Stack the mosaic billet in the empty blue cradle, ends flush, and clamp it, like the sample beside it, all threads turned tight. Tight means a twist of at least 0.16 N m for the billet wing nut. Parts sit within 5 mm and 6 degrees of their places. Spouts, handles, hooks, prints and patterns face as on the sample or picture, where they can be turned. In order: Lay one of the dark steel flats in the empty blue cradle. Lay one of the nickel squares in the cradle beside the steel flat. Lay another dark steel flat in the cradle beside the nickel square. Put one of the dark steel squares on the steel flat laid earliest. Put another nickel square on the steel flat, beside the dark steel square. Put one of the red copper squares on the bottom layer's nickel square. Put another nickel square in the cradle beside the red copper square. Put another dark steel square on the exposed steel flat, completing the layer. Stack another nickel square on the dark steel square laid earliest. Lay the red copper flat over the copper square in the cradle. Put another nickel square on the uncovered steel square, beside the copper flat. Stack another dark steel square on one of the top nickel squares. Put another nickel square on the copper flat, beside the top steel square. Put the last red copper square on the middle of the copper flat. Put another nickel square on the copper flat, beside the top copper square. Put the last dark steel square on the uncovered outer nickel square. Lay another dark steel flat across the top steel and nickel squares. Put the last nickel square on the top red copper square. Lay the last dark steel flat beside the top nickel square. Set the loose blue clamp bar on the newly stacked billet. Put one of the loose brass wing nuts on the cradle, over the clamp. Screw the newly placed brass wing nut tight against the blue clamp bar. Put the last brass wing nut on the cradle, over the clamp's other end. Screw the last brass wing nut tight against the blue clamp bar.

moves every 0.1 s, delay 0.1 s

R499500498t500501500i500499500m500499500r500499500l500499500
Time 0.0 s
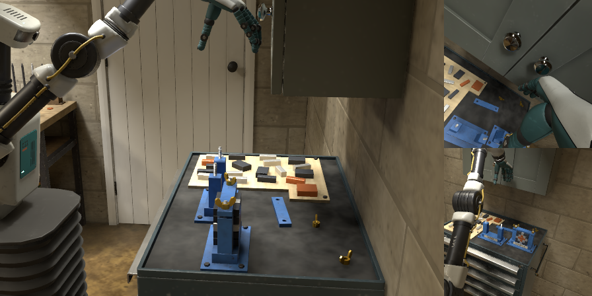C519 R505539523500600500600500490096t515488623i521606624m504606625r487607622l472604602e423545519

R499500498500500499500t500512501i500488501m500488500r500488500l500491505
R498503495500500498500t500512501i500486501l500492504
R498506491500500497500t500514501i500487500m500488500r500489500
R497507489499499496500t500507500i500495500m500489500r500489500l501490503
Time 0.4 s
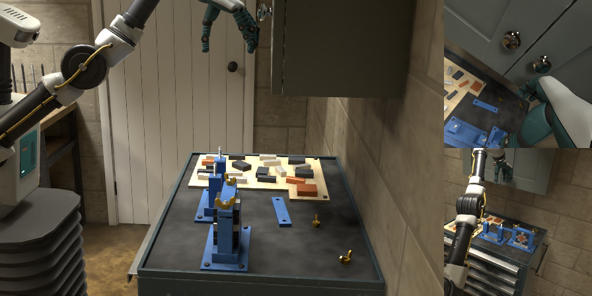C519 R505540522502600500599498490080t515499624i521593625m504595625r487596622l472596607e427551519

R496507486498498493500t500508500i500497500m500498500r500493500l500495502
R495510483498498491500t500501500m500499500r500499500
R494512480498499489500t500506500i500496500m500498500r500498500l499501499
R493514477498498486500t501518499i500490500m500493499
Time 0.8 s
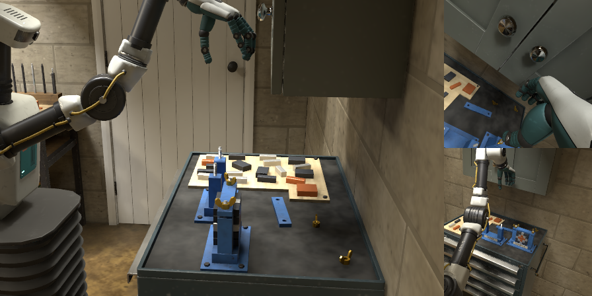C519 R504544516514599498599486492068t515506624i521588625m504590625r488589622l473589609e436567518

R493516475498497484500t500503500i500498500m500499500
R494516474498498484500t500496500m500499500
R494515475498498487500
R494514476498499491500
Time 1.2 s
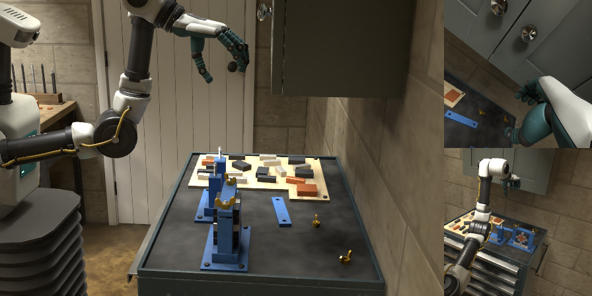C519 R502551506536593496593464496060t515511625i521585625m504586625r488586622l472588609e441587516

R495517473499499495500
R495521466t500499500
R494526459500500500500
R494528456
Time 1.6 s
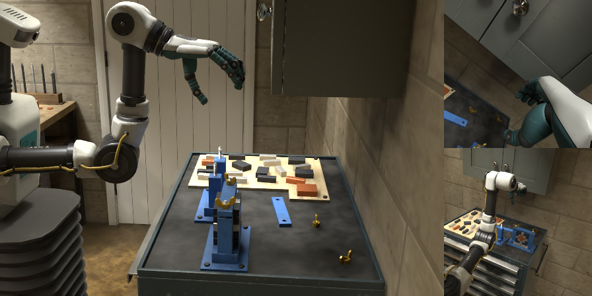C519 R501559494542590495591458498062t515509624i521585625m504586625r488586622l472588609e443599510

R494528456
R494528455
R494529455
R494528456
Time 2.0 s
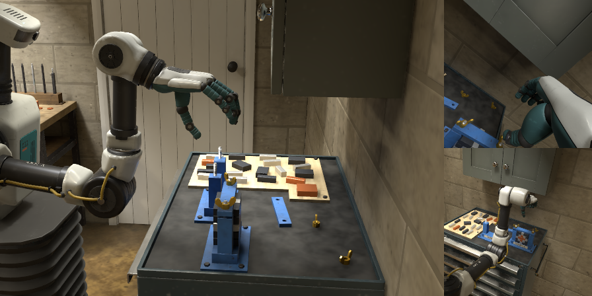C519 R498572475542591495591458498062t515509624i521585625m504586625r488586622l472588609e442612492

R493528457
R493527458
R495523464
R497517473
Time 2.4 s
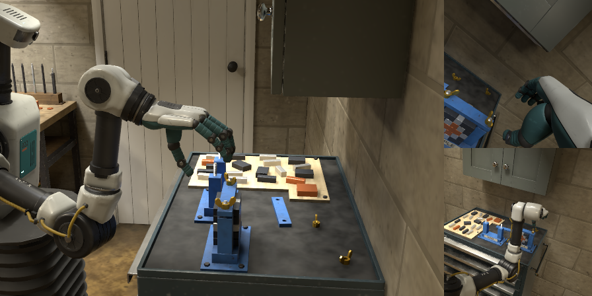C519 R496584458542591495591458498062t515509624i521585625m504586625r488586622l472588609e434624471

R498510483
R499505492
hold
hold
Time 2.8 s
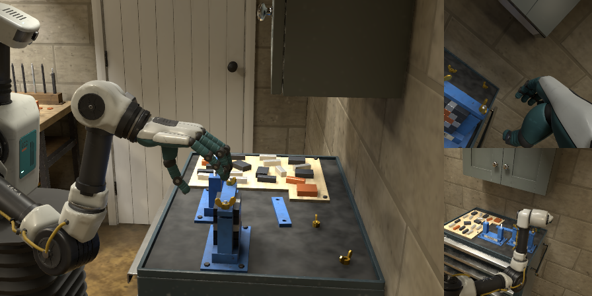C519 R495588452542591495591458498062t515509624i521585625m504586625r488586622l472588609e427628462

hold
hold
hold
R500500497
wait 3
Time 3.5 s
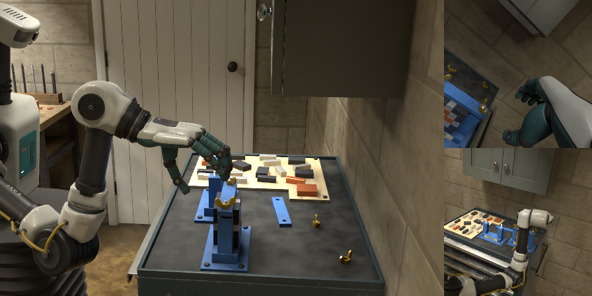C519 R495588451542591495591458498062t515509624i521585625m504586625r488586622l472588609e427628461

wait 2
Re498499501
R501501498
Re494498501
Re492499502
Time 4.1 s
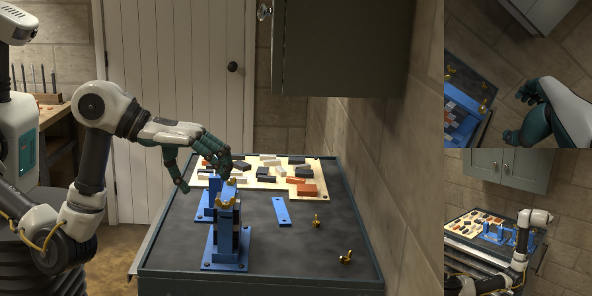C519 R495588451542591495591458498062t515509624i521585625m504586625r488586622l472588609e426628461

Re491496502
Re490498502
R500501499e489496502
Re488496502
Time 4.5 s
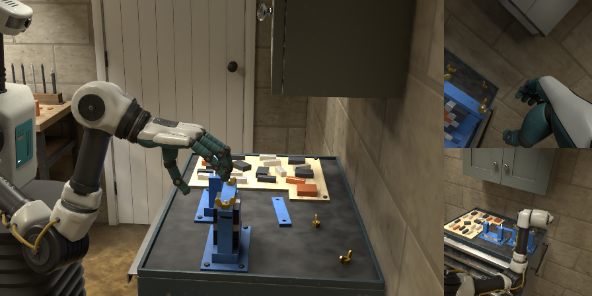C519 R495588451542591495591458498062t515509624i521585625m504586625r488586622l472588609e423627461

Re487495502
Re486495503
Re485493503
Re485493503
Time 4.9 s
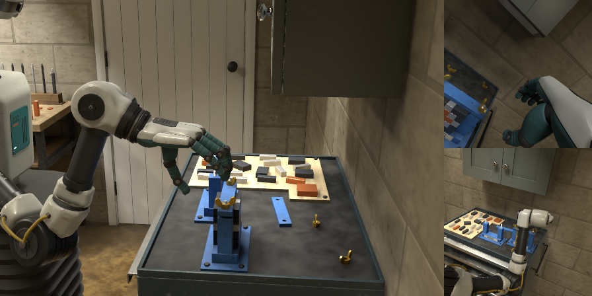C519 R495587451542591495591458498062t515509624i521585625m504586625r488586622l472588609e417624461

Re485493503
Re486493503
Re486492503
Re486491504
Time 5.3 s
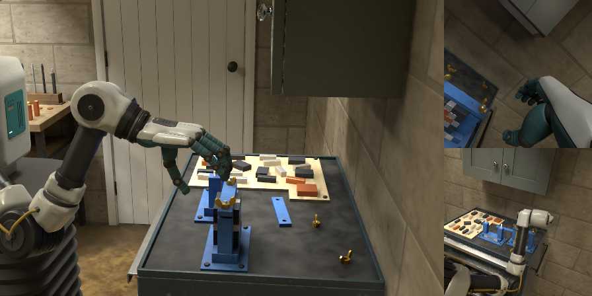C519 R495588451542591495591458498062t515509624i521585625m504586625r488586622l472588609e411620462

Re486490504
Re486490504
Re486490504
Re487489504
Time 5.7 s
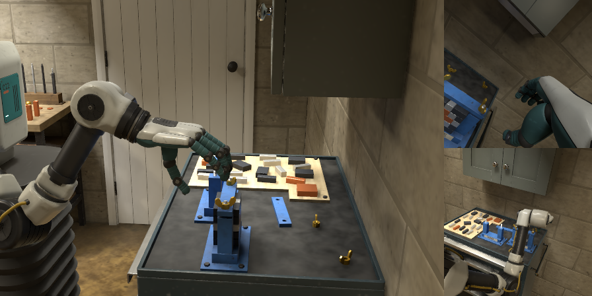C519 R495588451542591495591458498062t515509624i521585625m504586625r488586622l472588609e405616463

Re487489504
R501500499e488489504
Re489489504
Re490491503
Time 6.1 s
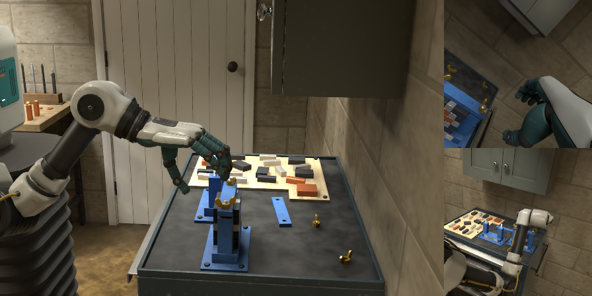C519 R495587451542591495591458498062t515509624i521585625m504586625r488586622l472588609e399611464

Re492492503
Re494494502
R501500498e495494502
Re496496502
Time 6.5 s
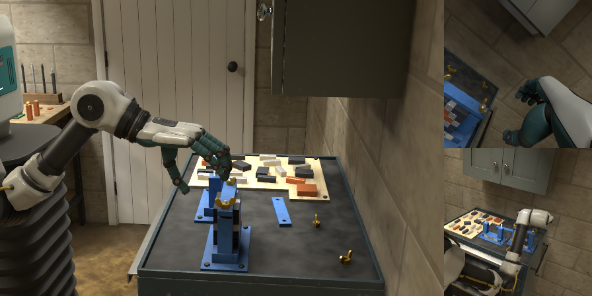C519 R495588451542591495591458498062t515509624i521585625m504586625r488586622l472588609e396607465

hold
R501500499e499498502
hold
hold
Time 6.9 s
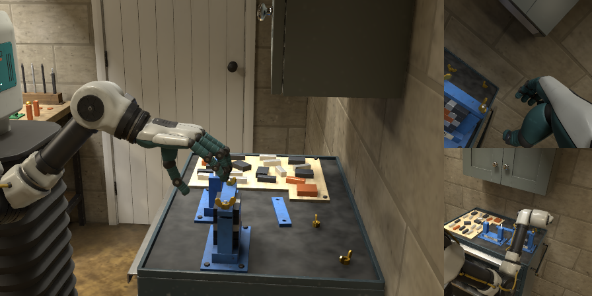C519 R495588451542591495591458498062t515509624i521585625m504586625r488586622l472588609e394606465

hold
hold
hold
hold
B501503499
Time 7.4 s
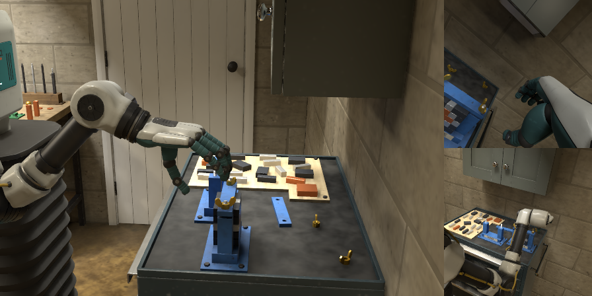C519 R495588451542591495591458498062t515509624i521585625m504586625r488586622l472588609e394606465

B502510499
B503518498
B505526497
B506534496
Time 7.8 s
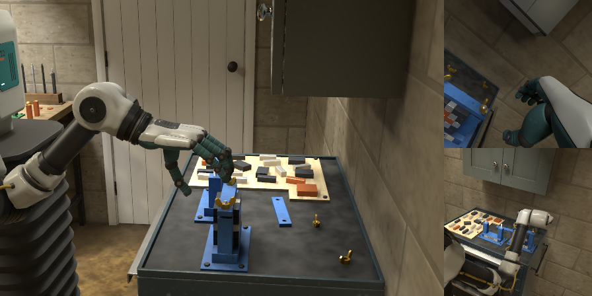C519 R496589453542591496591458497062t515509624i521585625m504586625r488586622l472588609e395606469

B508542495
B509547494
B510552493
B511557493
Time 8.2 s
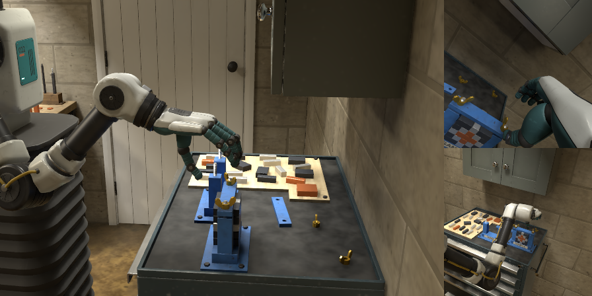C519 R500588471542591494591458496062t515509624i521585625m504586625r488586622l472588609e400606486

B512560492
B512564491
B513566491
B513569491
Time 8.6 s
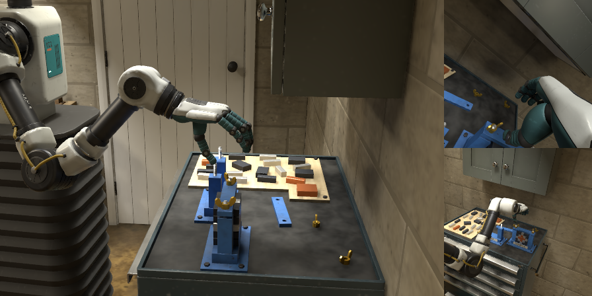C519 R506588492542591493590458493062t515509624i521585625m504586625r488586622l472588609e406606510

B514570490
B514570490
B514569490
B513567491
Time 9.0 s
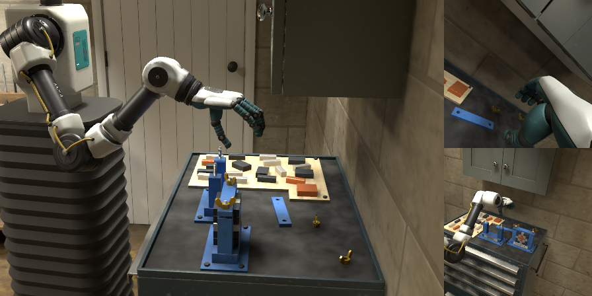C519 R514588518541591492590458491062t515509624i521585625m504586625r488586622l472588609e414606538

B513566491
B512561492
B511557492
B510554493
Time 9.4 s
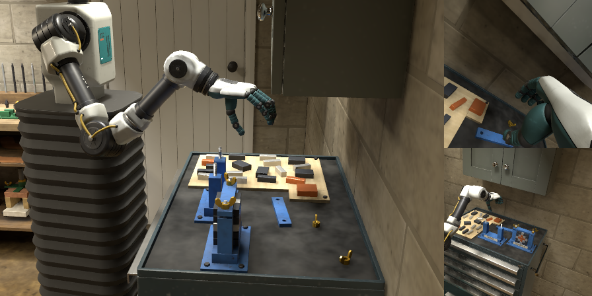C519 R522588541541591491590458488062t515509624i521585625m504586625r488586622l472588609e422606564

B509548493
B508541494
B507535495
B505528497
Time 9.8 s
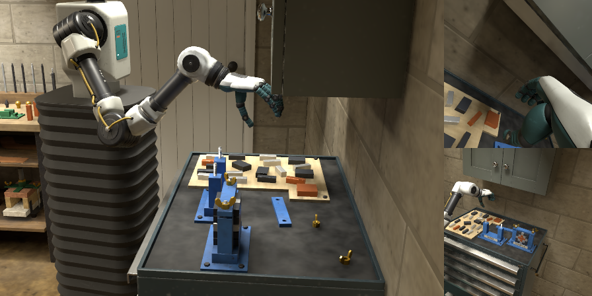C519 R527588557541591490590458486062t515509624i521585625m504586625r488586622l472588609e428606583

B504520498
B503513498
B501506499
hold
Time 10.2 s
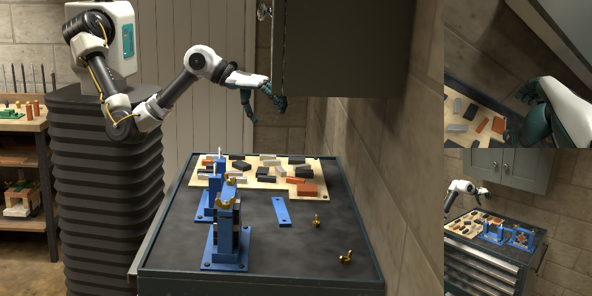C519 R530588564541591490590458486062t515509624i521585625m504586625r488586622l472588609e431606591

hold
hold
hold
hold
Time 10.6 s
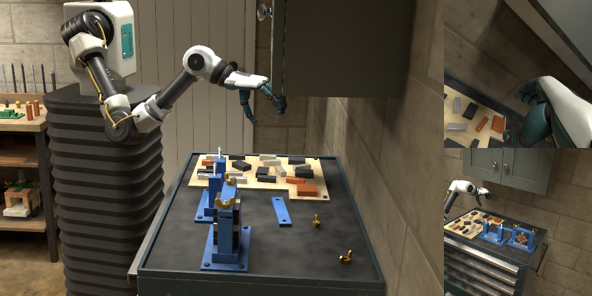C519 R530588563541591490590458486062t515509624i521585625m504586625r488586622l472588609e431606592

R505504504t500502500i500498500m500499500r500498500l500498500
R510511504500500502500t500508500i500496500m500498500
R517521505501500506500t500503500i500498500m500499500r500499500
R524527507502500510500t500499500m500499500
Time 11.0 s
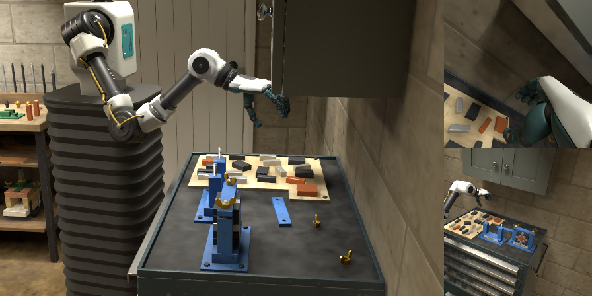C519 R533592565539592490591460486056t515513625i521583625m504585625r488584622l472586609e433606595

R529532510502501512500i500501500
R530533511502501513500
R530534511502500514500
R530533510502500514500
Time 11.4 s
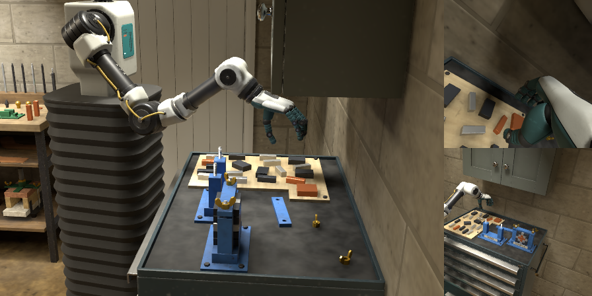C519 R545607568521598494596478484058t515510624i521583625m504584625r488584622l472586609e446602604

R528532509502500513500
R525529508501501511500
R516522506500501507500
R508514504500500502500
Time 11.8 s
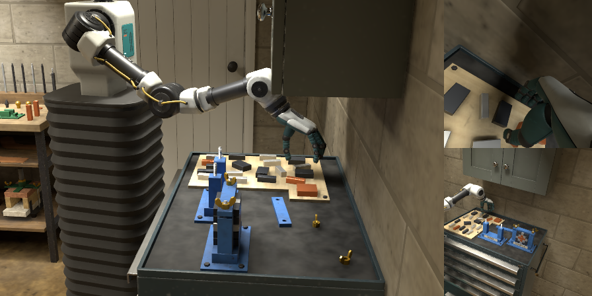C519 R556621572502600496599497483058t515510624i521583625m504584625r488584622l472586609e459590610

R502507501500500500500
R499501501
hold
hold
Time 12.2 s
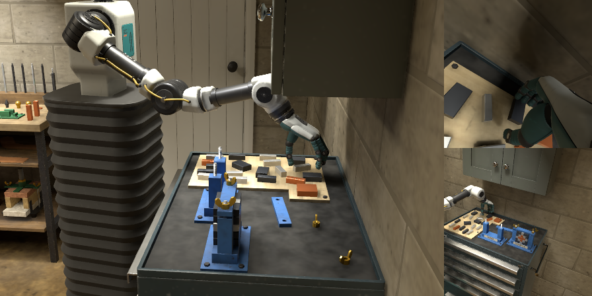C519 R557624572501600496599498483058t515510624i521583625m504584625r488584622l472586609e461587611

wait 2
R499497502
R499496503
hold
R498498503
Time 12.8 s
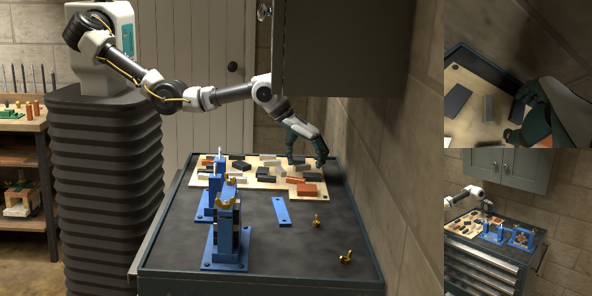C519 R557623573502600496599498483058t515510624i521583625m504584625r488584622l472586609e461588611

hold
hold
R504498495t500497500i500502500m500502500r500502500l501502501
R509498488
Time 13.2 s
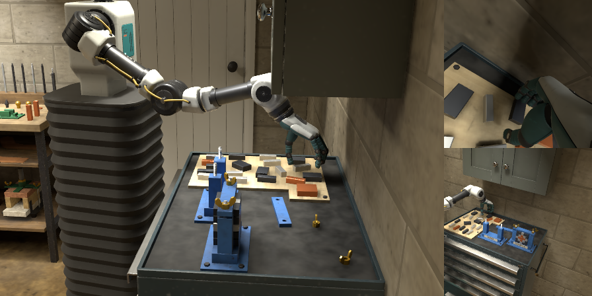C519 R557624573502600496599498483058t515510624i521583625m504584625r488584622l472587609e461588611

R510498486500501500500t500498500i500502500l500501500
R509499488
R505498494l499503499
Rl499503499
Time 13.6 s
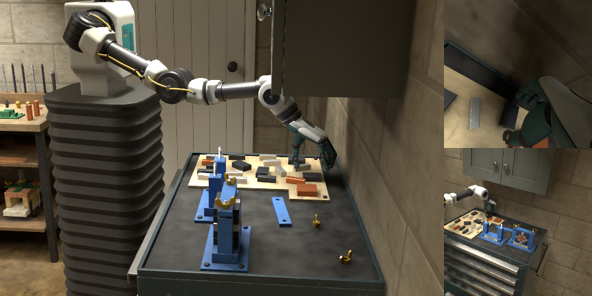C519 R561624567501600497598498483063t515508625i521586625m504586625r488586622l473586610e465578608

hold
Rl499503499
Rl500503499
R499498501
R499502499l500503499
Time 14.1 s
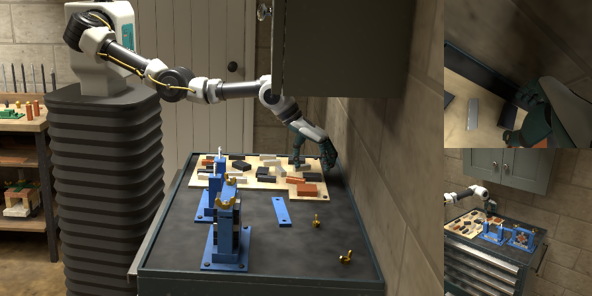C519 R561624567501600496598498483063t515508625i521586625m504586625r488586622l473587610e466577608

R498509497
R498514497
R498514499l499503499
R498509500
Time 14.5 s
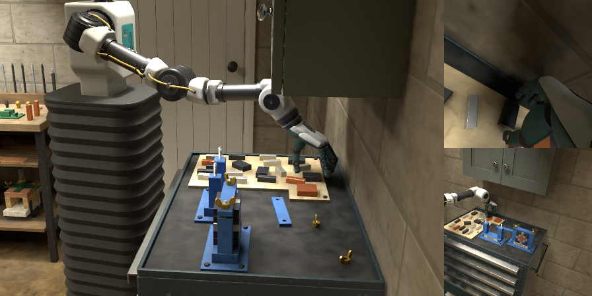C519 R561628566501600496598498483063t515508625i521586625m504586625r488586622l473587610e466576607

Rl499503499
hold
hold
hold
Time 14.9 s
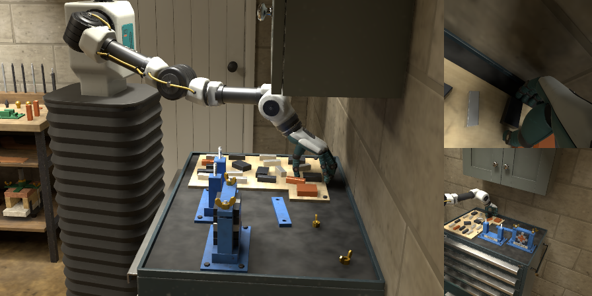C519 R561631565501600496598498483063t515508625i521586625m504586625r488586622l473587610e466575607

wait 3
Rt502513500i500489500
hold
Ri500489500
Rt501506500i500492500
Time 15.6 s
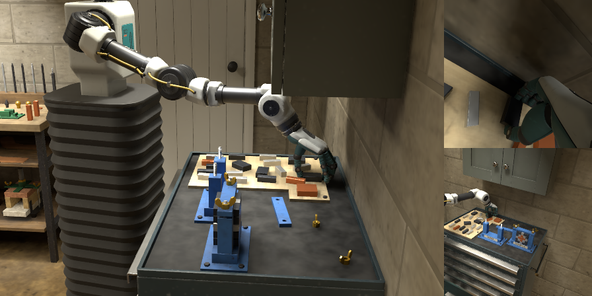C519 R561631565501600496598498483050t516516625i521578626m504586625r488586622l473588610e466575607

Rt501509499i500489499
hold
R498498503t501510499
hold
hold
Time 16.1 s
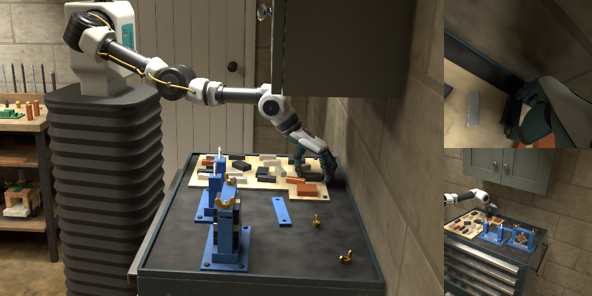C519 R561631565501600496598498483050t516517625i522577626m504586625r488586622l473588610e466576607

hold
R497489501
R495479499
R489471495
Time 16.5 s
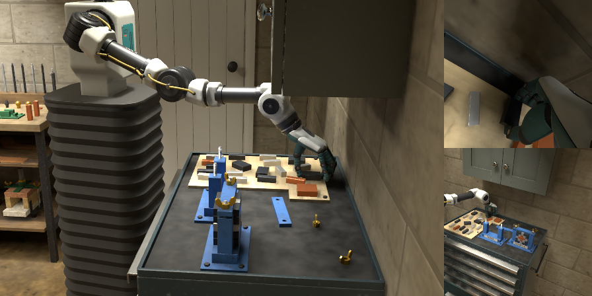C519 R561629565501600496598498483050t516517625i522577626m504586625r488586622l473588610e466577607

R482469493
R471471488
R464474483
R457476479
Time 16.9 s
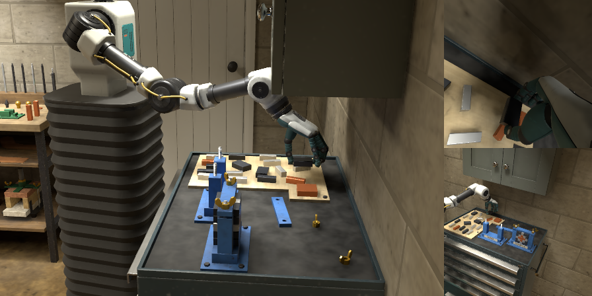C519 R552617561502600496598498482050t516517625i522577626m504586625r488586622l472588609e460585604

R455475478
R453475477
R454475478
R453475477
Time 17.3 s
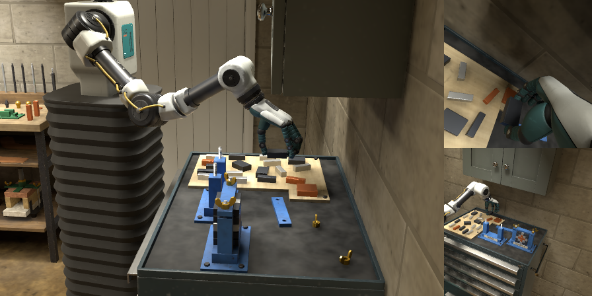C519 R533608551502600496598498483050t516517625i522577626m504586625r488586622l472589609e448593594

R454475477
R453475477
R454475477
R459480480500499500500
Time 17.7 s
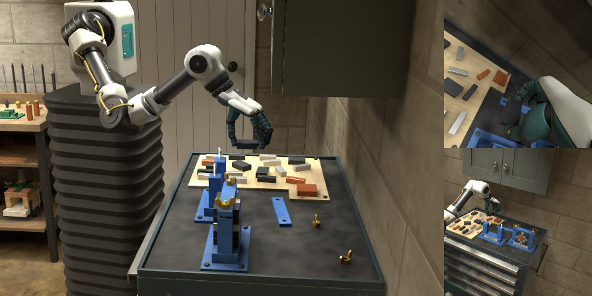C519 R514598540502600496598498483050t516517625i522577626m504586625r488586622l472589609e432594578

R465486484
R473498488
R481510492
R490524496
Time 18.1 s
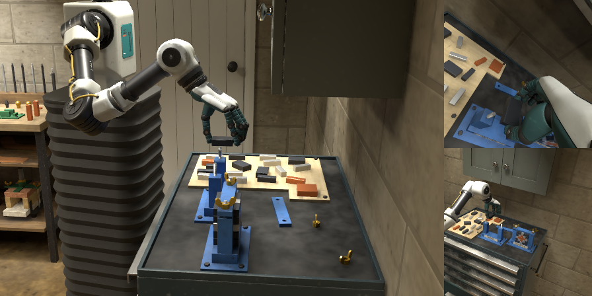C519 R500596533502600496599498483050t516517625i522577626m504586625r488586622l472589609e413588564

R495534499
R498544500
R499546501
R500538502
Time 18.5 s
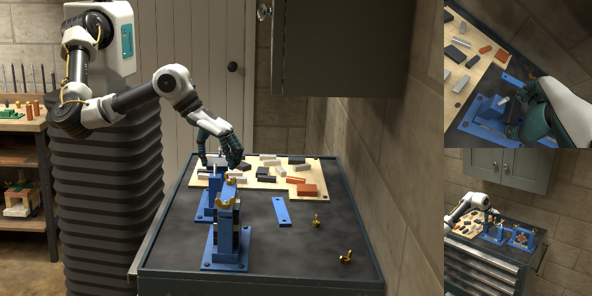C519 R498612532502600496599498483050t516517625i522577626m504586625r488586622l472589609e404590564

R500524502500500500500
R500511502
hold
hold
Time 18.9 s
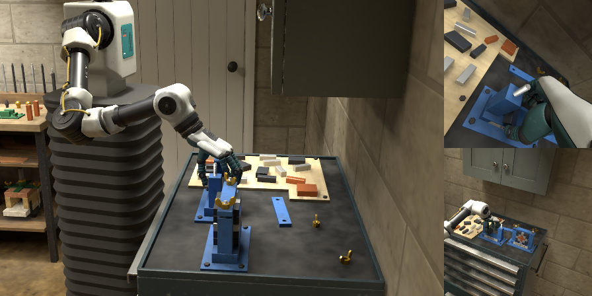C519 R498622532501600496599498483050t516517625i522577626m504586625r488586622l472589609e403595568

hold
R500502501
R501506500
R501506501
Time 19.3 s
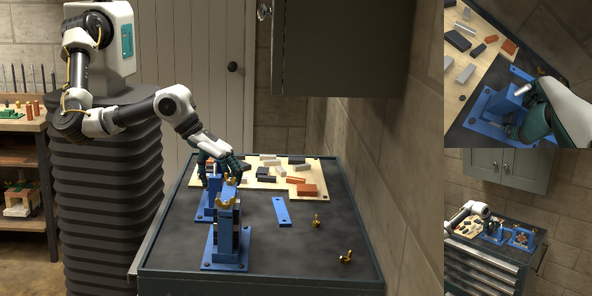C519 R499623532501600496599498483050t516517625i522577626m504586625r488586622l472589609e403596568

R501503502
hold
hold
hold
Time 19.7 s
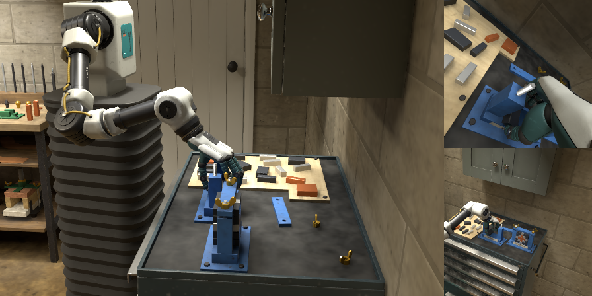C519 R499624532502600496599498483050t515517625i521576626m504586625r488586622l472589609e404597569

R500497500
R499491498
R499486498
R500485499
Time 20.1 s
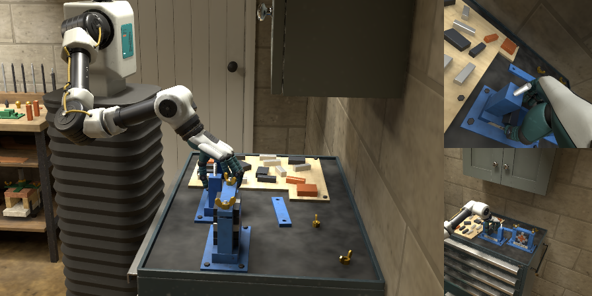C519 R499623531501600496599498483050t516516625i522577626m504586625r488586622l472589609e404596569

R500489501
hold
hold
hold
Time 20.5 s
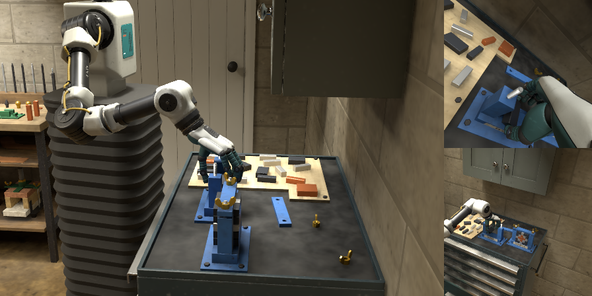C519 R499620531501600496599498483050t516516625i522577626m504586625r488586622l472589609e405594567

R499498501
R499499501
R499503503497501500500
R499507505494501501500
R500506504495500501500
R500501502
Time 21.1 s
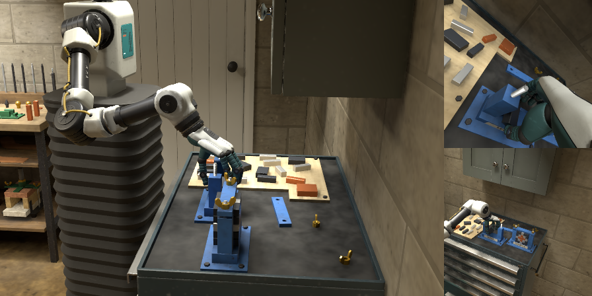C519 R499622531501600492598498483050t516516625i522577626m504586625r488586622l472589609e404597569

R500500501
R499502501
R499503501
R499502501
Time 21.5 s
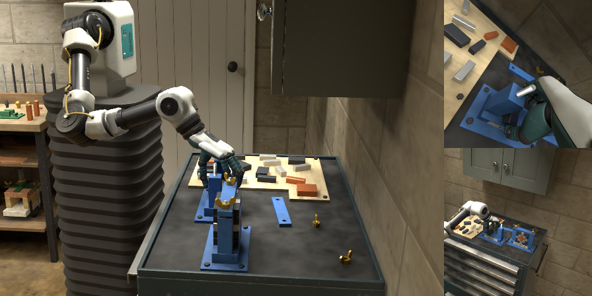C519 R499624531500600490599498483050t516516625i522577626m504586625r488586622l472589609e405598570

R499501501
R499501501
hold
hold
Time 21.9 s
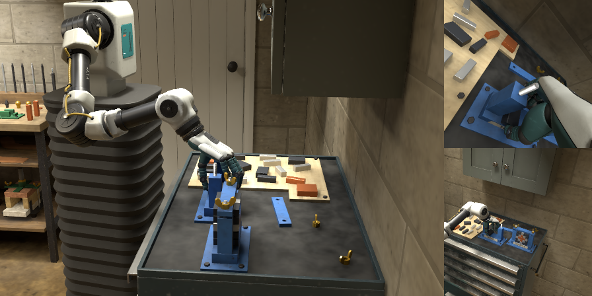C519 R499625531501600490599498483050t516516625i522577626m504586625r488586622l472589609e404598570

R500499502
R500499503
hold
hold
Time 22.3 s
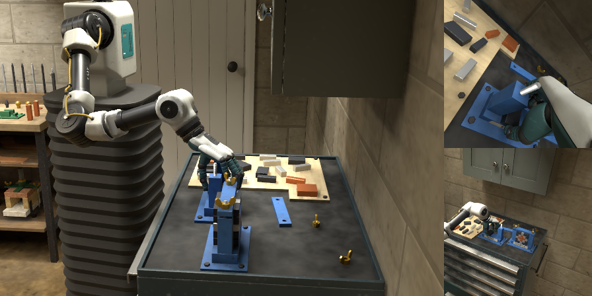C519 R499625531501600490599498483050t516516625i522576626m504586625r488586622l472589609e404598571

hold
Rt501505500i500495500l500501500
Rt500501500i500499500l500501500
Rt500498500i500502500m500502500r500502500l500502499
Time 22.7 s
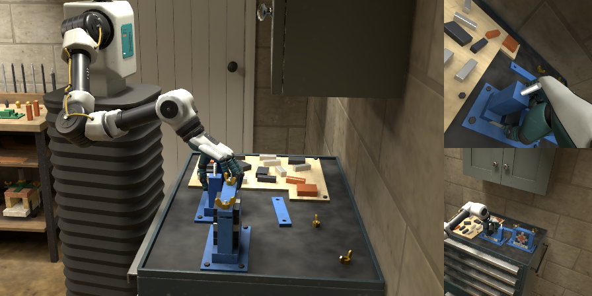C519 R499625532501600490599498483050t516516625i522577626m504586625r488586622l472589609e404598571

Rt500496500i500504500m500505500r500505500l500503499
Rt500492499i500511499m500506500r500506500l500505498
R500496501i499508499m500501500r500501500l500504499
R500488501t499496499i499504499m500496500r500496500l500499500
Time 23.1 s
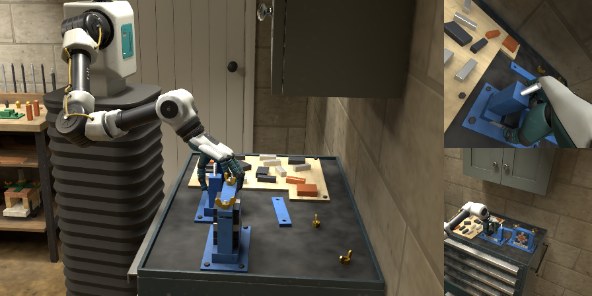C519 R499625532501600490599498483063t516510625i522585626m504591625r488591622l473591608e404598571

R499478502t499499500m500495500
R499467502l500497501
R500460502
R501462505
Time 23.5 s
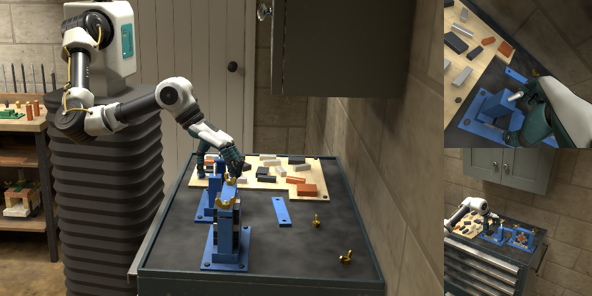C519 R499615532501600490599498483064t515508624i521586625m504586625r488587622l473589609e405595568

R502470509499500500500
R504480513499501500500
R505487517498501500500
R507495524497502500500
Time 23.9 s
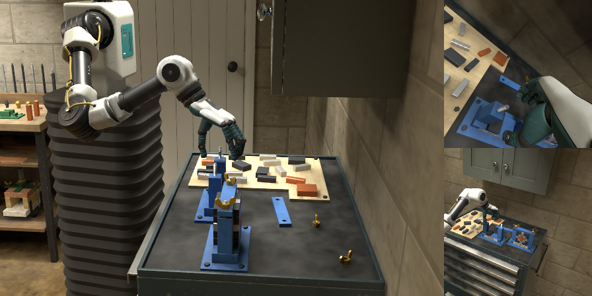C519 R500604535501599489598497482063t515508625i521586625m504586625r488587622l473589609e408593567

R507501529497502500500
R505505532497502500500
R501507533497502501500
R495507532497502501500
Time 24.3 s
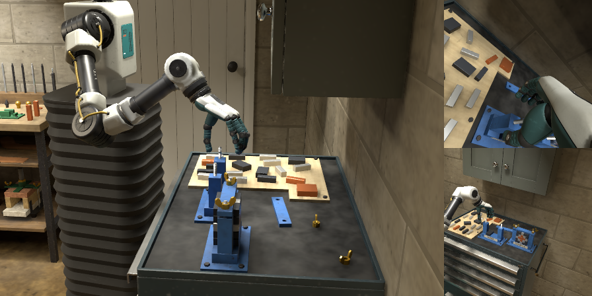C519 R502606547501599485598496480063t515508625i521586625m504586625r488587622l473589609e414601575

R490507531496502501500
R484507529496502501500
R480507527497502501500
R481509522497502500500
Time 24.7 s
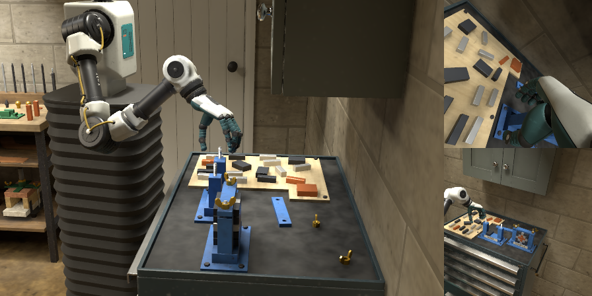C519 R497609559499598479597496477063t515508625i521586625m504586625r488587622l473589609e414610586

R484513518497502500500
R488519514498501501500
R492524510
R496524506
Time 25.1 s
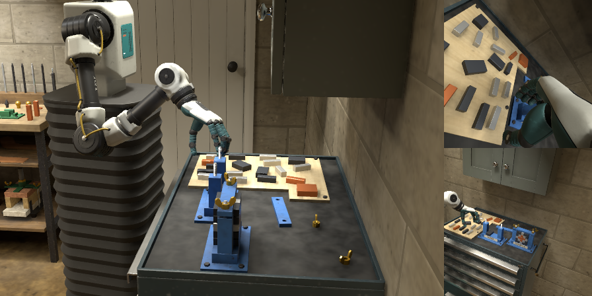C519 R491616566498597476597496475063t515508625i521586625m504586625r488587622l473589609e407617595

R498520503
R499510501499500500500
R500503501
hold
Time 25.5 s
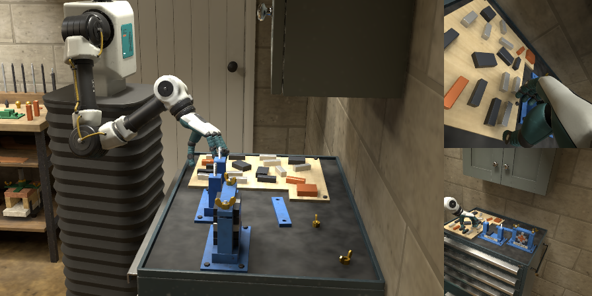C519 R490623566498597475597496475063t515508625i521586625m504586625r488587622l473589609e402619599

hold
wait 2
R501498501
R502498501
hold
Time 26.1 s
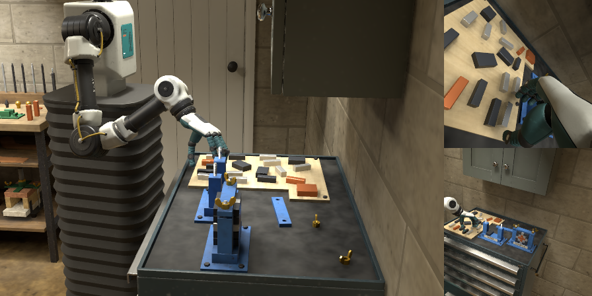C519 R490623566498597475597496475063t515508625i521586625m504586625r488587622l473589609e402619600

hold
R500499501
hold
R500503499
R500510497
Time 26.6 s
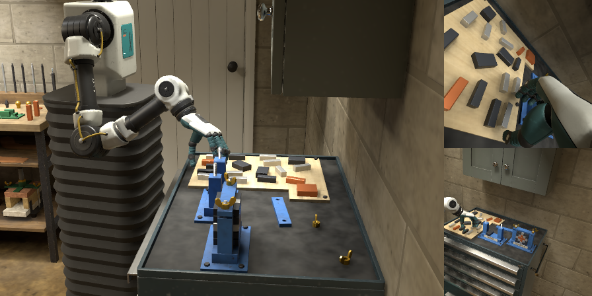C519 R490624566498597475597496475063t515508625i521586625m504586625r488587622l473589609e403619600

R500515497
R499515499
R499511501
hold
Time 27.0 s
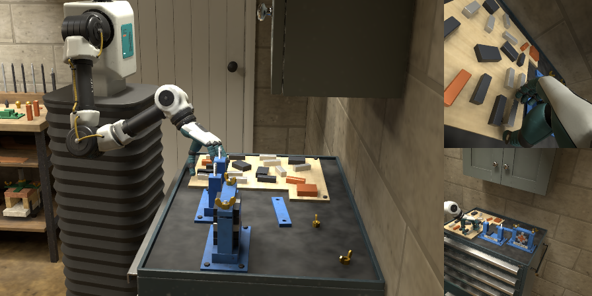C519 R490630565498597475597496475063t515508625i521586625m504586625r488587622l473589609e400620600

hold
hold
Rt501507500i500493500
Rt502513500i500489500
Rt503520499i500489500
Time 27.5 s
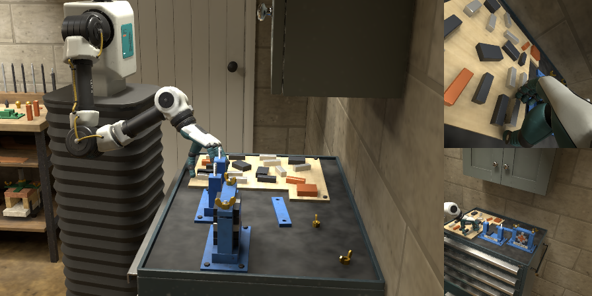C519 R490631565498597475597496475061t515509625i521585625m504586625r488587622l473589609e399620600

Rt504524497i500492500
R501499501t504523497i500490500
Rt503520497
Rt502516497
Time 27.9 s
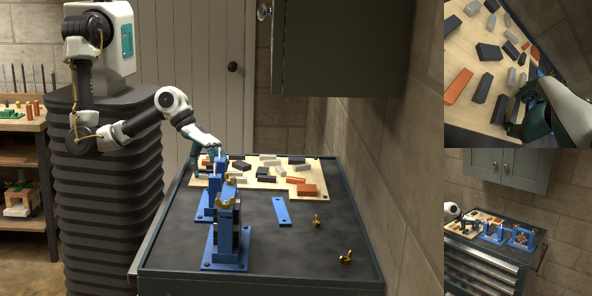C519 R490630565498597475597496475047t517522625i521582626m504586625r488587622l473589609e399620600

Ri499484499
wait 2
R500490501
R500479501
R501463501
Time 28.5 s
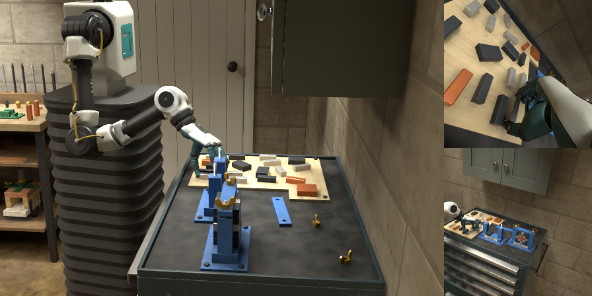C519 R490629565498597475597496475046t518523625i521583627m504586625r488587622l473589609e400620600

R501452501
R501447501
R501449501
R501458498
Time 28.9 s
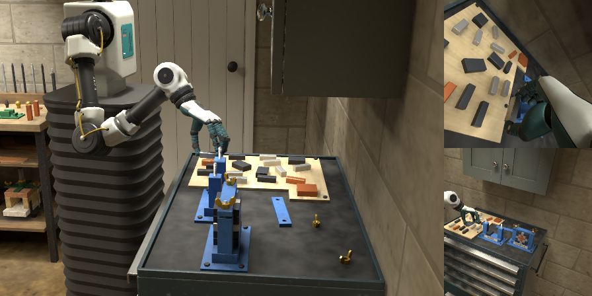C519 R490612565498597475597495475046t518523625i521583627m504586625r488587622l473589609e408616593

R501467493500499500500
R502474486
R504481481500499500500
R506488474500498500500
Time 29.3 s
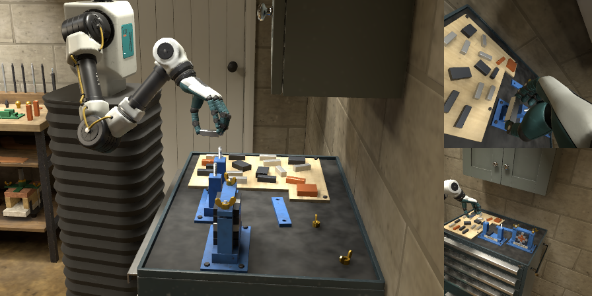C519 R491597561498597475597496476046t518523625i521583627m504586625r488587622l473589609e413608583

R507493467500498500500
R508496458500497500500
R509498453500497499500
R509500457500497499500
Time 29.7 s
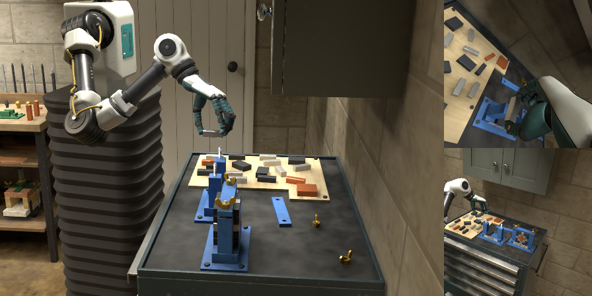C519 R494595547498597475598497479046t518523625i521583627m504586625r488587622l473589609e409597570

R507503465
R506509475499498499500
R504515481
R502523488499499500500
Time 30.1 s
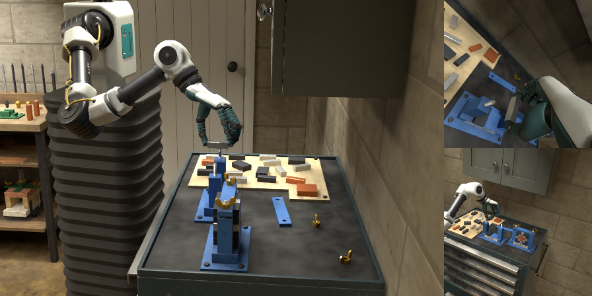C519 R498597531500597476598496482046t518523625i521583627m504586625r488587622l473589609e408591565

R501530494
R500538499
R500542501
R499535502
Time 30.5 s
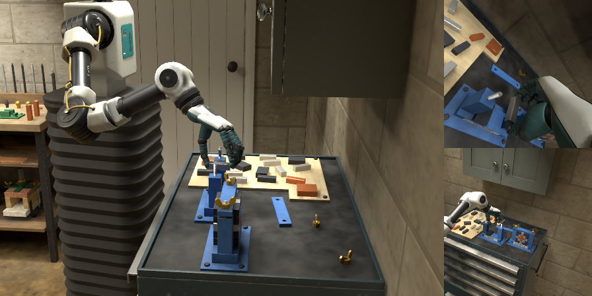C519 R498610527500597475598496483046t518523625i521583627m504586625r488587622l473589609e406595568

R499523502
R500510502
R500502501
hold
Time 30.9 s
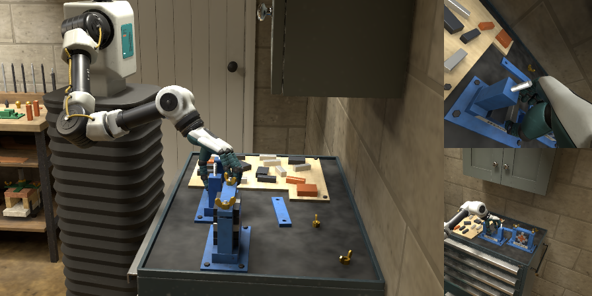C519 R498622527500597475598496483046t517523625i521583627m504586625r488587622l473589609e405599572

hold
R497503501
R495507501
R496506502
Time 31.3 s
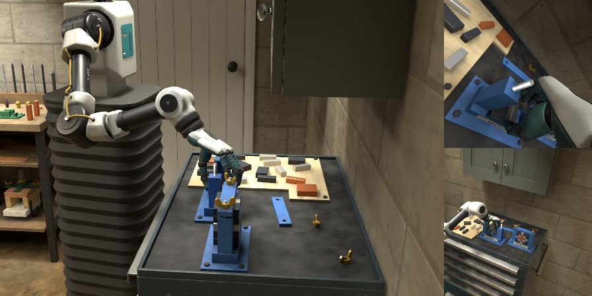C519 R498623526500597475598496483046t518523625i521583627m504586625r488587622l473589609e404599572

R498503503
R499501503
hold
hold
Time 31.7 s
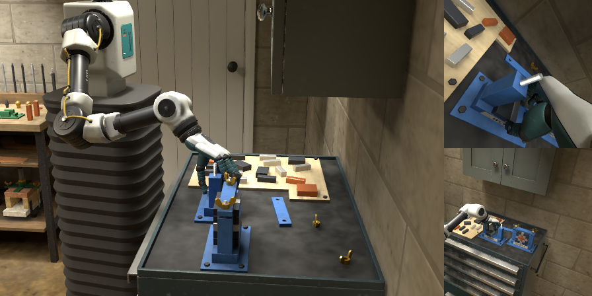C519 R497625527500597475598495483046t517523625i521583627m504586625r488587622l473589609e402600572

Rt502511498i500488499
Rt501504499i500496500
Rt500499500i500501500m500501500r500501500
Rt500497500i500503500m500504500r500504500l500502500
Rt500495500i500505501m500506500r500506500l500504499
R499496501t499484499i500509500m500502500r500502500l500506498
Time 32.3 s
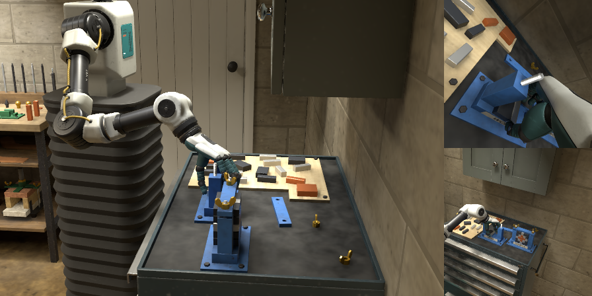C519 R497625527500597475598496483050t517521625i521585627m504587625r488588622l473590609e402600572

R499488501t499487499i500507499m500497500r500497500
R500477501i500501498m500495500r500495500l500502499
R500462501t499498500i500496499l500498501
R500451502i500494499l499496502
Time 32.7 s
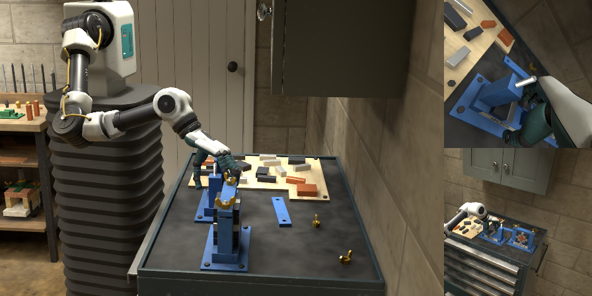C519 R497621527500597475598496483067t516508624i521592626m504587625r488588622l473594607e402598570

R501449503i500495500l499498501
R502455506l500498501
R505467513i500499500l500498500
R509478520l500499500
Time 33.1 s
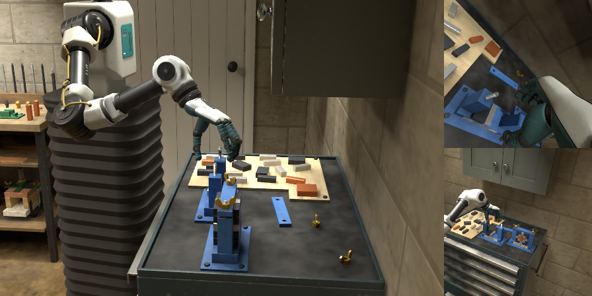C519 R497602528500597475598496483063t515508625i521586626m504586625r488587622l472590609e406592565

R515493530499501500500l500499500
R520503538498501500500
R524510545498501501500
R526512547497500501500
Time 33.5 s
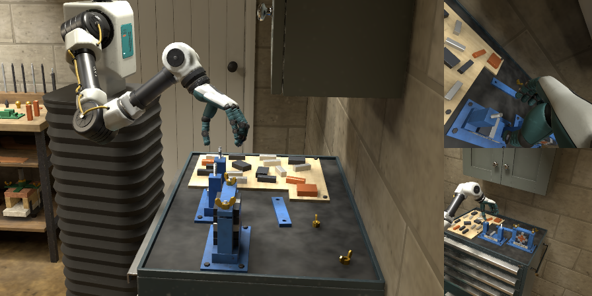C519 R503598539500597474598495482063t515507625i521586625m504586625r488587622l472588609e418598575

R528512547497500500500
R530512546497500500500
R531512544497501500500
R533513544
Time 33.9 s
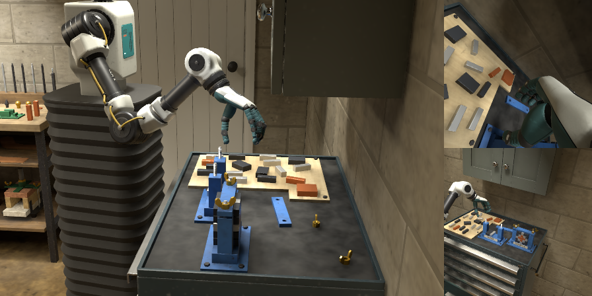C519 R515604559499596470598495482063t515507625i521586625m504586625r488587622l472588609e435608600

R534512542498501501500
R535512541497500501500
R537512540497500500500
R538513538497501500500
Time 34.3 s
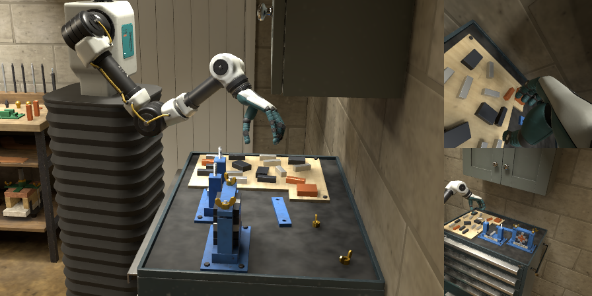C519 R529610576498594467598495481063t515507625i521586625m504586625r488587622l472588609e447607623

R539512537497501500500
R539512535497500499500
R535513531498500499500
R529514525
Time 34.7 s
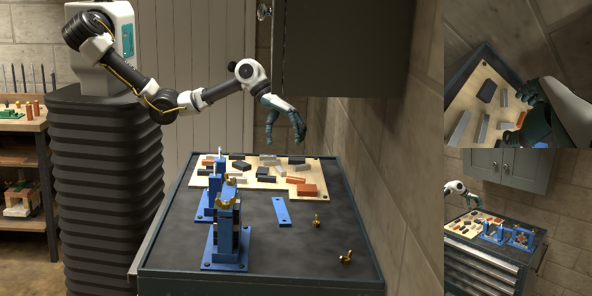C519 R546616592497593463598495480063t515507625i521586625m504586625r488587622l472588609e454600637

R518515515
R508515508
R501510503
hold
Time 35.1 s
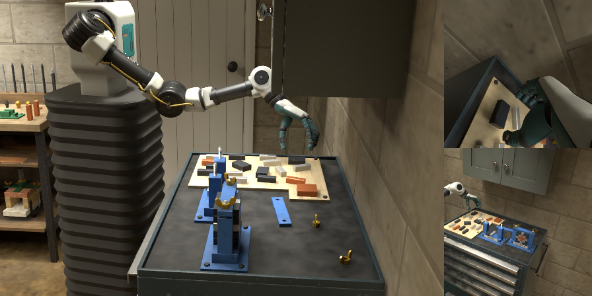C519 R555623599498593463598495480063t515507625i521586625m504586625r488587622l472588609e458596640

R499498501499500500500
hold
hold
hold
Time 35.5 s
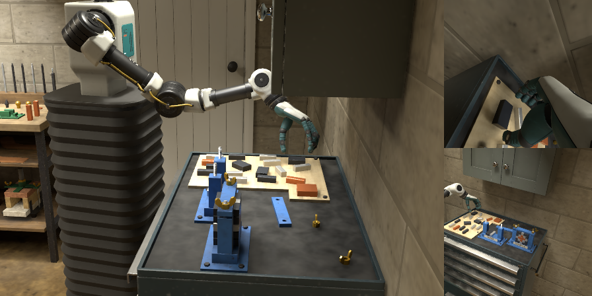C519 R555624599498593462598494480063t515507625i521586625m504586625r488587622l472588609e457596640

hold
hold
R498498500
hold
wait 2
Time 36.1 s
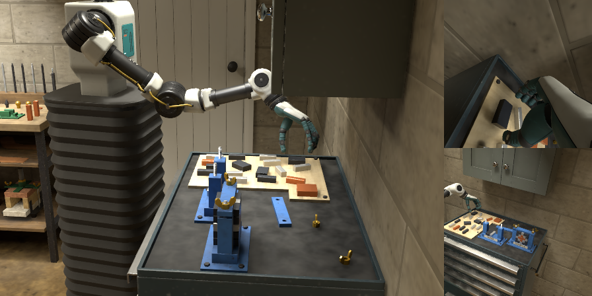C519 R555623599498593462598494480063t515507625i521586625m504586625r488587622l472588609e457597640

R499506500
R499514499
R499517499
R499512500
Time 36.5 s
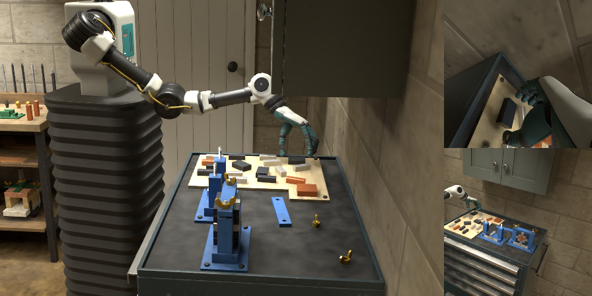C519 R555628599497593462598495480063t515507625i521586625m504586625r488587622l472588609e457597639

R499506501
hold
hold
Rt501504500i500493500
Rt502513500i500488500
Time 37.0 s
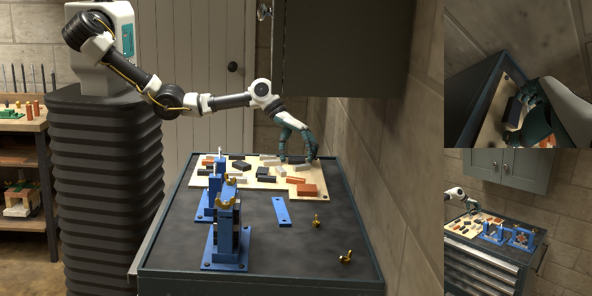C519 R555631598498592462598494480063t515507625i521586625m504586625r488587622l472588609e456598639

Rt503521499i500489500
Rt504527497i500492500
Rt504525496i500490499
Ri500487498
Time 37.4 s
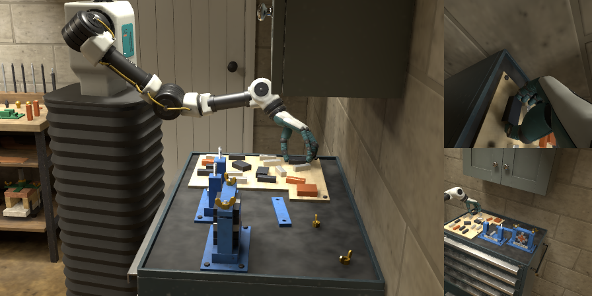C519 R555630598498592462598495480048t517521625i521580626m504586625r488587622l472588609e456598639

Rt503518497
Rt502513497
Rt501509498
Rt500505498
hold
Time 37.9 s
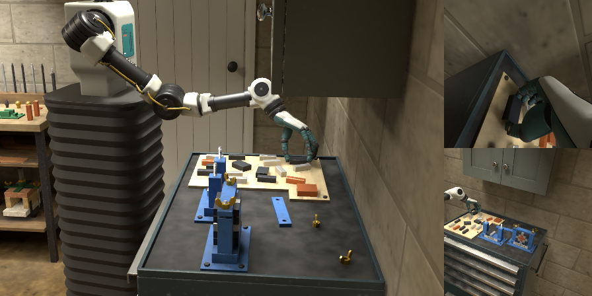C519 R555630598498593462598494480047t517521625i522581626m504586625r488587622l472588609e456598639

hold
R498490500
R497480498
R495472490
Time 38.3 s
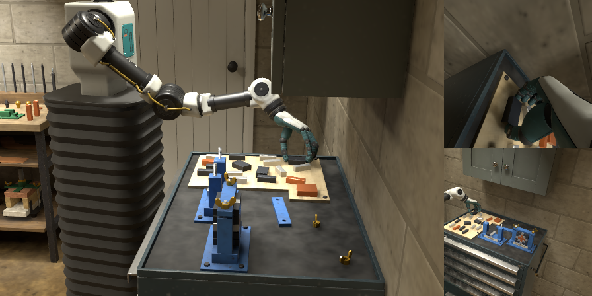C519 R554630598497593462598495480049t516517625i522577626m504586625r488587622l472588609e456598639

R491471482
R486476471500499500500
R481481463
R477485457
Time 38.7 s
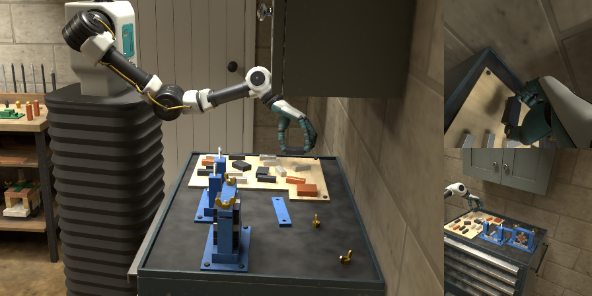C519 R551620590498593462598494481049t516517625i522577626m504586625r488587622l472588609e456598635

R474485455
R472485456
R471484457500499500500
R470484457
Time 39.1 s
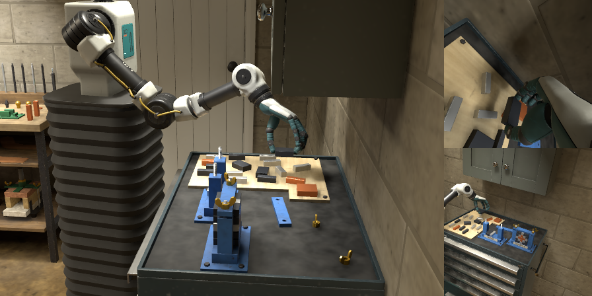C519 R541614571498593462598494481049t516517625i522577626m504586625r488587622l472588609e452602621

R468484458
R466484459
R465484461
R463485462
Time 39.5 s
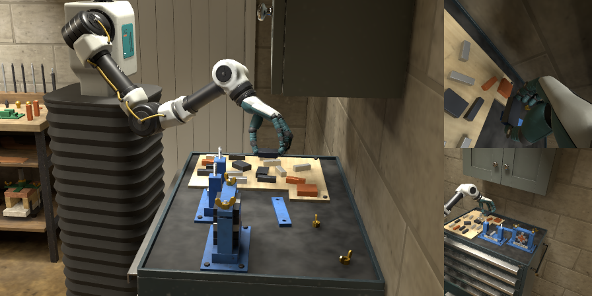C519 R528609552498593462598494482049t516517625i522577626m504586625r488587622l472588609e444603604

R462484463499499500500
R461484464
R461485467
R465489472
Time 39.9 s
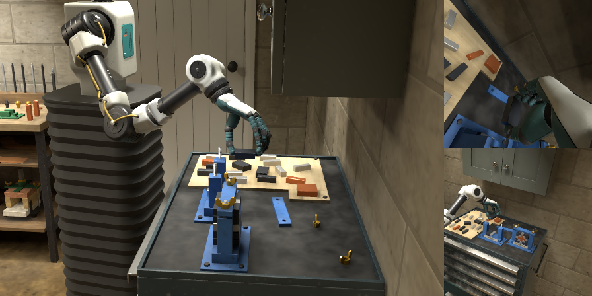C519 R513603535499592461598494483049t516517625i522577626m504586625r488587622l472588609e429602585

R470494478
R478505485
R484516489
R491529494
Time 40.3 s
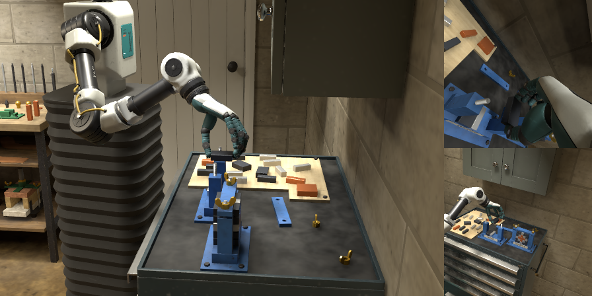C519 R500602525499592462598494483049t516517625i522577626m504586625r488587622l472588609e412596571

R496536498
R499532501
R500522502500499500500
R500510501
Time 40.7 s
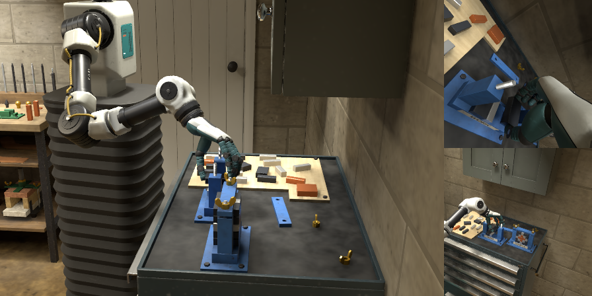C519 R498616523499592462598495483049t516517625i522577626m504586625r488587622l472588609e406600572

R499502501
hold
hold
hold
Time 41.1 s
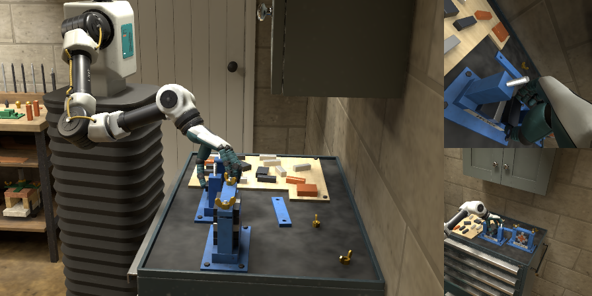C519 R498619523499592462599495484049t516517625i522577626m504586625r488587622l472588609e405601573

hold
R500497502
hold
R500497502
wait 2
R500500497500501500500
R500503494500502500500
R500502496500502500500
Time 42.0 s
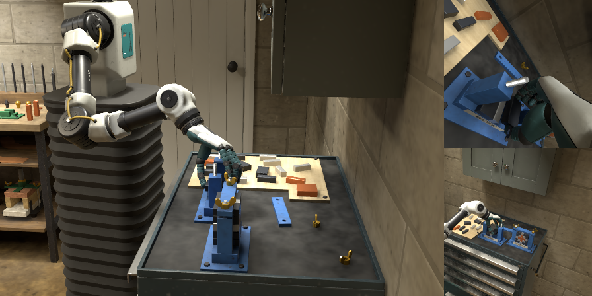C519 R498619522499592462598495484049t516517625i522577626m504586625r488587622l472588609e405601573

hold
hold
hold
R499498501
R499500501
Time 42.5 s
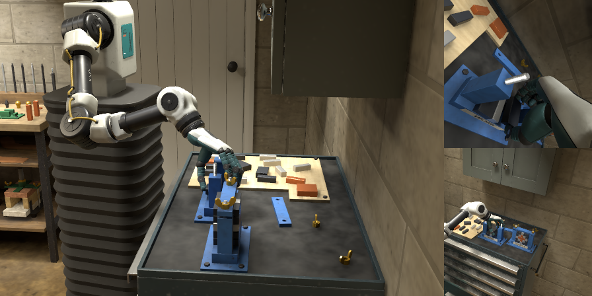C519 R498621521498593462598495482049t516517625i522577626m504586625r488587622l472588609e406601573

R499502501
R499503502
R499505502
R499506501
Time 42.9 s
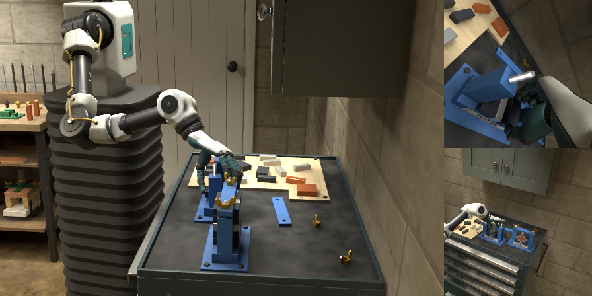C519 R498622521498593462598495482049t516517625i522577626m504586625r488587622l472588609e406601574

R499505501
R500502501
hold
R500498502
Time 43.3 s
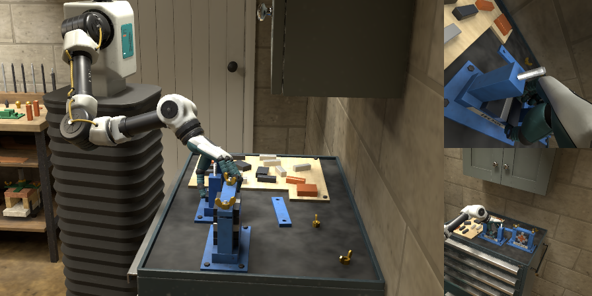C519 R498625520498592462598495482049t516517625i522577626m504586625r488587622l472588609e406602575

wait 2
Rt501507499i499492499
Rt500503500i500497500
Rt500499500i500501500m500501500r500501500l500501500
Rt500497500i500503500m500504500r500504500
Rt500495500i500505500m500506500r500506500l500503499
R499496501t500492500i500508500m500503500r500503500
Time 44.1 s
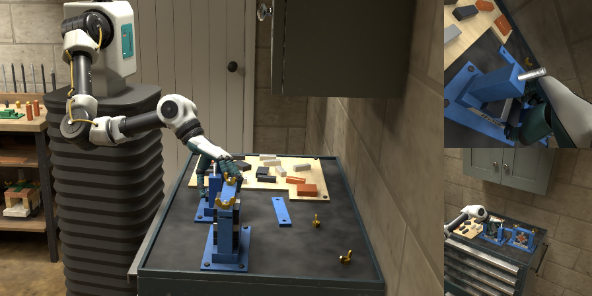C519 R498625521498592462598495482053t516515625i522579626m504587625r487588622l472589609e406602575

R499489501t499494500i499506500m500497500r500498500l500499500
R500479501m500495500r500495500
R500466501
R500457502
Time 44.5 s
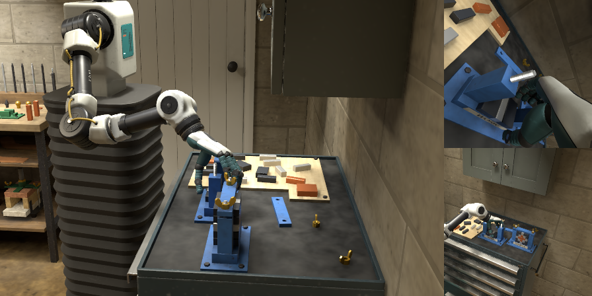C519 R498621520498592462598495482064t515508625i521586626m504587625r488589622l472589609e406601573

R500457504
R499464507
R499474512501500500500
R499480518
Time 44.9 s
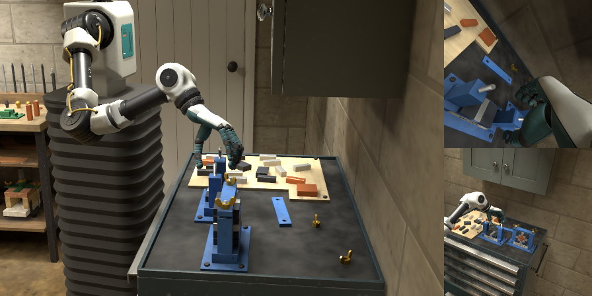C519 R498605522498592462598495482063t515508625i521586626m504586625r488587622l472589609e408595569

R499490526503500500500
R499498532505499499500
R498504541507498499500
R497507547508498499500
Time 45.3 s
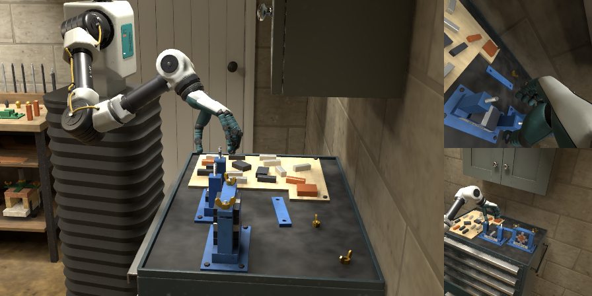C519 R498601532499594466598495482063t515508625i521586626m504586625r488587622l472589609e408596570

R498508550509498499500
R499509552509498500500
R499510552509498500500
R499509551509498500500
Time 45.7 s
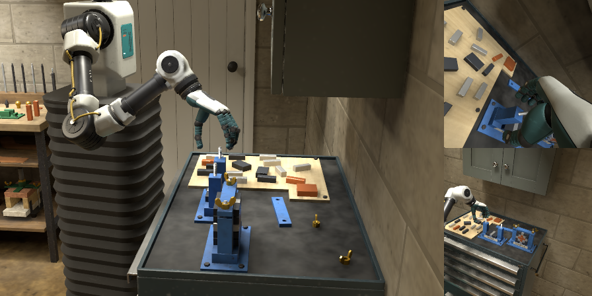C519 R496605553501597478599496485063t515508625i521586626m504586625r488587622l472589609e408604576

R498509549509498500500
R498509545508498500500
R498511536507499500500
R499514529506499500500
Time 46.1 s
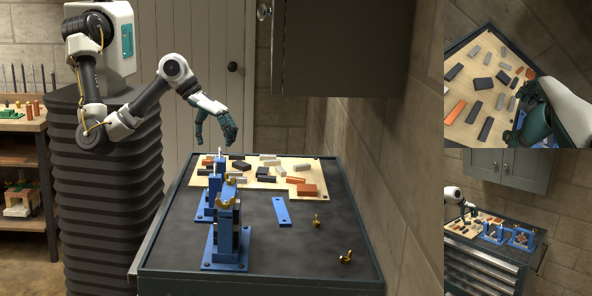C519 R495609573502599490599497487063t515508625i521586626m504586625r488587622l472589609e411613590

R500520522
R500524516502499500500
R499524510501500500500
R500518505
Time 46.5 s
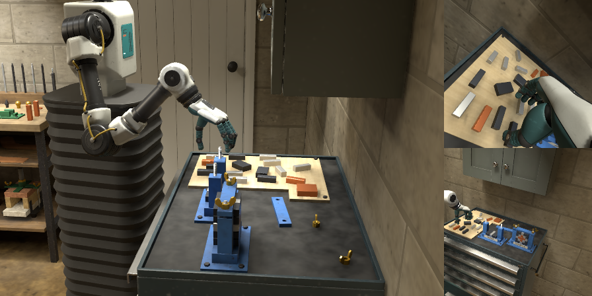C519 R495618583501600496599498488063t515508625i521586626m504586625r488587622l472589609e410619602

R500510502
hold
hold
hold
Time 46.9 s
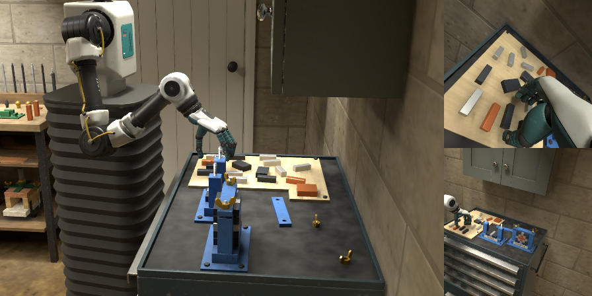C519 R495623584502600496599498487063t515508625i521586626m504586625r488587622l472589609e408621606

R501506498
R501514496500499500500
R500517497
R499513500
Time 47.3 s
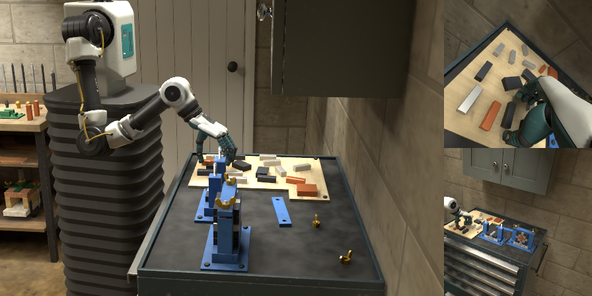C519 R495628583502600496599498488063t515508625i521586626m504586625r488587622l472589609e406621605

R500507501
hold
hold
hold
hold
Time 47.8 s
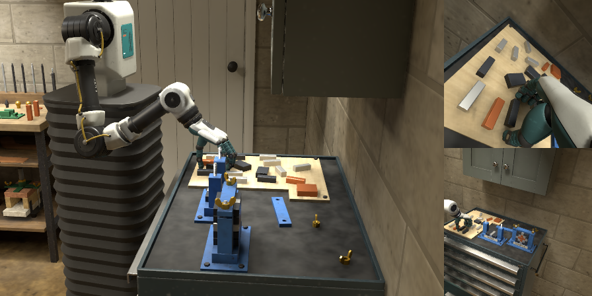C519 R495631583502600496599498488063t515508625i521586626m504586625r488587622l472589609e404621606

hold
R500499501
hold
hold
Rt502513500i500487500
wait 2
Rt501507499i500493499
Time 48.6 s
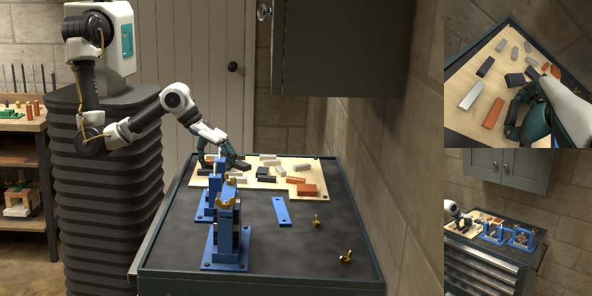C519 R495631583502600496599498488050t516516625i521577626m504586625r488587622l472589609e404621605

Rt501511498i500490498
hold
Rt501510499
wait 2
R500490500
R501481497
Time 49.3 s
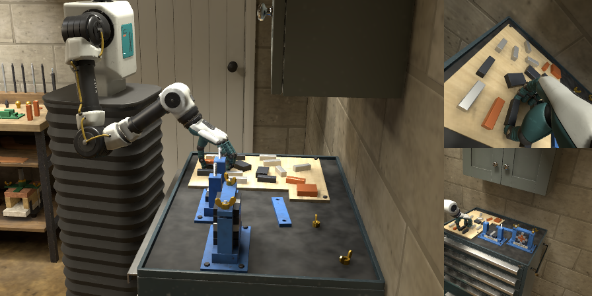C519 R495631583502600496599498488050t516517625i522577626m504586625r488587622l472589609e404621605

R501474489
R501471481500501500500
R502468471
R503467464500501500500
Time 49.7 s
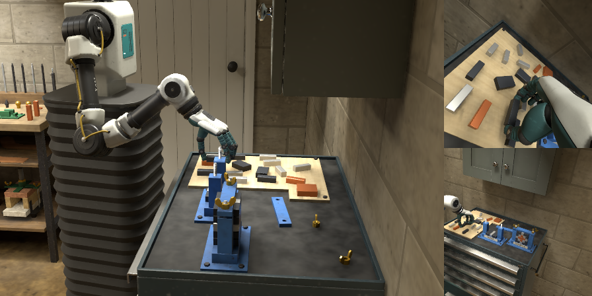C519 R495622578502600496599498488050t516517625i522577626m504586625r488587622l472589609e406617596

R503465459500502500500
R503465459
R503465460
R503465461500501499500
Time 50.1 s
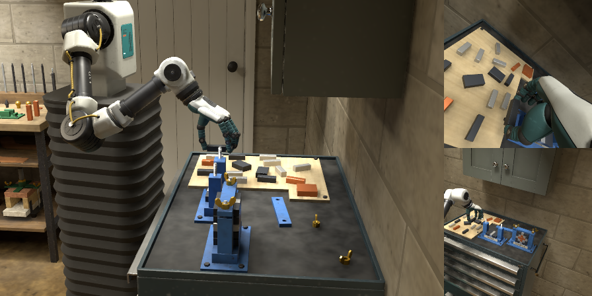C519 R497608561501600496599498486050t516517625i522577626m504586625r488587622l472589609e405602574

R503466462500502499500
R502469463
R502477469499501500500
R502487475
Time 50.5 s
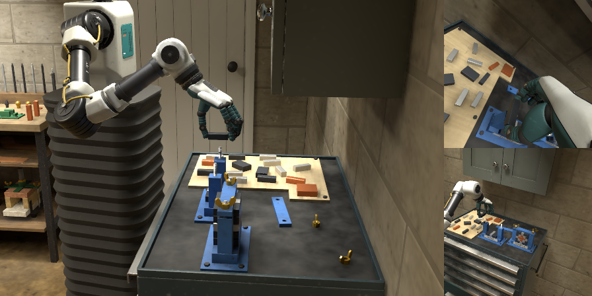C519 R498595544502600497599498484050t516517625i522577626m504586625r488587622l472589609e407588564

R501499482
R500510488
R500524494
R500535498
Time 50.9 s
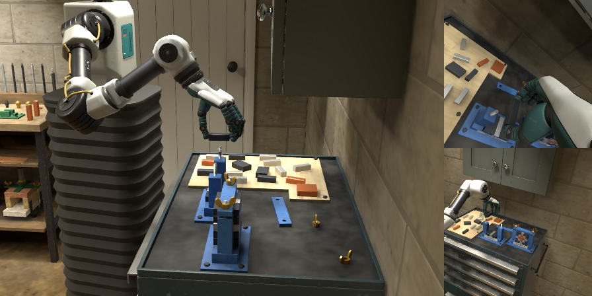C519 R499594535502600496599498484050t516517625i522577626m504586625r488587622l472589609e409586562

R500542501
R500543502
R499534502
R499522502
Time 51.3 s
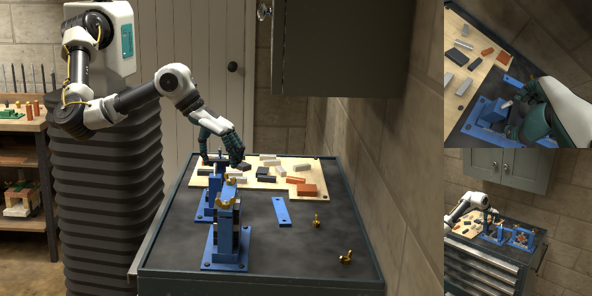C519 R499611534502600496599498484050t516517625i522577626m504586625r488587622l472589609e405592566

R499510502
hold
R500498501
hold
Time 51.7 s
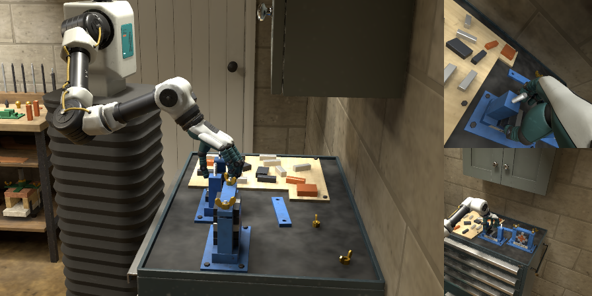C519 R499618534502600496599498484050t516517625i522577626m504586625r488587622l472589609e404595568

R500498501
R500502501
R500506501500501500500
R499507502
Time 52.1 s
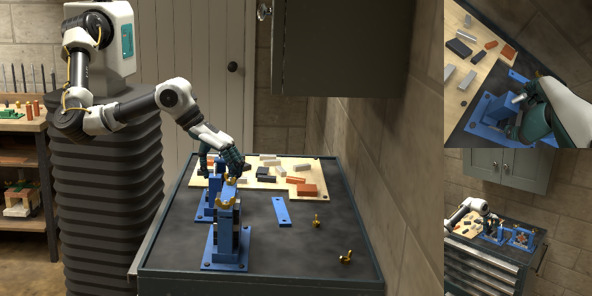C519 R499619534502600496599498484050t516517625i522577626m504586625r488587622l472589609e404595568

R499504503
hold
R500499502
R500498502
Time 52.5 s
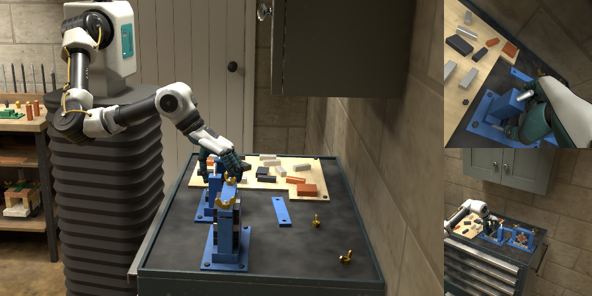C519 R499621534502600496598498483050t516517625i522577626m504586625r488587622l472589609e404596569

hold
Rt501507499i500493499
Rt500503500i500498500
Rt500499500i500501500m500501500r500501500l500501500
Rt500497500i500503500m500504500r500504500l501500500
Rt500495500i500505500m500506500r500506500l500503499
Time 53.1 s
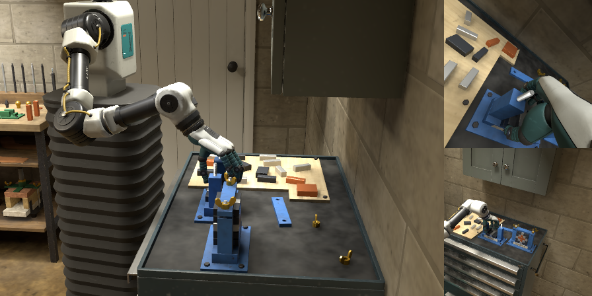C519 R499621534502600496598498483051t515516625i522578626m504586625r488587622l472589609e404596569

Rt500492500i500508500m500503500r500503500l500502500
R500496501t500494500m500497500r500498500l500499500
R500489501i500503500m500495500r500495500l500497501
R499480501
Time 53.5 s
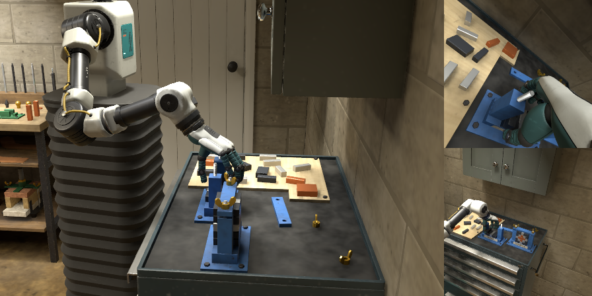C519 R499621534502600496599498483064t515508625i522585626m504590625r487591622l473591609e404596569

R500472502
R500469504l499501499
R502471506
R504476510499500500500
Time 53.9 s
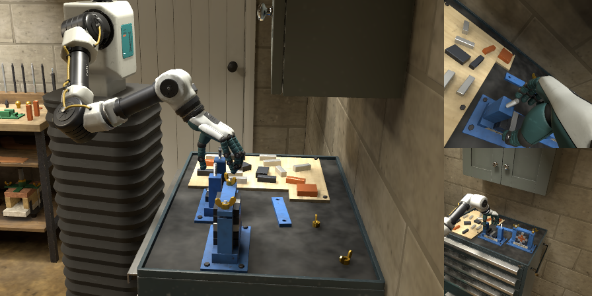C519 R499611535502600496598498483063t515508625i522586626m504586625r487587622l473586610e405593566

R507483516498500500500l500501500
R508489521497500501500
R510495525496500501500
R512500529496500500500l500503499
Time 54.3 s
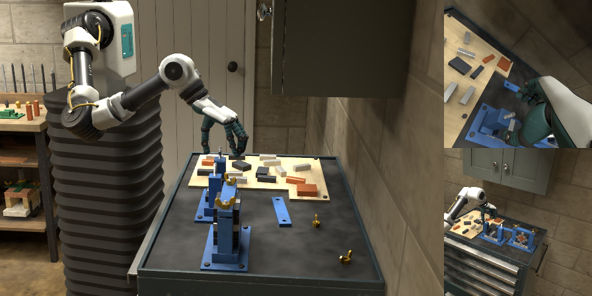C519 R502604540501600493598498483063t515507625i522586626m504586625r487587622l473585610e411594569

R513503531496500500500
R513505532495500501500
R512508528495500501500l499501499
R510511523496499500500
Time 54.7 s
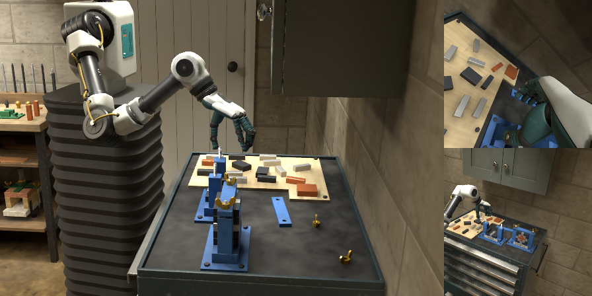C519 R507605552501599487598497483063t515507625i522586626m504586625r487587622l474585610e421604582

R506515517497499500500l499503499
R504519513498500500500l500501500
R502523508
R501526505l500502499
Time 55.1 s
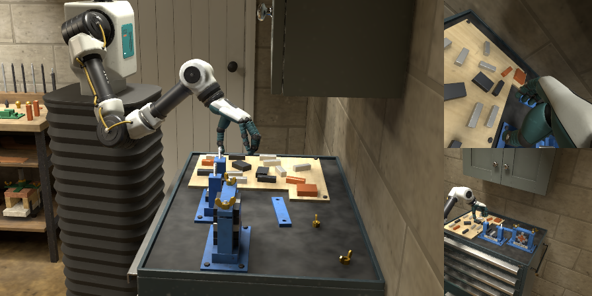C519 R510612560501598483599496484063t515507625i522586626m504586625r487587622l474584611e425610594

R500523503l499502499
R500518502
R500510502l500501500
hold
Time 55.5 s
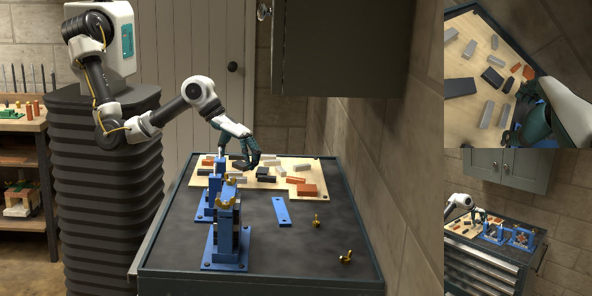C519 R511623561501598482599496483063t515507625i522586626m504586625r487587622l474583611e422613597

R499498501
Rl499502499
R499499500l499503499
R499506498l499502499
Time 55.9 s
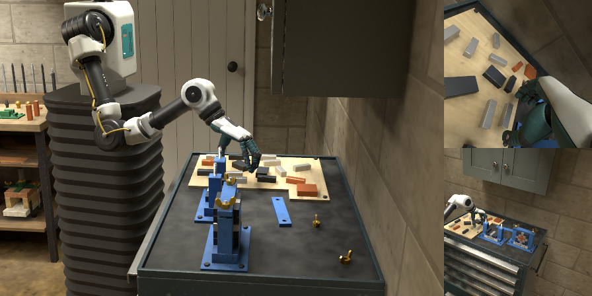C519 R511624561501598482599496483063t515507625i522586626m504586625r487587622l474584611e421614598

R499513497l500502499
R499514498500499500500
R499512500l499503499
R500506501
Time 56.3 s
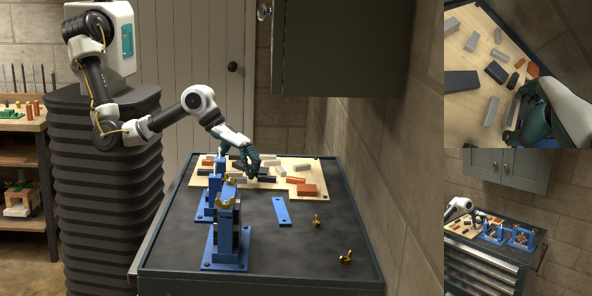C519 R511628559501598483599496484063t515507625i522586626m504586625r487587622l474582611e419614597

R500501502l499505499
Rl499505499
hold
Rt500506500i499493500l499503499
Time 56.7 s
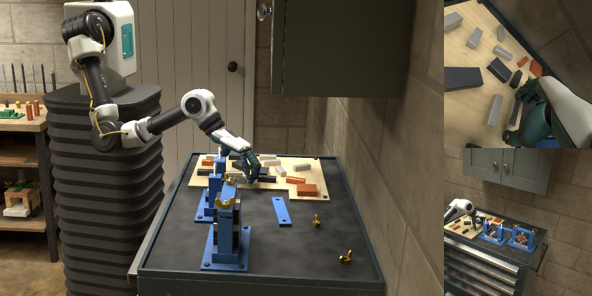C519 R511631559501598483599496484063t515507625i522586626m504586625r487587622l474585610e419615598

Rt501513500i499487500
hold
Ri500493500l499503499
Rt501509499i500490498
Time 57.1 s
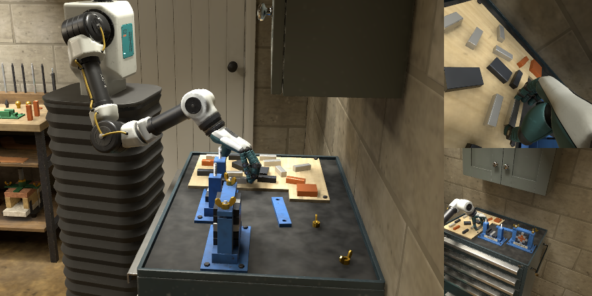C519 R511631559501598483599496484051t516516625i521577626m504586625r487587622l473585610e419615598

Rt502513498i500489498
Rt502515498
Rt502516498
Rt502516497
Rt502517497
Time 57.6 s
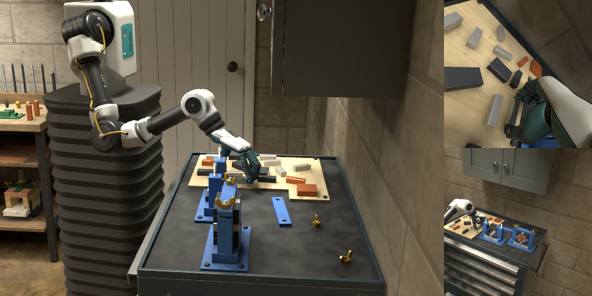C519 R511631559501598483599496484049t516518625i521577626m504586625r487587622l473585610e419615598

hold
hold
R500489501
R500479501
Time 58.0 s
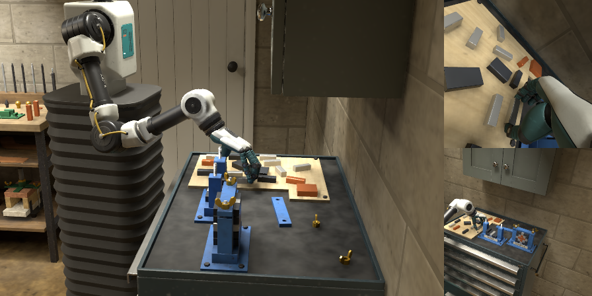C519 R511630559501598483599496484048t517519625i521579626m504586625r487587622l473585610e419615598

R500466501
R499457501
R498456499
R496462495
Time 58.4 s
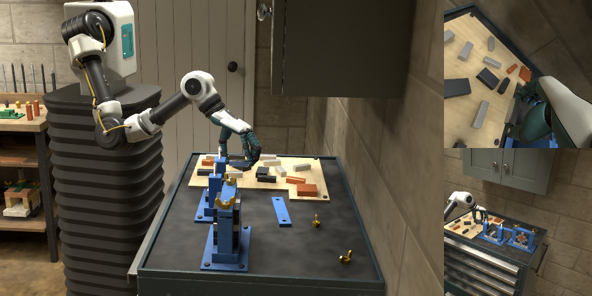C519 R511616559501598482599496484048t517519625i521579626m504586625r487587622l473585610e423612595

R494466489
R492468483
R489471477
R486473472
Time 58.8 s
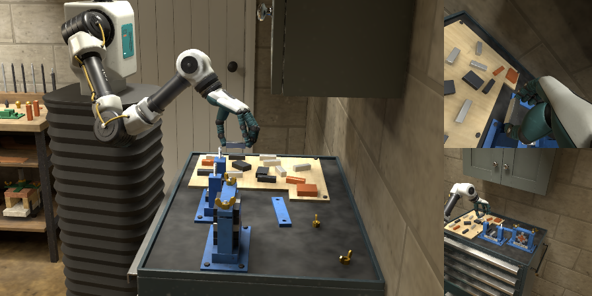C519 R508603553501598483599496484048t517519625i521579626m504586625r487587622l473585610e425605586

R484474467500501500500
R483474464
R485480468
R488489476
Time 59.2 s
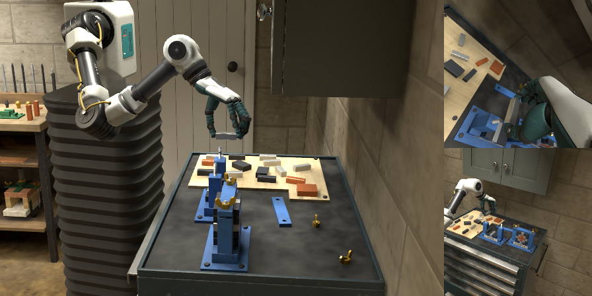C519 R502592538501598482599497483048t517519625i521579626m504586625r487587622l473586610e418594571

R492501484
R494511489
R496524494
R498533498
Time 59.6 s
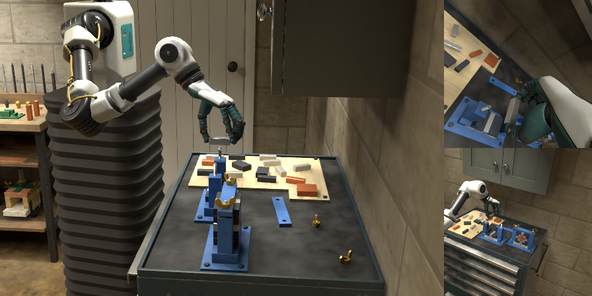C519 R499595531501598483599496483048t517519625i521579626m504586625r487587622l473586610e411589564

R499541500
R500544501
R500536502
R499524502
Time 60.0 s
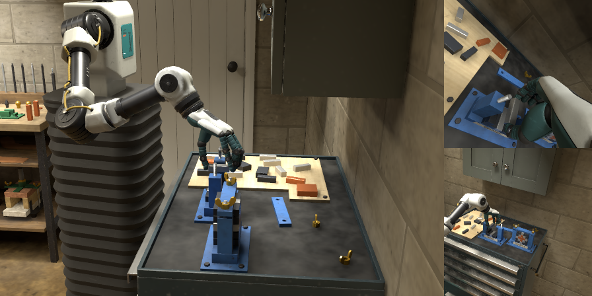C519 R499613530501599483599497483048t517519625i521579626m504586625r487587622l473586610e405594567

R499510502
hold
R500498501
hold
hold
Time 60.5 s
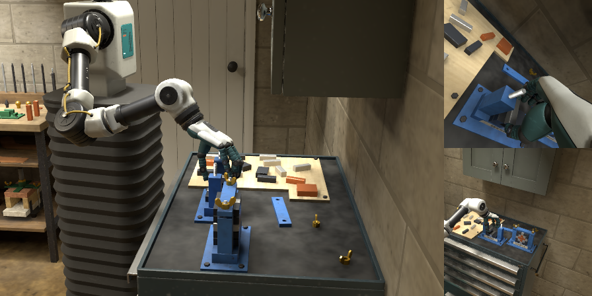C519 R499618530501598483599496483048t517519625i521579626m504586625r487587622l473586610e404597569

R500502501
R499506500
R499507501500499500500
R499504503
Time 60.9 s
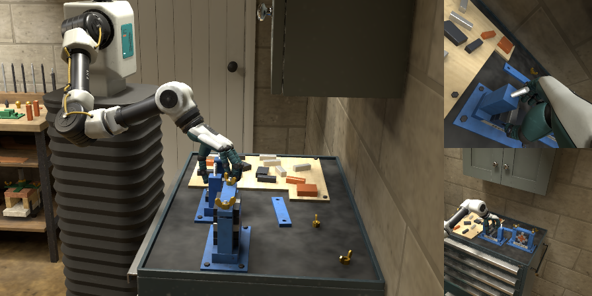C519 R499620530501598483599496484048t517519625i521579626m504586625r487587622l473587610e404598570

hold
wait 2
Rt500501500i500494499l500501500
Rt501500500i500500501l500499500
Rt500498500i500502500m500502500r500502500l500502499
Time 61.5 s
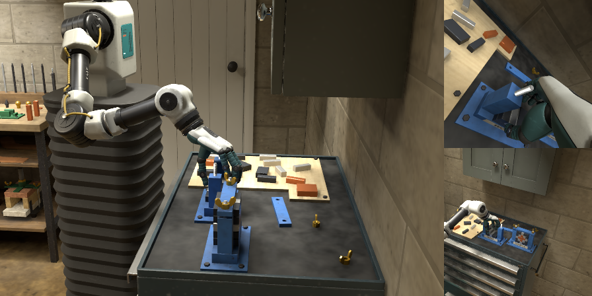C519 R498621530501598483599496484050t516518625i521579626m504586625r487587622l473587610e404598570

Rt500497500i500504500m500505500r500505500l500504499
Rt500490500i500507499m500506500r500506500l500505499
R500496502t499491500m500501500r500502500
R500490503i500503500m500496500r500497500l500499500
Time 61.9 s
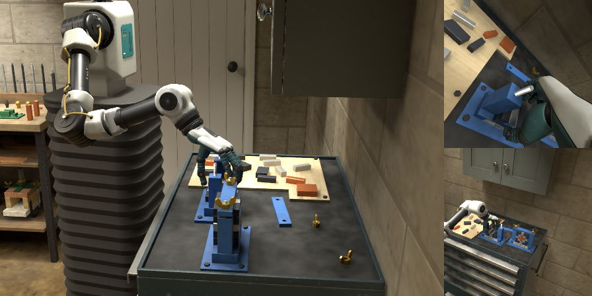C519 R498621530501598483599496484062t516511625i521585626m504591625r487592622l473591609e404598570

R501485505m500495500r500494500l500498501
R502484510
R503487517500501500500
R505493525501501500500l499501500
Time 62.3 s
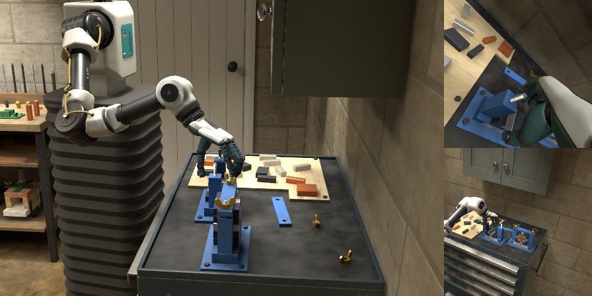C519 R499616533501598483599496484064t516507625i521586626m504586625r487586622l473588610e404597570

R507498532
R506501536501501500500
R504503538501501500500l500499500
R502503539501501500500
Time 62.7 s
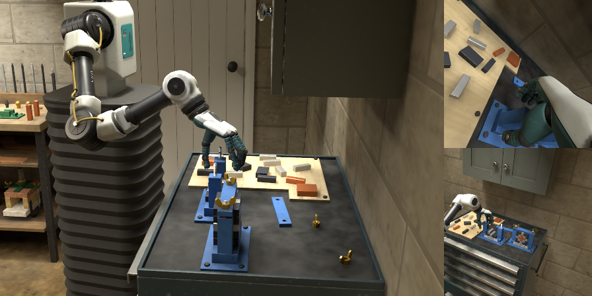C519 R501616546501599484598496483064t516507625i521586626m504586625r487586622l472589609e408603576

R500503540501501500500
R498503539502501500500
R496504540
R493503541501500500500
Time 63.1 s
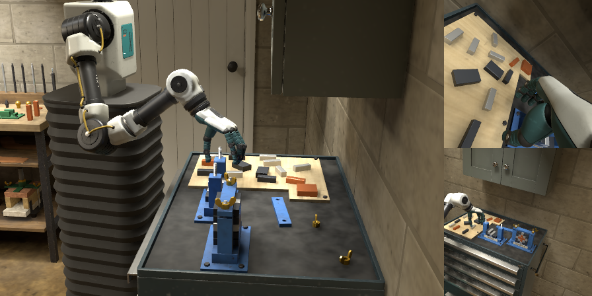C519 R501618563501599486598496481064t516507625i521586626m504586625r487586622l472588609e412612589

R491503543501501500500
R489503543502501500500
R487503541
R486504538501501501500
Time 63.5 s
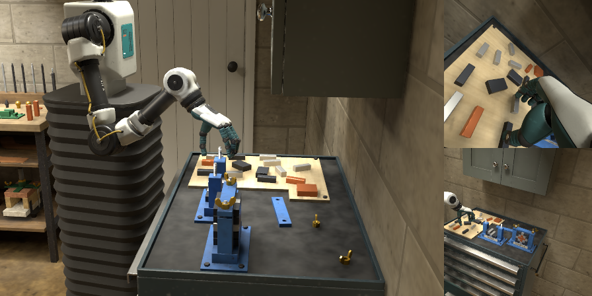C519 R497620581501599488598496480064t516507625i521586626m504586625r487586622l472588609e414620608

R487504533501501501500
R490506524
R494506513
R497504505500500500500
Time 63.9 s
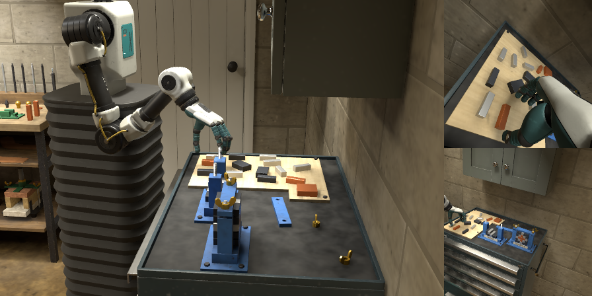C519 R491622592501599489598497479064t516507625i521586626m504586625r487586622l472588609e413624628

hold
hold
hold
hold
hold
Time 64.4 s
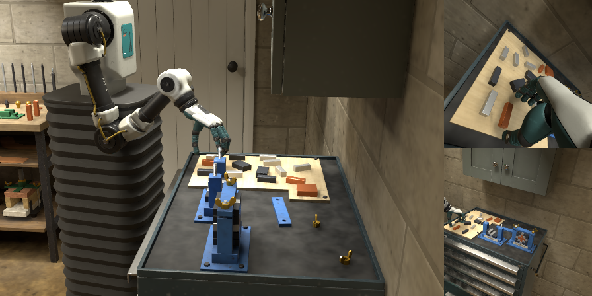C519 R491623593501599489598497479064t516507625i521586626m504586625r487586622l472588609e412624630

R501499502
R501500502
hold
hold
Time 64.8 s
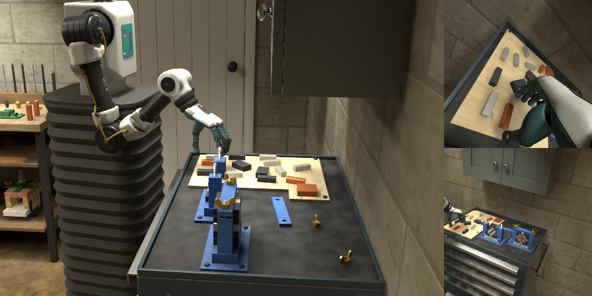C519 R491624593501599489598497479064t516507625i521586626m504586625r487586622l472588609e412624630

hold
R499506499
R499514497
R499516497
R500512499
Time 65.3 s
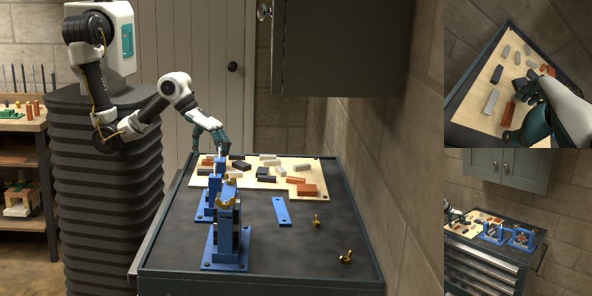C519 R491627592501599489598497479064t516507625i521586626m504586625r487586622l472588609e409625629

R500507501
hold
hold
hold
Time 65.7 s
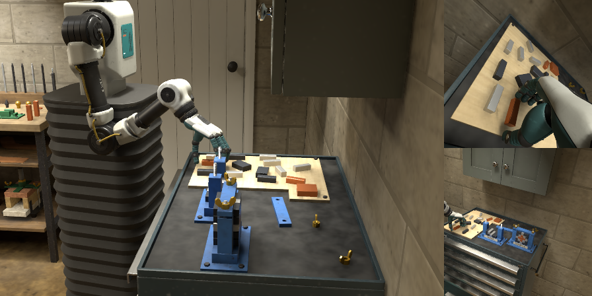C519 R491631592501599489598497479064t516507625i521586626m504586625r487586622l472588609e407625629

Rt500505500i500494500
Rt501514500i500487500
Ri500488500
Ri500492499
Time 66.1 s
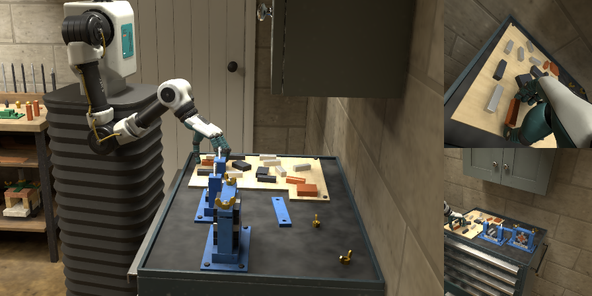C519 R491631592501599489598497479052t516515625i521578626m504586625r487586622l472588609e407625629

Rt501508499i499489498
Rt502511498i499488498
hold
Rt501513498
Rt501515498
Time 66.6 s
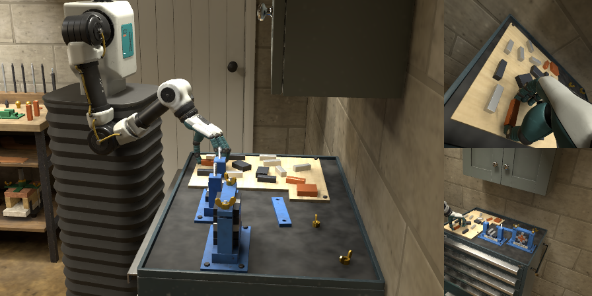C519 R491631592501599489598497479050t517516625i521576626m504586625r487586622l472588609e407625629

Rt501516498
hold
hold
R501490501
R501480501
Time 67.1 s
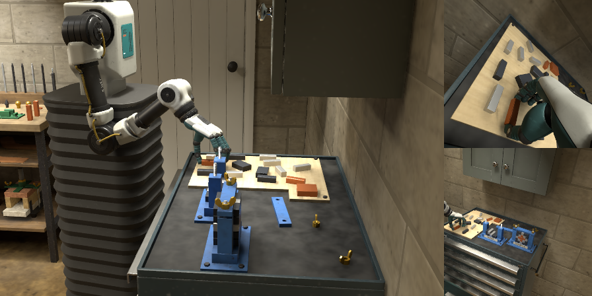C519 R491631592501599489598497479049t516518625i521578626m504586625r487586622l472588609e407625629

R501470499
R500465495500499500500
R501465487
R502469480
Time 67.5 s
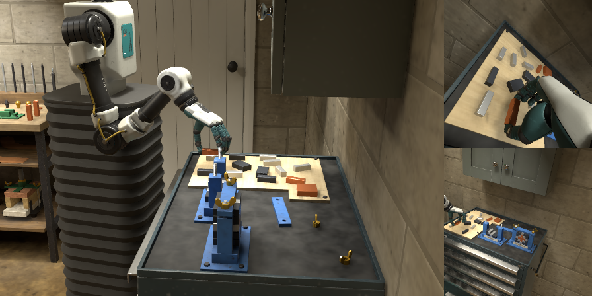C519 R491620591501599489598497479049t516518625i521578626m504586625r487586622l472588609e413624625

R503474472
R503477465
R503479459500499500500
R504479455
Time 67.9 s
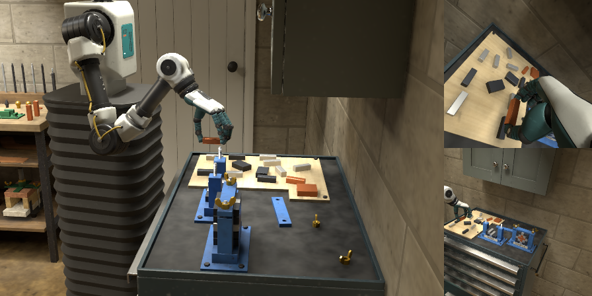C519 R493609579501599489598497480049t516518625i521578626m504586625r487586622l472588609e414618601

R504477453
R505476453
R505477454500499499500
R505477454
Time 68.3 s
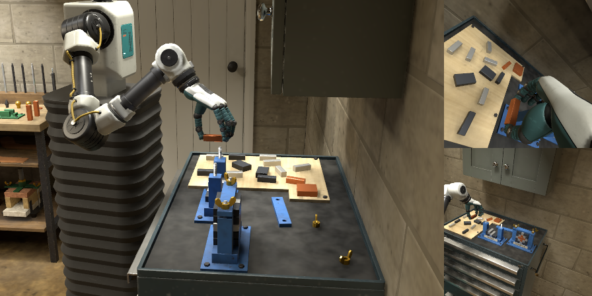C519 R495601558500599489598498481049t516518625i521578626m504586625r487586622l472588609e407601573

R504478455
R504480457499499500500
R504485463
R503492470
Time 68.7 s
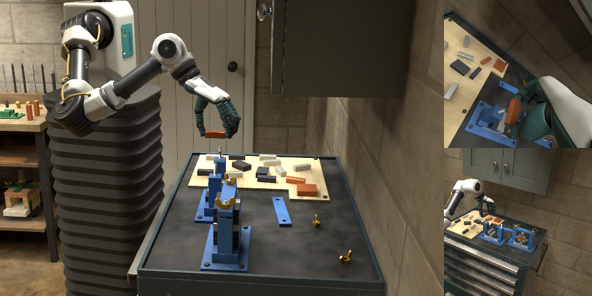C519 R497592538501599489598497482049t516518625i521578626m504586625r487586622l472588609e407587563

R502503478
R501513484
R500527492
R500537497
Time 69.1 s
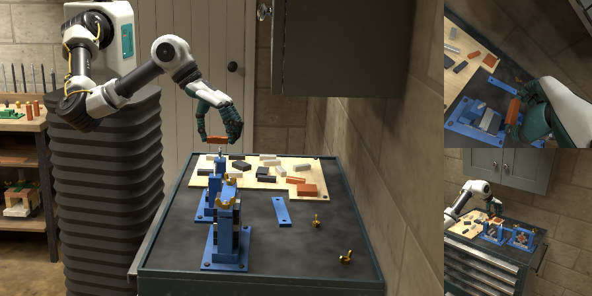C519 R498594527501599489598497483049t516518625i521578626m504586625r487586622l472588609e409585562

R499543500
R500543502
R499534502
R499521502
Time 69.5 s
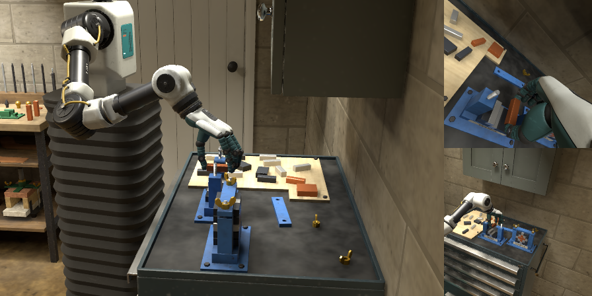C519 R498612526501599489598497483049t516518625i521578626m504586625r487586622l472588609e405591565

R499509502
hold
R500498501
hold
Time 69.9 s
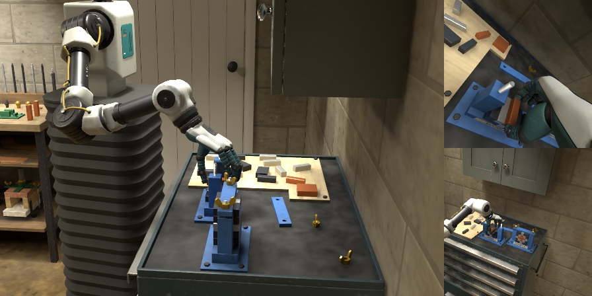C519 R498618526501599489598497483049t516518625i521578626m504586625r487586622l472588609e404594567

hold
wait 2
R499497502
R499496502
hold
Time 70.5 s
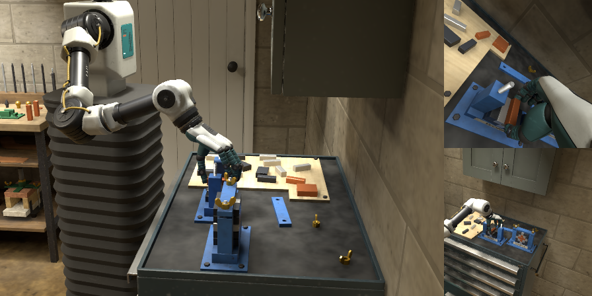C519 R498618526501599489598497483049t516518625i521578626m504586625r487586622l472588609e404594567

hold
hold
R499503500
R499507499
R500508501
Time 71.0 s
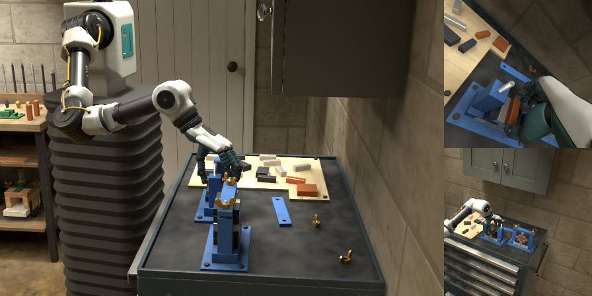C519 R498619526501599489598497483049t516518625i521578626m504586625r487586622l472588609e404594567

R500505503
hold
hold
hold
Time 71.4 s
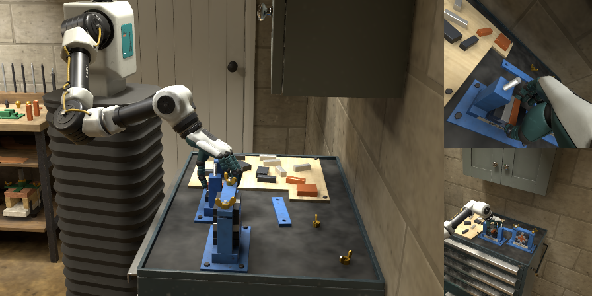C519 R498621526501599489598497483049t516518625i521578626m504586625r487586622l472588609e404595568

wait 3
R500499501
hold
hold
Rt500502500i500491499
Rt500501500i500497500
Rt500499500i500501500m500501500r500501500l500501500
Rt500498500i500504500m500504500r500504500
R499498502t500496500i500506500m500506500r500506500l500504499
R499496502t500491499i500508499m500504500r500504500
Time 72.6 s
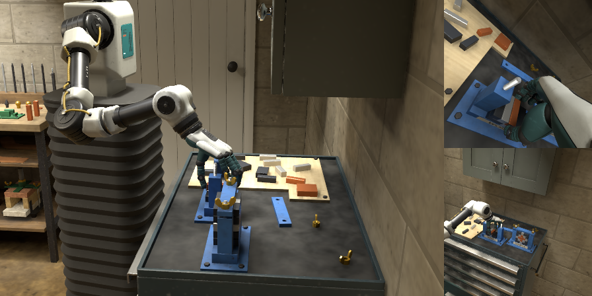C519 R498622526501599489598497483054t516515625i521580626m504589625r487589622l472589609e404595568

R500487501t500493499i500505499m500499500r500499500l500501500
R500477501m500495500r500495500l500497501
R500465502t499499500m500495500
R500457503
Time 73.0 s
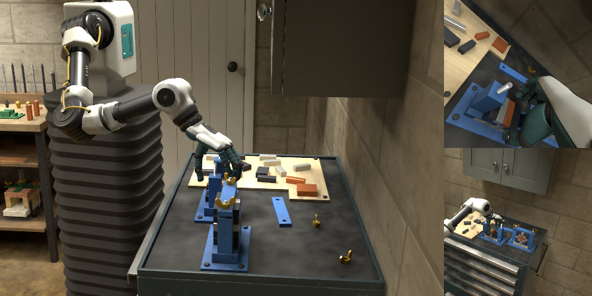C519 R498616526501599489598497483064t516508624i522586625m504588625r487588622l472590609e404594567

R501460508
R503470514
R505483522500499500500i499499500
R507495530500498500500
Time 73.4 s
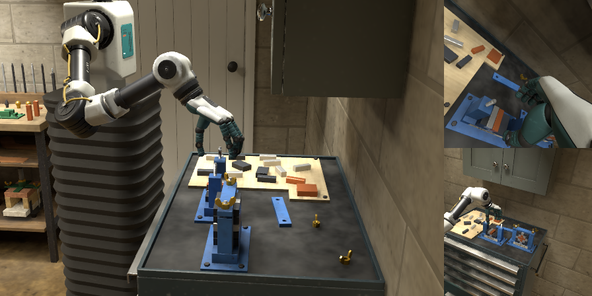C519 R499601530501599489598497483064t515508624i521586625m504586625r487587622l472589609e407589564

R511505539499496500500
R514511547499495500500
R518514550498495500500
R520514549498495500500
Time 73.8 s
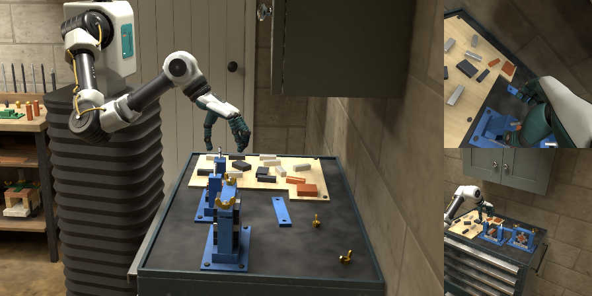C519 R504604547502599487599497488063t515508625i521586625m504586625r487587622l472589609e413598572

R523514548499495500500
R525514547499495500500
R528514546498495500500
R530514545498495500500
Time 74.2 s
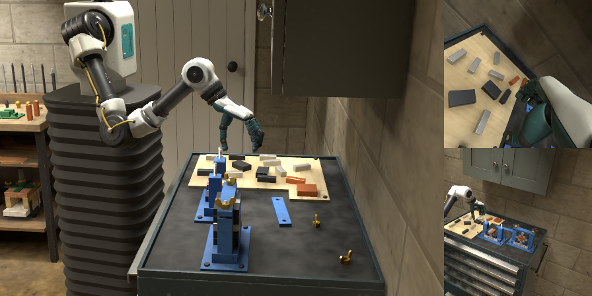C519 R514611567503599486600496496063t515508625i521586625m504586625r487587622l472589609e427609594

R532515544498495500500
R533514542499495500500
R533513539499496500500
R530512534499497500500
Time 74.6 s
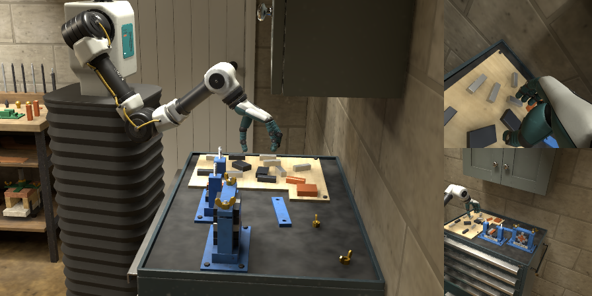C519 R528618586504599484600497503063t515508625i521586625m504586625r487587622l472589609e439611617

R521512524499498500500
R512510514499499499500
R504506505
hold
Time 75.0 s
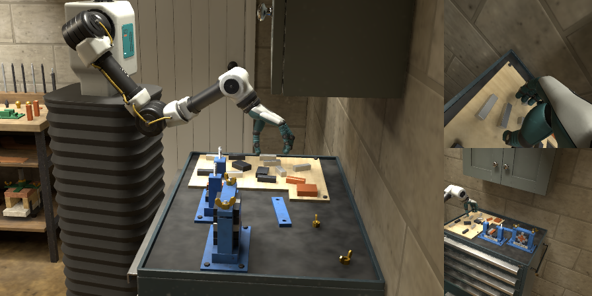C519 R536623594504598483600497505063t515508625i521586625m504586625r487587622l472589609e445609628

R499498501
hold
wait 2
R499506499
R499514497
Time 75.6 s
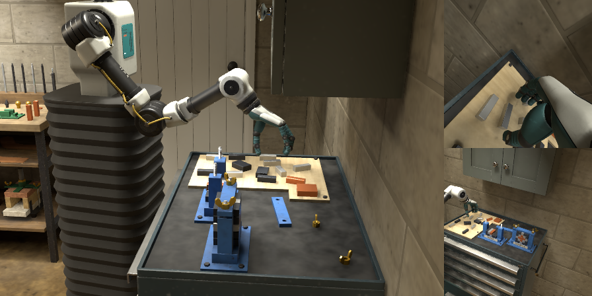C519 R536624594505598483600496505063t515508625i521586625m504586625r487587622l472589609e445609628

R499516498
R500512500
R500506501
R499502501
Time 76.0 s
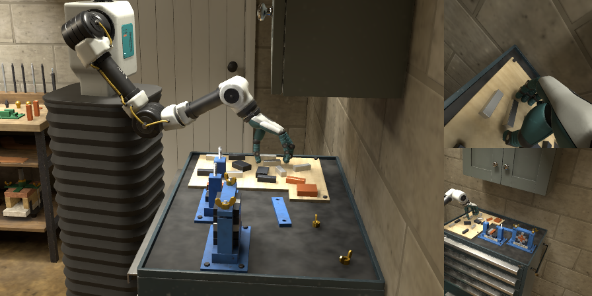C519 R536630593505598483600496505063t515508625i521586625m504586625r487587622l472589609e443611627

hold
hold
Rt501507500i500492500
Rt502513500i501489500
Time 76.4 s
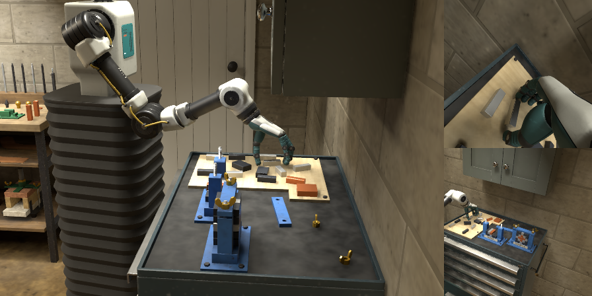C519 R536631593505598483600496505063t515508625i521585625m504586625r487587622l472589609e442611627

Ri501490500
Rt502514499i500493500
Rt502516498i499491500
Rt503519497
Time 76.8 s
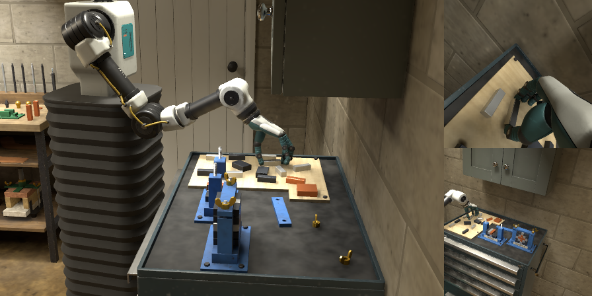C519 R536631593505598483600496505049t516518625i521578626m504586625r487587622l472589609e442611627

hold
Rt502517497
Ri500488499
Ri500487499
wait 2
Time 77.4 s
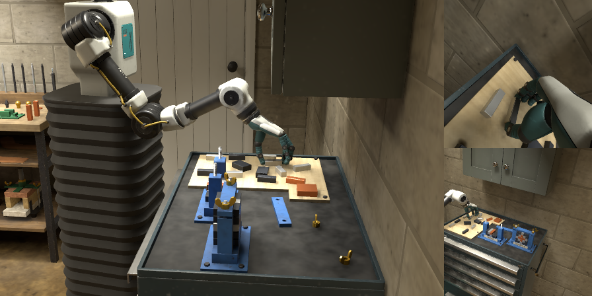C519 R536630593505598483600496505047t517521625i521581627m504586625r487587622l472589609e442611627

R499490500
R498481496
R496474484500501500500
R492474472500502500500
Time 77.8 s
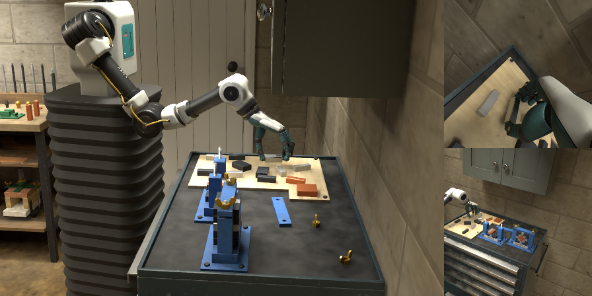C519 R536626591505598483600496505047t517522625i522581627m504586625r487587622l472589609e443610626

R488474461500503500500
R485476454500504500500
R482476452500505500500
R480476453500505500500
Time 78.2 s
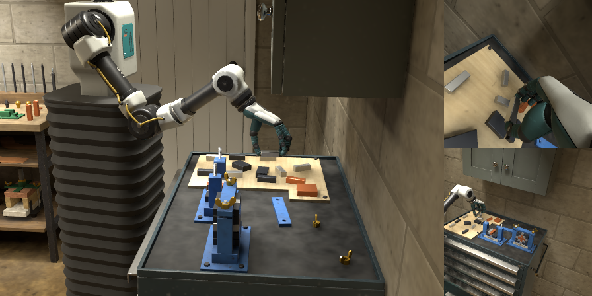C519 R531616573504598483600496500047t517522625i522581627m504586625r487587622l472589609e443607612

R478475454500504500500
R477475455500504500500
R475476457499505500500
R473476458499505500500
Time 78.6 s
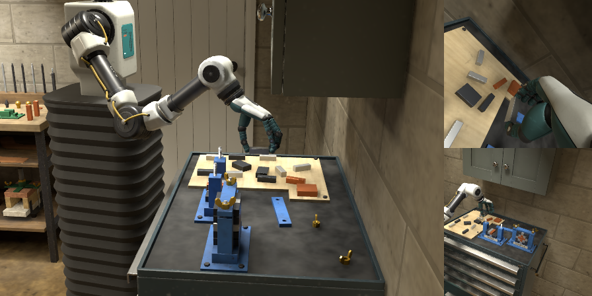C519 R522607553502598483600497494047t517522625i522581627m504586625r487587622l472589609e437602593

R470476459500505500500
R467476460500505500500
R467477463500504500500
R468480467500504500500
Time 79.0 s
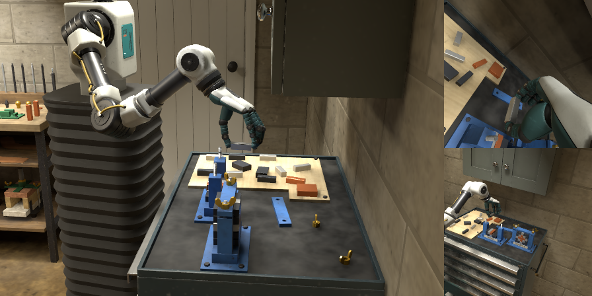C519 R510598535501598482599497487047t517522625i522581627m504586625r487587622l472589609e427595576

R473488474
R479499482
R486515488500501500500
R492528493
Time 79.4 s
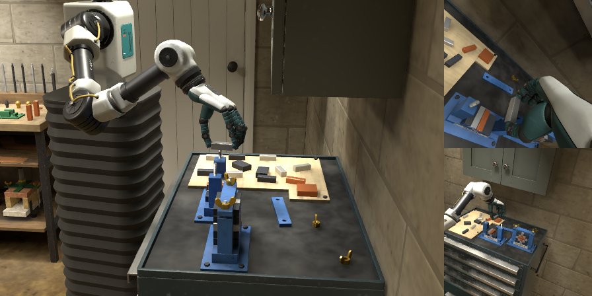C519 R499596524500598482599497484047t517522625i522581627m504586625r487587622l472589609e413587564

R496540498
R499544501
R500538502
R500525501
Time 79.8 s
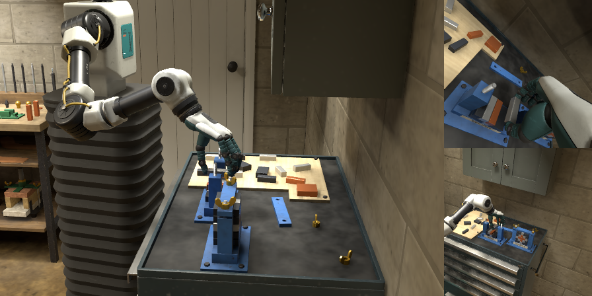C519 R498613522500598483599497483047t517522625i522581627m504586625r487587622l472589609e406591565

R499511501
hold
hold
R500497502
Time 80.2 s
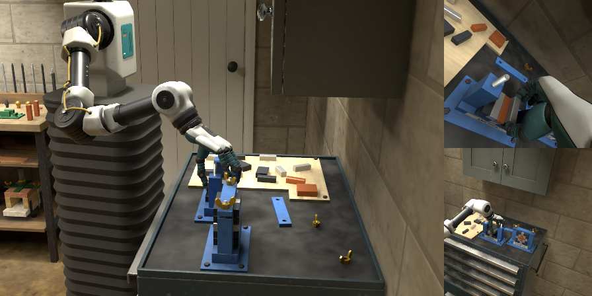C519 R498618522500598482598497483047t517522625i522581627m504586625r487587622l472589609e405594567

R500498502
R499502501
R498506500
R497506501
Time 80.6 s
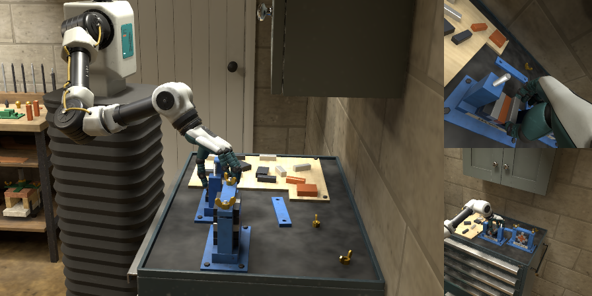C519 R498619522500598482598497483047t517522625i522581627m504586625r487587622l472589609e405594567

R498503503
R499500503
hold
hold
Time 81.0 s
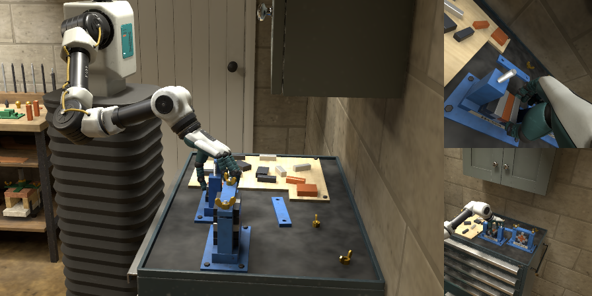C519 R497621522500598482598496483047t517522625i522581627m504586625r487587622l472589609e404595568

R500499502t501507499i500493500
Rt501500500i500500501
Rt500498500i500502500m500502500r500502500l500502499
Rt500497500i500503500
Rm500499500r500499500l500499500
Ri500501500m500497500r500496500l500496501
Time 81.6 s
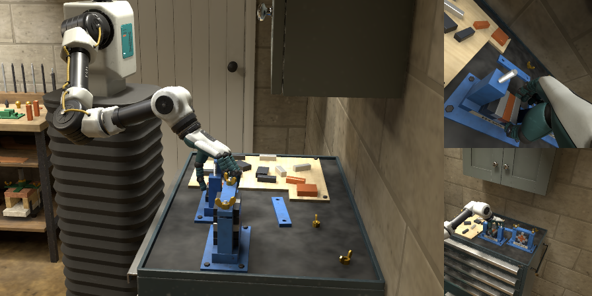C519 R497621523500598482598497483052t517519625i522584627m504587625r487588622l472590609e404595568

Rt499492500i500500499
Rt499492500i500498499m500498500l500498500
hold
Rt499497500i499499499
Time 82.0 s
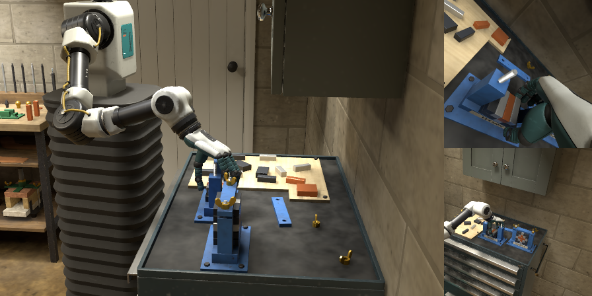C519 R497621523500598482598497483057t516512625i522584626m504584626r487584622l472586609e404595568

R500493502
R500485504
R501479509499501500500
R503480516
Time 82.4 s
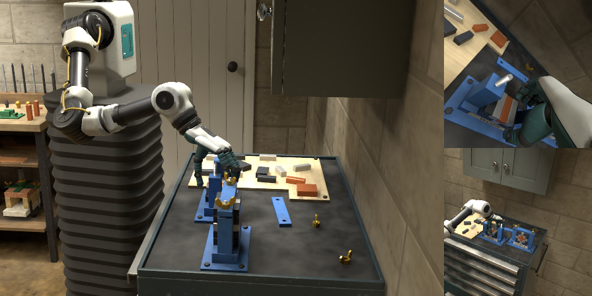C519 R497618523500598482598497483058t515510625i521583625m504584626r487584622l472586609e404594567

R506483525499500500500i500501500
R507486534498499500500
R507488540
R504489543499500500500
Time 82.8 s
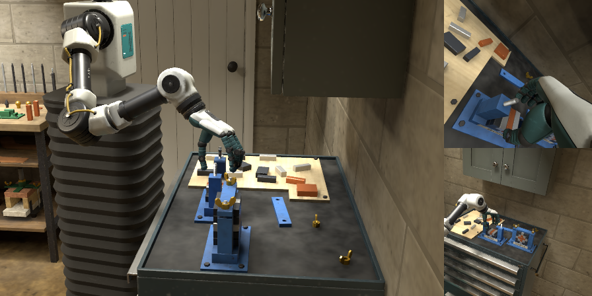C519 R500612535500598480598496483059t515510625i521584625m504584626r487584622l472586609e406597570

R501489543499500500500
R497489542498499500500
R493489540
R490490538499500501500
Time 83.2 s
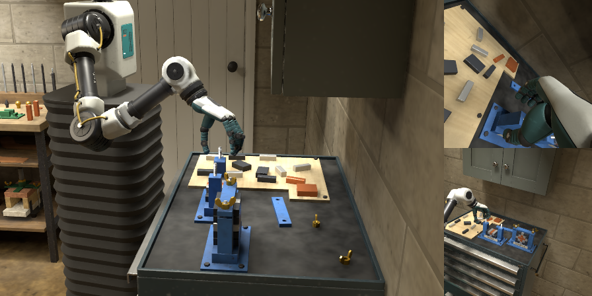C519 R499607552501597478599495484059t515510625i521584625m504584626r487584622l472586609e411605579

R488490535499500501500
R485491534
R484494530499500500500
R486499525
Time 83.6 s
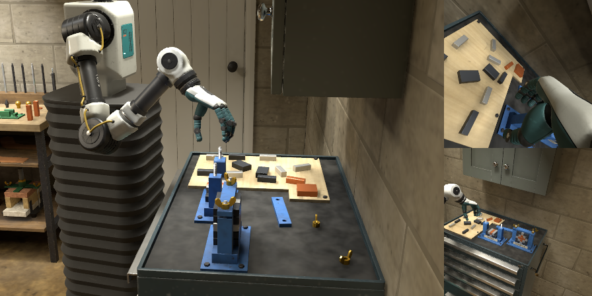C519 R493604566501597476599495484059t515510625i521584625m504584626r487584622l472586609e413612589

R489508520499500501500
R493517514
R496526509
R498533505
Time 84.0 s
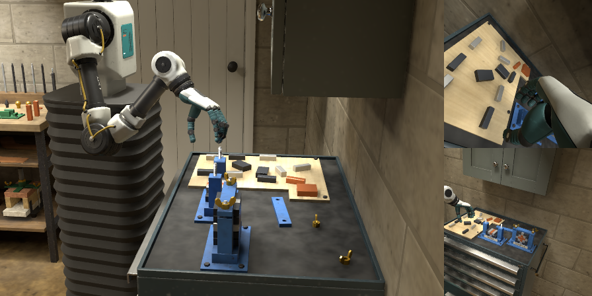C519 R489609573500597475599495484059t515510625i521584625m504584626r487584622l472586609e411617599

R499534503
R500528502
R500517501
R500506501
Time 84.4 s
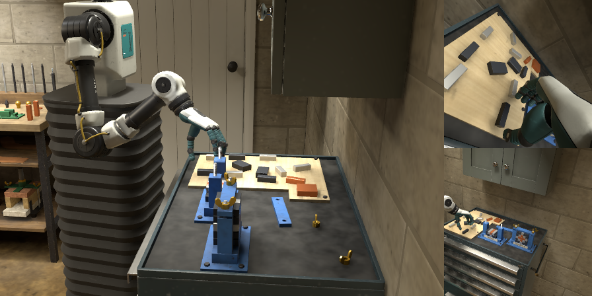C519 R489622574500597475599496484059t515510625i521584625m504584626r487584622l472586609e403621605

hold
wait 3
R501498501
hold
hold
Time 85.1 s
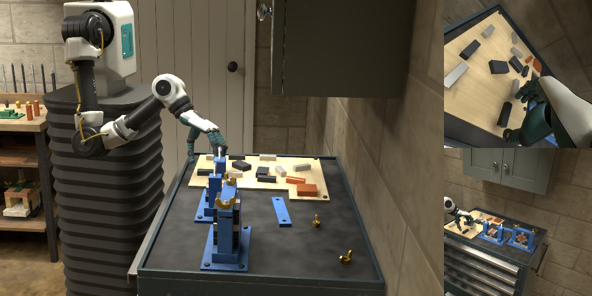C519 R489623574500597475599496484059t515510625i521584625m504584626r487584622l472586609e402622606

hold
R501507499500499500500
R502514497
R501516498
R500513500
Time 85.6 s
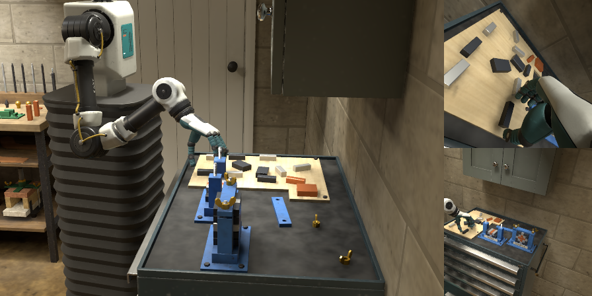C519 R489627573500597475599496485059t515510625i521584625m504584626r487584622l472586609e400622605

R500508501
hold
hold
hold
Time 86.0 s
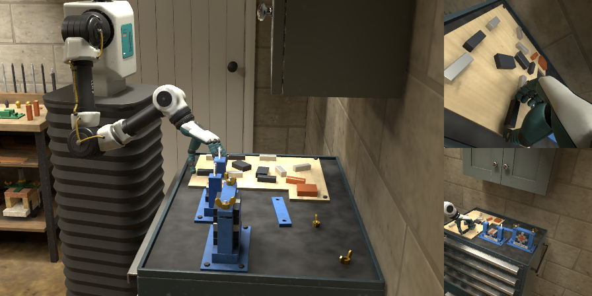C519 R489631573500597475599496485059t515510625i521584625m504584626r487584622l472586609e399622606

Rt501511500i500489500
hold
hold
Rt502511499i500492500
Rt502514497i500488499
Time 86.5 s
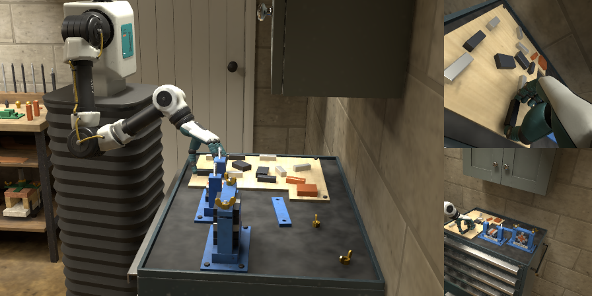C519 R489630573500597475599496485049t516516625i521577626m504584626r487584622l472586609e399622606

Rt502514497i500487498
Rt502514497
Rt502516497
Rt502519497i500487498
hold
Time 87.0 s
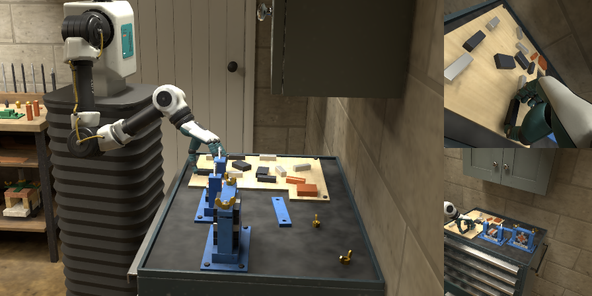C519 R489630573500597475599496485048t516518625i522577626m504584626r487584622l472586609e399622606

hold
R500489502
R500477501
R501462501
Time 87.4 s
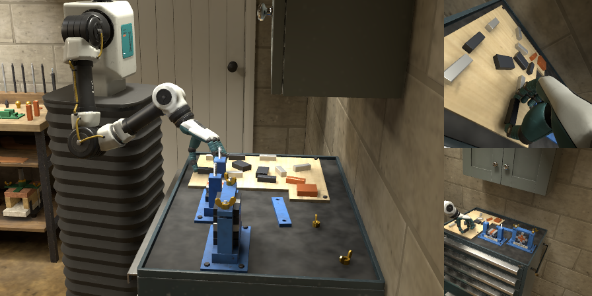C519 R489628573500597476599496485047t517519625i522579626m504584626r487584622l472586609e399622606

R501451501
R501447501
R500450500
R501458497
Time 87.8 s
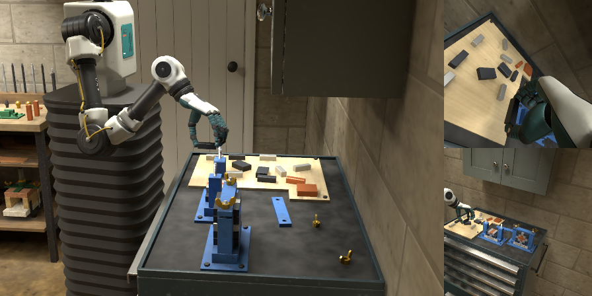C519 R489609573501597475599496485047t517520625i523579626m504584626r487584622l472586609e409618599

R502466492
R503475484
R504482476
R505489466
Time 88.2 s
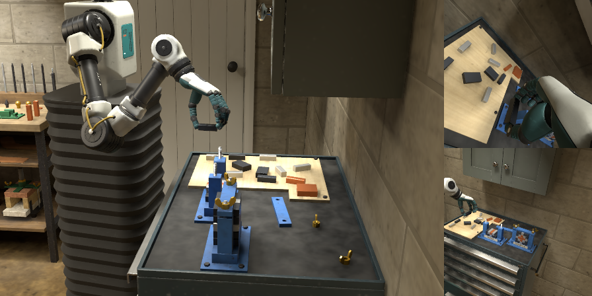C519 R490596567500597475599496485047t517520625i523579626m504584626r487584622l472586609e415610587

R506495459
R507498452
R509498448
R509497447
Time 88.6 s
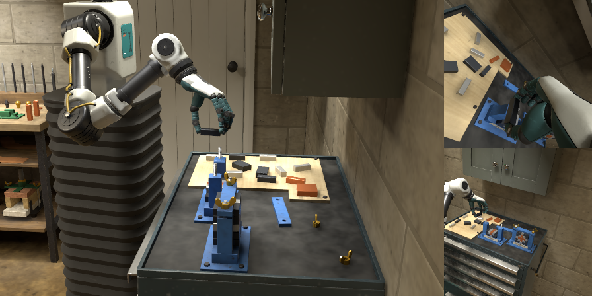C519 R493594548500597476599497484047t517520625i523579626m504584626r487584622l472586609e406597569

R509499450
R507502458
R506506466499501499500
R504513475
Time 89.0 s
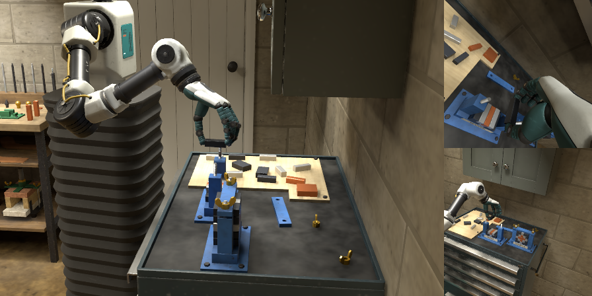C519 R497595528500597476599496484047t517520625i523579626m504584626r487584622l472586609e407588563

R503521483
R501531491
R500535497
R500531500
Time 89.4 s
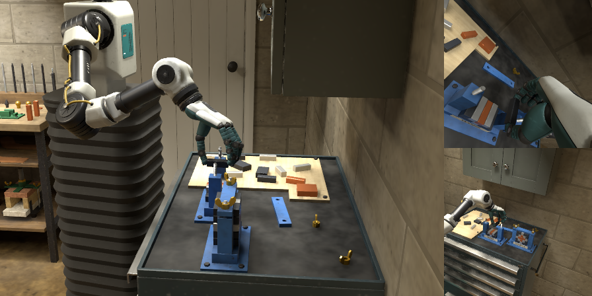C519 R498606521500597476599496484047t517520625i523579626m504584626r487584622l472586609e408590565

R500522502
R499511502
hold
hold
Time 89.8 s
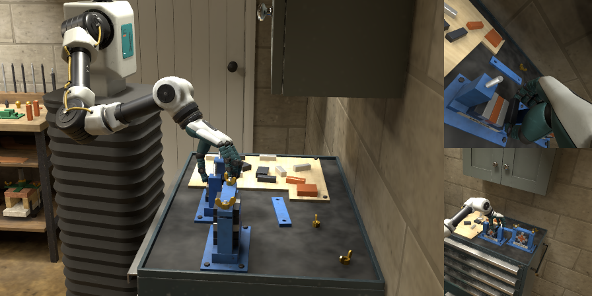C519 R498615521500597475599495484047t517520625i523579626m504584626r487584622l472586609e406594567

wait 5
R498501497500501500500
R496503494500502500500
R496503495
R498500499
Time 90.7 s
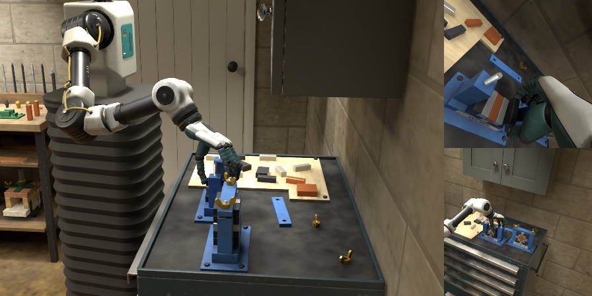C519 R498616519500597475598495482047t517520625i523579626m504584626r487584622l472586609e405594567

hold
hold
hold
R500499501500501500500
R500500501
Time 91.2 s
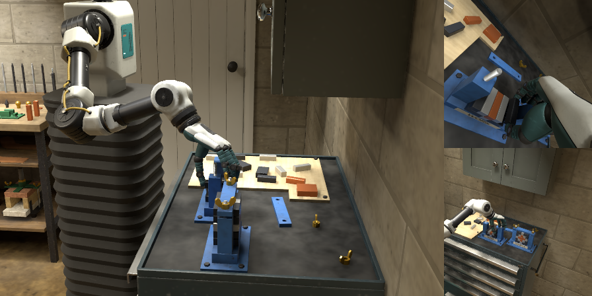C519 R497617518500597475598496482047t517520625i523579626m504584626r487584622l472586609e405594567

R500502502
R500503502
R500505502
R500506501
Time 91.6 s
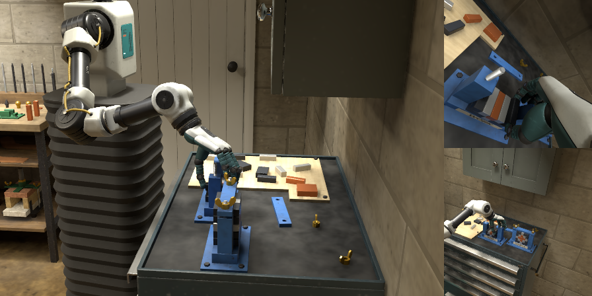C519 R497618518500597476598496481047t516520625i523579626m504584626r487584622l472586609e405595568

R499506501
R499503501
hold
hold
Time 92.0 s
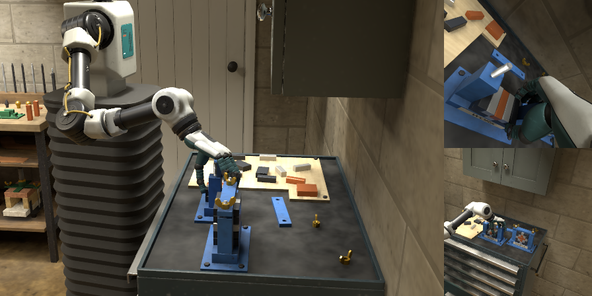C519 R497621518500597476598496481047t516520625i523579626m504584626r487584622l472586609e405596569

R500499501t500501500i499489499
Ri500496500
Rt500499500i500501500m500501500r500501500l500501500
R499498502t500499500i500505500m500504500r500504500l500502500
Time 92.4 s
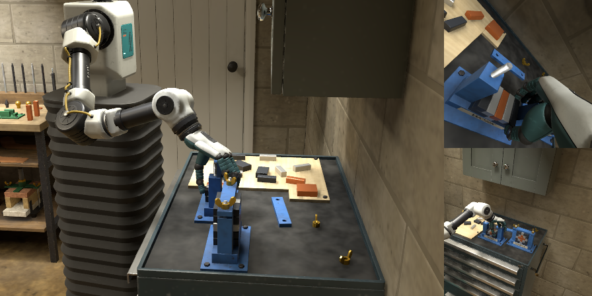C519 R498621518500597476598495481049t516517625i522578626m504584626r487584622l472586609e405596569

Rt500497500i500506500m500506500r500506500l500504499
Rt500492499i499507499m500503500r500503500l500503500
Rt500493499i499503499m500498500r500498500l500499500
Rm500496500r500496499
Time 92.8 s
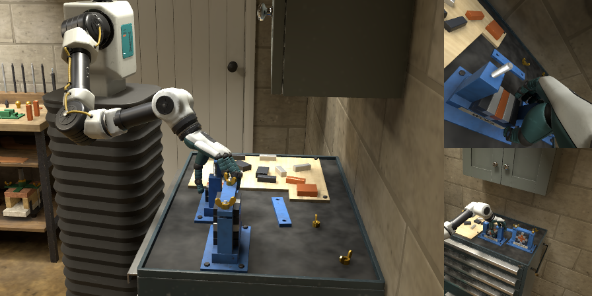C519 R497621518500597476598496481060t516512625i522585626m504589626r487589622l472590609e405596569

Rt499499500i499499500
Rm500498500l500499500
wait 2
R500496501
R500488501
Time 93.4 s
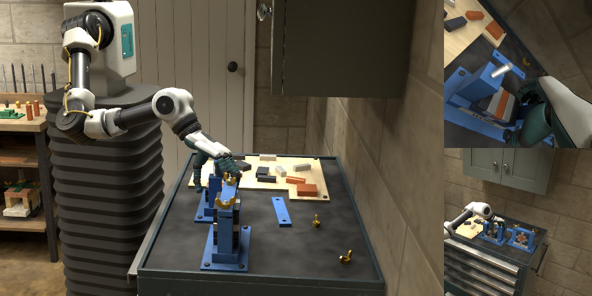C519 R497621518500597476598496481060t515509624i521585626m504584626r487585621l472587609e405596569

R499478501
R499466502
R500459503
R501461507
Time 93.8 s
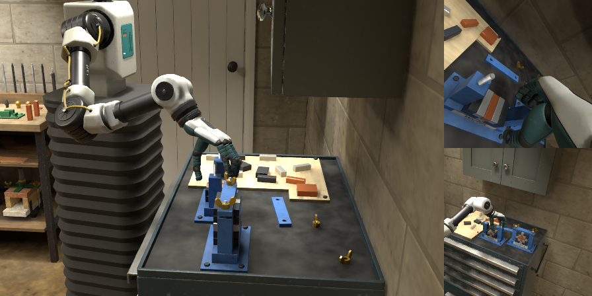C519 R497611519500597476598495481060t515509624i521585626m504584626r487585621l472587609e406593566

R502469513
R504481522501500500500
R506493529503500500500
R508503538505501500500
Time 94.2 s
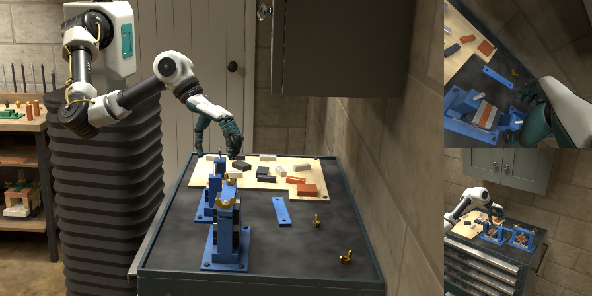C519 R499601525500597477598496481060t515509624i521585626m504584626r487585621l472587609e409590565

R508508544505501500500
R506511549506500499500
R504512551507500499500
R502513552507500499500
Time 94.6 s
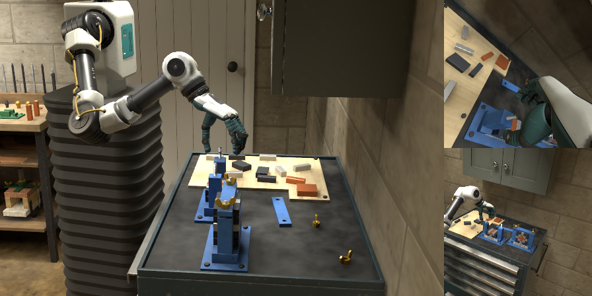C519 R501605544501599485598496480060t515509624i521585626m504584626r487585621l472587609e412598573

R501513552507500499500
R498513552507500500500
R496513552507500500500
R494512551506499499500
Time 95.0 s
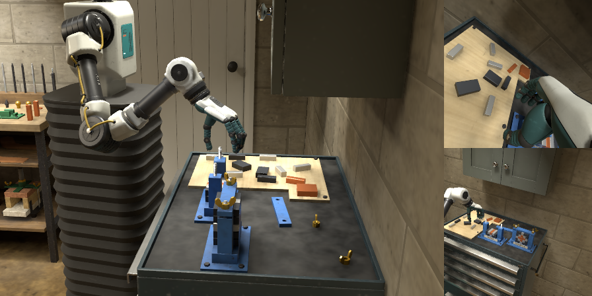C519 R501611566501600495598498479060t515509624i521585626m504584626r487585621l472587609e414609586

R493513552506499499500
R491513551507500500500
R489512550507500500500
R488511547506500500500
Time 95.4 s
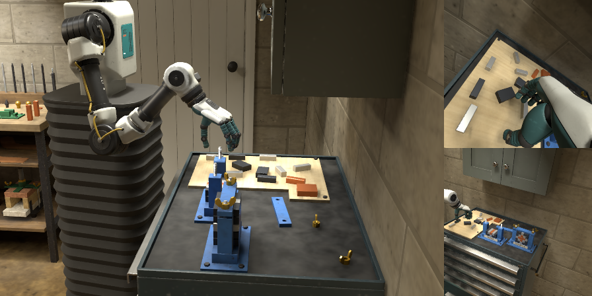C519 R497617588502600504598499479060t515509624i521585626m504584626r487585621l472587609e415619606

R489511542504500500500
R492511530502500500500
R496510517501500500500
R498506506
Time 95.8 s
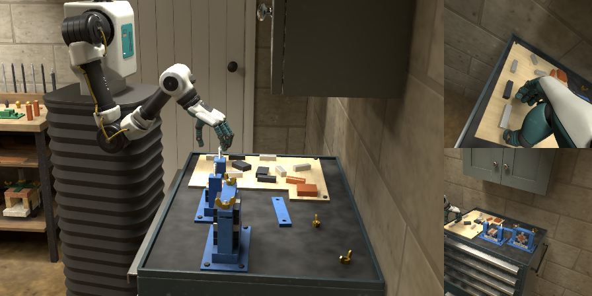C519 R493622603503600509598499479060t515509624i521585626m504584626r487585621l472587609e414624629

hold
hold
hold
hold
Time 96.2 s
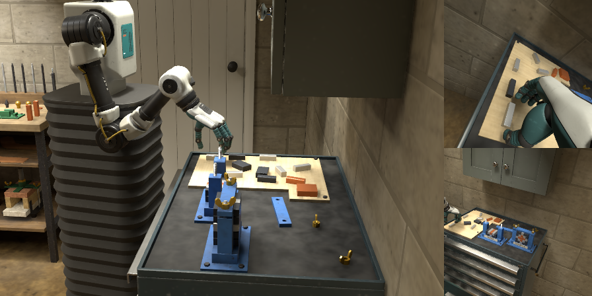C519 R493623604503599510598499479060t515509624i521585626m504584626r487585621l472587609e413624631

hold
R501499502
hold
hold
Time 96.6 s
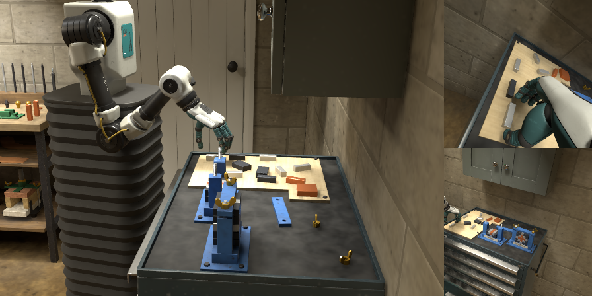C519 R493623604503599510598499479060t515509624i521585626m504584626r487585621l472587609e413624632

R500499501
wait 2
R500507498
R500515496
R500517497
R500512500
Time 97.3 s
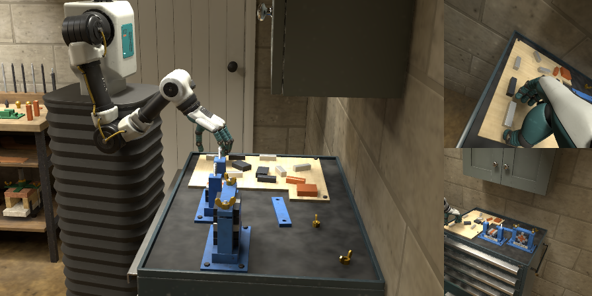C519 R493627603503599510598499479060t515509624i521585626m504584626r487585621l472587609e410625630

R500507501
R500502502
hold
hold
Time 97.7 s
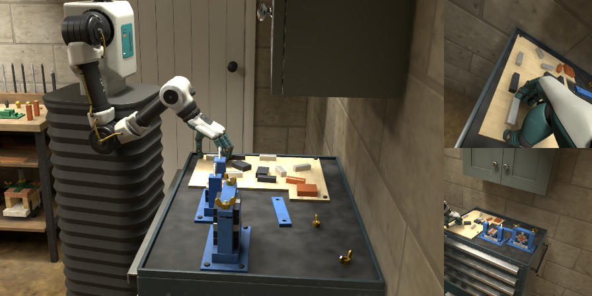C519 R493631603503599510598499479060t515509624i521585626m504584626r487585621l472587609e408625630

Rt501508500i500493500
Rt502512500i500488500
hold
Rt501506500i500488499
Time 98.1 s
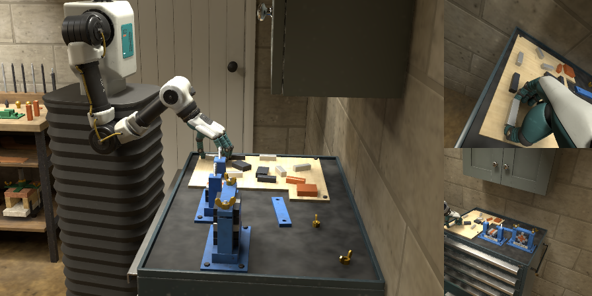C519 R493631603503599510598499479050t516516624i521578626m504584626r487585621l472587609e408625630

Rt501510500i500487498
Rt501512499
Rt502513499
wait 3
R500491500
R501482498
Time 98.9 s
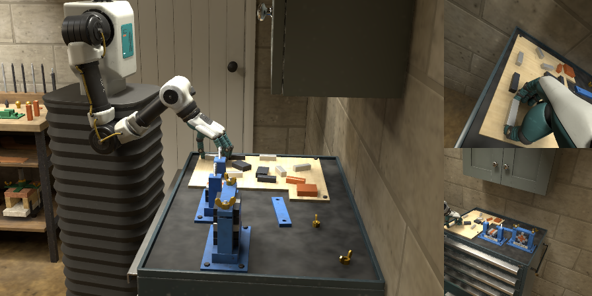C519 R493631603503599510598499479049t516516625i521576626m504584626r487585621l472587609e408625630

R501474492
R501472486
R502473475500499500500
R502476467
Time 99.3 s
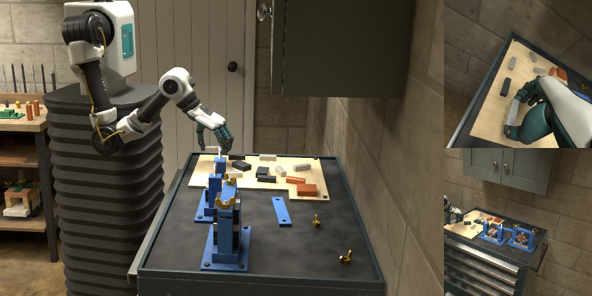C519 R493622599503599510598499479049t516516625i521576626m504584626r487585621l472587609e412624622

R502477459
R502477455
R503476454500499499500
R503475454
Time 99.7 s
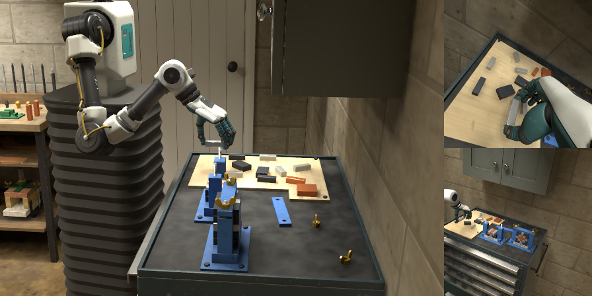C519 R495613582502599510598500480049t517516625i521576626m504584626r487585621l472587609e407614590

R503475454
R503476454500499500500
R503476454
R503476454
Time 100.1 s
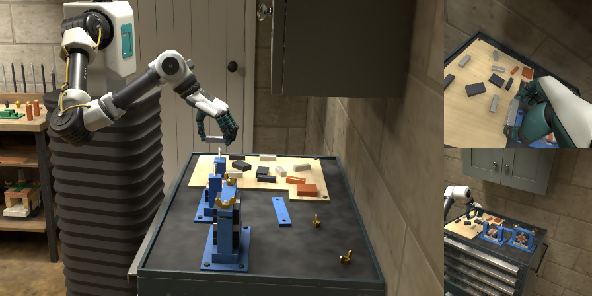C519 R496603562502599510598500482049t517516625i521576626m504584626r487585621l472587609e401594567

R503478457
R502482462
R502491469499499500500
R501501476
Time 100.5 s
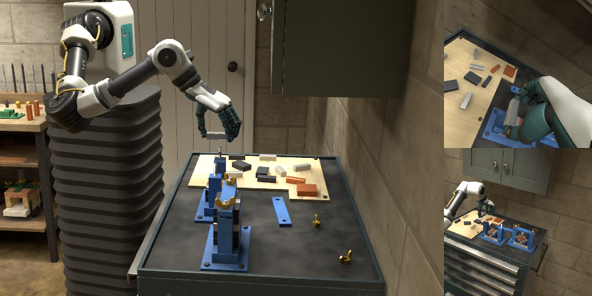C519 R498595543502599510598499482049t516516625i521576626m504584626r487585621l472587609e404584560

R501512484
R500521490
R500531497
R499536501
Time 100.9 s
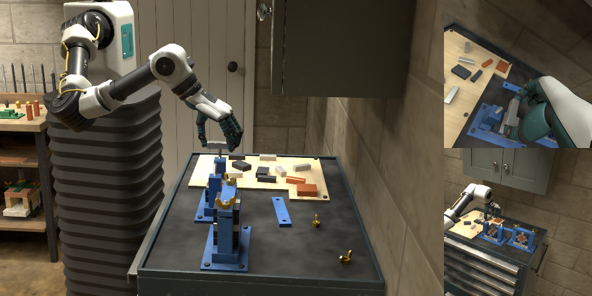C519 R498600534502599510599499483049t517516625i521576626m504584626r487585621l472587609e405584561

R499531502
R499521502
R500510502
R500502502
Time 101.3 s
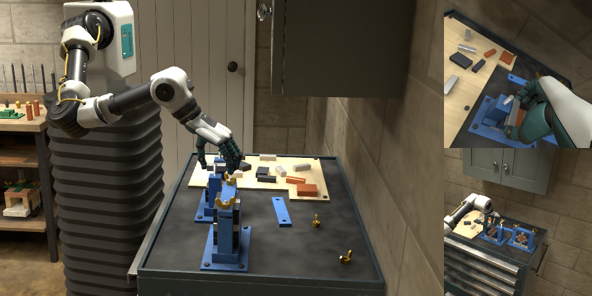C519 R498613534502600510599499483049t516516625i521576626m504584626r487585621l472587609e403589563

hold
hold
R501502501
R502507501
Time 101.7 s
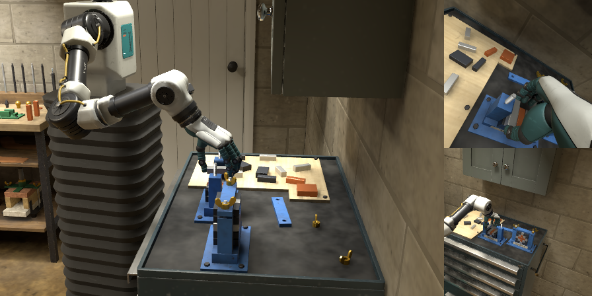C519 R498614534502600510599499483049t516516625i521576626m504584626r487585621l472587609e403590564

R502507503
R502504504
hold
R500499503
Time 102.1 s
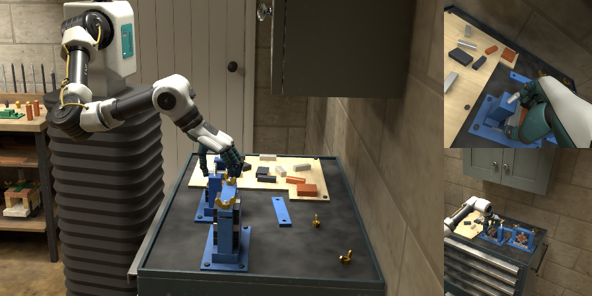C519 R499617534502600510599499483049t516516625i521576626m504584626r487585621l472587609e404592565

hold
hold
Rt501506499i500494499
Rt501500500i500499500
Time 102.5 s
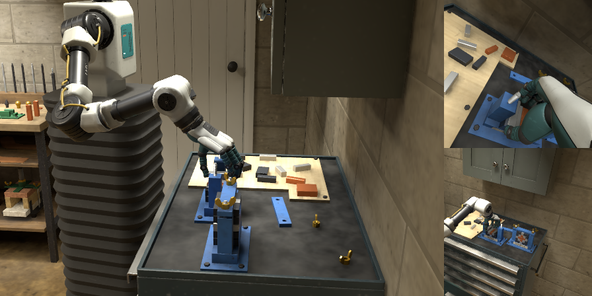C519 R499618534502600509598499483049t515516625i521576626m504584626r487585621l472587609e404592565

Rt500498500i500502500m500502500r500502500l500502500
Rt500496500i500504500m500505500r500505500l500504500
Rt500493500i500509500m500505500r500505500l500504499
R499496501500501500500i500507500m500501500r500501500l501500500
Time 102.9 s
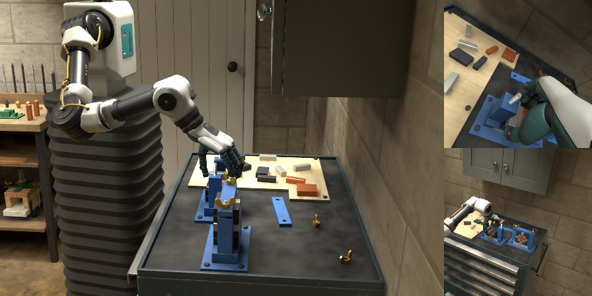C519 R499618534502600510599499483054t515514625i521578626m504586626r487587621l472589609e404592565

R499490501t500497500m500496500r500496500l500498500
R499482501t500500499i500500499l500496501
R500471501
R500463501l500499500
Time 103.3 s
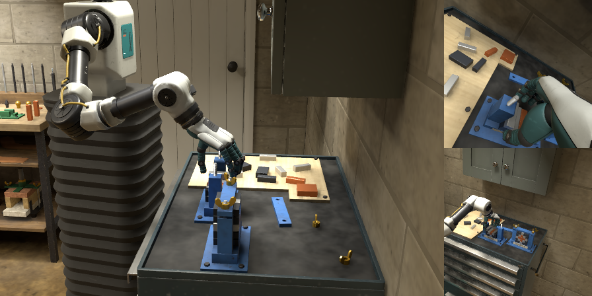C519 R499614534502600510598499482061t515509625i521585626m504585626r487586621l473588609e404590564

R500460501
R500461501
R500469502
R499480502
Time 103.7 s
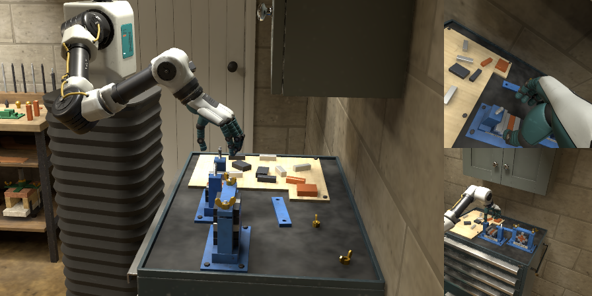C519 R499599534502600510598499482060t515509624i521585625m504585626r487585621l473587609e407585561

R499490501
hold
hold
hold
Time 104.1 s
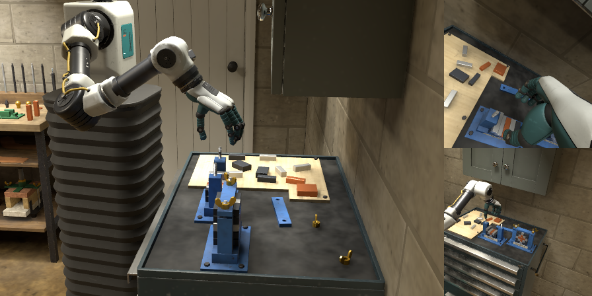C519 R499594534502599510598499482060t515509624i521585625m504585626r487585621l473587609e409583561

hold
Rt500498501i499503501m500495498r500498500
Rt500491501i498510501m500481489r500485496l501493501
Rt500484500i496516500m501463470r501465481l504469495
Rt500483498i495515498m502467457r502459457l507453473
Rt500488498i496510498m502482463r502474453l505464457
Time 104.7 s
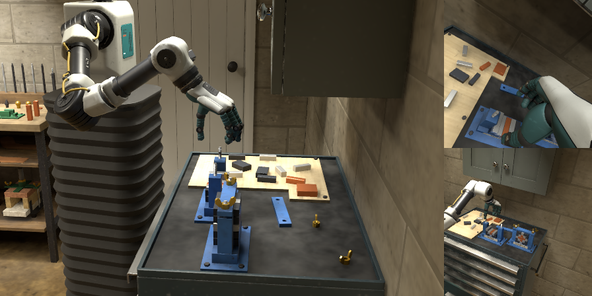C519 R499594534502599510598499482064t515500625i519596626m505562612r488566615l474574610e409583561

Rm501496480r501492468l502485461
Rl500499478
Rm500500498r501500496
Rl500501497
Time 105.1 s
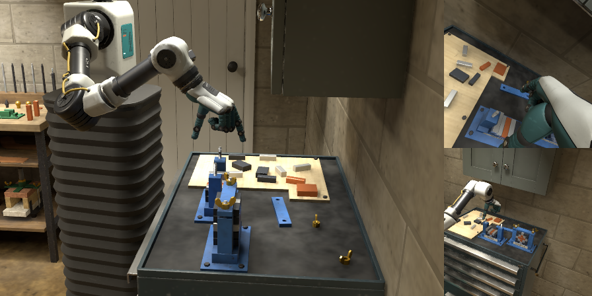C519 R499594534502599510598499482071t515488623i515605624m506544575r490540568l478538564e409583561

R500497502t500508502i500492502r500500499l500501498
R502494502t500516501i500482502
R506492503t500515501
R516498504498499500500t500510500i500490500
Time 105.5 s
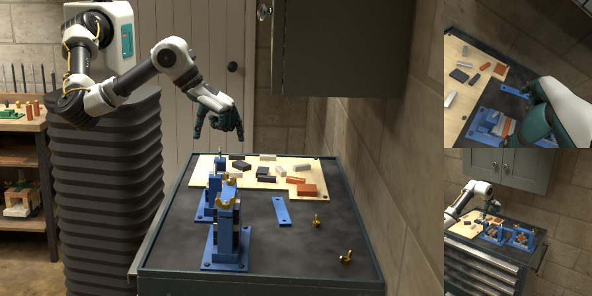C519 R500593534502599510598499482059t515496625i515596626m506544574r490540566l478539560e410583561

R526509507495498501500
R536517510491498501500t500503500i500498500
R542521511489498502500t501511500i501489500m500500498r500500498l501500498
R545523512487498502500t500502500i500497500m500499500r500500499l501500500
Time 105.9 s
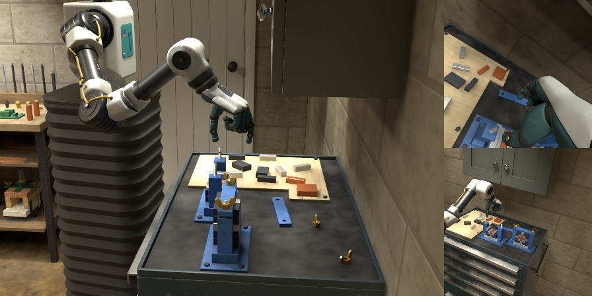C519 R510597536502600503599499484044t515506625i515586626m506544574r490540566l478539560e425589570

R545523513487497502500i500502500r500500501
R543523512487497501500m500500501r500500501
R544523511486497501500
R544524511486497501500
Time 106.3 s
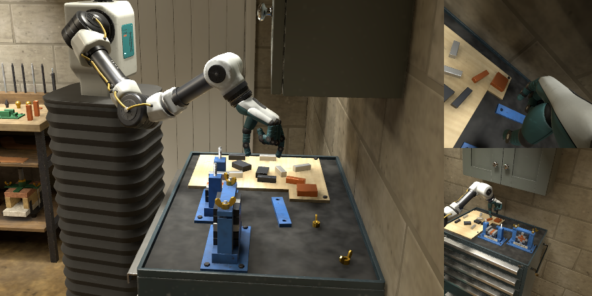C519 R529607541499599486599499488040t515509625i515585626m506543574r490540566l479539560e444592587

R544523511486498500500
R541522510488498500500
R537520509490498500500
R525516507493498500500
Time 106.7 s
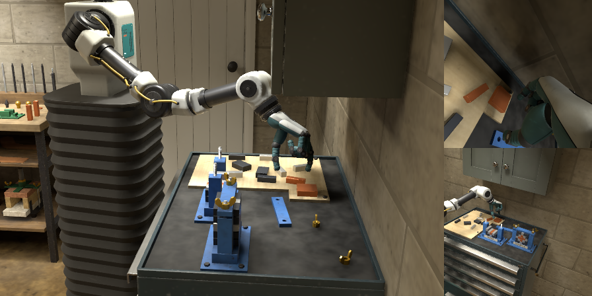C519 R547618545498595469600499492041t515508625i515585626m506544574r490540566l479539560e458586600

R513513504496499499500
R504508501
R500502501
R499498501
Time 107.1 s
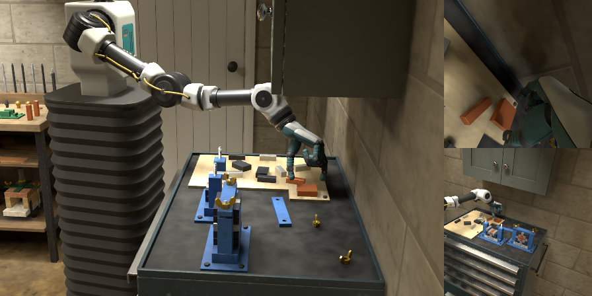C519 R555624546499593462600499494041t515508625i515585626m506544574r490540566l479539560e463580604

hold
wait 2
R498498501
R497497500
hold
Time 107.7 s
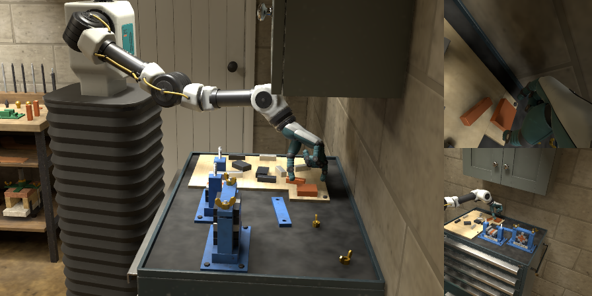C519 R555624546499593462600498494041t515508625i515585626m506544574r490540566l479539560e463580604

hold
hold
R499507500
R499514499
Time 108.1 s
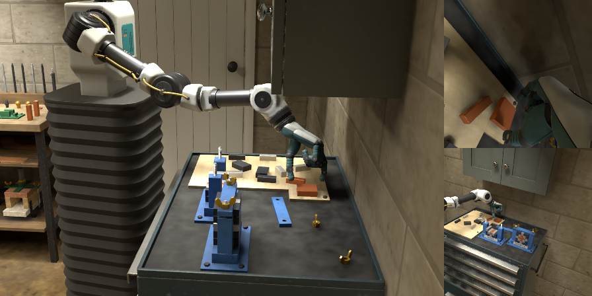C519 R555624546499593462600498494041t515508625i515585626m506544574r490540566l479539560e462581604

R499516499
R499512500
R498506502
hold
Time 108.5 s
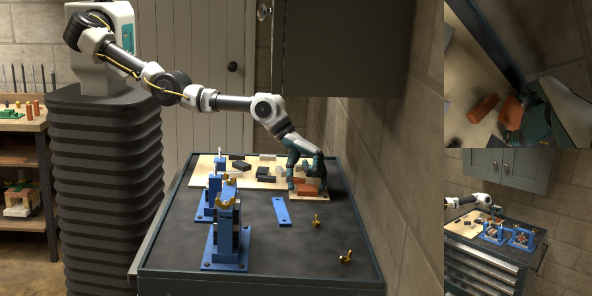C519 R555630545499593462600498494041t515508625i515585626m506544574r490540566l479539560e463579603

hold
hold
R499498501t501505500i500495500
Rt501511500i500489500
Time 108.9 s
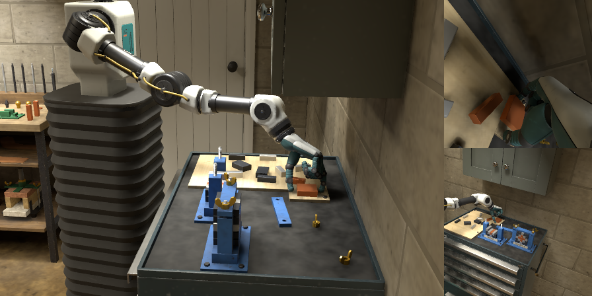C519 R555631545499593462600498494041t515508625i515585626m506544574r490540566l479539560e463580603

Ri500489500
Rt500510500i500495500
Rt500500499i500497499
Rt501505499i501492499m500500497r500500498l500500498
Rt501511498i501486497r500500497
Ri501487498m500500497r500500497l501500497
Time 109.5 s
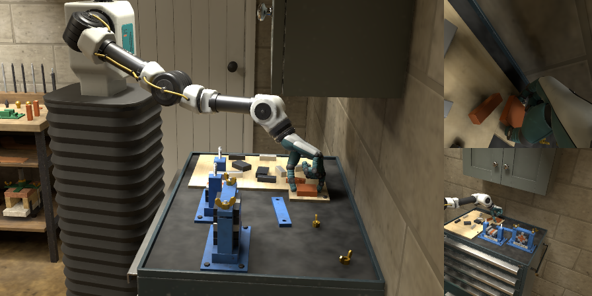C519 R555631545499593462600498494030t514515624i515577625m506544574r490540565l479539559e463579603

R498496502t501515498i501485498m500500497r500500497
R497489501m500500497r500500497l501500498
R495481498m500500497r500500497l500500498
R490477493m500500497r500500497l500500498
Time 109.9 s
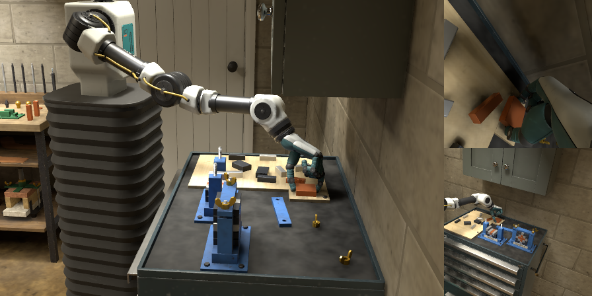C519 R555630545499593463600499494029t515515624i515575626m506544569r490540562l479539556e463580603

R483478490
R474481485m500500497r500501497l500501498
R468483481
R464485481m500500497l500501498
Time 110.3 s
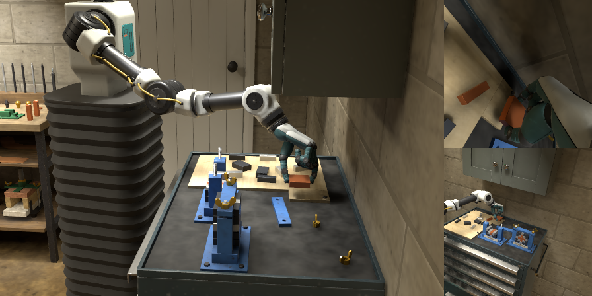C519 R548622540499593462600498494029t515515624i515575626m506544566r490540559l479540554e457586600

R462483483
R460483485m500501498r500501499l500501499
R460483488
R459483490
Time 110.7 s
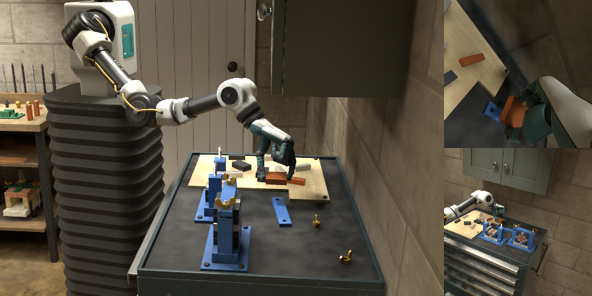C519 R532617531500593462600498494029t515515624i515575626m506544563r490541557l478541552e445594591

R460484493r499501499
R461484496500501500500
R462485499
R463486501
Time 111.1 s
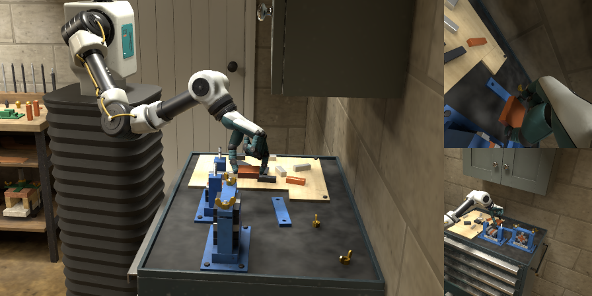C519 R516611527500592462600498494030t515515624i515575626m506545562r490542556l478542551e429599582

R465489503
R472497504
R480506504
R489512502
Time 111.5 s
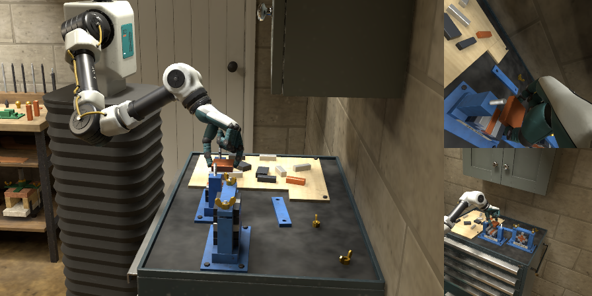C519 R501608527499592462600498493030t515515624i515575626m506545562r490542556l478542551e411598572

R495513501
R498508501
hold
hold
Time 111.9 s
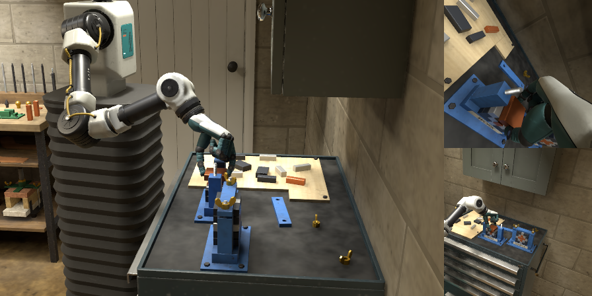C519 R498614528499593462600498493030t515515624i515575626m506545562r490542556l478542551e405599571

R499497502
R500498502
R501502501
R502506500500499500500
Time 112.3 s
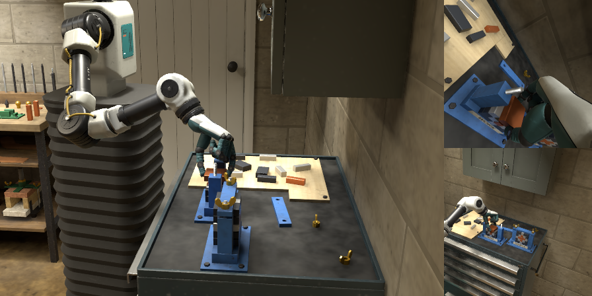C519 R498614528499593462600498493030t515515624i515575626m506545562r490542556l478542551e405599571

R502507501
R501504503
hold
hold
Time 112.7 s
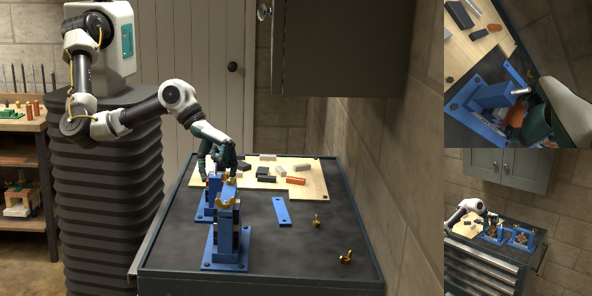C519 R499618527499593462600498494030t515515624i515575626m506545562r490542556l478542551e406600573

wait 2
Rt500511499i501489498r500501500
Rt500504500i500496500r500501500
Rt500499500i500501500r500499500
R500495502t500497500i500503500r500499500
R500488501t500495500i500505500
R499479501t501491500i501511500m500499505r500500503l500499501
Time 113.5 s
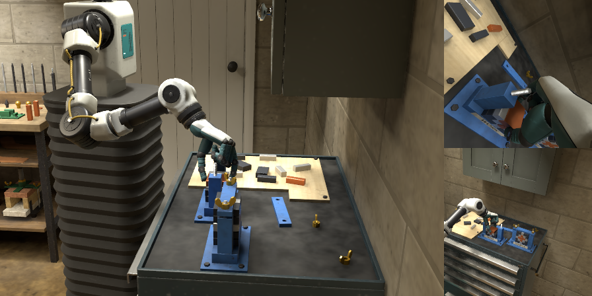C519 R499617528499593462600498494034t514513625i515578626m506545562r490542556l478542551e406601573

R499465501t501495500i501508500m500499506r500499504l501498505
R500456501m500501507r500499507l500499504
R502456503t500501500m500500506l500499503
R504465506i500499500m500499505r500500504l500500502
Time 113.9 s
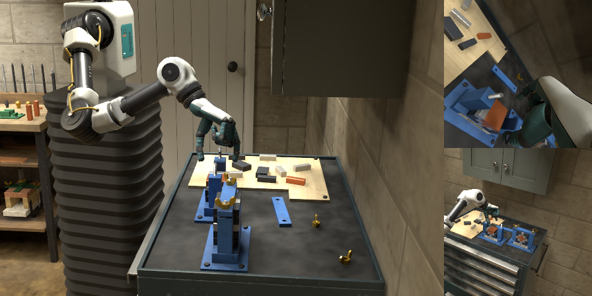C519 R499602528500593462600498494044t515507625i515587626m506544569r490541562l478540555e409596569

R510477512499499501500r500500502
R517487518498498500500m500500502r500500502l501500502
R523498525497496500500
R527508529496494500500l500500502
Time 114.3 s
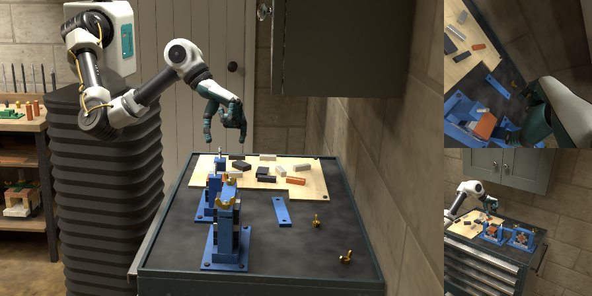C519 R504594533501592461600498496042t515508625i515586626m506543574r490541565l478540558e419595572

R531515533495492501500l500500501
R534517536495491500500
R535518539494491500500
R535518539494491499500l501500501
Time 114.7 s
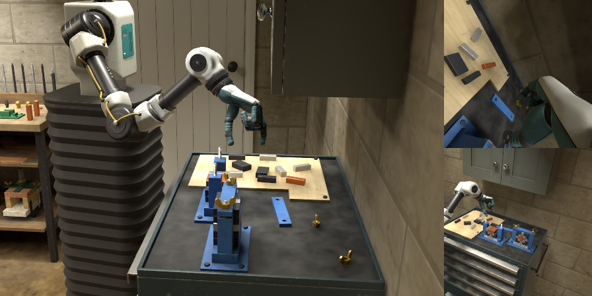C519 R518601547505589455600499508042t515508625i515586626m506544574r490541566l478540559e433603589

R535518538494490499500
R534518537494490499500
R534518537494491499500
R534518537495491498500
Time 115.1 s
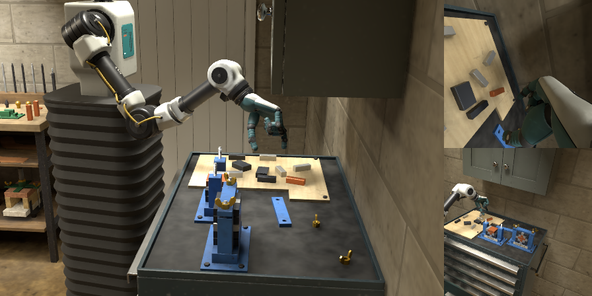C519 R533609563513585449598499522042t515508625i515586626m506544574r490541566l479539560e443606608

R535518538495491498500
R534518537495491498500
R532517536495492498500
R528515531496494498500
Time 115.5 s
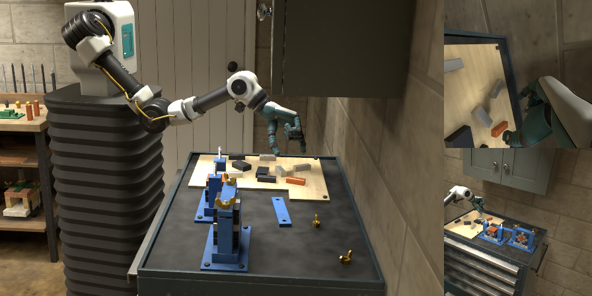C519 R549618578521581445594499535042t515508625i515586626m506544574r490541566l479539560e449605623

R520513522498496499500
R510511512499498499500
R503506505
hold
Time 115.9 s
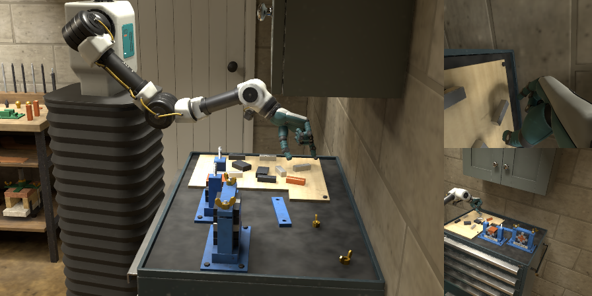C519 R556624586525579443592499539042t515508625i515586626m506544574r490541566l479539560e452603629

hold
R499507499
R499515497
R499517498
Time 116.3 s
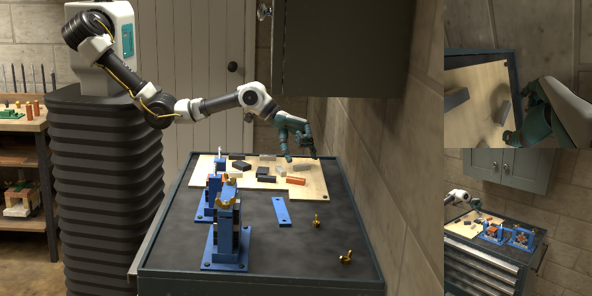C519 R556626586525579444592499539042t515508625i515586626m506544574r490541566l479539560e451603629

R499512500
R499507501
hold
hold
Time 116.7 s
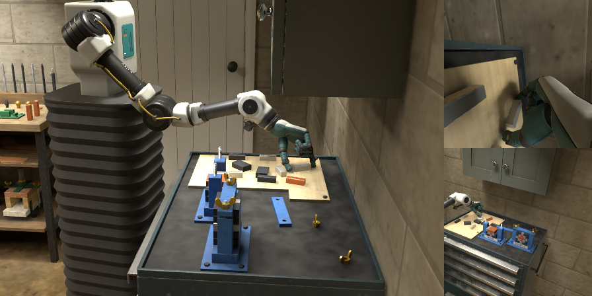C519 R556631585525579444592498539042t515508625i515586626m506544574r490541566l479539560e450604629

Rt500505500i499496500
Rt500511500i499490500
hold
Rt500510500
Rt501502499i501496499l500500499
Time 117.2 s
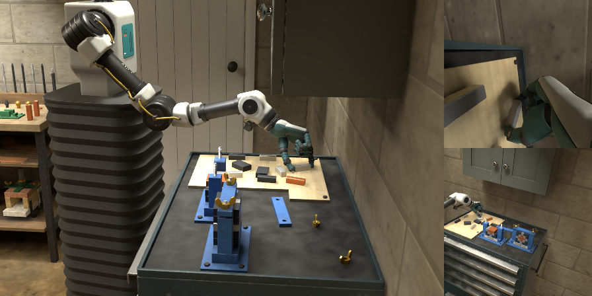C519 R556631585525579444592498539030t515515625i514578626m506544574r490541566l479539560e450604628

Rt501507499i501490498m500500497r500500497l500500498
Rt501511498i502485497l500500497
Rt501513498m500500497r500500497
R499496501t501516498i501485498m500500497r500500497l501501498
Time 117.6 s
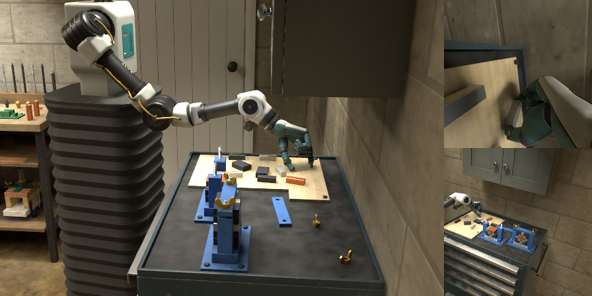C519 R556631585525579444592499539029t515516624i515576625m506544571r490540563l479540557e450604628

R498489499m500500497l501501498
R497480495m500500497r500500497l501501498
R492477487500502500500m500500497l500500498
R485479477500504500500m500500497r500501497l500500498
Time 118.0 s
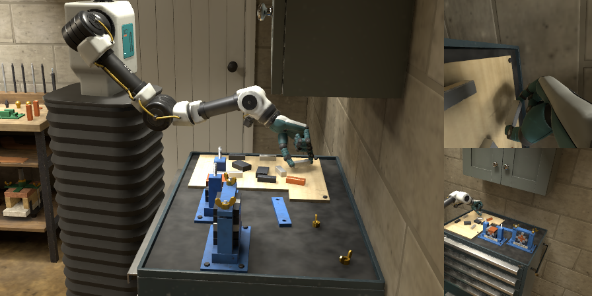C519 R556626583525579444592498539028t515517625i514576625m506544568r490541560l479541555e450604628

R478481466500506500500
R474482459500508500500m500500497r500501498l500501498
R470482457500509500500
R469482458500509500500
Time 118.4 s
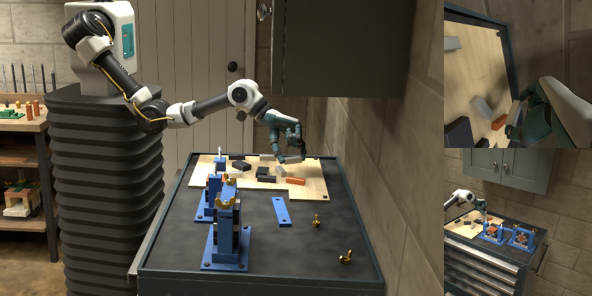C519 R546619568520579442595498530028t515517625i514576625m506544564r490541557l478541552e448605619

R467482459499509500500i502485497m500501499r499501499l500500499
R465481460499509500500
R463482462500509501500
R462482464500510501500
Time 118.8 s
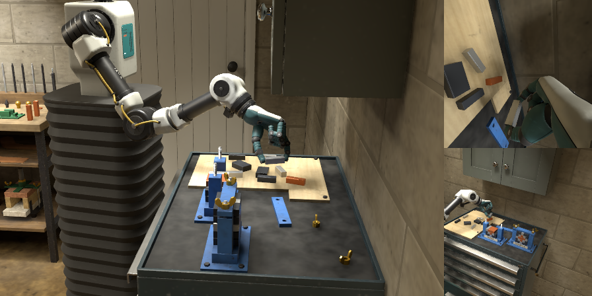C519 R532613549512579439598498517029t515516625i515576625m506545563r490542556l478541551e441607606

R461482466500510500500
R460482467500509500500
R459481469499509500500
R459483472499509500500
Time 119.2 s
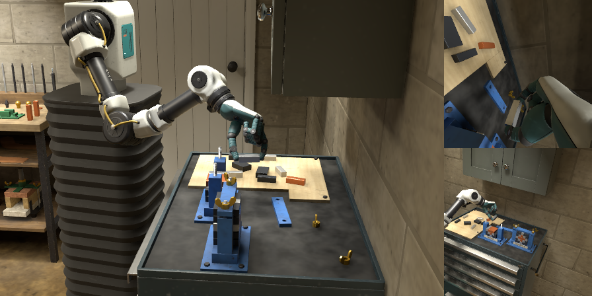C519 R515606534503579438600499503029t515516625i515576625m506545563r490542556l478541551e430606592

R463488478500507500500
R470495483500504500500
R478506488500503501500
R485515492
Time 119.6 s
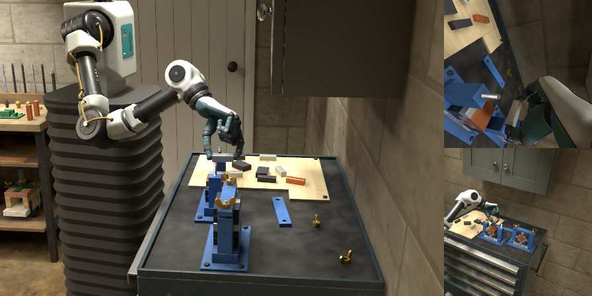C519 R501603524498578438600498495029t515516625i515576625m506545563r490542556l478541551e415603578

R492520497
R496519499
R499511501
hold
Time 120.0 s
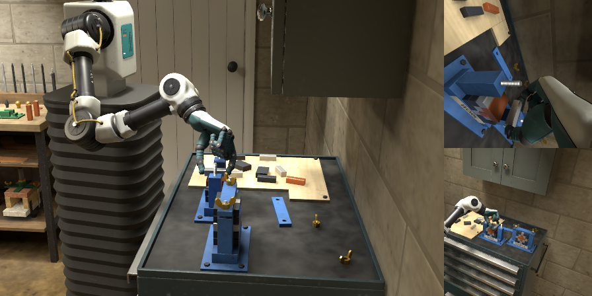C519 R498611522497579438600499494029t515516625i515576625m506545563r490542556l478541551e408604577

R500498502
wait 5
R501498502
hold
hold
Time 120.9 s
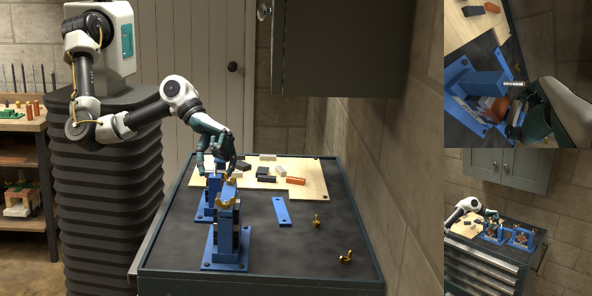C519 R498612522497579438600499494029t515516625i515576625m506545563r490542556l478541551e408604577

R499497501
R499499498
R499502494
R500503494500499499500
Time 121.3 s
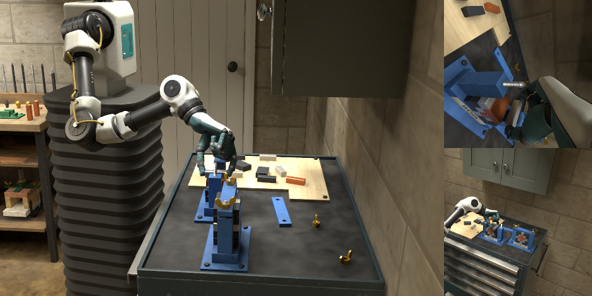C519 R498612522497579438600499494029t515516625i515576625m506545563r490542556l478541551e408604577

R500501498
hold
Rt500515497r500501499
hold
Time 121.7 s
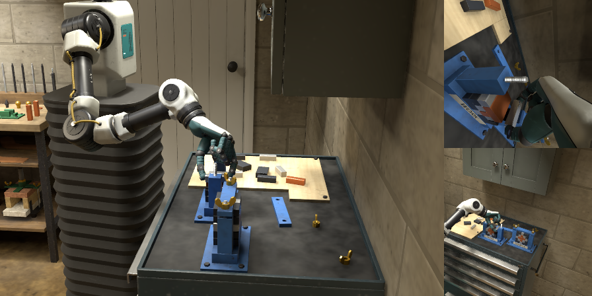C519 R498613520498579438600498494029t515516625i515576625m506545563r490542556l478541551e407604576

R500499501
R500500501
R500501501
R499503502
R499505502
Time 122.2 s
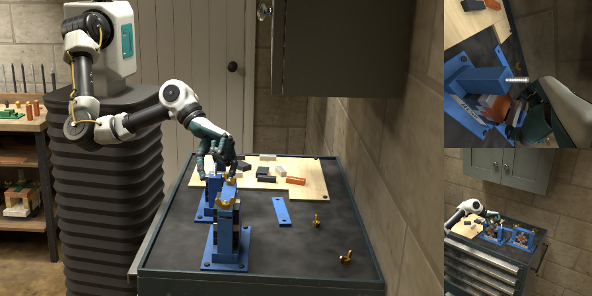C519 R498614520498579438600498494029t515516624i515576625m506545563r490543556l478541551e407604577

R500506502
R500506501
R500504501
R500501502
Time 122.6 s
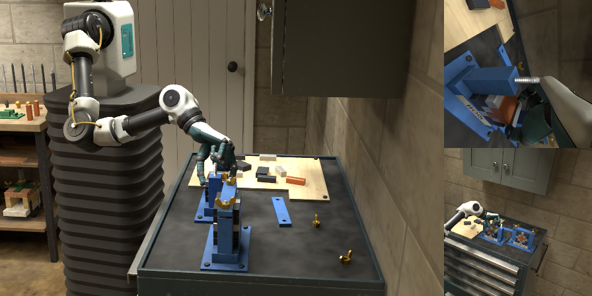C519 R498617520498579438600498494029t515516624i515576625m506545563r490543556l478541551e406605578

R500499502
hold
R499498501
hold
Rt500508499i501493499
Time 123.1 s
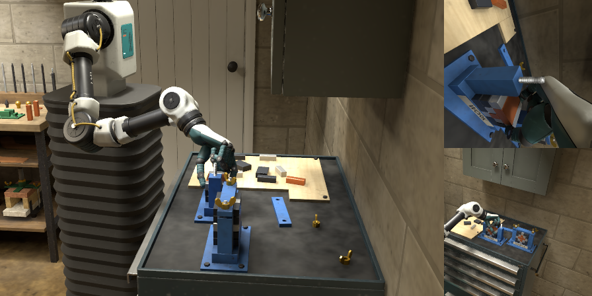C519 R498618520498579438600498494029t515516624i515576625m506545563r490543556l478541551e406605578

Rt501500500i500499500
R500497501t500498500i500502500
R500496501t500496500i500504500
R500492502t500492500i500509500m500499503r500499502l500499501
R499485502m500499507r501497503l501497503
R500476502t500496500m500498507r500498506l501498505
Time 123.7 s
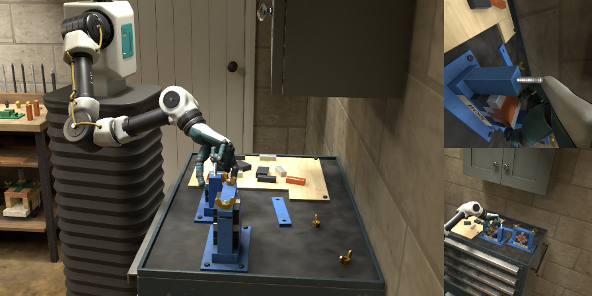C519 R498617520498579438600498494037t515511624i515581625m506544563r490543556l478541551e407605578

R500468503i500501500m500500506r500499504
R500468507m500500505
R501473513501500501500r500500502l500500502
R503483521503500500500r500500502
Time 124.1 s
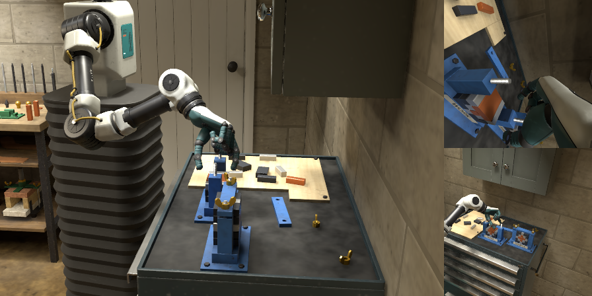C519 R498606521498579438600498495042t515507624i515586625m506543572r490540562l479539556e409602575

R505491527505500500500r500500502l500500502
R505500534508500500500r500500502
R506505541511500499500r500500502l501500502
R507509547513499499500r500500502
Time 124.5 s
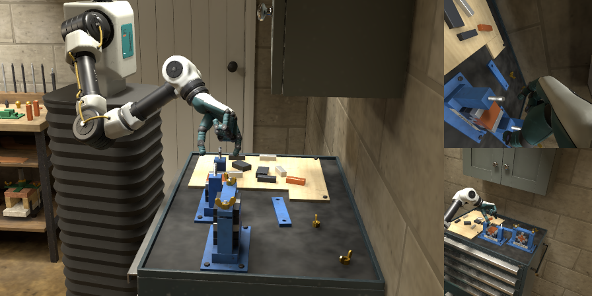C519 R500602532498583444600499495042t515507624i515586625m506543574r490540564l478539558e414604579

R508511550514499499500
R508511549514500499500
R507511550515500499500
R507510550515500499500
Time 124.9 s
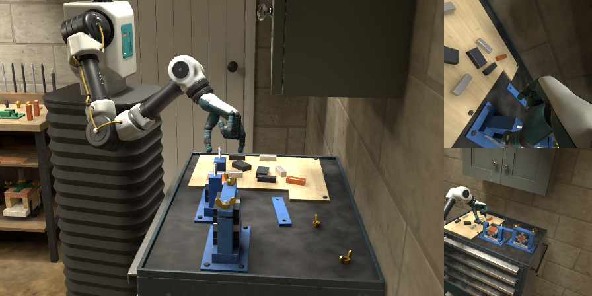C519 R503608553500592462600498495042t515507624i515586625m506543574r490540566l479539560e419610589

R507511551515500499500
R508511550514499499500
R508512550515499499500
R507511550515500499500
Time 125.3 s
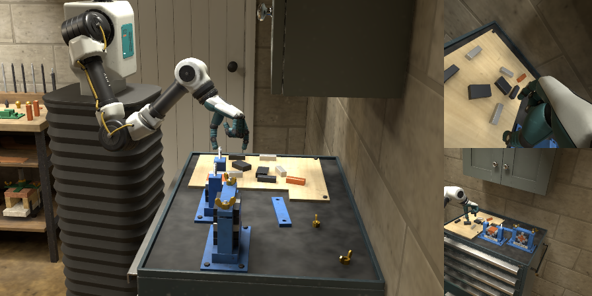C519 R506613574501598482600498495042t515507624i515586625m506543574r490540566l479539560e424615604

R507511549515500499500
R507511548513499500500
R506510544510499500500
R505510535507500499500
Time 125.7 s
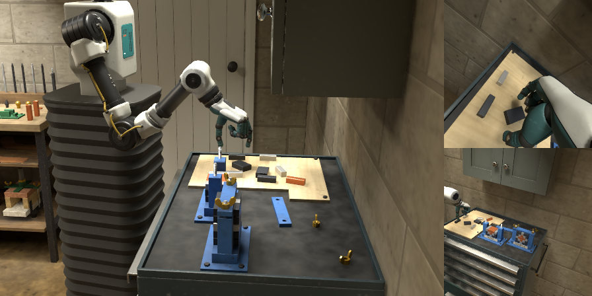C519 R509618596502600503600498495042t515507624i515586625m506543574r490540566l479539560e427618620

R503510522
R501508511501500500500
hold
hold
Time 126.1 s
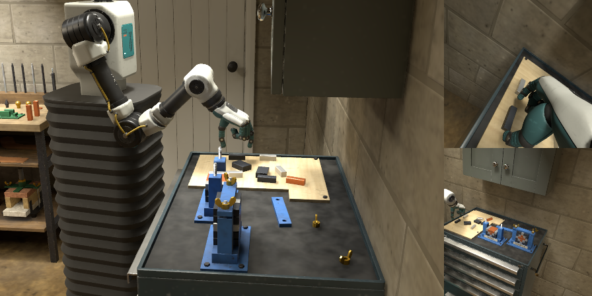C519 R511623607502600510600498495042t515507624i515586625m506543574r490540566l479539560e427620631

hold
hold
R500506499
R500514497
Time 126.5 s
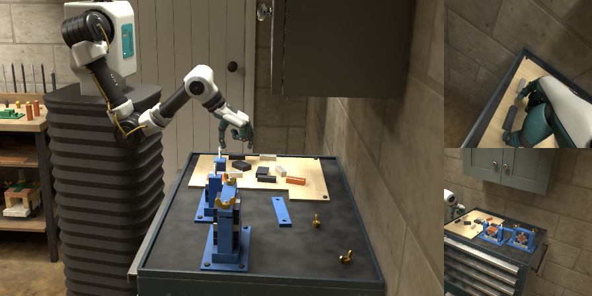C519 R510623607502599510600498495042t515507624i515586625m506543574r490540566l479539560e427620631

R500517497
R500514499
R499508501
hold
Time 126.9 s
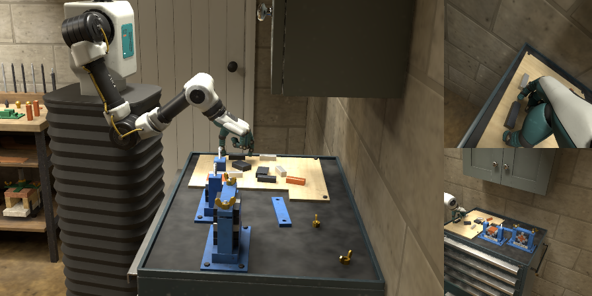C519 R511630605502599510600499495042t515507624i515586625m506543574r490540566l479539560e424621629

hold
R500498501
Rt500506500i500494500
Rt500512500i500488500
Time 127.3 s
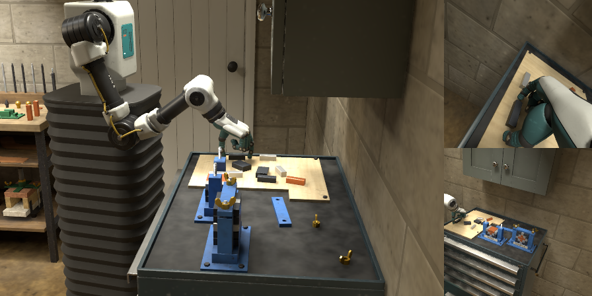C519 R511631605502599510600498495042t515507624i515586625m506543574r490540566l479539560e423621629

Rt500511500i500488500
Rt500509500i500495500
Rt501500500
Rt501506499i501491499m500500498r500500498l500501498
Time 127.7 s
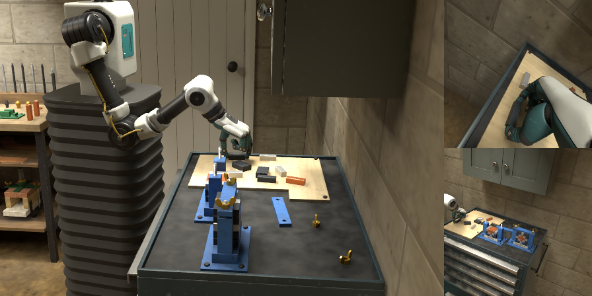C519 R511631605502599510600498495029t515516625i515578626m506543574r490540566l479539560e423621629

Rt501511498i502485497m500500497r500500497l501500497
Rt501512498m500500497r500500497l501500497
R500497501t501516497i502485497m500500497r500500497l501500497
R499490500m500500497r500500497
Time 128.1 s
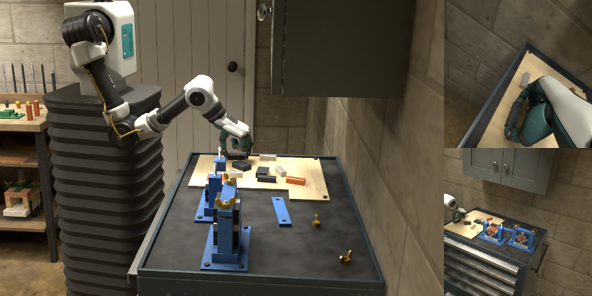C519 R511631605502599510600498495029t515515624i515575625m506543571r490540563l479539557e423621629

R499481496m500500497r500500497l500500498
R497475486t500515498m500500497r500500497l500500498
R495474475
R492474463500501500500m500500497r500501497l500501498
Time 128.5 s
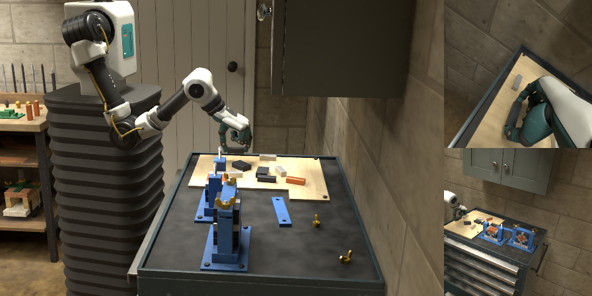C519 R510623601502600510600498495029t515515624i515575625m506543567r490540559l479539554e425620625

R491474455
R490474452
R490474453t502516498m500501498r499501499l500501499
R490474454
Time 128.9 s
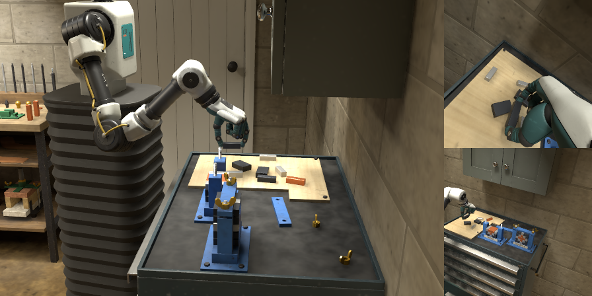C519 R507613581502600510600499495029t515515624i515575625m506543564r490541557l479540552e421614598

R491473454
R491473453500501500500m500501499r500502499l500501499
R491474453
R491475453
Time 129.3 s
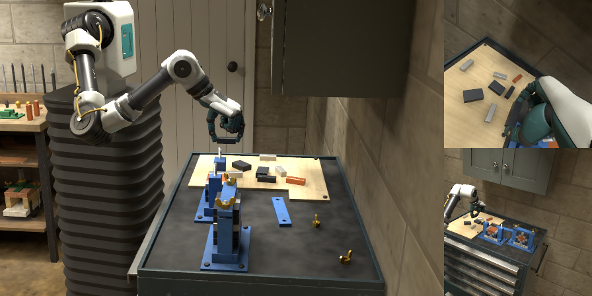C519 R503603561502599510600499494030t515515624i515575625m506545562r490543556l478542551e413599574

R491476454
R492481461500501499500
R493488469
R495500477
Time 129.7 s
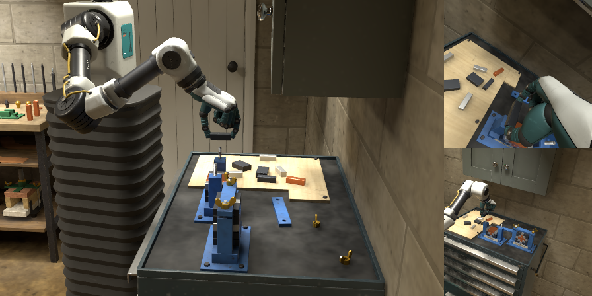C519 R500595542502599510600498493030t515515624i515575625m506545562r490543556l478542551e408585562

R497510484499500500500
R498523492
R498530497
R499529500
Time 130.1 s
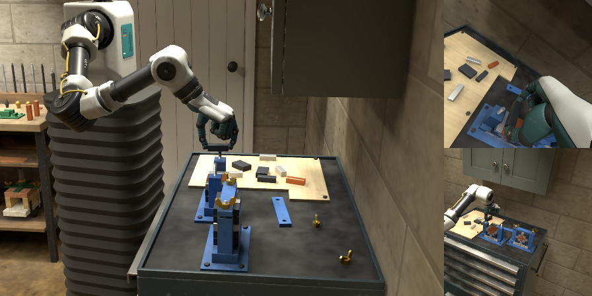C519 R499602535502599510600498493030t515515624i515575625m506545562r490543556l478542551e407584561

R499521501
R500511501
hold
hold
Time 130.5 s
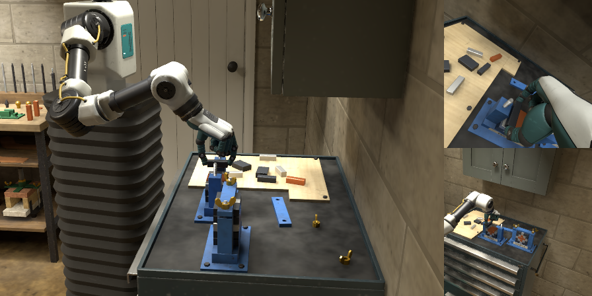C519 R499610535502599510600498493030t515515624i515575625m506545562r490543556l478542551e405587562

hold
hold
R500502501
R501507501
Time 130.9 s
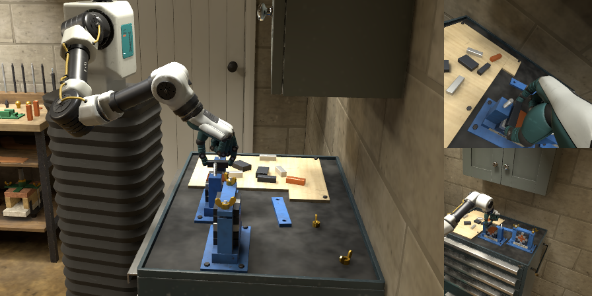C519 R499610535502599510600498493030t515515624i515575625m506545562r490543556l478542551e405588562

R501507502
R501504503
hold
R500500503
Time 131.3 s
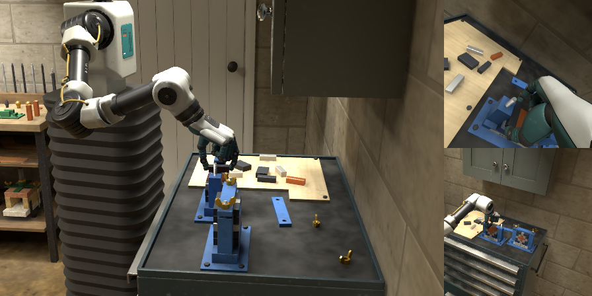C519 R500613535503599510600498493030t515515624i515575625m506545562r490543556l478542551e405589564

hold
hold
Rt502512499i501489499
R499497502t500504500i500496500
Rt500499500i500501500
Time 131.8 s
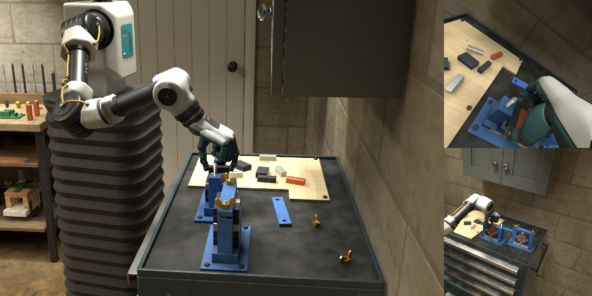C519 R500613535503600510600498493030t515515624i515575625m506545562r490543556l478542551e405589564

R500495502t500497500i500503500
R500488502t500495500i500504500
R500480503t501492500i501509500m500499505r500498504l500498504
R501475506t501495500m500498507r500499503l500499503
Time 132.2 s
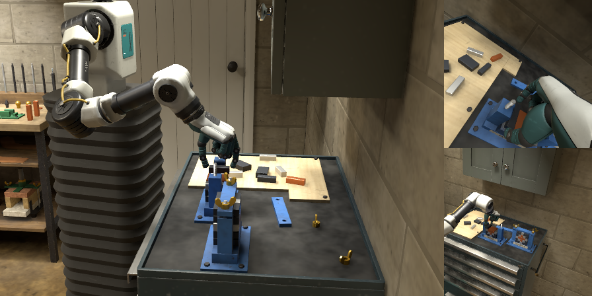C519 R500610535502599510600498493036t514511625i515580626m506545562r490543556l478542551e406589563

R504475511i500504500m500499508r500498506l501498506
R508482517m500500506r500499504l501500503
R511491524m500500505r500500504l500500503
R516501533t500501500r500500502l500500502
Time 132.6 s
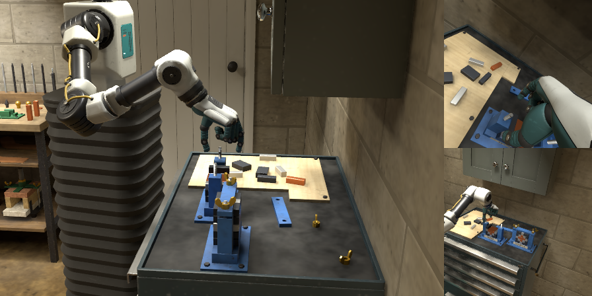C519 R502602540503599510600498493042t515507624i515585626m506544572r490541562l478540556e409588563

R519508540r500500502
R522512545500499500500r500500502
R524513548r500500502l501500501
R525513550r500499501
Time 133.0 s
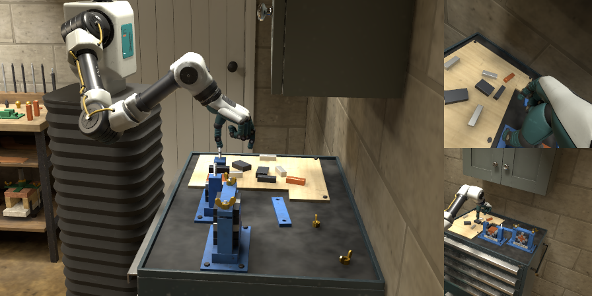C519 R510606557503599510600498494042t515508624i515585626m506543574r490541565l478540558e419598574

R525514551r500499501
R524514551500499500500l500499501
R524514551
R524513550
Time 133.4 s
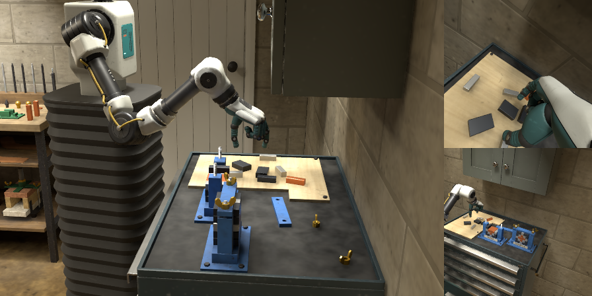C519 R521613579502599510600498494042t515508624i515585626m506543574r490540566l479539559e433608597

R524514550
R522513547500499500500
R519512542
R514511530
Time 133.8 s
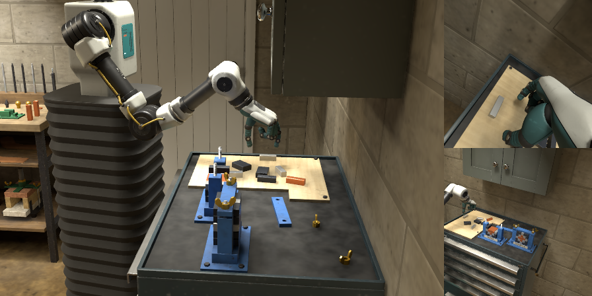C519 R531619599502599511600499495041t515508624i515585626m506543574r490540566l479539560e442610620

R507510517
R502506508
hold
hold
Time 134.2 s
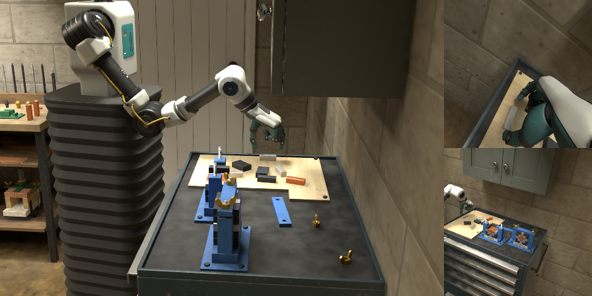C519 R534623606502599510600498495041t515508624i515585626m506543574r490540566l479539560e443610629

R500507499
R500515497
R499517498
R499513500
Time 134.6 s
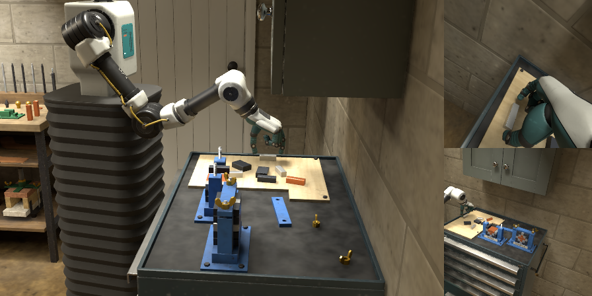C519 R534628605502599511600499495041t515508624i515585626m506543574r490540566l479539560e442611628

R499506501
R499501501
hold
hold
Rt500511500i500489500
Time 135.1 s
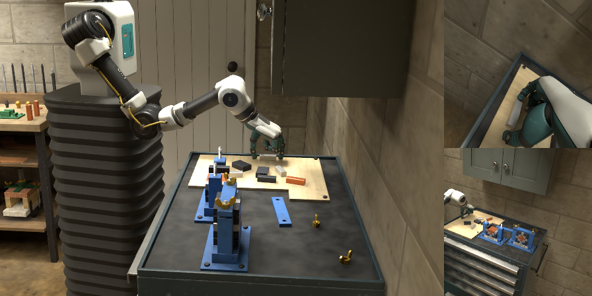C519 R534631604502599511600498495041t515508624i515585626m506543574r490540566l479539560e441612628

hold
Rt500510500i500489500
Rt500499500i501497500
Rt500504499i501492499m500500499r500500499l500500499
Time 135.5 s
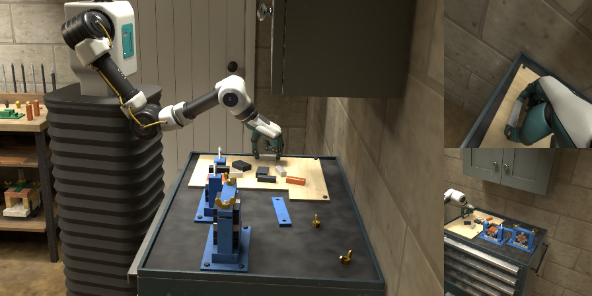C519 R534631604502599511600498495030t515515625i515577626m506543574r490540566l479539560e441612628

Rt501511498i502487497m500500497r500500497l501500497
R499494500t501514498i501487497
R498485499t501517497i501485497m500500497r500500497l501501497
R495477492t501516498i501486498m500500497r500500497l501501497
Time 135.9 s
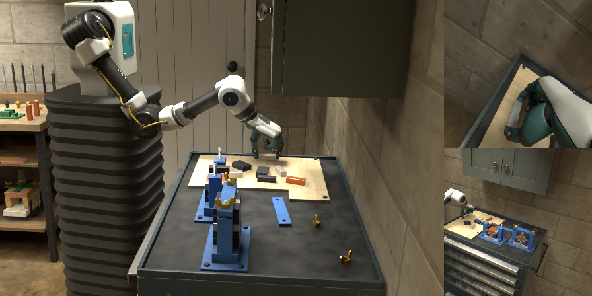C519 R534630604502599511600498495029t515515624i515575625m506543571r490540563l479539557e441612628

R490473482m500500497r500500497
R484473471m500500497r500500497l500500498
R479474461500501500500
R477475457i502485497m500500497r500501497l500500498
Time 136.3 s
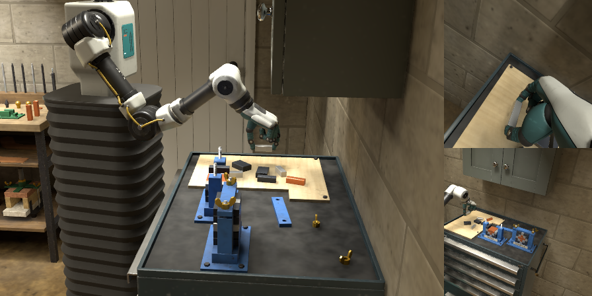C519 R529620595502599510600498495029t515516624i515575625m506543567r490540560l479540554e441610620

R477474456
R477474457m500500497l500501498
R477473456
R477474457m500501498r499501499l500501499
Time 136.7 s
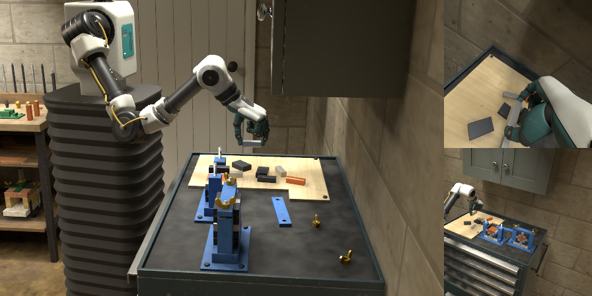C519 R520610575502599510600498494029t515516624i515575625m506544564r490541557l479540552e435607598

R477474456500501500500
R477474456
R477474456m500501500r500502499l500501500
R477474456
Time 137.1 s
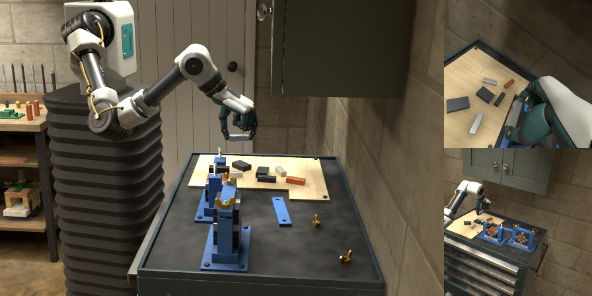C519 R511599555502599510600498494029t515516624i515575625m506545563r490542557l478541551e424597577

R477474457
R479479462
R483487469
R488500478
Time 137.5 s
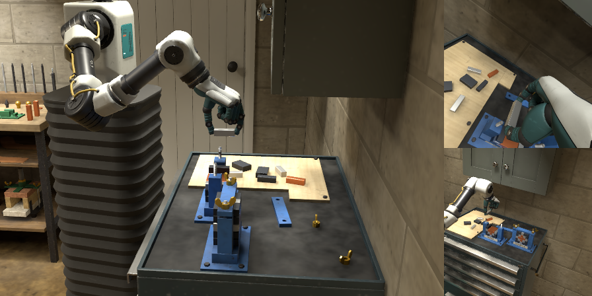C519 R502591537502599511600498494030t515516624i515575625m506545563r490543556l478542551e415584563

R491513485
R494526491
R497535496
R499536500
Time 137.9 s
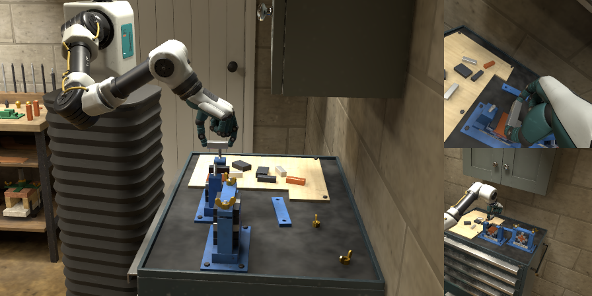C519 R499599531502599511600498494030t515516624i515575625m506545563r490543556l478542551e409582560

R499529502
R499516502499501500500
R500505502
R500499502
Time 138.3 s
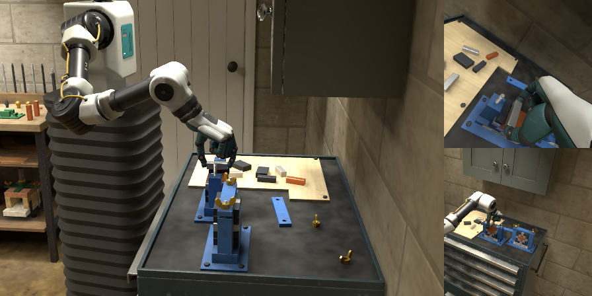C519 R499610531502599510600498493030t515516624i515575625m506545563r490543556l478542551e406586562

hold
hold
R500503500
R500508500
R501508501
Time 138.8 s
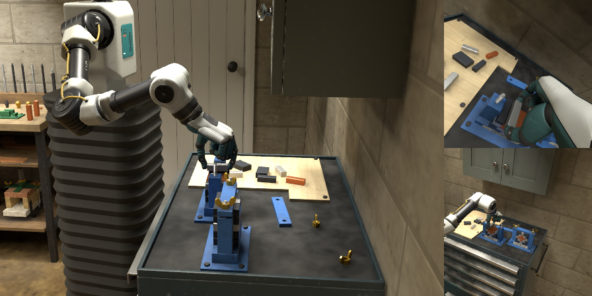C519 R499611530502599510600498493030t515516624i515575625m506545563r490543556l478542551e406587562

R501504502500501500500
R500500503
hold
hold
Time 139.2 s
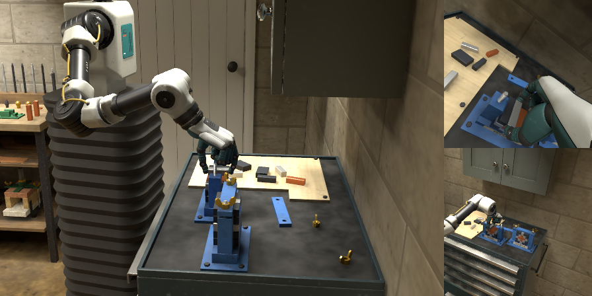C519 R499614531502599510600498492030t515516624i515575625m506545563r490543556l478542551e407588563

hold
Rt501508499i500492499
Rt499500500i500499500
R499497501t500498500i500502500
R499495501t500496500i500504500
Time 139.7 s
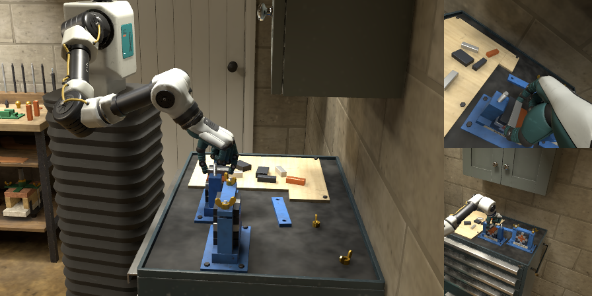C519 R499614531502599510600498492032t515514624i515576626m506545563r490543556l478542551e406588563

R500489501t500492500i500510500m500499503r500499502l500499501
R500482502t500493500m500499506r500500504l501498505
R503476502t500497500i500505500m500500506r500499504l500499503
R507475503m500500506l501498503
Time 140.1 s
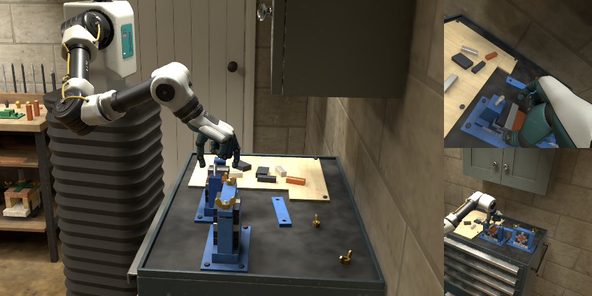C519 R499609531503599510600498492043t515507625i515586626m506544567r490543559l478540554e407587562

R512480504499501500500m500499505r500497504l501498503
R517488505498502500500m500499504r500498504
R524497506497503500500r500498503
R528503507496504501500r500500502l500500502
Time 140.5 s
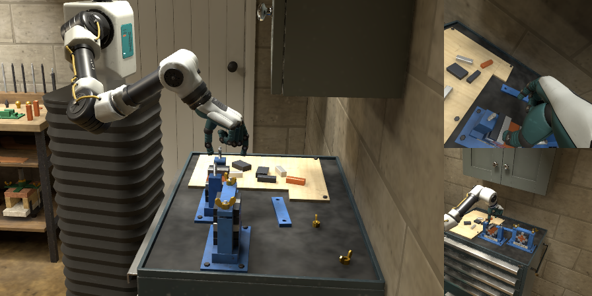C519 R505602532503600508599498490042t515507624i515586626m506543573r490540564l479538557e415587564

R532507510495505501500m500500501r500500502
R534509512494506501500
R534510515494506501500l500501501
R533510518494506501500
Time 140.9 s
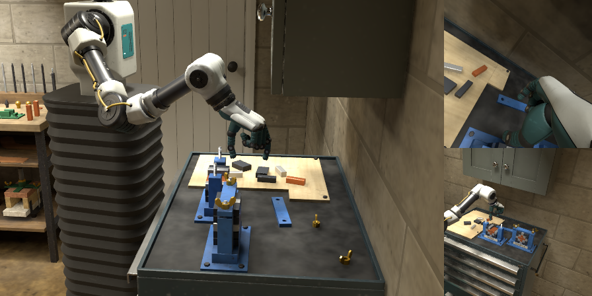C519 R520606535502600502598499483042t515507624i515586626m506543574r490540566l479538559e432591575

R533510520494506501500
R532510522494506501500
R531510525494506501500
R529511527494506501500
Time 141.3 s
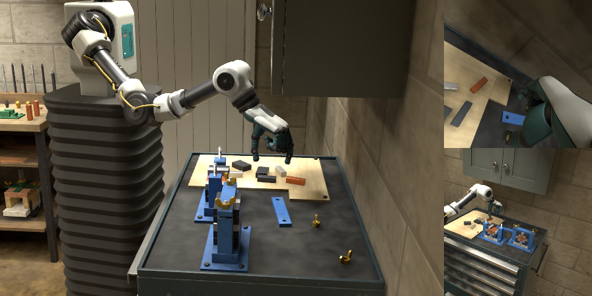C519 R534611544500600494597499474042t515507624i515586626m506543574r490540566l478539560e446592590

R528511529494507502500
R527511531494507502500
R524511529495505501500
R518513524496504501500
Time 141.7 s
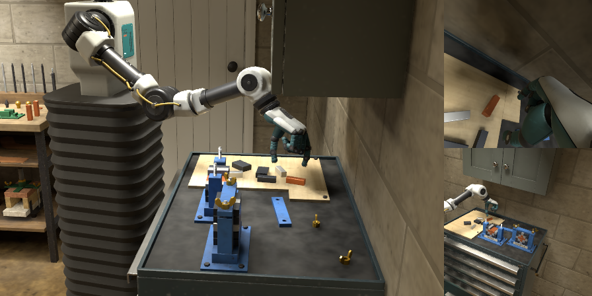C519 R546617556496599486594499465042t515507624i515586626m506543574r490540566l478539560e456591604

R510514515
R504514507499501500500
R500509502
hold
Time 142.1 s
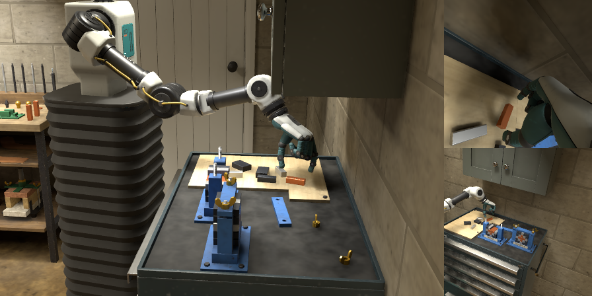C519 R550623561495598483593498462042t515507624i515586626m506543574r490540566l478539560e459590611

hold
hold
hold
R498506499500499500500
R498514497500498500500
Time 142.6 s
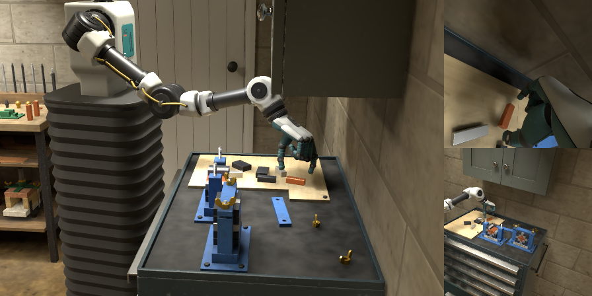C519 R550623561495598483593498462042t515507624i515586626m506543574r490540566l478539560e459590611

R498516497500498500500
R499512499
R499506501
hold
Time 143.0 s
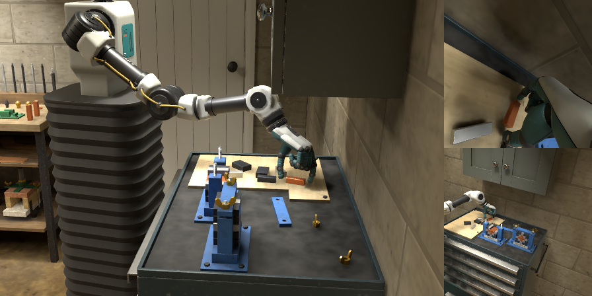C519 R550630560495599483593498465042t515507624i515586626m506543574r490540566l478539560e458591610

hold
R499498502
Rt500505500i500495500
Rt500511500i500489500
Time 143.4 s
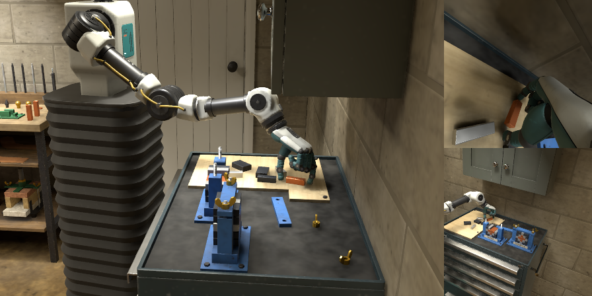C519 R550631560495599483593498464042t515508624i515586626m506543574r490540566l478539560e458592610

Rt500511500i500489500
Rt500510500i500495500
Rt500500499
Rt501505499i501491499m500500498r500501498l500500498
Rt501510498i502485497m500500497r500500497l501500497
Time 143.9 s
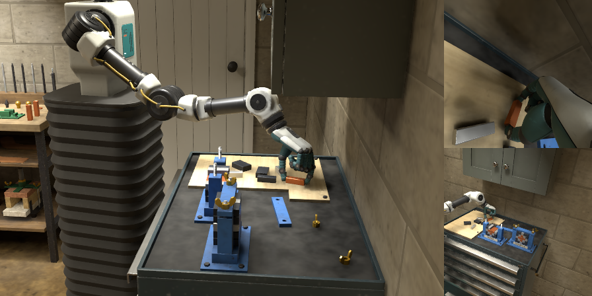C519 R550631560495599483593498464030t515516625i515578626m506543574r490540566l478539560e458592610

Rt501512498m500500497r500500497
R499497501t500516498i501485497m500500497r500500497l501501497
R498490500m500500497r500500497
R497481499m500500497r500500497l500500498
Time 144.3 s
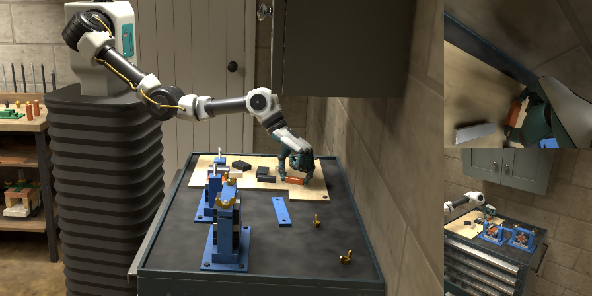C519 R550631560495599484593498464029t515515624i515575625m506543571r490540562l479539556e458592610

R495476496499499500500t501516498i502486498m500500497r500500497l500500498
R492475492499498500500
R487478486500497500500m500500497r500501498l500501498
R483482481500496500500
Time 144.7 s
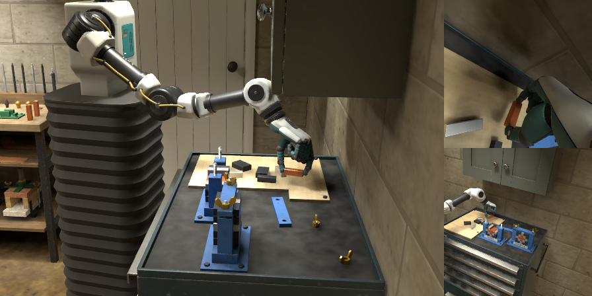C519 R548623557496598483594498466029t515516624i515576625m506544567r490540559l479540554e457591608

R478485476500496500500i502484497m500500497r500501498l500501498
R474485474500495500500
R471485474500494500500
R469485476500494500500m500501499r499502499l500501499
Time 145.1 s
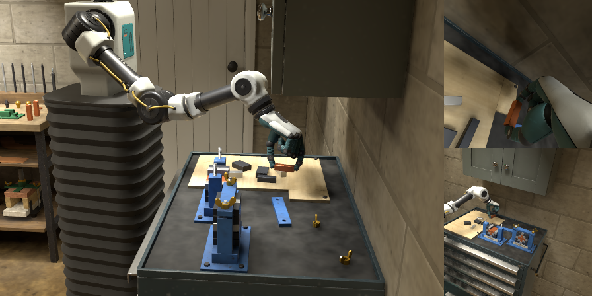C519 R540617547497598482596498472029t515516624i516576625m506544564r490541557l478541551e452593599

R467484478501495500500
R466484480501495500500
R465484482500495500500
R464485484500495500500
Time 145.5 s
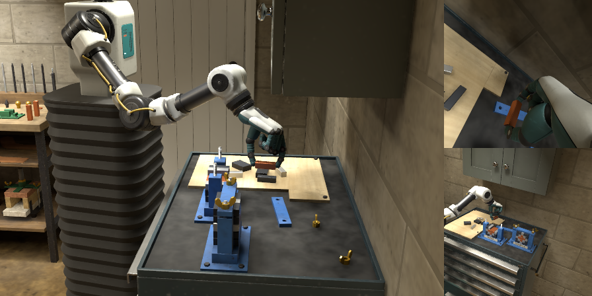C519 R526611537498598483598498480029t515516624i516576625m506544563r490543556l478542551e441595587

R463485487500494500500
R463486489500494501500
R464487491500495501500
R467490494501496500500
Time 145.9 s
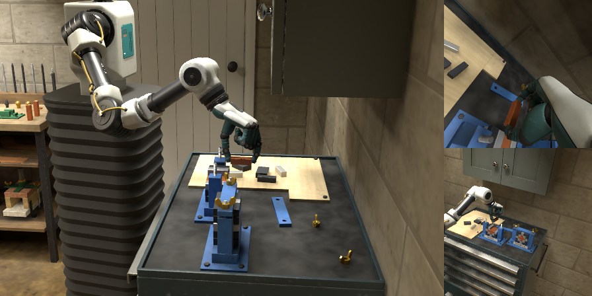C519 R511606530500598482599498488029t515516624i516576625m506545563r490543556l478542551e425594574

R473497497501497500500
R481506498
R489513499500499500500
R495514500
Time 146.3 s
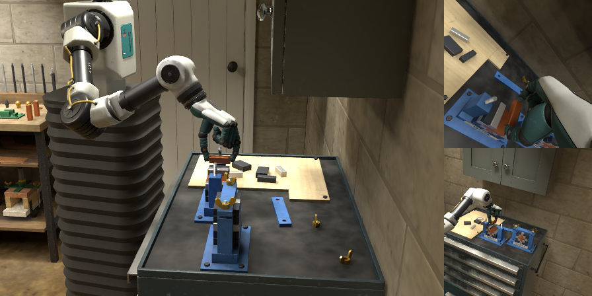C519 R500605527500599483600499493029t515516624i516576625m506545563r490543556l478542551e409590565

R499508501
Rt502515497i501485497
hold
hold
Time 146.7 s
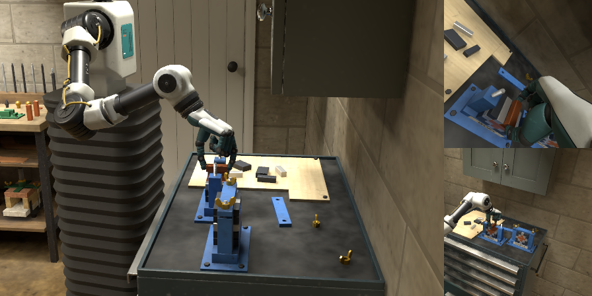C519 R499610527500598483600498493029t515516624i516576625m506545563r490543556l478542551e406591565

R499504501
R500508500500499500500
R500508501
R501504503
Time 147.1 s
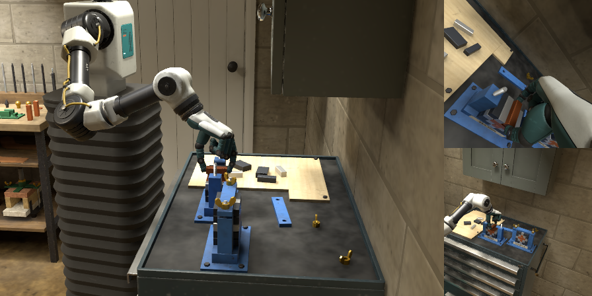C519 R498612527500599483600499494029t516516624i515576625m506545563r490543556l478542551e406592566

R500501503
R500499503
hold
hold
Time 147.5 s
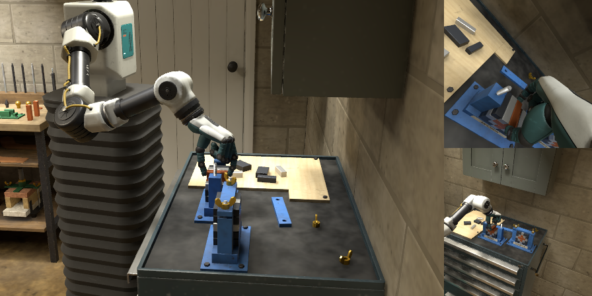C519 R499614527500599483600499494029t515516624i515576625m506545563r490543556l478542551e406593566

Rt502511499i501489498
R500497502t500504500i500496500
Rt500499500i500501500
R499495501t500497500i500503500
R499488501t500495500i500505500
R499481502t500492500i500510500m500499505r500498504l500498503
R500478505t500495500i500507500m500498507r500499504l500499503
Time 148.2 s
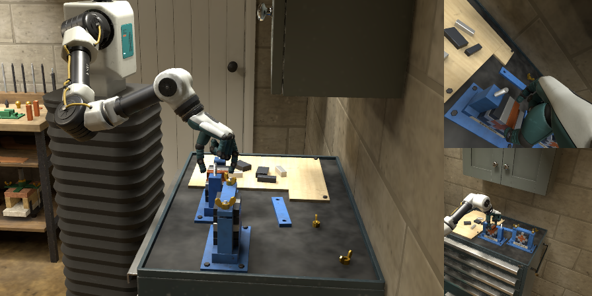C519 R499610527501598483600498494036t515511624i515580625m506544563r490543556l478542551e406592566

R501478508m500499507r500498507l501498506
R502481512499500500500m500500506l501499503
R503487517499499500500m500501504r500500504
R505493522498498500500m500501503r500500502l500500502
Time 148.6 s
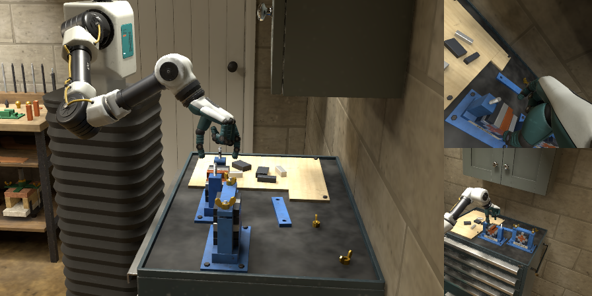C519 R499603531501598482600498494042t515507624i515586625m506543572r490540563l478540556e408590565

R506498527497498500500r500500502
R507505536497498500500r500500502
R509509543496497501500l500500501
R510512549495497501500l501500501
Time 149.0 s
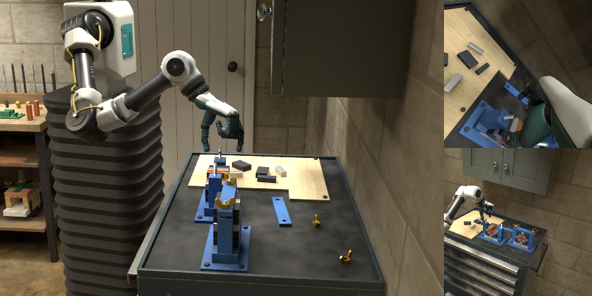C519 R502604543501598478600498497043t515507624i515586625m506544574r490540566l478540558e411596570

R511512551495497500500
R509511545496497500500
R507510535497497500500l500499501
R505512527497498500500
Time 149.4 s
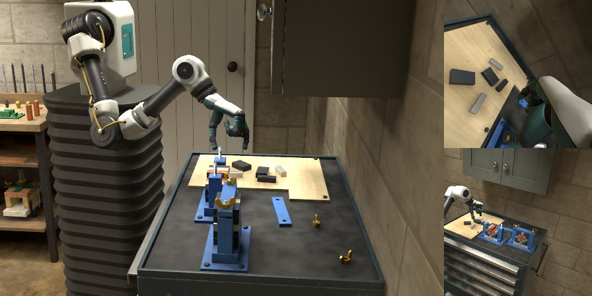C519 R506609562503596472600498502043t515507624i515586625m506544574r490541566l479540559e421610590

R504515522498498500500
R503519517
R502522513499499501500
R501521508
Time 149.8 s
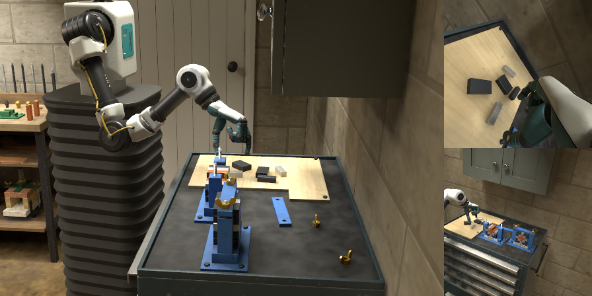C519 R508617570503595470600498504043t515507624i515586625m506544574r490540566l478539560e423616604

R500518504
R500510502
hold
hold
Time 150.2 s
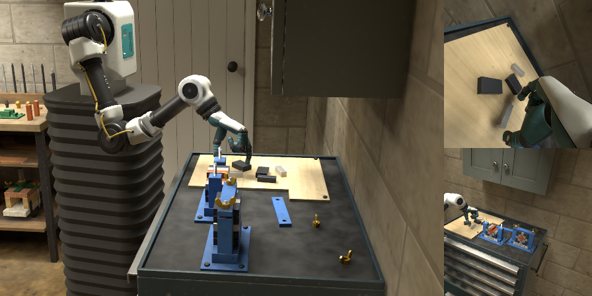C519 R508624572503595469600499505043t515507624i515586625m506544574r490540566l478539560e421618608

hold
R500506498
R500513496
R500516497
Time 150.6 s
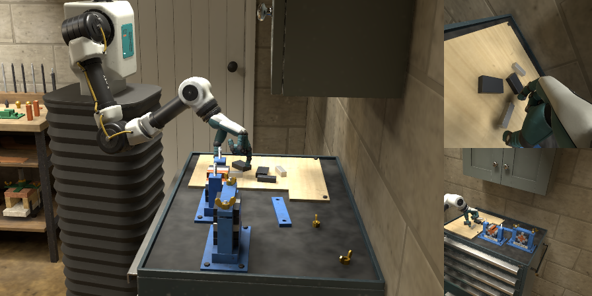C519 R508626571502595469600499505043t515507624i515586625m506544574r490540566l478539560e420618608

R500513500
R499507502
hold
hold
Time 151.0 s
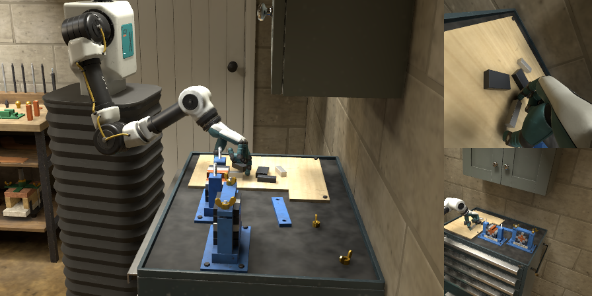C519 R508631570503595469600499505043t515507624i515586625m506544574r490540566l478539560e418619608

hold
R500499501t500506500i500494500
Rt500512500i500488500
Rt500512500i500488500
Rt500509500i500495500
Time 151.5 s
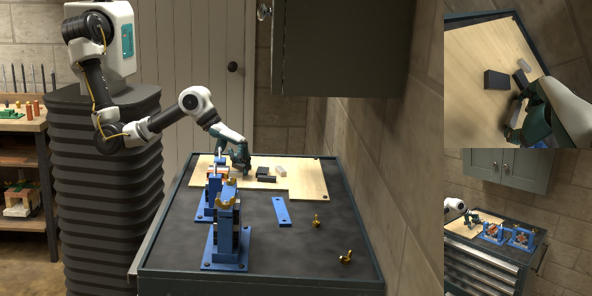C519 R508631570503595469600499505031t515515624i515578626m506544574r490540566l478539560e418619608

Rt501500500i501497500
Rt501505499i501491498m500500498r500500498l501501498
Rt502511498i502485497m500500497r500500497
Rt501513498m500500497r500500497l501500497
R499497501t501516498i502486498m500500497r500500497l501500497
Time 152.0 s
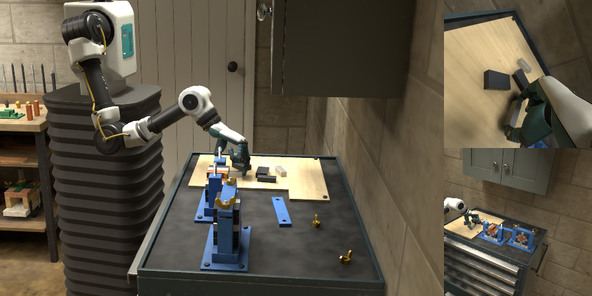C519 R508631570503595469600499505030t515515624i515575625m506544572r490541565l479539558e418619608

R499489501i501486498m500500497r500500497
R500479501m500500497r500500497l500500498
R500467501m500500497r500500497l500500498
R500459501
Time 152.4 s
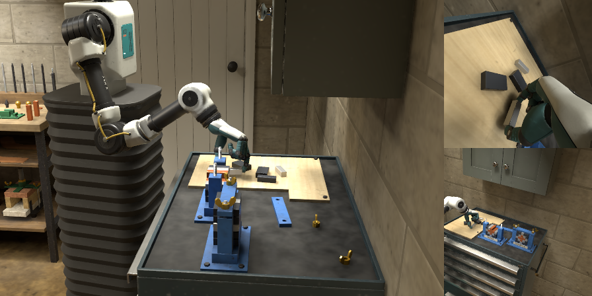C519 R508627570503595469600499505029t515516624i515576625m506544568r490540561l479539555e419619608

R499457499m500500497r500501497l500501498
R498463496
R497469491500501500500m500500497r500501498l500501498
R496472485
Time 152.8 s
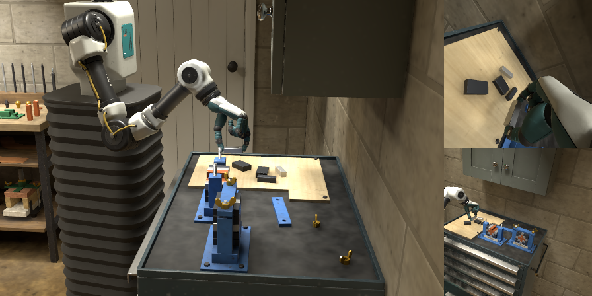C519 R508611569503595469600499505029t515516624i515576625m506544565r490541558l479540552e426614603

R494476478500502500500
R492479471500503500500t500515498m500501499r500501499l500501499
R490480463500503500500
R490479458500503500500
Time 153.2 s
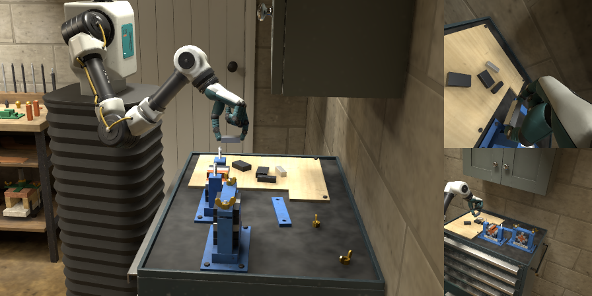C519 R506601560502595469600499502029t515516624i515576625m506544563r490541557l478541551e425608590

R489478454500504500500
R488479454500504500500
R489481459499503499500
R491484465499503499500
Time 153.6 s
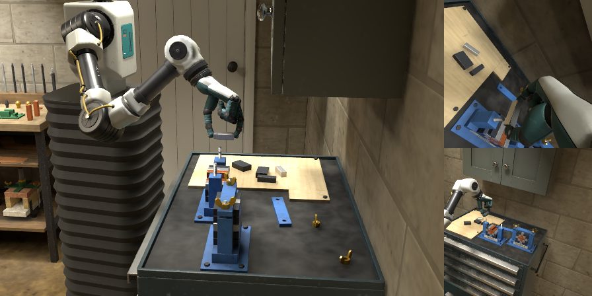C519 R502593540500595469600499497029t515516624i515576625m506545562r490542556l478542551e418595572

R493492472
R494500478500501500500
R496511484
R497520490
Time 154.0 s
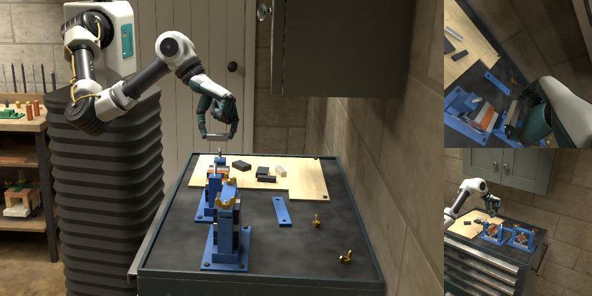C519 R499591527499595469600499494029t515516624i515576625m506545562r490542556l478542551e413588565

R498530496
R499535500
R500531502
R500521502
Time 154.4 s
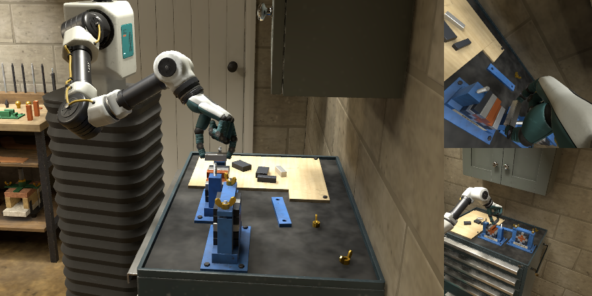C519 R498603523499595469600499494029t515516624i515576625m506545562r490542556l478542551e408591565

R499510501
hold
hold
R500497502
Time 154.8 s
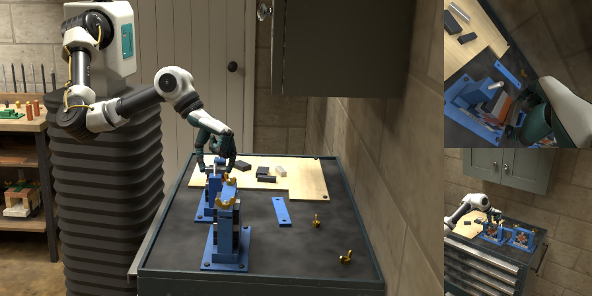C519 R498610523499595469600499494029t515516624i515576625m506545562r490542556l478542551e406593567

R500498502
R501502501
R502507501
R502507502
R501504503
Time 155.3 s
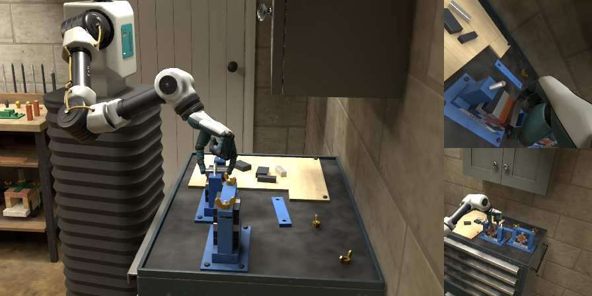C519 R499611523499595469600499494029t515516624i515576625m506545562r490542556l478542551e407594568

R500501503
hold
hold
hold
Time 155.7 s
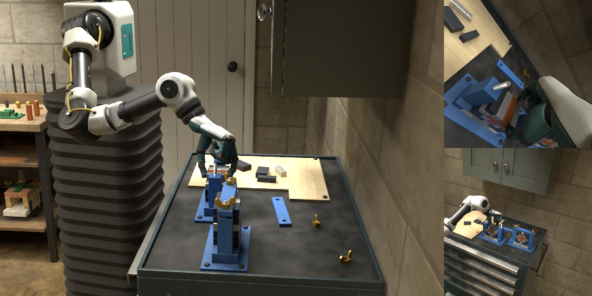C519 R499613523499595469600499494029t515516624i515576625m506545562r490542556l478542551e407595569

Rt501507499i501492499
R500497502t501500500i500499500
R500496502t500498500i500502500
R499495502t500496500i500504500
R499488502t500492500i500510500m500499503r500499502l500499501
R500481501t500493500i500508500m500499507r500497503l501498505
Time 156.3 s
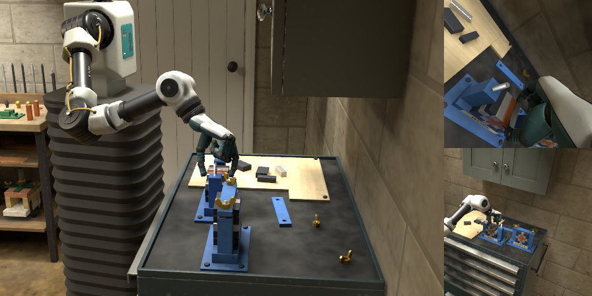C519 R499612524499595469600499494035t515512624i515579625m506545563r490542556l478542551e407595568

R503476502t500496500m500498507r500499506l500499504
R506476505m500499507r500500504l501498504
R511480508499501500500t500501500m500500505r500499503l500499504
R516487511498501500500r500500502l501499504
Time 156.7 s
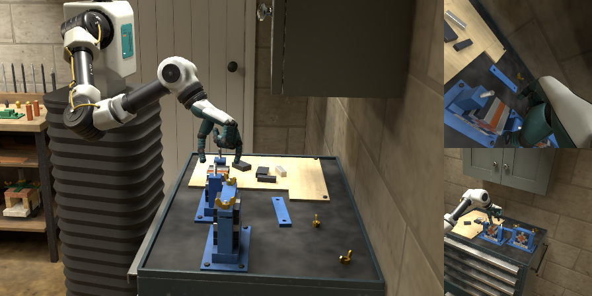C519 R501603525499595469600499494043t515507624i514586625m506543572r491540562l479539556e411593568

R522497514497501501500r500500502
R526504516496501501500m500500501r500500502
R528507520496502500500r500500502
R527509523495502500500
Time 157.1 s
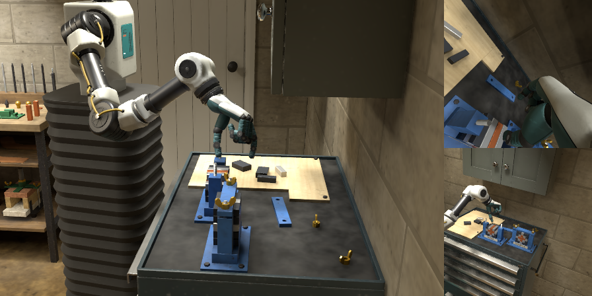C519 R511603530498594465600499492042t515508624i515586625m506543574r491540564l479539559e425597577

R526509526495502500500
R523509527496502500500
R520509529496502500500
R518510532495502501500
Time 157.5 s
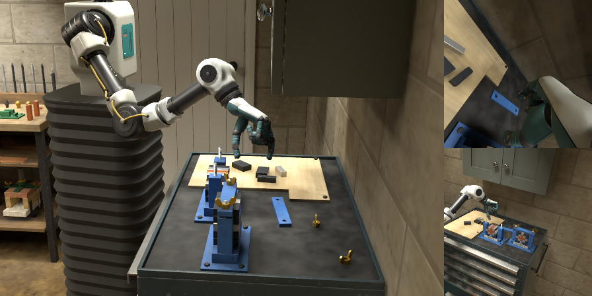C519 R521608541497591460599499489042t515508624i515586625m506543574r491540565l479539559e437601591

R517510534495502501500
R515510536496502501500
R511510534496502500500
R508510530496502500500
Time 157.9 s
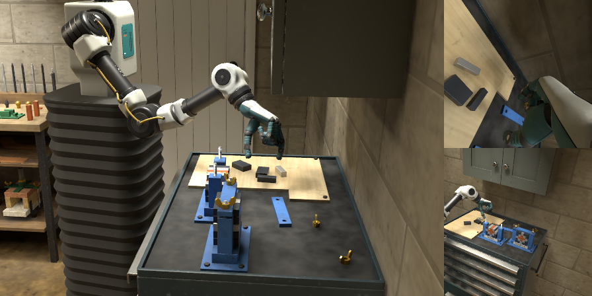C519 R528612555494589454599499486042t515508624i515586625m506543574r491540565l479539559e444605607

R506515524497501500500
R504518517498501500500
R501520511
R500516506499500500500
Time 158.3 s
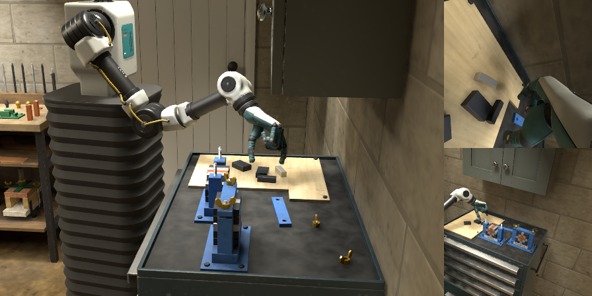C519 R531620564493587451599498484042t515508624i515586625m506543574r491540565l479539559e444608619

R500509502
hold
hold
hold
R499506499
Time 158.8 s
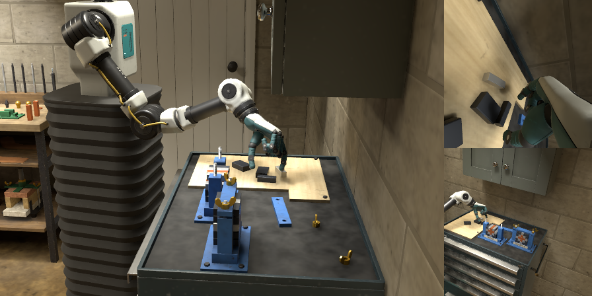C519 R531624564493586450599498484042t515508624i515586625m506543574r491540565l479539559e443609620

R499514497
R499517498500499500500
R499512500
R499507501500500500500
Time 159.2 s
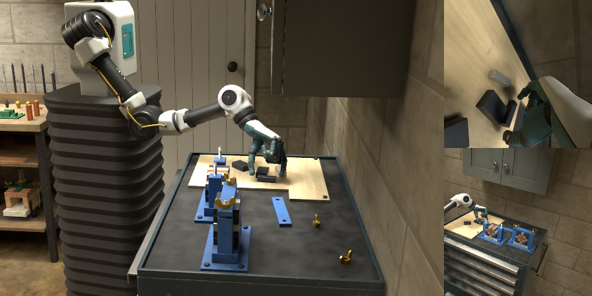C519 R531629563494586450599498485042t515508624i515586625m506543574r491540565l479539559e441610619

R499501501
hold
hold
Rt500505500i500495500
Rt500511500i500489500
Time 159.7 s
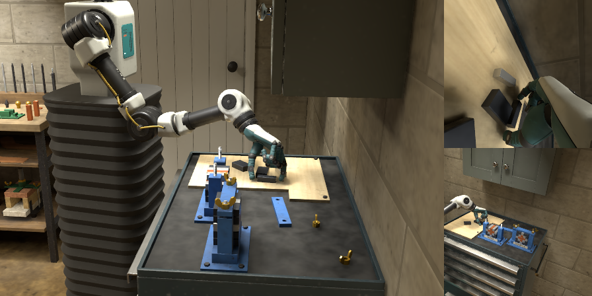C519 R531631563494586450599498485042t515508624i515586625m506543574r491540565l479539559e441611620

Rt500511500i500488500
Rt500505500i500498500
Rt501501499i501497499m500500499
Rt501507499i501491499m500500497r499501498l500501498
R499496501t501511498i502486498r500500497l501500497
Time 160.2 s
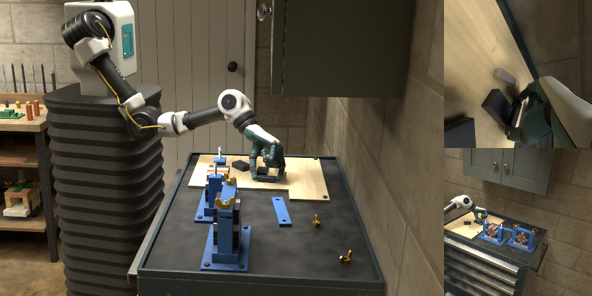C519 R531631563494586450599499485030t515516625i515579625m506543574r491540565l479539559e441611620

R499488501m500500497r500500497l501500497
R499478501t501516498i502485498m500500497r500500497l501500497
R499470499m500500497r500500497
R498466496m500500497r500500497l500500498
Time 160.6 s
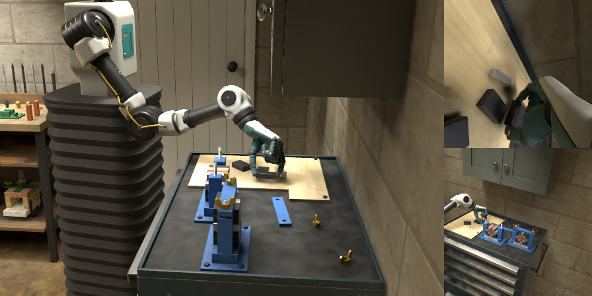C519 R531627563494587450599498485029t515516624i516576625m506543570r490540562l480539556e442610619

R497468490i501485497m500500497r500500497l500500498
R495475485500499500500
R492481477m500500497r499501498l500501498
R489486472500498500500
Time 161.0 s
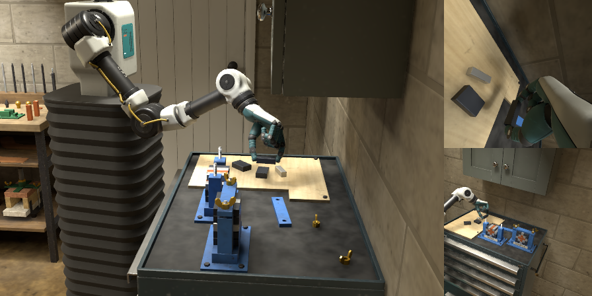C519 R530615559494586450599498485028t515516624i515576625m506543566r491540558l479539553e444607614

R486488469500498500500
R483489469500498500500m500501498r500501499l500501499
R480489470500498500500
R477488471
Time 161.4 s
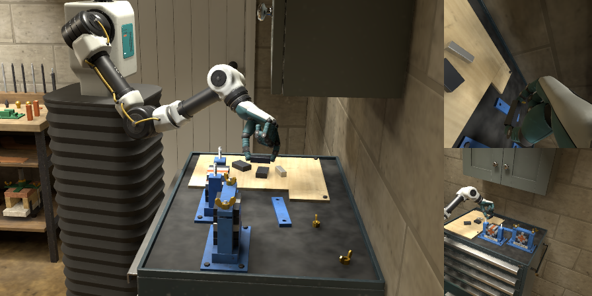C519 R524611545495587450599499488028t515516624i515576625m506544564r490541557l479540552e441605602

R473488471500498500500m500501500r500502499l500501499
R469488472500498500500
R466487474500498500500
R464488477500498500500
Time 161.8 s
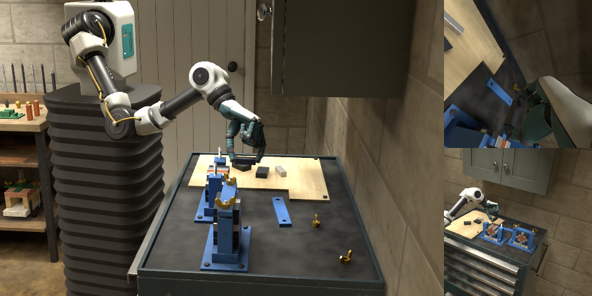C519 R514606532496587450600499491029t515516624i515576625m506545563r490543556l478542551e430603587

R466491481
R472496486500499500500
R482504493500499500500
R492509498
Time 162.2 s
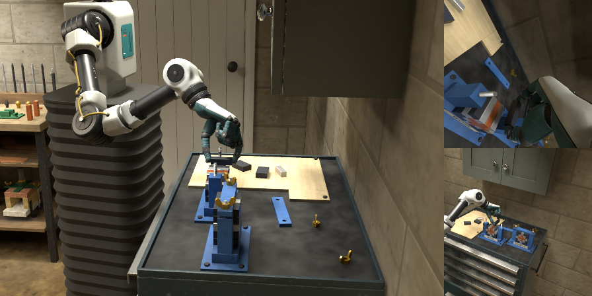C519 R500604523498587450600499493029t515516624i515576625m506545563r490543556l478542550e412599573

R497507500
hold
R500499501
hold
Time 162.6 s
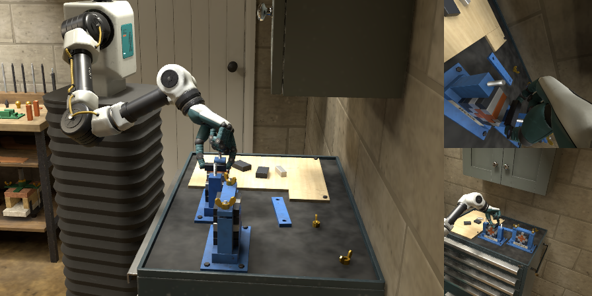C519 R498607522498587450600499494029t515516624i515576625m506545563r490543556l478542550e408598571

R500499501
R500501497
R500504494
R500503495
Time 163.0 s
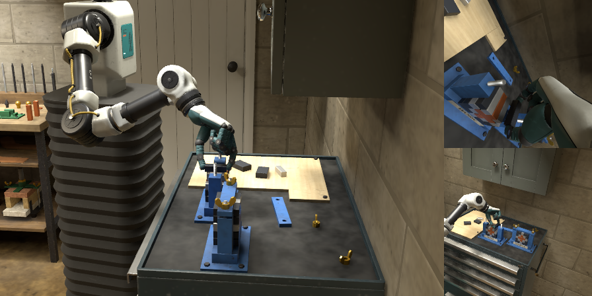C519 R498608521498587450600499494029t515516624i515576625m506545563r490543556l478542550e408598571

hold
hold
hold
R500499502
R500501502
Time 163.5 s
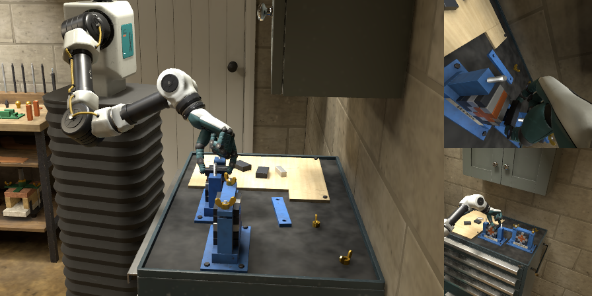C519 R498609520498587450600499494029t515516624i515576625m506545563r490543556l478542550e408598571

R500502501
R499503501
R499505502
R499506502
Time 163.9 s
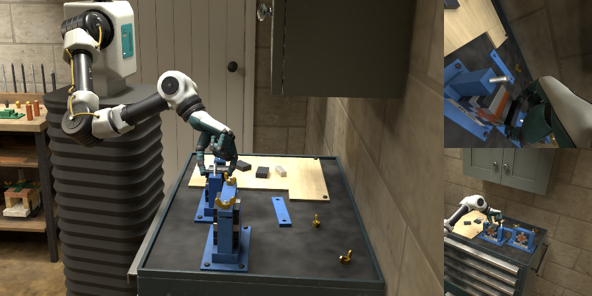C519 R498611520498587450600499494029t515516624i515576625m506545563r490543556l478542550e408599572

R500505501
R500503501
hold
hold
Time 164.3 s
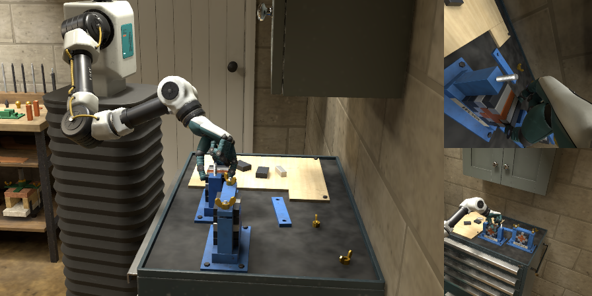C519 R498614519498587450600499493029t515516624i515576625m506545563r490543556l478542550e407600573

hold
Rt500507499i500493499
Rt499500500i500499500
R500497502t500498500i500502500
R500495502t500496500i500504500
R500488502t500492500i500509500m500499503r500499502l500499501
R500480501m500499507r500497503l501498505
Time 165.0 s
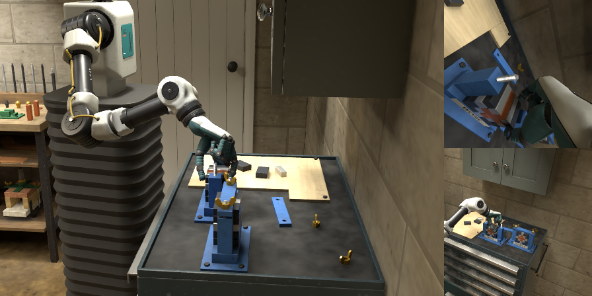C519 R498613520498587450600499493033t515514624i515579625m506545563r490543556l478542550e407600573

R500471502t500496500m500498507r500498506l500499504
R500466504i500501500m500500506r500499504l501498504
R501470509500501500500m500500505l501499504
R503478514501502500500r500500502l501499504
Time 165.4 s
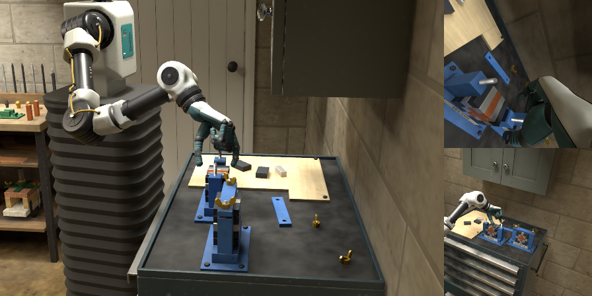C519 R499603520498586450600499494042t515507625i515586625m506543571r490540561l478540555e410596570

R505489519503504500500t500501500r500500502
R506496524505507499500r500500502
R507505530508510499500r500500502l500500501
R509509534509512498500r500500502
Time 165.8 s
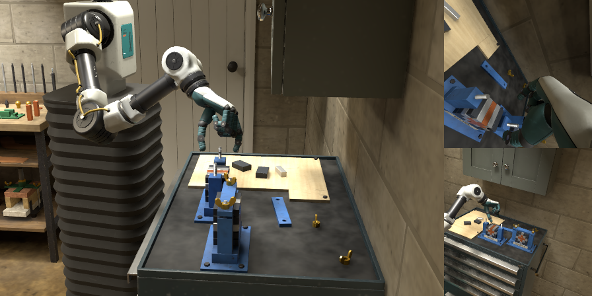C519 R500598528496589454599498487042t515508625i515586625m506544574r490540563l479539559e417598574

R509512537510514497500r500500502
R509513538511515497500
R509514539511515496500
R509513539510515496500
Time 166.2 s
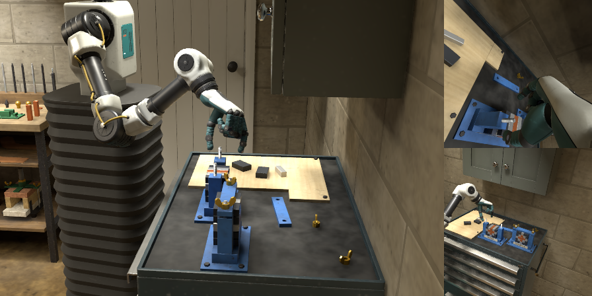C519 R504603543491595469595498468042t515508625i515586625m506544574r490540566l479539559e426605587

R508513538510515495500
R508513538510514494500
R508514538510514494500
R508514538509515493500
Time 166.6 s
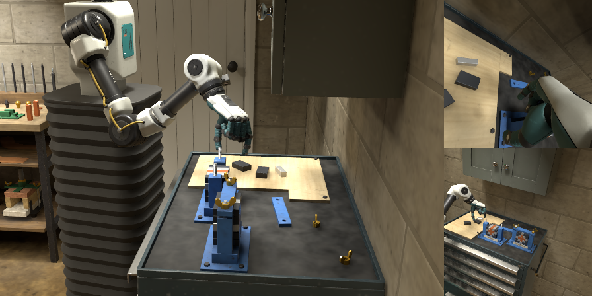C519 R508610560494599486585498448042t515508625i515586625m506544574r490540566l479539559e432611603

R508514539509515493500
R507514539508514493500
R507513537507512493500
R506513534506510494500
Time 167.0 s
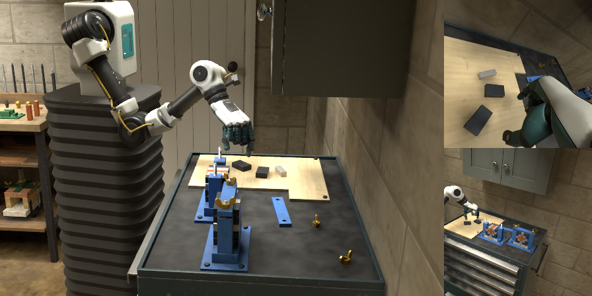C519 R511617577502600500572498430042t515508625i515586625m506544574r490540566l479539559e434615620

R505512525503507496500
R503511515501503498500
R501506507
hold
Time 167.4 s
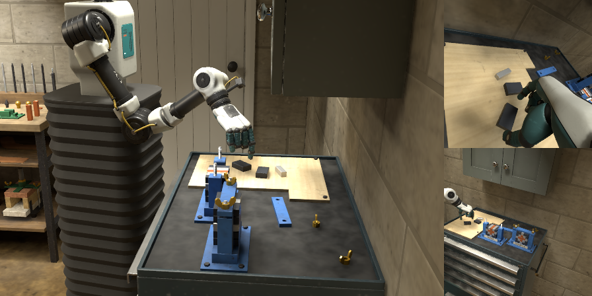C519 R514622587509599505564498423042t515508625i515586625m506544574r490540566l479539559e433617633

hold
hold
R500507499
R500515497
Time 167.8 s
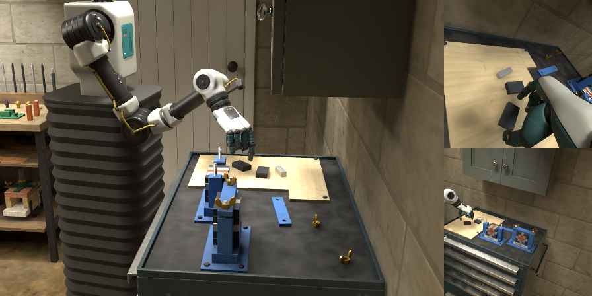C519 R514623588509599505564498423042t515508625i515586626m506544574r490540566l479539559e432617634

R499517498
R499512499
R499507501
hold
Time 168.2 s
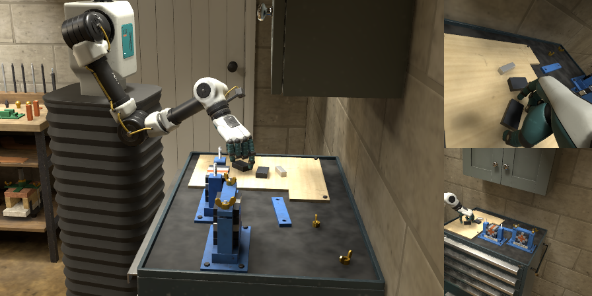C519 R514630586509599505564498423042t515508625i515586626m506544574r490540566l479539559e429619633

hold
hold
Rt500505500i500495500
Rt500511500i500489500
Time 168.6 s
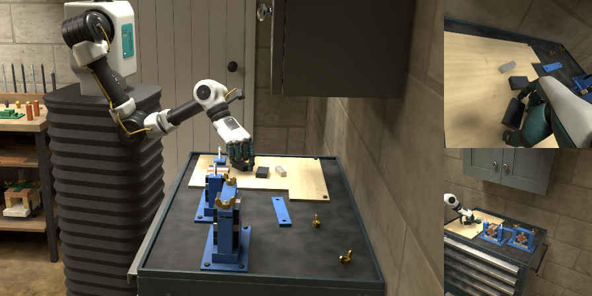C519 R514631587509599505564498423042t515508625i515586626m506544574r490540566l479539559e429619633

Rt500511500i500489500
Rt500509500i500495500
Rt500500499
Rt501505499i501492499m500500498r500500498l500500498
Rt501510498i502486497m500500497r500500497l501500497
Rt501512498m500500497
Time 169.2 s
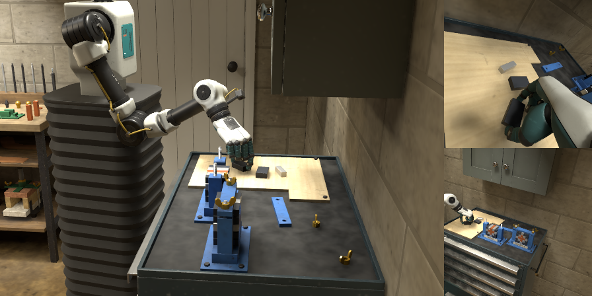C519 R514631586509599505564498423030t515515624i515577626m506544573r490540565l479539559e429619633

R500497501t501515498i501485498m500500497r500500497l501501497
R499489500i501486498m500500497r500500497
R499480498500499500500m500500497l500500498
R497472493500496500500t501515498m500500497r500500497l500500498
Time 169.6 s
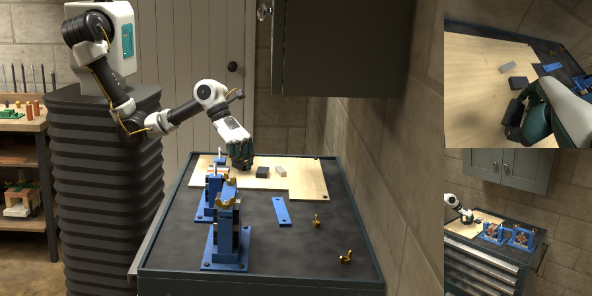C519 R514630586509599505564498423029t515516624i515576625m506544569r491540561l479540555e429619632

R495469487500492500500
R493470478500489500500m500500497r500501497l500501498
R490472471500486500500
R489472465500483500500
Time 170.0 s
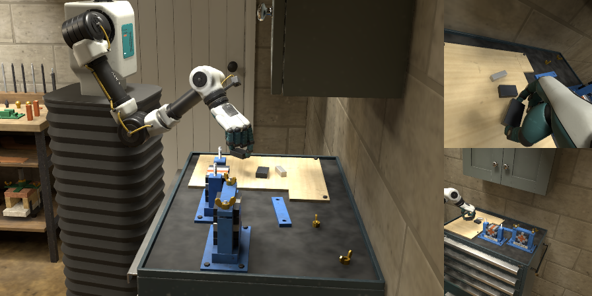C519 R512618580508599506571498430029t515516624i515576625m506544566r491540558l479540553e432617622

R488471462500481500500m500501498r499501499l500501499
R487470461500481500500
R487470461500481499500
R487470461500481499500r500501499l500501499
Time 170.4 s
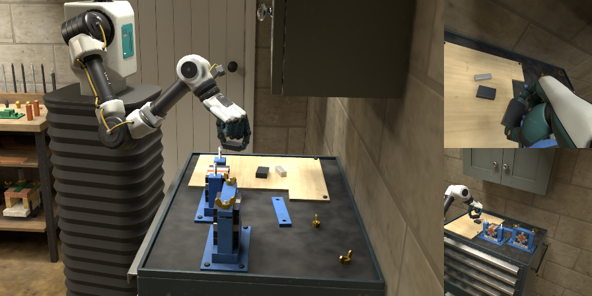C519 R508608564506600508587499451029t515516624i515576625m506545563r490542557l478541552e424609591

R487471462501482500500
R488471463501482499500
R489473464500483499500
R491479470500487499500
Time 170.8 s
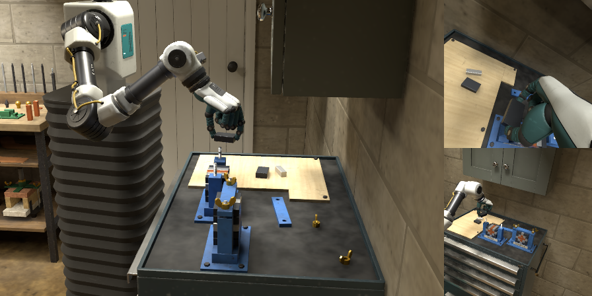C519 R503596547503600509597499477029t515516624i515576625m506545563r490542556l478542551e412591566

R493487476500491499500
R494499482500495500500
R495510487500497500500
R497522493
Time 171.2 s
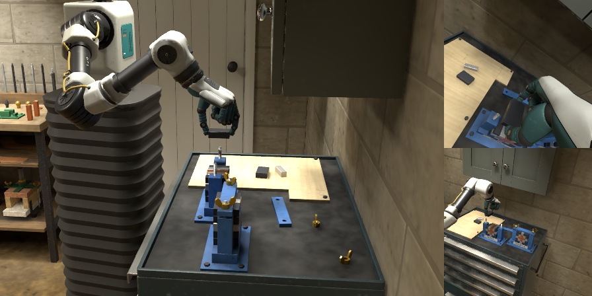C519 R499591535503599510600498492029t515516624i515576625m506545563r490542556l478542551e410581560

R498529497
R499527500
R499520501
R499510502
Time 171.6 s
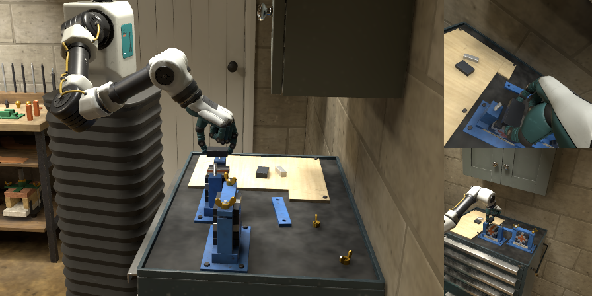C519 R499603532503599510600498493029t515516624i515576625m506545563r490542556l478542551e406584561

hold
hold
hold
R500502500
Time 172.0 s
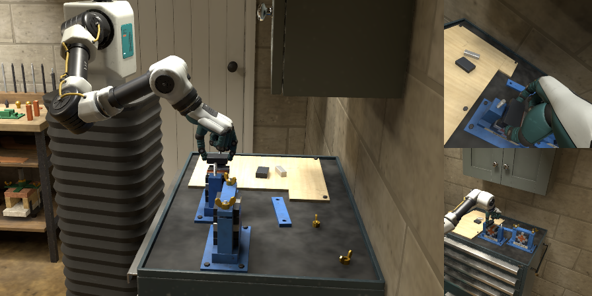C519 R499606533503599510600498493029t515516624i515576625m506545563r490542556l478542551e405585561

R501507500
R502508502
R501504503
hold
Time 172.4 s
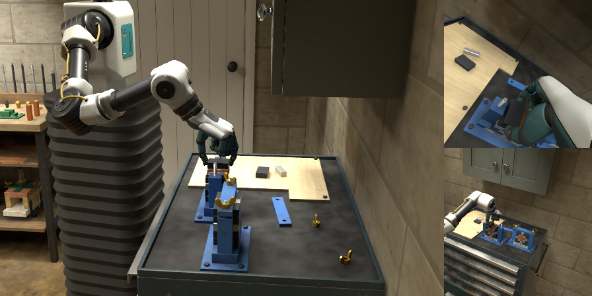C519 R499609532503599510600498493029t515516624i515576625m506545563r490542556l478542551e406587562

R499498502
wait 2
Rt500508499i500493499
Rt499500500i500499500
R500497502t500498500i500502500
R500495502t500496500i500504500
R500489502t500492500i500509500m500499503r500499502l500499501
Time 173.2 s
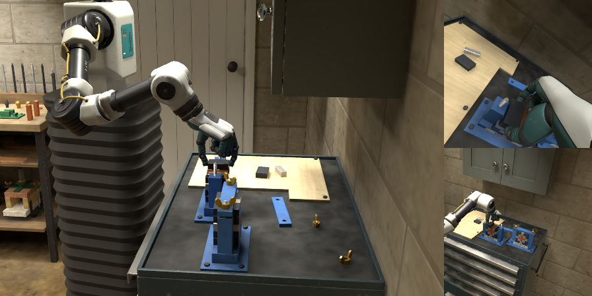C519 R499609533503599510600498493032t515514624i515577626m506545563r490542556l478542551e406587562

R501483504500501500500m500500506r500497503l501497503
R502481509500503500500t500496500m500500506r500499506l500498504
R504483513499504500500i500501500m500500506r500499504l500500505
R507491518499507500500t500501500m500499505r500500503l500499505
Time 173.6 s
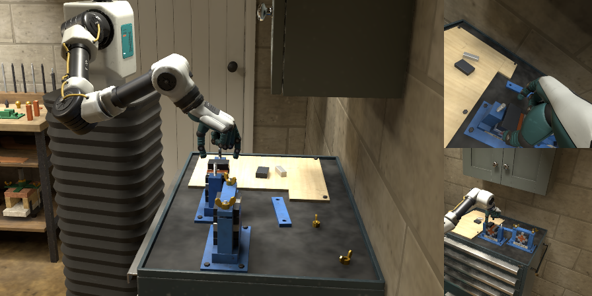C519 R500604534503599510600498491043t515507624i515586626m506544568r490540559l478540554e407586562

R509498522499511500500m500499504r500500502l501499504
R511504526500515501500r500500502
R513507527499517501500r500500502
R515509528499519500500r500500502l500500501
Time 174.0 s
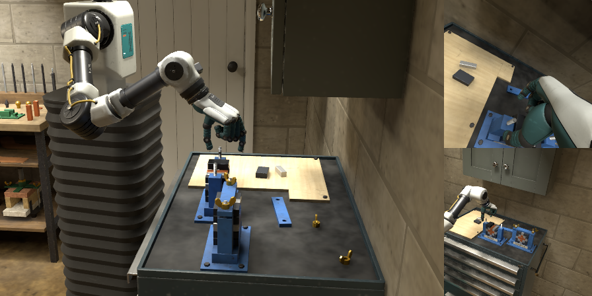C519 R503603542504600508597498476042t515508624i515586626m506543574r490540563l479539559e411593567

R516509528499519500500r500500502
R517509526499519501500
R518509525498519501500
R519510524498519501500
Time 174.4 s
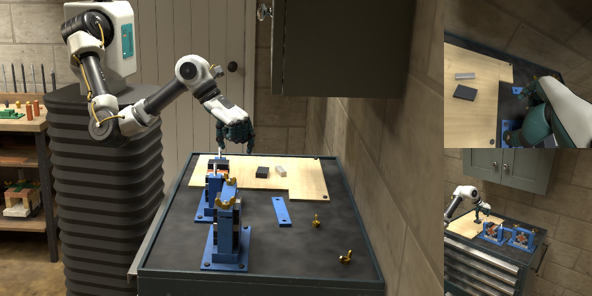C519 R510607554506600506586498450041t515508624i515586626m506543574r490540566l478539560e425605586

R520510523499518501500
R521510522499519501500
R522509520499519501500
R524509520499519501500
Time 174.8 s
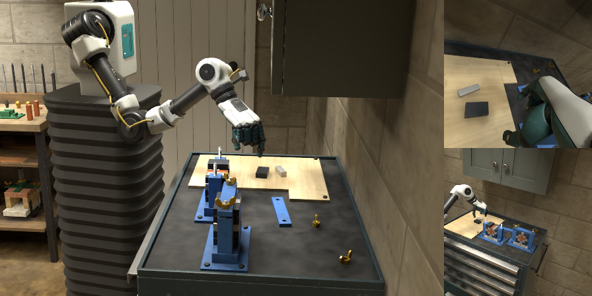C519 R519612563506600504569499428041t515508624i515586626m506543574r490540566l478539560e439609607

R524509519499519502500
R525509518498519501500
R525508517498518501500
R525508517499517501500
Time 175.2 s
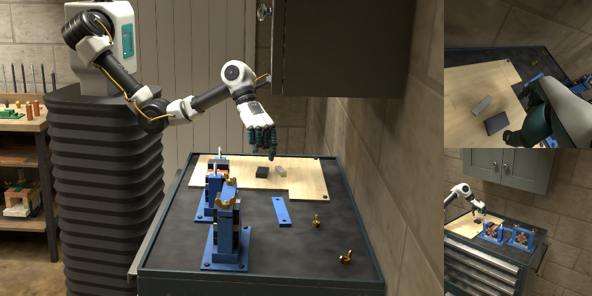C519 R530617571505600501546499411041t515508624i515586626m506543574r490540566l478539560e450604621

R524508515500514501500
R518510511500509500500
R511510507
R504506503500502500500
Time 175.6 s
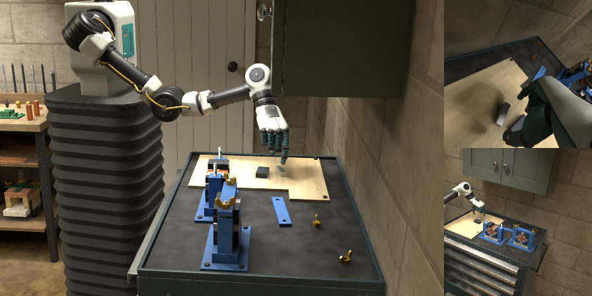C519 R540621577503600500528499404041t515508624i515586626m506543574r490540566l478539560e458596627

hold
hold
R500498502
hold
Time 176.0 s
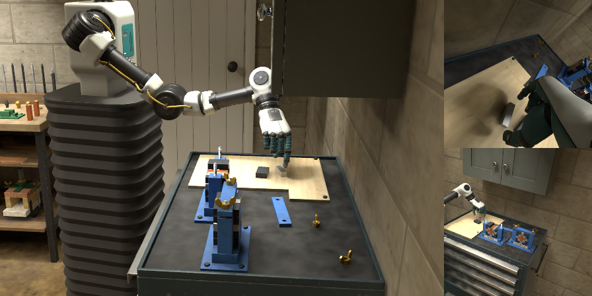C519 R541623578503600500526499403041t515508624i515586626m506543574r490540566l478539560e459595627

hold
R499506499499499500500
R499514497
R499517497500499500500
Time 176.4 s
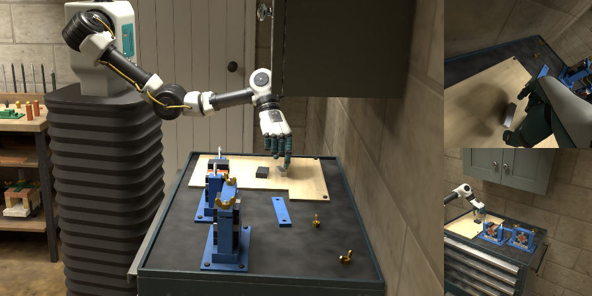C519 R541626577503600499527498404041t515508624i515586626m506543574r490540566l478539560e459595627

R499513499
R499508501
hold
hold
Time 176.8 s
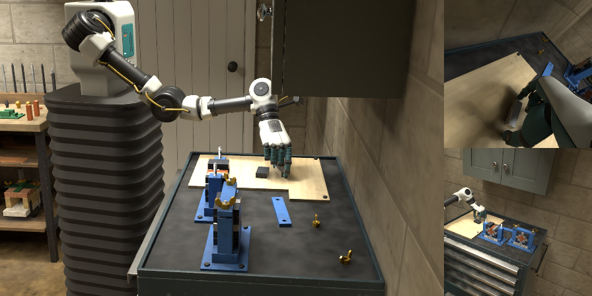C519 R541631576503600499527499404041t515508624i515586626m506543574r490540566l478539560e457597626

hold
Rt500511500i500489500
hold
Rt500511500i500489500
Rt501500500i500498500
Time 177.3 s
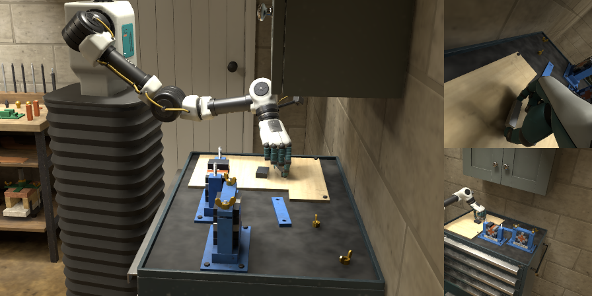C519 R541631576503600499527499404030t515515625i515578626m506543574r490540566l478539560e457597626

Rt501505499i501493499m500500498r500500498l501500498
Rt501511498i502487498m500500497r500500497
R499493500t501513498m500500497r500500497l501500497
R498484498500499500500t500516497i501485497m500500497r500500497
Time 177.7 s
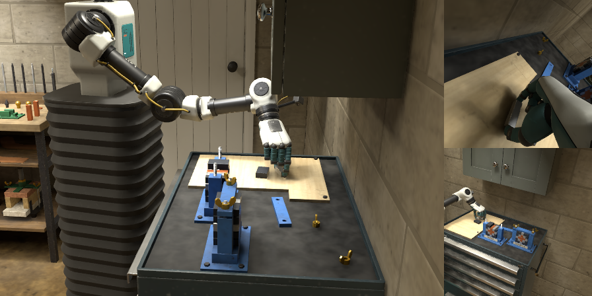C519 R541631576503600499527499404029t515516624i515576626m506543572r490540564l479539558e457597626

R495477492500495499500t500516498i501484497m500500497r500500497l501500497
R492476484500490499500m500500497r500500497
R488478477500486500500m500500497r500500497l500500498
R486479472500483500500m500500497r500501497l500500498
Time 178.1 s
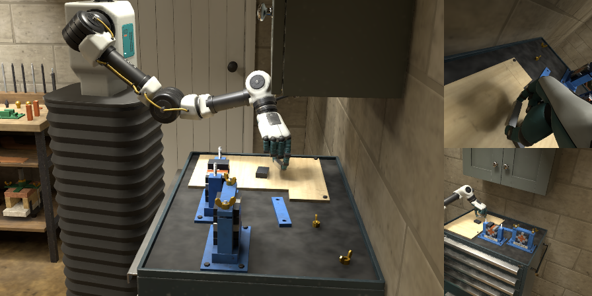C519 R540624573504600500534499406028t515516624i515576625m506543568r490540560l480539555e456597623

R484481470500481500500
R483482471499481500500m500500497l500501498
R482482471499480500500m500501498r499501499
R480482472500480500500
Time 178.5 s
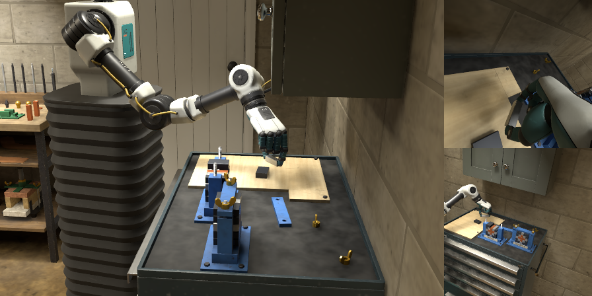C519 R534616560504600501558498418028t515516624i515576625m507543565r491541558l479539553e451600611

R479481473500481500500
R478481474500481500500m500501499r500501499l500501499
R477481476500480500500
R475481477500480500500
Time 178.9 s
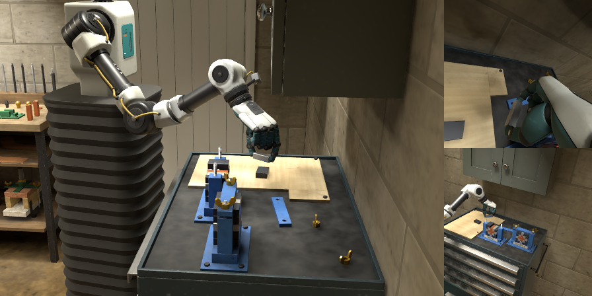C519 R525610547503600501579498438029t515516624i515576625m506545563r490541557l479540552e442600595

R474481478500480500500
R473482479500481500500
R472482481501481500500
R471481482501480500500
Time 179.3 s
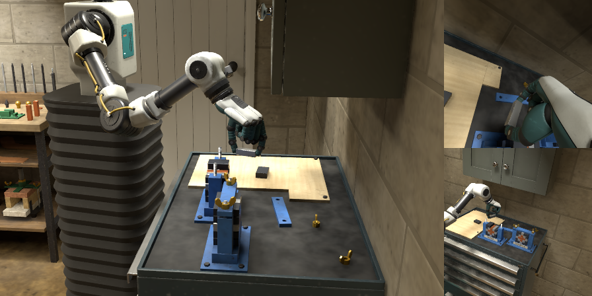C519 R515603537502600501593499464029t515516624i515576625m506545563r490542556l478541551e430594577

R472484484500482500500
R475490487500486500500
R479499491501491500500
R484509493501495499500
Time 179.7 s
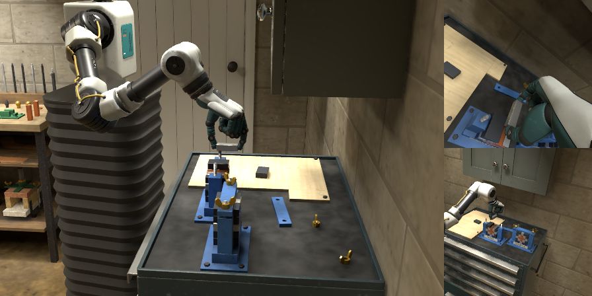C519 R503597529501600502599499489029t515516624i515576625m506545563r490542556l478541551e417586564

R489516496
R494519499
R498514501
R500506501
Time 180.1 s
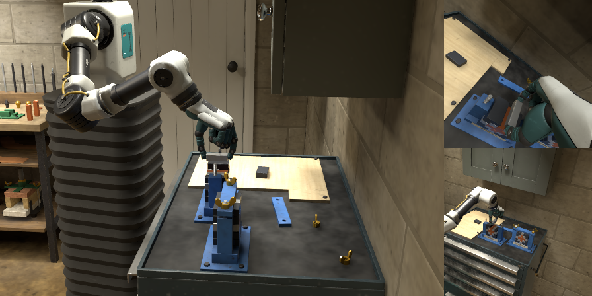C519 R498604527502600503600498493029t515516624i515576625m506545563r490542556l478541551e408584561

hold
hold
hold
R499503501499499500500
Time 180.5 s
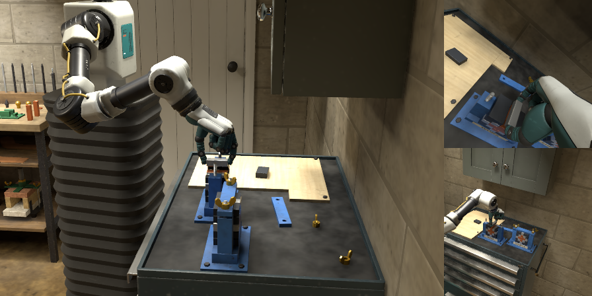C519 R499606526502600503600498493029t515516624i515576625m506545563r490542556l478541551e408585561

R499507501
R500508502
R500505504
hold
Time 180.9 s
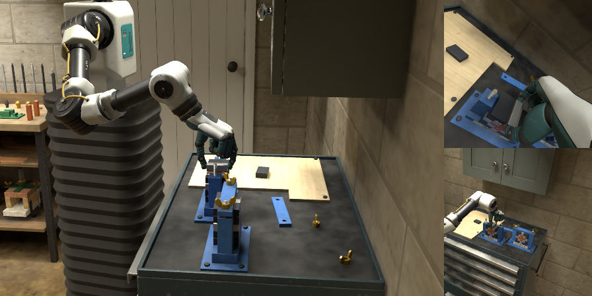C519 R499609527502600502600498494029t515516624i515576625m506545563r490542556l478541551e407586562

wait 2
Rt501508499i501492499
R500497501t499500500i500499500
Rt500498500i500502500
R499495502t500496500i500504500
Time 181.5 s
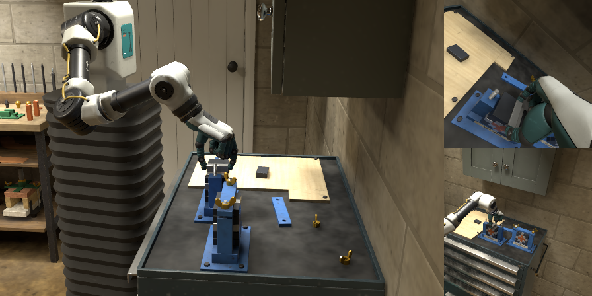C519 R499609527502600502600498494031t514515625i514577626m506545563r490542556l478541551e407587562

R499487502t500491500i500510500m500499503r500499502l500499501
R499478501t501493500m500499507l501498503
R501470502t501496500i501505500m500498507r500499506l501499505
R503466504500499500500t501500500i501500500m500499507r500499504
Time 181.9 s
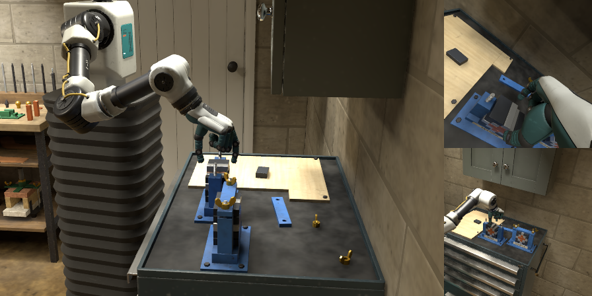C519 R499603527502600502600498494043t514507625i514586626m506544568r490541558l479539553e408585561

R508471508500497500500m500500505l500500502
R512482511499495500500r500500502l500500502
R515495514498490501500r500500502
R517503515497486500500r500500502l500500502
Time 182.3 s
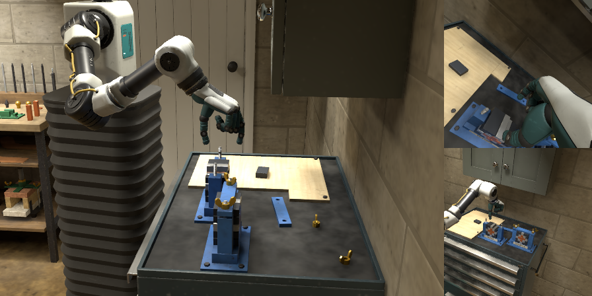C519 R502594530502600501600498500042t515508625i515586626m506543573r490540563l479539557e415583562

R519508516496483500500m500500501r500500502l500500502
R518510517495482499500r500500502
R517510519495481499500r500500502
R515510519495481498500
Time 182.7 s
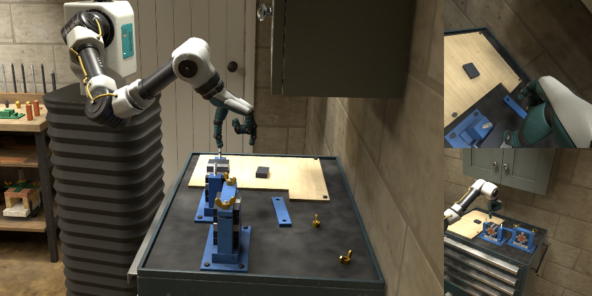C519 R510598536502600496597499525042t515508625i515586626m506543574r490540565l478539559e426585568

R514511520496481498500
R513511520496481498500
R513511521496481498500
R512511522496481497500
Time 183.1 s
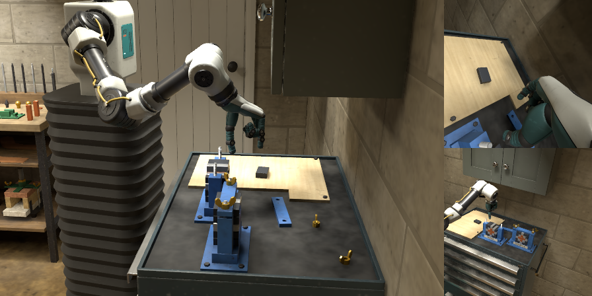C519 R517604544507599491586498551042t515508625i515586626m506543574r490540566l478539559e433587573

R511511522496481497500
R509511522496481497500
R509511523497481497500
R507511523497481497500
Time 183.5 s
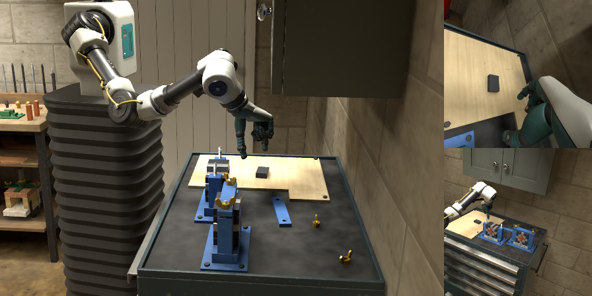C519 R522609553514598488568499574042t515508625i515586626m506543574r490540566l478539559e438589579

R506511524497481496500
R506511524498481496500
R505511524498481496500
R504511524498482496500
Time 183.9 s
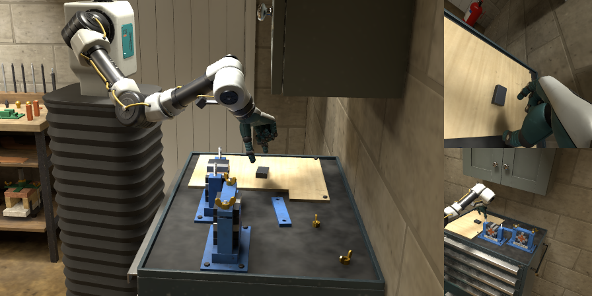C519 R525615563523597490544499590042t515508625i515586626m506543574r490540566l478539559e442591583

R503511525499483496500
R503511524499484496500
R502512520499489498500
R501512514500495499500
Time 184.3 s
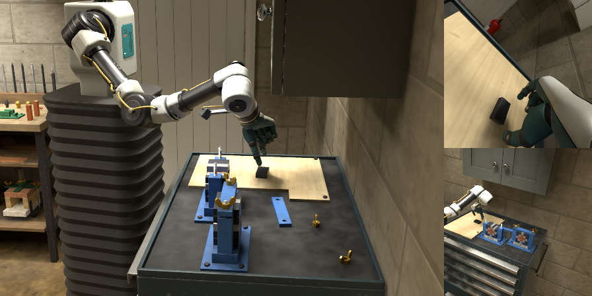C519 R527620573530595495521499598042t515508625i515586626m506543574r490540566l478539559e445593588

R500507508
hold
hold
hold
hold
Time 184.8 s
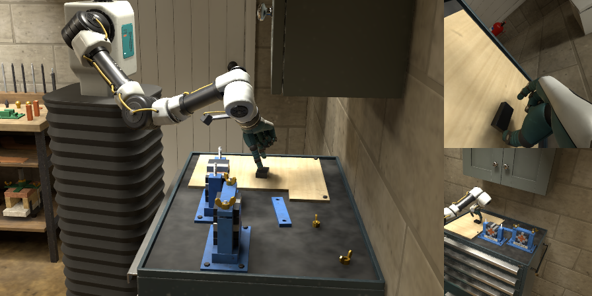C519 R528623575531595496519498598042t515508625i515586626m506543574r490540566l478539559e445594591

R500506499
R500514497
R500516498
R499513500
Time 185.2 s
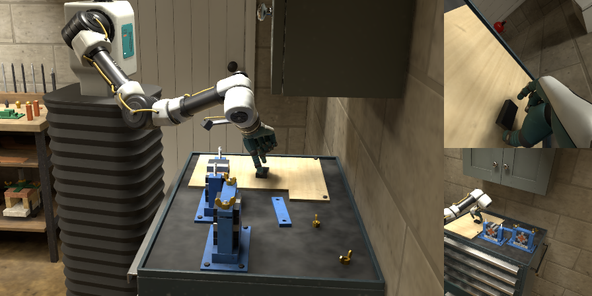C519 R528628574531595496519498598042t515508625i515586626m506543574r490540566l478539559e445594591

R499507501
hold
hold
Rt500505500i500495500
Rt500511500i500489500
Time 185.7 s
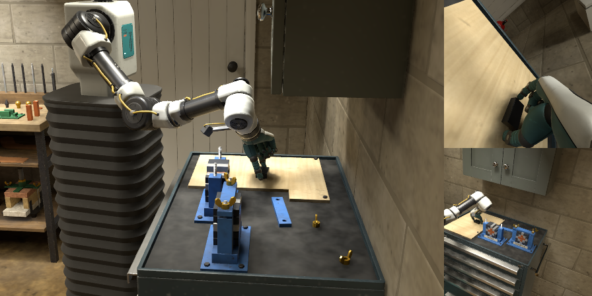C519 R528631574531595496519498598042t515508625i515586626m506543574r490540566l478539559e444595591

Ri500489500
Rt500509500i500495500
Rt500500499i500497499
Rt501505499i501492499m500500498r500500498l501500499
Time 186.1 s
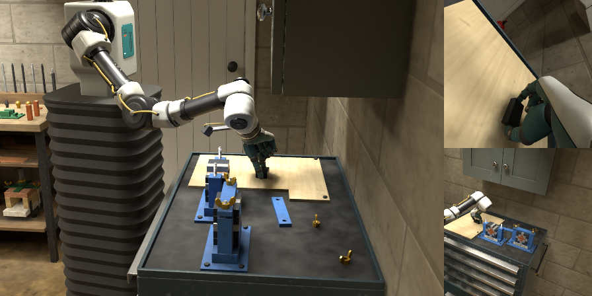C519 R528631574531595496519498598030t515515624i515577625m506543574r490540566l478539559e445595591

Rt501510498i501486497m500500497r500500497l501500497
Rt500513498i501487498m500500497r500500497
R499497501t500515498i501485498m500500497r500500497l501500497
R499489501m500500497r500500497
R499480499500501500500m500500497r500500497l500500498
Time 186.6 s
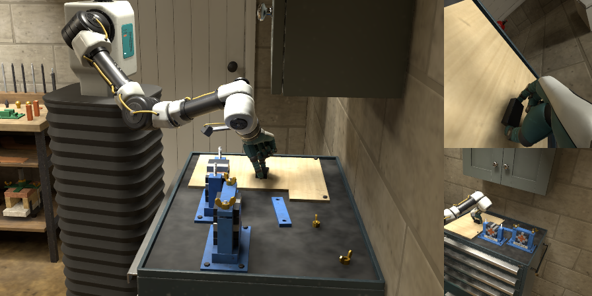C519 R528631574531595496519498598029t515516624i515575625m506544570r490540562l479539556e445595591

R498474494500505500500m500500497r500500497l500500498
R496472489500509500500
R495476484500513500500m500500497r500501497l500501498
R495480481500517500500
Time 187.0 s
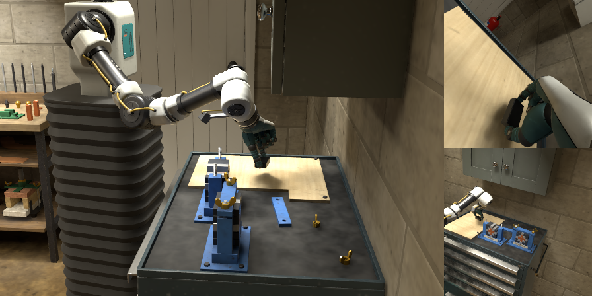C519 R527621570530595493528498596029t515516624i515575626m507544567r491540559l479540553e443594588

R494483478500519500500m500500497
R494484477499519500500m500501498r499501499l500501499
R493485477499519500500
R492485478500519499500
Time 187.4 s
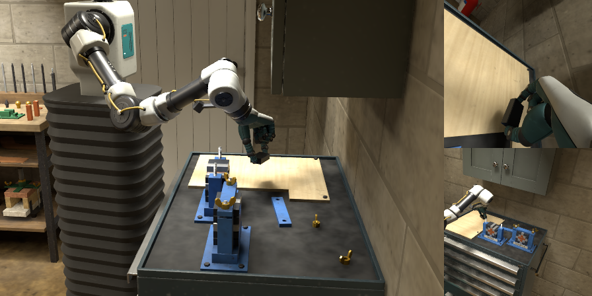C519 R525614560527595485553498585029t515516624i515575626m507544564r490541557l478541552e438594583

R490484478500519499500m500501499r500502499l500501499
R489484478500519500500
R489484479500519500500
R488484480499519500500
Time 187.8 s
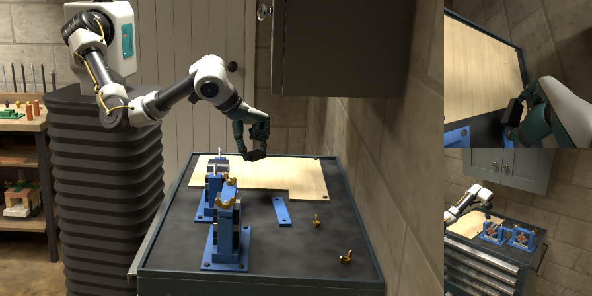C519 R521609549522595478575498567030t515516624i515575626m506545563r490543556l478542551e432594578

R486484480499519500500
R486484481500519500500
R485484481500519500500
R484484482499518500500
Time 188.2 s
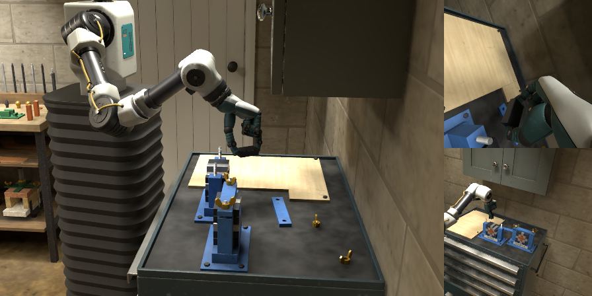C519 R516603540515595473590498543030t515516624i515575626m506545563r490543556l478542551e426593574

R482484482499519500500
R481484483500519500500
R481484484500519500500
R481485485499518500500
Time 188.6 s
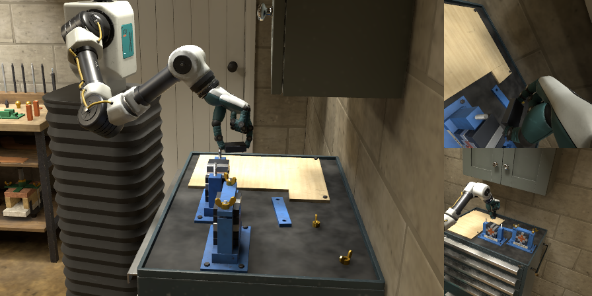C519 R508597531507595470599498516030t515516624i515575626m506545563r490543556l478542551e420591570

R481490487499515500500
R482495489500511500500
R485505491500507500500
R489513493500504500500
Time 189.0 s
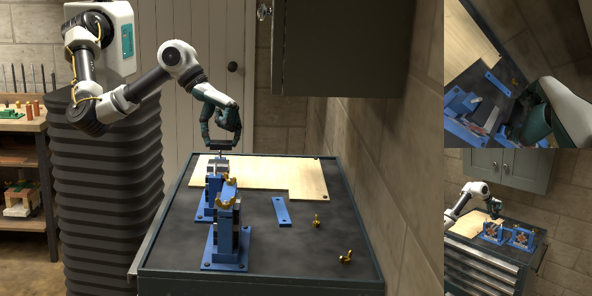C519 R500595525501595469600498496030t515516624i515575626m506545563r490543556l478542551e414589566

R493517496
R497516499
R499510501
hold
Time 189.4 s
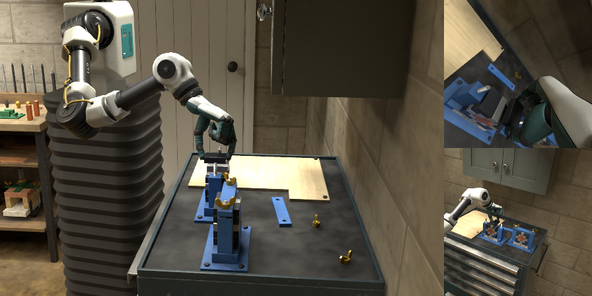C519 R498602523500595469600498494030t515516624i515575626m506545563r490543556l478542551e408590565

hold
hold
R500501498500501500500
R501505495
R501504497
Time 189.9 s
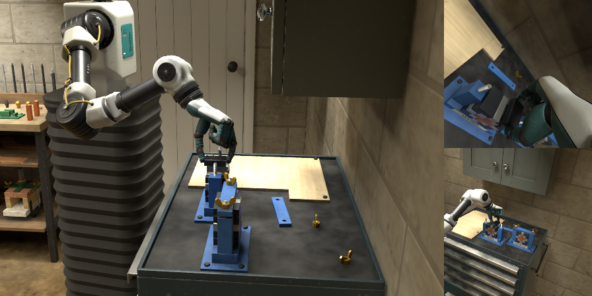C519 R498604522500595469600498493030t515516624i515575626m506545563r490543556l478542551e407591565

hold
hold
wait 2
R499498501
R500500501
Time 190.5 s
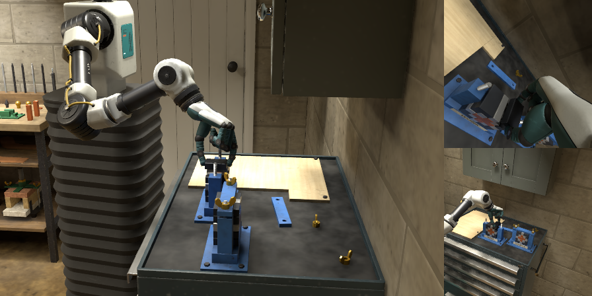C519 R499605521500595469600498493030t515516624i515575626m506545563r490543556l478542551e408591566

R500502501
R499503502
R499504502
R499505502
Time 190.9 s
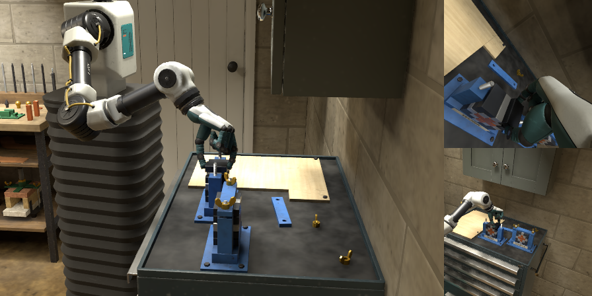C519 R499607521500595469600498493030t515516624i515575626m506545563r490543556l478542551e408592566

R499505501
R500503501
hold
hold
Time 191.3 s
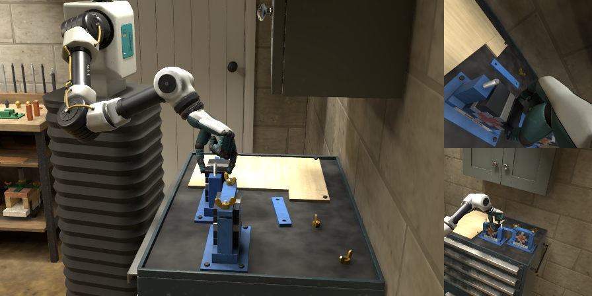C519 R499610521500595469600498493030t515516624i515575626m506545563r490543556l478542551e407593567

hold
Rt499509499i501491499
Rt500502500i500498500
R499497502t500498500i500502500
R499495502t500496500i500504500
R499489501t500494500i500508500m500499502r500499501l500499501
R500482501m500499505r500499502l501497503
R503478501t500499500i500503500m500500506r500498506l501498505
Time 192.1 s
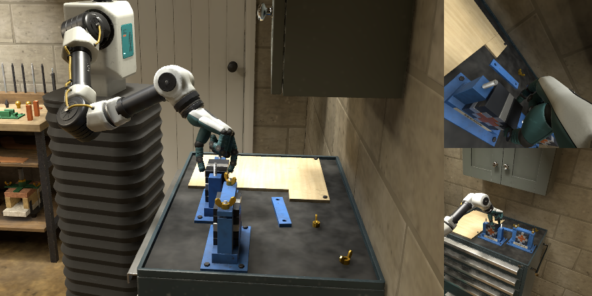C519 R498608521500595469600498493036t515511624i515580626m506545563r490543556l478542551e407592566

R507478501m500500506r500499504l500499503
R512483501499499500500m500500506r500499507l500501504
R516489501m500499505l500500503
R521496501499498500500r500499503
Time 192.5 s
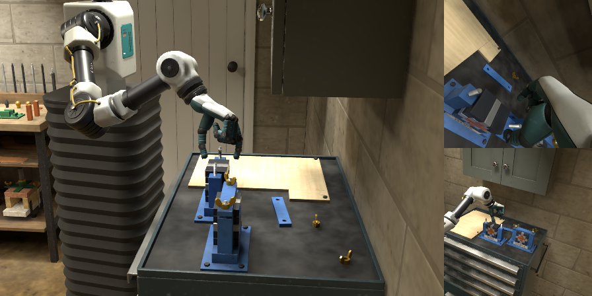C519 R501600521500595469600498494039t515510624i515584626m506544571r490541562l478540556e414591567

R525502501498498501500r500500501l500500501
R534510501498497501500r500500501l500500501
R542515501497496500500
R543516501497495500500
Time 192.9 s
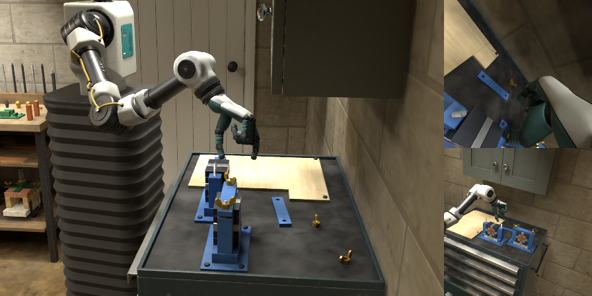C519 R513601521500594467600499497038t515510624i515584626m506544574r490540566l478540558e430591574

R539515501497496500500
R530515501497496499500l501499501
R522516501498497499500
R516519500498498499500
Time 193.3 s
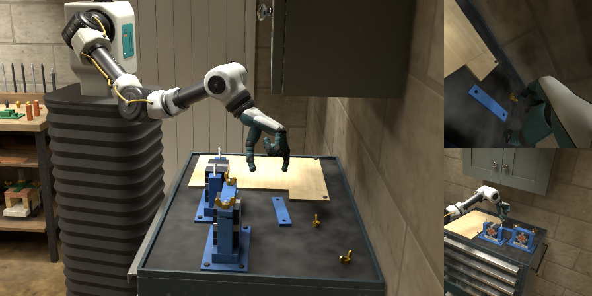C519 R530609521502593464600499504038t515510624i515584626m506544574r490540566l478540559e445586583

R513521501
R507526501499499500500
R503527501
R501525502
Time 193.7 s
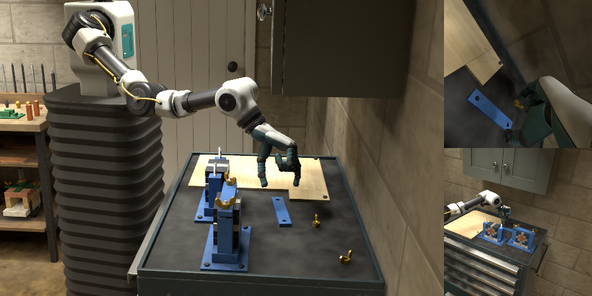C519 R536619521503593463600499506038t515510624i515584626m506544574r490540566l479539560e450584586

R499518502
R498509502
hold
R499498501
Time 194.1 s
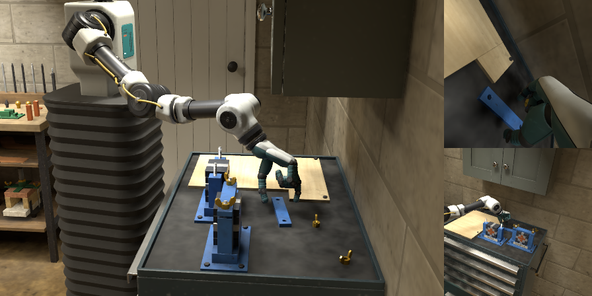C519 R536628521503593463600499506038t515510624i515584626m506544574r490540566l479539560e450585587

hold
hold
hold
hold
R498497502
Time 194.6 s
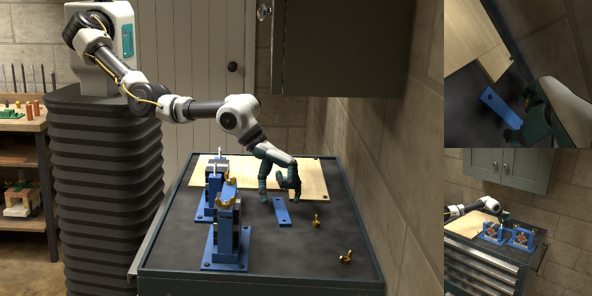C519 R536628521503593463600499506038t515510624i515584626m506544574r490540566l479539560e450585587

hold
hold
hold
R499505499t500504500i500492500
R500511498
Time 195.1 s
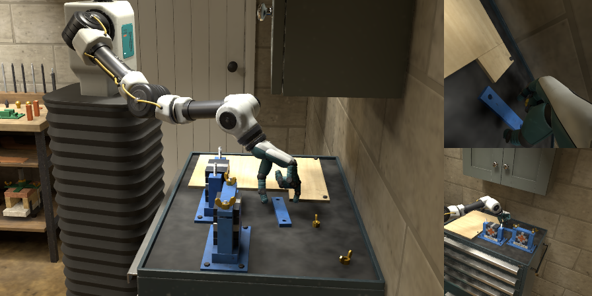C519 R536628521503593463600499506038t515510624i515584626m506544574r490540566l479539560e450585587

R500513499t500504500i500496500
R499509501t500504500i500498500
R499504502t500504500
Rt501500500i500497499
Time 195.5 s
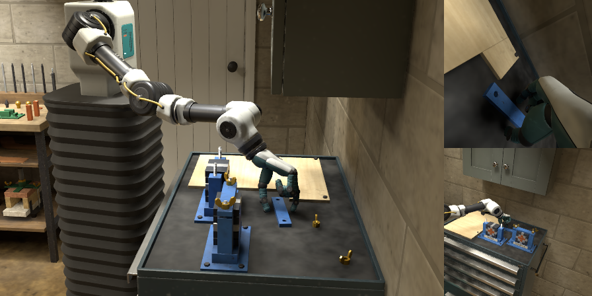C519 R536633520503593463600499506030t515515624i515577626m506544574r490540566l479539560e451583587

Rt501505500i501493499m500500499r500500499l500500499
Rt501503500i501500500m500500501r499500500l500501500
Rt501506500i500495500m500500501r499500500l500500501
Rt501512500i500489500r500500501l500500501
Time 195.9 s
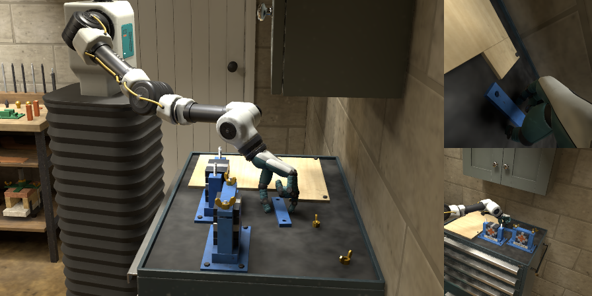C519 R536633520503593463600499506026t514517624i515572625m507544574r490540566l479539559e451583587

R499499502500500499500t501512500r501500500
Rt501512500i500498500
R498499501t501502499i500498499m500500499r500500499l500500499
Rt502508497i501491497m500500497r500500497l500500498
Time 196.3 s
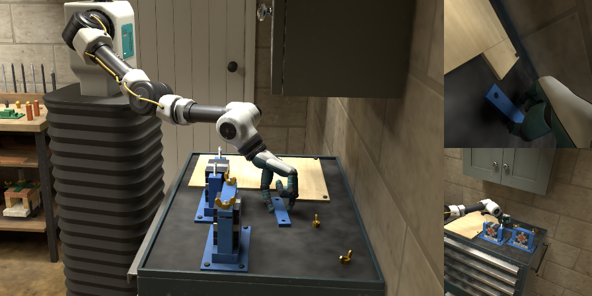C519 R536633520504593463600498506014t514525625i515565626m507544574r490540566l479539560e451583587

Rt502512496i502483495l501500497
Rt503514496m500500497r500500497
R499497502t503517496i503484495m500500497r500500497l501501497
R498490502m500500497r500500497
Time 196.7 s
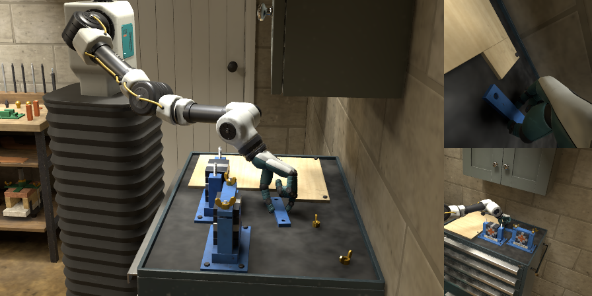C519 R536633520504593463600498506013t514525624i515563625m507544571r490540563l479539557e451583587

R497480502t502515496i502487496m500500497r500500497l500500498
R495470502t501513497i501489497m500500497r500500497l500500498
R491465503500501500500t500514496i501487496m500500497l500500498
R486466505500502500500t500516496i502485495m500500497r500501497l500501498
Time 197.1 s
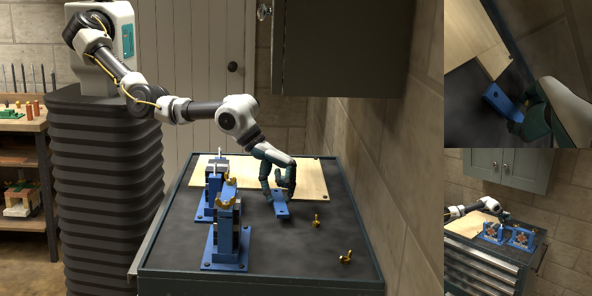C519 R535626520504593463600498506013t515526624i515564625m507544567r491540559l479540554e449585586

R481469506500502500500i503484495m500500497l500501498
R473470507500503500500t501516496
R466469507500504500500m500501498r499501499l500501499
R460467509500504500500
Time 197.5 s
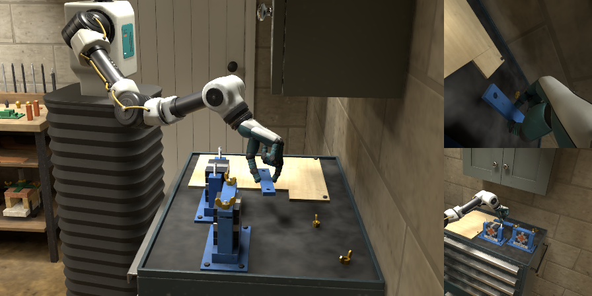C519 R526614522502593462600498502013t515526624i516564625m507544564r491541557l478541552e441591583

R457464510500504500500
R457464511500504501500r500502499
R459467510500504501500
R466475508
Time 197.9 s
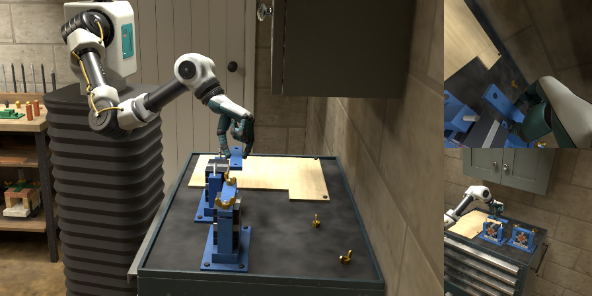C519 R508600525500592462600498496013t515526624i516563625m507545563r490543556l478542551e425595575

R474484507501502500500
R485496505
R492505503
R497505502
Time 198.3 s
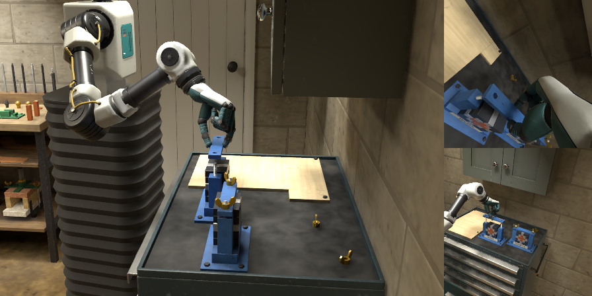C519 R499596527499593462600498493013t515526624i516563625m507545563r490543556l478542551e412592567

hold
hold
hold
R501498501500501500500
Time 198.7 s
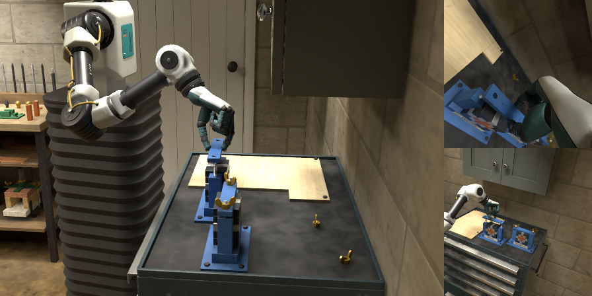C519 R498598527499593462600498494013t515526624i516563625m507545563r490543556l478542551e410593567

R503499501
R503499501500501500500
R501499501
R499502501
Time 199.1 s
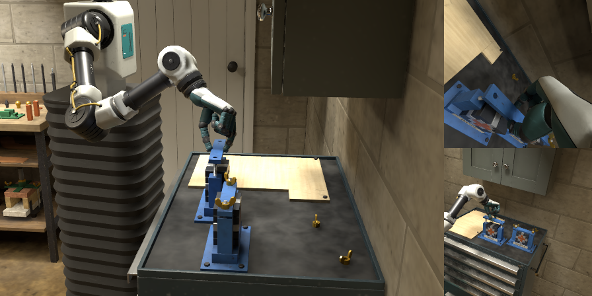C519 R499598527499593463600498492013t515526624i516563625m507545563r490543556l478542551e412594568

R499506501
R499510502
R499512502
R499510502
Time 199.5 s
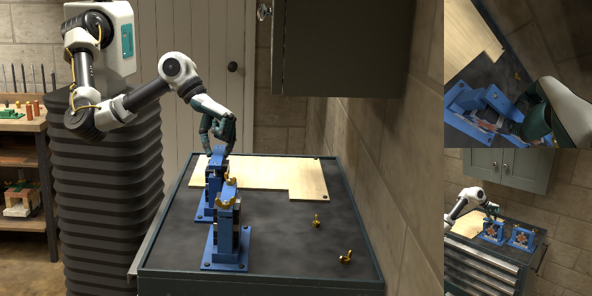C519 R499602527499593463600498492013t515526624i516563625m507545563r490543556l478542551e411595569

R499507502
R500502502499500500500
hold
hold
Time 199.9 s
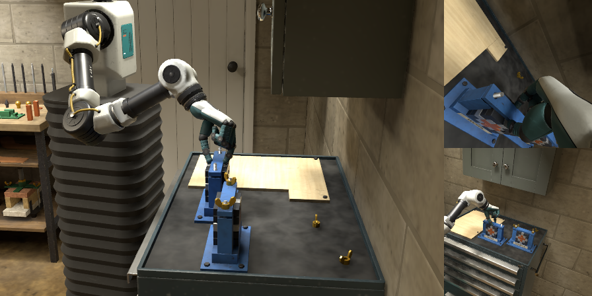C519 R499606527498593462600498492013t515526624i516563625m507545563r490543556l478542551e409596570

hold
hold
R500498502
R500499502
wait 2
Rt501508498i500492498
Rt501500500i500499500
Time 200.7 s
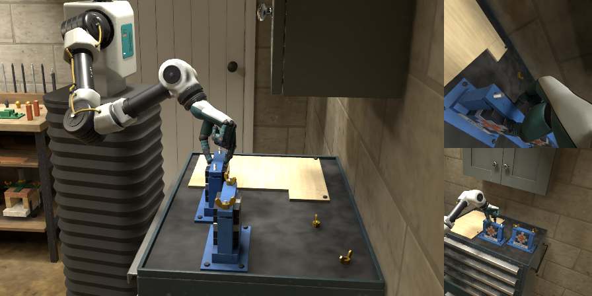C519 R499606527499592462600498492013t515526624i516563625m507545563r490543556l478542551e410597570

R500498501t500498500i500502500
R500496501t500496500i501504500
R500491503t500490500i500512500m500499503r500499502l500499501
R500484507t501488500i500515500m500499507r500496503l500500503
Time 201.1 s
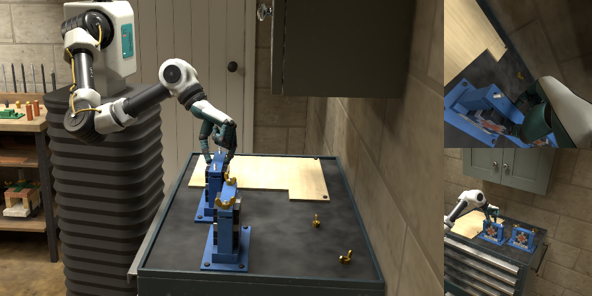C519 R499605527498593462600499492019t515522624i516567625m507545563r490543556l478542551e410597570

R501480517t500493500i499510500m500498507r500499505l500499503
R502479528t500498500m499500506r500499503l501498506
R502478536m499500505r500501505
R503478539l500500503
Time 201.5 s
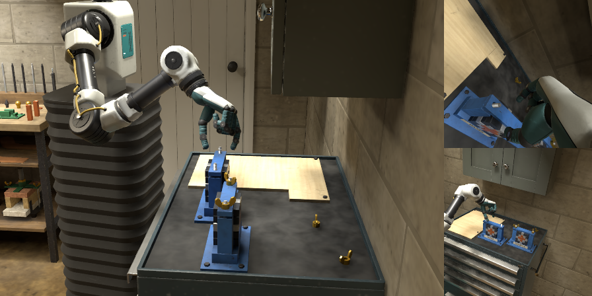C519 R500598535499593462600498492033t515513624i515579626m506543571r490541561l478540556e413597572

R503482532r500501503l500500502
R502487522r500500502
R500493511
Rr500499501
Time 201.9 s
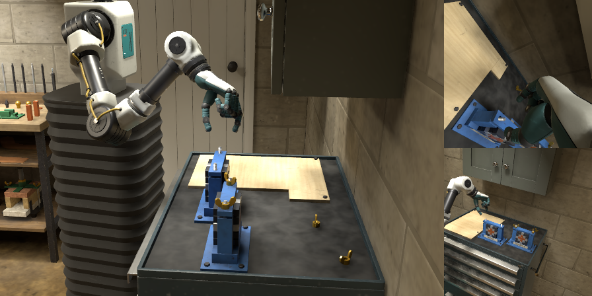C519 R501591547499592462600498492033t515514624i515579626m506543574r490541565l478539559e422601579

Rr500499501
hold
R500498502
B499499501
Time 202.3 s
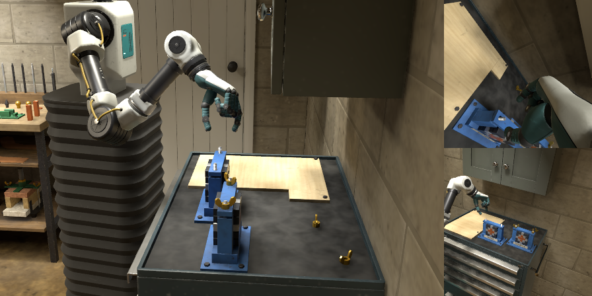C519 R501592547498593462600498492033t515514624i515579626m506543574r490540566l478539559e423601580

B498497502
B497495504
B496493506
B495491507
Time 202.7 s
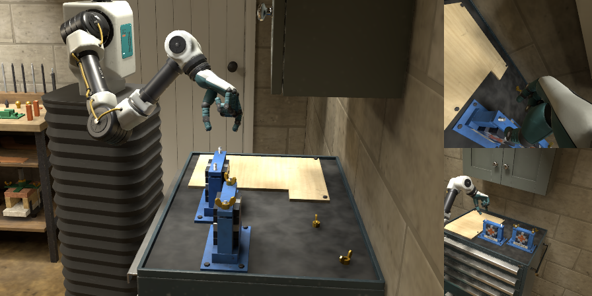C519 R501591547499592462600499493033t515514624i515579626m506543574r490540566l478539559e423601579

B494488509
B493486510
B491485512
B490483513
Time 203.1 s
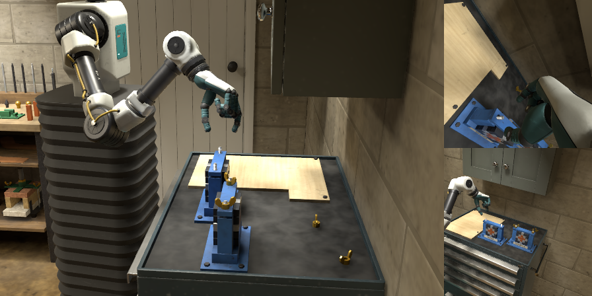C519 R500592545500593462600499496033t515514624i515579626m506543574r490540566l478539559e421601575

B489481515
B488479517
B488478518
B487475519
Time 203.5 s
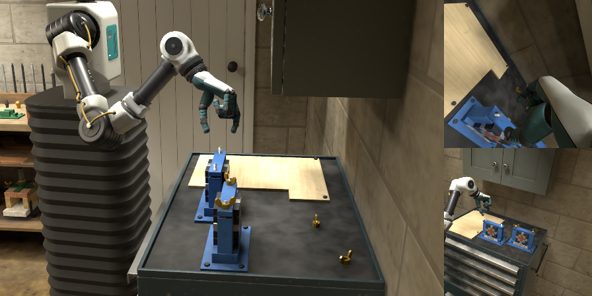C519 R500591543502593462600499501033t515514624i515579626m506543574r490540566l478539559e420601569

B486473520
B485472522
B484471523
B483469524
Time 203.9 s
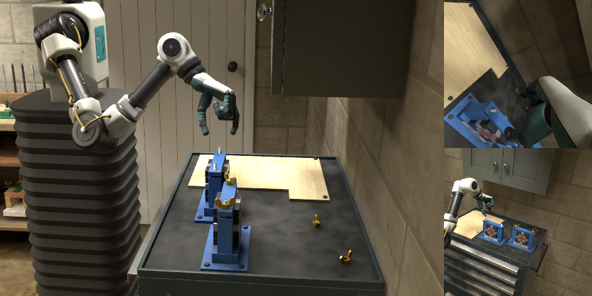C519 R500592539504593462600499507033t515514624i515579626m506543574r490540566l478539559e418601561

B482468525
B482467526
B481465527
B481464528
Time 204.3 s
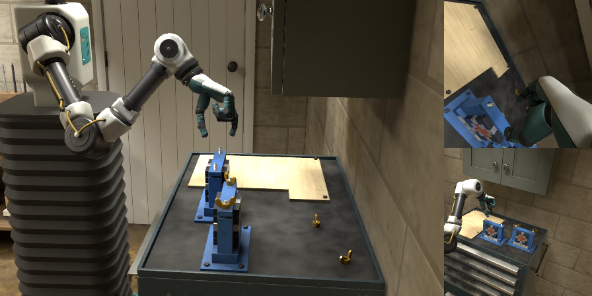C519 R499591535507592463599499515033t515514624i515579626m506543574r490540566l478539559e416601551

B480463529
B479462530
B479461530
B479460531
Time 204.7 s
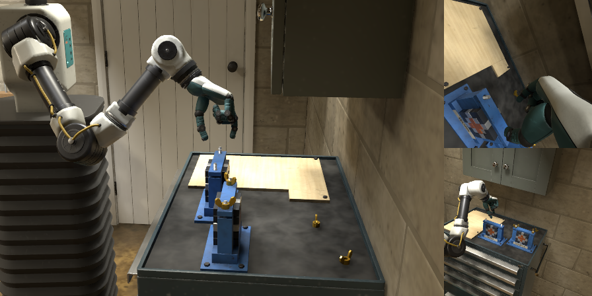C519 R499592530510593463597499523033t515514624i515579626m506543574r490540566l478539559e415601539

B479460531
B478460532
B478458533
B478458532
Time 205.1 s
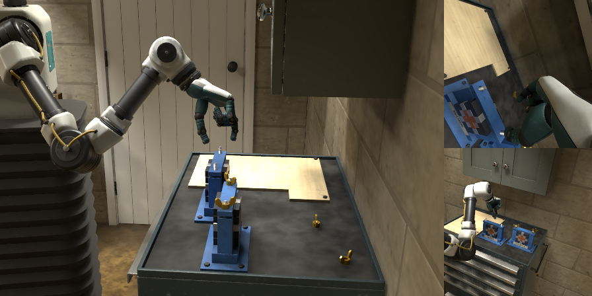C519 R500592525514593465595499533033t515514624i515579626m506543574r490540566l478539559e415601525

B477458532
B477458533
B478458533
B478458533
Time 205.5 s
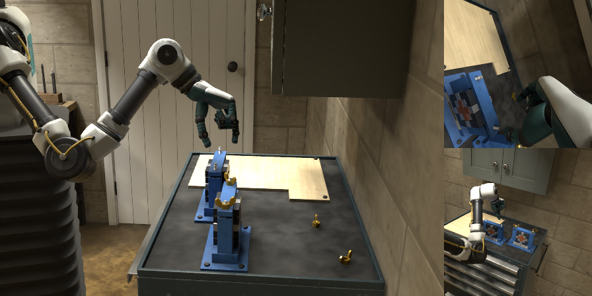C519 R501591519517593466591498542033t515514624i515579626m506543574r490540566l478539559e417601512

B478459532
B477458532
B478459532
B478459532
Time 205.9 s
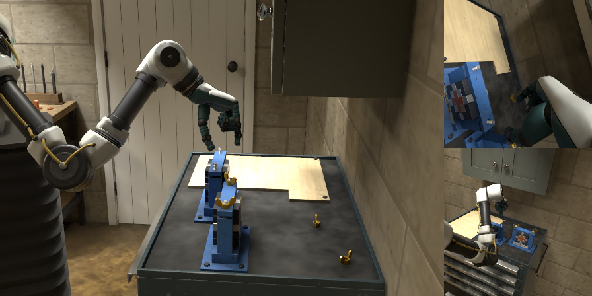C519 R503591514520593468586499551033t515514624i515579626m506543574r490540566l478539559e420601498

B479460531
B479461530
B479462530
B480463530
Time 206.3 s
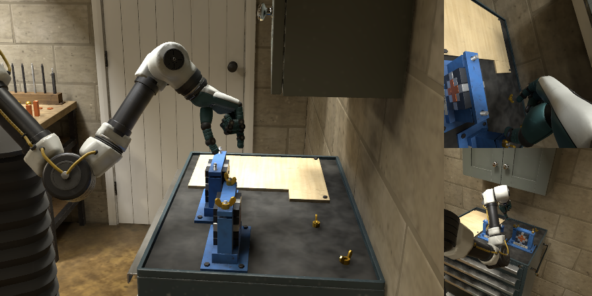C519 R505592509523593470581499558033t515514624i515579626m506543574r490540566l478539559e424601486

B481464528
B481464527
B481465527
B482466528
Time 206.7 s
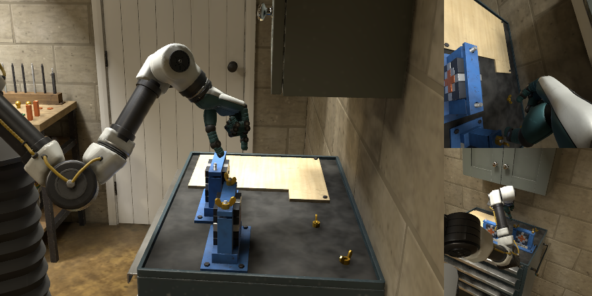C519 R508592505525593472576499565033t515514624i515579626m506543574r490540566l478539559e428601475

B482466527
B483469523
B481471517
B482473516
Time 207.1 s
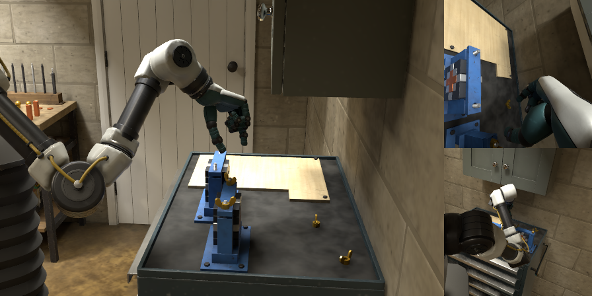C519 R506589506529592474570498572033t515514624i515579626m506543574r490540566l478539559e434600459

B486475518
R512508493 B489476520
R504504498 B491479519
B491482517
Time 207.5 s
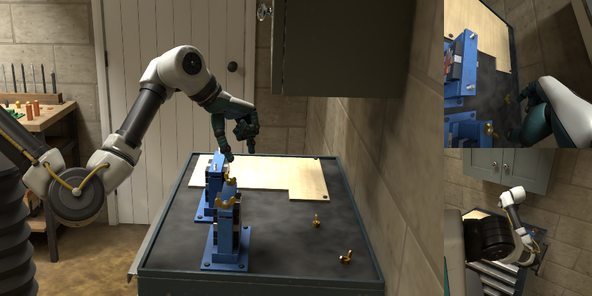C519 R513592498528593476567499574033t515514624i515579626m506543574r490540566l478539559e438599449

B492484515
B492486513
B492487511
B493488509
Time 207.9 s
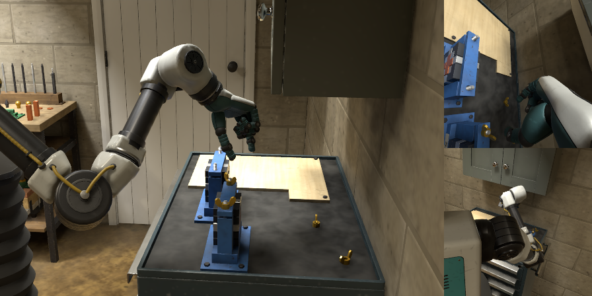C519 R512590499530592477563499577033t515514624i515579626m506543574r490540566l478539559e442599445

B494490508
B496492507
B497494505
R500501496 B498496503
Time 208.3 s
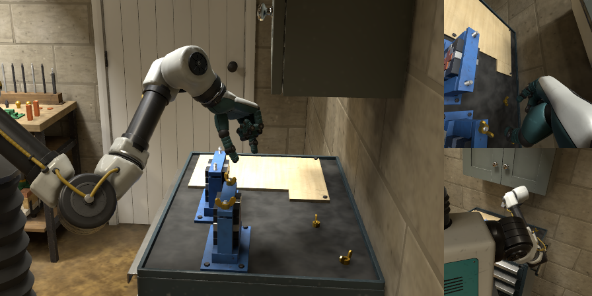C519 R514591497531593478561499579033t515514624i515579626m506543574r490540566l478539559e444599442

hold
hold
hold
R503504492
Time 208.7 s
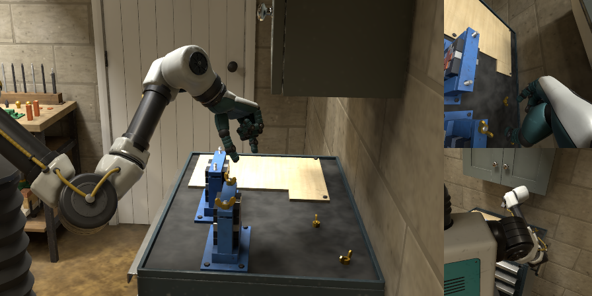C519 R514591497531592478561499579033t515514624i515579626m506543574r490540566l478539559e445599441

R506507487
R513517478
R519526470
R523532463501501500500
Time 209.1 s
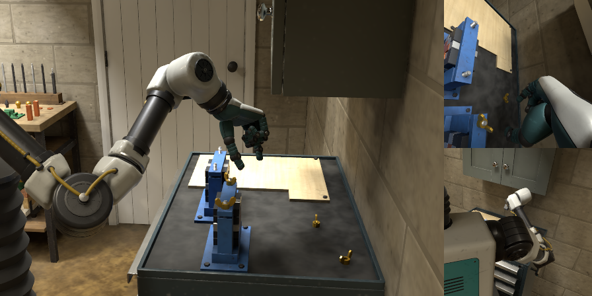C519 R518595493531592477561499579033t515514624i515579626m506543574r490540566l478539559e445597434

R524532461501501501500
R523529461502502502500
R520523465503503502500
R520519470503503502500
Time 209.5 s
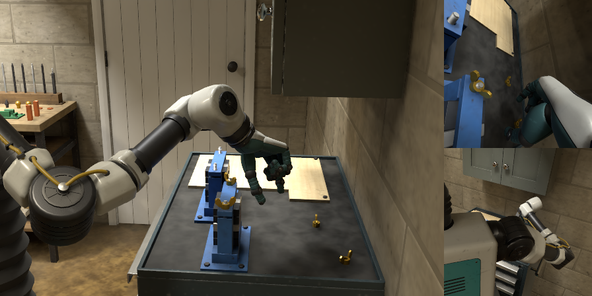C519 R528607478528594478563499577033t515514624i515579626m506543574r490540566l478539559e444588416

R522517475503503502500
R527516480503503502500
R532516484502503502500
R538517488503503502500
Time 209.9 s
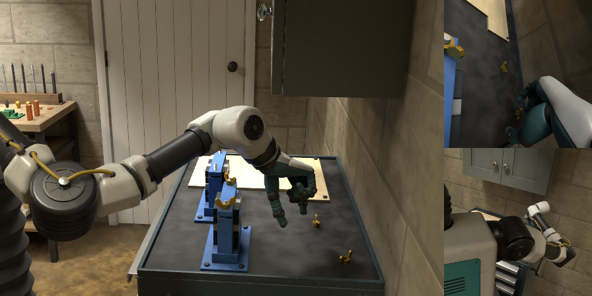C519 R539614469523595481567498574033t515514624i515579626m506543574r490540566l478539559e445586416

R541517490503503502500
R538516492502503502500
R532513494501502501500
R527511494501501501500
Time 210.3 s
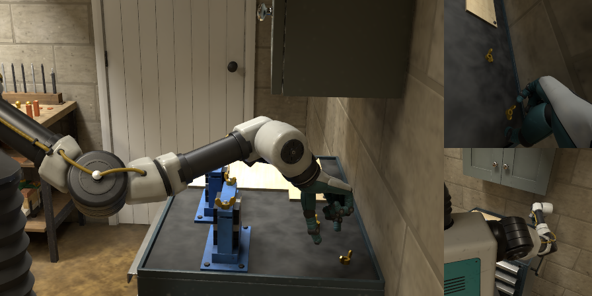C519 R555621466519597484570498571033t515514624i515579626m506543574r490540566l478539559e453587435

R519512495501501500500
R511513497
R506509497
hold
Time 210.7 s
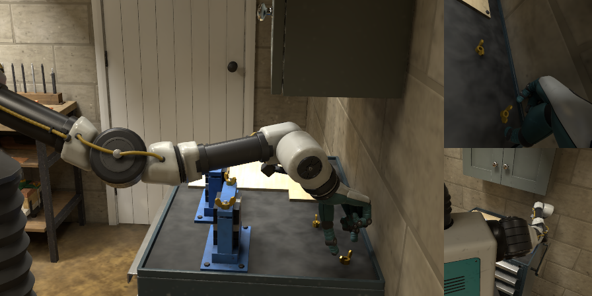C519 R562626465518597485571498570033t515514624i515579626m506543574r490540566l478539559e459580447

hold
hold
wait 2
R500503498
R501504497
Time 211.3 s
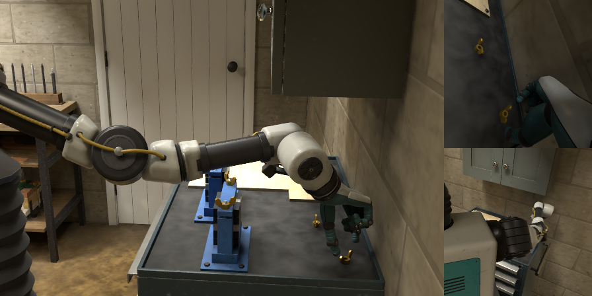C519 R563626465518597484571498570033t515514624i515579626m506543574r490540566l478539559e459579448

R501504497
hold
hold
hold
R500508498
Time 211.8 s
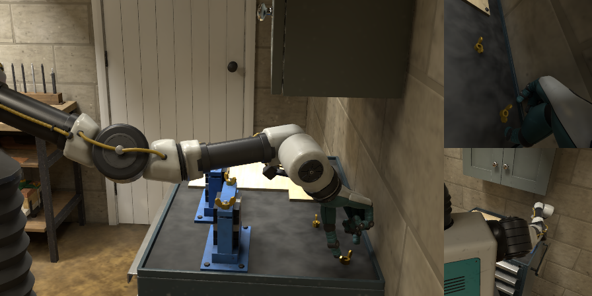C519 R563626465518597484571498570033t515514624i515579626m506543574r490540566l478539559e460578449

R501514499499500501500
R501515500
R501511500
R500507498
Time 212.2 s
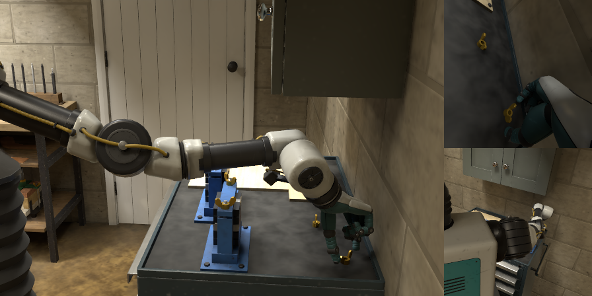C519 R563630465518597484571499570033t515514624i515579626m506543574r490540566l478539559e461576452

R500503498
hold
hold
Rt500506500i500494500
Rt500502500i500498500
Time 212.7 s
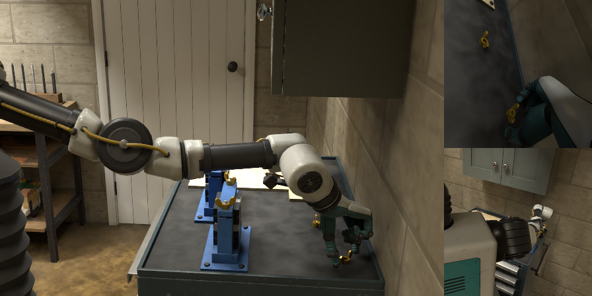C519 R563632465518597483571499570033t515514624i515579626m506543574r490540566l478539559e461576452

Rt500507499i500494499m500500499r500500499l501500499
Rt500504500i500494500m500500501r499500500l501500500
Rt500504500i500495500m500500501
Rt500499500i500501500r500500501l500500501
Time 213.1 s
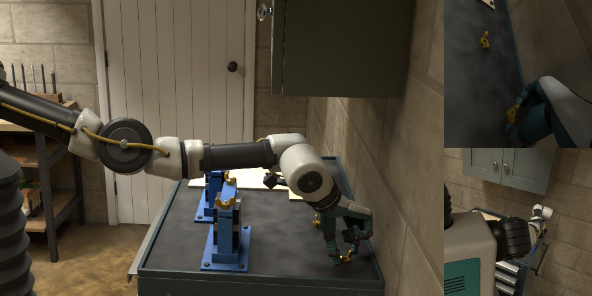C519 R563632465518597483571499570024t515520624i515573625m506543573r490540565l479539559e461576452

Rt500503499i500497499
Rt501507499i501492499m500500497r500500497l500500498
R500500498t501511498i501488498
R499493500m500500497l501500497
R496485503t501512499i501489498m500500497r500500497l501501497
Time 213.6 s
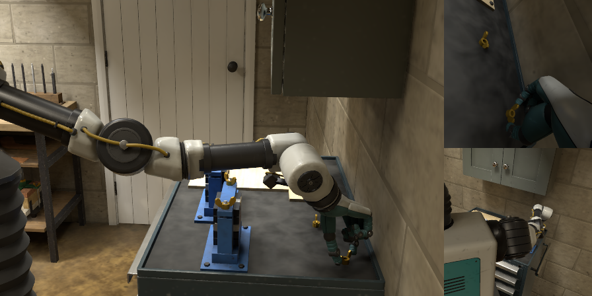C519 R563631465518597483571499570021t515521624i516571625m506543572r490540563l479539558e461576452

R490481511m500500497
R482482520m500500497r500500497l500500498
R473484529t500511498m500500497r500501497l500500498
R468484537501501500500
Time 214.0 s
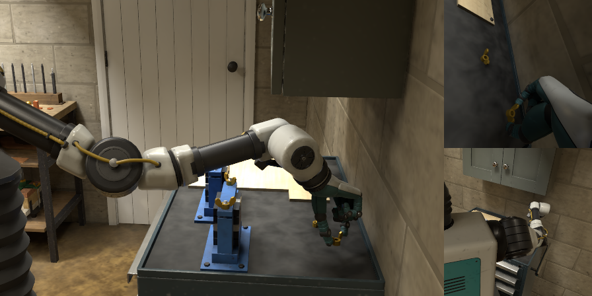C519 R558623472518597483571499570021t515521625i515571625m506543568r490540560l479540555e457584447

R466484540m500500497r500501497l500501498
R466483540501501500500
R467484539500501500500
R466484539500501500500t501511498m500501498r500501499l500501499
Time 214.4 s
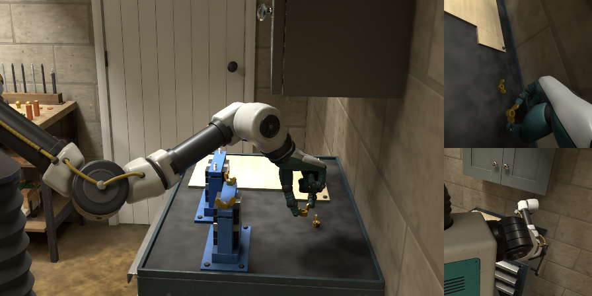C519 R543616489518597483572498569021t515521625i515571625m506543565r490541557l478541552e450594445

R466484539
R467483539501501501500
R466483540m500501499r500501499l500500499
R466484539500501500500
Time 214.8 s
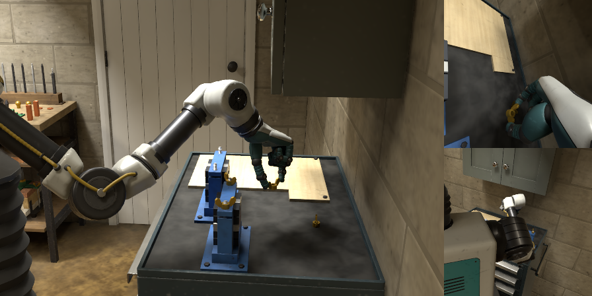C519 R528608507518597483573498568021t515521625i515571625m506544563r490542557l478542551e445600456

R467484538
R466483539500501500500
R467484539500502501500
R467485538
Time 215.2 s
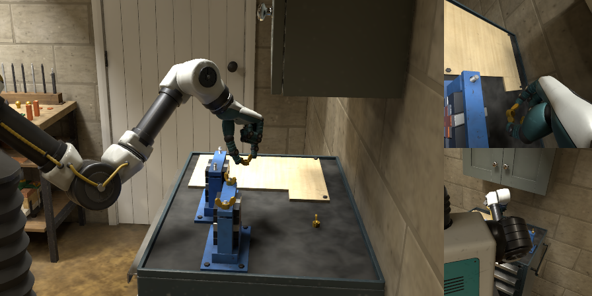C519 R513601524518597483574498567022t515521625i515571625m506545562r490543556l478542551e437604476

R470485535
R474488529
R483496519
R491504509
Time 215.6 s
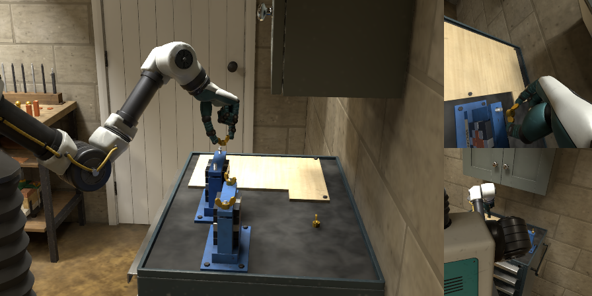C519 R500595539517597483575499566022t515521625i515571625m506545562r490543556l478542551e427601495

R497505502
hold
hold
hold
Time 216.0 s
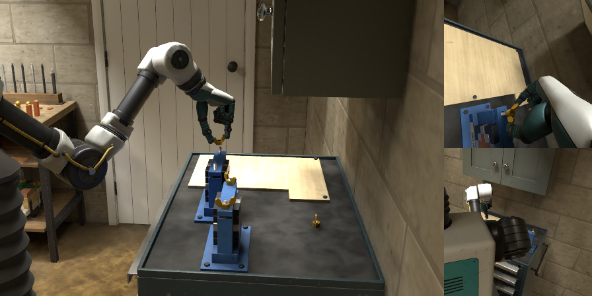C519 R499596541517597482575499566022t515521625i515571625m506545562r490543556l478542551e424601498

R502503498
R503505497
R502505497
R501503497
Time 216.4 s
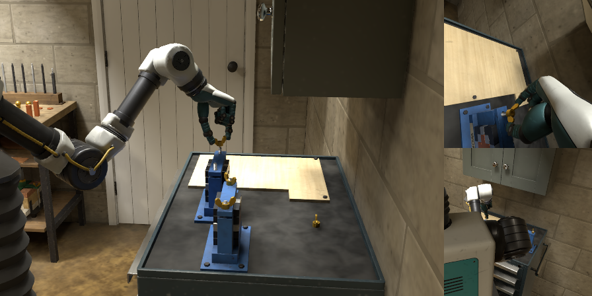C519 R500597541517597482575499566022t515521625i515571625m506545562r490543556l478542551e425601498

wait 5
R500502497
R500504497
R500506497
R500508498
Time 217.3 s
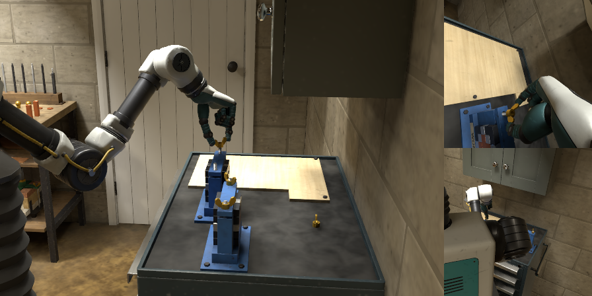C519 R500598541517597483575499566022t515521625i515571625m506545562r490543556l478542551e424602497

R500508498
R500506497
R500503497
hold
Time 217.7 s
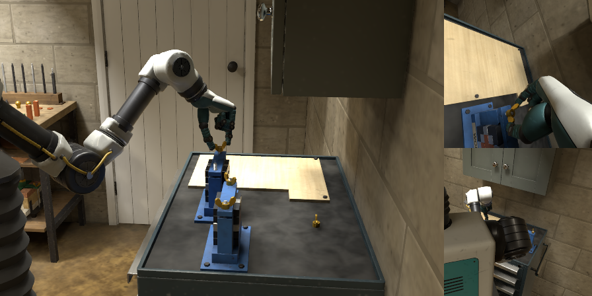C519 R500600541517597483575499566022t515522625i515572625m506545562r490543556l478542551e423603497

hold
Rt501505499i500494499
Rt501500500i500499500
Rt500498500i500502500
Rt500496500i500504500
Rt500495500i500504500
Rm500500501
Rt500498500m500499505r500497503l500499501
Rm500499506r500498506l501498505
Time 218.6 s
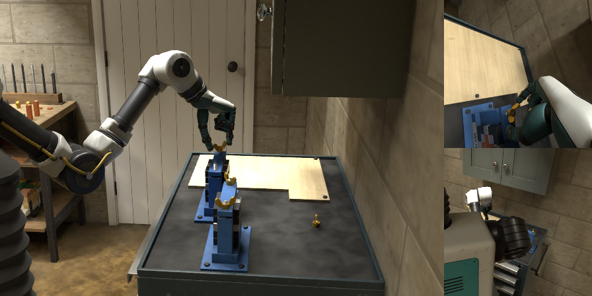C519 R499600541517597482575499566030t515516625i515577626m506545563r490543556l478542551e423603496

R502501494m500500506r500499505l501499504
R503501489m500500506r500500503l501499506
R502502482502501501500t500501500m500499505r500500502
R497503477505501504500m500499504r500500502l500499504
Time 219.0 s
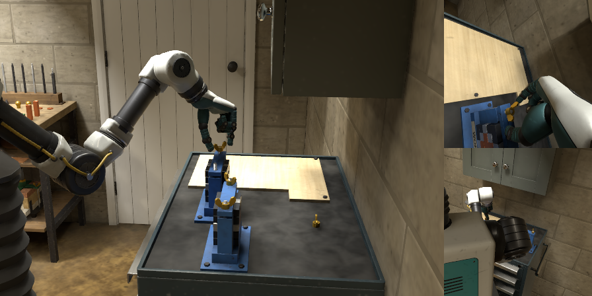C519 R500600540517597482575499566030t515516624i515577626m506544570r490540561l479540556e424604495

R491503478505500504500r500500502l500500502
R486502483503500502500r500500502
R483501491r500500502
R482501497r500500502
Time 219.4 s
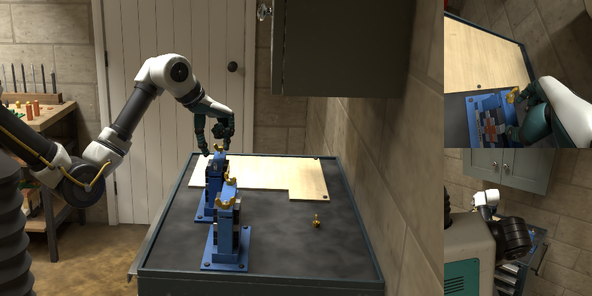C519 R497601532513598488575498566029t515516625i515577626m506543574r490540564l478539559e425608487

R484501503500500501500
R488502508
R494502513
R499502516
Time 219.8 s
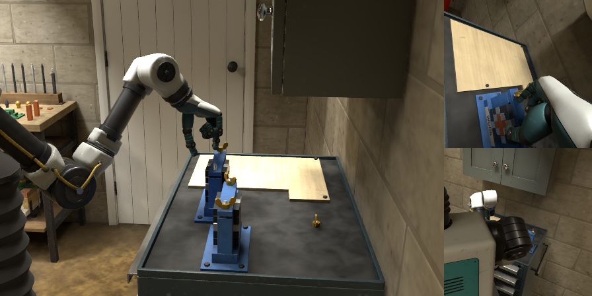C519 R490601533513598488575498566030t515516625i514579626m506543574r490540566l478539559e419609491

R506502515i501499500
R513503511i501500500
R518502503i501502500
R519501495i500504500
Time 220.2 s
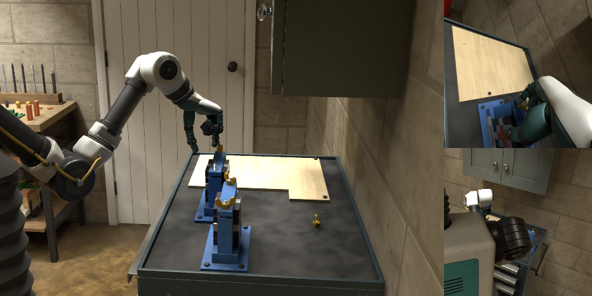C519 R491601540512598488575499566027t515516625i515574625m506543574r490540566l478539559e419606496

R516501489i500505500
R511501483i499506500
R504501480i499505500
R497501479
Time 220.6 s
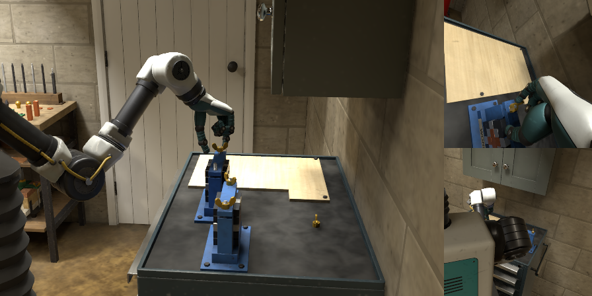C519 R498601538512598488575499566029t515517625i516577625m506543574r490540566l478539559e425605492

R491502482i498500500
R485502488i498497500
R483502495i499494500
R484501503i500492500
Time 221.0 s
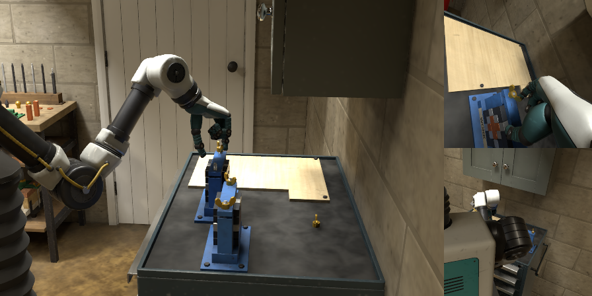C519 R495601532513598488575499566032t515517624i514584625m506543574r490540566l478539559e423609487

R488501509i501491500
R492502514i502490500
R498502516i502492500
R506503515i502495500
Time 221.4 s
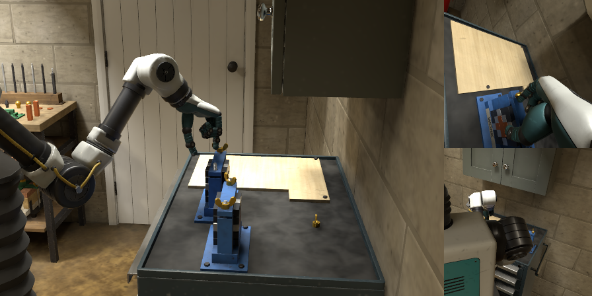C519 R490601535513598488576498565029t515517624i513577625m506543574r490540566l478539559e418609493

R513503511i502499500
R518503503
R519501495i500504501
R516501488i500506501
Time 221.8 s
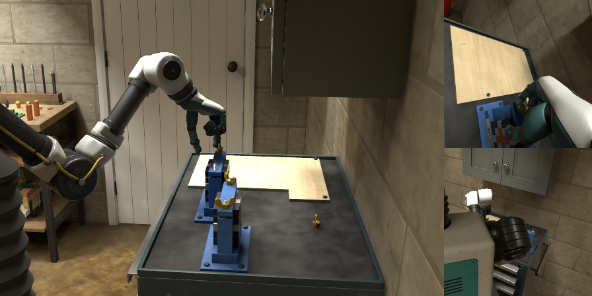C519 R493602540512598487575499566025t515517625i516570625m506543574r490540566l478539559e421606495

R510501482i499507501
R504502478i498506500
R496502479i498504500
R490501483
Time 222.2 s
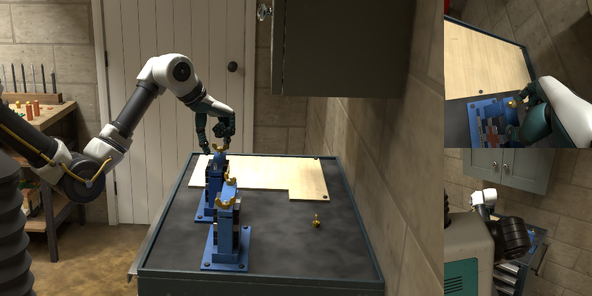C519 R498602536512598488575499566029t515517625i516579626m506543574r490540566l478539559e425606490

R485501489i499498500
R483501496i499495500
R484502503i500493500
R487502510i501492500
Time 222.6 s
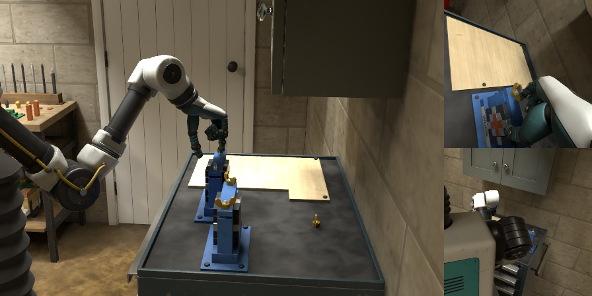C519 R493602532513598488575499566032t515517624i513584626m506543574r490540566l478539559e422609488

R493502514i502491499
R500502517i502492499
R507502515i502496500
R514503511i502499500
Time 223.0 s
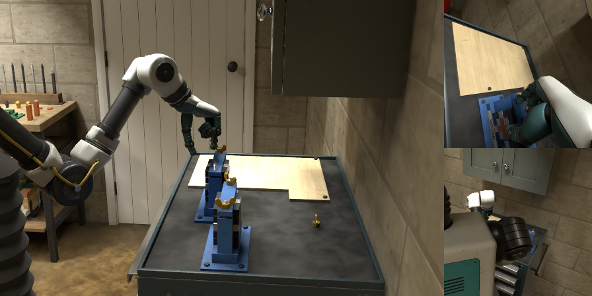C519 R490601537513598488576498565027t515517624i514574625m506543574r490540566l478539559e418608494

R518503502i501503501
R519502494i500505501
R515501487i500507501
R510501481i499507500
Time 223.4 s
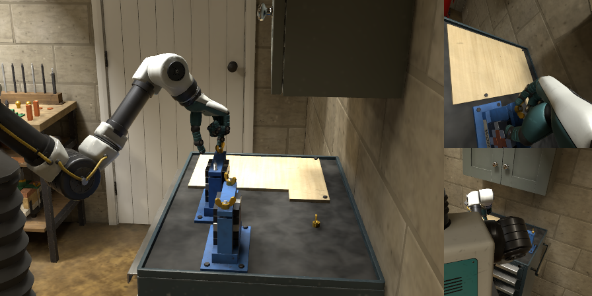C519 R495602540512598488575499566025t515517625i517571625m506543574r490540566l478539559e422606494

R503501479i498506500
R495501480
R489501484
R485502490i499497500
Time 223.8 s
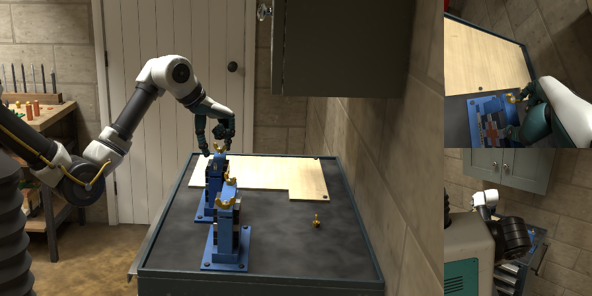C519 R497602534513598488575499566031t515517625i516582625m506543574r490540566l478539559e425607488

R487502495i499494500
R493501497i500492500
Ri501491500
Ri502491500
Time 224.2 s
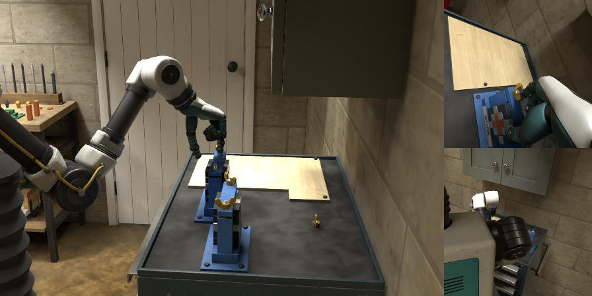C519 R493602532513598488575499566031t515517624i513583625m506543574r490540566l478539559e422610488

Ri502492499
R499502499i502493499
R494502503i502494500
R490501508
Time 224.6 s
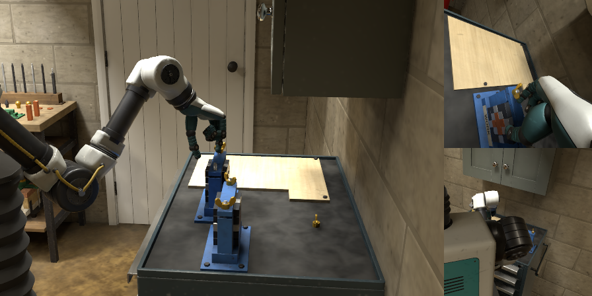C519 R493602532513598487575499566028t515517624i514577625m506543574r490540566l478539559e421609488

R492501513
R497502516
R505503515i501500500
R512503511i501502500
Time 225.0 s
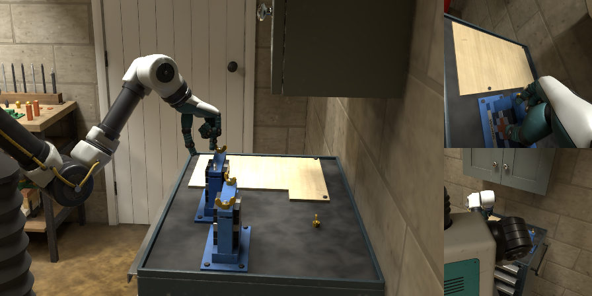C519 R490602537513598488575498566026t515517625i515572625m506543574r490540566l478539559e418608494

R517502504i500505500
R519502497i499506500
R516502490i499507501
R511501483i498508501
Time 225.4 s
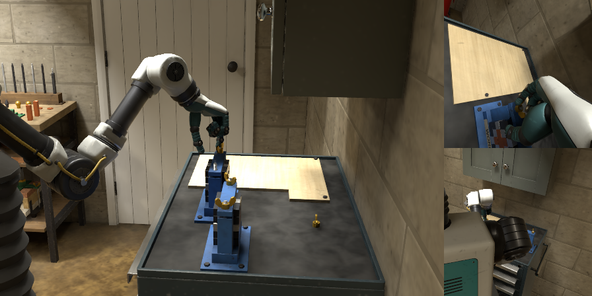C519 R495602540512598487575499566026t515517625i517571625m506543574r490540566l478539559e422606494

R504501479i498506501
R498501479i498504500
R491501483
R488502488i499497499
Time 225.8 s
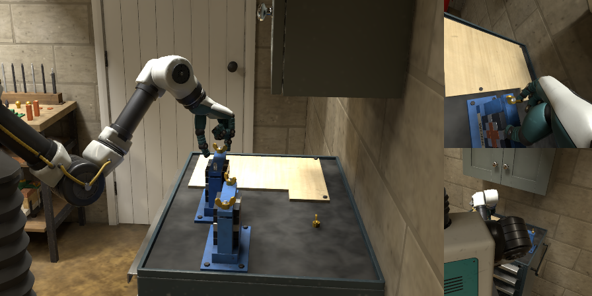C519 R497602534512598488575499566031t515517624i515582626m506543574r490540566l478539559e425607488

R496502492i500495500
R504501494i500493500
R500501495i501493500
R491501497i501494499
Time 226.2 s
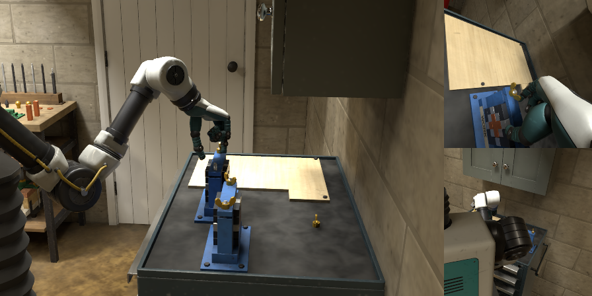C519 R495602531512598488575499566030t515517624i514581626m506543574r490540566l478539559e424609486

R486501501
R486501505i501495500
R487501508i502494500
R487501510i503492500
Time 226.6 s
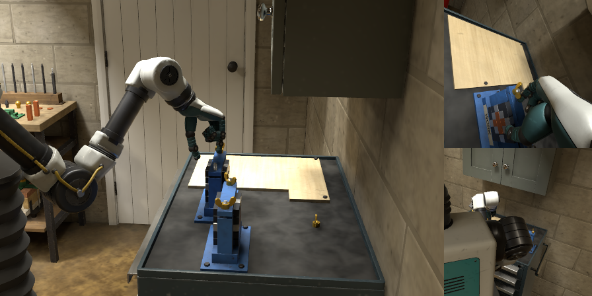C519 R492603531513598487576499565031t515517625i513581625m506543574r490540566l478539559e420610489

R489501510i503490500
Ri504489500
Ri504488500
Ri505486499
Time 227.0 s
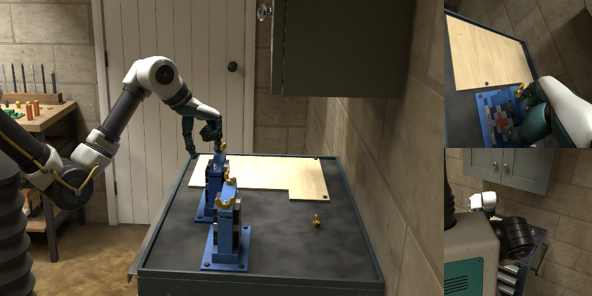C519 R491602532513598487578498563031t515517624i513582625m506543574r490540566l478539559e417609492

R493501506t500497500i505488499
R498501500
R503500493i505488499
R505497490i505489500
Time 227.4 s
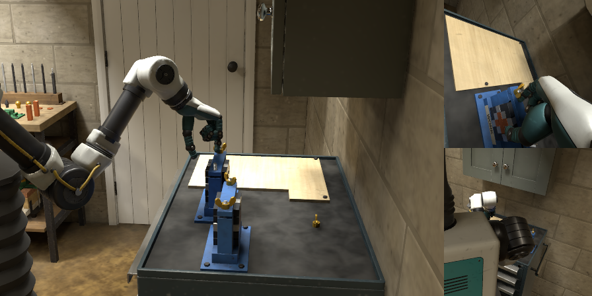C519 R491602532512598487578499563032t515515624i513580625m506543574r490540566l478539559e418610491

R506493489i505490500
R506489491i503494500
R509487493501498500500i500503500
R515491495500497500500i497508501
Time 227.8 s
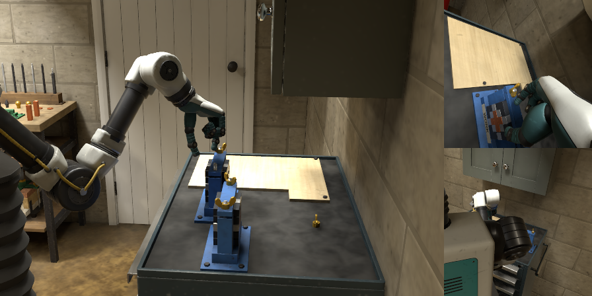C519 R492599530512598487575499566028t514514624i519570625m506543574r490540566l478539559e424609487

R521498496500495500500i497508501
R528508495500492499500i498506500
R534514493500489499500
R537517490499487499500
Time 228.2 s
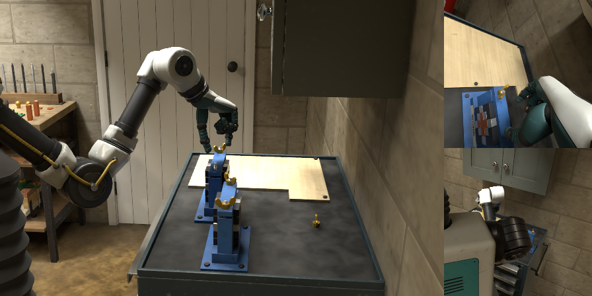C519 R501598529514598488570499571032t514514624i516579626m506543574r490540566l478539559e432605482

R537518488500486498500
R536519487500486498500
R535518485500487498500
R534518484500487498500
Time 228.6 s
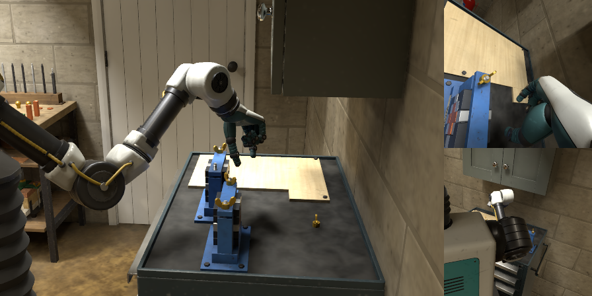C519 R517605525517598489555500584033t514514624i516580625m506543574r490540566l478539559e441602471

R533518482500487498500
R532518480500486498500
R531518477500486498500
R530518475500487498500
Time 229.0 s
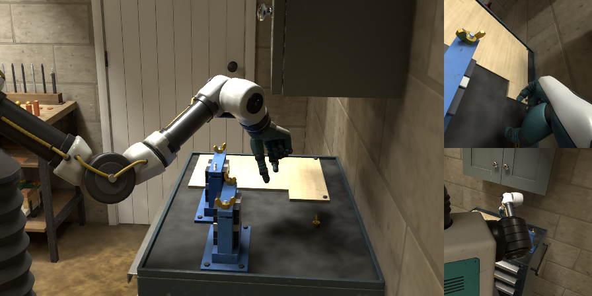C519 R532612519521597492537499593033t514514624i516580625m506543574r490540566l478539559e449595464

R529517474500487498500
R527517474500488498500
R524517475500490498500
R516516481500493499500
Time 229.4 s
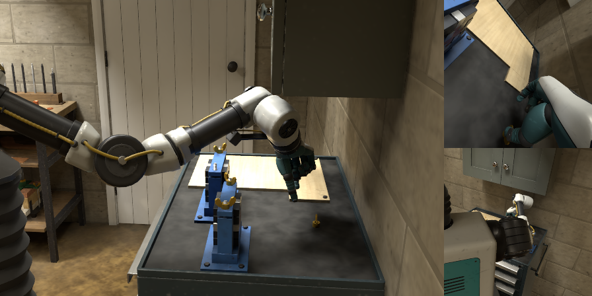C519 R544619510524597497519499598033t514514624i516580625m506543574r490540566l478539559e456585462

R508514489
R502509494
hold
hold
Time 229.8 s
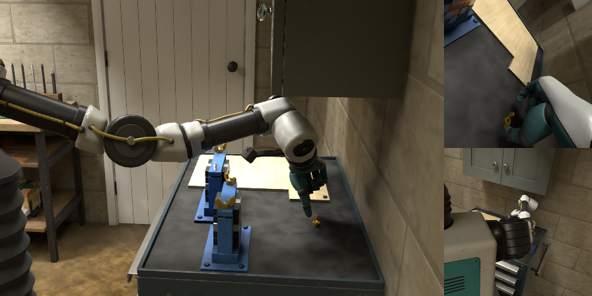C519 R550624505525597498512499599033t514514624i516580625m506543574r490540566l478539559e460577464

hold
hold
hold
B502497500
B506491500
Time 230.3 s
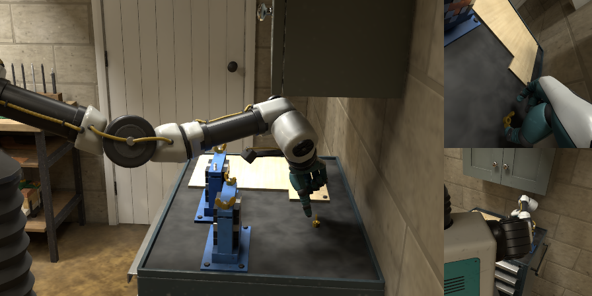C519 R550624505525597498513499599033t514514624i516580625m506543574r490540566l478539559e460577464

B508486499
B506488499
hold
hold
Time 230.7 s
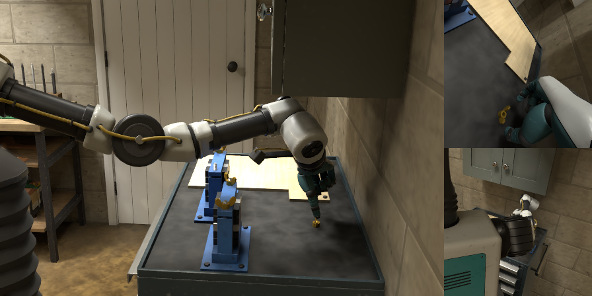C519 R555624503525597498513499599033t514514624i516580625m506543574r490540566l478539559e465577463

hold
hold
hold
hold
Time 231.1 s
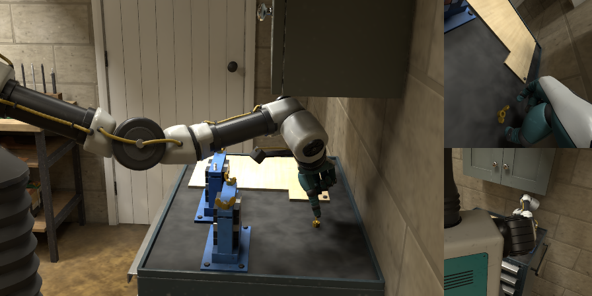C519 R554623503526597498513499599033t514514624i516580625m506543574r490540566l478539559e464578462

hold
R500501498
hold
hold
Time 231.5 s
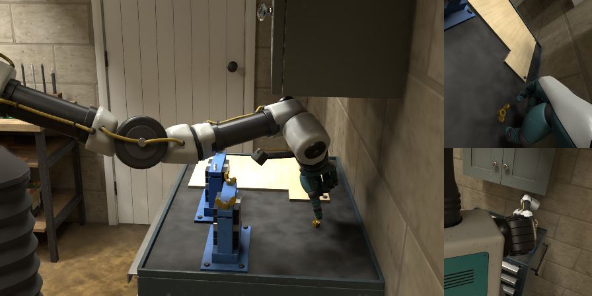C519 R555624503525597498513499599033t514514624i516580625m506543574r490540566l478539559e465577462

R498509500
R498518500
R498520500501499500500
R498516499
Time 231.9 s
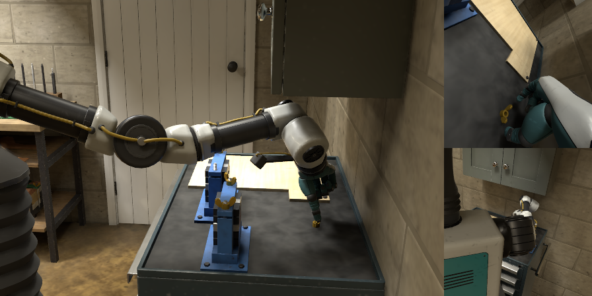C519 R554627503525597498513499599033t514514624i516580625m506543574r490540566l478539559e465577463

R499509498500500499500
hold
hold
hold
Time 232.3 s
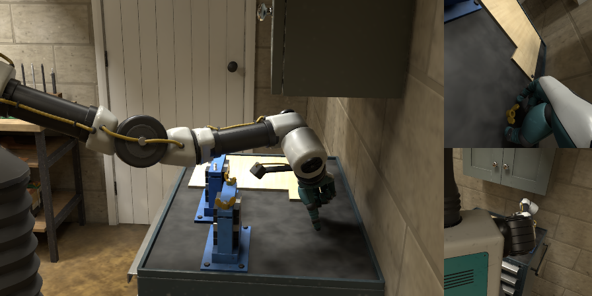C519 R555632504526596498512498599033t514514624i516580625m506543574r490540566l478539559e464577464

hold
hold
R498500498
hold
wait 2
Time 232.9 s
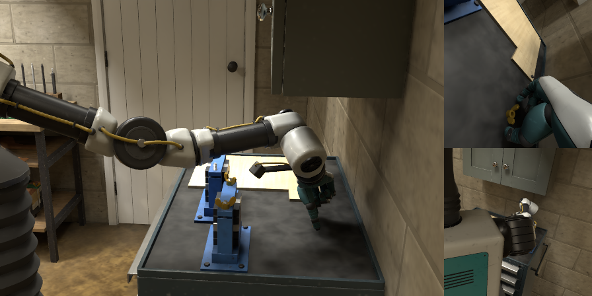C519 R554631504526596498512498599033t514514624i516580625m506543574r490540566l478539559e464578464

Rt500507500i499494500
Rt501503500i500498500
Rt501507499i500494499m500500499r500500499l500500499
Rt500504500i500495500m500501500r499500500l501500500
Rt500504500
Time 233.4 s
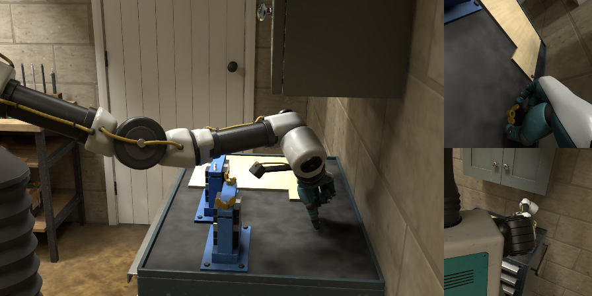C519 R554631504526596498512498599026t515519624i515576625m506543574r490540566l478539559e464578464

Rt500499500i500500501m500500501r500500501
Rt500503499i500497499m500499500r501500500
Rt501507499i501493499m500500497r500500497l500500498
R499500498t501512498i501488498m500500497
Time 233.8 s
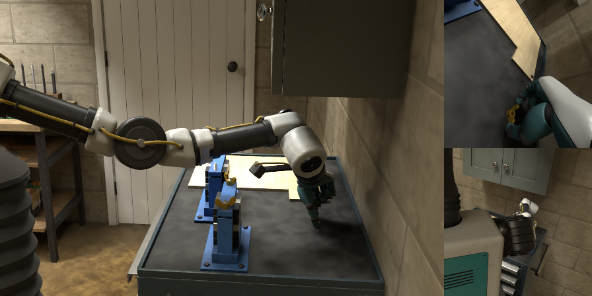C519 R554631504526596498512498599023t515520624i515574625m506543574r490540566l479539559e464578464

R497492498m500500497r500500497l501500497
R494484499t500511498i501489498m500500497r500500497
R487481500500502500500t500512498m500500497l501500498
R481481501501503500500m500500497r500500497l500500498
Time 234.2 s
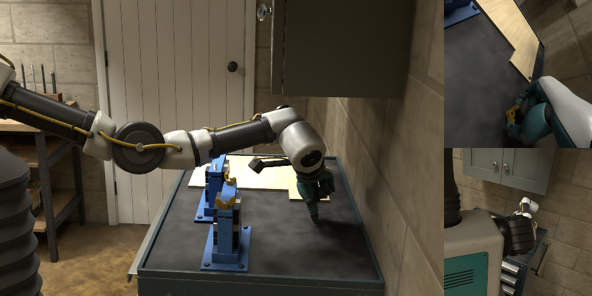C519 R553628504526596498512499599021t515522624i515572625m506543570r490540562l479539556e463581461

R473481502501504501500m500500497l500500498
R468481503500504501500t501511498m500500497r500501497l500500498
R463480505500505500500
R457477506501506500500m500500497r500501498l500501498
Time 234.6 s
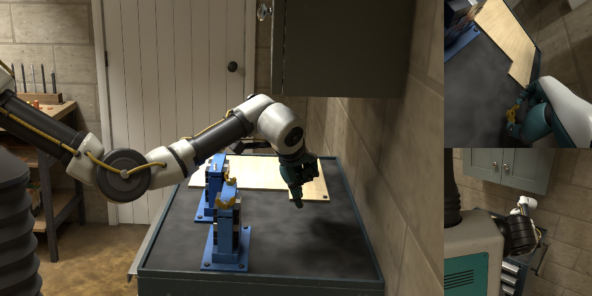C519 R543619505526597497517499599021t515522624i515572625m506544566r490540559l479539554e457592452

R453475506501507500500
R452474505500507500500
R451473505500507501500m500501499r499501499l500501499
R451473505501507501500
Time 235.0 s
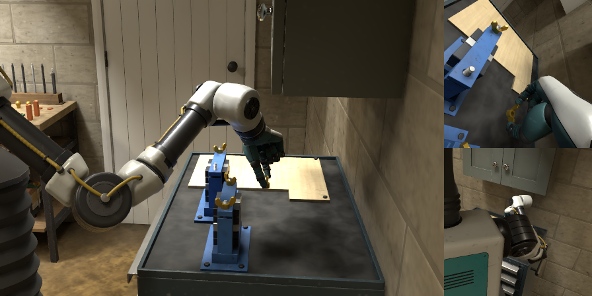C519 R523608509526596494526498596021t515522624i515572625m506544563r490541557l479540552e450600443

R453474504501507500500
R458476503500506500500m500501500r500501499l500501499
R467481501500504500500
R479492499
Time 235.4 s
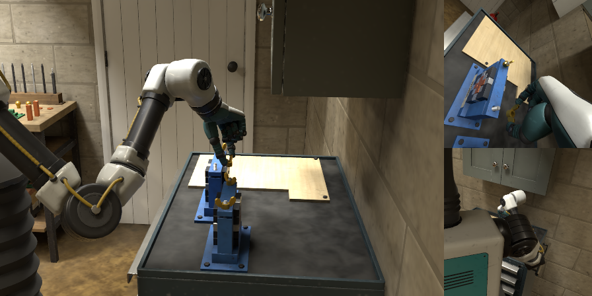C519 R503597512526596492535498594021t515522624i515572625m506545563r490542556l478542551e445605445

R490500497500501501500
R498503496
R501502495
hold
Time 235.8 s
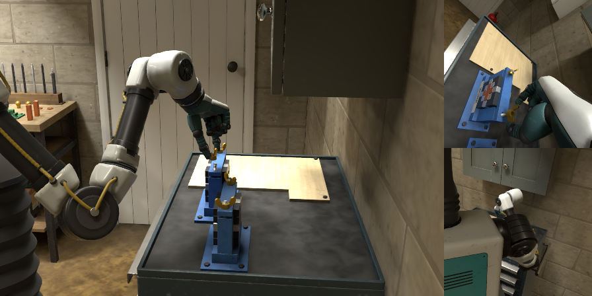C519 R496595513525597492537499593022t515522624i515572625m506545563r490542556l478542551e443607449

hold
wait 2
R503501496
hold
hold
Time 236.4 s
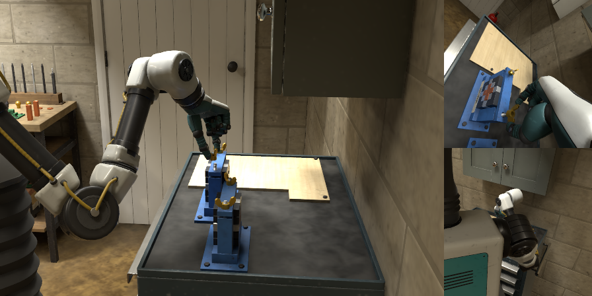C519 R496595513525597491537499593022t515522624i515572625m506545563r490542556l478542551e443607449

hold
R503504494
R505506494
R504505494
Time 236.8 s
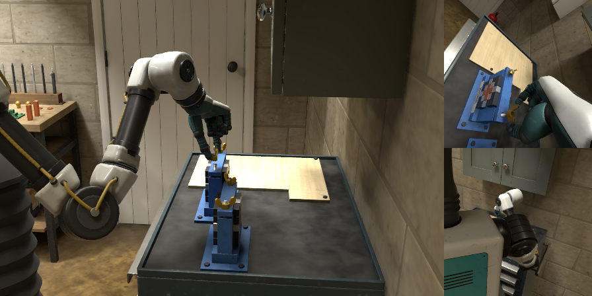C519 R497596513525597492537499593022t515522624i515572625m506545563r490542556l478542551e443607449

hold
R502502495
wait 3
R501502495
R501504495
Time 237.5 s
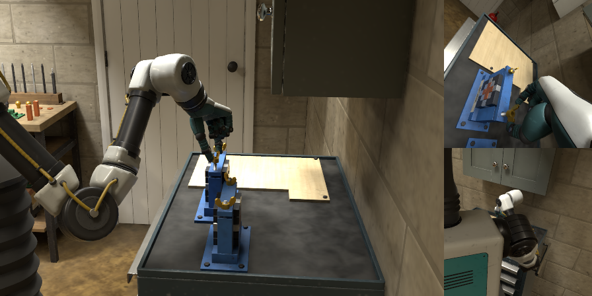C519 R497597513525597492537499593022t515522624i515572625m506545563r490542556l478542551e442607448

R502505495
R502507495
R502508495
R501507495
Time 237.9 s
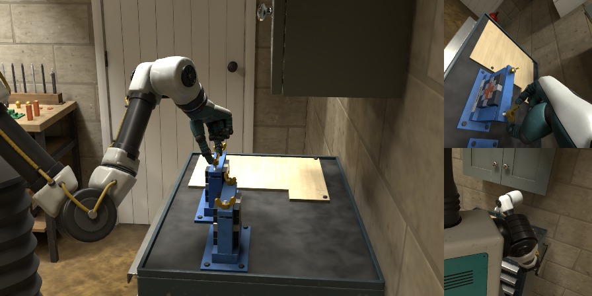C519 R497598513525597492537499593022t515522624i515572625m506545563r490542556l478542551e441608448

R501506495
hold
hold
hold
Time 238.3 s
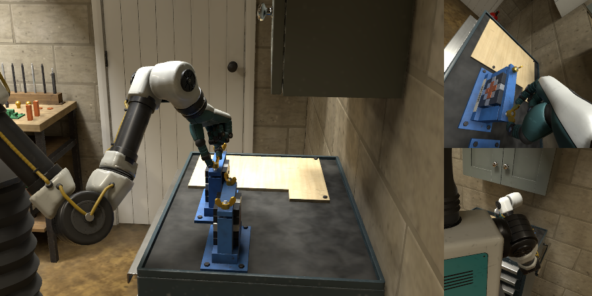C519 R497600513525597492537499593022t515522624i515572625m506545563r490542556l478542551e440609447

Rt501506499i500495499
Rt500501500i500501500
Rt500498500i500502500
Rt500496500i500504500
Rt500496500
Rm500500501
Rm500499505r500498503l500499501
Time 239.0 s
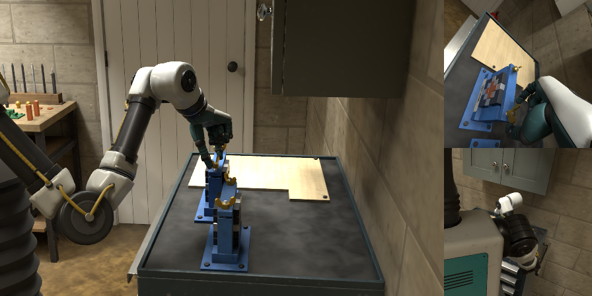C519 R497600513525597491537499593027t515518624i515576625m506545563r490542556l478542551e440609447

Rm500500506r500498506l501498505
R504501493m500500506r500499505l500498504
R509502488m500500505r500500503l501498506
R511503481501500501500m500499505r500500502
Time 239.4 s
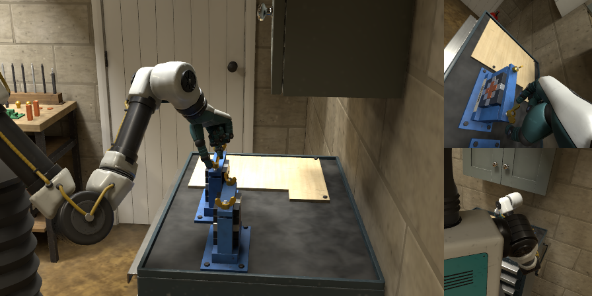C519 R497600512525597492537499593029t515517624i515577625m506545569r490540561l478540554e441609447

R508504473503500504500r500500502l501500504
R502503470503501506500r500500502l500500502
R495501473502501505500r500500502
R488501479r500500502
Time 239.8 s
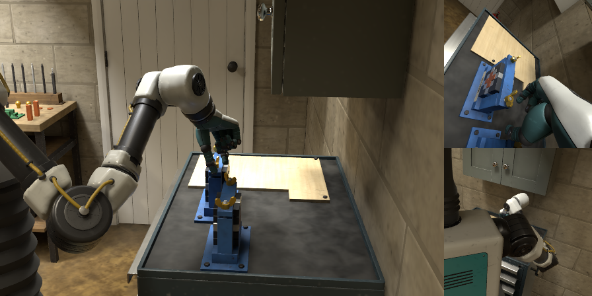C519 R500601505519598493537499593028t515517624i515577625m506544574r490541563l479539559e446599426

R484501484r500500502
R484501490m500500501
R485501496
R488502503i501499500
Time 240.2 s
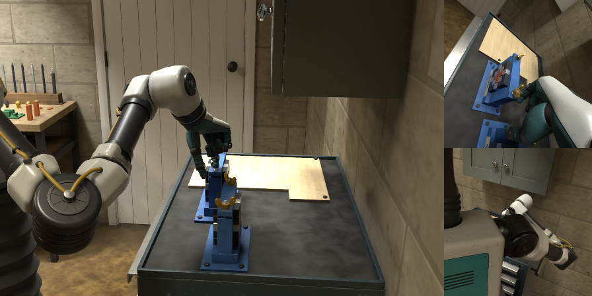C519 R494601501518598494538499593029t515517624i514578625m506544574r490540566l478539559e446590413

R492502509
R498501512501499500500
R505502512i502501501
R512503508
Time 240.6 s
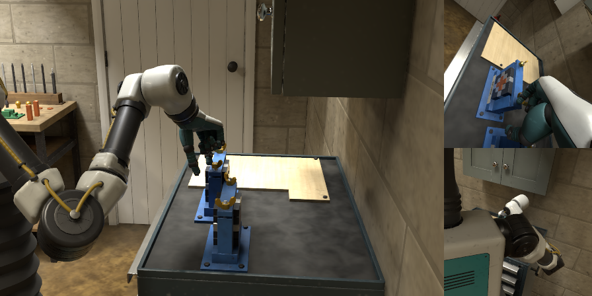C519 R491601506518598495538498593027t515517624i514575625m506544574r490540566l478539559e443601426

R517502502i501504500
R519501494500500500500i500505500
R518501486i499506500
R513501480i498505500
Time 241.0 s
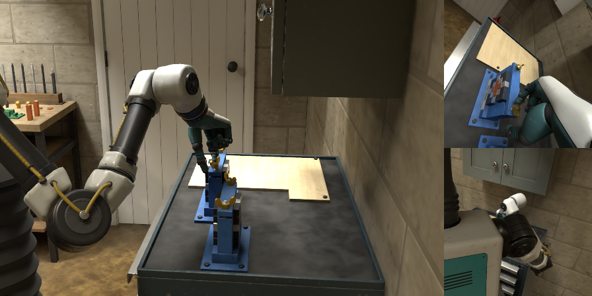C519 R496601509517598495537499593028t515517624i517575625m506544575r490540566l478539559e444604434

R506502476
R498502476
R491502477i498497500
R486501482i499495500
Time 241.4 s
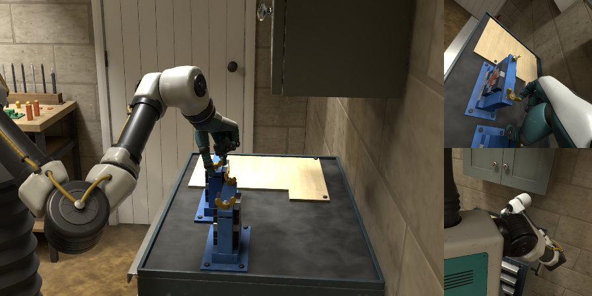C519 R499601503517598495537499593032t515517624i515583625m506544575r490540566l478539559e446595420

R483501489i500493500
R484502497i501492500
R487502504i502491500
R491502509i502492500
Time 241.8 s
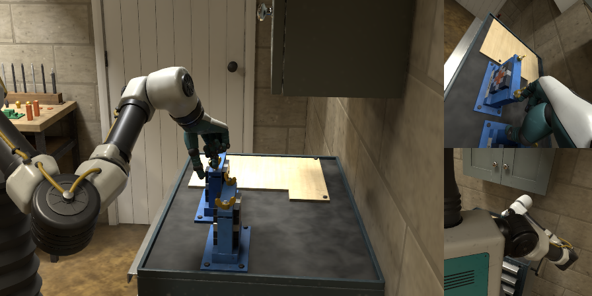C519 R493601501518598495538498593031t515517624i513581625m506544575r490540566l478539559e445591413

R498502512i502495500
R505502511
R511503508i502502501
R517503501i501505501
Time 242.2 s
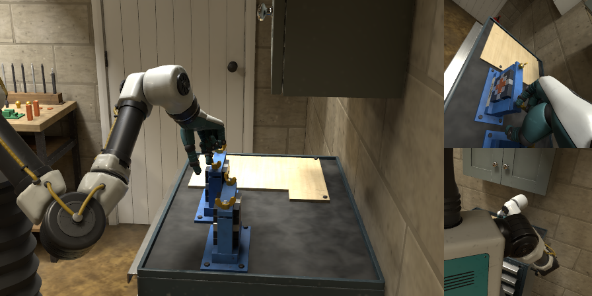C519 R492601508517598495538498593025t515517624i515570625m506544574r490540566l478539559e442604430

R520502493i499509501
R518503485i498510501
R514503479i498508500
R506502476i498504500
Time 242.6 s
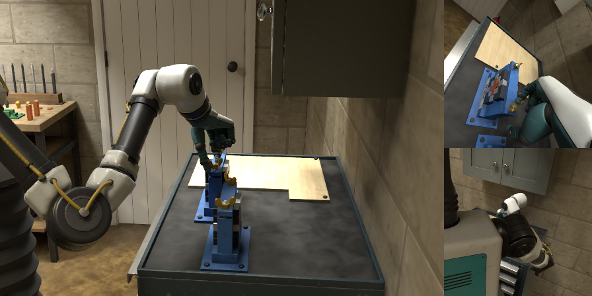C519 R497602509517598495537499593028t515517624i516576626m506544575r490540566l478539559e445602432

R498502475
R490501478i499498500
R485501483i499495500
R483501490i500494499
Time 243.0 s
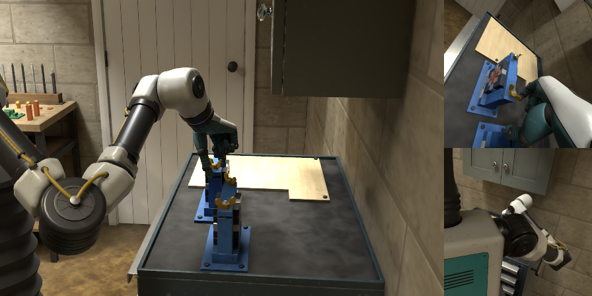C519 R498602502517598495537499593032t515517624i514584626m506544575r490540566l478539559e446592416

R484501497i501492499
R487502504i502492500
R492502510i502493500
R498502512i502495500
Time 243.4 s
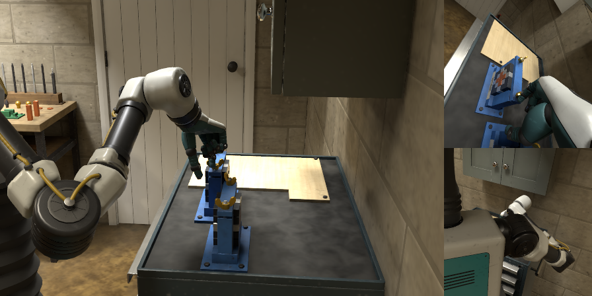C519 R492602503518598495538498592030t515517624i513579625m506544574r490540566l478539559e444595417

R506502511i502499500
R512503507i502502501
R517503501i501505501
R519502493i500507501
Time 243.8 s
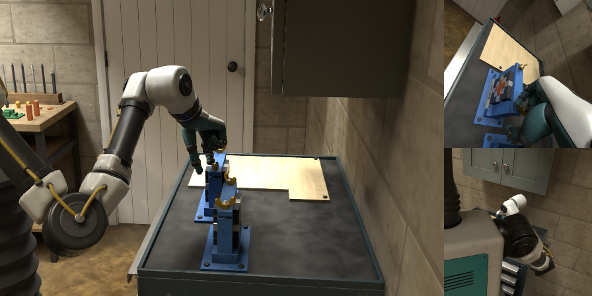C519 R493602509517598495537498593025t515517624i516570625m506544574r490540566l478539559e442605433

R517502485i499508501
R513502478i499506500
R506502475
R497502476i498500500
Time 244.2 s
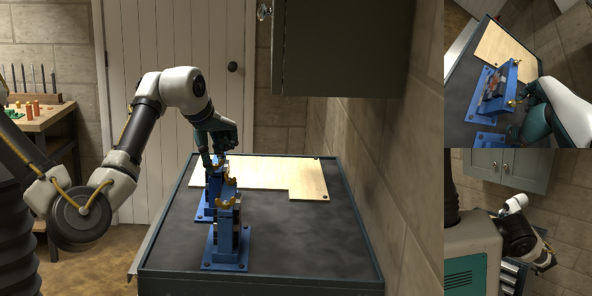C519 R499602507517598495537499593030t515517624i517580626m506544575r490540566l478539559e445600428

R489501480i498497500
R489501484i498495500
R494502488i499492500
Ri500491500
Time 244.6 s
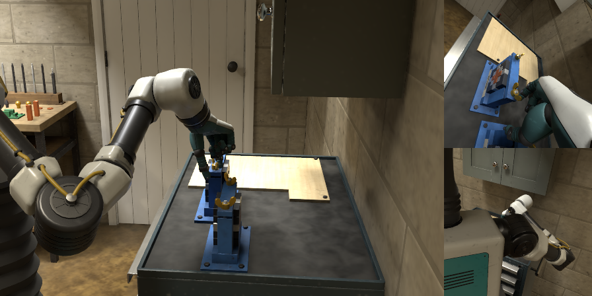C519 R496602501517598495537498593032t515517624i514584625m506544575r490540566l478539559e446591414

R499501492i501491500
R499501492i502492499
R498501492i502492499
R492501493i502493499
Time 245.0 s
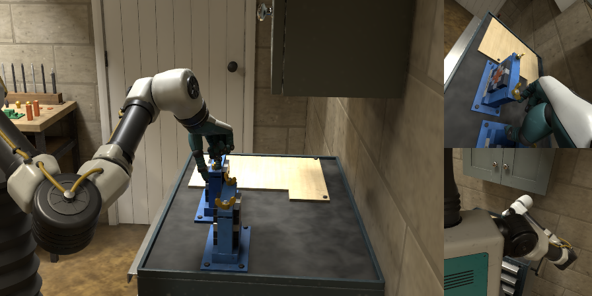C519 R496602501517598495538498593030t515517624i513579625m506544574r490540566l478539559e446590413

R487501496i502495500
R486501501
R490502507
R497502511i502499500
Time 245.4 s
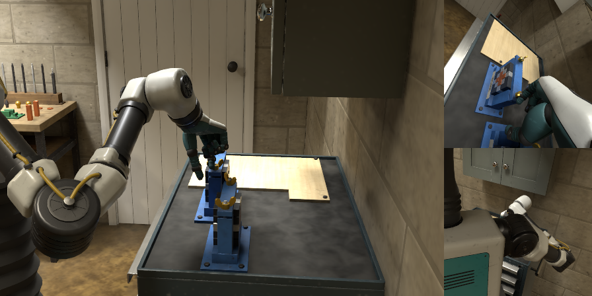C519 R492602502517598495538498593027t515517624i515574625m506544574r490540566l478539559e444594416

R503503512i502501500
R510503509i501504501
R516503503i500506501
R518502494i499507501
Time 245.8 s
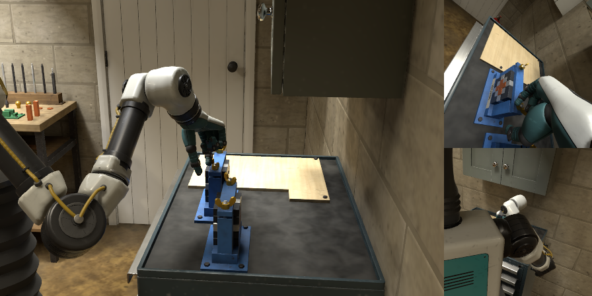C519 R493602509517598495537498593025t515517624i517571625m506544574r490540566l478539559e442605433

R518502486i499507501
R514502480i498506500
R507502476
R498501476
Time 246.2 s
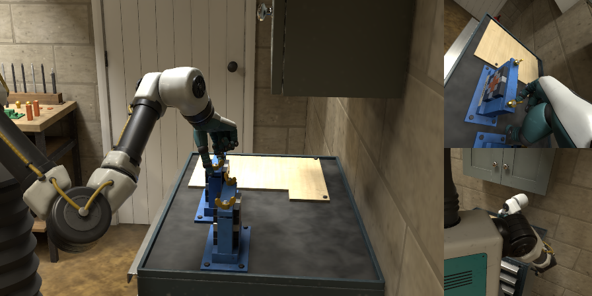C519 R499603507517598495537499593030t515517624i516580626m506544575r490540566l478539559e445601429

R493501479
R498501486i499495500
R505501492i499493500
R500502492i500493500
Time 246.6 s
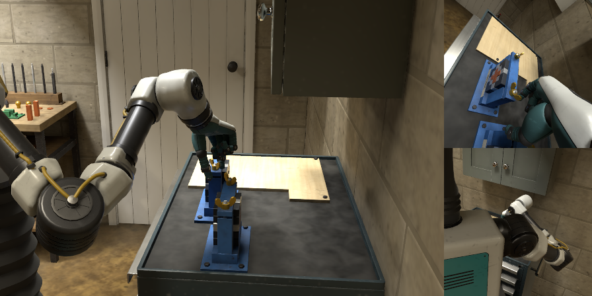C519 R498602502517598495537499593031t515517624i515583625m506544575r490540566l478539559e446593416

R491502489
R485501488i501498500
R484501491i501498500
R485501495500500500500i502496500
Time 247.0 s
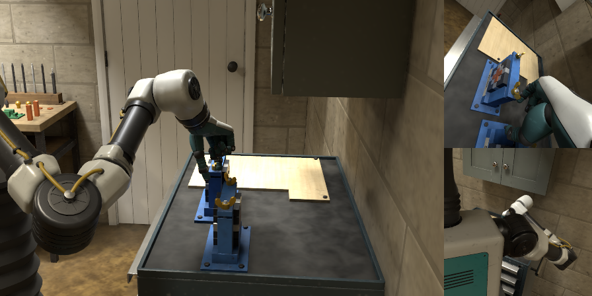C519 R496603501517598494538499593030t515517624i513579625m506544575r490540566l478539559e446589412

R484500498
R486500498i503492500
Ri504491500
Ri504490500
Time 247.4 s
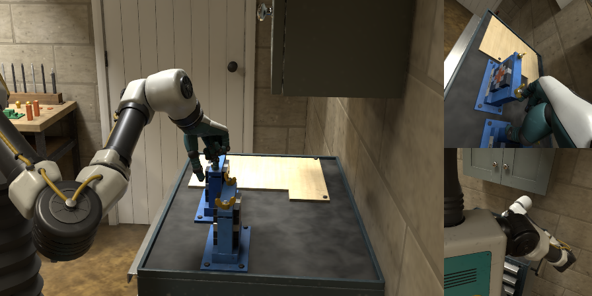C519 R494603500517598493540499591031t515517624i513582625m506544575r490540566l478539559e444592414

R489501497i504489499
R491501496t500492500i505496500
R498500493i505497500
R505499489i506498500
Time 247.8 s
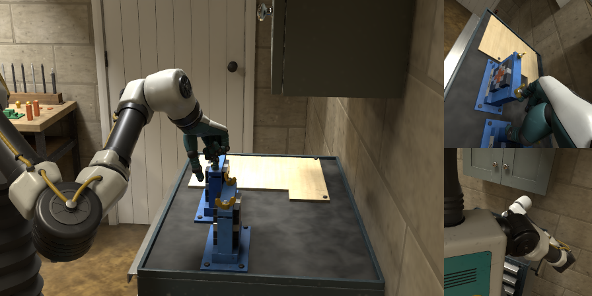C519 R494603500517598493541499591033t515515624i513582625m506544575r490540566l478539559e444593414

R509497487i506499501
R509494488
R507490489i502501500
R504487490i499503500
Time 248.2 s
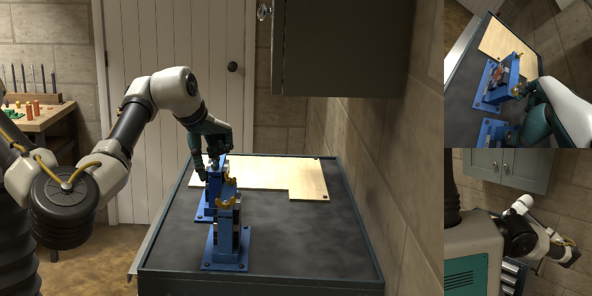C519 R496601500517598494538499592038t515509624i519581626m506544575r490540566l478539559e447585410

R501482490i497504500
R500477490i496503500
R499479490
R498486490
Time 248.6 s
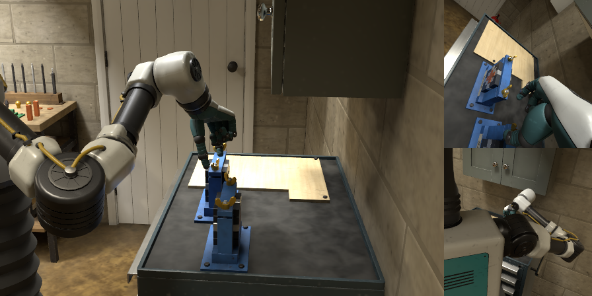C519 R497593499517598494538499593041t515509624i516585626m506544575r490540566l478539559e450579409

R498494490500500500500
R499499490
hold
hold
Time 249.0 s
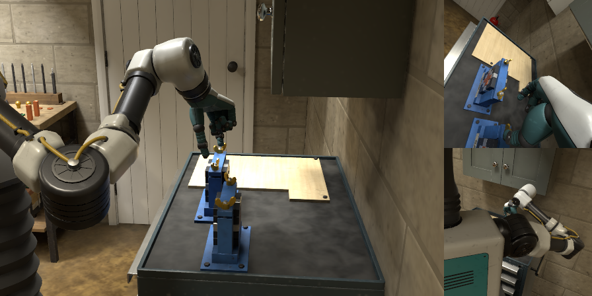C519 R497588499517598494537500593041t515509624i515585626m506544575r490540566l478539559e452578409

hold
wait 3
R499502489
hold
hold
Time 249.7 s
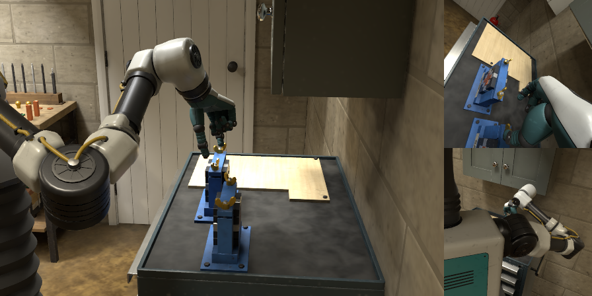C519 R497588499517598494537500593041t515509624i515585626m506544575r490540566l478539559e452577409

hold
hold
hold
hold
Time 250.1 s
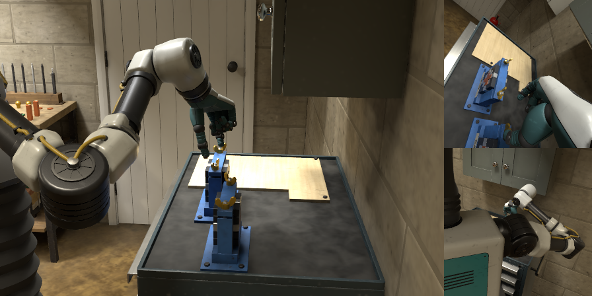C519 R497588499517598494537499593041t515509624i515585626m506544575r490540566l478539559e452577409

hold
hold
hold
hold
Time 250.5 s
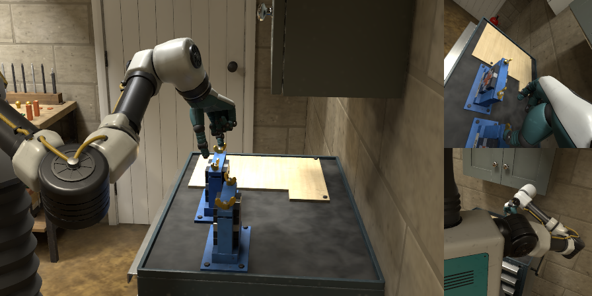C519 R497588499517598494537499593041t515509624i515585626m506544575r490540566l478539559e452577409

done
